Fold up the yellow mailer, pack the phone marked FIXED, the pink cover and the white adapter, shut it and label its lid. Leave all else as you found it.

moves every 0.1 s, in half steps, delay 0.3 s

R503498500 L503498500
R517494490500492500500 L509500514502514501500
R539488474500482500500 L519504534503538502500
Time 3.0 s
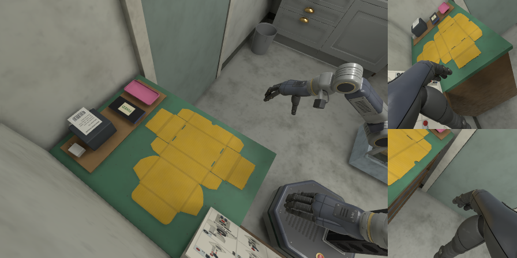C561 R591655363500600500419500558096t515488623i521606624m504606625r487607622l472604602e674648329 L587644264500600500581500441096t515512623i521394624m504394625r487393622l472396602e635648201

R556486465500476500500 L525504546506554502500
R559484462500474500500 L526504549506558502500
R556484462498474499500 L526504549508558503500
R555484464498474499500 L526506549509556502500
R556484465500472500500 L526506549507556500500e469488502
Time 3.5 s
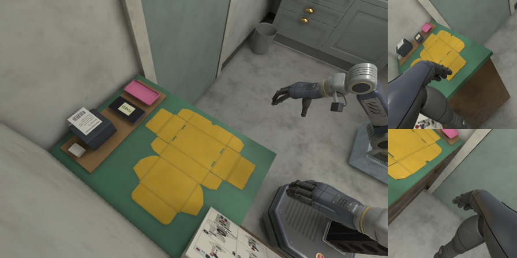C561 R601652356500600501410500544096t515488623i521606624m504606625r487607622l472604602e680652328 L591645273500600503555503417096t515512623i521394624m504394625r487393622l472396602e634648202

R558484463498472499500 L526504549506556502500e459484502
R558486463498474499500 L526504549506556502500e456484509
R556486462498474499500 L526506549506556502500e454486515
R556484462498474499500 L526506549508556503500e450484520
R558484463498474499500 L524504548509556502500
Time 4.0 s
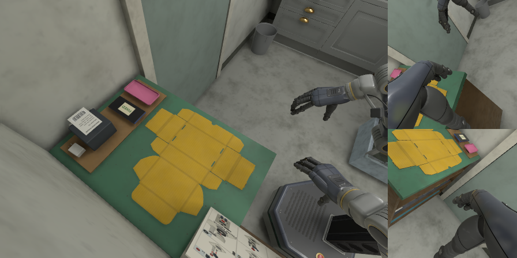C561 R616648346500600500402500520096t515488623i521606624m504606625r487607622l472604602e688656327 L597647287502600509504509401096t515512623i521394624m504394625r487393622l472396602e625645203

R542488474500482500500 L518502536506540502500
R518494489500492500500 L510502517502518501500
hold
hold
R502500501
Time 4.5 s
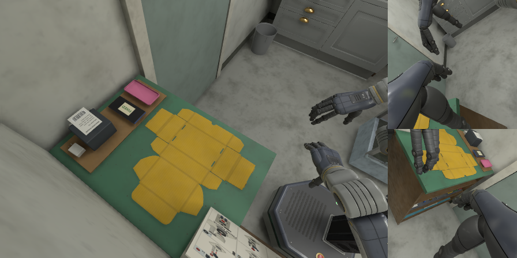C561 R627645338500600500400500501096t515488623i521606624m504606625r487607622l472604602e693657327 L602649298505599513464514408096t515512623i521394624m504394625r487393622l472396602e614641208

L503498500
hold
R504498501 L506496499
hold
hold
R503500500
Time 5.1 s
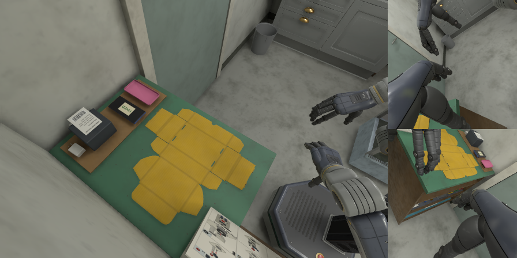C561 R628645338500600500400500502096t515488623i521606624m504606625r487607622l472604602e692657327 L602648297505599513464514408096t515512623i521394624m504394625r487393622l472396602e614641208

B501499501
B502495505
B505491511
B508486517
B511481521
B513477526
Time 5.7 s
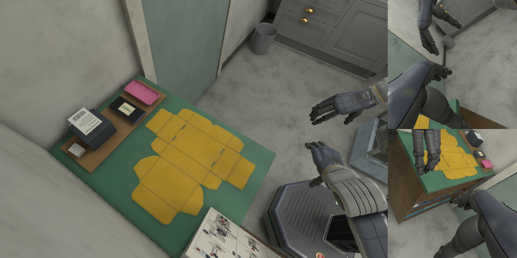C561 R627645338500600500400500501096t515488623i521606624m504606625r487607622l472604602e692657329 L602648297505599513465514407096t515512623i521394624m504394625r487393622l472396602e615641209

B516473531
B518469537
B520465541
B523462545
B525458549
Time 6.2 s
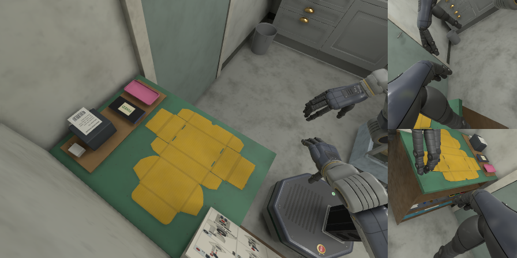C561 R622645345500600500400500491096t515488623i521606624m504606625r487607622l472604602e687657343 L601648302503599513475514404096t515512623i521394624m504394625r487393622l472396602e623641215

B527455553
B529452557
B531449560
L502500501 B533447563
B534445566
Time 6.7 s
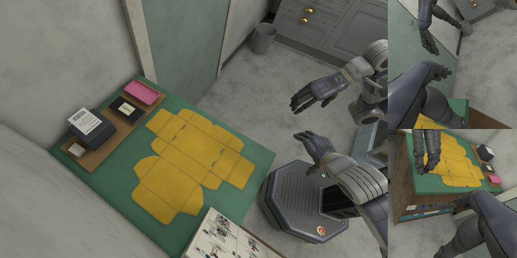C561 R610645355500600500404500472096t515488623i521606624m504606625r487607622l472604602e674657366 L598648309501599514493514401096t515512623i521394624m504394625r487393622l472396602e636641229

B535443568
B537441570
B538440572
B538439573
B539438573
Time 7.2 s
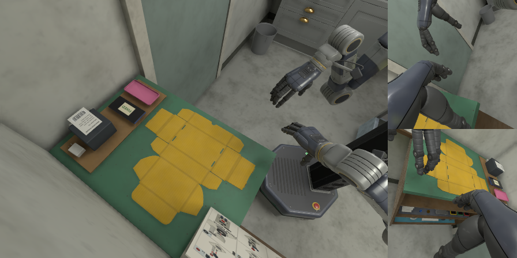C561 R590645366500600500415500447096t515488623i521606624m504606625r487607622l472604602e650657392 L591648318497599513521514403096t515512623i521394624m504394625r487393622l472396602e649641250

B539438574
B539438574
B539439574
B539439573
B538440572
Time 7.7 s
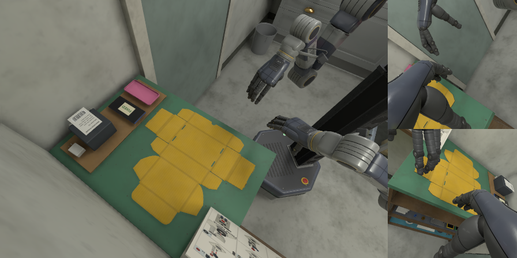C561 R569645371500600500432500427096t515488623i521606624m504606625r487607622l472604602e617657413 L582648325494599512545514412096t515512623i521394624m504394625r487393622l472396602e656641276

B537441571
B536443569
B534444566
B533446563
B531449561
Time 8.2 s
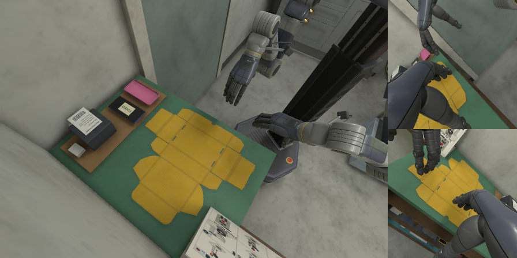C561 R544645369500600500457500410096t515488623i521606624m504606625r487607622l472604602e581657423 L570648329490599510569514429096t515512623i521394624m504394625r487393622l472396602e656641302

B530452558
B528454554
B526457550
B523461546
B521464542
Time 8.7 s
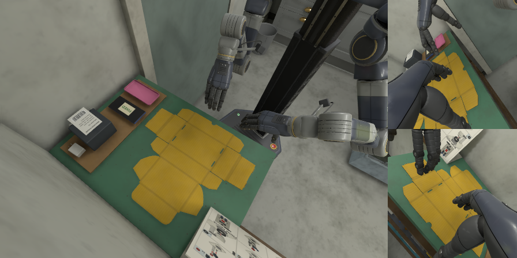C561 R527645364500600500477500403096t515488623i521606624m504606625r487607622l472604602e549657424 L561648330489599507582514445096t515512623i521394624m504394625r487393622l472396602e650641323

B518468538
B516472533
B513477528
B511481522
B508485517
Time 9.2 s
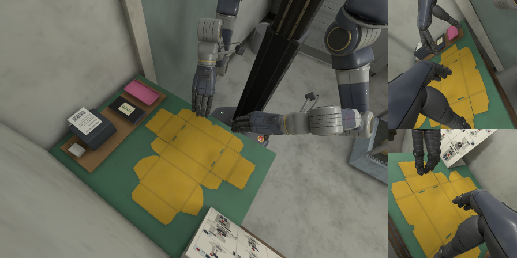C561 R515645357500600500493500400096t515488623i521606624m504606625r487607622l472604602e528657421 L554648330488599506590514459096t515512623i521394624m504394625r487393622l472396602e644641337

B506489512
B503494507
hold
hold
hold
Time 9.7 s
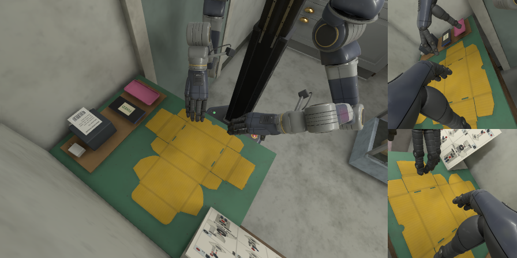C561 R510645354500600500500500400096t515488623i521606624m504606625r487607622l472604602e520657418 L551648329487599505593514466096t515512623i521394624m504394625r487393622l472396602e640641342

Li499500500m500504500
Li498500500m500524497r500516501l500505502
Li496500500m501550480r500543492l502529507
Li495500500m502554456r502561465l506557491
Lm502533457r503547448l507557463
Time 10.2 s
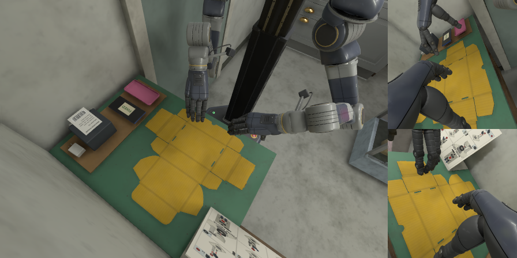C561 R510645353500600500500500400096t515488623i521606624m504606625r487607622l472604602e520657418 L552648329487599505593514466096t515512623i520394624m504402625r487397622l472397603e640641342

Lm501511475r502521459l504531455
Lm500502493l501507468
Lm500501495l500500490
Lr500499496l501500495
Ri499500500m500496500 Lr500500498l501500498
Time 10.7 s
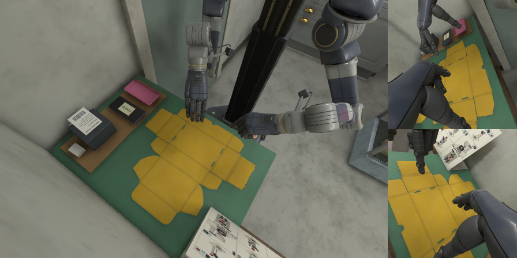C561 R510645353500600500500500400096t515488623i521606624m504606625r487607622l472604602e520657418 L552648329487599505593514466071t515512623i515396624m506456579r490461571l478462567e640641342

Ri497500500m500476497r500484501l500495502 Lr500500498
Ri496500500m501450480r500456492l502471507 Lr500499499
Ri495500500m502446456r502439465l506443491 Lr500499499
Rm502467457r503454448l507443463
Rm501489475l504469455
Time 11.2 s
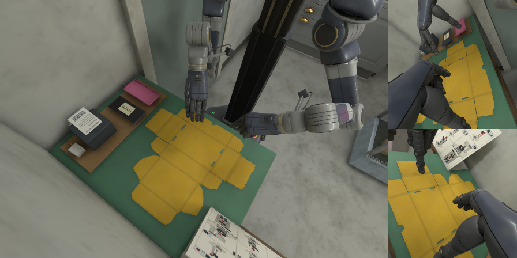C561 R510645353500600500500500400094t515488623i519606624m504589624r487596623l472600604e520657418 L552648329487599505593514466071t515512623i515396624m506456574r490461567l479461560e640641342

Rm500498493l501493468
Rm500499495l500500490
Rr500501495l501500495
Rr500501496
Rr500500498l500500498
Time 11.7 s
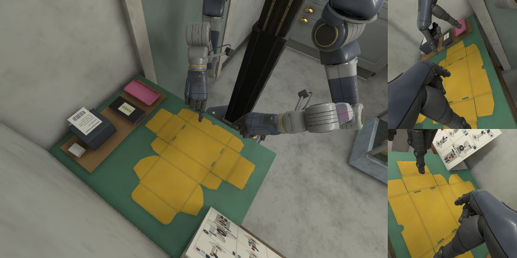C561 R510645353500600500500500400072t515488623i515605624m506544578r490540570l478539562e520657418 L552648329487599505593514466071t515512623i515396624m506456574r490460567l479461560e640641342

Rr500500499
hold
Rl500501500
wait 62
R500514503t500506502i500488502 L500510503t500494501i500507501
R500530503t500512502i500483499 L500522503t500488501i500512501
R500536503t500511501 L500526503t500487501i500511500
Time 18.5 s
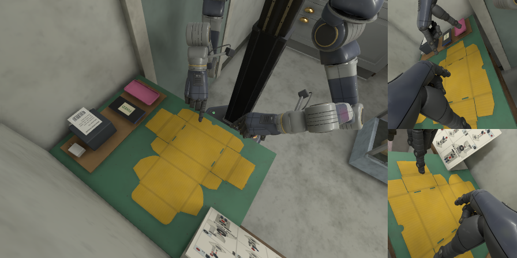C561 R510645353500600500500500400072t515488623i515605624m506544574r490540566l478539559e520657418 L552648329487599505593514466071t515512623i515396624m506456574r490460567l479461560e640641342

R500536503t500510499i500495498 L500526503t500489497i500506498
R500536503t500506497i500499500 L500526503t500489491i500508488
R499536502t500502500i500495499m500500498r500500499l500500499 L499524502t501487483i501512482
R500536500t500498500i500500499m501500500r500500501l501500500 L500524500t501490486i501509485
R500534503t500502499i500501500m500500501r500500501 L500526503t499496492i500503493
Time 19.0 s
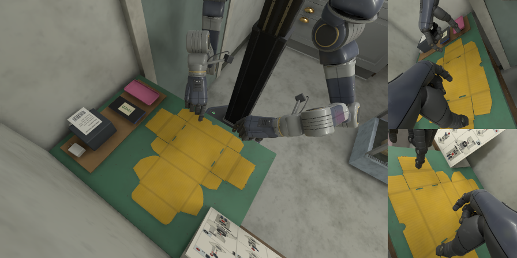C561 R511654353500600501500501400048t515503624i515588623m506544574r490540566l478539559e522660428 L552655329487599505593514466044t515494621i515413623m506456574r490460567l479461560e640645347

R500534503t500503498i500503500m500500501l500500501 L500526503t499499499i499500501r500500499l500499499
R500536503t502502498 L500526503t500498499i500501500m500500497r500500497l500500498
R500536503500500500500t500500499 L502524501t500499500i500501499m500500499r500500499l500500499
R502534501 L500524503t500498499i500502498m500500498r500500498l500500499
R502536501t499500500 L500526503t500498499i500502499m500500498r500499498l500499498
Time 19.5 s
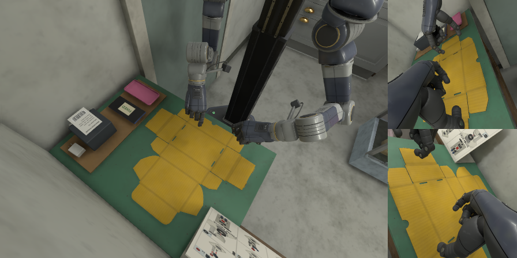C561 R511664353500600501500501400046t516505622i515588622m506544574r490540566l479539560e523661437 L552663329487599505593514466030t516484608i516422609m506456573r490460566l479461559e640648352

R500536503t499500500 L499526502t500500499i500499500m500500502r500500501l500500501
R500534503t498500500 L500526500e502504511
R499534502 L502524501r500500502l500500502e503504512
R499534502 L500524503t500501500e499506514
R500532503 L500526503e499506514
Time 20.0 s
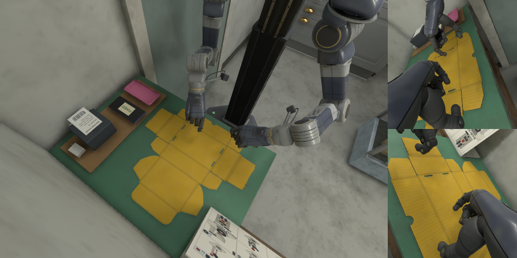C561 R511673353500600501500501400046t515505622i515588622m506544574r490540567l478539560e524661444 L552669329487599505593514466027t516482607i516424607m506457573r490460565l479461558e639650356

R500528503 L500526503
R500526503 L502522501
R500522503t503501500 L500514500
hold
L497500500
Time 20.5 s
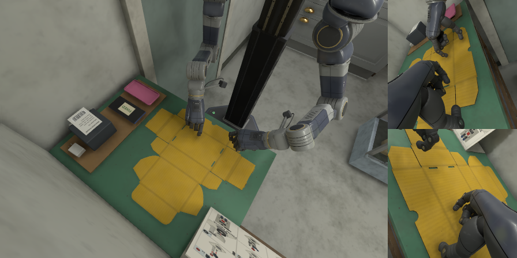C561 R511681353500600500500500400046t513505622i515588622m506544574r490540567l478539560e524661448 L552677329487599505593514466029t516483607i516423608m506456574r490460566l478461559e639651360

Rt503502499
Rt504502500
Rt503502500
Ri500501501 L500500497
Rt504503500
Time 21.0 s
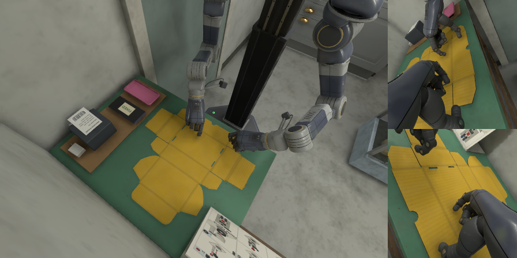C561 R511681353499600500500500400046t514505621i515588622m506544574r490540567l478539560e524661447 L552678329487599505593514466029t516483607i516423608m506456574r490460566l478461559e639651360

Rt502503499 L500500497
Rt504503499
Ri500502500 L498500499
Rt502504499
R500524503t500505499 L498508499
R500526503t498505500i500502501 L498524499
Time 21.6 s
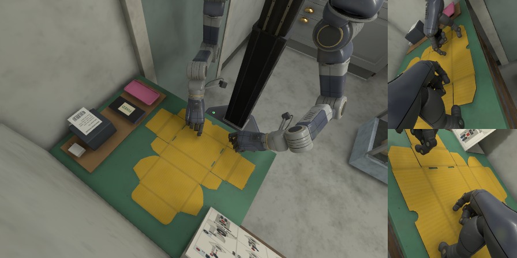C561 R511681353500600499500499400045t515506621i515588622m506544574r490540567l478539560e524661448 L552678329487599505593514466029t516483607i516423608m506456574r490460566l478461559e639651360

R500528503t498506499 L498526499
R499528502
hold
Rt499504500
Rt499503500
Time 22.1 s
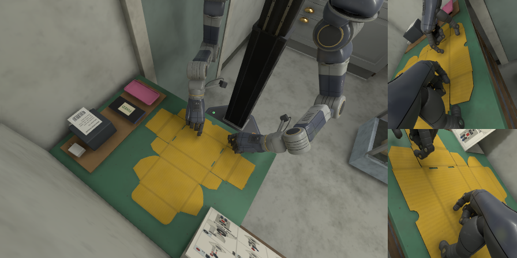C561 R511681353500600499500499400041t514510620i514588622m506544574r490540567l478539560e524661448 L552682329487599505593514466029t516483607i516423608m506456574r490460566l478461559e638652361

hold
Rt499500500 L498502499
Ri501503501
Rt498499500 L497502498
hold
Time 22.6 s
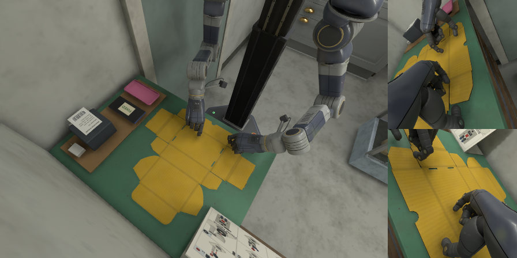C561 R511681353500600498500498400037t512513620i515587622m506544574r490540567l478539560e524661449 L552682329487599504593514466029t516483607i516423608m506456574r490460566l478461559e638652361

Rt499498500i501504500
hold
Rt499498501i501505501 L498502499
Rt500497501i502505501 L497512500
L495520504
Ri502506501 L487516508
Rt497497501 L482506511502498501500
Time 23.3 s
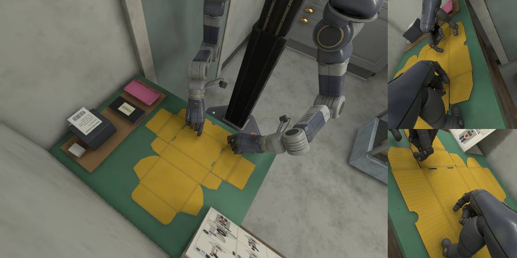C561 R511681353500600497500497400038t512512619i515587622m506544574r490540567l478539560e524661449 L552682328487599504593514466029t516483607i516423608m506456574r490460566l478461559e638652362

Ri501507500 L484498511502500507500
L492492504504500511500
Rt499496500 L496486502508500519500
Ri501508501 L496480502509500524500
Rt498497501 L495476504511500528500t501498499
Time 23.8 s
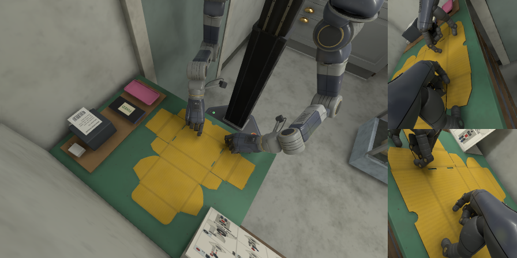C561 R511681353500600498499498400038t512512619i515587622m506544574r490540567l478539560e524661449 L549684330483598506593518467030t515485607i516423608m506456574r490460566l478461559e636654364

Rt498496501 L495474506511500528500
Rt498497501i502509500 L491472508510500527500
Rt500496500i502510500 L486472509509502524500t502497499
Rt499496501 L480474513507502518500
L475478516504500511500e493506510
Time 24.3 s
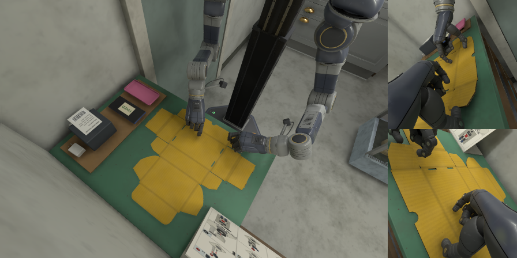C561 R511681353500600497499497400038t512512619i515586623m506544574r490540567l478539560e524661449 L549678330462591513586540469030t515485607i516423608m506456574r490460566l478461559e634656372

Rt499496501 L467484520504492505500e485508524
Rt499497500 L463490520503484502500t501500500e476512539
Ri501505500 L464498515502482501500e488508536
Rt498496501 L467506510500482500500t501503501e517496520
Rt499495501i501503500 L471510506500480500500t500505502e548482499
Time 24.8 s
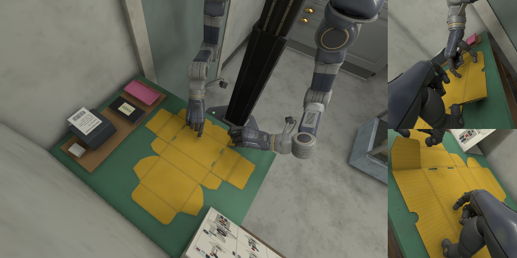C561 R511681353499600498500498400040t511512619i515590622m506544574r490540567l478539560e524661449 L544670333451586515582551474026t516480605i516423608m506456574r490460566l478461559e631658377

Rt500495501 L475514504502478501500t499507502e560476487
Rt499495500i500502500 L477506508502478501500t499504501e551478486
Ri500502501 L478504509501478496500e538480486
Ri500502501 L478504509499478494500e529482484
Rt500497500i500501501 L480506507498480493500e522484484
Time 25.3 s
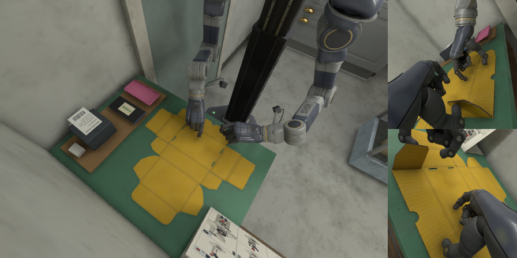C561 R511681352500600498500498400041t512512619i516591622m506544574r490540567l478539560e524661448 L537670336450586505586551492030t516484607i516423608m506456574r490460566l478461559e642654376

L481510506499480492500t500499500e512490487
L484514505500478493500e504498495
Rt501498501i500500501 L485514504500478493500e495504504
L486514502502478491500e486508509
Rt501499501 L486516502502478491500e483510512
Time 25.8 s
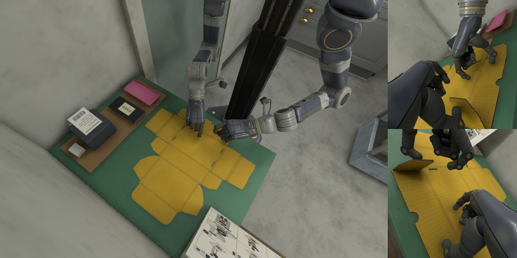C561 R511681352500600497500497400041t511511618i515590622m506544574r490540567l478539560e524661449 L533672337455589496589545508030t516485607i516423608m506456574r490460566l478461559e647651373

Ri500499501 L490516500502480491500t500499499e483510510
L491516498503480490500e484508505
Rt501499500 L491518498503478490500e482510504
Ri500498501 L490522500503480490500e478512506
L491520498506482489500e476512505
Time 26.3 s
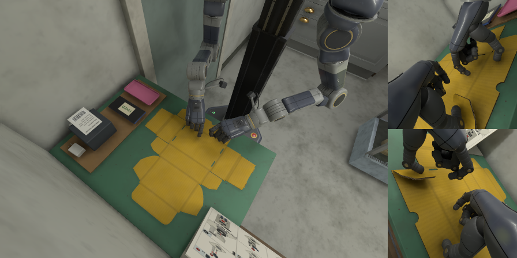C561 R511681352500600497500497400041t511511618i515590622m506544574r490540567l478539560e524661449 L530676338464593489589538526029t516484607i516423608m506456574r490460566l478461559e642653375

L493516500503488492500t501501500e484506498
R498526506510500500500t502499501i501497501 L494510501e498500493
L497496500e501500488
L500480500e501500488
L500464500e497500488
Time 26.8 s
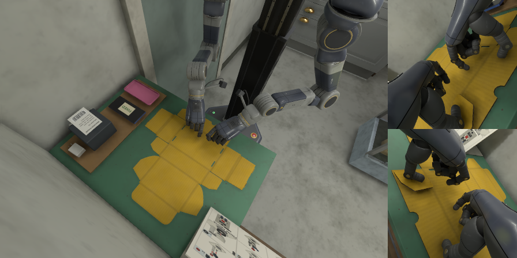C561 R511681352500600497501497400041t512511618i515590622m506544574r490540567l478539560e524661449 L528681338473596487587529541029t516483607i516423608m506456574r490460566l478461559e638655375

Ri500496500 L498454499e492500484
L498448499e486502482
L498452499e485504484
Ri500495501 L498470499e489504492
Lt499500500
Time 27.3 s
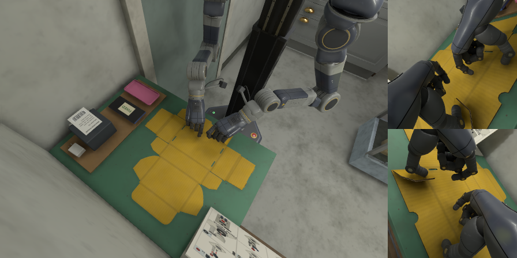C561 R511681352500600497501497400041t512511619i515590622m506544574r490540567l478539560e524661448 L529671338473596487587529540029t517483607i516423608m506456574r490460566l478461559e636655371

Rt501500500
Ri500495501
Ri500494501
hold
hold
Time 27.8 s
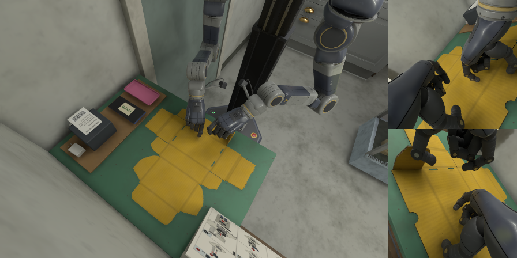C561 R511681352500600497501497400041t512511618i515590622m506544574r490540567l478539560e524661448 L529667338473596487587529540029t516483607i516423608m506456574r490460566l478461559e635656370

hold
R497512508t504497503i501495505 L497498480501508498500e479510512
R497498508t506497505 L496494459501516496500e457518518
R497488508t500496505i501495504 L496494452501520496500e456512499
R485480486t500496503 L498498449501522496500e484494451
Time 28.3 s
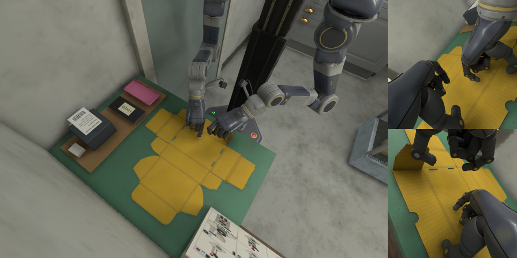C561 R511681352500600497501498400041t512511619i515590622m506544574r490540567l478539560e524661448 L529667337474596488587529540029t516483607i516423608m506456574r490460566l478461559e633657371

R466476452t500496501i500499500 L498496439499524494500e510472400
R451480426i500504498 L496494425498526496500e517454378
R438488409t500499500 L494496418501528496500
R432498401 L495498414501530496500
R430506403i500502500 L494500415499532494500
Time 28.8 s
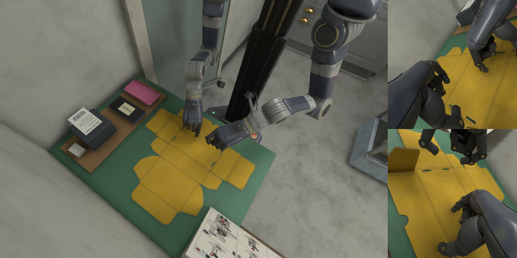C561 R506677346500600501500501400046t515504624i516586627m506544574r490540567l478539560e522661434 L528666322477597493595524520029t516483607i516423608m506456574r490460566l478461559e630652353

R439514414 L494504418499534494500
R464522451 L494514425501536496500
R490528487 L494530438502536494500
R502530504 L496554462499534494500
R502532507 L499566484499532494500
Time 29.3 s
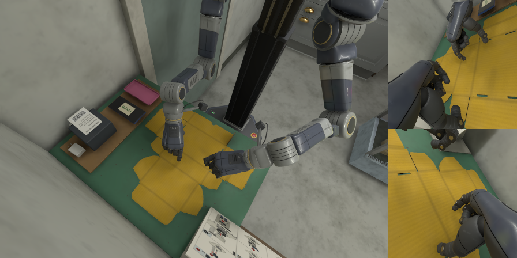C561 R488679320500600502501502400049t515503624i515590626m506544574r490540567l478539560e515654411 L526668296482598501598518487029t516483607i516423608m506456574r490460566l478461559e625636329

R501534508i499501500 L501546496498518496500
L498516496498506499500
R501534508i500502500 L498504499
hold
Ri500503500
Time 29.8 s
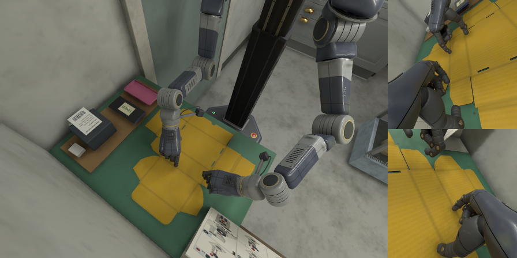C561 R488680320500600499500499400049t515503624i515589626m506544574r490540567l478539560e516654412 L526679291486599505593515466029t516483607i516423608m506456574r490460566l478461559e615633324

Rt501502501
Ri500504500 L498508499
L498520499
Ri500505499 L496526502
Rt501503500 L496526502
Ri499506499 L490520507e497500500
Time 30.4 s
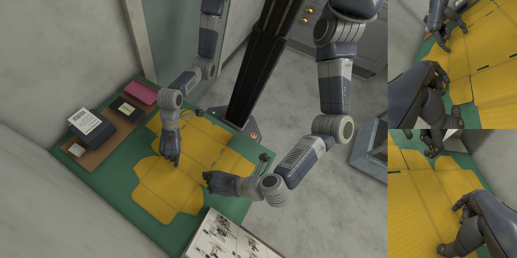C561 R488680319500600499500499400049t515502624i515588626m506544574r490540567l478539560e516654412 L526680291486599505593515466029t516483607i516423608m506456574r490460566l478461559e615633324

L480510513
L483500512502500501500
Rt501503501 L492494507504500508500t501500500
Ri499506500 L495488504505500516500
L498482503509500522500
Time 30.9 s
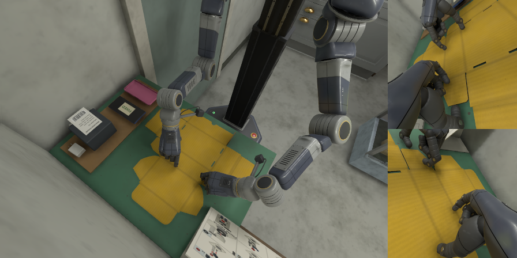C561 R488680320500600500500500400049t515503624i515589625m506544574r490540567l478539560e515654411 L523684292486599505593514466029t515484607i516423608m506456574r490460566l478461559e613634324

L496476505510500527500
Ri500507500 L496474505511500528500t502498499
Rt502504500 L492472507511500528500
Ri500508499 L490474510511500526500
L485476514508500519500t502498499
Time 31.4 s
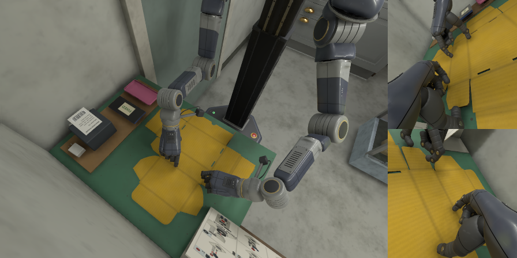C561 R488680319500600499500499400049t514503624i515589625m506544574r490540567l478539560e516654412 L523680293468594511589533468030t515485607i516423608m506456574r490460566l478461559e615638328

L480478517506500512500
Ri500502500 L473482520504496508500
Rt501506501i501496501m500500499r500500499l501500499 L466486522502488504500
Ri501494501m500500497r500500497l501500498 L466494519502482501500
Rl500500497 L469504514500480500500e509518522
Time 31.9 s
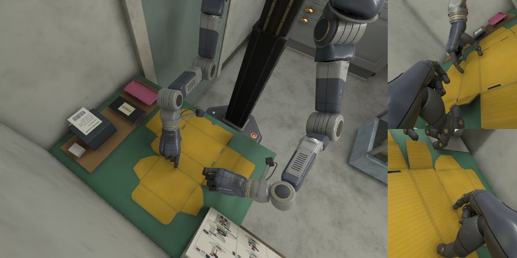C561 R488680319500600500500500400051t515502624i515594625m506544574r490540567l478539560e515654411 L520671294452586517581551471028t516482606i516423608m506456574r490460566l478461559e616641331

Rm500500497r500500497 L473510512500480500500e509516522
Rm500500497r500500497l500500498 L474514511500480500500t499503501
L474516508501480498500
L476508509500478497500t499504501
L478504509499478494500t499503501
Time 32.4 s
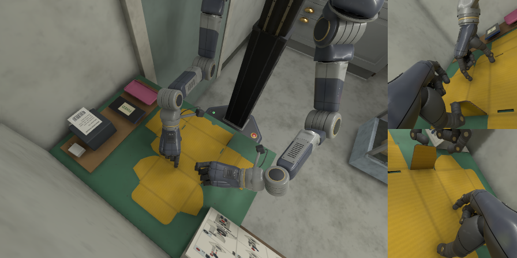C561 R488680319500600500500500400051t515503624i515593625m506544571r490540563l479539557e515654411 L513669297450586508585551485025t518480606i516423608m506456574r490460566l478461559e618645337

L481504508499478494500
L481508508500478493500t499501500
L482512507500478493500
L484514505500478493500
Rm500500499r500501499l500501499 L484514505500478490500t500499500
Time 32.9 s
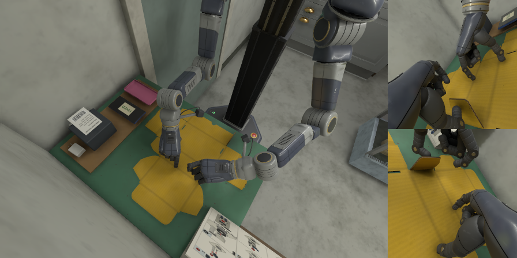C561 R488680319500600500500500400051t515502624i515592625m506544569r490540561l479539556e515654411 L508671299453588499588547503031t516485607i516423608m506456574r490460566l478461559e618648340

L488516503500480490500
L489516502502480491500
L490516500503478492500
L493516500503478492500
L492518501503480490500t501499499
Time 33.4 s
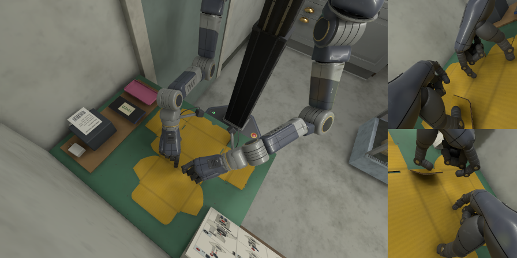C561 R488680319500600500500500400051t515502624i515592625m506544568r490541561l478540555e515654411 L504676300462592490589539523030t515484607i516423608m506456574r490460566l478461559e615650343

L492522501504480488500
L492518501503486490500
L493514502501494496500
L496510502
L499508502
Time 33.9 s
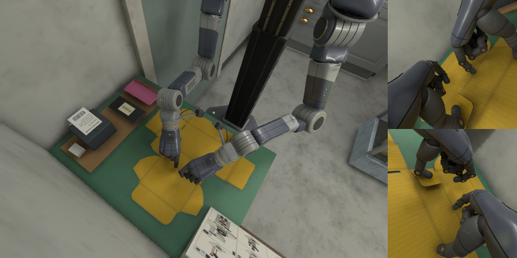C561 R488680319500600500500500400051t515502624i515592625m506544568r490541561l478540555e515654411 L503680300472595488587531539029t516483607i516423608m506456574r490460566l478461559e610652346

Lt500501500
hold
L497498500e503496492
L498484499t500502500
L500468500
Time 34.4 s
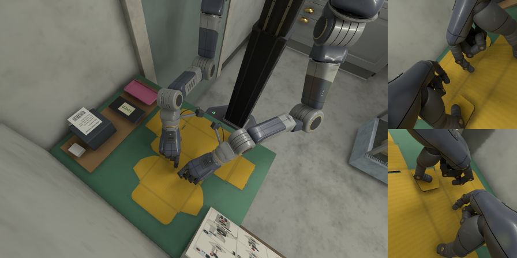C561 R488680319500600500500500400051t515502624i515592625m506544568r490541561l478540555e515654411 L503681300473596487586530541028t516483606i516423608m506456574r490460566l478461559e610652346

L500456500t500501500
L498450499
L497446500
L499460502
L499484502
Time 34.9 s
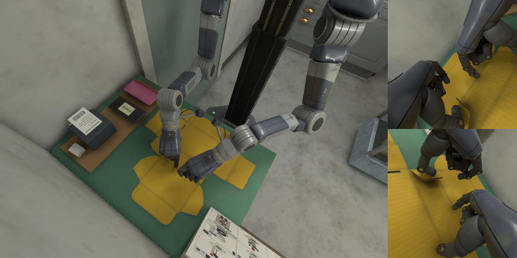C561 R488680319500600500500500400051t515502624i515592625m506544568r490541561l478540555e515654411 L503672300473595487586530541030t516484607i516423608m506456574r490460566l478461559e610650343

Lt500499500
hold
hold
hold
hold
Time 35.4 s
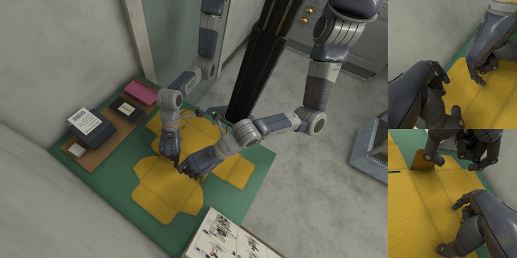C561 R488680319500600500500500400051t515502624i515592625m506544568r490541561l478540555e515654411 L503667300473595487586530540029t516483607i516423608m506456574r490460566l478461559e609649341

Lt500501500
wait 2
R502528511t499507500 L500500497
R502508511t500506500m500500501 L506498479496508495500
R499486504t500502500i500498500m500500503r500500502l501499502 L510494460493516492500
R481474476t500496500i500499500m500500505r499501503l501498503 L513492452490520493500
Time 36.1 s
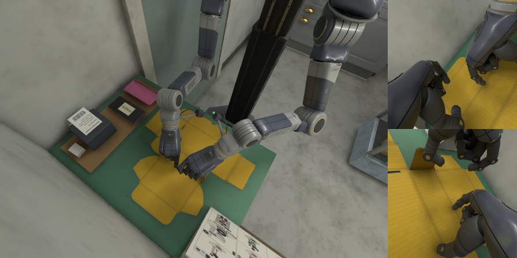C561 R488680319500600500500500400051t515502624i515592625m506544568r490541561l478540555e515654411 L503667300473595487587530540030t516484607i516423608m506456574r490460566l478461559e609649341

R462472447t500494500m500500505r499500503l500499504 L516490452490520493500
R452484431l500500502 L516496452490520493500
R448496423r500500502l500500502 L516502449490520490500
R448506423i500501500r500500502 L516506449490520490500
R452514434 L513508452490520493500
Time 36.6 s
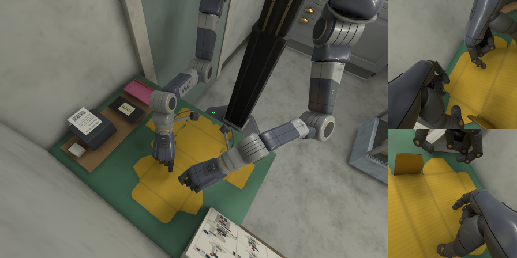C561 R481676310500600501500501400052t515501624i515592625m506544574r490541564l479539559e510648401 L506666287478596484594525522030t516484607i516423608m506456574r490460566l478461559e611641331

R470522463r500499501 L508526469490520493500e493478480
R493526490 L505544486489520492500
R500530503 L504552495489520492500
R502532507 L502548497489520492500
R502532507 L501532496
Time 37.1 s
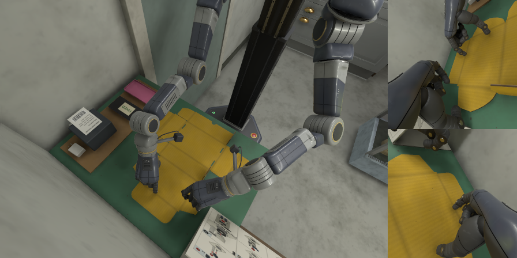C561 R471680295500600501500501400052t515501624i515592625m506544574r490540566l479539560e503636390 L509672276483596479598518502030t516484607i516423608m506456574r490460566l478461559e609635325

hold
R501532508 L498504499501500498500
Ri499502500
Rt500502501
Rt501503501i499503500 L499502502
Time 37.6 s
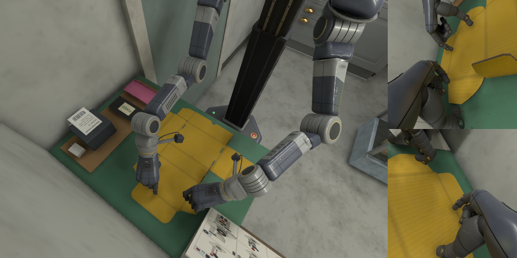C561 R471680294500600499500499400054t515499624i516591625m506544574r490540566l479539560e503636389 L510679275484596476599514492030t516484607i516423608m506456574r490460566l478461559e607635325

L498512503
Ri499504500 L496522505500502500500
Rt501504501 L495528504
Ri499505499 L493526502
Rt501503500i500504499 L485516506
Rt500505500i500498500m500500498r500500498l500500498 L478504509
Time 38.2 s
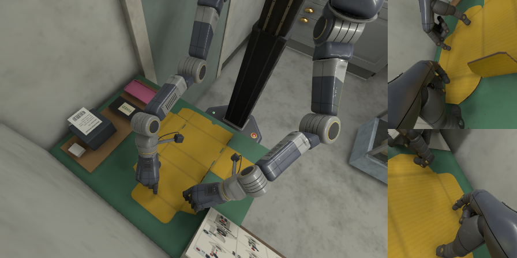C561 R471680295500600499501499400053t515499624i515591626m506544574r490540566l479539560e503636389 L509683276484596476599514491030t516484607i516423608m506456574r490460566l478461559e606636326

Rm500500497r500500497 L482500507501502506500t501500500
Rt500506501i500496501m500500497r500500497l501500497 L493496502500502513500
Rt500505501m500500497r500501497l501501498 L499490502501504518500
Rt500505501i500498500 L499484504502508524500t501498500
Rt500506501i500498500m500500499r500500499 L498478506501508528500t501498499
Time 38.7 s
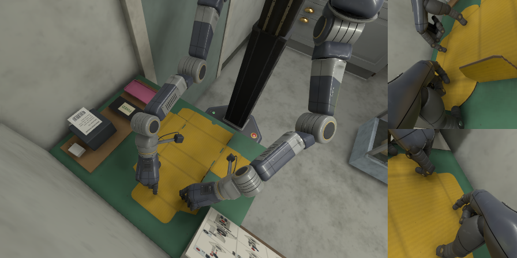C561 R471680294500600499500499400054t515499624i515592626m506544571r490540564l479539558e503635389 L507684277480595476598518490030t516485607i516423608m506456574r490460566l478461559e605637327

Rt500507501i500497500l500500499 L496476505502508531500
Rm500500499r500500499 L494474508501506528500t500497499
L490476510502506524500
L485476514501506518500t500497498
Rt501506500i501498500 L479480514502502511500
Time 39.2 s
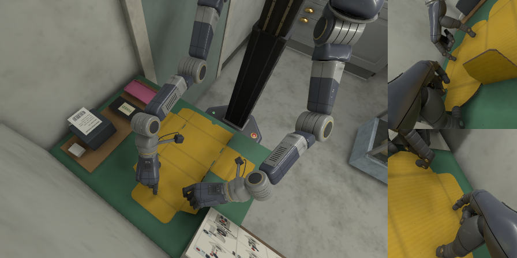C561 R471680294500600499500499400054t514498624i515592625m506544570r490541562l479540556e503635389 L507679277458588479590540485031t516485607i516423608m506456574r490460566l478461559e608643333

Rt501505500m500500501 L473484512504498505500t501497499e497498498
Ri501498501r500500501l500500501 L466490512507492500500t501498499e495496494
Rt501504501i501498501 L462496511512484501500e491498498
Ri502499501m500500502r500500502 L459504512516480499500e488500503
Rt501502501l501500501 L459516512516476495500e486498499
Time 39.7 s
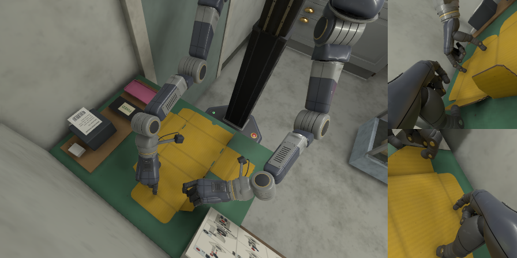C561 R471680295499600500500500400054t514499624i514593625m506544569r490541561l479540556e503635389 L503672279448583481585550486028t515482606i516423608m506456574r490460566l478461559e608644334

Rm500500502 L459524512517472490500t501503501
Rt501502500i501497500r500500501 L462534511518472486500t501504502
Rt501504500i501495500m500500499 L466542505518472486500t501506502
Ri501494501m500500498r500500499l500500499 L476544499516472492500t499509502
Rt501504501i501496501r500500498 L483526502512474501500t499505501
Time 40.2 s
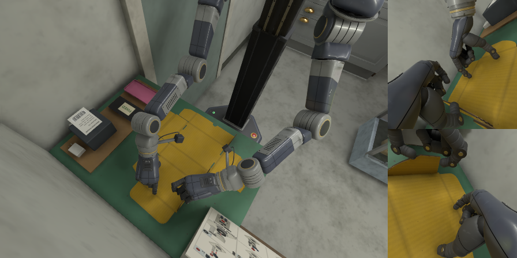C561 R471680295499600500500500400053t513501624i514594625m506544572r490541563l479540557e503635389 L495671283456588482588546512022t517477604i516423608m506456574r490460566l478461559e605641332

Ri501498501 L491520506506480502500
Rt501504501i501499500 L492516504504486501500
Rm500500501r500500501l500500501 L493514502
L496510502
Ri500500501m500500502r500500502 L496508502
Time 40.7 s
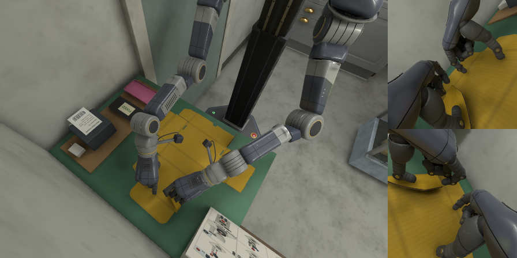C561 R471680294499600499500499400054t514499624i515592625m506544570r490541562l479540556e503635389 L490679283464592484584539536030t515485607i516423608m506456574r490460566l478461559e600644335

Rl501500501 Lt501500500
Rt501503500 L497508500
Rt501504500i501498500 L497506500t502499499
Rt501505501i501496500m500500499r500500499l500500499 L497494500
Rt501506501m500500498r500500498 L497478500
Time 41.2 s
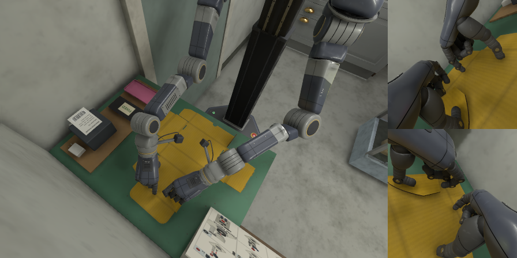C561 R471680295499600499500499400054t514499624i514592626m506544572r490541564l479540558e503635389 L490680284465592484584539538031t515485607i516423608m506456574r490460566l478461559e599644335

Rt501505501i501497500l500500498 L498462499499498502500
Ri501499501l500500499 L500452500
Rt501504501 L499448502
Ri501499500m500500501r500500501l500500501 L498450499
Rt501504501i501498500 L498470499t499500500
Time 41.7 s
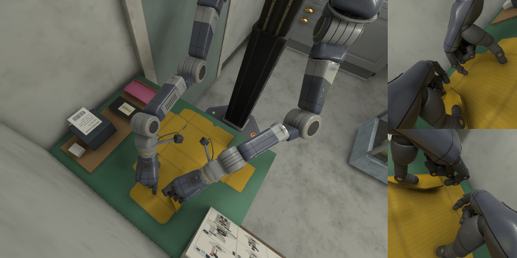C561 R471680294499600499500499400054t514499624i514592625m506544570r490541562l479540556e503635389 L490675284465592484583539539029t517483607i516423608m506456574r490460566l478461559e599643335

Rt501506500i501497500
Rm500500499r500500499l501500499
Rt501505501 L500500500
Rt501504501i501498501
Rl500500501
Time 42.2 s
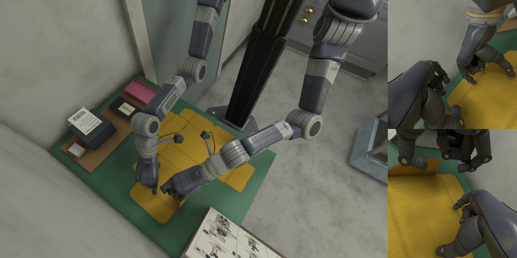C561 R471680294499600499500499400054t514499624i515592625m506544571r490540563l479540557e503635389 L489666284464592483583539539029t516483607i516423608m506456574r490460566l478461559e599642334

Ri501499500m500500501r500500501 Lt500501500i500499500
R504518511t501503500 L522500507501508496500t499505505i499495506e522498494
R504494511t501502500i501501500m500500503r500500502l500500502 L559500514502520491500e552502494
R523478530t500499500i500501500m500500503r500500502 L586498519500526490500i499497505e564506501
R546470562t500497500m500500503r500500502l500500502e540554543 L592496527501528488500t500502503
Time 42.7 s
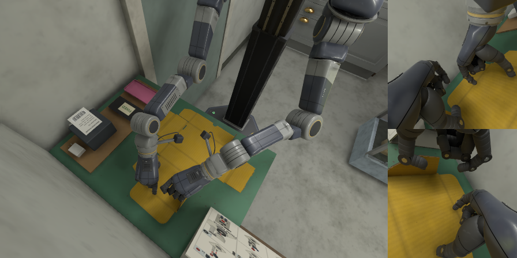C561 R471680295500600500500500400053t515500624i515594625m506544571r490540563l479540557e503635389 L491666284465592484585538537032t516485608i516421609m506456574r490460566l478461559e601642333

R563478590i500502500r500500502e552566564 L593494530501528488500t500501502
R567490600 L592494527500530487500
R569498602 L591498526501530486500
R568502599 L589500524502530487500
R567508598 L589500524502530487500
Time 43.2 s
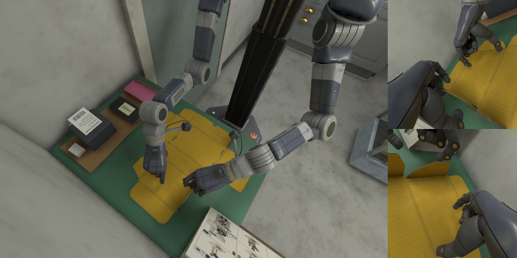C561 R483675312499600500500500400056t515498624i515595625m506544574r490540566l479539559e513649403 L516666290472596492595529514037t515489613i515418614m506456574r490460566l478461559e618644335

R566514595 L591498526501528486500
R548520569 L585506524501530486500
R520526533 L574520521501530486500
R502532507 L558542516502532484500e519490494
R500532500 L542562511502532484500e508488489
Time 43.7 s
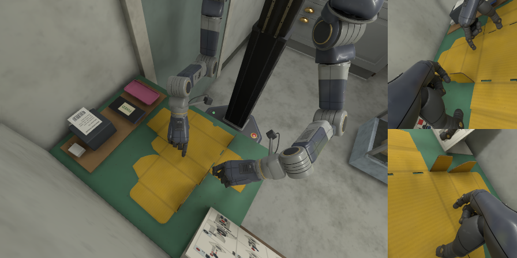C561 R499678336499600500500500400056t515498624i515596625m506544574r490540566l479540559e521660427 L540666297482598499598517487037t515489613i515418614m506456574r490460566l478461559e629644339

R499532504503502500500 L525552506501524488500
L509524504
Rt501503501 L499504502501502498500
Ri499504500
Rt501504501
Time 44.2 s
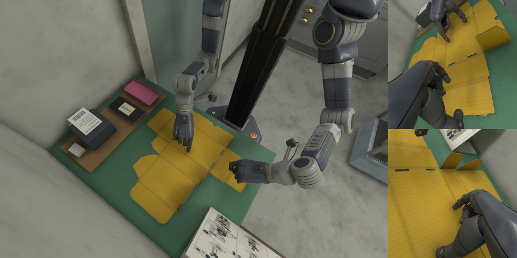C561 R500680336500600499499499400057t514496624i515593626m506544574r490540566l479540559e521660429 L551677300493600502594508466037t515489613i515418614m506456574r490460566l478461559e631642338

Rt502505501i500505500 L498500499
Ri500506499 L498502496500502500500
Ri500504499 L494514488500504500500
Rt501506501i500499500m500500498r500500498l500500499 L490524480500506500500
Rt501506501i500496501m500500497r500500497l500500498 L492526487
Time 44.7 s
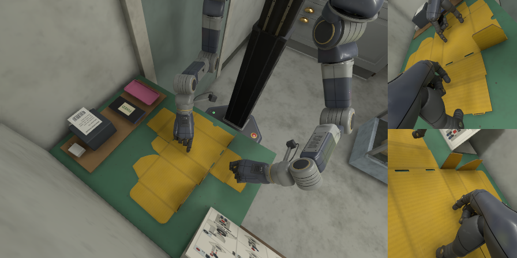C561 R500680336500600499500499400057t514497624i515593626m506544574r490540566l479540559e521660429 L551677300493600502593508465037t515489613i515418614m506456574r490460566l478461559e631642338

Rm500500497l501500497 L495522496498502499500
Rm500500497r500500497 L496514502
L496508502
Rm500500498r499501498l500501498 L490506507
L484504511503500502500
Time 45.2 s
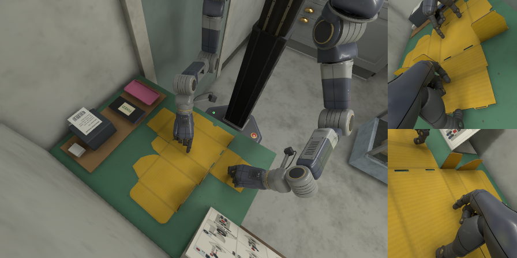C561 R500680336500600499500499400058t514496624i515594626m506544571r491540563l479540557e521660428 L550683297493600502592507462037t515489613i515418614m506456574r490460566l478461559e629642336

L490496507506500509500
L496488505508500519500t501497500
L500480503512500524500
L500472503511500526500t502495499
L496468505511500526500
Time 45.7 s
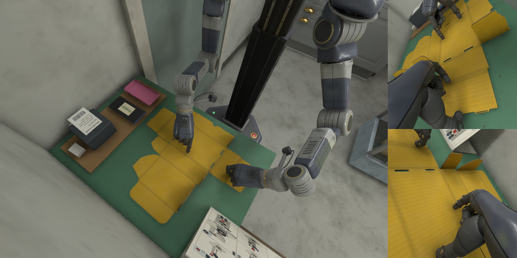C561 R500680335500600499500499400058t514496624i515594626m506544569r490541561l479541555e521660428 L548682298487599505592514463040t514492614i515418614m506456574r490460566l478461559e629643338

L494466508511500526500
L489466512510500523500t502495498
L484468515508502519500
L480472517508502513500t502495498e500502503
L476476519507500510500t502495499
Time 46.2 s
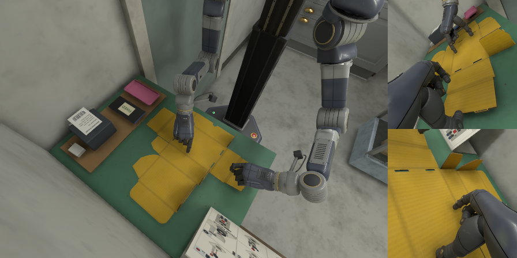C561 R500680335499600499500499400058t514496624i514594626m506544569r490541561l479541555e521660428 L548673298465593513586538465039t514491614i515418614m506456574r490460566l478461559e629645341

L472480521t502496499
L477488518502500501500t502498500
L496502502497500490500
L515516484493500480500t501500501
L528532473489500474500t499503501
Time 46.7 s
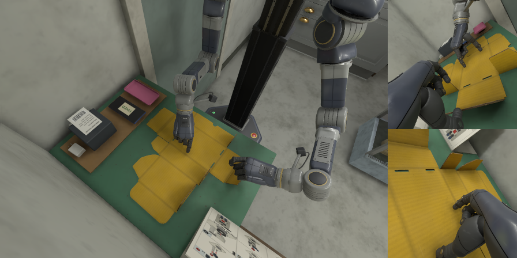C561 R500680336500600499500499400058t514496624i515594626m506544569r490541561l479541555e521660428 L544666302459590517583545466035t515487612i515418614m506456574r490460566l478461559e629646341

L528546476489500472500
L515552486491500476500
L500548497494500485500
L486532509500500503500e497508510
L477508518507500518500e497514518
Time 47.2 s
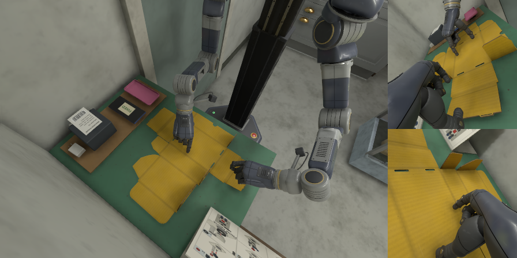C561 R500680336500600499500499400058t514496624i515594626m506544569r490541561l479541555e521660428 L550674297478597509590524463036t515488613i515418614m506456574r490460566l478461559e629643337

L469478524511500526500e494518521
L465454526511500528500e494516518
L469434524509500524500e497508510
L472424521507500518500e499502502
L464426528e495498494
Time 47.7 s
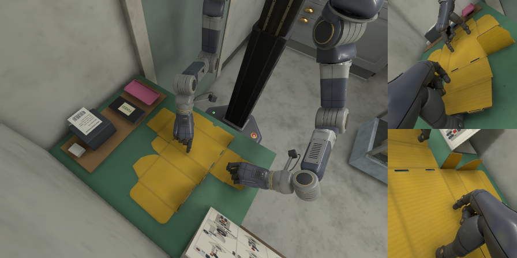C561 R500680336500600499500499400058t514496624i515594626m506544569r490541561l479541555e521660428 L543675302465593514586537465038t515489613i515418614m506456574r490460566l478461559e628646341

L454436535e491494488
L440450543500500497500e486492485
L433466550498500493500
L430482550496500489500t500499501
L431496548496498489500
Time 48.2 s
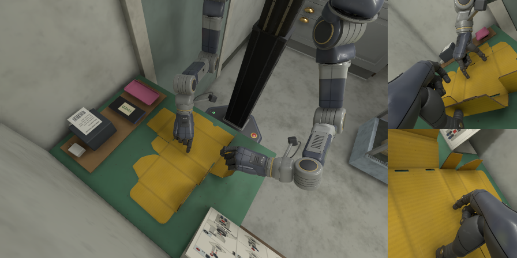C561 R500680336500600499500499400058t514496624i515594626m506544569r490541561l479541555e521660428 L532656311459590517583544466038t515490613i515418614m506456574r490460566l478461559e626645339

L439506544497498490500
L455508534496500492500t500498500
L479494514
L498476499e504486485
L505464494
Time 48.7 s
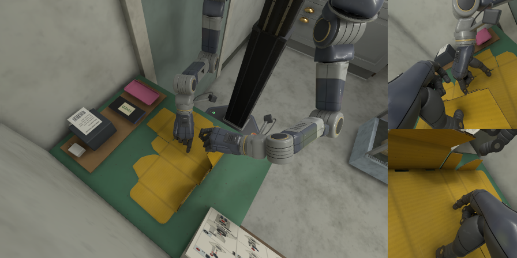C561 R500680336500600499500499400058t514496624i515594626m506544569r490541561l479541555e521660428 L516655323468594513587535464038t515490614i515418614m506456574r490460566l478461559e618643334

L505462496t500499499
L501476498
hold
Lt500501500
hold
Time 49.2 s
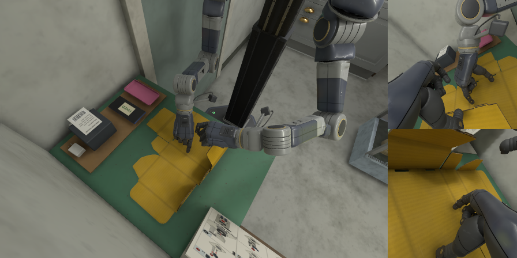C561 R500680336500600499500499400058t514496624i515594626m506544569r490541561l479541555e521660428 L517647322468594513587534464036t515488613i515418614m506456574r490460566l478461559e618640331

R500528507i500497500m500500499
R500510507t501504501i500499500m500500501r500500501l500499501
R500488507t501501501i500502500m500500504r500499503l500500502
R499468504t500497500i500503500m500500506r500499505l500500502
R501458506t500496500r500499503l500500502
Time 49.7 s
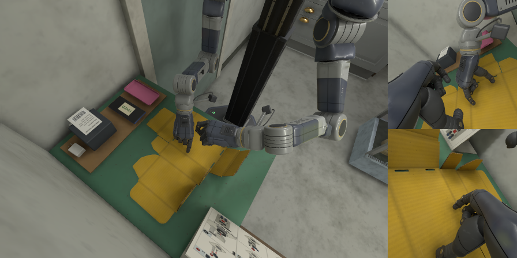C561 R500680336500600500500500400056t515499625i515596626m506544569r490541561l478540555e521660428 L516647322468594513587534464037t515489613i515418614m506456574r490460566l478461559e618640331

R502472504r500500502l500500502
hold
Rl501500501
R499500502l501499501
R498500506500498500500t500503500i500496500 L501504506500498497500t500503504i500495507
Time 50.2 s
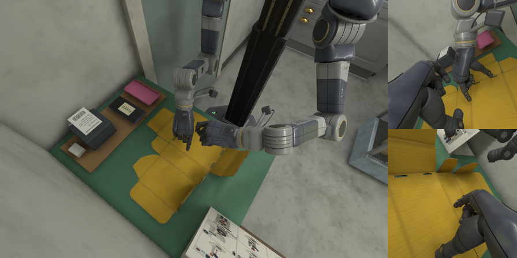C561 R500674336500600501499501400062t515494625i515599626m506544574r490540566l478540558e521659425 L517647322468594513587534464037t515489613i515418614m506456574r490460566l478461559e618640331

R498498523498490499500t500509499i500489496 L511522516500486493500t500505508i500497507
R496498539496482499500t500510497i500489494 L519538524500474487500i500496506
R495500546494478498500t500509493i500489486 L523544530499470484500
R494500545494478498500t500510487i501490485 L522544531499470484500
R492500544496478499500t501510485i501496492 L520544527499470484500
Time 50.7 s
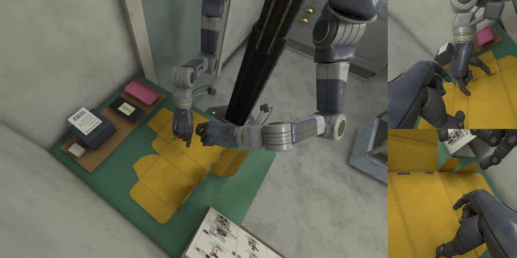C561 R499674340500600499507499400048t515503624i515587622m506544574r490540566l479539559e521660429 L519652324472596510592530474044t515494620i515413622m506456574r490460566l478461559e621643335

R494500545497478498500t500505491i501497496 L520546527498470483500t500501500
R494500545497478498500t499501498i500500499 L520546527498470483500e508526546
R494500545496478499500t499501501i500497499m500500498r500500498l500500499 L520546527499470484500
R494500545496480499500t501501499i500501500m500500499r500501500l500500501 L521546526499470484500t499501501
R493502542497480498500t501503499i500498500m500500499r500500499l500500499 L519546524499472482500
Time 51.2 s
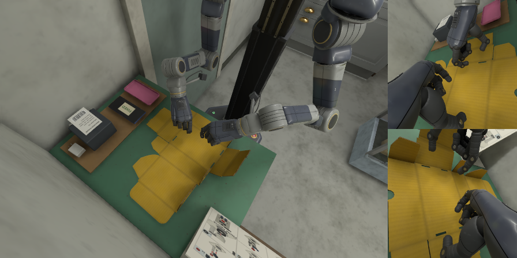C561 R497674354502600495530494405031t515514609i516578608m506544574r490540566l479539559e522661435 L525666332486599502599514504045t515494621i514412623m506456574r490460566l478461559e624652349

R496506539497478498500m500500498r500501498l500500498 L518548523499472482500t499500500
R495510536495478496500m500500497r500500497 L516546519499472484500
R496512532495478496500t500500498i500501499m500500502r500500502l500500501 L510538513499484492500
R496514529496478499500t500499498m500500503r500500502 L504532505
R496516529496478499500r500500502 L502532501e505502516
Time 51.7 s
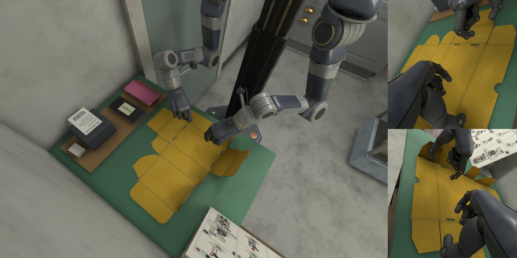C561 R496675363506599491546490412028t516517609i516576608m506544571r490541563l478539557e523661439 L530678337499600501596500529046t514495622i514412623m506456574r490460566l478461559e622658365

R496516525497482498500r500500501 L504532501i501499500
R498510513498490499500 L503532500
hold
hold
Lt501503501i502502501
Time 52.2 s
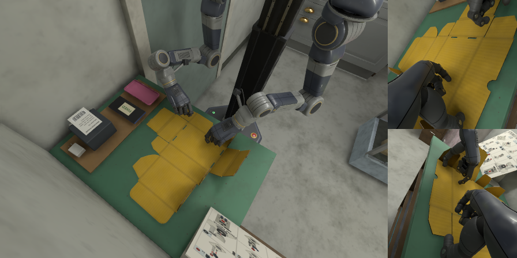C561 R495679370508599488560485422029t516516607i516577607m506544574r490540566l478539559e524661440 L531681338500600499595500531044t513492621i514410622m506456574r490460566l478461559e622659370

hold
hold
R500500497
R499500494 Li503503502
Lt502502500
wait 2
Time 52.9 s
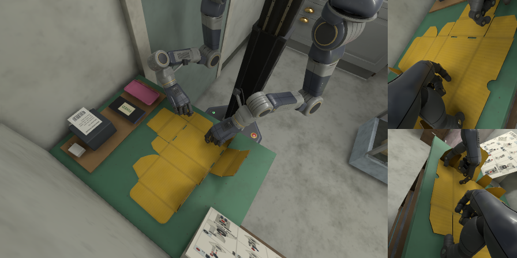C561 R495679370508599488560486422029t516516607i516577607m506544574r490540566l478539559e523661439 L530681338500600499595500531044t513492621i514411622m506456574r490460566l478461559e622659370

L500532500t501500500
R498506499 Lt500499500
R497518500503498500500 Lt500498500
R497528500 Lt499497500
R500530497 Lt498496500i502503501
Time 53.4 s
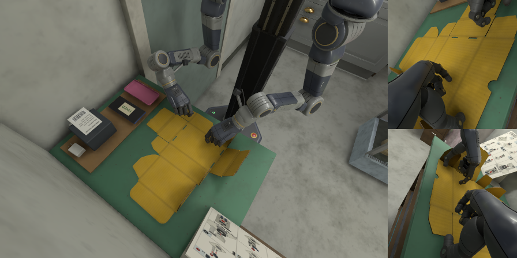C561 R495679370508599489561486422029t516516607i516577607m506544574r490540566l478539559e523661439 L530681338499600499595502531045t513493620i515411622m506456574r490460566l478461559e623659371

R506522492 Lt498495500
R514510485
R514500485497500498500
R507494490492500494500 Lt498495499
R505488494487500490500 Li503505501
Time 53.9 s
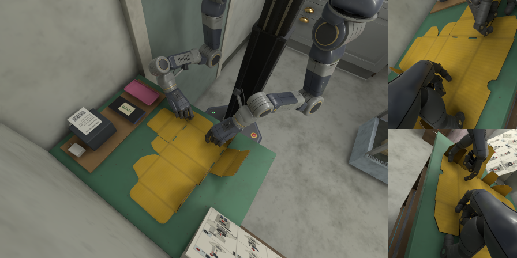C561 R496684369508599490561487422030t516516607i516577607m506544574r490540566l478539559e524661441 L531681338499600499595501531044t513492620i515410622m506456574r490460566l478461559e623659371

R504482495481500486500t501503499
R504476495479500482500
R504474495476500479500t501504498
R508472493474500481500t502505498 Lt500498500
R513474490478500483500
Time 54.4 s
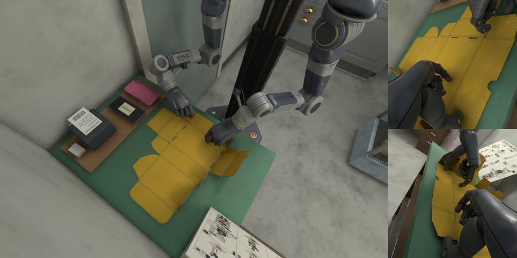C561 R497680368518596477559471424032t515513608i516577607m506544574r490540566l478539559e525661442 L530681338498600499595502531039t511489619i515412622m506456574r490460566l478461559e623659371

R516476485484500485500t501505498 Lt500499500
R522478481488500489500 Lt500500501
R525482476492504494500
R529488472497512498500 Lt500502501i503502502
R524496471500518497500t500501500
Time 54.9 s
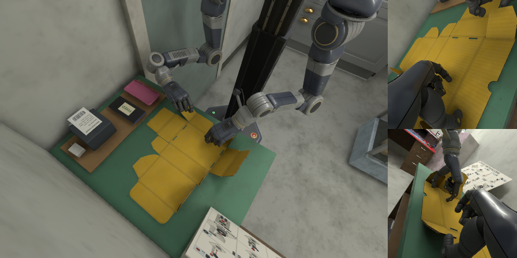C561 R499672366530587461553451431027t517519606i516577607m506544574r490540566l478539559e526661443 L530681338498600499595502531038t511487619i515413622m506456574r490460566l478461559e623659371

R519504474500518497500t499499500 Lt500503500
R514508478498520499500 Lt499504500i503502501
R513506480498520499500t498496501 Lt499504501i503501501
R512500481500520500500t499497501
R513504482503522502500t500497501 Lt499503501
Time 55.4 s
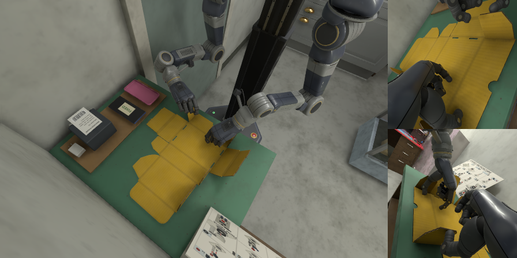C561 R505670360524586455540449424025t516520605i516577607m506544574r490540566l478539559e530661451 L530681338497600499595503531038t512488619i515413623m506456574r490460566l478461559e623659371

R513506482506522502500t500496501 Lt499504501i502500501
R513506482506522502500 Li502499501
R510508483506522502500
R508512486508522503500t500498500
R507514488509520502500 Li502499501
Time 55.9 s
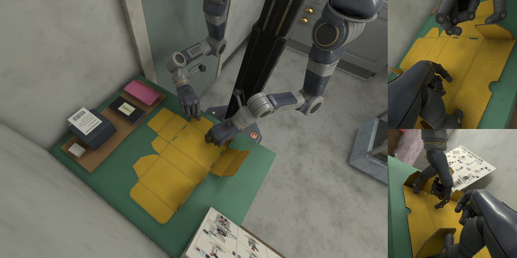C561 R508671356515588455526453416030t515516607i516577607m506544574r490540566l478539559e532659459 L530681338497600499595503531038t512488619i516413622m506456574r490460566l478461559e623659371

R507516488509520502500t501499500 Lt499505501i502498501
R506518489509522502500t501500500
R504518491509522502500
R502518491509520502500t501501499 Lt499506501
R502516491509520502500 Li502497501
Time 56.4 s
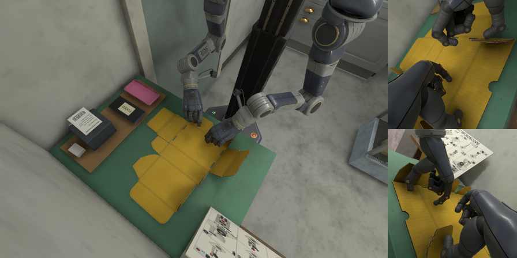C561 R509675353504592461509460409031t516515607i516577607m506544574r490540566l478539559e532658464 L530681338498600499595503531038t512488619i515413622m506456574r490460566l478461559e623659371

R502518491510520500500
R502520491511520498500 Lt499506500
R500520493511516498500
R501514496t499500500
R501502496 Li502496501
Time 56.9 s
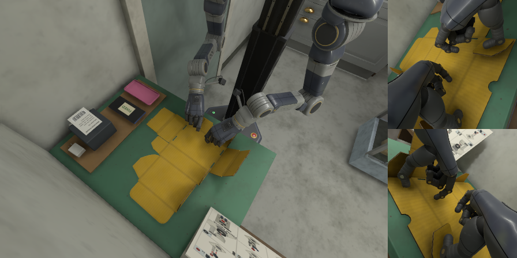C561 R510680351497595470490470405029t517516607i516577607m506544574r490540566l478539559e531658464 L530681338498600499595503531038t511488619i515413622m506456574r490460566l478461559e623659371

R500488497 Lt498505501
R498472499 Lt499505500i502495501
R498460499 Lt498505500
R498452499 Lt499505500
R498448499 Lt499504500
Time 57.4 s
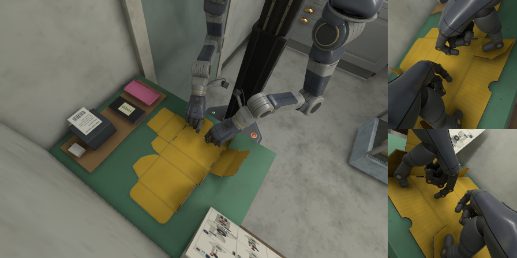C561 R510677351497596472488471405029t515516607i516577607m506544574r490540566l478539559e531658462 L530681338497600499595503531039t511489619i515413622m506456574r490460566l478461559e623659371

R498460499 Lt499503500i502494501
R498482499500500500500 Lt499502500
Lt499501500
Li501493501
hold
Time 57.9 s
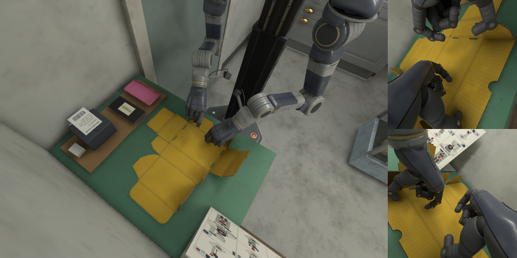C561 R511667351496596472488471405029t516516607i516577607m506544574r490540566l478539559e529660458 L530681338497600499595504531040t511490618i515413622m506456574r490460566l478461559e623659371

R497502498
hold
Lt500502500i502492501
Lt500503500
R476502489503492500500 L503514502t503506504i502489503
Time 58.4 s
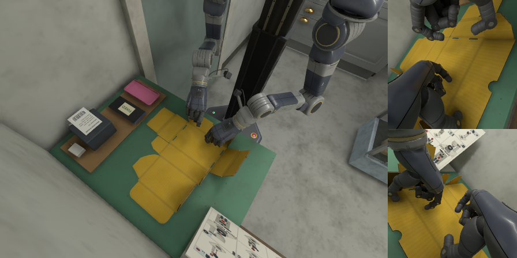C561 R511667351496596471488471405029t516516607i516577607m506544574r490540566l478539559e529660458 L530681338496600499595504531040t511490618i515413622m506456574r490460566l478461559e623659371

R441502476504478501500 L502492501t504504505
R426500469504472501500 L488482483t500503505i502492503e489488434
R432496474504474501500 L468480459t501502503i499503501e488472393
R441496478504478501500 L455480444t502502502i498507500e476462385
R438496479504476501500 L443484430i498506499e462456394
R426496475506470502500 L432492414t501500500e449450402
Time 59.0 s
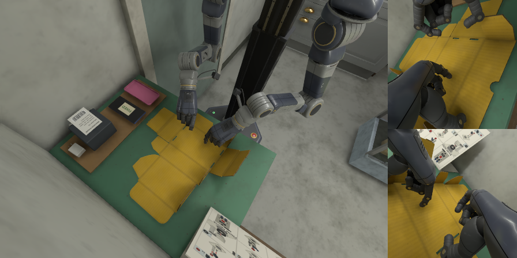C561 R499667346500597474503474403029t516516607i516577607m506544574r490540566l478539559e523662443 L528679335500600500595500530051t513496623i517402626m506456574r490460566l478461559e621657359

R418498469506468502500 L425502406e444448415
R418500469506468502500 L427512408e440450433
R429512474506466502500 L450522437
R443528480506464502500 L482528477
R458548486505464504500 L503532500
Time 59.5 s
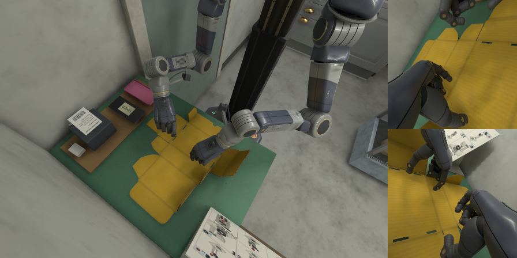C561 R477667337506598481533480408029t516516607i516577607m506544574r490540566l478539559e506656421 L509677310502600501595498530049t515496624i515410625m506456574r490460566l478461559e607643333

R473564490505466504500 L508534503
R488552493504476501500 L506536502
R494526495 L506536502
R497508498502498501500 Li501499500
hold
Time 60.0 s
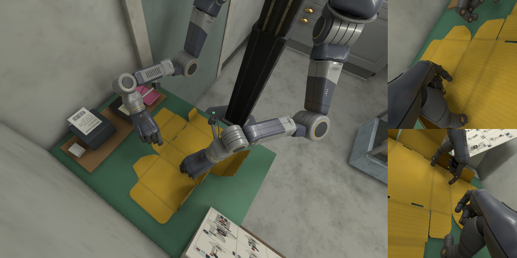C561 R467678333509599488560485421029t516516607i516577607m506544574r490540566l478539559e494648411 L505680306499600500595501530049t515497624i515410625m506456574r490460566l478461559e605642333

R501500498
R503508500 L509536504
R503516500500500503500 Lt500498501i500498501
R504524498
R505526496 Lt500497501i500497501
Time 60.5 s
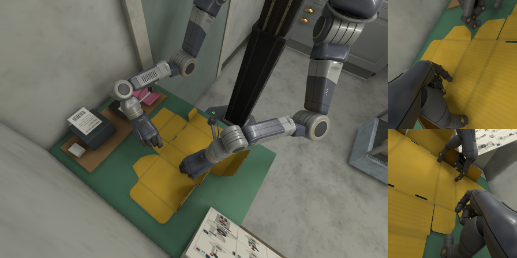C561 R466680333509599489561486422029t516516607i516577607m506544574r490540566l478539559e493648411 L505680306499600500595501530049t515498624i515411625m506456574r490460566l478461559e604642332

R510520493
R516508485 Lt500498500i501495499
R514498488497500498500 Lt500496500i500500499m500500499r500500499l501500499
R509492492492500494500t501501500 Lt500495500i500502500m500500497r500500497l501500498
R506486495487500488500 Li500503500l500500497
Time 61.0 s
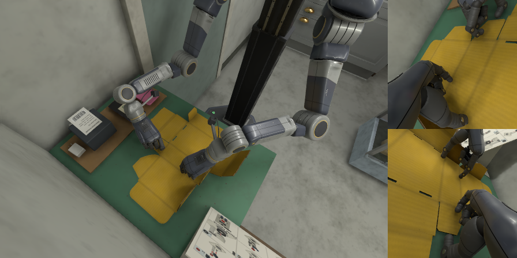C561 R468684332508599489561487422029t515516607i516577607m506544574r490540566l478539559e495649412 L505680306499600500595501530049t515497625i515411626m506456574r490460566l478461559e605642333

R505480496480500483500t501503498 Lt500495500i500501500m500500497r500500497
R507476498476500482500t501504498 Lt501496500l500500499
R508474496474500481500 Li501500501r500499500
R512474494476498482500t502505498 Lt501496501m500500501l501500501
R516474489480498483500 Lr500500501
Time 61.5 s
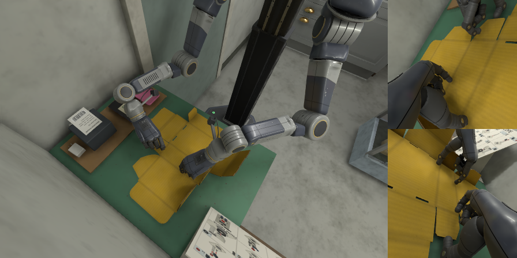C561 R469680332518595475558469425032t515514608i516577607m506544574r490540566l478539559e495650413 L505680306499600500595501530050t514499624i514412625m506456571r490460562l478461556e605642333

R521476486485500486500t501504498 Li501499500r500500501
R526480482490500490500 Lt501497501m500500501r500500501l500500501
R528486479495506494500 Lr500500501
R529490472497514498500t501500499 Lm500500501
R526498472498518499500 Lr500500501
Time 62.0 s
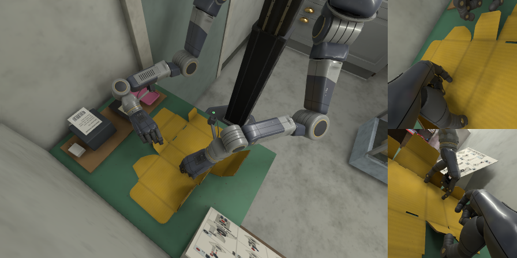C561 R471672330529587461553451431027t516519606i516577607m506544574r490540566l478539559e497650413 L505680306499600500595501530050t514498624i514412625m506456571r490459563l479461557e605642333

R521506476500520500500t500499500 Lt500498500
R516510479500520500500t499497501
R514508481500520497500t498496501
R513500482500520500500
R513504482503522502500t499497501 Lm500500501l500500501
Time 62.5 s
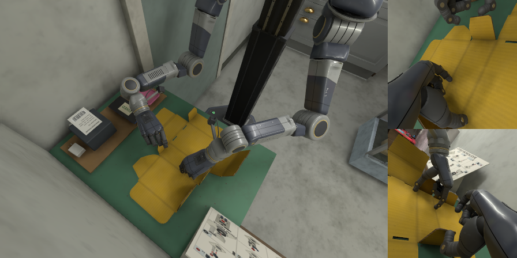C561 R477669324524586456543450425025t517521605i516577607m506544574r490540566l478539559e504654416 L505680306500600500595500530049t515497624i515411625m506456572r490459565l479461558e604642332

R513506482506522502500t499496501
R513506482506522502500
R511510486506522502500
R510512487508522503500t501499500
R510516487509520502500
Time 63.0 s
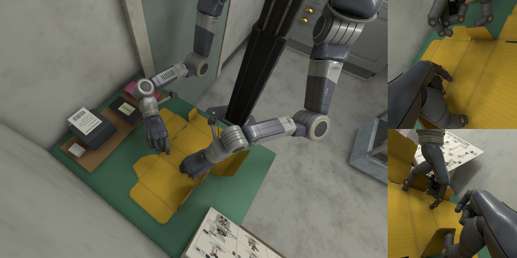C561 R480671319515588454527452417030t515516607i516577607m506544574r490540566l478539559e510657420 L505680306499600500595501530049t515498624i515411625m506456573r490459565l479461559e605642332

R508516486509520502500t501500500
R506516489509522502500
R504516491509522502500
R502518491509520502500
R500518493508520499500t501501499
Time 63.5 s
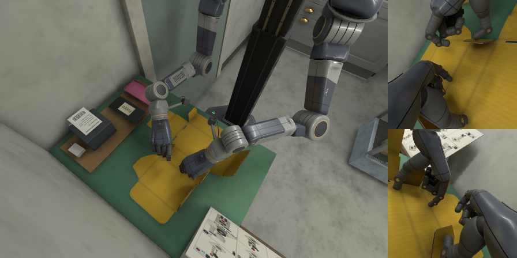C561 R482675316503592460509460409031t516515607i516577607m506544574r490540566l478539559e514658423 L505680306499600500595501530049t515498624i515411625m506456573r490459565l479461559e605642332

R503520492510520500500
R503520492513520500500
R503516492508514499500
R504512495
R501502498
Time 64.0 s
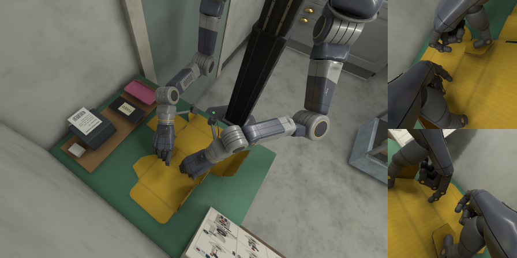C561 R482680315496595469491469405029t516517607i516577607m506544574r490540566l478539559e516658422 L505680306499600500595501530049t515498624i515411625m506456573r490459565l479461559e604642332

R500486500502500501500
R500468500
R501456498
R500450497t499500500
R500448497
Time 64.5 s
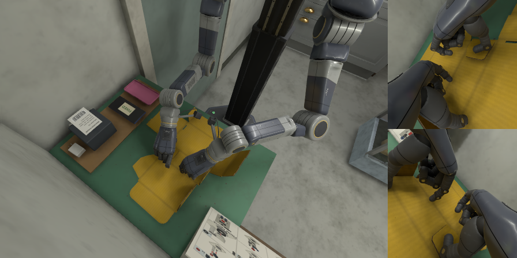C561 R483677314495596471488471405029t517517607i516577607m506544574r490540566l478539559e516658421 L505680306499600500595501530049t515498624i515411625m506456573r490459565l479461559e604642332

R498464499
R500486500
hold
hold
hold
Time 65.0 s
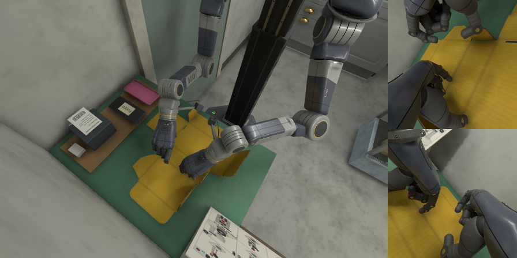C561 R483667314495596471488471405029t516517607i516577607m506544574r490540566l478539559e515657418 L505680306499600500595501530049t515498624i515411625m506456573r490459565l479461559e604642332

hold
hold
R498502499
hold
hold
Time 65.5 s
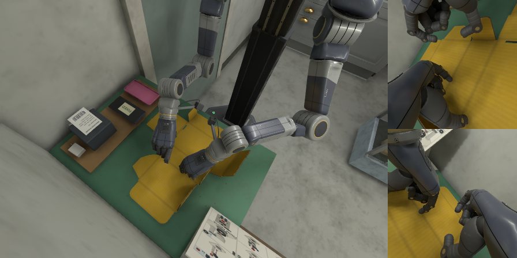C561 R483667314495596471488471405029t516517607i516577607m506544574r490540566l478539559e515657418 L505680306499600500595501530049t515498624i515411625m506456573r490459565l479461559e604642332

R471498496502488504500e491490478 L509512504
R439494492506478509500 L504490498t500498500i500499500
R427492490506474512500 L477480468t500501500i500500501r500500501
R429492494505474514500 L451476438t500503500i500498500m500500501
R428496496505474514500 L441490426
R429502494508474513500 L441506428
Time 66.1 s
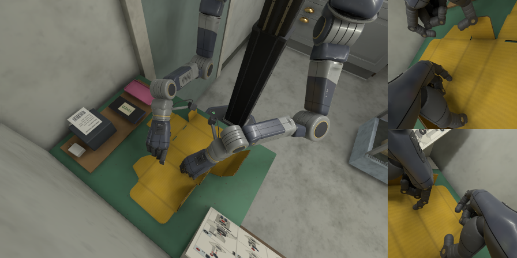C561 R474667312494596473500473404029t516517607i516577607m506544574r490540566l478539559e510653411 L505679305501600501595499530048t515496624i515410625m506456573r490459565l479461559e602640330

R442520494508472513500 L464522455
R458540496505472514500 L489530484
R473554500505472514500 L503532500
R483558500505474514500 L508534503e499504504
R491542498503484510500 L508536503i500498500
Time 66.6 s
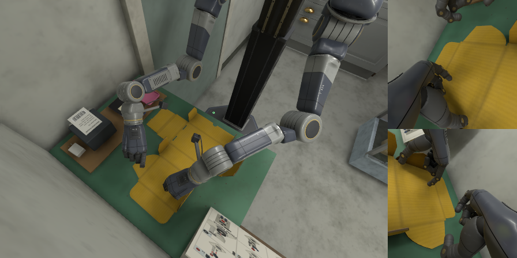C561 R456669310489597477528481406029t516517607i516577607m506544574r490540566l478539559e497645403 L491680288501600501595499530052t515499624i515408625m506456574r490459566l479461559e588630326

R495516496502494504500
L510536503i500498500
Lt501498501
R500504500 Li500497500
R500512500 Lt501498501
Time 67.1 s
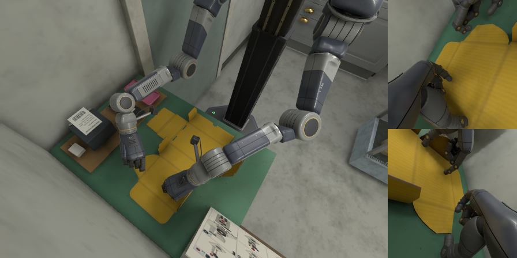C561 R452679310485596478544487411029t516517607i516577607m506544574r490540566l478539559e494642401 L491680288499600500595501530052t514500624i515409625m506456574r490459566l479461559e587630325

R501524498 Li500496500
R502528497
R504526495 Lt501497500
R510516490 Li500495500
R516506485 Lt502497500
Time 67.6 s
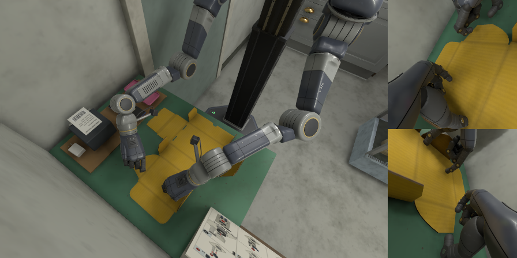C561 R452682310485596478544487411029t516517607i516577607m506544574r490540566l478539559e494642402 L491680288499600500595501530052t515500624i515409626m506456574r490459566l479461559e587630325

R514498488495500496500t501500500
R510494493489498494500 Li500495499
R509488494482494491500 Lt502497501
R508482496477492490500t503503498 Li500494499
R511476496474494488500t504504498 Lt502496501i500493499
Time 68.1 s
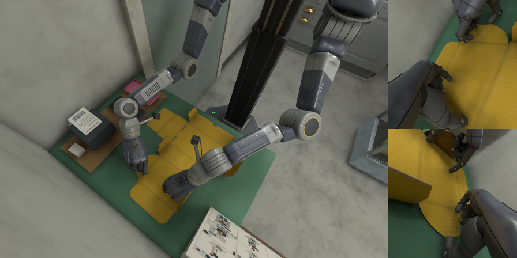C561 R454684309486596476543484411032t514514608i516577607m506544574r490540566l478539559e495643402 L491680288499600499595501530052t514500624i515409626m506456574r490459566l479461559e587630325

R512474494472494487500
R516474492474492488500t504505497 Li501492499
R520474490478494489500 Lt503496501
R524478485484496491500t504506497 Lt503495501
R526482482490496493500 Lt503495501i501499500
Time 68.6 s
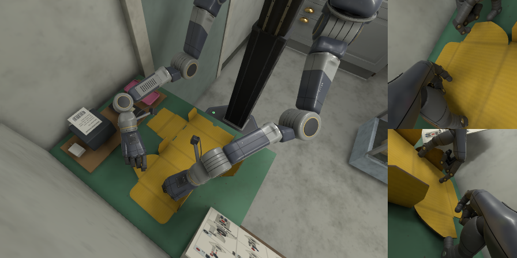C561 R455677309497588452546459421032t514514608i516577607m506544574r490540566l478539559e495645405 L491680288499600500595501530052t514500624i515409626m506456574r490459566l479461559e587630325

R531486476495502494500 Lt502493501i500506501m500500498r500500499l500500499
R530492470500510493500t504501499 Lm500500497r500500497l500500498
R530502470503518490500t503499500 Lt502494501i500507501m500500497l500500497
R530510470505526486500 Lm500500497r500500497
R532516471510530487500t501496501
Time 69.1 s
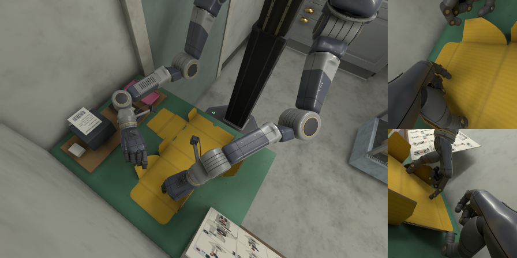C561 R459670305502584445543450425024t517522605i516577607m506544574r490540566l478539559e498646404 L491680288500600500595500530056t513501624i515403625m506456573r490459565l478461559e587629325

R531514476513530490500t500496501
R529518482516532489500t499497501
R524526485517532490500t499497500 Lm500500499r500499499l501499499
R516528492513530490500t499496501
R512528497507528490500
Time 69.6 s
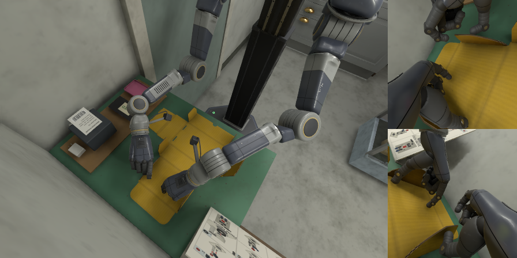C561 R466673298498588453518454413026t518519606i516577607m506544574r490540566l478539559e506649405 L491680288500600500595500530057t514502624i515404625m506456570r490459562l478461556e587629325

R508524499502524494500t500496501
R505518496500516497500t500497500
R505514496500508497500
R505512496
R502508497
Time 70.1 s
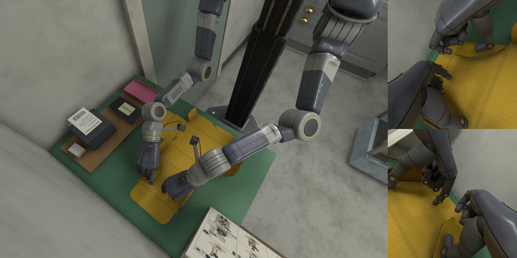C561 R470679297495592461491461409030t516516607i516577607m506544574r490540566l478539559e512651407 L491680288500600500595500530056t514502624i515404625m506456569r490459561l479460555e587629325

R501508498502500501500t501500499
R501510498
hold
hold
R502506497
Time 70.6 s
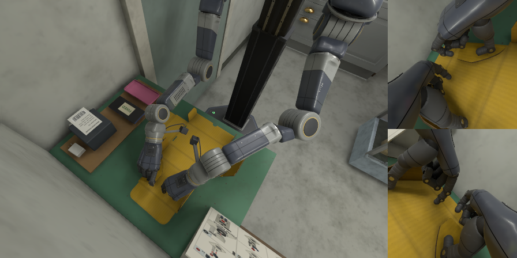C561 R470680297495592462489461408030t516516607i516577607m506544574r490540566l478539559e512651406 L491680288500600500595500530056t513501624i515404625m506456569r490459561l479460555e587629325

R502494497
R502478497t501500500
R500462497
R500454500
R500448500
R500450500
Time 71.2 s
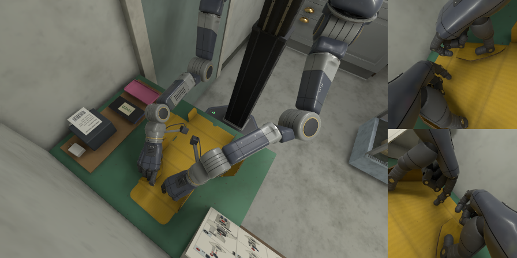C561 R470677297495592462489462408030t516516607i516577607m506544574r490540566l478539559e512651406 L491680288500600500595500530056t514502624i515404625m506456569r490459561l479460555e587629325

R498468499
hold
Rt499500500
hold
hold
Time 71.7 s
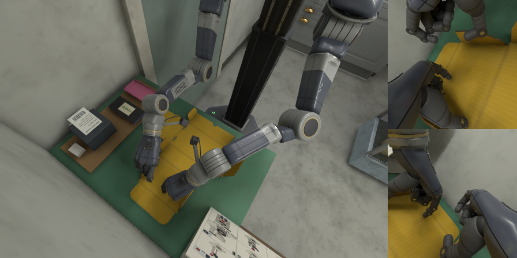C561 R470666297494592462489461409030t517516607i516577607m506544574r490540566l478539559e512650404 L491680288500600500595500530056t514502624i515404625m506456569r490459561l479460555e587629325

hold
hold
R498500539504488501500t499495506i499505507 L512510504t501494501i500506501
R495498576510476503500 L516488509t501497501i500503501m500500502r499500502l500500502
R495496594512472504500 L530478533t501503500i500501501m500500505r500502503
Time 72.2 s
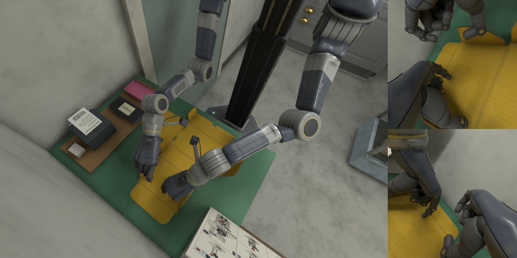C561 R470666297495592461489461409030t516516607i516577607m506544574r490540566l478539559e512650404 L491680288500600500595500530056t514502624i515404625m506456569r490459561l479460555e587629325

R498494596510472503500i500501501 L547474560i500497500m500500505r500501505
R500494597512470501500 L560484577t500504499r500501503l500500502e566540519
R498496596513470502500 L562494581e564542528
R495500594513472502500 L560500583t500501500l500501501e560544537
R493500592513472502500 L560504583l500501501e554544545
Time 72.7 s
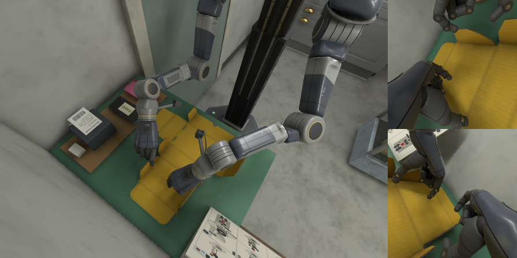C561 R469666320500595470513470405037t515511613i515583614m506544574r490540566l478539559e509654413 L500676299500600500595500530056t515502625i515404626m506456574r490460566l479460557e599636327

R494498595513470502500 L558510579e550544553
R496502595513470502500 L554516571e542542557
R496512585515470504500 L534524545e526528542
R496526572515470504500 L511530516
R498548553515468504500 L502532501
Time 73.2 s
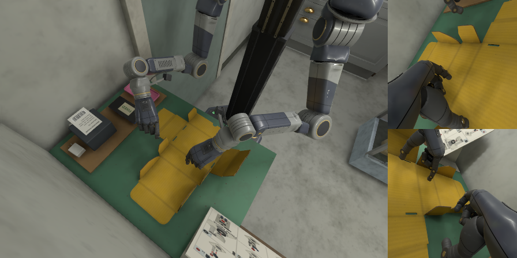C561 R467666346504598482538482409037t515511613i515583614m506544574r490540566l478539559e506655418 L515678320500600500595500530057t515503625i515404626m506456574r490460566l478461559e614649341

R498562536513468502500 L502534501
R498544519510480500500 L503536500
L504536501i501497499
R500502497 Lt501498500
Lt501497500
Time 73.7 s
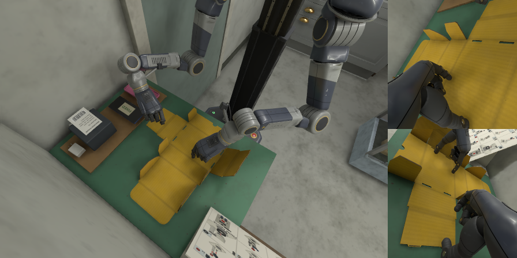C561 R467677360504600494561493421037t515511613i515583614m506544574r490540566l478539559e503655421 L516680322499600499595501530058t514504624i514406626m506456574r490460566l478461559e615651344

Li501496500
Lt501496501
Li501496500
Lt501496501
R498500496 Li501495499
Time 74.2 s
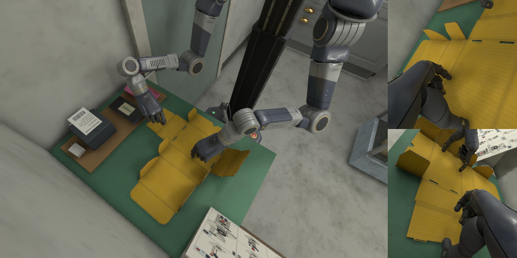C561 R467677360504600495561493421037t515511613i515583614m506544574r490540566l478539559e503655420 L516680322499600500595501530058t515504624i515405626m506456574r490460566l478461559e615651344

Lt501496501
R498500499
Lt501495501
R500508497
R498520496 Li501495499
R498528496500498500500
R500526497 Li500495499
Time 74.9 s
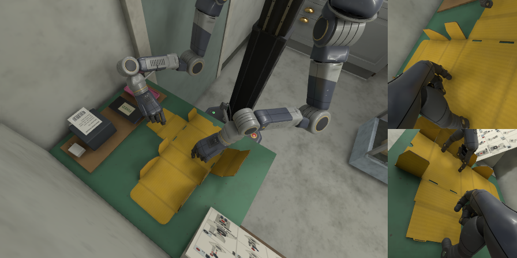C561 R467677359504600494561493421037t515511613i515583614m506544574r490540566l478539559e503655420 L517680322499600500595501530058t515504624i515405625m506456574r490460566l478461559e615651344

R500520497 Lt500495501i500494500
R500514497
R505508494 Lt501495501
R511506488t500500501 Lt501495501
R513498490497500498500 Lt501493501i501504501m500500498r500499499l501500499
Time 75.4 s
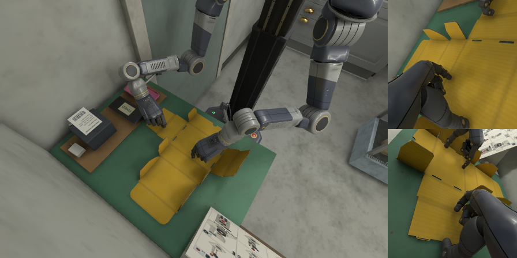C561 R467683359504600494562493422037t515511612i515583614m506544574r490540566l478539559e504656421 L517681322500600500595500530061t514503624i515399625m506456574r490460566l478461559e614650343

R509492494489500492500 Li501505501m500500497r500500497l501500498
R505484496482500484500t501504500 Lm500500497l500500497
R504476498479498482500t502505499 Lt501493501m500500497r500500497
R505472496478498483500t503507498e502498494
R506468495478500483500
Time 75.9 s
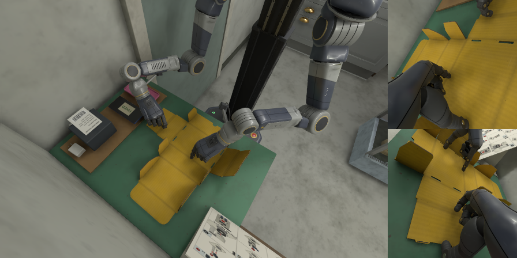C561 R468682358507599489561487422041t513507614i515583614m506544574r490540566l478539559e504656422 L516681322500600500595500530062t514505624i514400625m506456572r490460564l479461558e614650344

R512466491479500482500t502508497 Li501505501m500500499r500499499l501499499
R516466489482500484500t502509497
R522468484487498488500
R527474480490498490500t502508497
R530482477493500492500t502506498
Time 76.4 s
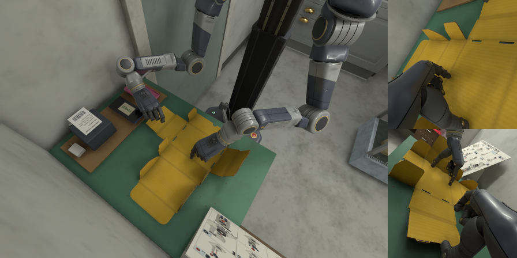C561 R468673358522593471557463427040t514508614i515583614m506544574r490540566l478539559e504656421 L516681322500600500595500530062t514505624i514401625m506456569r490459561l479460555e615650344

R528486479495500496500
R514494488502500501500t501500501
R490506503511500508500t500498502
R471520516519500514500t499495502
R464538521524500518500
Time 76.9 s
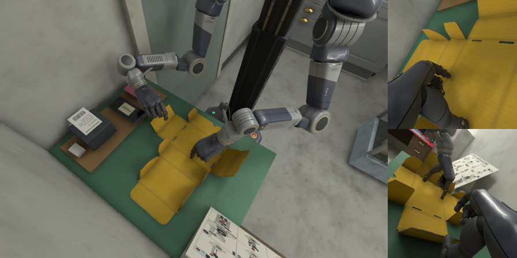C561 R474666354527590465556456430032t516516611i515583614m506544574r490540566l478539559e505656420 L516681322500600500595500530062t514505624i515400625m506456569r490459561l479460555e614650343

R472550517522500517500t499497501
R487554508519500514500
R504542498507500508500
R518522486492500494500
R528496479481500486500
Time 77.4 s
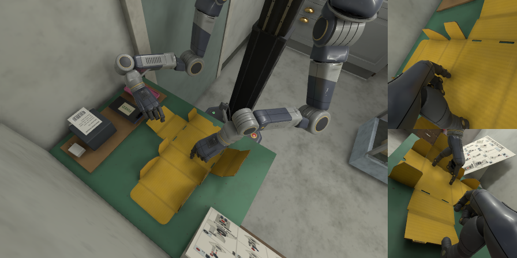C561 R467675359514597483560478424037t515511613i515583614m506544574r490540566l478539559e503655420 L516681322500600500595500530062t515505624i515400625m506456569r490459561l479460555e614650344

R534468475476500482500
R534446475478500483500
R528430479481500486500
R532426477488500489500
R540428470
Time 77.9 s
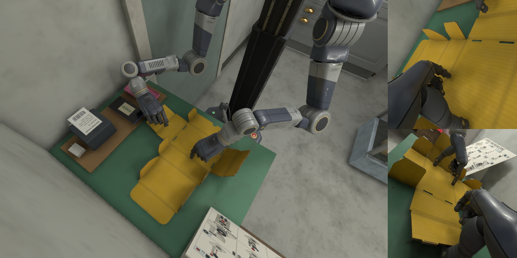C561 R474673354523592469557462428038t515510613i515583614m506544574r490540566l478539559e506657422 L516681322500600500595500530062t514505624i515400625m506456569r490459561l479460555e614650344

R550440460500500500500
R562456451505500504500t501502500
R567474448508500506500
R567488448510500507500
R562500451508500506500
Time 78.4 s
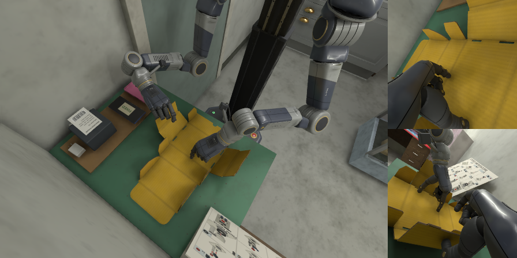C561 R486655344526590466556457429038t515510613i515583614m506544574r490540566l478539559e508656418 L516681322500600500595500530062t514505624i515400625m506456569r490459561l479460555e614650344

R554510458508500506500
R535504474
R509486492
R493472502
R492462504t500501499
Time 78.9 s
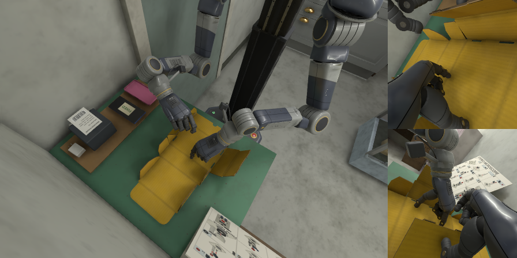C561 R501655333521594473559466426037t515511613i515583614m506544574r490540566l478539559e511655415 L516681322500600500595500530062t515505624i515400625m506456569r490459561l479460555e614650344

R496466502
R500484500502500501500
Rt499499501
hold
hold
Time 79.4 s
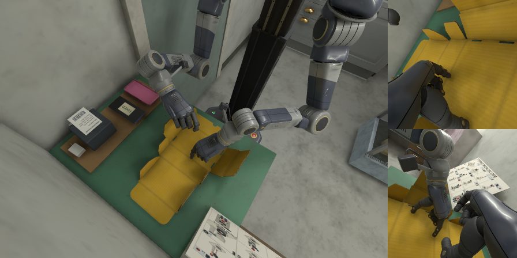C561 R500647334521594473558466426036t516512612i515583614m506544574r490540566l478539559e509653412 L516681322500600500595500530062t515505624i515400625m506456569r490459561l479460555e614650344

hold
hold
hold
R500502500
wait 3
L506512502t500494501
L506492502t500496501i500504501m500500502r500500502l500500502
L503472500t500502501i500503501m500500505r500501503l500502503
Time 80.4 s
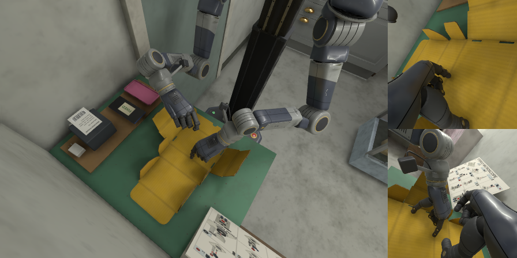C561 R500647334521594474559466426038t515511614i515583614m506544574r490540566l478539559e509654412 L516681322500600500595500530062t515505624i515400625m506456569r490459561l479460555e614650344

L503458502t500505500i500499500m500500505r500501503
L502470504r500500502l500501502
Lr500500502
L500498503l500500501
R500502500
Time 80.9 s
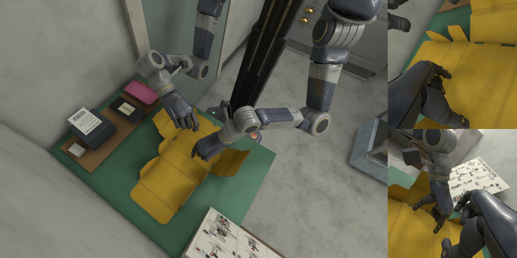C561 R500647334521594474559466426038t515511614i515583614m506544574r490540566l478539559e509654412 L517675322501600500595499530061t514505625i515401626m506456574r490460564l479461558e614649341

hold
Rt501498502i500503503m500500504
Rt502492508i503511509m499504522
Rt501485510i505518510m498526543
Rt499481506i507514506m499552543
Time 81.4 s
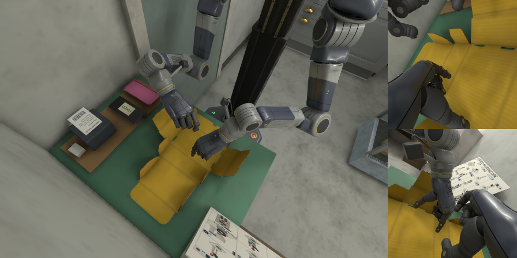C561 R500647334521594474559466426038t515511614i515583614m506544575r490540566l478539559e509654412 L517674322501600500595499530062t515506625i515401626m506456574r490460566l479461559e614649341

Rt500487502i506509501m500555526
Rt501493500m502533507
Rt500497500i502503500m502516500
hold
hold
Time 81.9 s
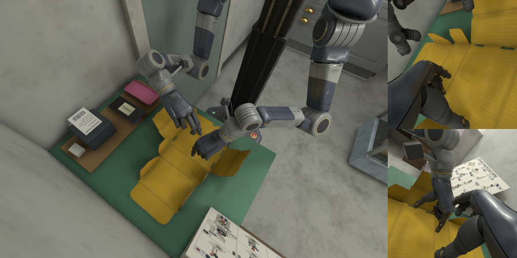C561 R500648334521594474559466426096t516489623i523604625m505597626r490540566l478539559e509654412 L517674322501600500595499530062t515506625i515401626m506456574r490460566l479461559e614649341

R508502526494498511500t499506502i500496501m500496500 L496502505497498500500t500496500i500504500
R516504549492496521500t500514502i500488501m500489500 L492506511497496500500t501491499i500511496
R520504560491496526500t500514501i500490500m500489500 L491506516496494499500t500489495i500510495
R520504560492496527500t500510500i500493499m500489500 L492504514496494499500t500494500i500504501m500500499r500500499l500499500
R517506558494494525500t500508499i500493499m500489500 L490504513497494498500t500499500i500500499m500500501r499500500
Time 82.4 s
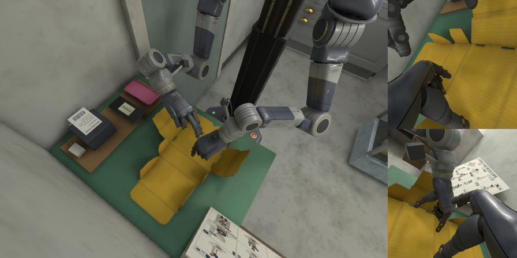C561 R501648337516595471561468428096t515491624i524600626m506603626r490540566l478539559e511656417 L516675322501600499595499531058t515503625i515404626m506456574r490460566l479461559e613649342

R518508556492494524500t500511500i500490500m500488500 L490506510497494498500t500499498i500501499m500500501
R518510556491494526500t500512500i500489500m500488500 L490506510496496499500t500496501i500505499m500500499r500500499
R516512555492494527500t500511500i500489500m500489500 L490504513496496499500t500497501i500504500m500500497r500499498l501500498
R515514554492496527500t500501500i500499500m500498500l501500500 L492504514497494500500t500500499i500499500m500501500r500500501l501500500e491498496
R514518551491496526500t500503499i500499499m500498499r500500498l501500498 L493508512497494500500t500498499i500501499m500501500r500500501e492498497
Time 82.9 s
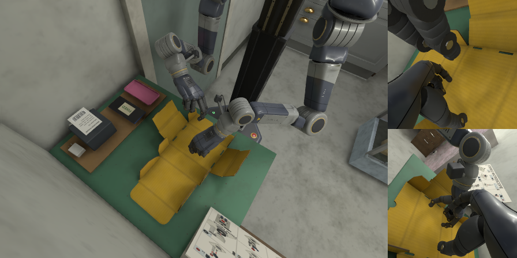C561 R505650354492592463572480433055t515512625i524582626m506582626r490540566l478539559e518661432 L513677325503600496593499537044t515494622i515413622m506456574r490460566l478461559e610650343

R510530543491494526500t500499500i500499500r500499500l501500500 L495522506i500501500m500500498r500500498l500500499e497504508
R505540534492494527500t500503500i500496500m500496500r500500499 L499536504498500499500m500500497l500500497
R501548526492494527500r500500501 L502540501m500500497r500500497
R500548520492494524500t500503500i500499500m500499500 L503546502m500500498r500499498l500500498
R497532510495498514500t500505500i500498500m500498500r500501498l500500499 L503550500m500499498r500499498
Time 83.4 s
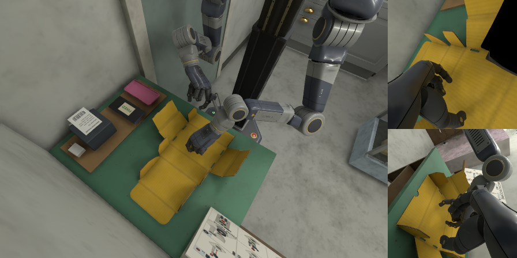C561 R507655365473585455578492438045t515517624i524578625m506577625r490540565l479539559e530660454 L511680328503600494592500540040t515491623i515416622m506457572r490460564l479460558e609651344

R497512500499500504500t500501500i500499500m499500500r500501500l500500501
Rm500501500r500500501
Rm500501500
hold
hold
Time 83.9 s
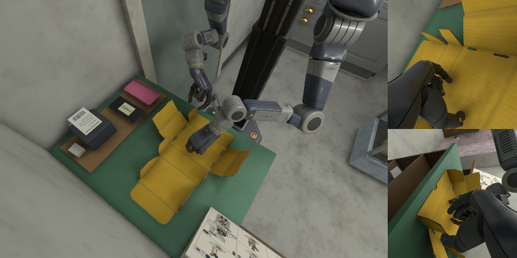C561 R507663370462578451580501440039t515521625i524574625m506574625r490541565l479539559e535657466 L511681328504600494592499540041t513491622i514416622m506456569r490459561l478460555e608650343

R495500494
R493500492
hold
hold
hold
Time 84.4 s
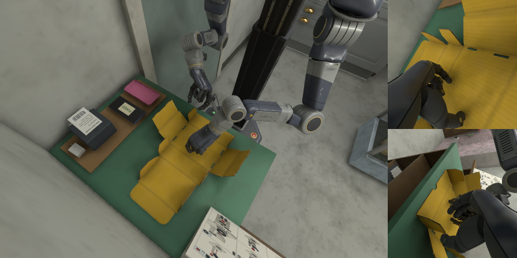C561 R507663369462578451580501440040t515520624i524575625m506575625r490540566l479539560e535657465 L511681328504600494592499540041t513492622i514416622m506456569r490459561l478460555e608650343

R494514491t500505500i500495500m500495500
R491528486
R489532484t500505500i500495500m500495500
R489532484t500504500i500495500m500495500
R489532484t500504500i500495500m500495500
R489530484t500504500i500495500m500495500
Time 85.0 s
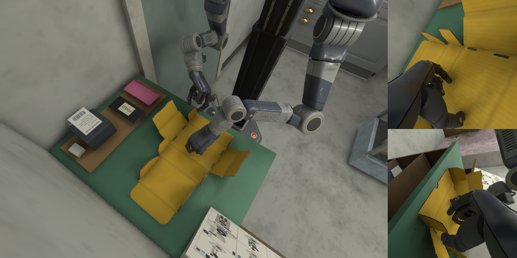C561 R506667367463579451580501440030t515524624i524570625m506570625r490540566l479539560e535657465 L511681328504600494592499540041t513492622i514416622m506456569r490459561l478460555e608650343

R493518490t500505500i500495500m500495500
Rt500505500i500495500m500495500
Rt499505500i500494500m500495500
R496502495t499505500i500494500m500495500
Rt500505500i500494500m500495500
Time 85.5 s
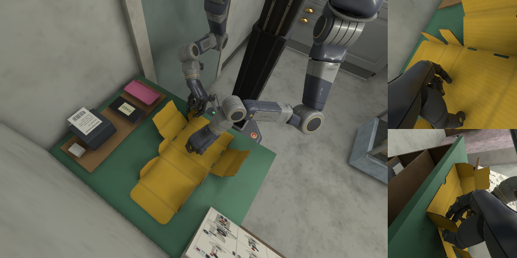C561 R504673365463579451580501440017t516530625i524563626m506563625r490540566l479539560e535657465 L511681328504600494592499540041t514492622i514416622m506456569r490459561l478460555e608650343

Rt500505500i500494500m500495500
Rt500505500i500494500m500495500
Rt500505500m500495500
Rt501507497i499495497m500497498r500500499l500500499
Rt502520491i497490495m499493495r500500497l500500497
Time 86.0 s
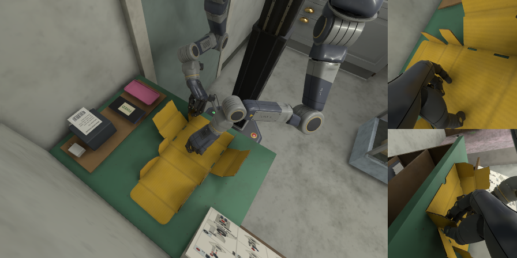C561 R504673365463579451580501440001t515537625i524554626m506554626r490540566l479539560e535657465 L511681328504600494592499540041t513492622i514416622m506456569r490459561l478460555e608650343

Rt504531484i496485492m499488492
Rt504532484i495483492m499487492r500500497l501500497
Rr500500497
Rr500500497l501501498
Rm499488493r500500497l500500498
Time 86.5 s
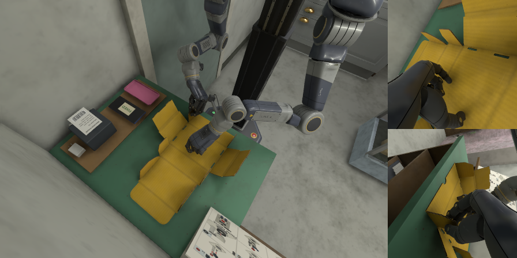C561 R504673365463578451580500440000t516540624i527552625m507552624r490540563l479539557e534657465 L511681328504600494592499540041t514492622i514416622m506456569r490459561l478460555e608650343

Ri491484492r500500497l500500498
hold
Rt504532484i493483492r500501497l500501498
hold
hold
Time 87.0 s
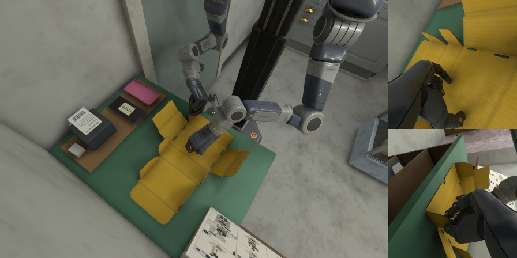C561 R504673365463579451580500440000t515540624i522552625m503552624r490540559l479540554e535657465 L511681328504600494592499540041t514492622i514416622m506456569r490459561l478460555e608650343

R495500494505500496500i495482491m502487493r499501499l500501499
R494498491510500493500
R490498487517500488500
R488500483522500484500t502531483i494482491m496490494r500502499
R486500479524500481500
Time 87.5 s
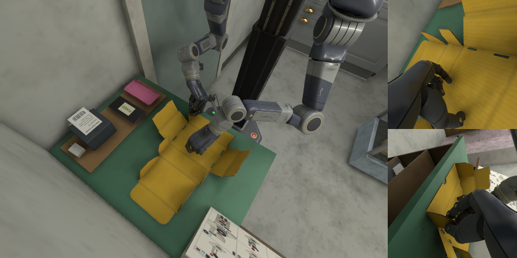C561 R504672365464580452580500440000t516540624i525552626m507552624r490541557l478541552e533658461 L511681328504600494592499540041t514492622i514416622m506456569r490459561l478460555e608650343

R484502478528500479500
R481502476532502477500t504530484m500487493l500500499
R480502473532502477500
R480504473532502477500
R479504474532500477500m496490495
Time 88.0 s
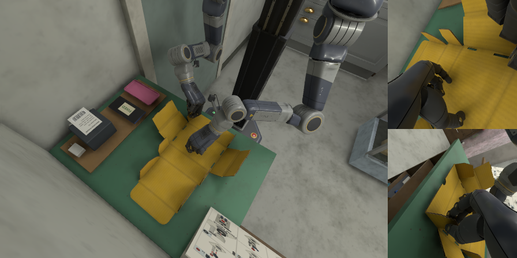C561 R502671362481595474580500441000t515541623i524552625m505552624r490543556l478542551e523661441 L511681328504600493592499540040t513491622i514415622m506456569r490459561l478460555e608650343

R479508474528500479500
R482510474523502482500
R484512475516502489500t503530485m500487494e488488463
R482514477
R484516478
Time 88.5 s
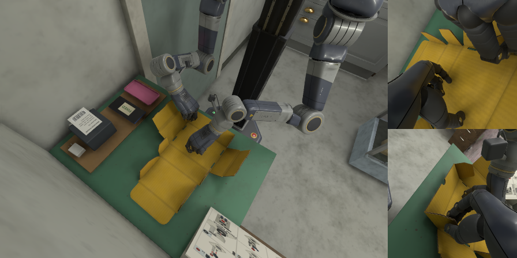C561 R499671358500600500580500440000t515541623i524552625m504553624r490543556l478542551e513658422 L511681328504600494592499540040t514491622i514416622m506456569r490459561l478460555e608650343

R484518478m503486491
R482522477
R482522477t501530485
R484522481m498488493
R488520483
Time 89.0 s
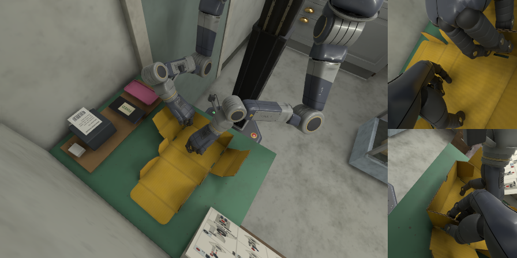C561 R497672354502600503580500440000t516540624i524552625m505553625r490543556l478542551e511656417 L511681328504600494592499540040t513491622i514416622m506456569r490459561l478460555e608650343

R488518486
hold
Rm499487492
hold
hold
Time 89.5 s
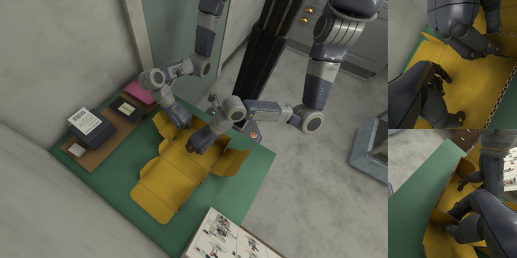C561 R495675351502600504580501440000t516540624i524552625m506553625r490543556l478542551e510655416 L511681328504600494592499540041t514491622i514416622m506456569r490459561l478460555e608650343

Rm503486492
hold
R496504495500500500500
Rt500531485m499489494
hold
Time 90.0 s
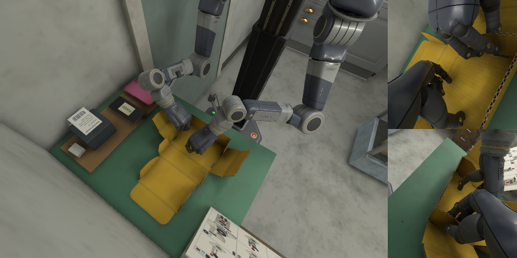C561 R494675351502600503580501440000t516540624i523552625m505552625r490543556l478542551e510655416 L511681328504600494592499540041t514491622i514416622m506456569r490459561l478460555e608650343

R496506495500500500500
Rt499527487i496485493m498491495
Rt499512496i498494498m499496498
Rt500499500i501500500m501500500
Rt500498500i501502500m501501500
Rt500497500i500503500m501503500
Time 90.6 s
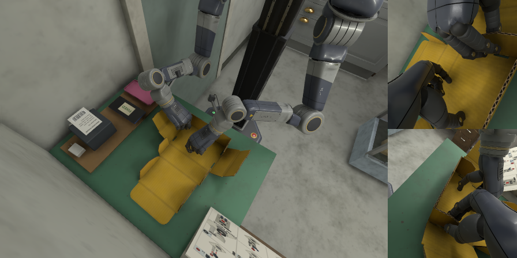C561 R494674351502600504580500440000t516539624i523552626m507553625r490543556l478542551e510655416 L511681328504600494592499540041t514491622i514416622m506456569r490459561l478460555e608650343

Rt500497500i500504500m500504500
Rt499490500i500511500m500511500r500498504l500499503
Ri500511500m499511500
Rt499494500i500508500r500498507l501498506
Rr500500504l501499503
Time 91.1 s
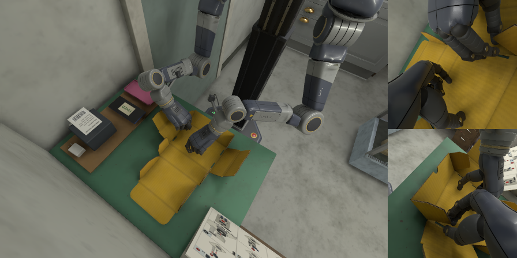C561 R494675351502600504580500440010t516534624i523558625m508559625r490543557l478541551e510655416 L511681328504600494592499540041t514492622i514416622m506456569r490459561l478460555e608650343

Rr500500504
Rl500500502
Rr500500502
R491502488500500500500r500500502
R483500480499500502500l501500502
R472494467r500499501
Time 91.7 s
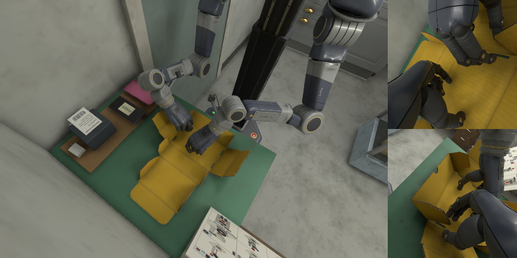C561 R494675351502600504580500440024t515527624i523566625m507567625r490541564l478539557e510655416 L511681328504600494592499540041t514492622i514416622m506456569r490459561l478460555e608650343

R464488458
R462486457
R467486460
R479492474
hold
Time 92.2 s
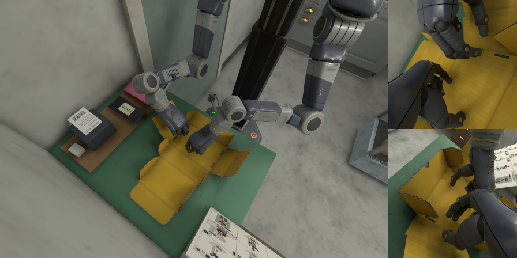C561 R488673344501600503580501440024t515527624i523566625m507567625r490540566l479539559e505651408 L511681328504600494592499540041t514492622i514416622m506456569r490459561l478460555e608650343

R498502496
hold
hold
hold
R498504499
R498506499
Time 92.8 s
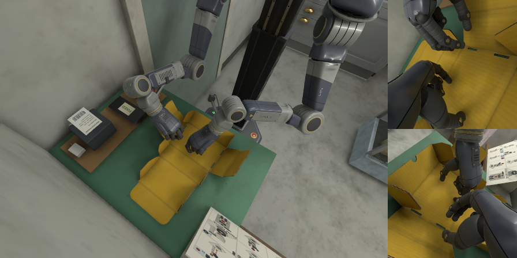C561 R485671339501600503580501440024t515527624i523566625m507567625r490540566l479539559e502648405 L511681328504600494592499540041t514492622i514416622m506456569r490459561l478460555e608650343

hold
R500504497
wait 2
R488504483t500505500i500495500m499496501
R476506469
R472504464t500505500i500494500m500495500
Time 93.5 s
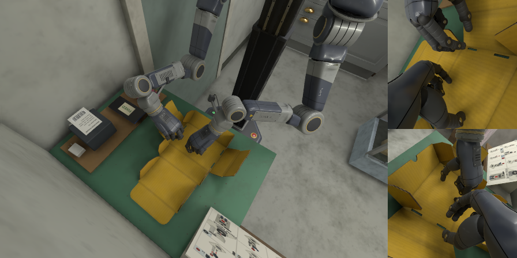C561 R485671340501600503580501440024t515527624i523566625m507567625r490540566l479539559e503649406 L511681328504600494592499540041t514492622i514416622m506456569r490459561l478460555e608650343

R472504464t500505500i500494500m500494500
R474506465t500504500i500494500m500494500
R477506468t500504500i500494500m500494500
R484504478t500505500i500494500m500494500
Rt500505500i500495500m500494500
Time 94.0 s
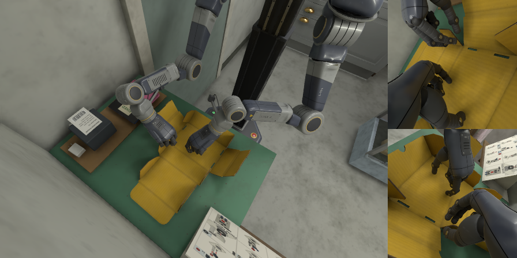C561 R479672331502600503580501440008t515535625i524557626m506558626r490540566l479539559e497642399 L511681328504600494592499540041t514492622i514416622m506456569r490459561l478460555e608650343

hold
Rt501512495i498493496m499495496r500500499l500500499
Rt502525489i497487494m499490493r500500497l500500497
Rt504533482i496484491m499486490
Rt504531483r500500497l501500497
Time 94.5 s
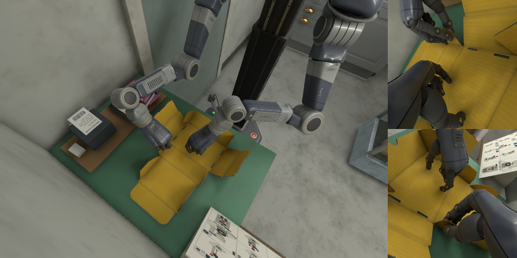C561 R477672329501600503580501440000t515538625i524552626m506552626r490540566l479539559e496640398 L511681328504600494592499540041t514492622i514416622m506456569r490459561l478460555e608650343

Rt504531484i496482492m499485492r500500497
Rr500500497l501501498
R497500498497500500500r500500497l500500498
R502502501494500505500
R505502506488500509500t502532484i494484492r500501497l500500498
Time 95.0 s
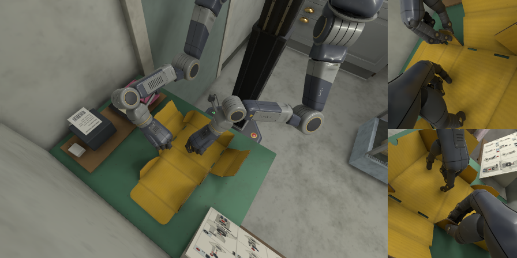C561 R477672329501600502580500440000t516540624i525551626m507552625r490540561l479540555e496640398 L511681328504600494592499540041t514492622i514417622m506456569r490459561l478460555e608650343

R509502512483500512500
R512504514480500517500
R515506516474498521500i492486493m497487492r499501499l500501499
R516508519472498521500
R517510520472498521500
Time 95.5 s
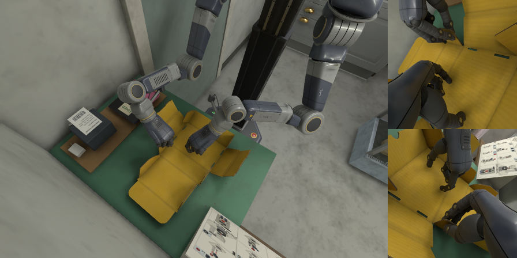C561 R478672330491599489580500439000t517538624i527550625m508551625r490541558l479540552e501647405 L511681328504600494592499540041t514492622i514417622m506456569r490459561l478460555e608650343

R517512520473498522500t503533483m497488493r500501499l500501499
R517514520472498524500
R517516520473498522500
R517518520478498519500
R516518519486498512500
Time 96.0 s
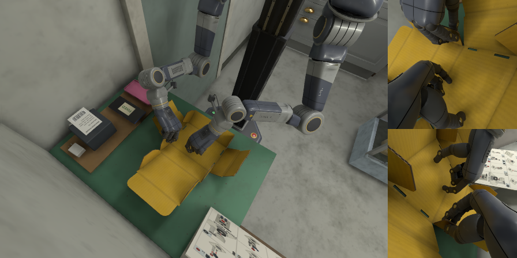C561 R481671334468585459580500439000t516538624i527550625m509550624r490542556l478542551e512658422 L511681328504600494592499540041t514492622i514417622m506456569r490459561l478460555e608650343

R515520516
R514520515
R515524516503498500500t505534483i492485493r500501499
R515526514
R515528514
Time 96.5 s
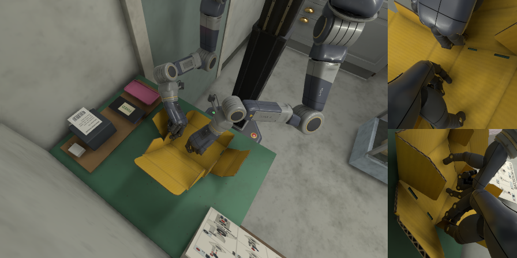C561 R484672338462578450580500440000t515538624i527550625m508550624r490542556l478542551e519661433 L511681328504600494592499540041t514492622i514416622m506456569r490459561l478460555e608650343

R513528512t508534483i494484492m497489494
R512528511
R510526510
R510524507t510534482
R508522506
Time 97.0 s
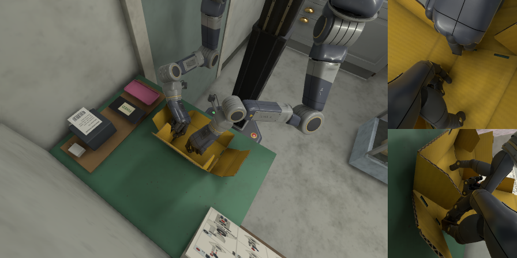C561 R487676341462577449580500440000t513539624i523550625m508551624r490543556l478542551e522661439 L511681328504600494592499540041t514492622i514416622m506456569r490459561l478460555e608650343

R506520505
hold
hold
R504514501
R504518501t511534482m497488494
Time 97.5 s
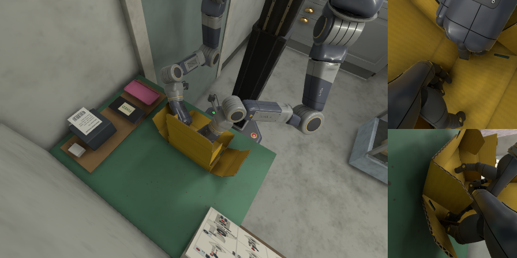C561 R488678342461577449580500440000t513539624i523551625m508551624r490543556l478542551e523661441 L511681328504600494592499540041t514492622i514416622m506456569r490459561l478460555e608650343

R504522501
R502522501
R502522501t512534482m503490495
R500524500
R500526500
hold
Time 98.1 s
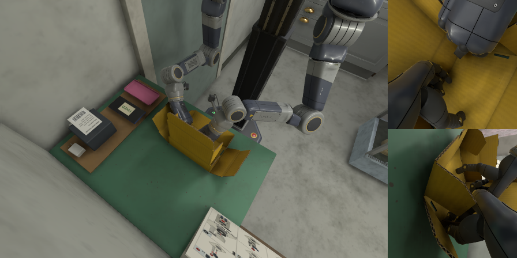C561 R488679342461577449580500440000t513539624i523550625m502551624r490543556l478542551e523661442 L511681328504600494592499540041t514492622i514416622m506456569r490459561l478460555e608650343

Rt506532484m501486492
hold
hold
R502528501
L506526502500498503500t501501501i501499501
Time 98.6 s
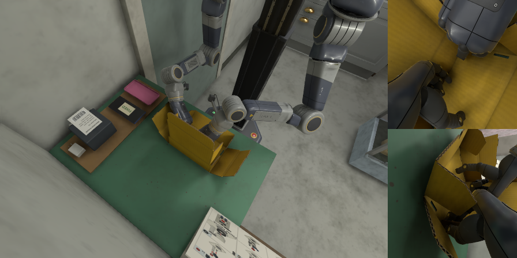C561 R488679342461577449580500440000t512539624i523550625m506551624r490543556l478542551e523661442 L511681328504600494592499540041t514491622i514416622m506456569r490459561l478460555e608650343

L511478508499492504500t502506502i501494503m500500502r500500502l501500501
L515428516497488508500t502513503i501492504m500501505r500500503l501500503
L519388522496486509500t501513501i501492502m500500505r500499503l500501504e491488486
R500524503 L516380522497486508500i500492500r500500502e475476466
L509380512498486506500r500500502e459464452
L502378504498486506500e446452445
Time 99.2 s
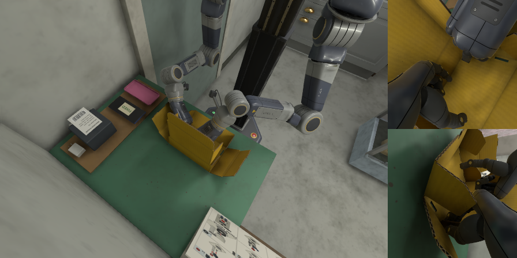C561 R488679342462577449580500440000t512539624i523550625m506551624r490543556l478542551e523661442 L514670331501600493589502546053t515500625i515407626m506457572r490459563l479461557e608650343

L499378502498486506500i500499500r500501501e438442443
L500378500498488506500e433434450
L500380500498488506500e431428456
L495392486498486506500e440428463
L485416456498484506500
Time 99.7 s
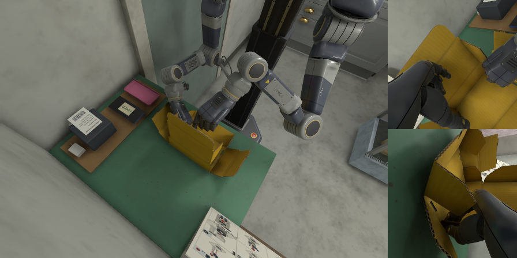C561 R488679342462577449580500440000t512539624i523550625m506551624r490543556l478542551e523661442 L515633332495599490581510558062t515505624i515401625m506456574r490460566l478461559e593637329

L475448424498486506500
L468482399497486508500
L471502408498488506500
L484508451
hold
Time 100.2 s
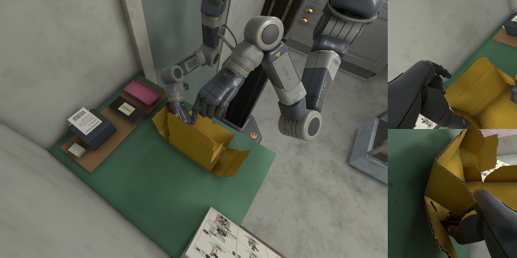C561 R488679342462577449580500440000t512539624i523550625m506551624r490543556l478542551e523661442 L510614317490599487571516568062t515505624i515401625m506456574r490460566l478461559e585623322

hold
hold
hold
L500522503
L504544505
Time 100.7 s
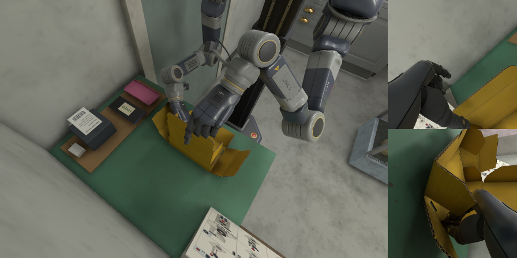C561 R488679342462577449580500440000t512539624i523550625m506551624r490543556l478542551e523661442 L508614311490599487570517570062t515505624i515401625m506456574r490460566l478461559e586623322

L504552505e528534513
L504548505
L502530504
hold
hold
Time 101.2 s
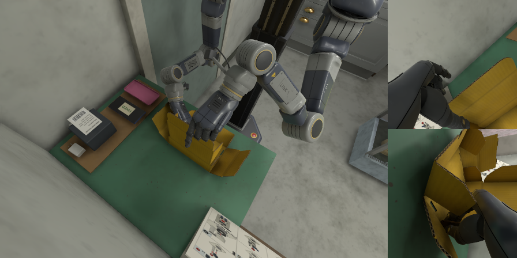C561 R488679342462577449580500440000t512539624i523550625m506551624r490543556l478542551e523661442 L509623312489599486569517570062t515505624i515401625m506456574r490460566l478461559e590630325

hold
Lt502485500i506505501
Lt503474502i506514503
Lt503471501i506515502
Lt502475499i504515501
Lt503475497i502515500
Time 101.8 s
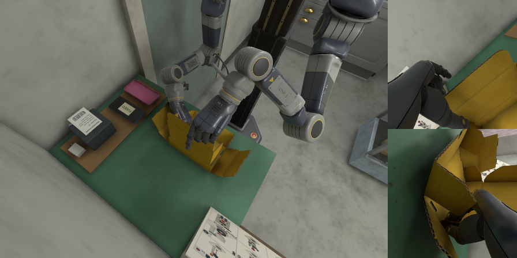C561 R488679342462577449580500440000t512539624i523550625m506551624r490543556l478542551e523661442 L509626312489599486570517570052t516497625i519404626m506456574r490460566l478461559e591631325

Lt503479496i500514499
Li499514498
Lt501491498i499514497
Lt500489496i499514496
Lt498488495i498513496
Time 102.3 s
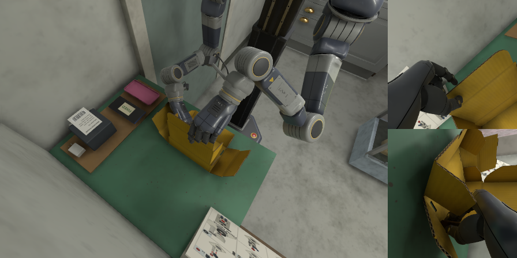C561 R488679342462577449580500440000t512539624i523550625m506551624r490543556l478542551e523661442 L509626312490599486570517570001t521458623i523429627m506456574r490460566l478461559e591631325

Lt497489495i498513495
R502522501 Lt496490495
Lt496491495
L501500498496500502500t495491495i500513495
L501502498486500509500t495491495
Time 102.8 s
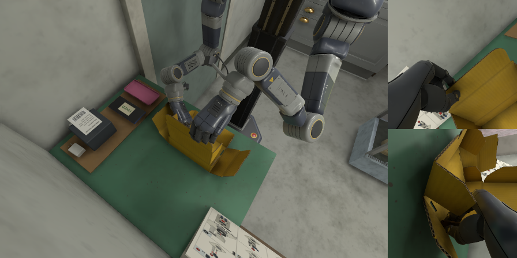C561 R488679342462577449580500440000t512539624i523550625m506551624r490543556l478542551e523661442 L509626313490599487570517570000t520453622i521440625m506456574r490460566l478461559e591631325

L503502500477500518500t495491496
L504502501472500521500
L503504500470500523500
L501506496470500523500
L496508492472500521500e542538534
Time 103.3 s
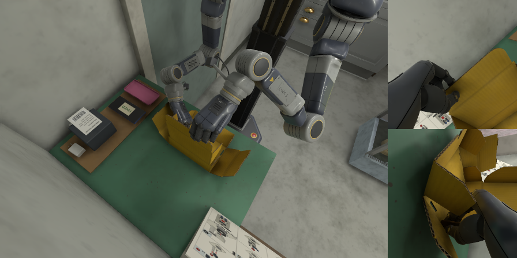C561 R488679342462577449580500440000t512539624i523550625m506551624r490543556l478542551e523661442 L509626312479594472567535566000t518453621i522440624m506456574r490460566l478461559e596637329

L492510487474500521500e539532532
L489514482477500518500t494498500
L484518475480500513500
L478526466486500509500t493497500
L471536456492500507500t493495499
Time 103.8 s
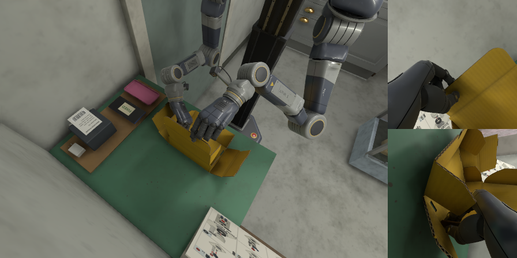C561 R488679342462577449580500440000t512539624i523550625m506551624r490543556l478542551e523661442 L507627310462578450557562554000t518454622i522439625m506456574r490460566l478461559e606647338

L466546449495500504500t492493498
L465556446t492493496
L466564449
L469572454e494500501
L476578462e496502505
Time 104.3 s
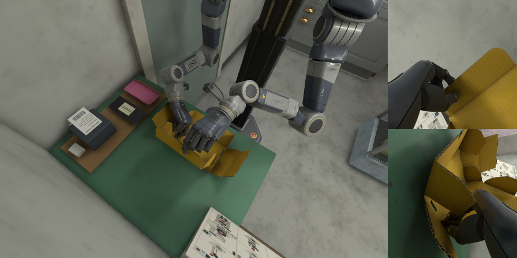C561 R488679342462577449580500440000t512539624i523550625m506551624r490543556l478542551e523661442 L499635299458572444553569549000t516453623i522438625m506456574r490460566l478461559e607648340

L483582472
L490580483
L499574492
L504566498
L508554503495500504500
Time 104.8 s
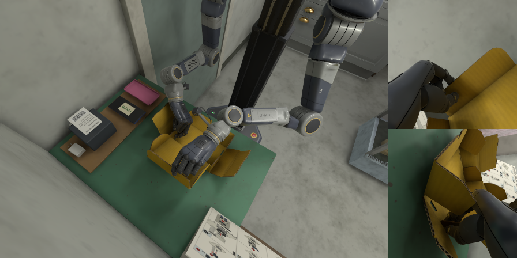C561 R488679342462577449580500440000t512539624i523550625m506551624r490543556l478542551e523661442 L493654291458572444553569549000t515454622i522439625m506456574r490460566l478461559e605650343

L508542506490500507500
L508526503491500506500
L504512501
hold
hold
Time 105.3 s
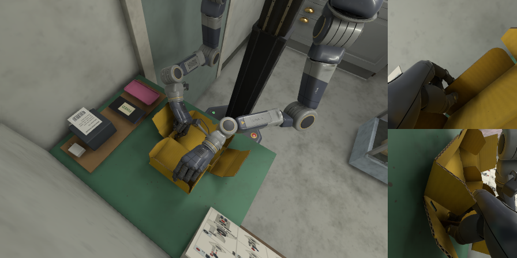C561 R488679342462577449580500440000t512539624i523550625m506551624r490543556l478542551e523661442 L494666292456567441551573545000t514454622i522439625m506456574r490460566l478461559e607655351

L499478492510498493500t498512502i498499500
L495450486521498486500t501524502i494489501m500500498r500500498l501499498e483480460
L494438485524500481500t504509499i496501498m500500497r500500497
L493436492526502479500t504496496i498511496m500500497r500500497l501499497
L495430496527502480500i500513495m500500497r500500497
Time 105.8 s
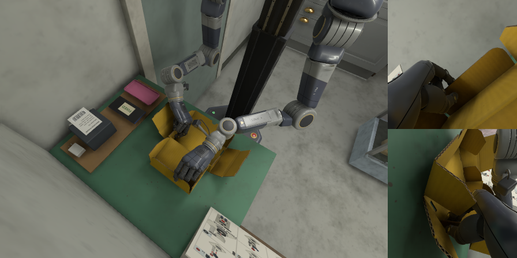C561 R488679342462577449580500440000t512539624i523550625m506551624r490543556l478542551e523661442 L494661291460573445554568551004t513464624i520435625m506456574r490460565l478461559e605653347

L499422504527500480500t501495498i500507497m500500497r500500497l500500498
L506416512526500482500t500499500m500500497r500500497l500500498
L511410518523502482500t500501500i500501499m500500497r500500497l500500498e464432445
L513406520523500482500m500500497l500499498e461426448
L516408522523500482500t501499499i500499500m500500497r500499497l500499498e458426459
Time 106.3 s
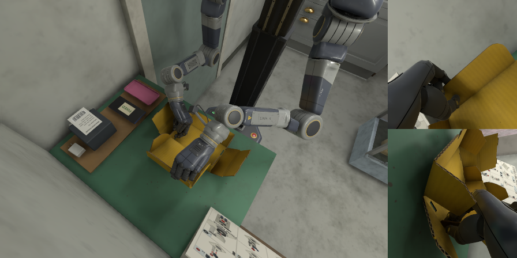C561 R488679342462577449580500440000t512539624i523550625m506551624r490543556l478542551e523661442 L494642291474590466564543564000t517462620i518444621m506456568r490460561l479460555e596638330

L533432542512518487500m500500497l500499498e495462476
L561464566500540493500m500499498l500499498e544506491
L578494573495552496500t498532502i497472497m500501510r500501509l501502507
L579514572492556497500t498527495i498480487m500501511
L574544561494558495500t499516486i499487487
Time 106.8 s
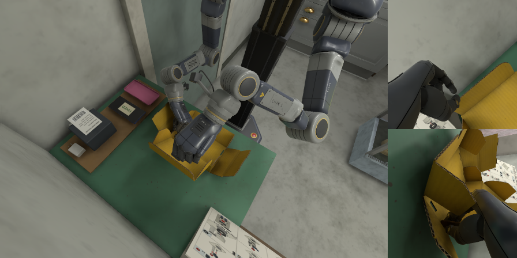C561 R488679342462577449580500440000t512539624i523550625m506551624r490543556l478542551e523661442 L500622300484597480575525561000t517462620i518443621m506456564r490459557l478459552e594626321

L569570552494556495500t500500485i501502491l500500502
L565582544494554498500t500492491i501508498
L564584541494554498500t501491497i501505500e579558582
L559590534494554495500t501495499i501505500
L551596526492554497500i500503500
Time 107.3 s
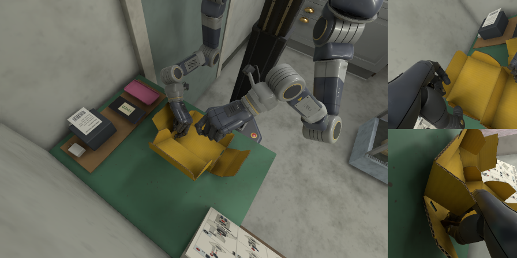C561 R488679342462577449580500440000t512539624i523550625m506551624r490543556l478542551e523661442 L523635319477596484597525508025t516482607i517428608m506457574r490460566l479461559e617643333

L544602515494554498500
R500524503 L540602510494554498500t500498500
L527570508495536496500t500496500
L509526502497514498500t500497499i501504498m500500499r500500499
L500504500t501491497i502510496m500500497r500500497l500500498
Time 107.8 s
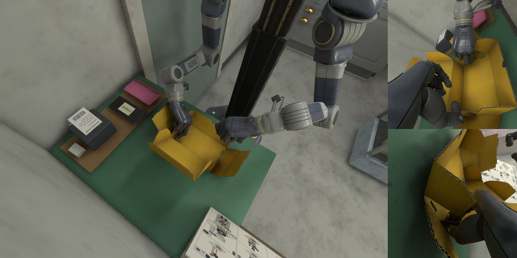C561 R488679342462577449580500440000t512539624i523550625m506551624r490543556l478542551e523661442 L535658325472595490590523463017t517477606i517433608m506457574r490460566l479461560e628653353

Lt500500501i500501500m500499500r499500500l500499500
Lt500501502i499496502m500500501r500500501l500500501
L498508499m500500502l500500501
L498518499t500501500
L498522499
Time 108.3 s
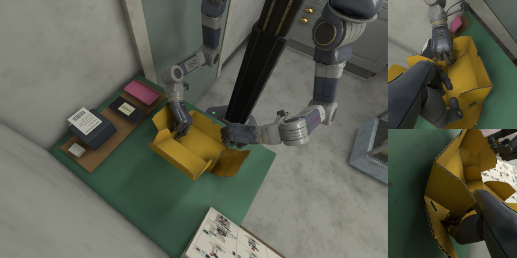C561 R488679342462577449580500440000t512539624i523550625m506551624r490543556l478542551e523661442 L538664326472596491585521452011t517472606i518436607m506456573r490460566l479461559e629653354

L498522499
L500522500
L500522500
L499516502
hold
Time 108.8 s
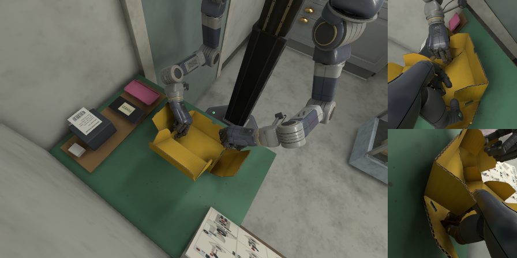C561 R488679342462577449580500440000t512539624i523550625m506551624r490543556l478542551e523661442 L538669326472596491586521452013t517473606i517433608m506456574r490460566l479461560e628655358

hold
L498500499
Lt500498500i500503500
Lt500495500i501505500
Li501505500
Li501505500
Li500505500
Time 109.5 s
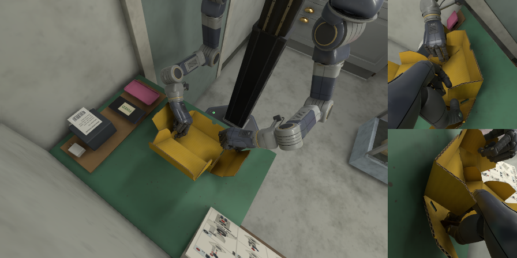C561 R488679342462577449580500440000t512539624i523550625m506551624r490543556l478542551e523661442 L538672326472596491586521453010t517471606i518436608m506456574r490460566l479461560e628655359

Lt500499500i500505500
Lt500498500i500505500
Lt500497500i501505500
Lt500496500i501505500
Lt500496500i501504499
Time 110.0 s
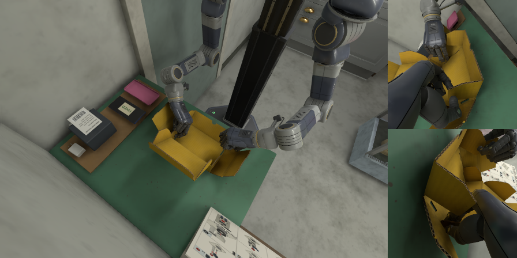C561 R488679342462577449580500440000t512539624i523550625m506551624r490543556l478542551e523661442 L538672326472596491586521453003t517467606i518443608m506457574r490460566l479461560e628655359

Lt500497500
Lt500501499
Lt501498497i501505497m500500498r500499499l500500499
Lt501494496i501508496m500500497r500500497l501500497
Lt501492495i501508495m500500497
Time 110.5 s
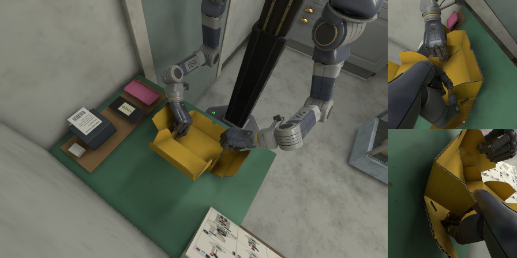C561 R488679342462577449580500440000t512539624i523550625m506551624r490543556l478542551e523661442 L538672326472596491586521453000t517463607i519448608m506457574r490460566l479461560e628655359

Lt501491496i501508495m500500497r500500497l501499497
Lt501490496m500500497r500500497
Lm500500497l500500498
Lm500500497r500500497l500500498
hold
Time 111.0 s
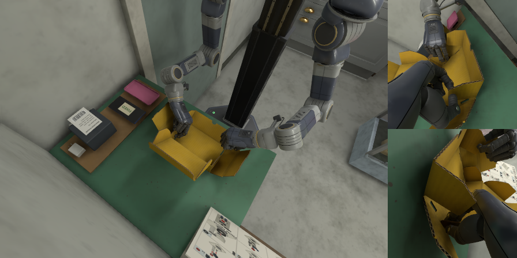C561 R488679342462577449580500440000t512539624i523550625m506551624r490543556l478542551e523661442 L538672326472596491586521453000t518463606i520449608m506456569r491460561l479460555e628655359

R500524503509498494500 L497502498503500500500m500500497r499500497l500499498
R500522503514500491500 L495504496504500501500
R500522500517500490500 L493506492508502503500m500500497r500499498l500499498
R500522500517498490500 L490508490512502504500
R500522503516498489500 L490508487515502504500
R499520502516500489500 L488508486515502504500i501509494m500499499r499499499l500499499
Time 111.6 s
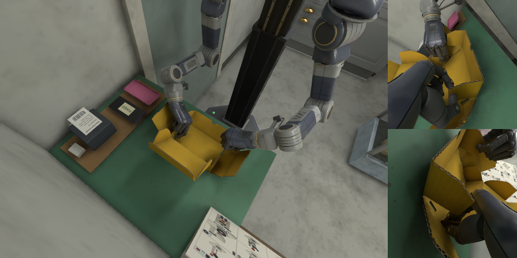C561 R488679342464580453580500440000t512539624i523550625m506551624r490543556l478542551e522661439 L537672325471596493585522453000t518463606i520449608m506456565r490460558l479459553e628655357

R500520503513500492500 L486510485515500506500
R500518503 L485510486515500506500
R500514503505498496500 L487510488515500506500r500498499
R502512504 L488510489515500506500
R502510504 L488510489512500504500
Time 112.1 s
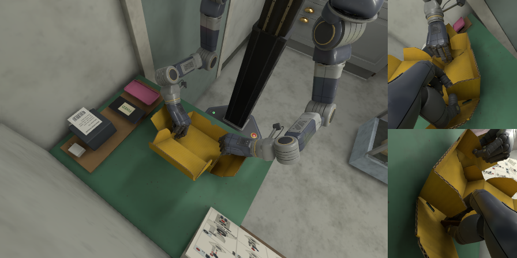C561 R488679342469586460580501440000t512539624i523550625m506550624r490543556l478542551e519661434 L534674322467594507584532456000t518463606i519449608m506455563r490458556l478458551e626653352

R502508504 L489512492509500504500
R502504504 L490510493
R502502504 L494510495
hold
L497504500
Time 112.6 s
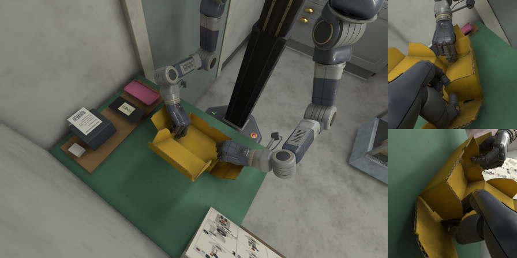C561 R488679342470587460580500440000t513539624i523550625m506550624r490543556l478542551e519661434 L531676319464591518582540459000t518463605i519448609m506455563r490457556l478458551e624651348

hold
hold
R503502502 L492508494502502501500t500492497i503511492
R503500502 L487514488502504501500e495486474
L492512491e497490480
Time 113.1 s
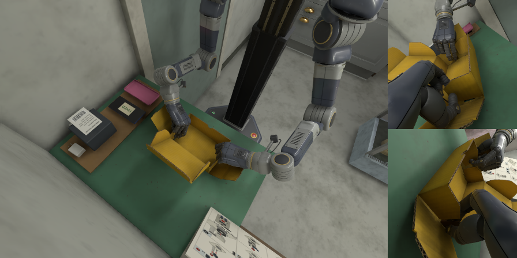C561 R488678342470587460580500440000t513539624i523550625m506550624r490543556l478542551e519661433 L531677318464591518582541459000t518463605i519448609m506455563r490457556l478458551e624651348

L497510498e498498496
L499512502e496502502
L499514502
hold
L498512503501500498500
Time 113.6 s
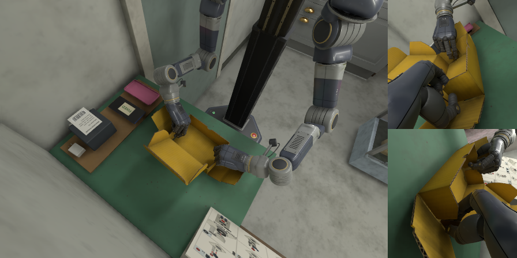C561 R488678342470587461580500440000t513539624i523551625m506550624r490543556l478542551e519661433 L530678317463591519581541458000t518463605i519447609m506455563r490457556l478458551e623649344

hold
Lt500493498i503512491
L499514502
L499516502
L499518502
L499520502
L497522500t501492497i502511493
hold
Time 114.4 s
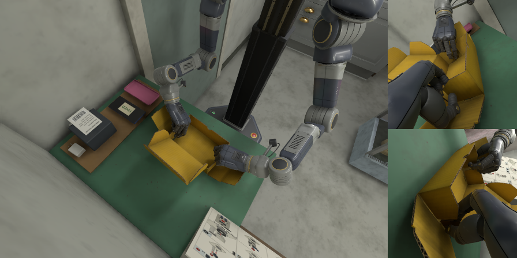C561 R488678342470587461580500440000t513539624i523551625m506550624r490543556l478542551e519661433 L530678317463591518580541457000t518462604i519447609m506455563r490457555l478458551e623649344

hold
hold
Rt502517494i498491497m499493497 L499522502
Rt500499500i500499500m500499500
Rt500498500i500501500m500501500
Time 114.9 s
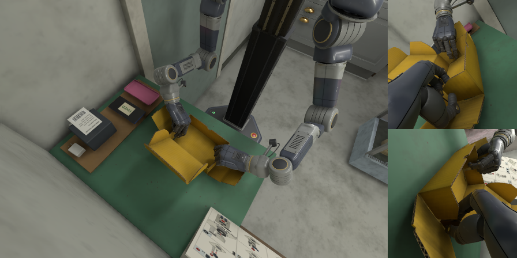C561 R488678342470587461580500440000t513538624i523551626m506551624r490543556l478542551e519661433 L530678316462591517580542457000t518462604i520447609m506455563r490457555l478458551e623650345

Rt500498500i500506501m500503500
Rt501498500i500505500m500504500
Rt501494500i500512501m500509500r500499502l500499501
Rt502485500i500514500m500517501r500498506l501497503
Rt502476499i500514499m500518501r500499504l500499504
Rt503476499i500514499m500516501r500497504l500499503
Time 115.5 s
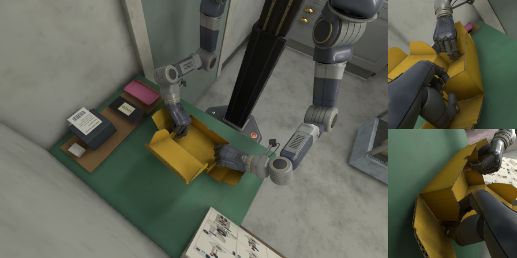C561 R488678342471587461580501440012t513533624i523561627m506558624r490542557l478541551e519661433 L530678316462591517580542457000t518462604i520447609m506455563r490457555l478458551e623650345

Rt503481498r500499505l500501504
Rt502489499i501505500l501499504
Rt502494500r500501503l501499504
Rt502500501r500500502
Rt501503501r500500501
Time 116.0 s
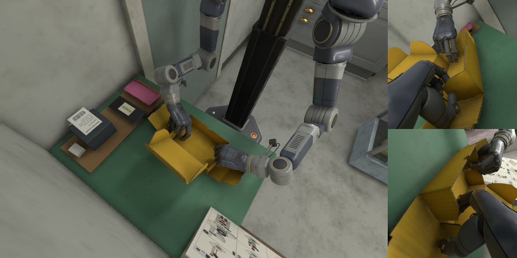C561 R488678342470587461580501440055t516507623i523577626m506577626r490540564l478540557e519661433 L530678316462591517580542457000t518462604i520447609m506455563r490457555l478458551e623650345

Rt500504501
Rt499505501
Rt499505501
Rt499505500
Rt500504500
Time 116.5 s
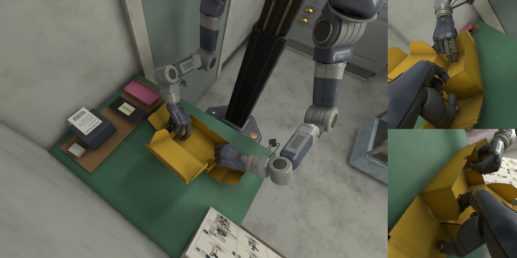C561 R488678342470587461580501440053t516509624i524577626m506577626r490540566l479539559e519661433 L530678316462591517580542457000t518462604i520447609m506455563r490457555l478458551e623650345

Rt500504500
Rt500503500
hold
R497476500501500496500
R494434501501500488500
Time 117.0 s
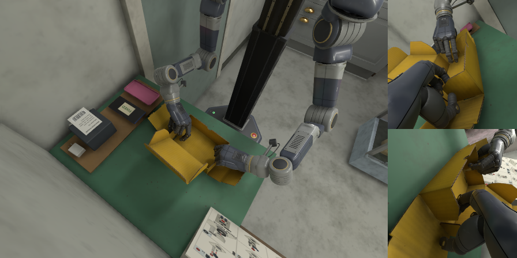C561 R488678342470587461580501440047t515515624i524577626m506577626r490540566l479539559e519661433 L530678316462591517580542457000t518462604i520447609m506455563r490457555l478458551e623650345

R485406506500500483500t500501500
R471402518500500480500
R455418536501502478500
R444442555501502478500
R437470570501500478500
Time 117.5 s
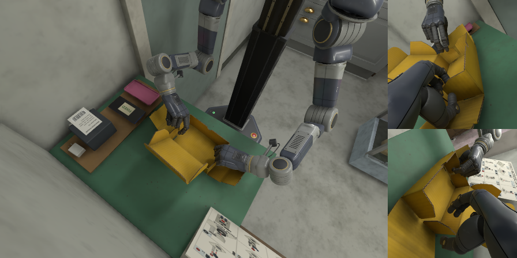C561 R485661344480590461580492440046t515516624i524577626m506577626r490540566l479539559e512658424 L530678316462591517580542457000t518462604i520447609m506455563r490457555l478458551e623650345

R434494581500500480500
R437510580500500483500e462498531
R445512574502500484500e450500560
R454516565502500487500e453498570
R472530541502500491500e478502556
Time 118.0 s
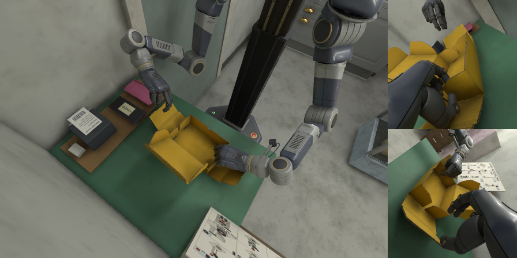C561 R468653365499592461576476440046t515517624i524577626m506577626r490540566l479539559e502656423 L530678316462591517580542457000t518462604i520447609m506455563r490457555l478458551e623650345

R490546513e504508535
R500554500e518510519 L499522502
R502550497500500500500e522508511
R512532487494498495500
R522516477488496489500
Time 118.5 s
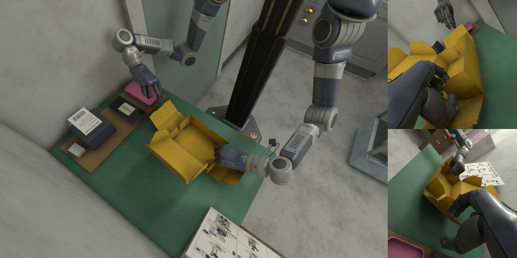C561 R463663373504592462575472440046t515517624i524577626m506577626r490540566l479539559e498657435 L530678317462591517580542457000t518462604i520447609m506455563r490457555l478458551e623650345

R529510472488496486500
R534508468489496484500i500502500
R538502463499496484500
R542494461514498485500
R543480460518500486500m501502500
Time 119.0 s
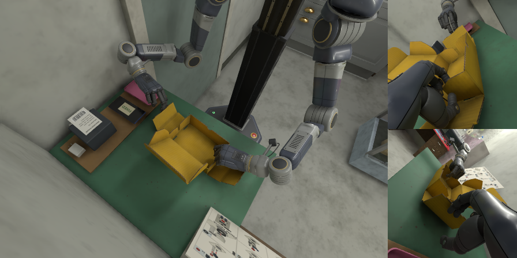C561 R470667367514588454573459445045t515517624i524577625m506576625r490540566l479539559e502658436 L530678317462591517580542457000t518462604i520447609m506455563r490457555l478458551e623650345

R543472460516500482500
R543474460512500477500
R543482460508500476500m500499500
R539496464498500479500
R534508468489500482500
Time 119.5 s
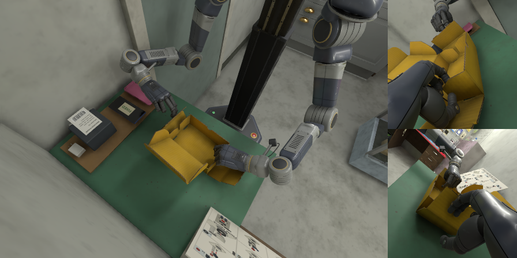C561 R482662357530589466566455440046t515517624i524577625m507578625r490540566l479539559e500657432 L530678317462591517580542457000t518462604i520447609m506455563r490457555l478458551e623650345

R530518473488500486500
R528524476492500494500
R524526475500500503500
R518524479510500510500
R512518484518500519500m499502501
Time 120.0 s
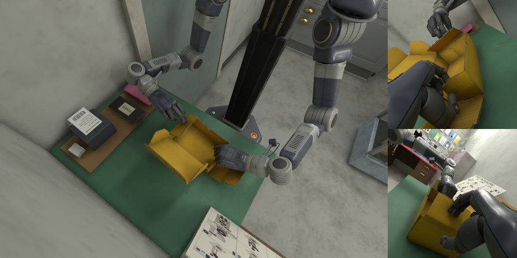C561 R492664349543582461559442444045t515517624i524578625m507576625r490540566l479539559e504658431 L530678317462591517580542457000t518462604i520447609m506455563r490457555l478458551e623650345

R508514489524500525500i500499500
R507512490525500526500
R506512492524500525500
R504508495514500515500t500499500
Rt500499500m500499500
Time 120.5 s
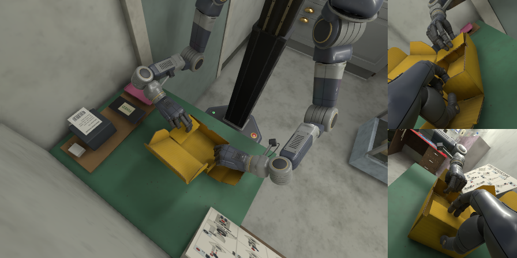C561 R495669345525594478568467435047t515516624i524577625m506578626r490540566l479539559e502657429 L530678317462591517580542457000t518462604i520447609m506455563r490457555l478458551e623650345

R500502500502500501500t501500500
Rt500501500
Rm501499499
R498502499502500501500t500504500i500496500
R501506498510500510500t500501500i500495500
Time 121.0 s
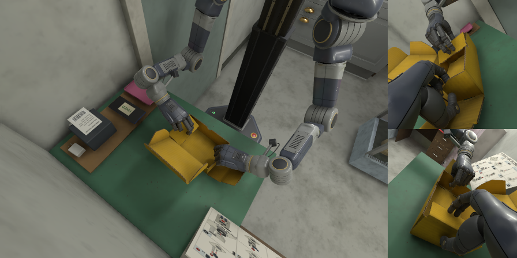C561 R495670345520596482570473434047t515516624i524577625m506578626r490540566l479539559e502657428 L530678317462591517580542457000t518462604i520447609m506455563r490457555l478458551e623650345

R501512498520500520500t500505500i500498500m500498500
R500514497522500524500t500507499i499498499m500497500r500500499l500501499
R501512498519500522500t500508499i500497499m500496500r500501498l500501498
R499510502514500515500i500496500m500496500
R496508502510500507500t501506499r500500498
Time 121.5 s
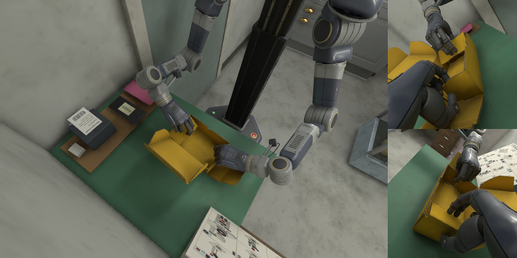C561 R495672345506600495572492431039t515520624i523574625m507576625r490540565l479539559e500655425 L530678317462591517580542457000t518462604i520447609m506455563r490457555l478458551e623650345

R496508502t501506499i500496500m500496499r500500498l500500499
R496506502t501506499i500496499m500496499
R495506504t500507499i499495499m500496499l500500499
R496506505t500507499i499495499m500496499r500500499l501500499
R496504505t500507499i499494499m499496499
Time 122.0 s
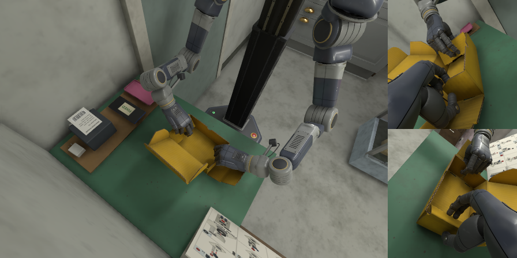C561 R494674346501600501572500431030t515525623i524570625m507571624r490541563l478540557e498655424 L530678317462591517580542457000t518462604i520447609m506455563r490457555l478458551e623650345

R495502504t501508499i500493499m499495499r500500499l500500499
R495504504t501508498i500493499m500495499
R494504505t501509498i499492498m500494499r500501499l500500499
Rt501510498i499491498m500493499
R495502504500500500500t501510498i499490498m500492498r500500499l500501499
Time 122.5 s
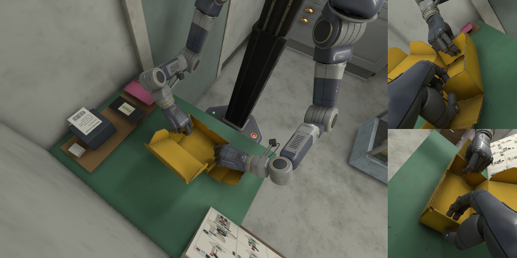C561 R493674347501600501573500431022t515531623i524567625m506568624r490541561l478540556e499655425 L530678316462591517580542457000t518462604i520447609m506455563r490457555l478458551e623650345

R495502504t501511497i499489497m500491497
Rt501513496i499488497m499489496r500500499
Rt501514496i498487496m499489496l501500499
Rt501515495i498487496m499488496r499500499
Rt502516495i498486496
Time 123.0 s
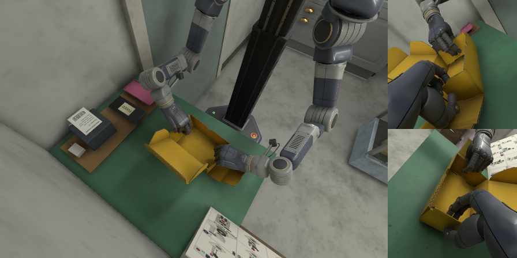C561 R493674347501600500573500431018t515533623i524565625m506566625r490542560l478541554e499655425 L530678316462591517580542457000t518462604i520447609m506455563r490457555l478458551e623650345

Rt502517494m500487495r500501499l500500499
R496506502502500501500t502518494i499486496r500501498
R496514502505500504500l500501498
R496522502506500505500t502515495i498488496m499489495r500501498
R496528502t501513496m499491496
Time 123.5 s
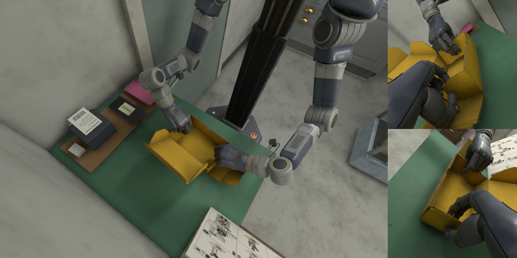C561 R493674347501600501573500431015t515534623i523564625m506565625r490542558l478541553e499655425 L530678316462591517580542457000t518462604i520447609m506455563r490457555l478458551e623650345

R495532504t502514495i499493497m500494498
R495534504t502514495i499494498m500496499r500499500 L496524502
R494534505t502514496
R495534506t501513496i499496499
Rm500498499
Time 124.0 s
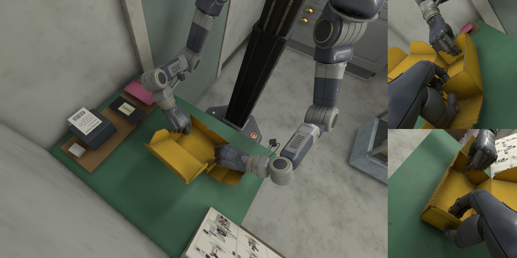C561 R493676347496600502573504432012t515533623i523560624m506561623r490544555l478542551e499655424 L530678316461591517580542457000t517462604i520447609m506455563r490457555l478458551e623650345

hold
hold
R495524506500504493500t502517495i500495499m500497499
R495516506498504489500t503527489i499490497m499492497
R495508506t503528488i498489496m499491496
R494502505t503530487i498487495m499489496
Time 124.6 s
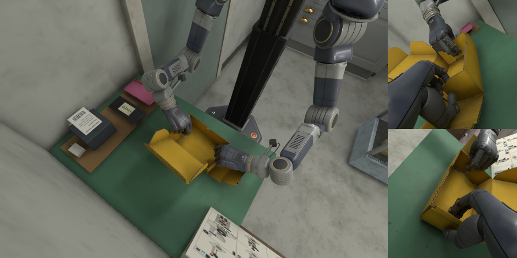C561 R493676347496600501573504432012t516533623i523559624m506560623r490544555l478542551e499655425 L530678316461591517580542457000t517462604i520447609m506455563r490457555l478458551e623650345

R495500504t504530487
hold
R496500502m500490495
Rl500500499
R496500502
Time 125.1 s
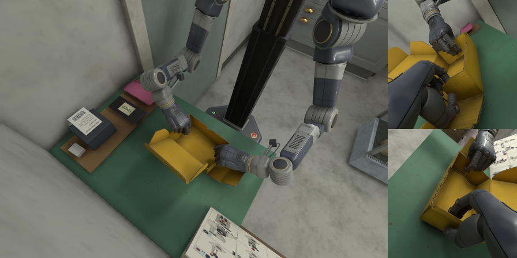C561 R493675347499600501573502432009t515534623i523558624m505559623r490544556l478542551e499655425 L530678316461591517580542457000t518462604i520447609m506455563r490457555l478458551e623650345

hold
hold
hold
R496498502
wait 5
R496506502503502500500t504525489i498490496m500491495
R496514502503502502500t503522491i498492497m500493496
R496520502504502501500t503519493i499493498m500494497
R496526502t502518494i499494498m499495498
R495532504t502517494m499496498
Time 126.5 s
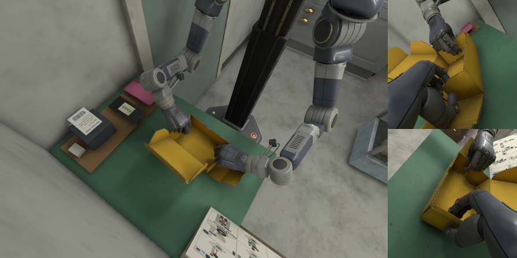C561 R493675347498600502573503432009t515534623i523558624m506559623r490544555l478542550e499655425 L530678316461591517580542457000t517462604i520447609m506455563r490457555l478458551e623650345

R495534504502502497500t501516494i499495498m499497499
R495534504
Rt501515495i500496499
Ri500497499
hold
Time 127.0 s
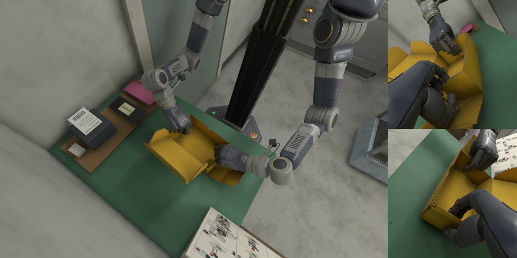C561 R493676347495600502573504432009t516533623i523557623m506558623r490543554l478542550e499655425 L530678316461591517580542457000t517462604i520447609m506455563r490457555l478458551e623649345

hold
R494524505500504490500t502523491i499494498m500495498l501500501
R494514505500502487500t503529487i498491496m500492496
R495508504t503530487i498490496
R495502504t503531486i498489496m500491496
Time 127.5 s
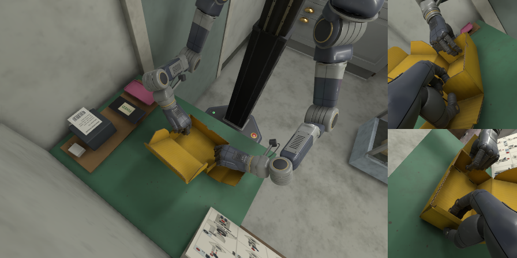C561 R493676347495600501573505432008t516533623i523556623m505557623r490543554l478542550e499655425 L530678316461591517580542457000t517462604i520447609m506455563r490457555l478458551e623650345

R496500502500504493500t504531486
R496498502
R496498502499504494500
Ri499489495
Rm499491495
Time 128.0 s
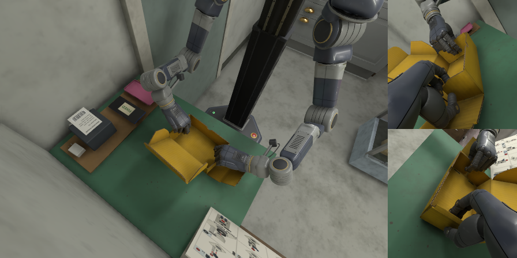C561 R493675347498600501574502432006t515535623i522555624m506556623r490544556l478542551e499655425 L530678316461591517580542457000t517462604i520447609m506455563r490457555l478458551e623650345

hold
hold
hold
R497498500
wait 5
R496504502501502498500t504526488i499491496m500493496
R496512502504502501500t504523491i499493497m500495497
R496520502504502501500t503521492i499494498m500496498
R496526502t503519493i499495498m499497498
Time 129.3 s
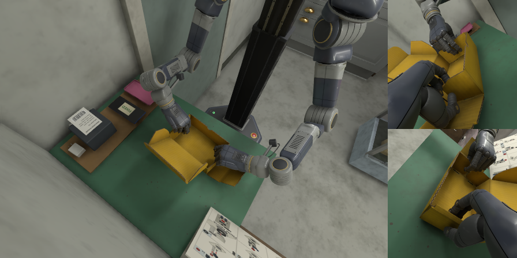C561 R493675348498600502573502432006t515535624i523555624m506556623r490544556l478542551e499655425 L530678316461591517580542457000t517462604i520447609m506455563r490457555l478458551e623650345

R496530502t502518493i499496498m499498499
R495534504t501517494
R495534504i500497499
Rt501517495m500499500
hold
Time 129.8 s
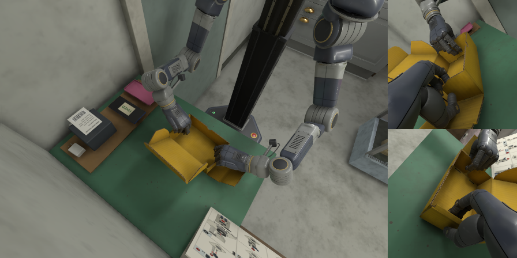C561 R493676347496600502574504432006t516534624i523555623m506556622r490543554l478541551e499655425 L530678316462591517580542457000t517462604i520447609m506455563r490457555l478458551e623649345

Rt501516495
hold
Ri499498499
R495530504503504492500t501520493i499496499m500497499
R495524504500504490500t503530487i498491497m500493497
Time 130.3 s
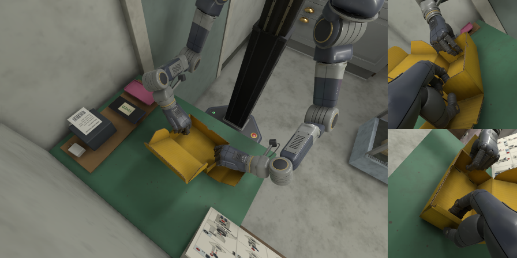C561 R493676347495600502574505432007t516533624i523555623m505556623r490543554l478541551e499655425 L530678316462591517580542457000t517462604i520447609m506455563r490457555l478458551e623650345

R495514504500502487500t503531486i498490496m500492496
R495508504t503533485i498489496m500491496
R495502504500504493500
R496498502i499489495
R496498502t504532485
Rm499491495
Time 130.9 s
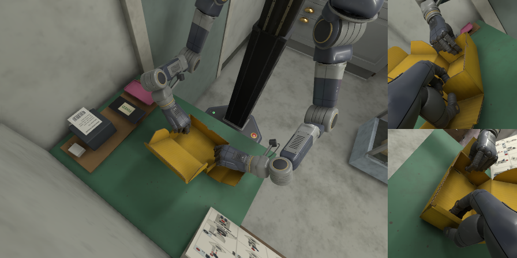C561 R493676347498600501574503432004t515535624i522553624m506554623r490544556l478542551e499655425 L530678316461591517580542457000t517462604i520447609m506455563r490457555l478458551e623650345

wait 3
R497498500499502494500
hold
hold
R496506502503502500500t504528488i497492496m499494496
R496512502504502501500t504525490i497493497m499495497
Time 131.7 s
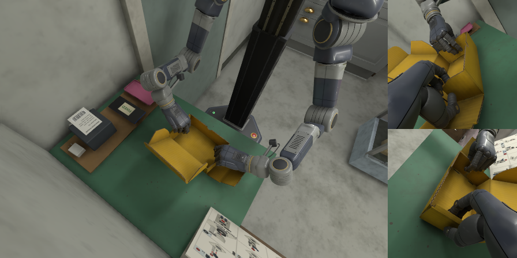C561 R493675347499600501573501432004t515535624i524553624m506554623r490544556l478542551e499655425 L530678316461591517580542457000t517462604i520447609m506455563r490457555l478458551e623650345

R496518502t504523491i498494497m500496497
R496526502502504497500t503521492i499494498m500497498
R496530502t503520493i499495498
R495534504t501519493i499497499m500498500
R495534504504502495500
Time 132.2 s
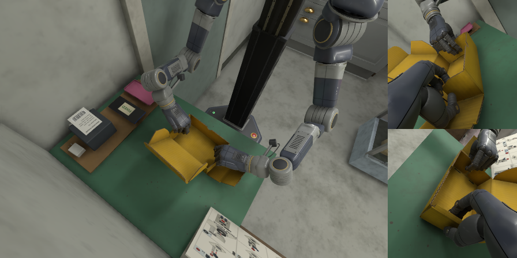C561 R493676347497600502574504432004t516534624i523553623m506554622r490544555l478541551e499655425 L530678316461591517580542457000t517462604i520447609m506455563r490457555l478458551e623650345

Rt501519494m500499500
Rt501518494
hold
hold
hold
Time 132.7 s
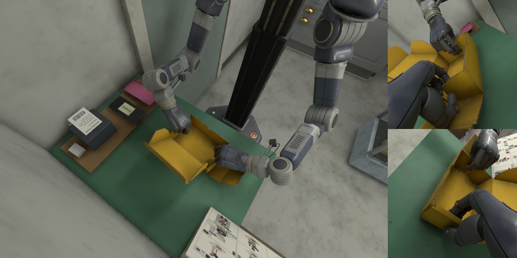C561 R493676347495600502573505432005t516534624i522553624m506554623r490543554l478541551e499655425 L530678316462591517580542457000t517462604i520447609m506455562r490457555l478458551e623649345

R496538505
R496544505
R495544506t501518494i500498499
R495542506
hold
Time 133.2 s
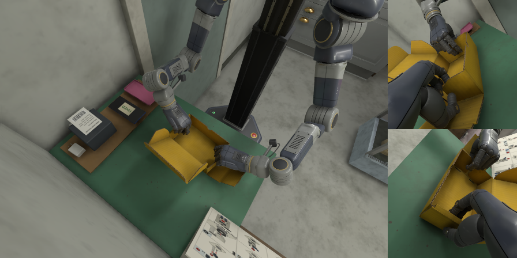C561 R493677347494600501573505432005t516533624i522553623m506554623r490543554l478541551e499655425 L530678316462591517580542457000t517461604i520447609m506455562r490457555l478458551e623649344

hold
hold
R498514503505502494500t500509498i500499500r500500501 Lt501496499i500506496
R500490500502500497500t499500500i500499500m500499500 L496522505t500500499i500501500
R502488497500500497500t500498500i500501500m500501500 L498516503t500502500i500499500
R501490498t500497500i500502500m500503500r500500499 L500508500t500503500i500498500
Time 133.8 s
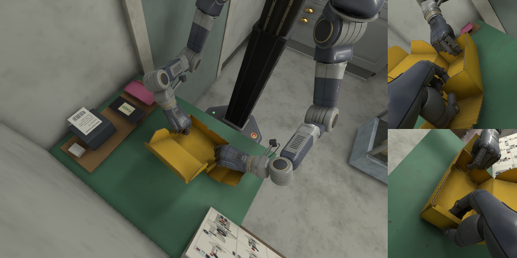C561 R493677347493600503574507433006t516533625i523554624m506554623r490543554l478542551e499655425 L530678316462591517580542457000t517462604i520447609m506455562r490457555l478458551e623650344

Rt500497500i500504500m500504500 Lt500504500i500496499
R502490501498502499500t500493500i500509501m500509501r500499502l500499501 L500502503502502494500t500508502i500489499m500500502r500501502l500501501
R503448500498512499500t500486499i501518501m500518501r500498506l500499504 L499468502498506489500t500512503i499490499m500503505r500501505l501503503
R506410495498524499500t500481500i501524502m500524502r500497506l500499503 L497430500496510485500t500511502i498494499m500501509r500502509l500501504
R516426485500542497500i500519501r500499506l501499505 L502412494493512482500t500504501m500500507r500500505l500501503
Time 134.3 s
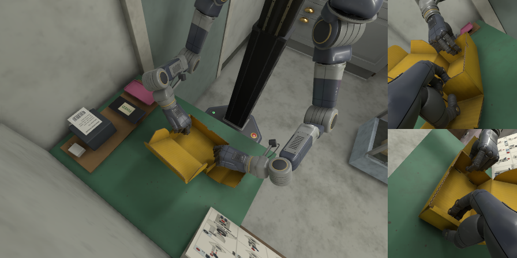C561 R493674347494600502573506432016t516528625i523559624m506559623r490543555l478541551e499655424 L530678316464591518581541457003t517466604i520441609m506455563r490457556l478458551e623649344

R527466478500558497500i500511500m500510501l500500503 L507412488493512482500t501497500m500499506r500500503l501501505e493440430
R532494471498564496500r500500502l500500503 L514414478493512482500t501495499r500501503
R534506468497564498500r500500502 L519424472492512484500t501497500l501500504
R533512470497564498500 L513454482496508489500l500500502
R530512473497558498500r500500502l501500501 Lt500499501
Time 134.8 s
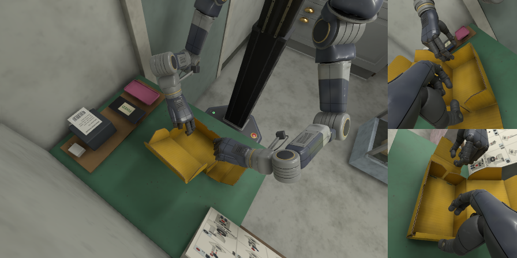C561 R498660341498600503539504408060t515509625i524584626m506584625r490541563l478540557e501655421 L532656312481597515581525446012t518472606i518435608m506456573r490459564l479461558e622636328

R519506484498536499500r500500502 L500500503
hold
R502500501l500499501
hold
hold
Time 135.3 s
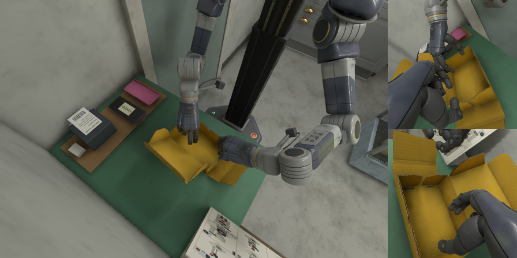C561 R504662335500600502499502400060t515509625i524584625m506584625r490541566l479540559e506656422 L533651310486598514580520443010t518471607i518435608m506456574r490460566l479461560e620631323

hold
R499500504
R501498508 L502500504
hold
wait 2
Lt500501500i500499501m500500501
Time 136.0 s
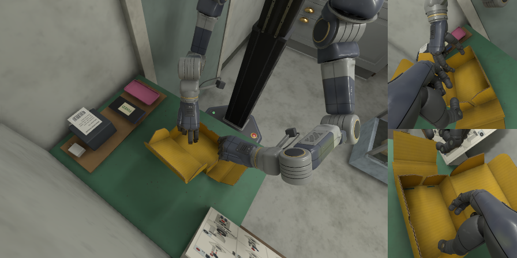C561 R504662336500600502500502400060t515509625i524584625m506584625r490541566l478539560e507657422 L534651310486598514580520443010t518471607i518435608m506456574r490460566l479461560e621631324

Lt500506508i499492510m499499510
Lt501520516i501477517m498488533
Lt500529516i502470514m499467545
Lt498533508i505474506m500446537
L500498503i505486500m502452518
Lt498510498i504492498m502470503
Lt498504499m501487500
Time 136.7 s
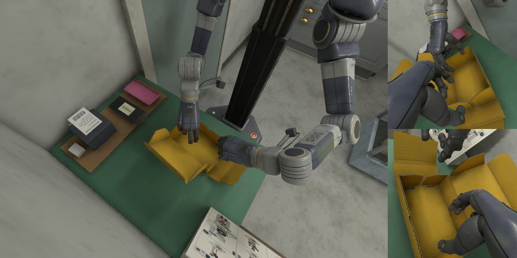C561 R504662336500600502500502400060t515509625i524584625m506584625r490541566l478539560e507657422 L534651310486598514580520443059t518495624i519406626m505435616r490460566l479461560e621631324

hold
Lm500498500
hold
hold
R500504503 L506500499t500497501i501498500m500501500
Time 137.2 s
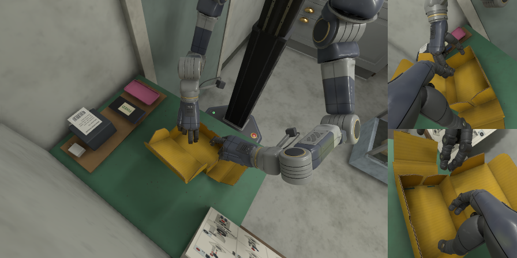C561 R504662336500600502500502400060t515509625i524584625m506584625r490541566l478539560e507657422 L534651310486598514580520443096t515512623i523399626m507393626r490460566l479461560e621631324

R500530503500502500500 L528508479502502507500t500486502i501506500m500509500
R500556503 L554516458506502512500t500484501i500510500m500512500
R503568502500502500500 L567518450508502513500t500488500i500510500m500511500
R502566504498504499500 L568518449508504513500t500491500i500509500m500511500e523496502
R499552504 L567518448508504513500t500487500i500510500m500512500e520490497
R499538502 L567518448508504513500t500493500i500510500m500512500e513486492
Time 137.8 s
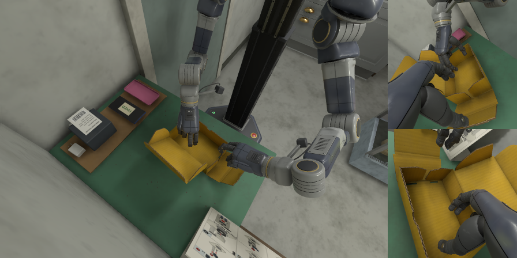C561 R505672336500600502498502400060t515509625i524584625m506584625r490541566l478539560e510659428 L543654302479596518577528443075t515497625i524408626m507405625r490460566l479461560e625633326

R499530502 L566518449508502513500t500496500i500509500m500510500
R499528504 L560516453507502510500t500498500i500504500m500505500
R500530507m500503501 L534510471505502506500i500503500m500503500
Rt500501500i500502500m500504501 L507504490t500497500
Li500503499m500503499
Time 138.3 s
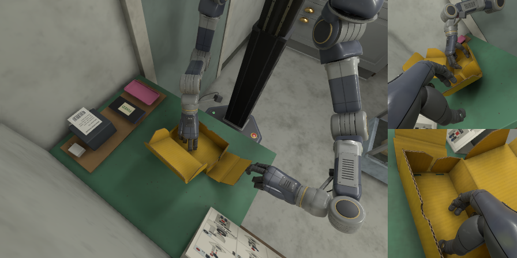C561 R505680336501600500497500400059t515508625i524583625m506582625r490541566l478539560e513660432 L562659288466591526571543444050t515486625i524422626m506421626r490460566l479461560e628630324

R500530507m501505501 Li500500499m500501500
Rt499502500 L497500500498500499500i500499500
Rm500506502
Ri500503501 L498512499
L497534498
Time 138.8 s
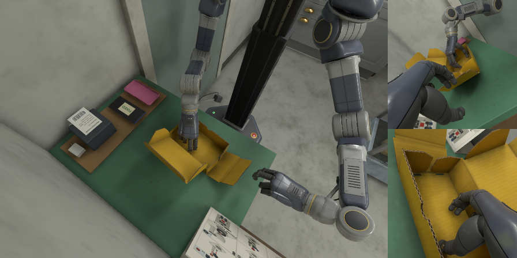C561 R505680336501600500497500400059t516508624i524583625m506582624r490541566l478539560e513660432 L562659287466591526571542443047t515484625i524423625m506423626r490460566l479461560e627629323

Rt499502500m501507501 L497548498
Rm501507501 L497552498500502497500
Rt499502500m501508501 L487536508
Rt499503500 L469510524
Ri500504500 L458492536e507520518
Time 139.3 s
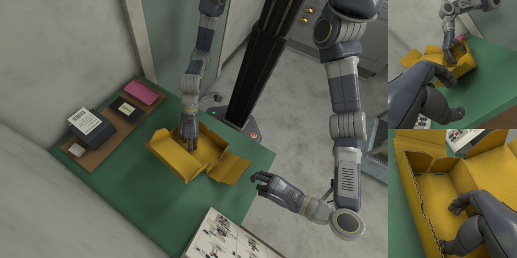C561 R505680336501600499497499400060t515509624i524583626m507584625r490541566l478539560e513660432 L562668287467591526571542443047t515484625i524422626m506423626r490460566l479461560e625630324

Rm500505502 L456486539e507518518
Rt498503501i500504500 L456488539e500518517
L453488540e495518516
L452484541e495516514
Rt499503500i500503499m500503501 L452476541502500501500e494514511
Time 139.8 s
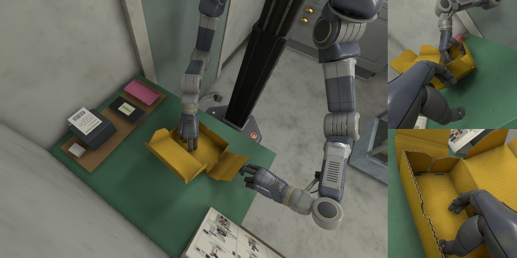C561 R505680336501600499497499400061t515509624i524584626m507585625r490541566l478539560e513660432 L552668296468591526571541443047t515484625i524422626m506423626r490460566l479461560e625635327

Rt500506500i500499500m500499501r500500499l501500499 L452472541504498505500e492514511
Rt500505500m500498500r500500497l501500497 L449476542507500510500
L453486540510500513500
Rr500500497l500500498 L462502534514500515500m500499500
L467516530514500515500
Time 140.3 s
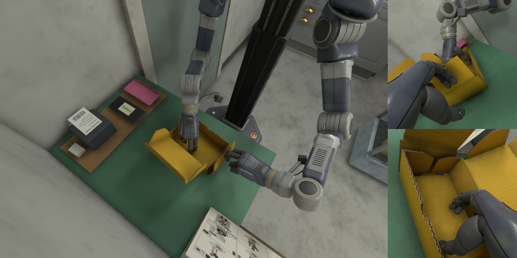C561 R505680336500600500497500400063t515508624i524587625m507584625r490541565l479539558e513660432 L539662307464589528569546444046t515484625i524422626m506423626r490460566l479461560e622639331

Rr499501498l500501498 L470522527509500512500
L470524523502500504500
L471524518495500494500i500497500
L478522513488500483500
L484516511481500476500e504488485
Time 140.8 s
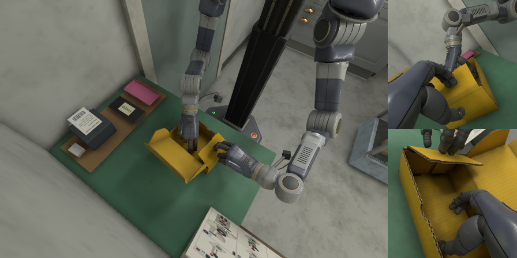C561 R505680336501600500497500400063t515508624i524587625m507584625r490541561l479540555e513660432 L530664315455582536564558449046t515484625i524424625m506423625r490460566l479461560e618644335

L488512509476500472500
L491512506476500472500i500501500
L492510504481500478500
hold
hold
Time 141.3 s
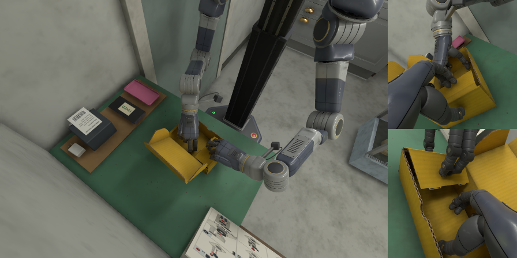C561 R504680336501600500497500400063t516508624i524587625m507584625r490541561l479540555e513660432 L527669317474594521573533440047t515484625i523422625m506422625r490460566l479461560e617641332

hold
L497508500490498487500t500494500i500505500
L496514502481498476500
L496512502479500474500t500494500i500499500
L499512502482500477500t500499500i500501500
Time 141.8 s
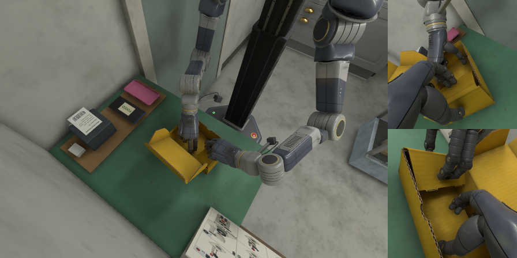C561 R504680336501600500497500400063t516508624i524587625m507584625r490541561l479540555e513660432 L527670317482597514576523439045t515483625i524424625m507422625r490460566l479461560e617640330

L500510500488500483500t500494498i500504499m500504499r500500499l500500499
L501508498493500490500t500494498r500500498
L502506497t500494499i500504500m500504499l500499498e503492492
L504506495i500504500r500499498
L505506496t500495500m500503500l501499498
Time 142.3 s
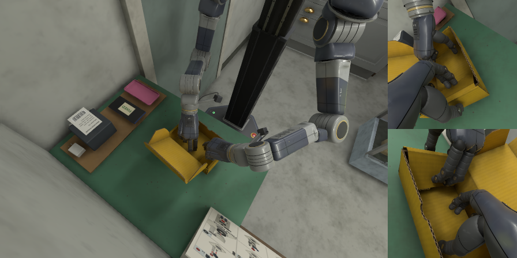C561 R504680336501600500497500400063t516508624i524587625m507584625r490541561l479540555e513660432 L527673317500600500578500438035t515476624i524427625m506425625r490460565l478461559e614636326

L504504498t500497500i499505499m500503500r500500498
R501530508504500501500 L505502496i499506499m500503500r500500499
L505502496i499506499m500504499
L504502495t500497499
L504502495i500504500
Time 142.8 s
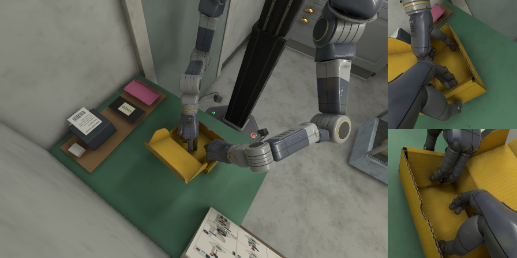C561 R504680336501600500497500400063t516508624i524587625m507584625r490541561l479540555e513660432 L529674316500600500578500438028t515471624i523429625m506427625r490459562l479460556e616636326

hold
hold
Lt500499500i500504499m500502500
R500500500500500500500 L500500500
Lt500499500i500504499m500502500
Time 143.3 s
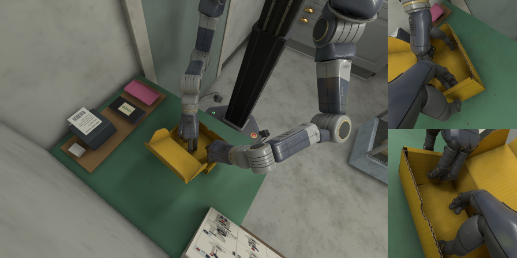C561 R504680336501600500497500400063t516508624i524587625m507584625r490541561l479540555e513660432 L529675315500600500578500438024t515469623i524430626m507429624r490459562l479460556e616636326

Rt500504500i500497500 Lt500498500i500504500m500502500
Rm500499500 Lt500496500i499504500m500502500
Ri500498500 Lt501494499i499505499m500503499
R500502503t499500500 Lt501492498i499506499m500504499r500500499
R499512504t500499500m499500500 L500500503t501490497m499505499l500500499
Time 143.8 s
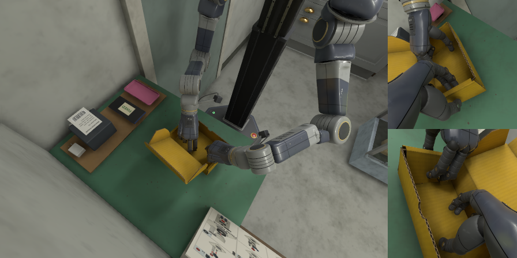C561 R504680335501600500497500400055t516513625i524584626m507583625r490541561l479540555e513660432 L529675315500600500578500438022t515469623i524432626m507431625r490459562l479460556e616636326

R498526506502500501500t500498500m500501500r500500501l500500501 L502498504t501490497i500506498
R497532508r500500502 L502498504500502500500t501488496i500506498m500504499r500500499
Rt499498500l500499502 Lt502487496i499506498m500504499l500500499
Ri499501500r500499502 Lt503487496i499506499m500505499r500499499
Lt503486496i499507499r500499499
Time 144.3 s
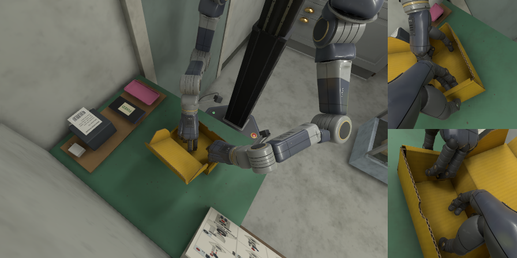C561 R504680335500600499497499400055t516513624i524583625m506583625r490541562l478540556e513660432 L530674315500600500578500437017t514467623i524435625m506434624r490459561l479460555e616636326

Rl501500501 Lt503484495i499508498m500506498r500499499l500500499
Rr500500501 L499506502498500499500t503483494i499509498r500500498
L499514502496500495500t504481493i499510497m500507497r500500498l500499498
Rr500500501l500500501 L499522502495500494500t504480493m500508498r500499498
Rm500501501 L500530500t504482493m500507498r500499498l500499498
Rt499497501 L500534500t502483494
L501536498501500496500t502484495r499499498
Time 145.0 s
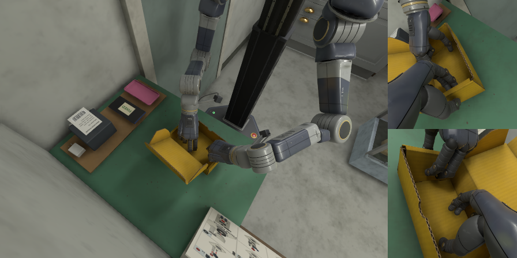C561 R504680335500600499497499400056t516513624i524583625m507583625r490540564l479539558e513660432 L530675315501600498578498437016t514466623i523436625m506435624r490458559l478459553e616636326

L501532498i499508498
hold
L502528497t503483495m499506499l500500499
hold
hold
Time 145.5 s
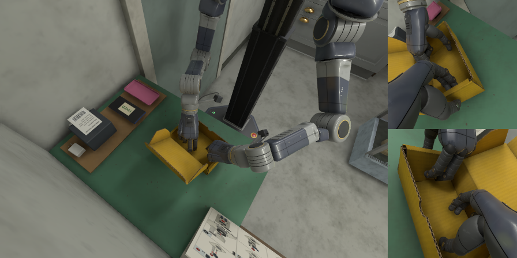C561 R504680336500600499497499400056t516514624i524584625m507584625r490540565l478539559e513660431 L529676316501600498578498437018t514469624i523437624m507435623r490457556l478459551e616636327

L502520497500500497500t504473489i498513496m499511496l501500500
L502512497503500500500t505468486i498515495m499513495
L502504497504500501500i498516495
L501496498m500514495
L501494498
L500494500
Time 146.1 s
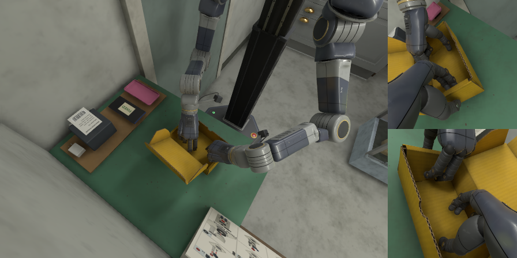C561 R504680335500600500497500400055t516513624i524584625m507583625r490540565l478539559e513660431 L529676316500600500578501437017t514468623i523437625m506435624r489457556l478458551e616637327

L500492500
hold
hold
hold
hold
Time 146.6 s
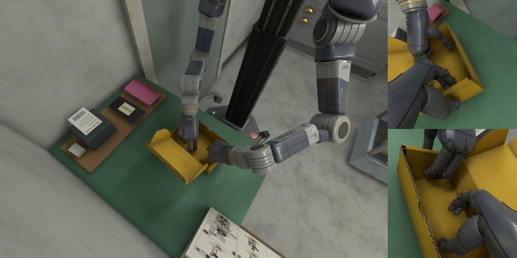C561 R504680335500600500497500400055t516512624i524583625m507582625r490540565l478539559e513660431 L530676315500600500578500437013t514467624i523439624m506438624r489456556l478459551e616637327

hold
hold
hold
hold
L497494500
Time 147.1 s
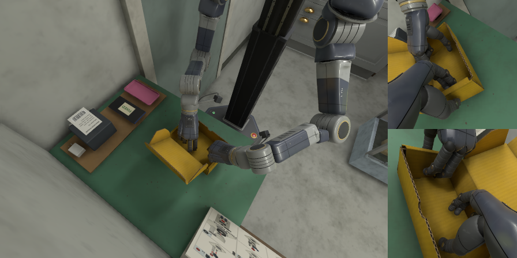C561 R504680335500600500497500400055t516512624i524583625m507582625r490540565l478539559e513660431 L530676315500600500578500437011t514466623i523441624m506440623r489456556l478458551e616636327

hold
Li498511496m499508496
Lt505468485i498513495m499510495
hold
hold
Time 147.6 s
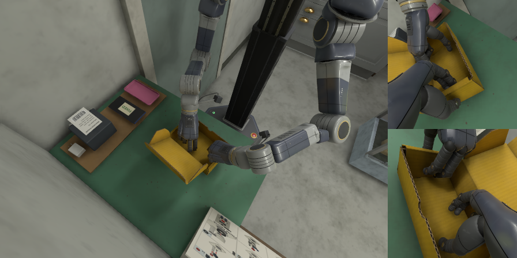C561 R504680335500600500497500400055t516512624i524583625m507582625r490540565l478539559e513660431 L530676315500600500578500437010t514466623i523441624m506440623r489456556l478458551e616636327

hold
hold
hold
hold
hold
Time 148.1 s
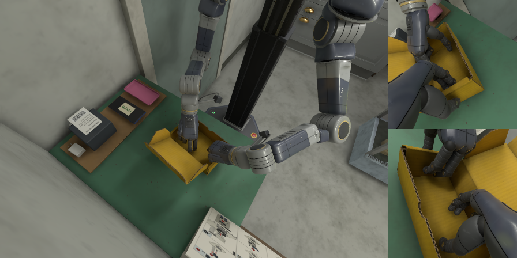C561 R504680335500600500497500400055t516512624i524583625m507582625r490540565l478539559e513660431 L530675315500600500578500437008t514465623i523443624m506441623r489456556l478458551e616636327

hold
hold
Lt504468485m500508497
hold
hold
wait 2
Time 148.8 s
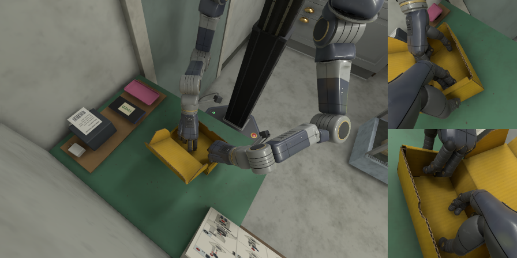C561 R504680335500600500497500400055t516512624i524583625m507582625r490540565l478539559e513660431 L530675315500600500578500437008t514465624i523443624m506442623r489456556l478458551e616636327

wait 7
L499502502500498497500t503473488i499508497m499505497
L499510502496498495500t502476490i499507498m499504498
L499516502t502478491i499505498m500503499
L499524502500500497500t501479492m500502499
L499532502t501481493i500504499m500501500
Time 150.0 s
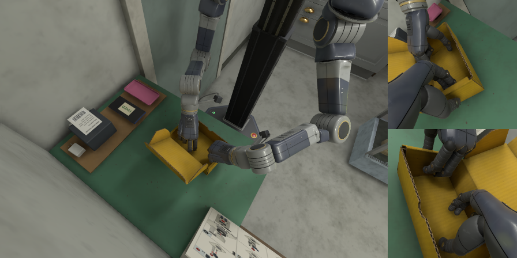C561 R504680335500600500497500400055t516512624i524583625m507582625r490540565l478539559e513660431 L530676315501600498578498437008t514465624i523443624m506442623r489456556l478458551e616636327

L500538500t503481494i499505499m500503499
L502540501t502482494
Lm500502499
Li500504499
Lt502482494
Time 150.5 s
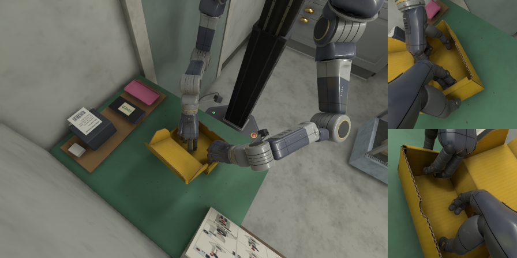C561 R504680336500600499497499400055t516514624i524584625m507584625r490540565l478539559e513660431 L529676315500600495578497437009t515467624i523444624m506443623r489457554l478459550e616636327

hold
hold
L503524500510500497500t503474490i498507497m500505498l500500501
L503512500512500501500t503468485i498511495m499508496e504502501
L502504501t504467485
L502498501t504466485i498512495m499509496
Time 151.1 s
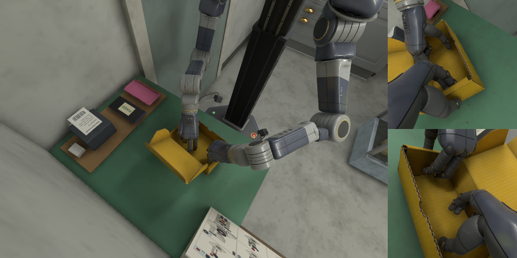C561 R504680336500600500497500400055t516513624i524584625m507584625r490540565l478539559e512660431 L529676315500600497577498437008t515467624i523444624m506443622r489457554l478459551e616637327

L499496502m500509496l501500500
L499496502
L499496502
hold
hold
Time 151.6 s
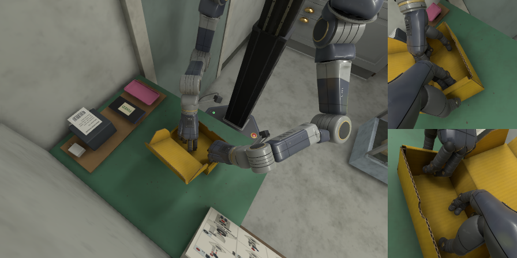C561 R504680335500600500497500400055t516512624i524583625m507582625r490540565l478539559e512660431 L530676315500600498577499436005t515465624i523446624m506445622r489456556l478458551e616636326

hold
hold
Lt505467484
hold
L496494502
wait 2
L496500502500498497500t505470486i499508496m500506497
L496506502498498496500t504473488i499506497m500504498
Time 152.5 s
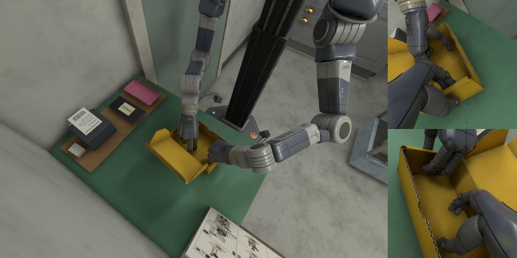C561 R504680335500600500497500400055t516512624i524583625m507582625r490540565l478539559e513660431 L530675315500600499577499436004t515465624i523446624m506445622r489456556l478458551e616636326

L496512502498498496500t504476490i499505498m500503499
L496520502t503478491i499504498m500502499
L496528502t503479492i499503499m500501499
L499534502t502480493
L499534502t502481493
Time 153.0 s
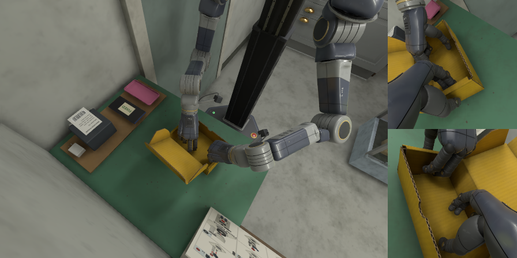C561 R504680335500600500497500400055t516513624i524584625m507583625r490540565l478539559e512660431 L530676315501600496578497437005t515465624i523446623m506445622r489456555l478459551e616636326

hold
Li500502499
Lm500500501
Lt502481494
Lt502482494
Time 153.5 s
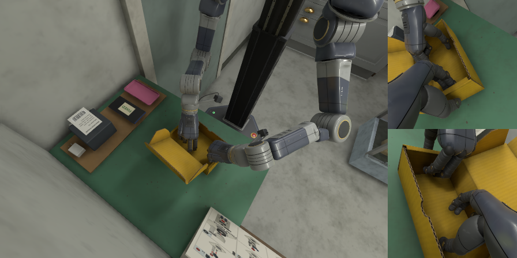C561 R504680336500600500497500400055t516513624i524584625m507584625r490540565l478539559e512660431 L529676315501600495578496437005t515466624i522447623m506445622r489456555l478459551e616636327

R497502498500500500500
hold
R497504498
hold
hold
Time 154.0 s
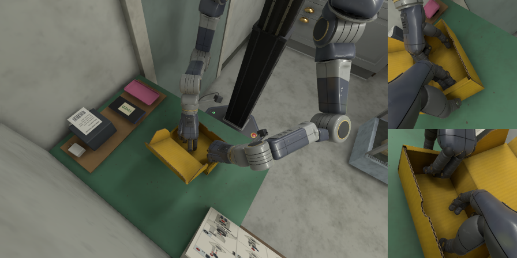C561 R504680335500600500497500400058t515511625i523584625m507584625r490540565l478539559e512660431 L529677315501600495577496437006t515467624i523447623m506445623r490457554l478459551e616636327

R498502499
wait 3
L500504503504500498500t501486496i500501500r500500501
R498500499t500499500m500501500r500500501 L499482504500500500500t500495499
R500490503t500498500i500501500m500503500l501500501 L496480505t500502500i500500499m500499500r500500499
R504474511t500498500i500503500r500500501 Lt500503500i500499499m500498500
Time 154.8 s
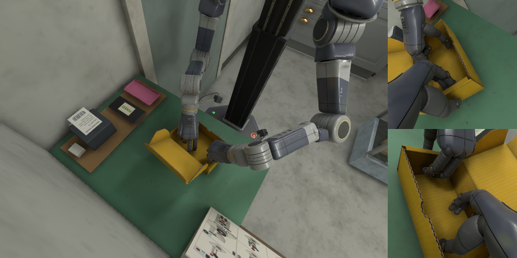C561 R504680335500600500497500400059t515510625i523584625m507583625r490540565l478539559e512660431 L529676315502600495577495437006t515466624i523446623m506444623r490456555l478459551e616636327

R504434511500502500500 Lt500504500i500497500m500497500
R499398504 L503490502t500504500i500496500m500496500
R487392508500506500500 L502448501t500511500i500486502m500487501r500502504l500501501
R468404516500510500500 L501404498500496500500t500511500i501485502m500486502r500504505l501502505
R438438533500514500500 L510402497500480503500t500508500r500502505l501501504e512470477
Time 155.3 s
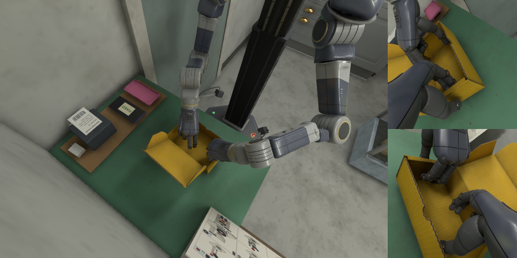C561 R504664336500600499496499400063t515508625i523586625m507586625r490540566l479539560e509659426 L529671315501600495578496437016t515471624i523441623m506440623r490456555l478459551e616636326

R410474547500520500500 L520426493502462504500i500494501m500495501
R398492556500522500500 L532458484504448505500i500497500r500499504l500500502
R396496555500522500500 L540484480502440507500r500499504
R398498553501522498500 L542496477502436507500m500499500l500500502
R398498553503522500500 L542498477502436507500r500500502
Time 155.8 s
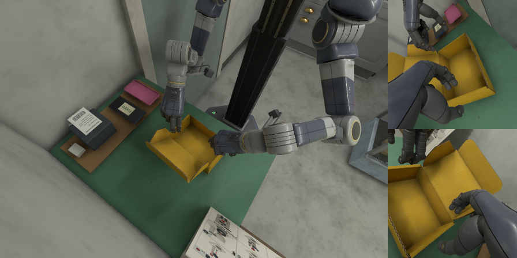C561 R482652347500600499479499402063t515508625i523586625m507586625r490540566l479539560e503657423 L534652312499600496593500464040t515481624i524426625m506426625r490459562l478460556e622632324

R396498552502522501500 L542498477502436507500l501500502
R395498554499522502500 L541498478502436507500r500501501e529532552
R396496555500522500500 L543498480502436507500r500501501e521528548
R398496553502522501500 L540498480502440507500l500501501
R399496552502522501500 L524498488502462504500
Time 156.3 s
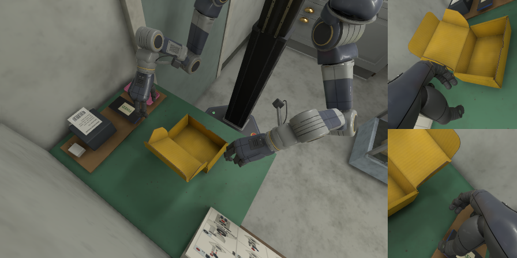C561 R456652359500600499461499408063t515508625i523586625m507586625r490540566l479539560e498655425 L544651306494600497598506519041t515481624i524426625m506426625r490459565l479460559e633642338

R404498548500522500500
R440498530499514502500
R482498511
L503500502
hold
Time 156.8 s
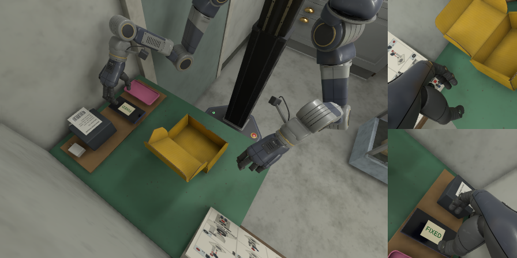C561 R431651371501600500444500417063t515508625i523586625m507586625r490540566l479539560e490652426 L550651303492600496588509547041t515481624i524426625m506426625r490460566l478461560e634647345

hold
hold
L502502501
hold
L502502501
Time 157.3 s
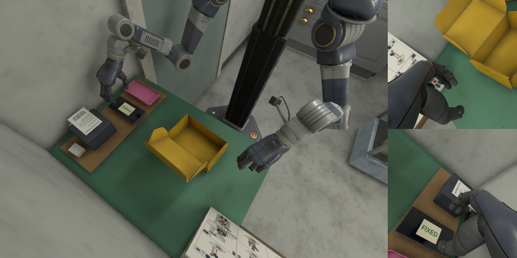C561 R431651372500600500444500417063t515508625i523586625m507586625r490540566l479539560e490652426 L550651303492600496588509546041t515481624i524426625m506426625r490460566l478461560e634647345

hold
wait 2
Rt500499500i500501500
Rt500495500i498506501m499490498
Rt500488500i495513500m498467479
Rt500484499i494516499m499461461
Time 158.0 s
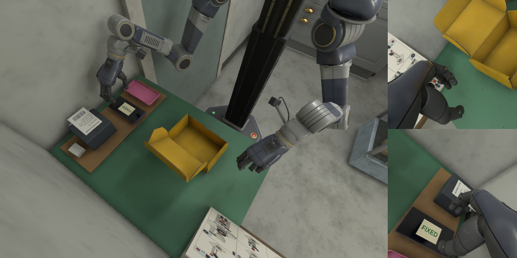C561 R431651372500600500444500417064t515507625i523587625m507586625r490540566l479539560e490652426 L550652303492600496588509546041t515481624i524426625m506426625r490460566l478461560e634647345

Rt500486498i494512497m501473459
Ri496506498
Rm501497490
Rm500499494
Rm500500495
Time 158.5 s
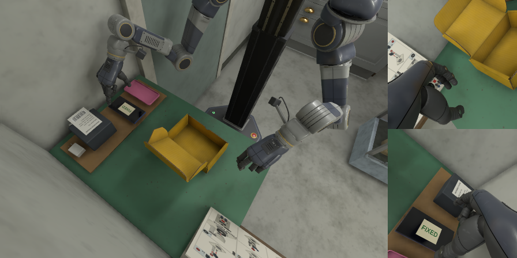C561 R431651372500600500444500417070t515489623i516605624m506544581r490540566l479539560e490652426 L550652303492600496588509546041t515481624i524426625m506426625r490460566l478461560e634647345

hold
hold
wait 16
R502532501t500504501i500496501
R502566501t500509502i500491502
R502580501t500516503i500484503m500500498r500500498l500500499
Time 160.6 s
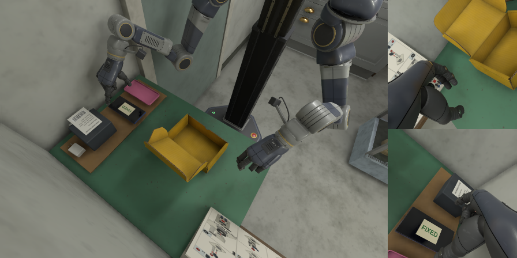C561 R431651372500600500444500417071t515488623i515606623m506543574r490540566l479539560e490652426 L550652303492600496588509546041t515481624i524426625m506426625r490460566l478461560e634647345

R500576503t500506501i500494501m501500500r500500501l499500500
R500566503500502500500t500509501i500491501m500500499r500500499l500500499
R500554503t500496499i500504499m500500501r500500501l500500501
R502540501i500505499
R502530501m500500501
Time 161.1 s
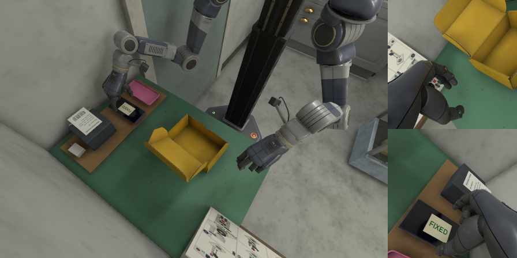C561 R431670372500600500444500417052t515501625i515592626m506543573r490540566l478539559e500657431 L550652303492600496588509546041t515481624i524426625m506426625r490460566l478461560e634647345

R502514501
hold
hold
hold
hold
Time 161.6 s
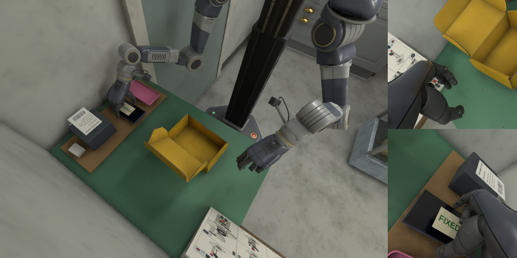C561 R431677372500600500443500418058t515497624i515597625m506543574r490540566l478539560e503658432 L550652303492600496588509546041t515481624i524426625m506426625r490460566l478461560e634647345

hold
R500498503
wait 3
Rt500505500i500494500
hold
Ri500494500
Rt500504500i500494500
Rt500504500i500494500
Rt500501500i500499500
Rt500510500i501489500m500500499r500500499l501500499
Rt501522499i502478499m500500497r500500497l501500497
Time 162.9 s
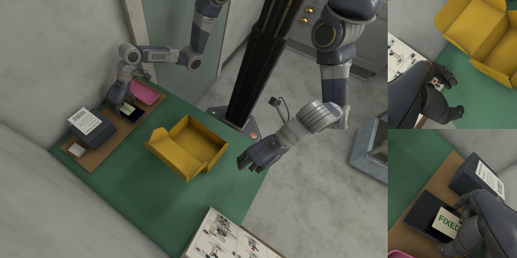C561 R431677372500600500443500418049t515502624i515589625m506543574r490540566l478539560e503658432 L550652303492600496588509546041t515481624i524426625m506426625r490460566l478461560e634647345

Rt501531497i502469496
Rm500500497r500500497l501500497
Rt502532496i503469495m500500497r500500497l501501497
Rm500500497
Rm500500497r500500497l500500498
Rm500500497l500500498
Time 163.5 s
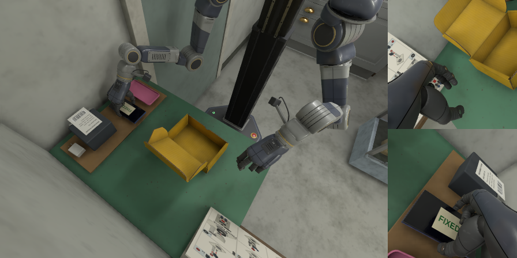C561 R431677372500600500443500418046t515504624i515587625m506544570r490540562l479539556e503658432 L550652303492600496588509546041t515481624i524426625m506426625r490460566l478461560e634647345

Rm500500497r500501497l500500498
R502476501
R502434501m500501497r500501498l500501498
R504402501
R511394498
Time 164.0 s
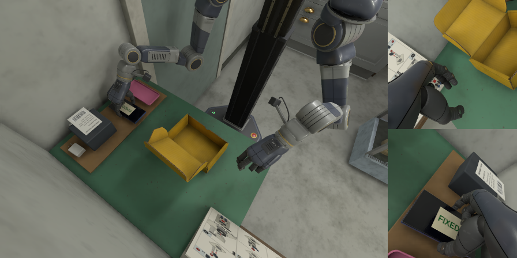C561 R431675372500600500443500418046t515505624i516587625m506544565r490541558l479540553e502658432 L550652303492600496588509546041t515481624i524426625m506426625r490460566l478461560e634647345

R535416494i501469495r499501499l500501499
R570452487500502500500
R593480482500504500500
R602492481500504500500t503531497r500502499 L503498502
R602496481501504498500
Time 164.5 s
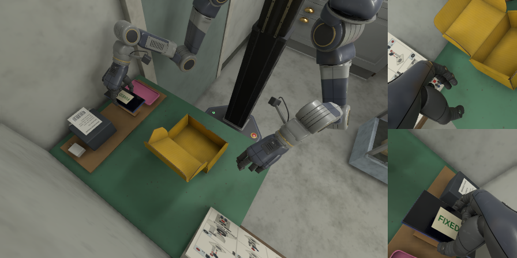C561 R442653370500600500442500418046t515505624i514587625m506545563r490542556l478542551e496655427 L550652303492600496588509546041t515481624i524426625m506426625r490460566l478461560e634647345

R600498480501504498500
R598500476500504500500
R595500466500504500500t500532496
R589498454500504500500
R584498445498504499500
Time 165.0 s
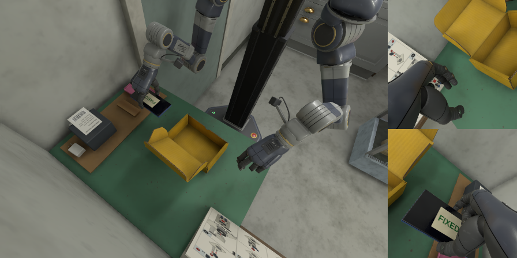C561 R470653363499600500439500421047t516504624i514587625m506545563r490543555l478542550e508659430 L550652303492600496588509546041t515481624i524426625m506426625r490460566l478461560e634647345

R581498438500504497500
R580498437501504498500e487486458
R578500436500504500500
R576502435498504499500
R575506434498504499500
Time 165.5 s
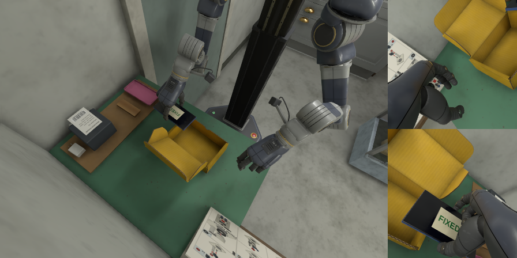C561 R493653347500600500436500423046t515504624i514587625m506545563r490543555l478542550e508658423 L550652303492600496588509546041t515481624i524426625m506426625r490460566l478461560e634647345

R570510433500504500500
R552510447
R524504475
hold
R498498506498500499500
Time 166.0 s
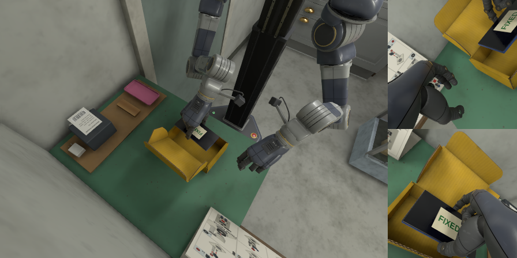C561 R509655331500600501433500425046t515504624i514587625m506545563r490543555l478542550e509653409 L550652303492600496588509546041t515481624i524426625m506426625r490460566l478461560e634647345

hold
R496502505498498499500
R490508507500494500500
R487526510500494500500
R494550508
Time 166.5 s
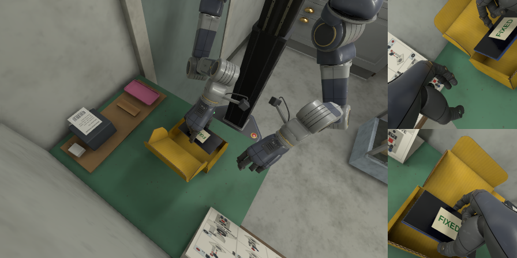C561 R510656330500600500434500425046t515504624i514587625m506545563r490543555l478542550e510653409 L550652303492600496588509546041t515481624i524426625m506426625r490460566l478461560e634647345

R499566504
R500570503
R500562503
R500548503
R499536502
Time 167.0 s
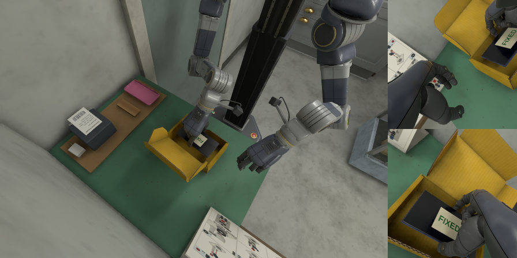C561 R508672331501600500436501423046t515504624i514587625m506545563r490543555l478542550e512657419 L550652303492600496588509546041t515481624i524426625m506426625r490460566l478461560e634647345

R500528503
R500518503
hold
hold
hold
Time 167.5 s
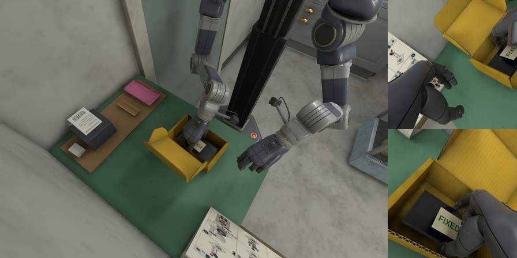C561 R508680331500600500436500423046t515504624i514587625m506545563r490543555l478542550e513659424 L550652303492600496588509546041t515481624i524426625m506426625r490460566l478461560e634647345

Rt500524498i502476498
Rt500508500i501492500
R499498502t500499500i500501500
R499496502t500498500i500502500
R499496502500500500500t501498500i500503500
R500492503t500497500i500504500
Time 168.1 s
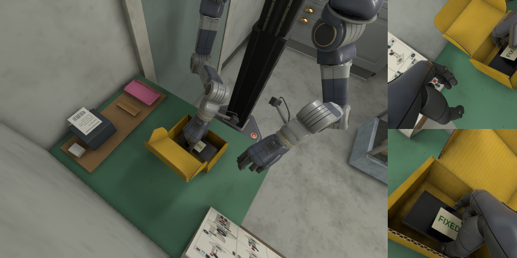C561 R508680331500600500436500423049t515502624i514587625m506545563r490543555l478542550e513659424 L550652303492600496588509546041t515481624i524426625m506426625r490460566l478461560e634647345

R500484503t500496500i500506500m500499505r500498504l500499503
R500470503t500498500m500500506
R500430503m500500506r500498507l501498506
R498394506t500501500i501500500m500500506r500499504l501499503
R485390524500498500500m500499505
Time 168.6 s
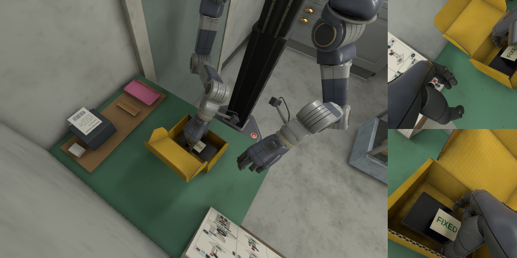C561 R508677331500600500436500423057t515498624i514595625m506544567r490542559l478541553e513658422 L550652303492600496588509546041t515481624i524426625m506426625r490460566l478461560e634647345

R464408545r500500502l500500502
R437446568500498500500e478502516
R416480585500496500500r500500502
R410496593r500500502l500500502
R410496593500496500500
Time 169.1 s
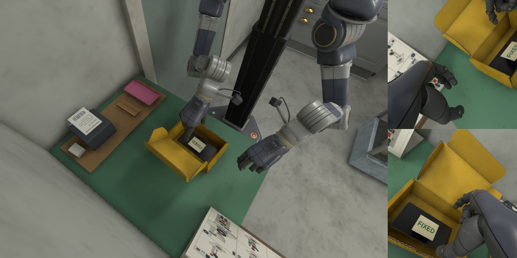C561 R503653338500600499437499423055t515499624i515594625m506543574r490541563l478539557e508656417 L550652303492600496588509546041t515481624i524426625m506426625r490460566l478461560e634647345

R412496591502496501500l501500501
R412498591502496501500
R410498593
R409496592500496500500
R412496591
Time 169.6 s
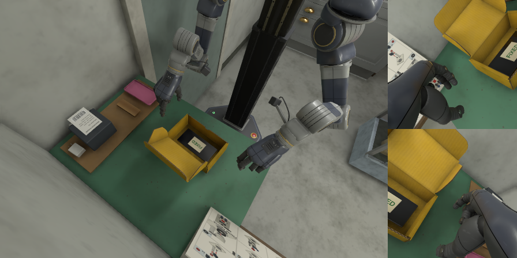C561 R476652365500600499440500420055t515499624i515594625m506543574r490541566l479539559e510660432 L550652303492600496588509546041t515481624i524426625m506426625r490460566l478461560e634647345

R412496591502496501500
R412498591502496501500
R416496585502496501500
R449498554
R484498518
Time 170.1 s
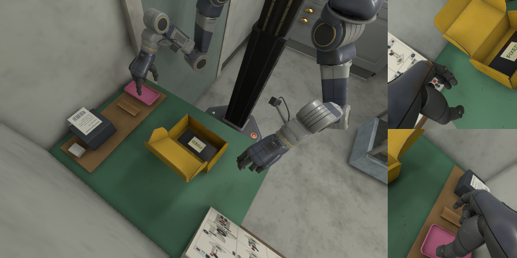C561 R453651387500600499442500418055t515499624i515594625m506543574r490541566l479539559e505659435 L550652303492600496588509546041t515481624i524426625m506426625r490460566l478461560e634647345

R502498501500500500500
hold
hold
hold
hold
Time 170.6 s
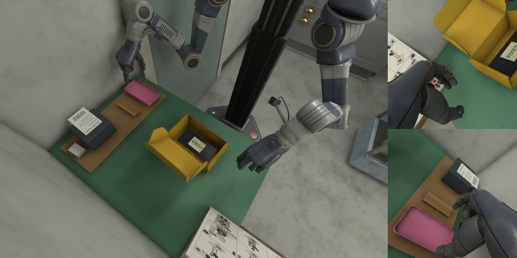C561 R444651396500600500444500417055t515499624i515594625m506543574r490541566l479539559e502658435 L550652303492600496588509546041t515481624i524426625m506426625r490460566l478461560e634647345

R502534501t500496500i500505500
R502566501
R502578501
R500576503500502500500
R500566503
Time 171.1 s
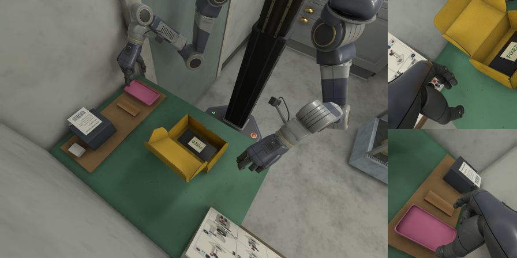C561 R444660396500600500444500417061t515495624i515599625m506543574r490541566l479539559e508660437 L550652303492600496588509546041t515481624i524426625m506426625r490460566l478461560e634647345

R502554501
R502540501
R502530501
R502516501
hold
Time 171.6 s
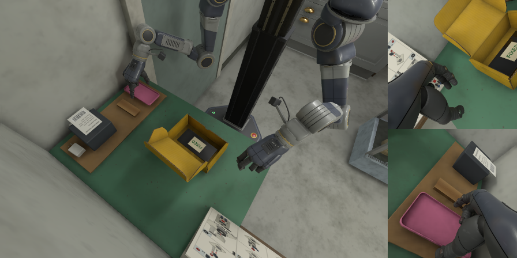C561 R444676396501600500443500418062t515495624i515600625m506543574r490541566l479539559e519662441 L550652303492600496588509546041t515481624i524426625m506426625r490460566l478461560e634647345

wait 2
Rt500506500i500494500
hold
Rt500506500i500494500
Rt500506500i500494500
Rt500506500i500494500
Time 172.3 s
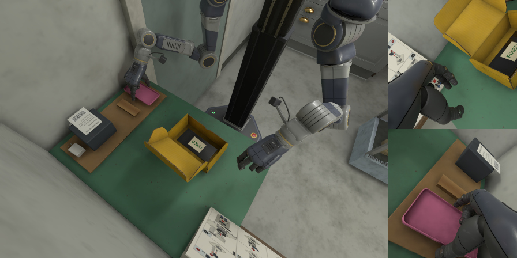C561 R444677396501600500443500418054t515499624i515594625m506543574r490541566l479539559e520662441 L550652303492600496588509546041t515481624i524426625m506426625r490460566l478461560e634647345

Rt500503500i500497500
Rt500507501i500493501m500500499r500500499l500500499
Rt500510501i500490501m500500497r500500497l500500497
hold
Rt501511500m500500497r500500497l501500497
Ri501490500m500500497r500500497
Rm500500497l501501498
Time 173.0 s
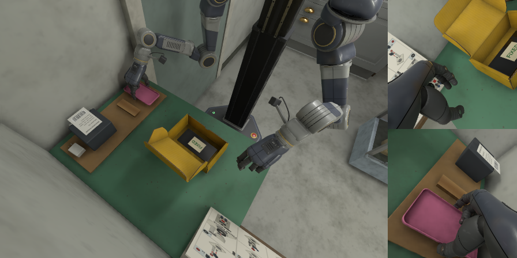C561 R444677396501600500443500418050t515502624i515591625m506543571r490541563l479539557e520662441 L550652303492600496588509546041t515481624i524426625m506426625r490460566l478461560e634647345

Rt500510500m500500497r500500497l500500498
R500476503
R500434503i500490501m500500497r500501497l500500498
R503404500
R508398493
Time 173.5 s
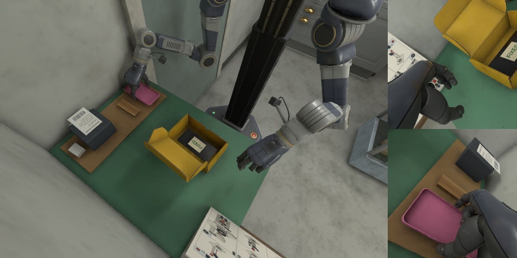C561 R444675396501600500443500418050t515503624i515591625m506543567r490541559l479540554e519662441 L550652303492600496588509546041t515481624i524426625m506426625r490460566l478461560e634647345

R525418476500500500500m500501498r500501498l500501499
R549452452500502500500
R566480435
R573492430500502500500
R574498428500504500500
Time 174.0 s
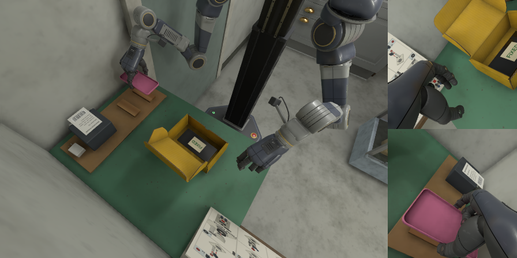C561 R450654390500600500442500418050t515503624i515591625m506544563r490542556l478541552e507660435 L550652303492600496588509546041t515481624i524426625m506426625r490460566l478461560e634647345

R573500430
R571500428498502499500
R571500428498502499500
R571498428500504500500
R573498430
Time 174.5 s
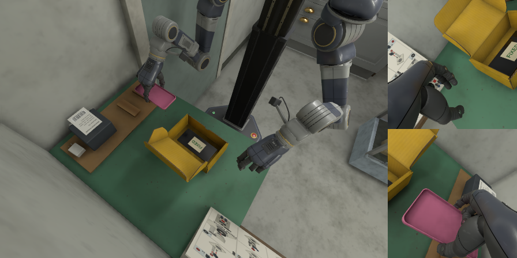C561 R470653370500600500440500420050t515503624i515591625m506544563r490542556l478541551e511660433 L550652303492600496588509546041t515481624i524426625m506426625r490460566l478461560e634647345

R573500430498502499500e484490465
R573500430498502499500
R570502430
R570506430500502500500
R570512430500504500500
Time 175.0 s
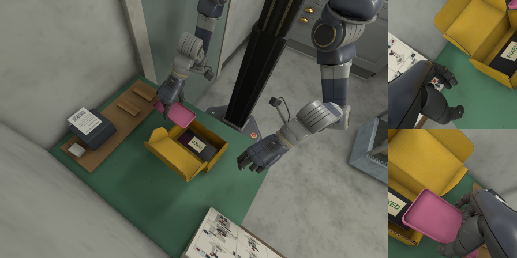C561 R490653350500600500438500422050t515503624i515591625m506544563r490542556l478541551e508658424 L550652303492600496588509546041t515481624i524426625m506426625r490460566l478461560e634647345

R567520430
R551518448
R524508478
hold
hold
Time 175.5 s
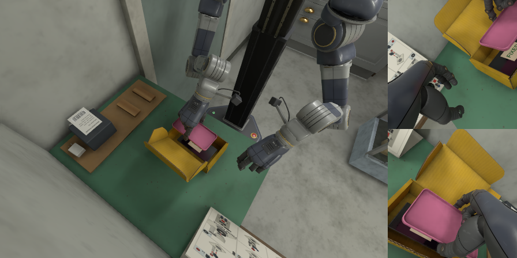C561 R507657332500600501436501423050t515503624i515591625m506544563r490542556l478541551e509654412 L550652303492600496588509546041t515481624i524426625m506426625r490460566l478461560e634647345

R499500504498500499500
hold
hold
hold
hold
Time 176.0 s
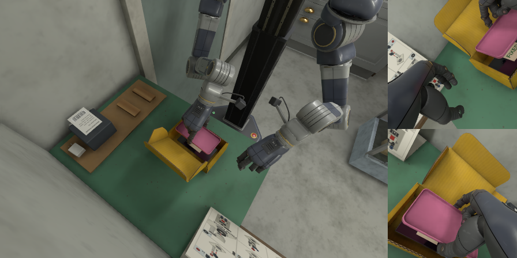C561 R508657331500600500436500423050t515503624i515591625m506544563r490542556l478541551e509654412 L550652303492600496588509546041t515481624i524426625m506426625r490460566l478461560e634647345

R498498503
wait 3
R500538503
R499574502
R499580504
R499568504499502502500
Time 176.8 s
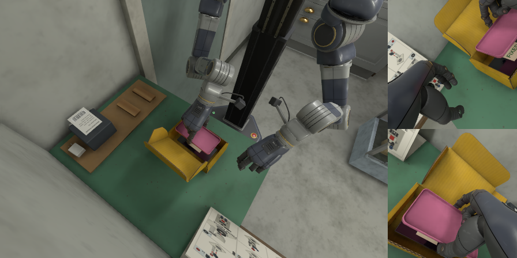C561 R508658331500600500436500423050t515503624i515591625m506544563r490542556l478541551e509655413 L550652303492600496588509546041t515481624i524426625m506426625r490460566l478461560e634647345

R500554503
R499538502
R499518502
hold
R500498503t499510500m500501499r499501500l500501499
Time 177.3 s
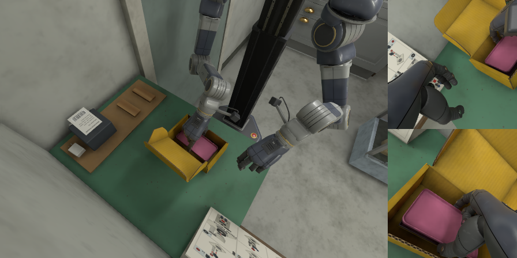C561 R508678331500600500436500423050t515503624i515591625m506544563r490542556l478541551e512658423 L550652303492600496588509546041t515481624i524426625m506426625r490460566l478461560e634647345

hold
Rt500507500i501492500
Rt500502500i500497500m500499501r501500500l500499501
R499496502t501499500i500501500r501499500
Rt501498500i500503500
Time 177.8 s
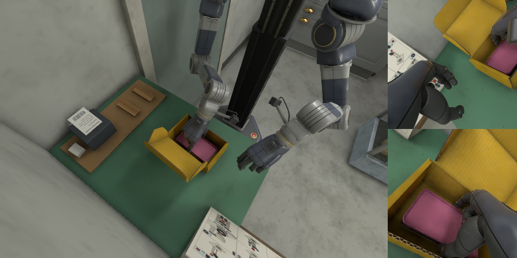C561 R508678331500600500436500423051t514503624i515591625m506545562r490543556l478542551e513659423 L550652303492600496588509546041t515481624i524426625m506426625r490460566l478461560e634647345

R500496503t501497500i500503500
R500494503t500496500i500504500
R500492503t500496500m500499505r500499504l501499502
R499486502m500500506l501499505
R500472503500498500500m500500506r499499507
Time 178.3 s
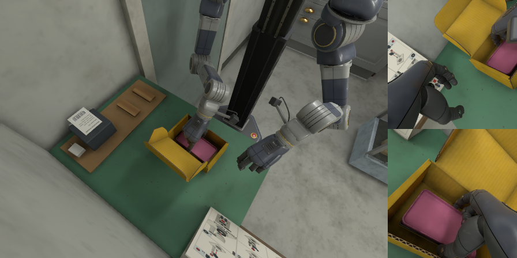C561 R508678331500600500436500423056t515499624i515595625m506544563r491542556l478541551e512658423 L550652303492600496588509546041t515481624i524426625m506426625r490460566l478461560e634647345

R502434504500494500500m500500506
R500400510499490502500r500499504l500500502
R487398530496480502500m500500503r500500502l500500502
R472416554493470502500r500500502
R454450581492462504500m500500501l500500502
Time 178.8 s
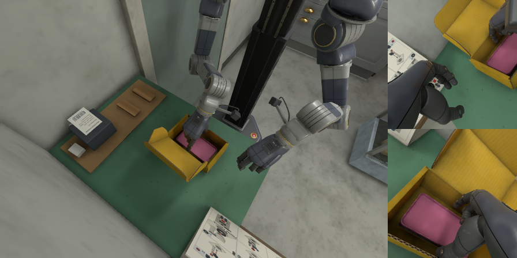C561 R508664332499600499439499421059t515496624i515597625m506543573r490540564l478540557e511656417 L550652303492600496588509546041t515481624i524426625m506426625r490460566l478461560e634647345

R446480592491460506500
R463494562494474505500
R489498522499490502500
hold
R501500498
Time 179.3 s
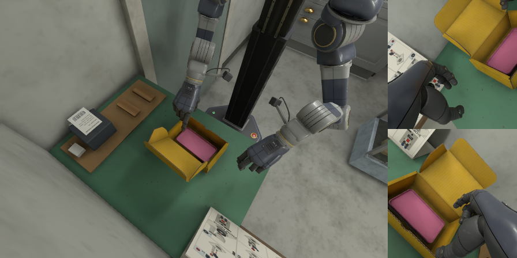C561 R498652348497600492464491407059t515496624i515597625m506543574r490540566l478540559e512660430 L550652303492600496588509546041t515481624i524426625m506426625r490460566l478461560e634647345

R494498505499500502500t500507500i500495500 L495500506500496500500t500504500i500496500m500496500
R461496528493492500500t500514500i500487500 L471498528510482503500t500512500i500487500m500487500
R428494546487484498500t500514500i500487500 L444498548521468508500t500519500i500480500m500480500
R416494535478472499500t500513500i500488500 L432502554526462509500
R420496510470464500500t500505500i500495500 L434512545526460509500m500492500
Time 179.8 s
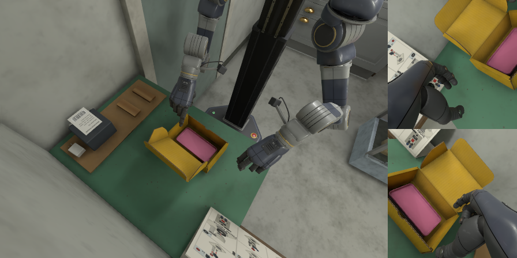C561 R496651350497600491467490406053t515500624i515594625m506543574r490540566l478540559e512660432 L549652304492600497587509549045t515483624i524423625m506423625r490460566l478461560e632647345

R434498485466460499500t501515499i501485499m500500498r500500498l501500498 L440532520526460509500e459510502
R448498466464458501500t500499500i500499500m500501500r500499500l501499500 L450546497524464508500
R455500456464456501500t501511499i501487498m500500499r500500499l501500499 L470534493515478506500
R457502458463456500500t500497501i500504501m500500501r500500501l500500501
R456500459463458500500
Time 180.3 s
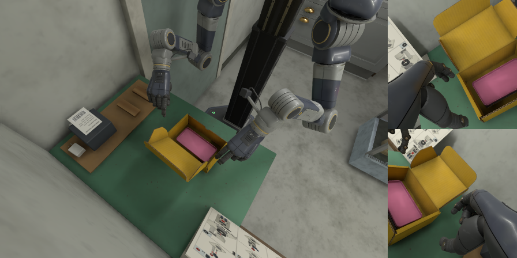C561 R476650352505594467496467406024t515519624i515574625m506543573r490540565l479540558e511660435 L531657314481597516563499578081t515501624i524405625m506405625r490460566l478461560e620651345

R459500462466462499500
R475500476478476499500
R493498492492492501500
hold
hold
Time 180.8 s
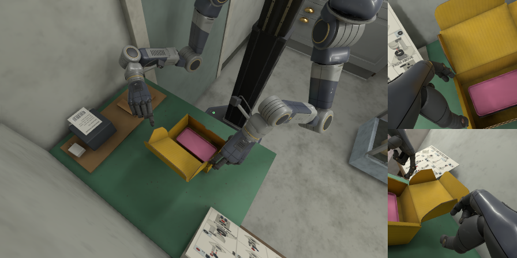C561 R464650339523579444528439426028t515517625i515577626m506544574r490540566l479539559e498656428 L529659313478596519558497581081t515501624i524405625m506405625r490460566l478461560e619651345

R503500502
hold
R502502501 L500498500
R503500500
R504500501
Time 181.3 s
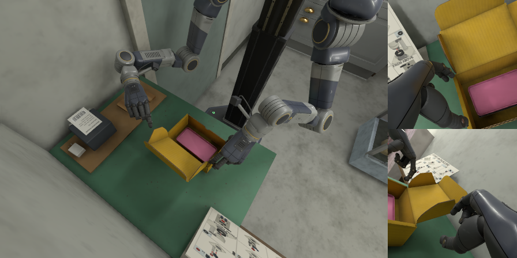C561 R464650339523579443530438427028t515517625i515577626m506544574r490540566l479539559e498656428 L529659314478596519558497581081t515501624i524405625m506405625r490460566l478461560e619651345

hold
hold
hold
Rt500499500 L502516501t500502500i500498500m500498500
R503498500 L502532504
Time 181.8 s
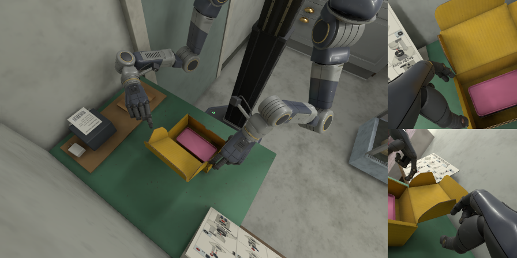C561 R465651339523579443530438427028t515517625i515577626m506544574r490540566l479539559e498656428 L529659313478596519558497581081t515501624i524405625m506405625r490460566l478461560e619651345

R514500488 L502532504
R526502479 L502524501
R529502482 L502512501
R525498486
R518496489 L500512503
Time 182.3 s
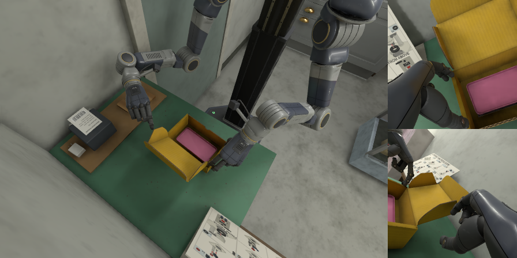C561 R467651336523579443530438427029t515516625i515577626m506544574r490540566l479539559e499656427 L529665313477596519558498581085t516503624i524403625m506403625r490460566l478461560e620654350

R514496491i500501499
R509498494
hold
R498500503i499501500 Lt498500500
R491500508
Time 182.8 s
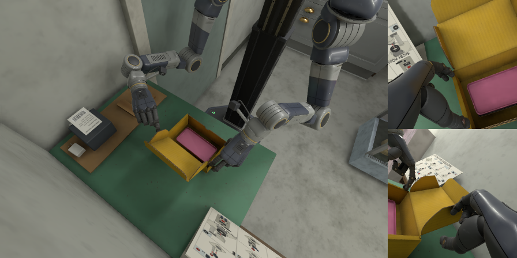C561 R472650334523579443530438427029t515516625i515577625m506544574r490540566l479539559e501657427 L529665313477595519558498581085t516503624i524403625m506403625r490460566l478461560e620654350

R482500514 Lt497499500i499500501
R477500518e484496505
R476496519
R477494520 Lt497499500
R486494512 Lt496499500
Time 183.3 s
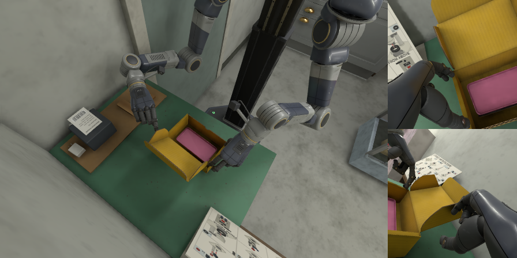C561 R468651337523579443530438427030t515516625i515578625m506544574r490540566l479539559e499657428 L529665313477595519558498581085t516503624i524403626m506403625r490460566l478461560e620654350

L500512503i499500499
hold
hold
hold
hold
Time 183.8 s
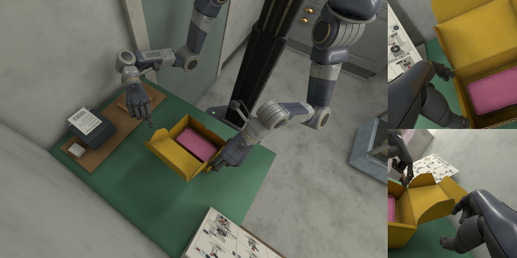C561 R465650339523579443530438427030t515516625i515578625m506544574r490540566l479539559e498656428 L529665313477595519558498581085t516504624i524403625m506403625r490460566l478461560e620654350

R502498501 Li499500500
hold
R500498500
Lt496498500
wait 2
R456496502520520497500t500492499i501507500 L500490503t499496501i500503501m500501500
R409494502538540496500 L507470500497504498500t500491501i500506501m500504500r500500498l501499498
R390492503542548497500t500494500 L538454489482522494500t502486501i500508501m500507500r500500497e525482476
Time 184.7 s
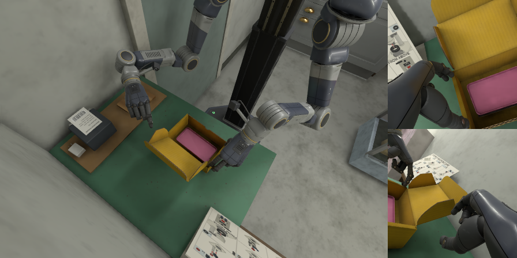C561 R465649339523579443530438427030t515516625i515578625m506544574r490540566l479539559e497656428 L529665313477595519558498581085t515504624i523403625m506403625r490460566l478461560e620654350

R388494503544548498500i500502500 L575452476468544489500t502486501i500507501m500507500r500500497l501499497e552478484
R392498497541546498500 L590456473464552485500t501507499i501496499m500498500r500500502l500500502e560478493
R432502494526530499500 L559474482477534490500r500500502l500500502e538486496
L519492494r500500502e512494497
R499502502 Lr500500501l500500501
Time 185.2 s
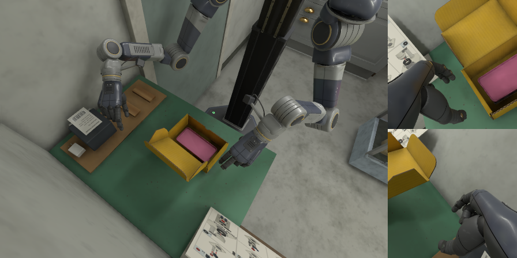C561 R436649339508595470492471405041t515508625i515585625m506544574r490540566l479539559e482646422 L542655308488599504578506563065t515490626i523410626m506410626r490460564l479460557e629649346

hold
R494500501503502500500 L507496500497504500500
R474502498510512500500 L525488496490512497500
R448506493517522500500 L533486492486516495500
R414512485528532499500 L522492494491510496500
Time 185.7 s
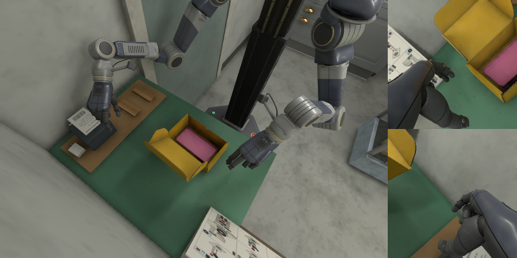C561 R432650339507597476486477404041t515508625i515585625m506544574r490540566l479539559e480645421 L546653307490600500582508556081t515501624i524405625m506405625r490460566l478461560e631649346

R394514481534538498500
R405512484530534500500
R424510485526528499500
R431508488523526500500 L502498504
R455504494514518501500
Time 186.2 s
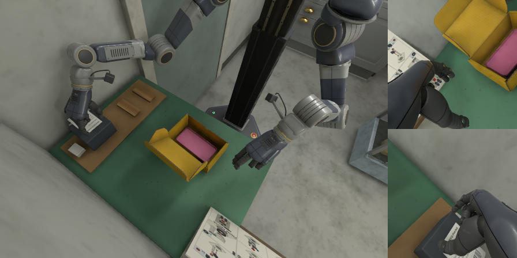C561 R410654336505600498460500408041t515508625i515585625m506544574r490540566l479539559e469629411 L549652306493600495586509551081t515501624i524405625m506405625r490460566l478461560e634648347

R483500500506508502500
hold
hold
hold
hold
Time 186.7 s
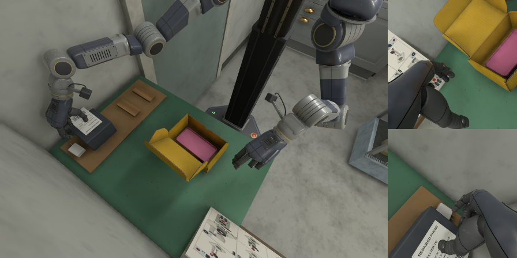C561 R400655334506599509449511415041t515508625i515585625m506544574r490540566l479539559e464615405 L550651306493600495586509551081t515501624i524405625m506405625r490460566l478461560e634648347

hold
R501498506 L500500500500502500500 B500500501
R498498509 L497498500 B500499503
R498498513500502500500 L493498502500502500500 B500499505
R494498518500504500500 L490500503500504500500 B500499507
R493500522500504500500 L488500503 B499498509
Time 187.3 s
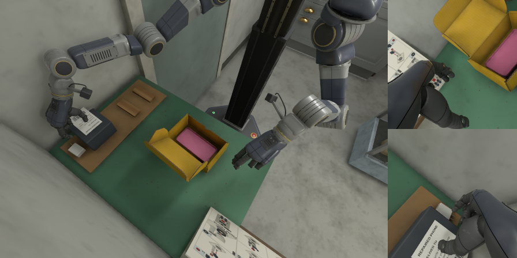C561 R400655334505599509449510415041t515508625i515585625m506544574r490540566l479539559e464615405 L549651306493600495586509550081t515501624i524405625m506405625r490460566l478461560e634648346

R492498527500504500500 L486498502500504500500 B499498511
R489498532500506500500 L485498504500506500500 B500498513
R488498533500506500500 L482498504500506500500 B500497514
R486500535500506500500 L479500502499506502500 B499496516
R483500540500506500500 L475500504499506502500 B499497517
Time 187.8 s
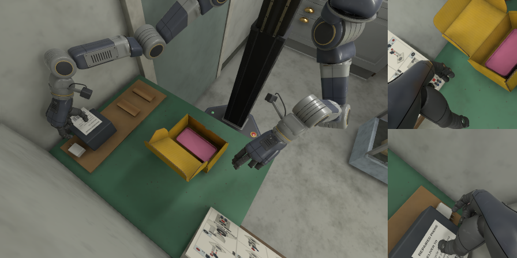C561 R400655334505599509448510415041t515508625i515585625m506544574r490540566l479539559e464618405 L550651306493600496586508550081t515501624i524405625m506405625r490460566l478461560e635646346

R482498544500508500500 L475498506500506500500 B499497518
R484496545500508500500 L475498504500508500500 B499496519
R484498545500508500500 L473500502500508500500 B499496521
R481500548500508500500 L469500504500508500500 B500496522
R480500550500508500500 L469498504499510502500 B499495522
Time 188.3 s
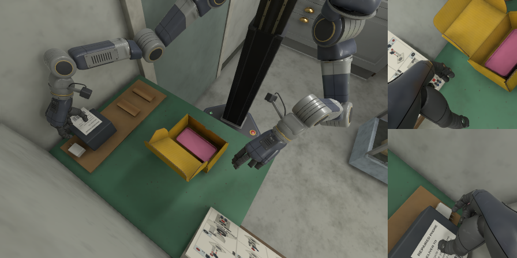C561 R400655335505599509448510415041t515508625i515585625m506544574r490540566l479539559e463622404 L549651306493600495586508550081t515501624i524405625m506405625r490460566l478461560e636645347

R479498552500508500500 L469498504499510502500 B499495523
R478498553500510500500 L468498506500510500500e488486476 B499496523
R479498554500510500500 L469498504500508500500e486484475 B499496524
R480498553500510500500 L470500503500508500500 B499495524
R479498552500510500500 L469500504500510500500 B499495524
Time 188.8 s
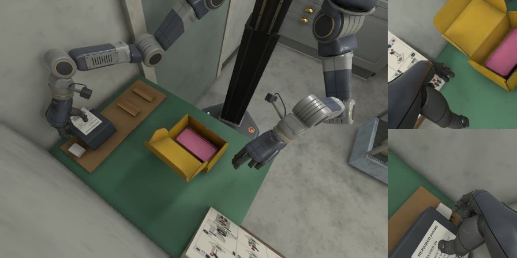C561 R400655334505599508449510415041t515508625i515585625m506544574r490540566l479539559e462626403 L549651306493600495586508550081t515501624i524405625m506405625r490460566l478461560e637642348

R478498553500510500500 L466498505499510502500 B499495523
R479498552502508501500 L469498504499508502500 B499495523
R480498550502508501500 L471500506502508501500 B499496522
R481498548500508500500 L472500504502510501500 B499496522
R482498547500508500500 L473498502500508500500 B500496521
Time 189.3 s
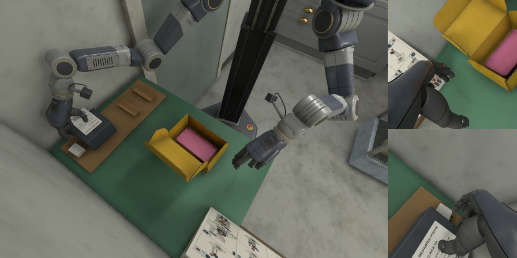C561 R400655334505599509449510415041t515508625i515585625m506544574r490540566l479539559e462630401 L550651306493600495586509550081t515501624i524405625m506405625r490460566l478461560e638639350

R484498545500508500500 L475498504499508502500 B500496520
R482498541500508500500 L475500504499508502500 B499496519
R484498538500506500500 L476500505500506500500 B499497518
R487498538500506500500 L479498504500506500500 B499497516
R489498534500506500500 L483498502500506500500 B499497514
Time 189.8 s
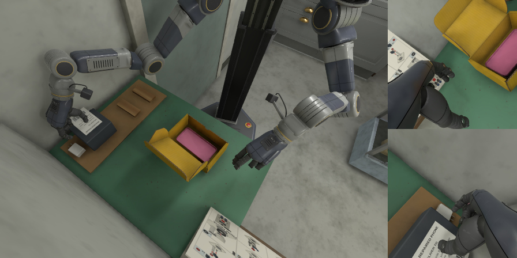C561 R400655333505600509449510415041t515508625i515585625m506544574r490540566l479539559e462633399 L550652306492600496586509550081t515501624i524405625m506405625r490460566l478461560e638637353

R488498529500506500500 L484498501500504500500 B499497513
R491498526e492500514 L485498504499504502500 B500498511
R493498522500504500500 L488500503499504502500 B500498510
R494498518 L493500502500504500500 B500498508
R498498513500502500500 L496498502 B500499506
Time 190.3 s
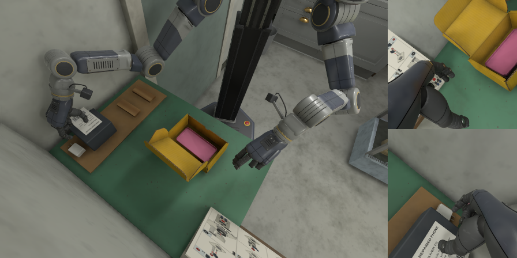C561 R400655334505599508449510414041t515508625i515585625m506544574r490540566l479539559e461634398 L550651306493600496586509551081t515501624i524405625m506405625r490460566l478461560e638636354

R500498510 L496498502 B500500504
R501496506
hold
hold
R497498498
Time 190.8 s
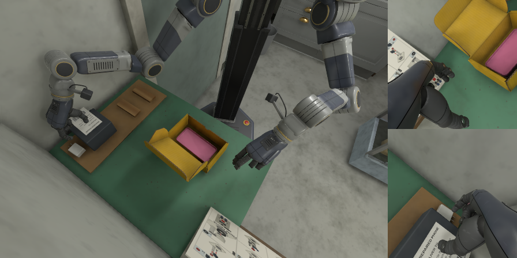C561 R401655333505599509449510414041t515508625i515585625m506544574r490540566l479539559e461635398 L550651306493600496586508551081t515501624i524405625m506405625r490460566l478461560e638635355

R477498478
R456500455500502500500
R449512444
R454522448
R474516471
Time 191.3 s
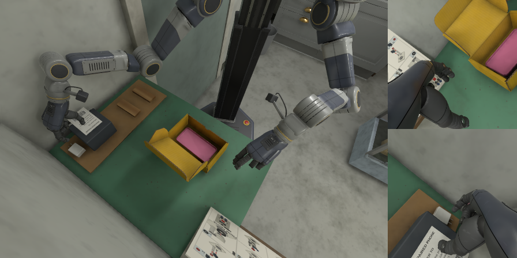C561 R395655328506599509449511415041t515508625i515585625m506544574r490540566l479539559e458629394 L550651306493600496586509551081t515501624i524405625m506405625r490460566l478461560e638635355

hold
hold
R503496502
R502500501
R501516498
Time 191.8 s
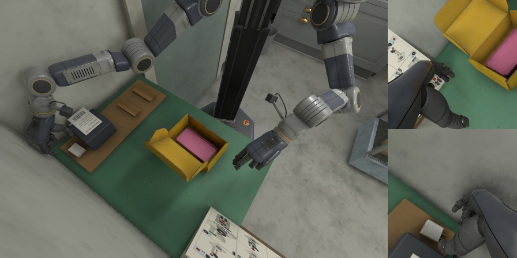C561 R389659321506599509449511415041t515508625i515585625m506544574r490540566l479539559e455620389 L550651306493600496586509551081t515501624i524405625m506405625r490460566l478461560e638635355

R501530496500496500500
R502542497
R503546500
R503544502
R502536504
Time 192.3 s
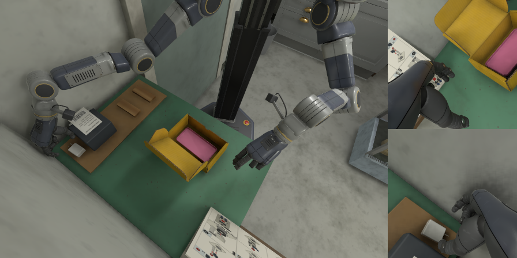C561 R388665320506599509450511414041t515508625i515585625m506544574r490540566l479539559e455620388 L550651306493600496586508551081t515501624i524405625m506405625r490460566l478461560e638635355

R504530505
R506522505
R505510504
hold
hold
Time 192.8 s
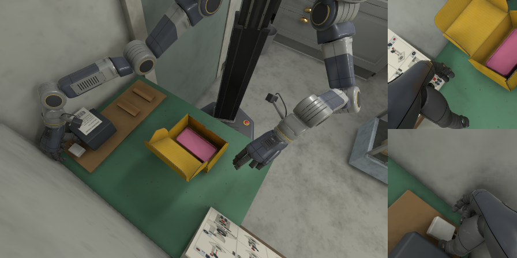C561 R388675321506599509450511414041t515509625i515585625m506544574r490540566l479539559e457622388 L550651306493600496586508551081t515501624i524405625m506405625r490460566l478461560e638635355

hold
R502504501t500498499
R502510501
R501508498
R500506497
R501506498499500502500
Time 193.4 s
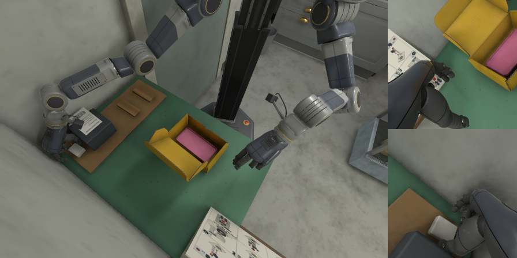C561 R388677320506599509450511414041t515508624i515585625m506544574r490540566l479539559e457621388 L550651306493600496586509551081t515501624i524405625m506405625r490460566l478461560e638635355

R502504501
Rt500501501
hold
hold
hold
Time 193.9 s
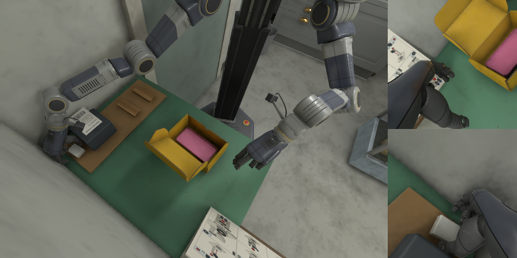C561 R388679320505599509450510414042t515507624i515585625m506544574r490540566l479539559e456620388 L550651306493600496586509551081t515501624i524405625m506405625r490460566l478461560e638635355

hold
hold
R504496501
Ri499501501
hold
hold
Ri500499500
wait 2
Rt500503500i500499500
hold
Rt500503500
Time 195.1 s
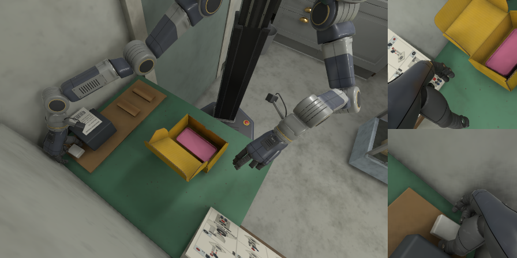C561 R388679320505599509450510414041t515509625i514585626m506544574r490540566l479539559e457621388 L550651306493600496586508551081t515501624i524405625m506405625r490460566l478461560e638635355

Rt500503500i500498500
Rt500503500
Rt500503500
Rt500503500i500498500
Rt500503500
Rt500504500i500498500
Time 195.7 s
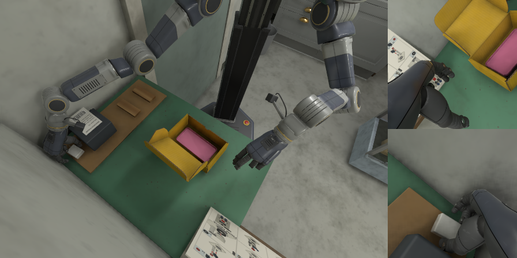C561 R388679320505599509450510414036t515513625i515583626m506544574r490540566l479539559e457621388 L550651306493600496586508551081t515501624i524405625m506405625r490460566l478461560e638635355

Ri500497500
Rt500504500i500495500
Rt500504500i500494500
Rt500504499i500493499
Rt500505499i500492499
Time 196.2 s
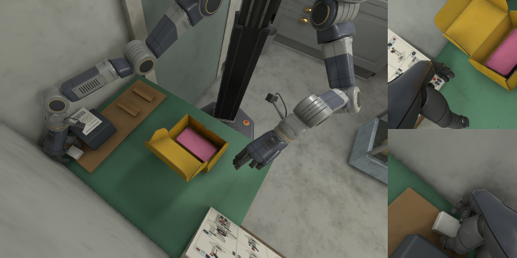C561 R388679320505599509450510414028t515518625i515578626m506544574r490540566l479539559e457621388 L550651306493600496586508551081t515501624i524405625m506405625r490460566l478461560e638635355

Rt500504500i500493500
Rt500499500i500499500
Rt501507499i501492498m500500499r500500499l500500499
Rt501515497i502485496m500500497r500500497l500500497
Rt502520495i503481495l501500497
Rm500500497r500500497
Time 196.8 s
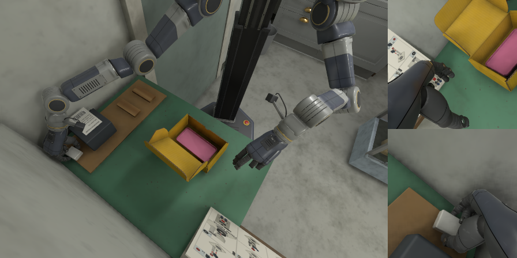C561 R388678320505599509450510414022t515521624i515571625m506544574r490540566l479539559e457621388 L550651306493600496586508551081t515501624i524405625m506405625r490460566l478461560e638635355

Rt502520495i503481495m500500497r500500497l501501498
Rm500500497l501501498
Rm500500497r500500497l500500498
R505484504m500500497r500500497l500500498
R505444504
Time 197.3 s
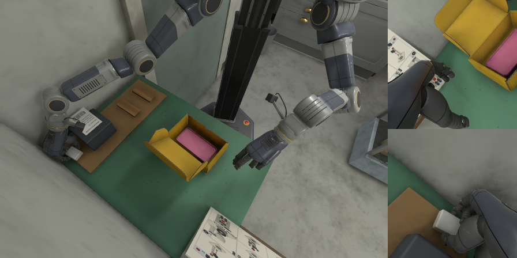C561 R388679320505599509450510414019t515523624i516570625m506544569r490540562l479540555e457621388 L550651306493600496586508551081t515501624i524405625m506405625r490460566l478461560e638635355

R505406504m500500497r500501498l500501498
R508392506
R519402512
R540432523496500502500m500501498r499501499l500501499
R563460532495500504500
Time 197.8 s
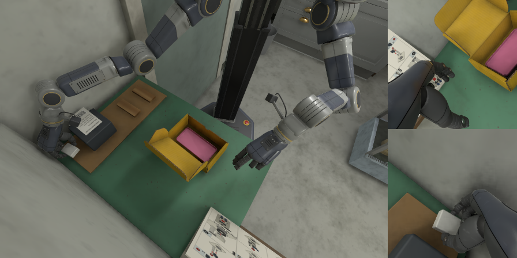C561 R389665320505600509450510414019t515523624i516570625m506544565r490540558l479541552e456621389 L550651306493600496586508551081t515501624i524405625m506405625r490460566l478461560e638635355

R579480542492500504500
R590490547492502504500r500501499
R597496550492502504500e555574546
R598496549492500504500
R597496548492500504500
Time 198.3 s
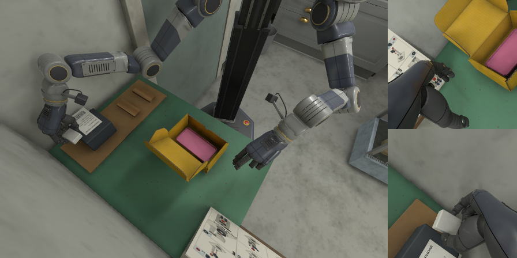C561 R406651329501600503449503414020t515523624i516570625m506545562r490542557l478542551e465638397 L550651306493600496586508551081t515501624i524405625m506405625r490460566l478461560e638635355

R597498548492500504500
R597498548490500503500
R597498548490500503500
R596496549492500504500
R597496548492500504500
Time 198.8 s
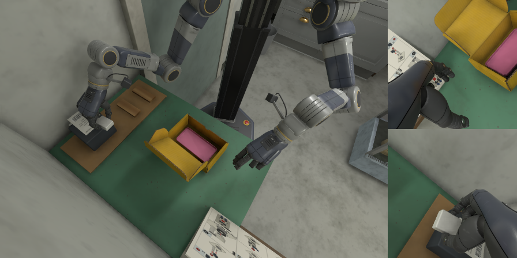C561 R432650342496600494448493415020t515523624i516570625m506545562r490542556l478542551e483654409 L550651306493600496586508551081t515501624i524405625m506405625r490460566l478461560e638635355

R595498546491500506500
R595498546491500506500
R599498534495500504500
R601500516497502500500
R597504488501502498500t503520495r500501499
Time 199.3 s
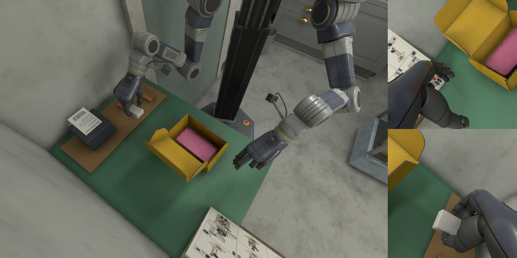C561 R455650353491599486448483416020t515523624i516570625m506545562r490542556l478542551e507661423 L550651306493600496586508551081t515501624i524405625m506405625r490460566l478461560e638635355

R590506463505502496500
R587508450506502495500
R587508448506502495500
R585510444512504491500
R583512440517506488500
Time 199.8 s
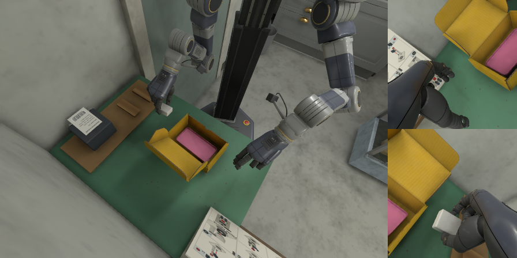C561 R483651350491599487447484417020t516523624i516570625m506545562r490543556l478542551e513661429 L550651306493600496586509551081t515501624i524405625m506405625r490460566l478461560e638635355

R578514433523506482500e435476379
R570516433527504480500e452466377
R545510456519504484500
R519502484508502493500
hold
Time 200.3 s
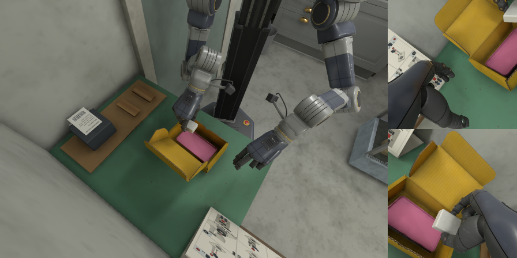C561 R506655333503600505442506419020t516523624i516570625m506545562r490543556l478542551e498657403 L550652306493600496586509551081t515501624i524405625m506405625r490460566l478461560e638635355

hold
hold
hold
R499500502
R496500502
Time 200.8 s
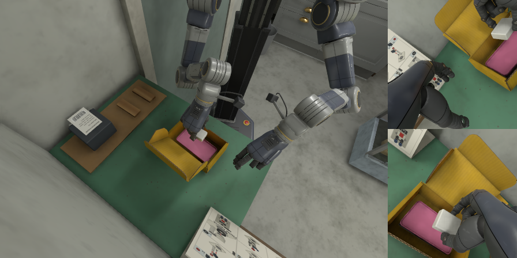C561 R508655331506599509442510419020t516523624i516570625m506545562r490543556l478542551e498655399 L550651306493600496586509551081t515501624i524405625m506405625r490460566l478461560e638635355

R496500502
hold
hold
R502506501
R502538501
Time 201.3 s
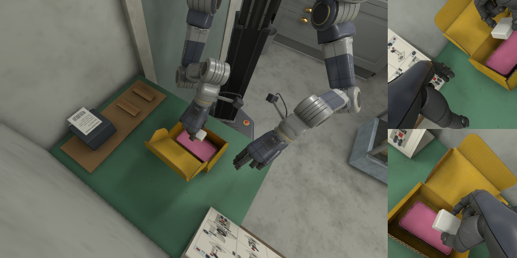C561 R508655331506599509442510419020t516523624i516570625m506545562r490543556l478542551e498656399 L550651306493600496586509551081t515501624i524405625m506405625r490460566l478461560e638635355

R500570503
R500578503
R500568503
R500552503
R500536503
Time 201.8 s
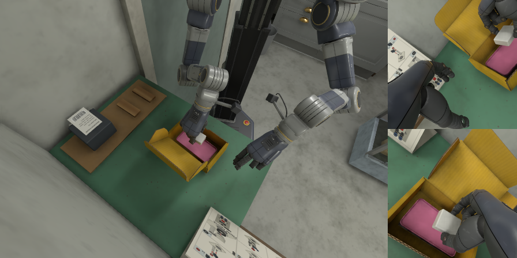C561 R508668331506599509442511419020t516523624i516570625m506545562r490543556l478542551e501659409 L550651306493600496586509551081t515501624i524405625m506405625r490460566l478461560e638635355

R499518502
hold
hold
hold
Rt501510498i501490498
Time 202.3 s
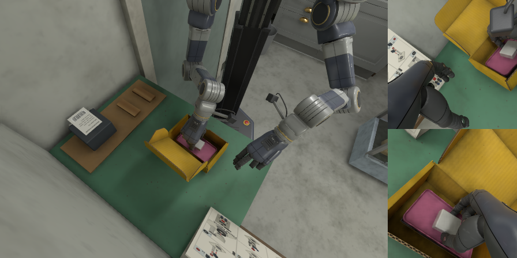C561 R508676331506600508442510419020t516522624i516570625m506545562r490543556l478542551e504660415 L550651306493600496586509551081t515501624i524405625m506405625r490460566l478461560e638635355

R500500503t500501500i500500501
R500498503t500499500i500502500
Rt500498500i500503500
R500498500t500497500i500504500
R499494502t500497500i500504500
R500486503i500504500
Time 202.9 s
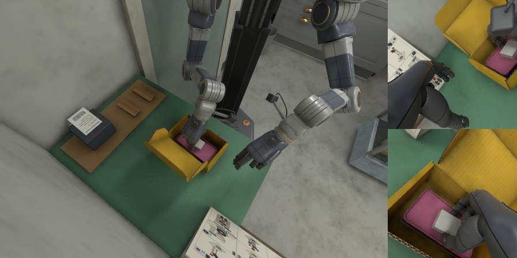C561 R508676331506599508442510419023t516520624i516572625m506545562r490543556l478542551e504660415 L550652306493600496586509551081t515501624i524405625m506405625r490460566l478461560e638635355

R500478503m500499503r500499502l500499502
R502484501t499499500m500499506r500499504l501498503
Ri499501500m500500507r500497505l501498505
R500498503m500500506r500499506l500499504
Rm500500506
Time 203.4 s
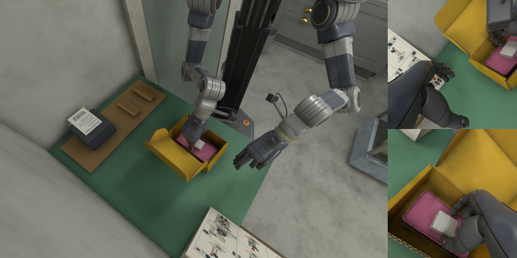C561 R508673331506599509442510419028t516517624i516576625m506544565r490542558l478541553e503660413 L550651306493600496586509551081t515501624i524405625m506405625r490460566l478461560e638635355

Rr500500504l500500502
R499494502r500500502e496492499 L500492503e498494499
R499482502r500500502l501500502e497482498 L500482503e498482499
R499470502e498470499 L499470502e498470499
R502460501e498462499 L499460502e498460499
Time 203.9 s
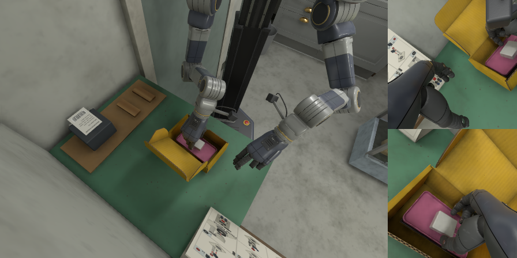C561 R508672331506599509442510419029t516517624i515577625m506544574r490540565l478539558e503659413 L550650306493600496586509551081t515501624i524405625m506405625r490460566l478461560e638635355

R502452501l500500501e496456495 L500452503e500454497
R500448503e496456492 L500448503e499454494
R499452502e499458494 L502452501e498456496
R499454502e498458496 L500454503e498458499
R500456503e498458499 L500456503e498458499
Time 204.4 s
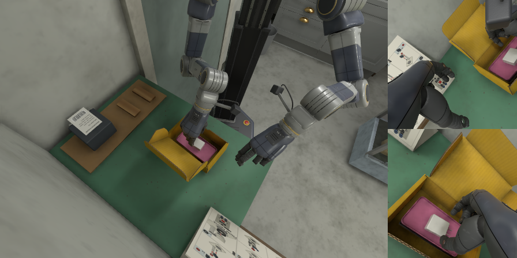C561 R508661331506599509442510419029t516517624i515577625m506544574r490540566l479539559e502649412 L550639306493600496586509551081t515501624i524405625m506405625r490460566l478461560e638624354

R500458503e498458499 L499458502e498458499
R500462503e500460500 L499462502e500460500
R502462501e500460500 L500462503e500460500
R502460501e498460499 L500460503e500460500
R499458502e498460499 L500458503e498460499
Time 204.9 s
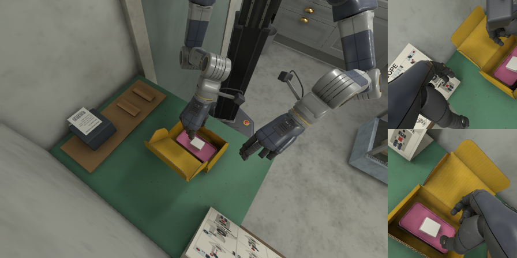C561 R508649331506599509442510419029t516517624i515577625m506544574r490540566l479539559e502638411 L550628306493600496586509551081t515501624i524405625m506405625r490460566l478461560e638612354

R499460502e500460500 L500460503e498460499
R500458503e500460500 L500458503e500458500
R500460503e500458500 L500460503e500458500
R500458503e498458499 L500458503e498458499
R500458503e498458499 L500458503e498458499
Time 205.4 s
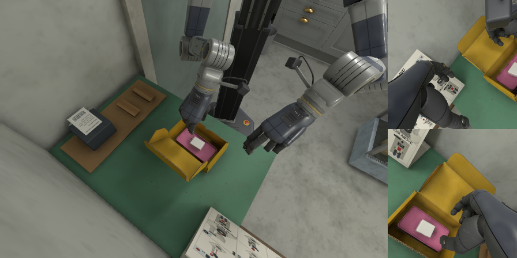C561 R508638331506599509442510419029t516517624i515577625m506544574r490540566l479539559e502626411 L550617306493600496586509551081t515501624i524405625m506405625r490460566l478461560e638601354

R499464502e500460503 L499464502e499460502
R499476502e502464507 L499474502e499468504
R500486503e500480503 L502486501
hold
hold
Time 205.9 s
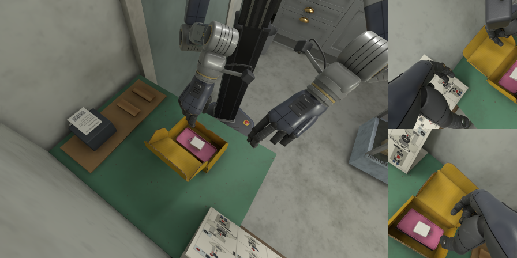C561 R508628331506599509442510419029t516517624i515577625m506544574r490540566l479539559e502615413 L550606306493600496586509551081t515501624i524405625m506405625r490460566l478461560e638591355

hold
hold
R495496496t500501500i500499500 L496506505502498501500
R471488466496492502500t499504500i500496500 L483550510508488503500
R443478432493484502500t500508499i501492499m500500497r500500498l500500498 L465598514515478506500
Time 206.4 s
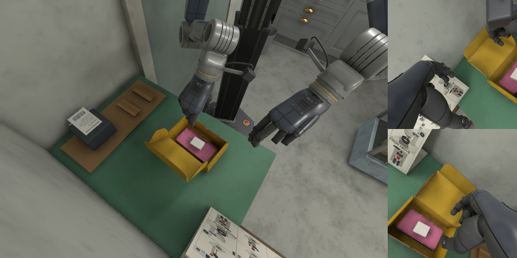C561 R508628331506599509442510419029t516517624i515577625m506544574r490540566l479539559e502615413 L550607305493600496586509551081t515501624i524405625m506405625r490460566l478461560e638590355

R430476417493480502500t499500500i500501500m500500501r500499500l500499500 L456618515520474507500
R428478413492482504500t500498500i500503500m500500501r500500501 L456622515518474506500e468540536
R432486411492484504500r500500501 L457620518517474508500e468532533
R436496412493486502500 L456618519518474509500e463528530
R436502412493486502500t500499500 L452614521518474509500e457522520
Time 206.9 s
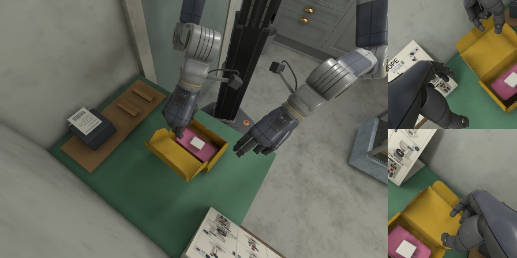C561 R494623313502600505453505412025t515519624i515575625m506544574r490540566l478539559e495610401 L541631308487599508574504567081t515501624i524405625m506405625r490460566l478461560e631600363

R442506417493488502500 L452604521517474508500e456514512
R463504450 L469564514509484504500
R489500484
L502498501
hold
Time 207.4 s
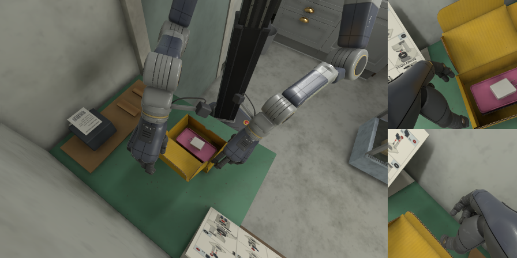C561 R478624291500600501463501407027t515518624i515576625m506544574r490540566l478538559e486602388 L529659314478596520558496581082t515502624i524405625m506405625r490460566l478461560e622605368

hold
hold
hold
R502500501
hold
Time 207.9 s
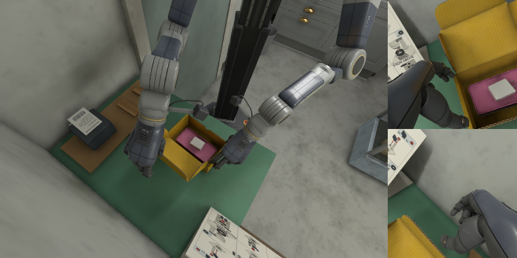C561 R478624291500600500462500407027t515518624i515576625m506544574r490540566l478538559e486602388 L529659313478596519558497582082t515502624i524405625m506405625r490460566l478461560e621605368

hold
hold
hold
R500510503t500498500i500501500 L500512500t500502500i500498500m500498500
R500524500 L500524500
R500528500 L502524501
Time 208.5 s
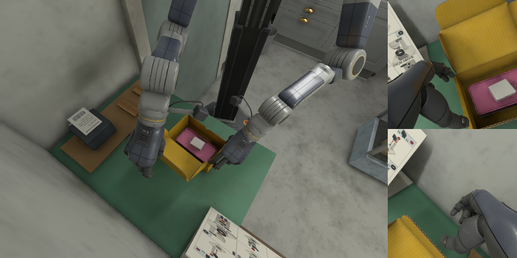C561 R478624291500600500462500407027t515518624i515576625m506544574r490540566l478538559e487602388 L529659313478596519558497582082t515502624i524405625m506405625r490460566l478461560e621605368

R500526500 L502518501
R500526500 L502516504
R505522506 L502514504
R529502534496500502500
R552480561494500505500 Lt499499500
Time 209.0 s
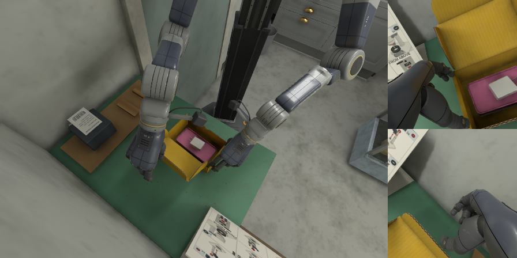C561 R478631290500600500462500407029t515516624i515577625m506544574r490540566l478538559e488603390 L529665313478596519558498582085t515504624i524403625m507404625r490460566l478461560e620606369

R561474576492500507500 Lt498498500i499500500
R562480577494500505500
R562494574498500503500 Li499500501
R558506569502500501500 Lt497498500
R555520564508500496500 L502512504i499501501
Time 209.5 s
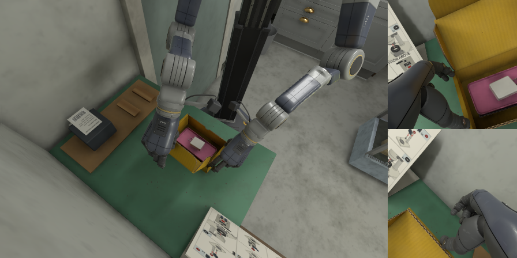C561 R490628305496600494463493407028t515517624i515577625m506544574r490540566l478538559e496611404 L529665313477596519558498582086t516504624i524403625m507404625r490460566l478461560e620605369

R552532561513500490500
R550542557514500488500t501498501 Li498501500
R546548552514500488500 Lt497498501
R538546543513500490500
R530542537509498492500 Lt497497501
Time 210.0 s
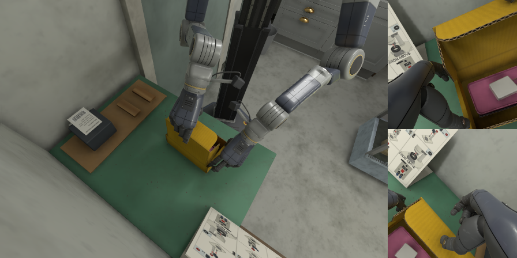C561 R504633321500600500462500407029t515517624i515577625m506544574r490540566l478538559e504616417 L529665313477596518558498582086t516504624i524403626m507404625r490460566l478461560e620605369

R523538530t501501500 Li499500499
R518530523499500502500 Lt499496501m500501500
R516522519490502510500 Lt500492501i500502501m500504500r500500498l501500498
R514512515480500517500t500501500 Lt500489501i500504501m500505500r500500497
R509506512478500519500 Lt500490501r500500497l501500497
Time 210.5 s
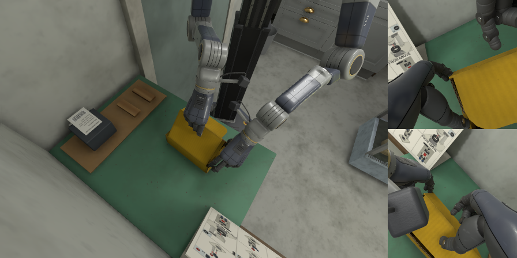C561 R514645333507600507463509407030t516515625i515577625m506544574r490540566l478538559e510616428 L529665313477596519558498582086t515504625i523403625m507404625r490460566l478461560e620605368

R505504506480500517500 Lt499492501m500501500r500500497
R502506504481500516500 Lt499494500i500503500m500498500r500500497l500500498
R502506504482500514500t499501499e524492535 Lt499496500r500500497l500500498
R500508500487500510500t499502499 Lt499497500i500502500m500497500r500499498
R495510496491500508500 Lt499498501i499501501r500499500l500499499
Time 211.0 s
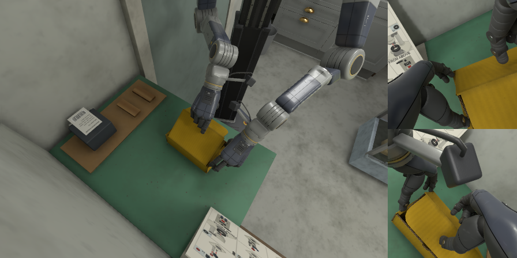C561 R515647335492599490463488408030t516515625i515577625m506544574r490540566l478538559e517614441 L529665313477596519558498582081t516502625i524403625m506408625r490460562l479461557e620605368

R494512495494500505500 Lm500498500r500499501l500500501
R494514495495500504500t500503500 Lt499499500i499500500r500500502
R495518496494500505500 Lt499498500i500501500r500500502l500500502
R496520499494500505500t500504500 Lt499494500i499503500m500502500r500500501
R499520504490500507500 Lr500499498l500500499
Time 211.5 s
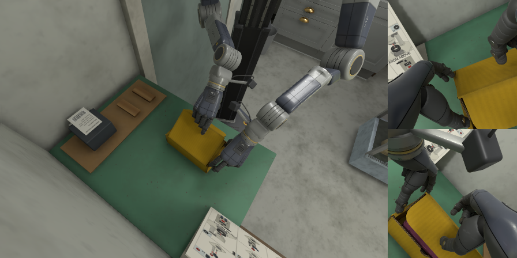C561 R515650334484597481465476410030t515515624i515577625m506544574r490540566l478538559e520614445 L529665313477596519558498582083t516502625i524404626m507404625r490459561l478460556e620606368

R502520507486502512500 Lt499496500i499502500m500501500
R502520507486502512500 Lt499497500i500501500m500499500r500500499
R502518504490500507500t500505500 Lt499498501l501500500
R499512502495498504500t499505500 Lr500501502l501500501
Lt499499500i499501500m500499500
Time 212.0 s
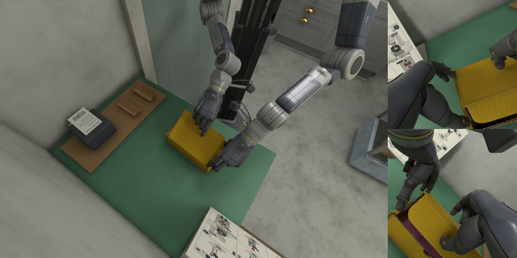C561 R515654334477593473466466412030t515515624i515577625m506544574r490540566l478538559e522612450 L529665313477596519558498582083t516502624i524403625m507406625r490458560l478460555e620606368

Lr500500502l500500502
hold
R496502499499502502500t500502500i500503500 Lt499500500m500499500r500500502
R496510499
R497520500497500500500 Ll500500501
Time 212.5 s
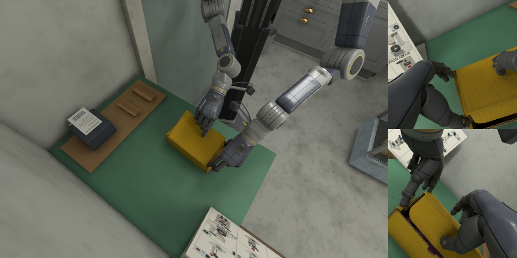C561 R516656335475592470468463413029t515516624i515577625m506544574r490540566l478538559e523611451 L529665313477596519558498582084t516503624i524404625m507404625r490459563l479460557e620605368

R497522500501500498500t500502500
R496522499506500495500
R496516499514500488500
R496510502522502481500
R501506506522500481500
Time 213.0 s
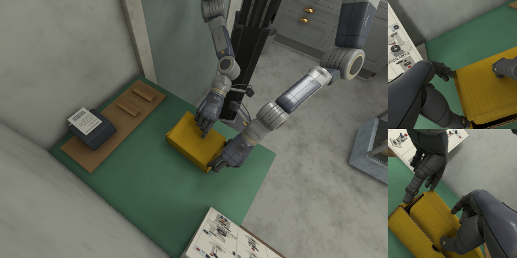C561 R516660335476592470468464413032t515515624i515579625m506544574r490540566l478538559e523612450 L529665313477596519558498582084t516503624i524404625m507404625r490459564l478460558e620605368

R504506508519500484500i500498500 Lr500500501
R507506510518500486500
R509504512518500486500t500499500i500496500 Li500499500
R510506513518500486500t500498500i500495500
R510506513516498485500
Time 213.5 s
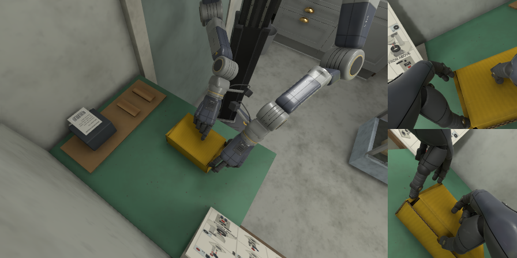C561 R517662337491599488463485408031t515517624i515582625m506544574r490540566l478538559e520613446 L529665313477596519558498582084t516503624i524404625m507404625r490459565l478460558e620606368

R510506513516498485500t500498500i501495500
R509506512515500486500
R504504508510500493500
hold
hold
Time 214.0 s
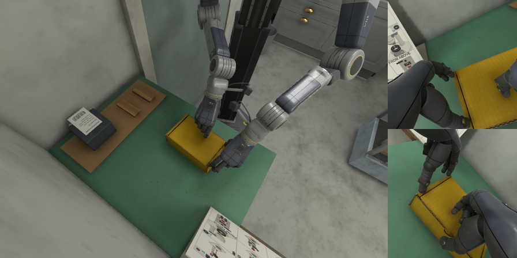C561 R521664341504600503463504407031t515515624i515578625m506544574r490540566l478538559e519615442 L529665313477596519558498582084t516503624i524404625m507404625r490459565l478460558e620606368

hold
R484452505498508499500t500492500i500508501 L501484506499510504500
R461412508497520498500t500484500i500520500 L504460505496522509500t499501500m500499500l501501501
R421432508495538496500t500478500i500525499 L504452501494526515500t499502500i500498500m500498500r500500501
R387474508492554494500t500481498i500519497 L507460500495526514500m500498500
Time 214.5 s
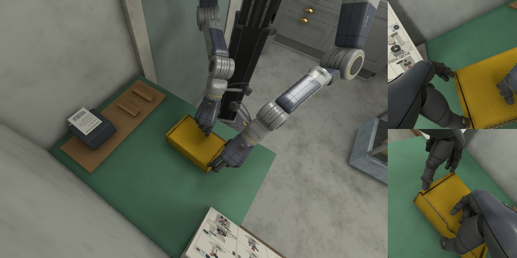C561 R518657342505600504459506409038t515510625i515582626m506544574r490540566l478538559e519615442 L529662313476595520562500578084t516503624i524403625m507404625r490459565l478460558e621606368

R371492509492560491500i500509498 L507466498495526514500t500501500
R368496509492562491500 L505472496495526514500e514486485
R368498506492562494500 L504484498498516509500e508488489
R368498506492562494500
R370498507492560494500 L499500504500500500500
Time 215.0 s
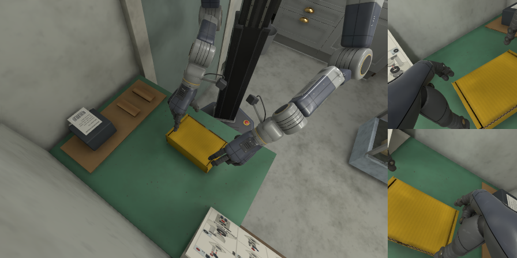C561 R490651343512599494423505436071t515488623i515604624m506544574r490540566l478538559e521615439 L530653313469593521577511562089t515505624i524401625m507402626r491459566l479461559e626604366

R371496509492560494500
R371496509492562494500
R371498509492562494500
R372498507492560494500e429494444
R374496505492560494500e422486444
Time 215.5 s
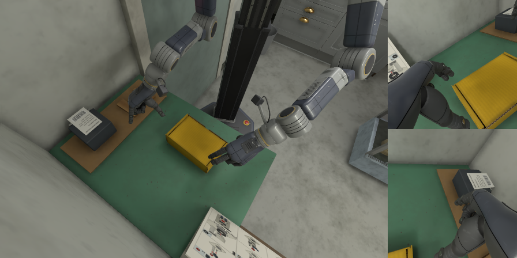C561 R454650343511597480401509489072t515488623i515605624m506544574r490540566l478538559e511616426 L530653312469593521578512561089t515505624i524401625m507402626r491459566l479461559e627603366

R372496507492562494500e420478440 L502498501
R377494508492560494500e421470438
R391494506494552495500
R409496504494544498500
R436496505496534499500
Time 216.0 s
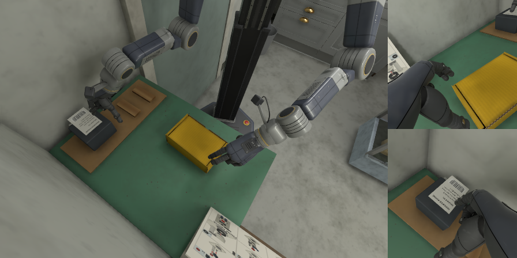C561 R415650344501595468414517549072t515488623i515605624m506544574r490540566l478538559e490612410 L530653312469593521578512561089t515505624i524401625m507402626r491459566l479461559e627603366

R459496504497522498500
R480498503498510499500
R496498502
hold
hold
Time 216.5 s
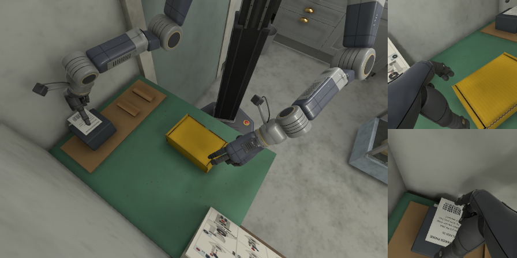C561 R401650345496594465428521566072t515488623i515605624m506544574r490540566l478538559e479604401 L530653312469593521578512561089t515505624i524401625m507402626r491459566l479461559e627603366

hold
hold
L503498502
R503496502 L505498504
hold
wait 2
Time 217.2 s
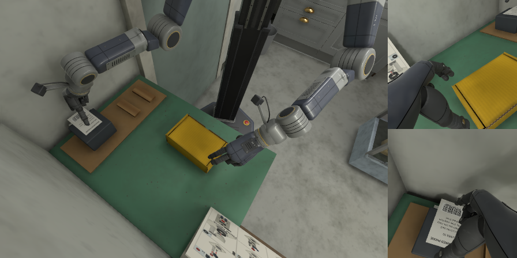C561 R401649345495594465428521566072t515488623i515605624m506544574r490540566l478538559e479605401 L530653312469593521578512561089t515505624i524401625m507402626r491459566l479461559e627603366

hold
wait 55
R490510513 Lt500497500i500505500m500503500
R479524522500498500500 Lt500488500i500513500m500511500
R480530520 Lt500488500i500513500m500512500
R489532512 Lt500489500i500513500m500512500
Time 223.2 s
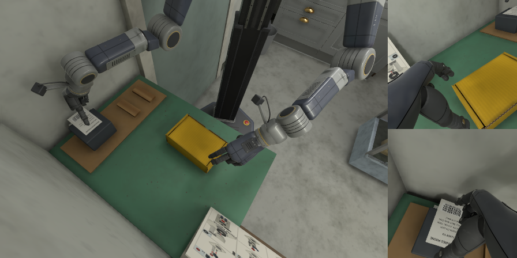C561 R400650346495594465428521566072t515488623i515605624m506544574r490540566l478538559e479605401 L530653312469593521578512561087t515504624i524403625m507402625r491459566l479461559e627603366

R496532505 Lt500489500i500513501m500512500
R500528503 Lt500489500i500513500m500512500
R503524502 Lt500490500i500512500m500512500
R504520501 Lt500490500i500508500m500513500
R504512501 Lt500490500i500505500m500506500
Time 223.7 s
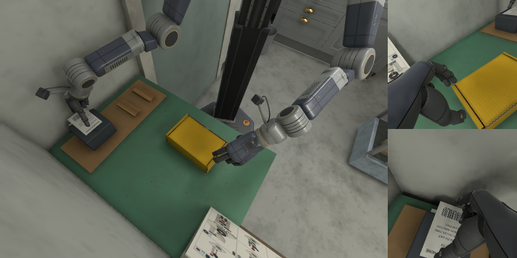C561 R397660348496594465427521565072t515488623i515605624m506544574r490540566l478538559e478604402 L530653312469593521578512561044t515484625i524427625m507424626r491459566l479461559e627603366

Lt500491500i500505500m500506500
Lt500493498i499506499m500505498r500500499
Lt500498500i500502500m500502500r499500500
Lt500493498i499503499m500504499r500500499
Ri500499500 Lt501486496i499506498m499506498r500500497l500500498
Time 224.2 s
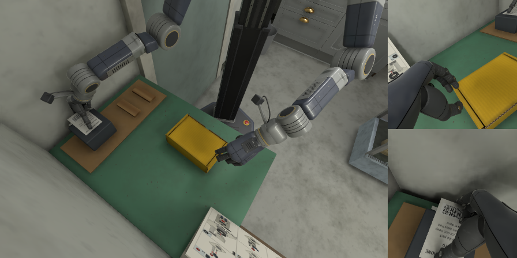C561 R397663348496594465427521565072t515488623i515606624m506544574r490540566l478538559e478604401 L530653313469593521578512561019t515471624i524437625m507436625r490459566l479461559e627603366

Lt500501500i500499500m500499500r500500501l500499500
Lr500500501l500500501
hold
hold
Lt500501501
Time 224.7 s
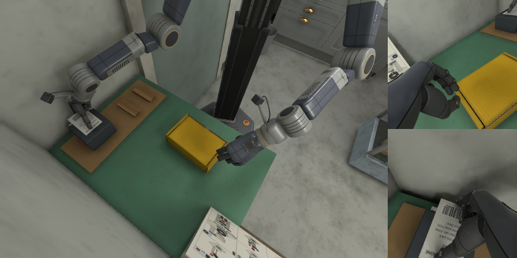C561 R397663348495594465427521565071t515488623i516604624m506544574r490540566l478538559e478604401 L530653313469593521578512561015t515467623i523437625m506437625r490460566l479461559e627603366

Ri499502499
hold
Rt500510502i499500500
R502498501t500518501i500499500
R502496501t500516501
R500492503t500511500i500501500
R500490503t500504501i500488503m500500499r500500499l501501499
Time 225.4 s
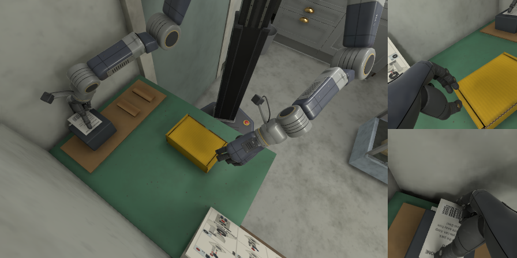C561 R397663348496594465427521565062t515497624i515605624m506544574r490540566l478538559e478604401 L530653312469593521578512561020t515471625i523436625m507436625r490460566l479461560e627603366

R500488503t500509500i500480502m500500497r500500498l501501498
R500484503t500509500i500480502r500500497
R504484501t500509500i500484501m500500497r500500497l500500498
R507484498t501509499i501486500m500500498l500500498
R506484499t501508499i501489499m500500498r500501498
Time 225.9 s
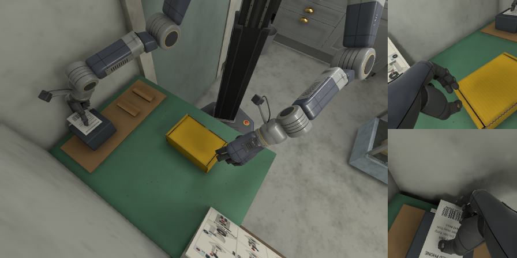C561 R396660349496594465427521565036t515514625i515586626m506544571r490540564l479539558e478604402 L530653313469593521578512561020t515471625i523436625m507436625r490460566l479461560e627603366

R503486500t500491500i500504499m500500503r500500502l500500502
R502488501i499509499r500500502l500500504
R503488502i499508499m500500505r500499503l500499502
R504490501i500502500m500500502r500500502l500500501
R504490501
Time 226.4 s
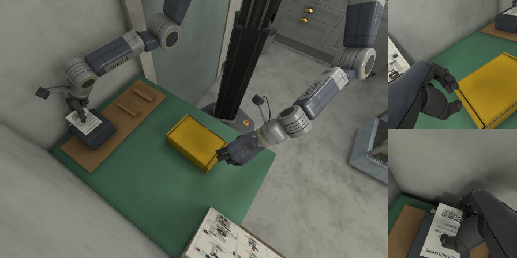C561 R397657348496594465427521565036t515513625i515583626m506543572r490540564l479539558e478604401 L530653312469593522578512561020t515471625i523436625m507436625r490460566l479461560e627603366

Rt500499500
hold
R502498501
hold
hold
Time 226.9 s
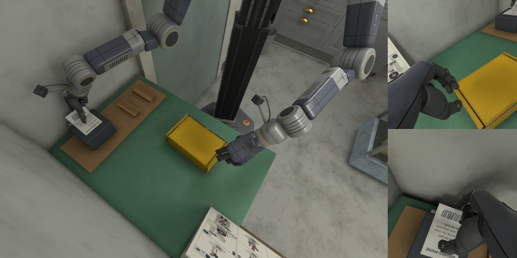C561 R397655348496594465427521565041t515508625i515585625m506543574r490540566l478539559e478604401 L530653312469593521578512561020t515471625i523436625m507436625r490460566l479461560e627603366

R503496502
hold
R503498502t500503500i500496500
R505500504t500504500i500495500
Rt500504500
R505498504t500504500i500495500
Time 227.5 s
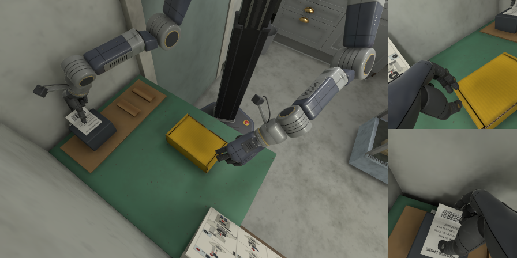C561 R397655348496594465427521565041t515508625i515585625m506543574r490540566l478539559e478604401 L530653312469593521578512561020t515471625i523436625m507436625r490460566l479461560e627603366

Rt500503500i500495500
R502498504500500503500t500503500i500495500
Rt500504500i500495500
R500496503t500504500i500495500
Rt500504500i500495500
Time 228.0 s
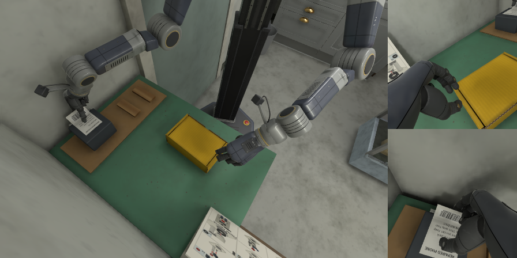C561 R398656348495594465427520565031t515514625i515576626m506543574r490540566l478539559e479605402 L530653312469593521578512561020t515471625i523436625m507436625r490460566l479461560e627603366

Rt500504500i500495500
R502498504t500505500i500495500
Rt500505500i500495500
R502498504502500501500t500505500i500494500
Rt500505500i500494500
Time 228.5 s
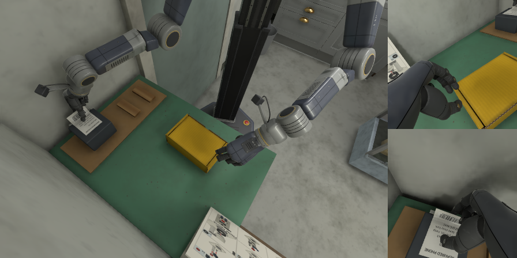C561 R397655349495594465427520565021t515520625i516569626m506543574r490540566l478539559e479605402 L530653312469593521578512561020t515471625i523436625m507436625r490460566l479461560e627603366

R500498503t500505500i500494500
Rt500505500i500494500
Rt500505500i501494500
R502498504t500505500i501494500
Rt500506500i501494500
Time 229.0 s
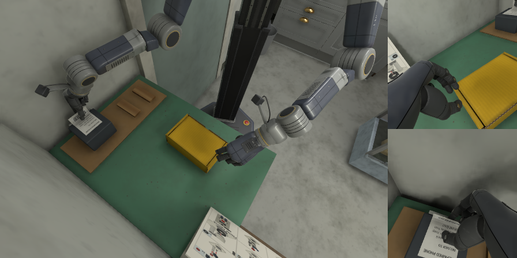C561 R397655349494594466427519566009t515528625i516560626m506543574r490540566l478539559e479605402 L530653312469593521578512561020t515471625i523436625m507436625r490460566l479461560e627603366

R502498504500500503500t500506500i501494500
R500500503t499506500i500495499
R500500503t500506499
R499500504t500503499i500497499
R498500506t501506498i501493498m500500498r500500499l501500499
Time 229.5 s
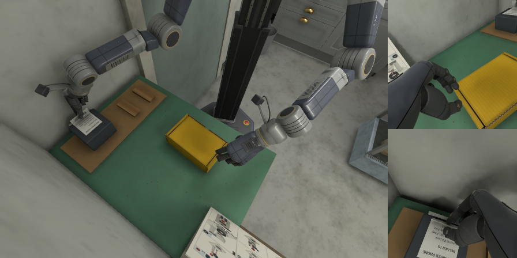C561 R397656350493594466427518566000t515535625i517552626m506543574r490540566l478539559e479605402 L530653312469593521578512561020t515471625i523436625m507436625r490460566l479461560e627603366

R498500506t501508497i502490496m500500497r500500497l501500497
R499500504i502492497m500500497
R502500504502500501500t500509497i501492497m500500497r500500497l501500497
R502498504m500500497r500500497
Ri501492497m500500497l500500498
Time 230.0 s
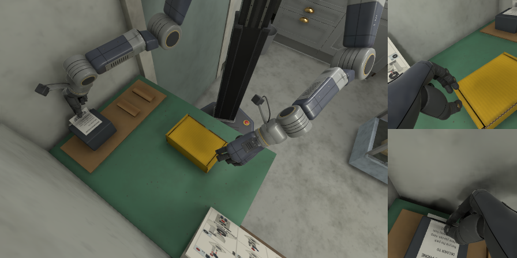C561 R396656350493594467427518566000t515538624i517550625m506543572r490540564l479539557e479605403 L530653312469593521578512561020t515471625i523436625m507436625r490460566l479461560e627603366

Rt501508498m500500497r500500497l500500498
R503500502m500500497l500500498
Rm500500497r500501497l500501498
R504496501498500499500
R510482497495500494500m500501498r499501498l500501499
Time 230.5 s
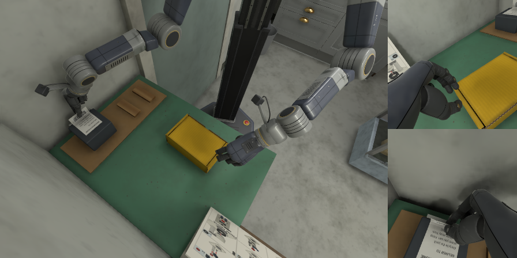C561 R395656351493594467427517566000t515538624i517549625m507544567r491540560l479539554e479605403 L530653312469593521578512561020t515471625i523436625m507436625r490460566l479461560e627603366

R516464492491500488500
R522452487488500483500t500505498i501495498r499502499l500501499
R528446483486498479500t500504499i500496499m500500501r500501501l500500501e486490495
R528442483484498481500m500500502r500501502
R525440484486500485500m500499503r500500503l500499502
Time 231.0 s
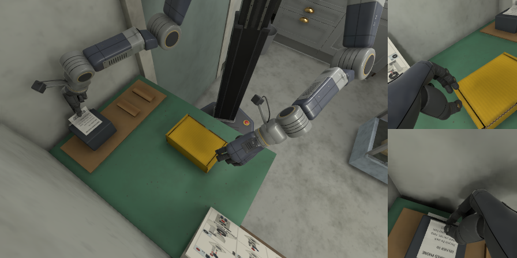C561 R399650349500592462429527565000t515538624i517549625m507545564r490541557l478541552e478605402 L530653312469593521578512561020t515471625i523436625m507436625r490460566l479461560e627603366

R521442486
R514442491500500497500
R506442499
R506444505
R544466498498500499500
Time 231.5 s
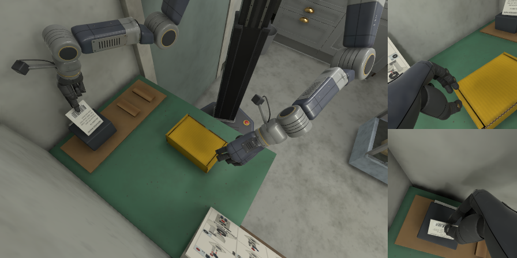C561 R405634344511588454432540562000t515538624i517550625m507544567r490542560l478540554e476602399 L530653312469593521578512561020t515471625i523436625m507436625r490460566l479461560e627603366

R588492489
R610504487498502499500
R612504487498502496500t501505498i501495498
R611504486t501506498i501494498e544522518
R609504484498502496500t501507498i501493498m500501499r500500499l501501499e540520517
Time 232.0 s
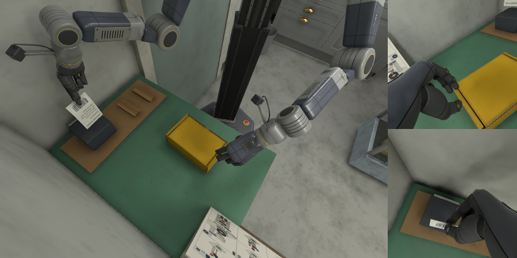C561 R420627342511588453433541562000t515538624i517550625m507544567r490542560l478540554e483606400 L530653312469593521578512561020t515471625i523436625m507436625r490460566l479461560e627603366

R608504486498502496500i501492497m500501498r500500498
R610502487498502493500t501508497m500501498r500501497l500501498
R611500486496502492500m500500498
R611500486496502492500m500500498r500501498
R608502486496504492500
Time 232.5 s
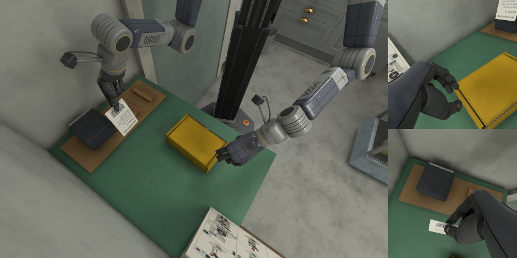C561 R447628338513587452435544562000t515538624i517549625m506545565r490542558l479541553e495612405 L530653313469593522578512561020t515471625i523436625m507436625r490460566l479461560e627603366

R607504488496504492500
R607508488496504492500
R608510486494504491500
R606514485493504490500
R605520486494506488500
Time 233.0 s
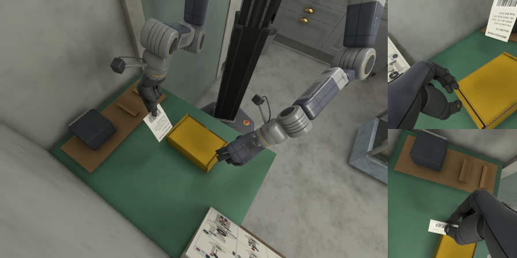C561 R477629334517584448441551563000t515538624i517549625m507545563r490543556l478541552e503614407 L530653312469593521578512561020t515471625i523436625m507436625r490460566l479461560e627603366

R605522486494506488500
R598520489494504491500
R561510496498502493500
hold
R499500502498500499500
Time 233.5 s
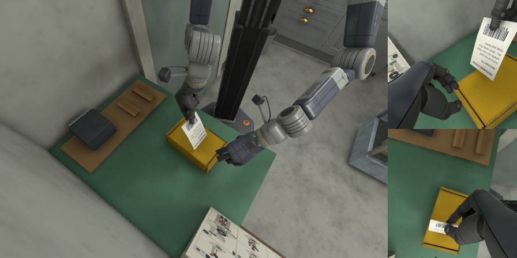C561 R507634330521579442449559562000t515538624i517549625m507545563r490543556l478541552e508615409 L531653312469593521578512561020t515471625i523436625m507436625r490460566l479461560e627603366

hold
hold
hold
hold
hold
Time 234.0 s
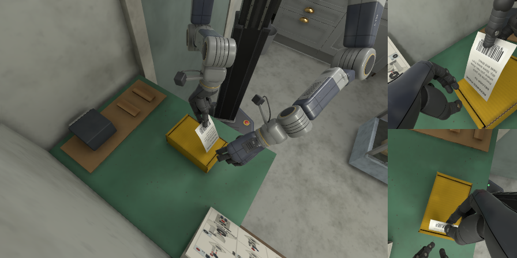C561 R512635329522578441451561562000t515538624i517549625m507545563r490543556l478541552e509615409 L530653312469593521578512561020t515471625i523436625m507436625r490460566l479461560e627603366

hold
R498498503
hold
hold
hold
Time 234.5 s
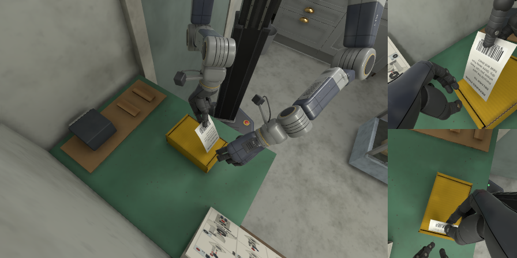C561 R511635329522578441451561562000t515538624i517549625m507545563r490543556l478541552e509615409 L531653312469593521578512561020t515471625i523436625m507436625r490460566l479461560e627603366

R506518499501504498500 L495502506
R508536496502508497500 L490504510
R503538500501508498500 L488504513
R494534508 L488502513
R484532518 L488502513
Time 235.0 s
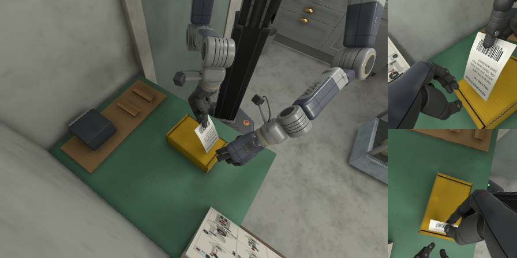C561 R512638329522578441453561563000t515538624i517549625m507545563r490543556l478541552e509615410 L530653313469593522578512561020t515471625i523436625m507436625r490460566l479461560e626604366

R476530525 L489502512
R475528524 L490504513
R476528522t502508498l500501499 L490504513
R478528519 L488504513
R484528515 L489504512
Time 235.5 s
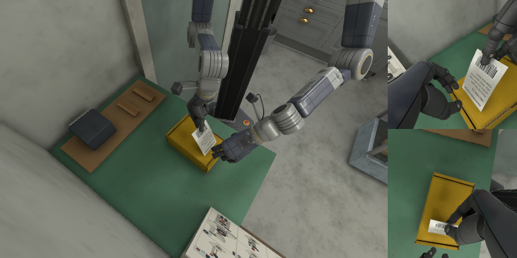C561 R508648332521578441455561565000t515538624i517549625m507545563r490543556l478541552e510616418 L526654316469593521578512561020t515471625i523436625m507436625r490460566l479461560e625604367

R489526512 L489504512
R493522510 L489504512
R495512506 L494502508
hold
hold
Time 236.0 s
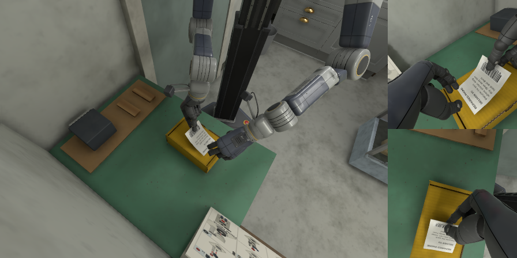C561 R503655336521578441454561565000t515538624i517549625m507545563r490543556l478542551e511617423 L523656319469593521579512561020t515471625i523436625m507436625r490460566l479461560e623605367

hold
L483510520
L468522533
R500500503 L473526530
R502502501 L488524513
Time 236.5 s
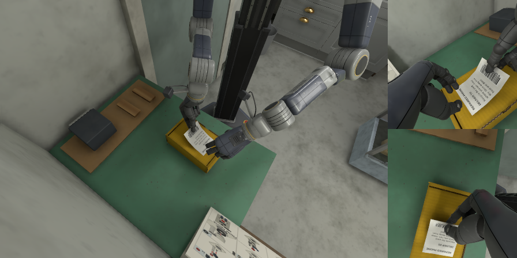C561 R503656336521578441454561565000t515538624i517549625m507545563r490543556l478542551e511617424 L521657321469593522578512561020t515471625i523436625m507436625r490460566l479461560e622605368

R503504500 L496522505
R506504499 L500518503
R507502498 L502514501
R506502499 L502510501
L502510504
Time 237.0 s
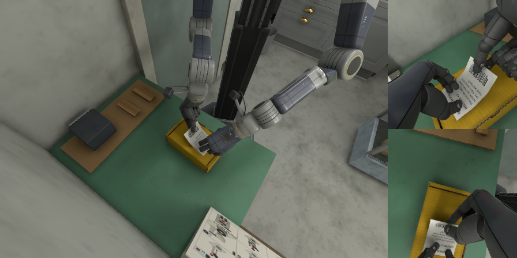C561 R503657336521578441454561565000t515538624i517549625m507545563r490543556l478542551e511617423 L517664324469593522578512561020t515471625i523436625m507436625r490460566l479461560e619606369

Lt498500500
hold
hold
Rt501504499i501496499 Lt497501500i500499501m499499501
R499498502t500501500i500499500
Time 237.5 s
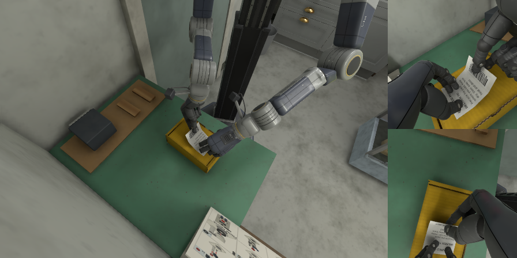C561 R504657336520578441454561565000t515538624i517549625m507545563r490543556l478542551e511617423 L517664324469593521578512561020t516470624i523436625m507436625r490460566l479461560e619606369

Rt500499500i500501500 L499512504
R498500503t500497500i499503500 Lt497501500
R498500503t500496499i499505500 L502512504t497501500
R496500502t500493500i498515501m500499503r500499502l500499501 Li500500499m500498501
R496500502t500489500i497523500m500500506r500500504l501497503
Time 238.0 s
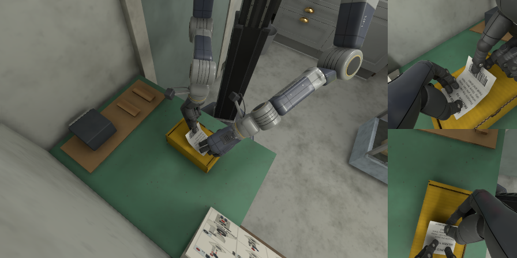C561 R504657336521578441454561565000t515535625i517548625m507545563r490543556l478542551e511617423 L517664324468592521578513561021t516471624i524435626m506436625r490460566l479461560e619606368

R498500503t500493500i498523497m500499507r500499504l501498506
R499498504t500497500i499514498m500500506r500497504l501499504 Lt496501500m500497501
Ri500501501m500499504r500498504
Rt500501500i500495502m500500503r500499505l500500502
hold
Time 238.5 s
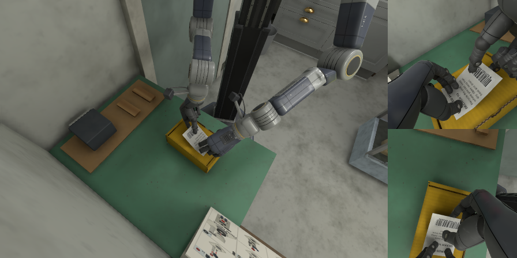C561 R503657336521578441454561565017t515526624i515572623m507543571r490541561l478540556e511617424 L517664324468592521578513561021t516471624i524435625m506436625r490460566l479461560e619606368

Rl500500502
Rr500500501
R500500500i500499500l501500501 Lt495502500
Lm501497502
Rm500500501l500500501
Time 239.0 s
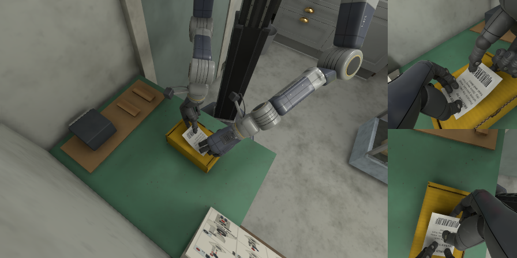C561 R503657336521578441454561565014t515526624i515568625m507543573r490540566l478540558e511617424 L517664324468592521578513561021t516471624i524435625m506435625r490460566l479461560e619606368

Rl500499501 Lt497501500i500499500m500498501
Lt499496499i500502500m500501500r500500499l500500499
Lt500493498i500503499m500503499r500500497l501500497
R493494502t500498500i500502500 Lt500494499
R481484508 L505510504t500498500m499502500r500500497l501500497
R466482522498500499500 L508508503t499506502i500497501m499498502r500500502l500500502
R453488540497500498500 L512508501t499507502m499497502r500500502
R456494539497500498500 Lt499508502
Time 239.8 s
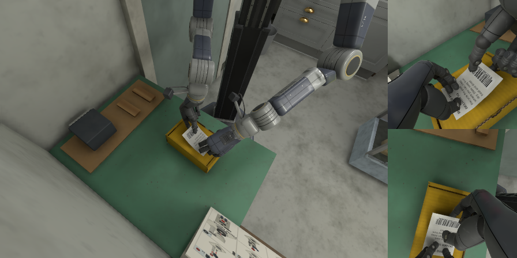C561 R502656336521578441454561565015t515526624i515568625m507543574r490540566l479539560e511617424 L517664324468592521578513561013t516465623i523438624m507437624r490460563l479461557e619606369

R477498520 L507510500t498507501r500500502
Lt498508501m499498501
R501500498500500500500 Lm499498502
Lt497508501
Lm500497502
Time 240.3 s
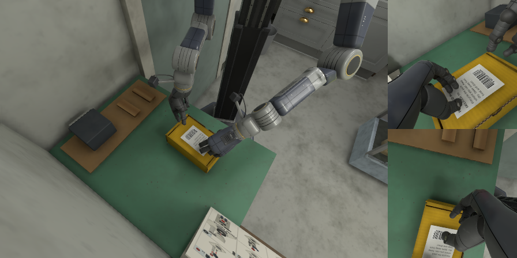C561 R493654343522577439456563564017t515525624i515569625m507543574r490540566l479539560e513617429 L517664323468592521578513561019t516469624i524435625m506435625r491460566l479461559e619606369

L502500501500500500500
Lt497506501
hold
hold
L502502504t497502500
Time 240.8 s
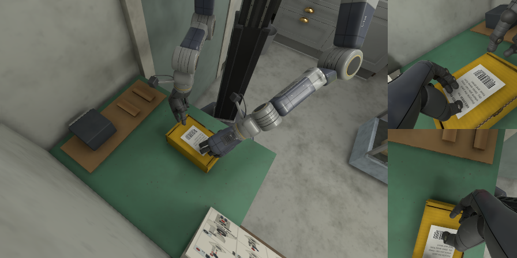C561 R493654343522576439456563564017t515525624i515569625m507543574r490540566l479539560e513617429 L517663323468592521578513561025t515474624i524435625m506434626r491460566l479461559e619606369

R493500510 L502504504m500499500
R467500530497500498500 L508512503t497501500
R450512547496500495500 L510516503500500497500m500500499
R460546547 L506516505t497500500
R476572535 L504516505t496501501m500502500
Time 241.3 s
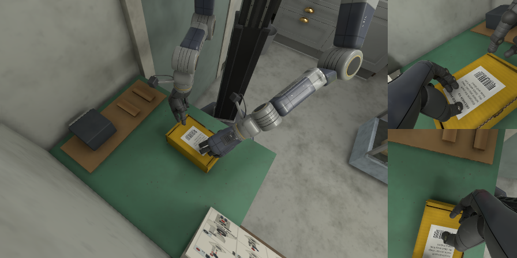C561 R491654344522576439456563563017t515525624i515569625m507543574r490540566l479539560e514616431 L517663323468592521578514561026t515474624i524435625m506433626r491460566l479461559e619606369

R490572517 L500516507501502498500m500503500
R499558504 L497516508
R501538498 L494516511t495501500
R503524500 L491518516
R505522496t502505500 L482518521
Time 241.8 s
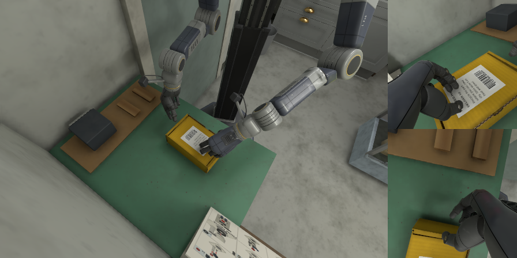C561 R484669353524575438457565562019t514523625i515569625m507543574r490540566l479539560e518615437 L518664323469593521578513561023t516472625i524435625m506434626r491460566l479461559e619606368

Rt502508500 L474520525
Rt501510499 L467520528t503502501
Rt501512499 L466522532t505503502
Rt501513499 L465522534t506503502
Rt502514499 L462522537t507504502
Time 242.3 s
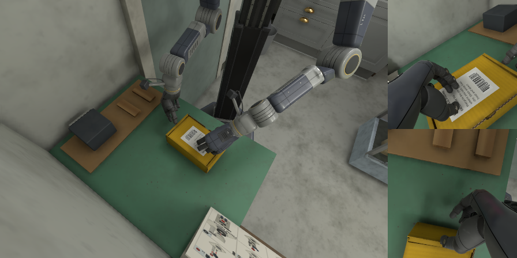C561 R483671354524573436457567561024t514517625i515569625m507543574r490540566l479539560e518615438 L513663327469593521579513561021t509470623i524435625m506435625r491460566l479461559e616606368

Rt502515498 L462522537t507506502
Rt502516498 L465522536t507507502
Rt502517498 L469522532t506508502
Rt503517497 L475522526m500499500
Rt503518497 Lt503508501
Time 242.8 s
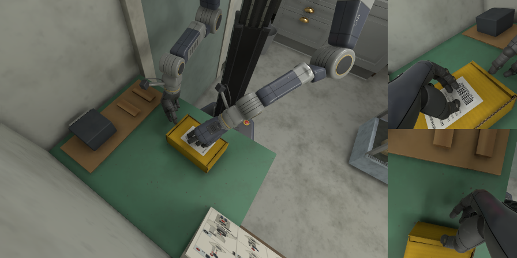C561 R483670354524573436458567561023t514519625i515569625m507543574r490540566l479539560e518615438 L505664334469593520579513561018t514468624i524435625m506435625r491460566l479461559e611606369

Rt503519497 Lt501508501m500498501
Rt503519496 L498520509t500508501m500498501
Rt504520496 Lt498508501
R505520496t504520496 Lt497507501m500497502
R502512501t504521496 L502506504t496509501i500497500m500494502
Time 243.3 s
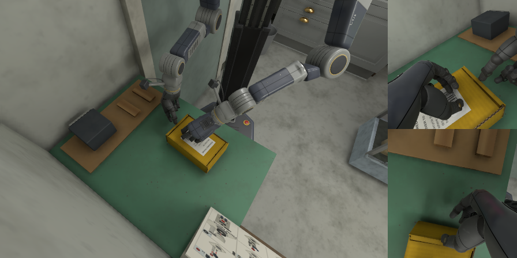C561 R483670353524573436458567560021t514520625i515569625m507543574r490540566l479539560e518615438 L501664337468593521578513561021t519471624i524435625m506436624r491460566l479461559e609606369

R495490514 L510464500t495509501m500493502e518502499
R486466525t504521495 L524428488
R486442529t500501500 L556426469t498498500m500500499
R491434536t498488503 L587448460t500495499m500502499
R497434538t497485503 L599462454t500494499
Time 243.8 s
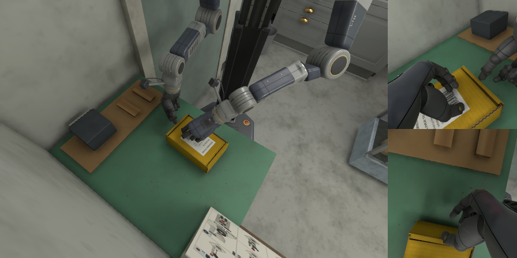C561 R482669355525574438458566562005t517537622i515569625m507543574r490540566l479539560e519615439 L502659337469593521579512560034t515480625i524432625m506430626r491460566l479461559e613607369

R498434533 L599468452
R494436531 L597472448t500498500m500501500e547496508
R492446527 L585476454e539494502
R496472515 L546486475
R501492506 L514496495
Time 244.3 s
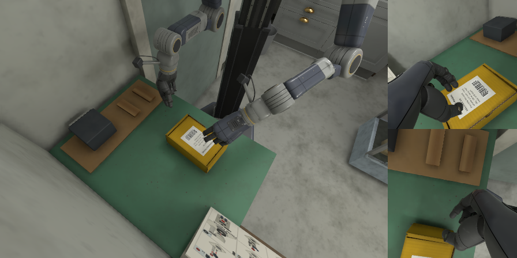C561 R480649365524575438457565563016t515525624i515569625m507543574r490540566l479539560e521614441 L528645323469593521578513561028t515475624i524432625m506432625r491460566l479461559e627608374

hold
hold
hold
hold
L500502500
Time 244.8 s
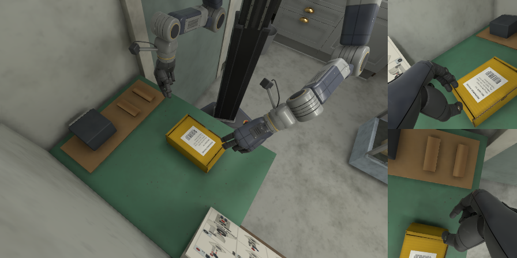C561 R479645367524575438457565563017t515525624i515569625m507543574r490540566l479539560e522614441 L534644320469593521579512560027t515474625i524432625m506432625r491460566l479461559e630608374

hold
hold
R500500503
hold
hold
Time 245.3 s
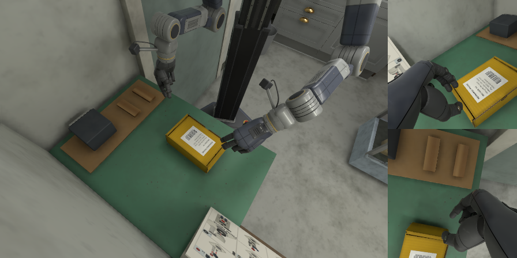C561 R479645366524575438457565563017t515525624i515569625m507543574r490540566l479539560e522614441 L534644319469593521579512560027t515474625i524432625m506432625r491460566l479461559e630607374

hold
hold
hold
hold
hold
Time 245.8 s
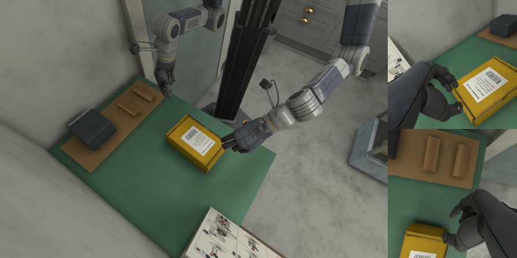C561 R479645367524575438457565563017t515525624i515569625m507543574r490540566l479539560e522614442 L534644319469593521579512560027t515474625i524432625m506432625r491460566l479461559e630608374

hold
hold
hold
hold
hold
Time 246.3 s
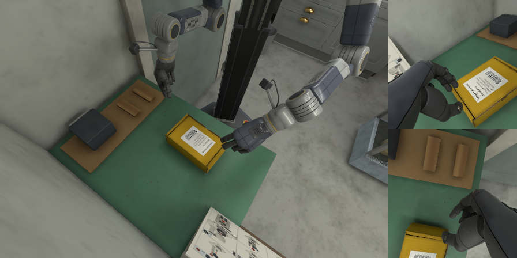C561 R479645367524575438457565563017t515525624i515569625m507543574r490540566l479539560e522614442 L534644319469593521579512560027t515474625i524432625m506432625r491460566l479461559e630608374

done
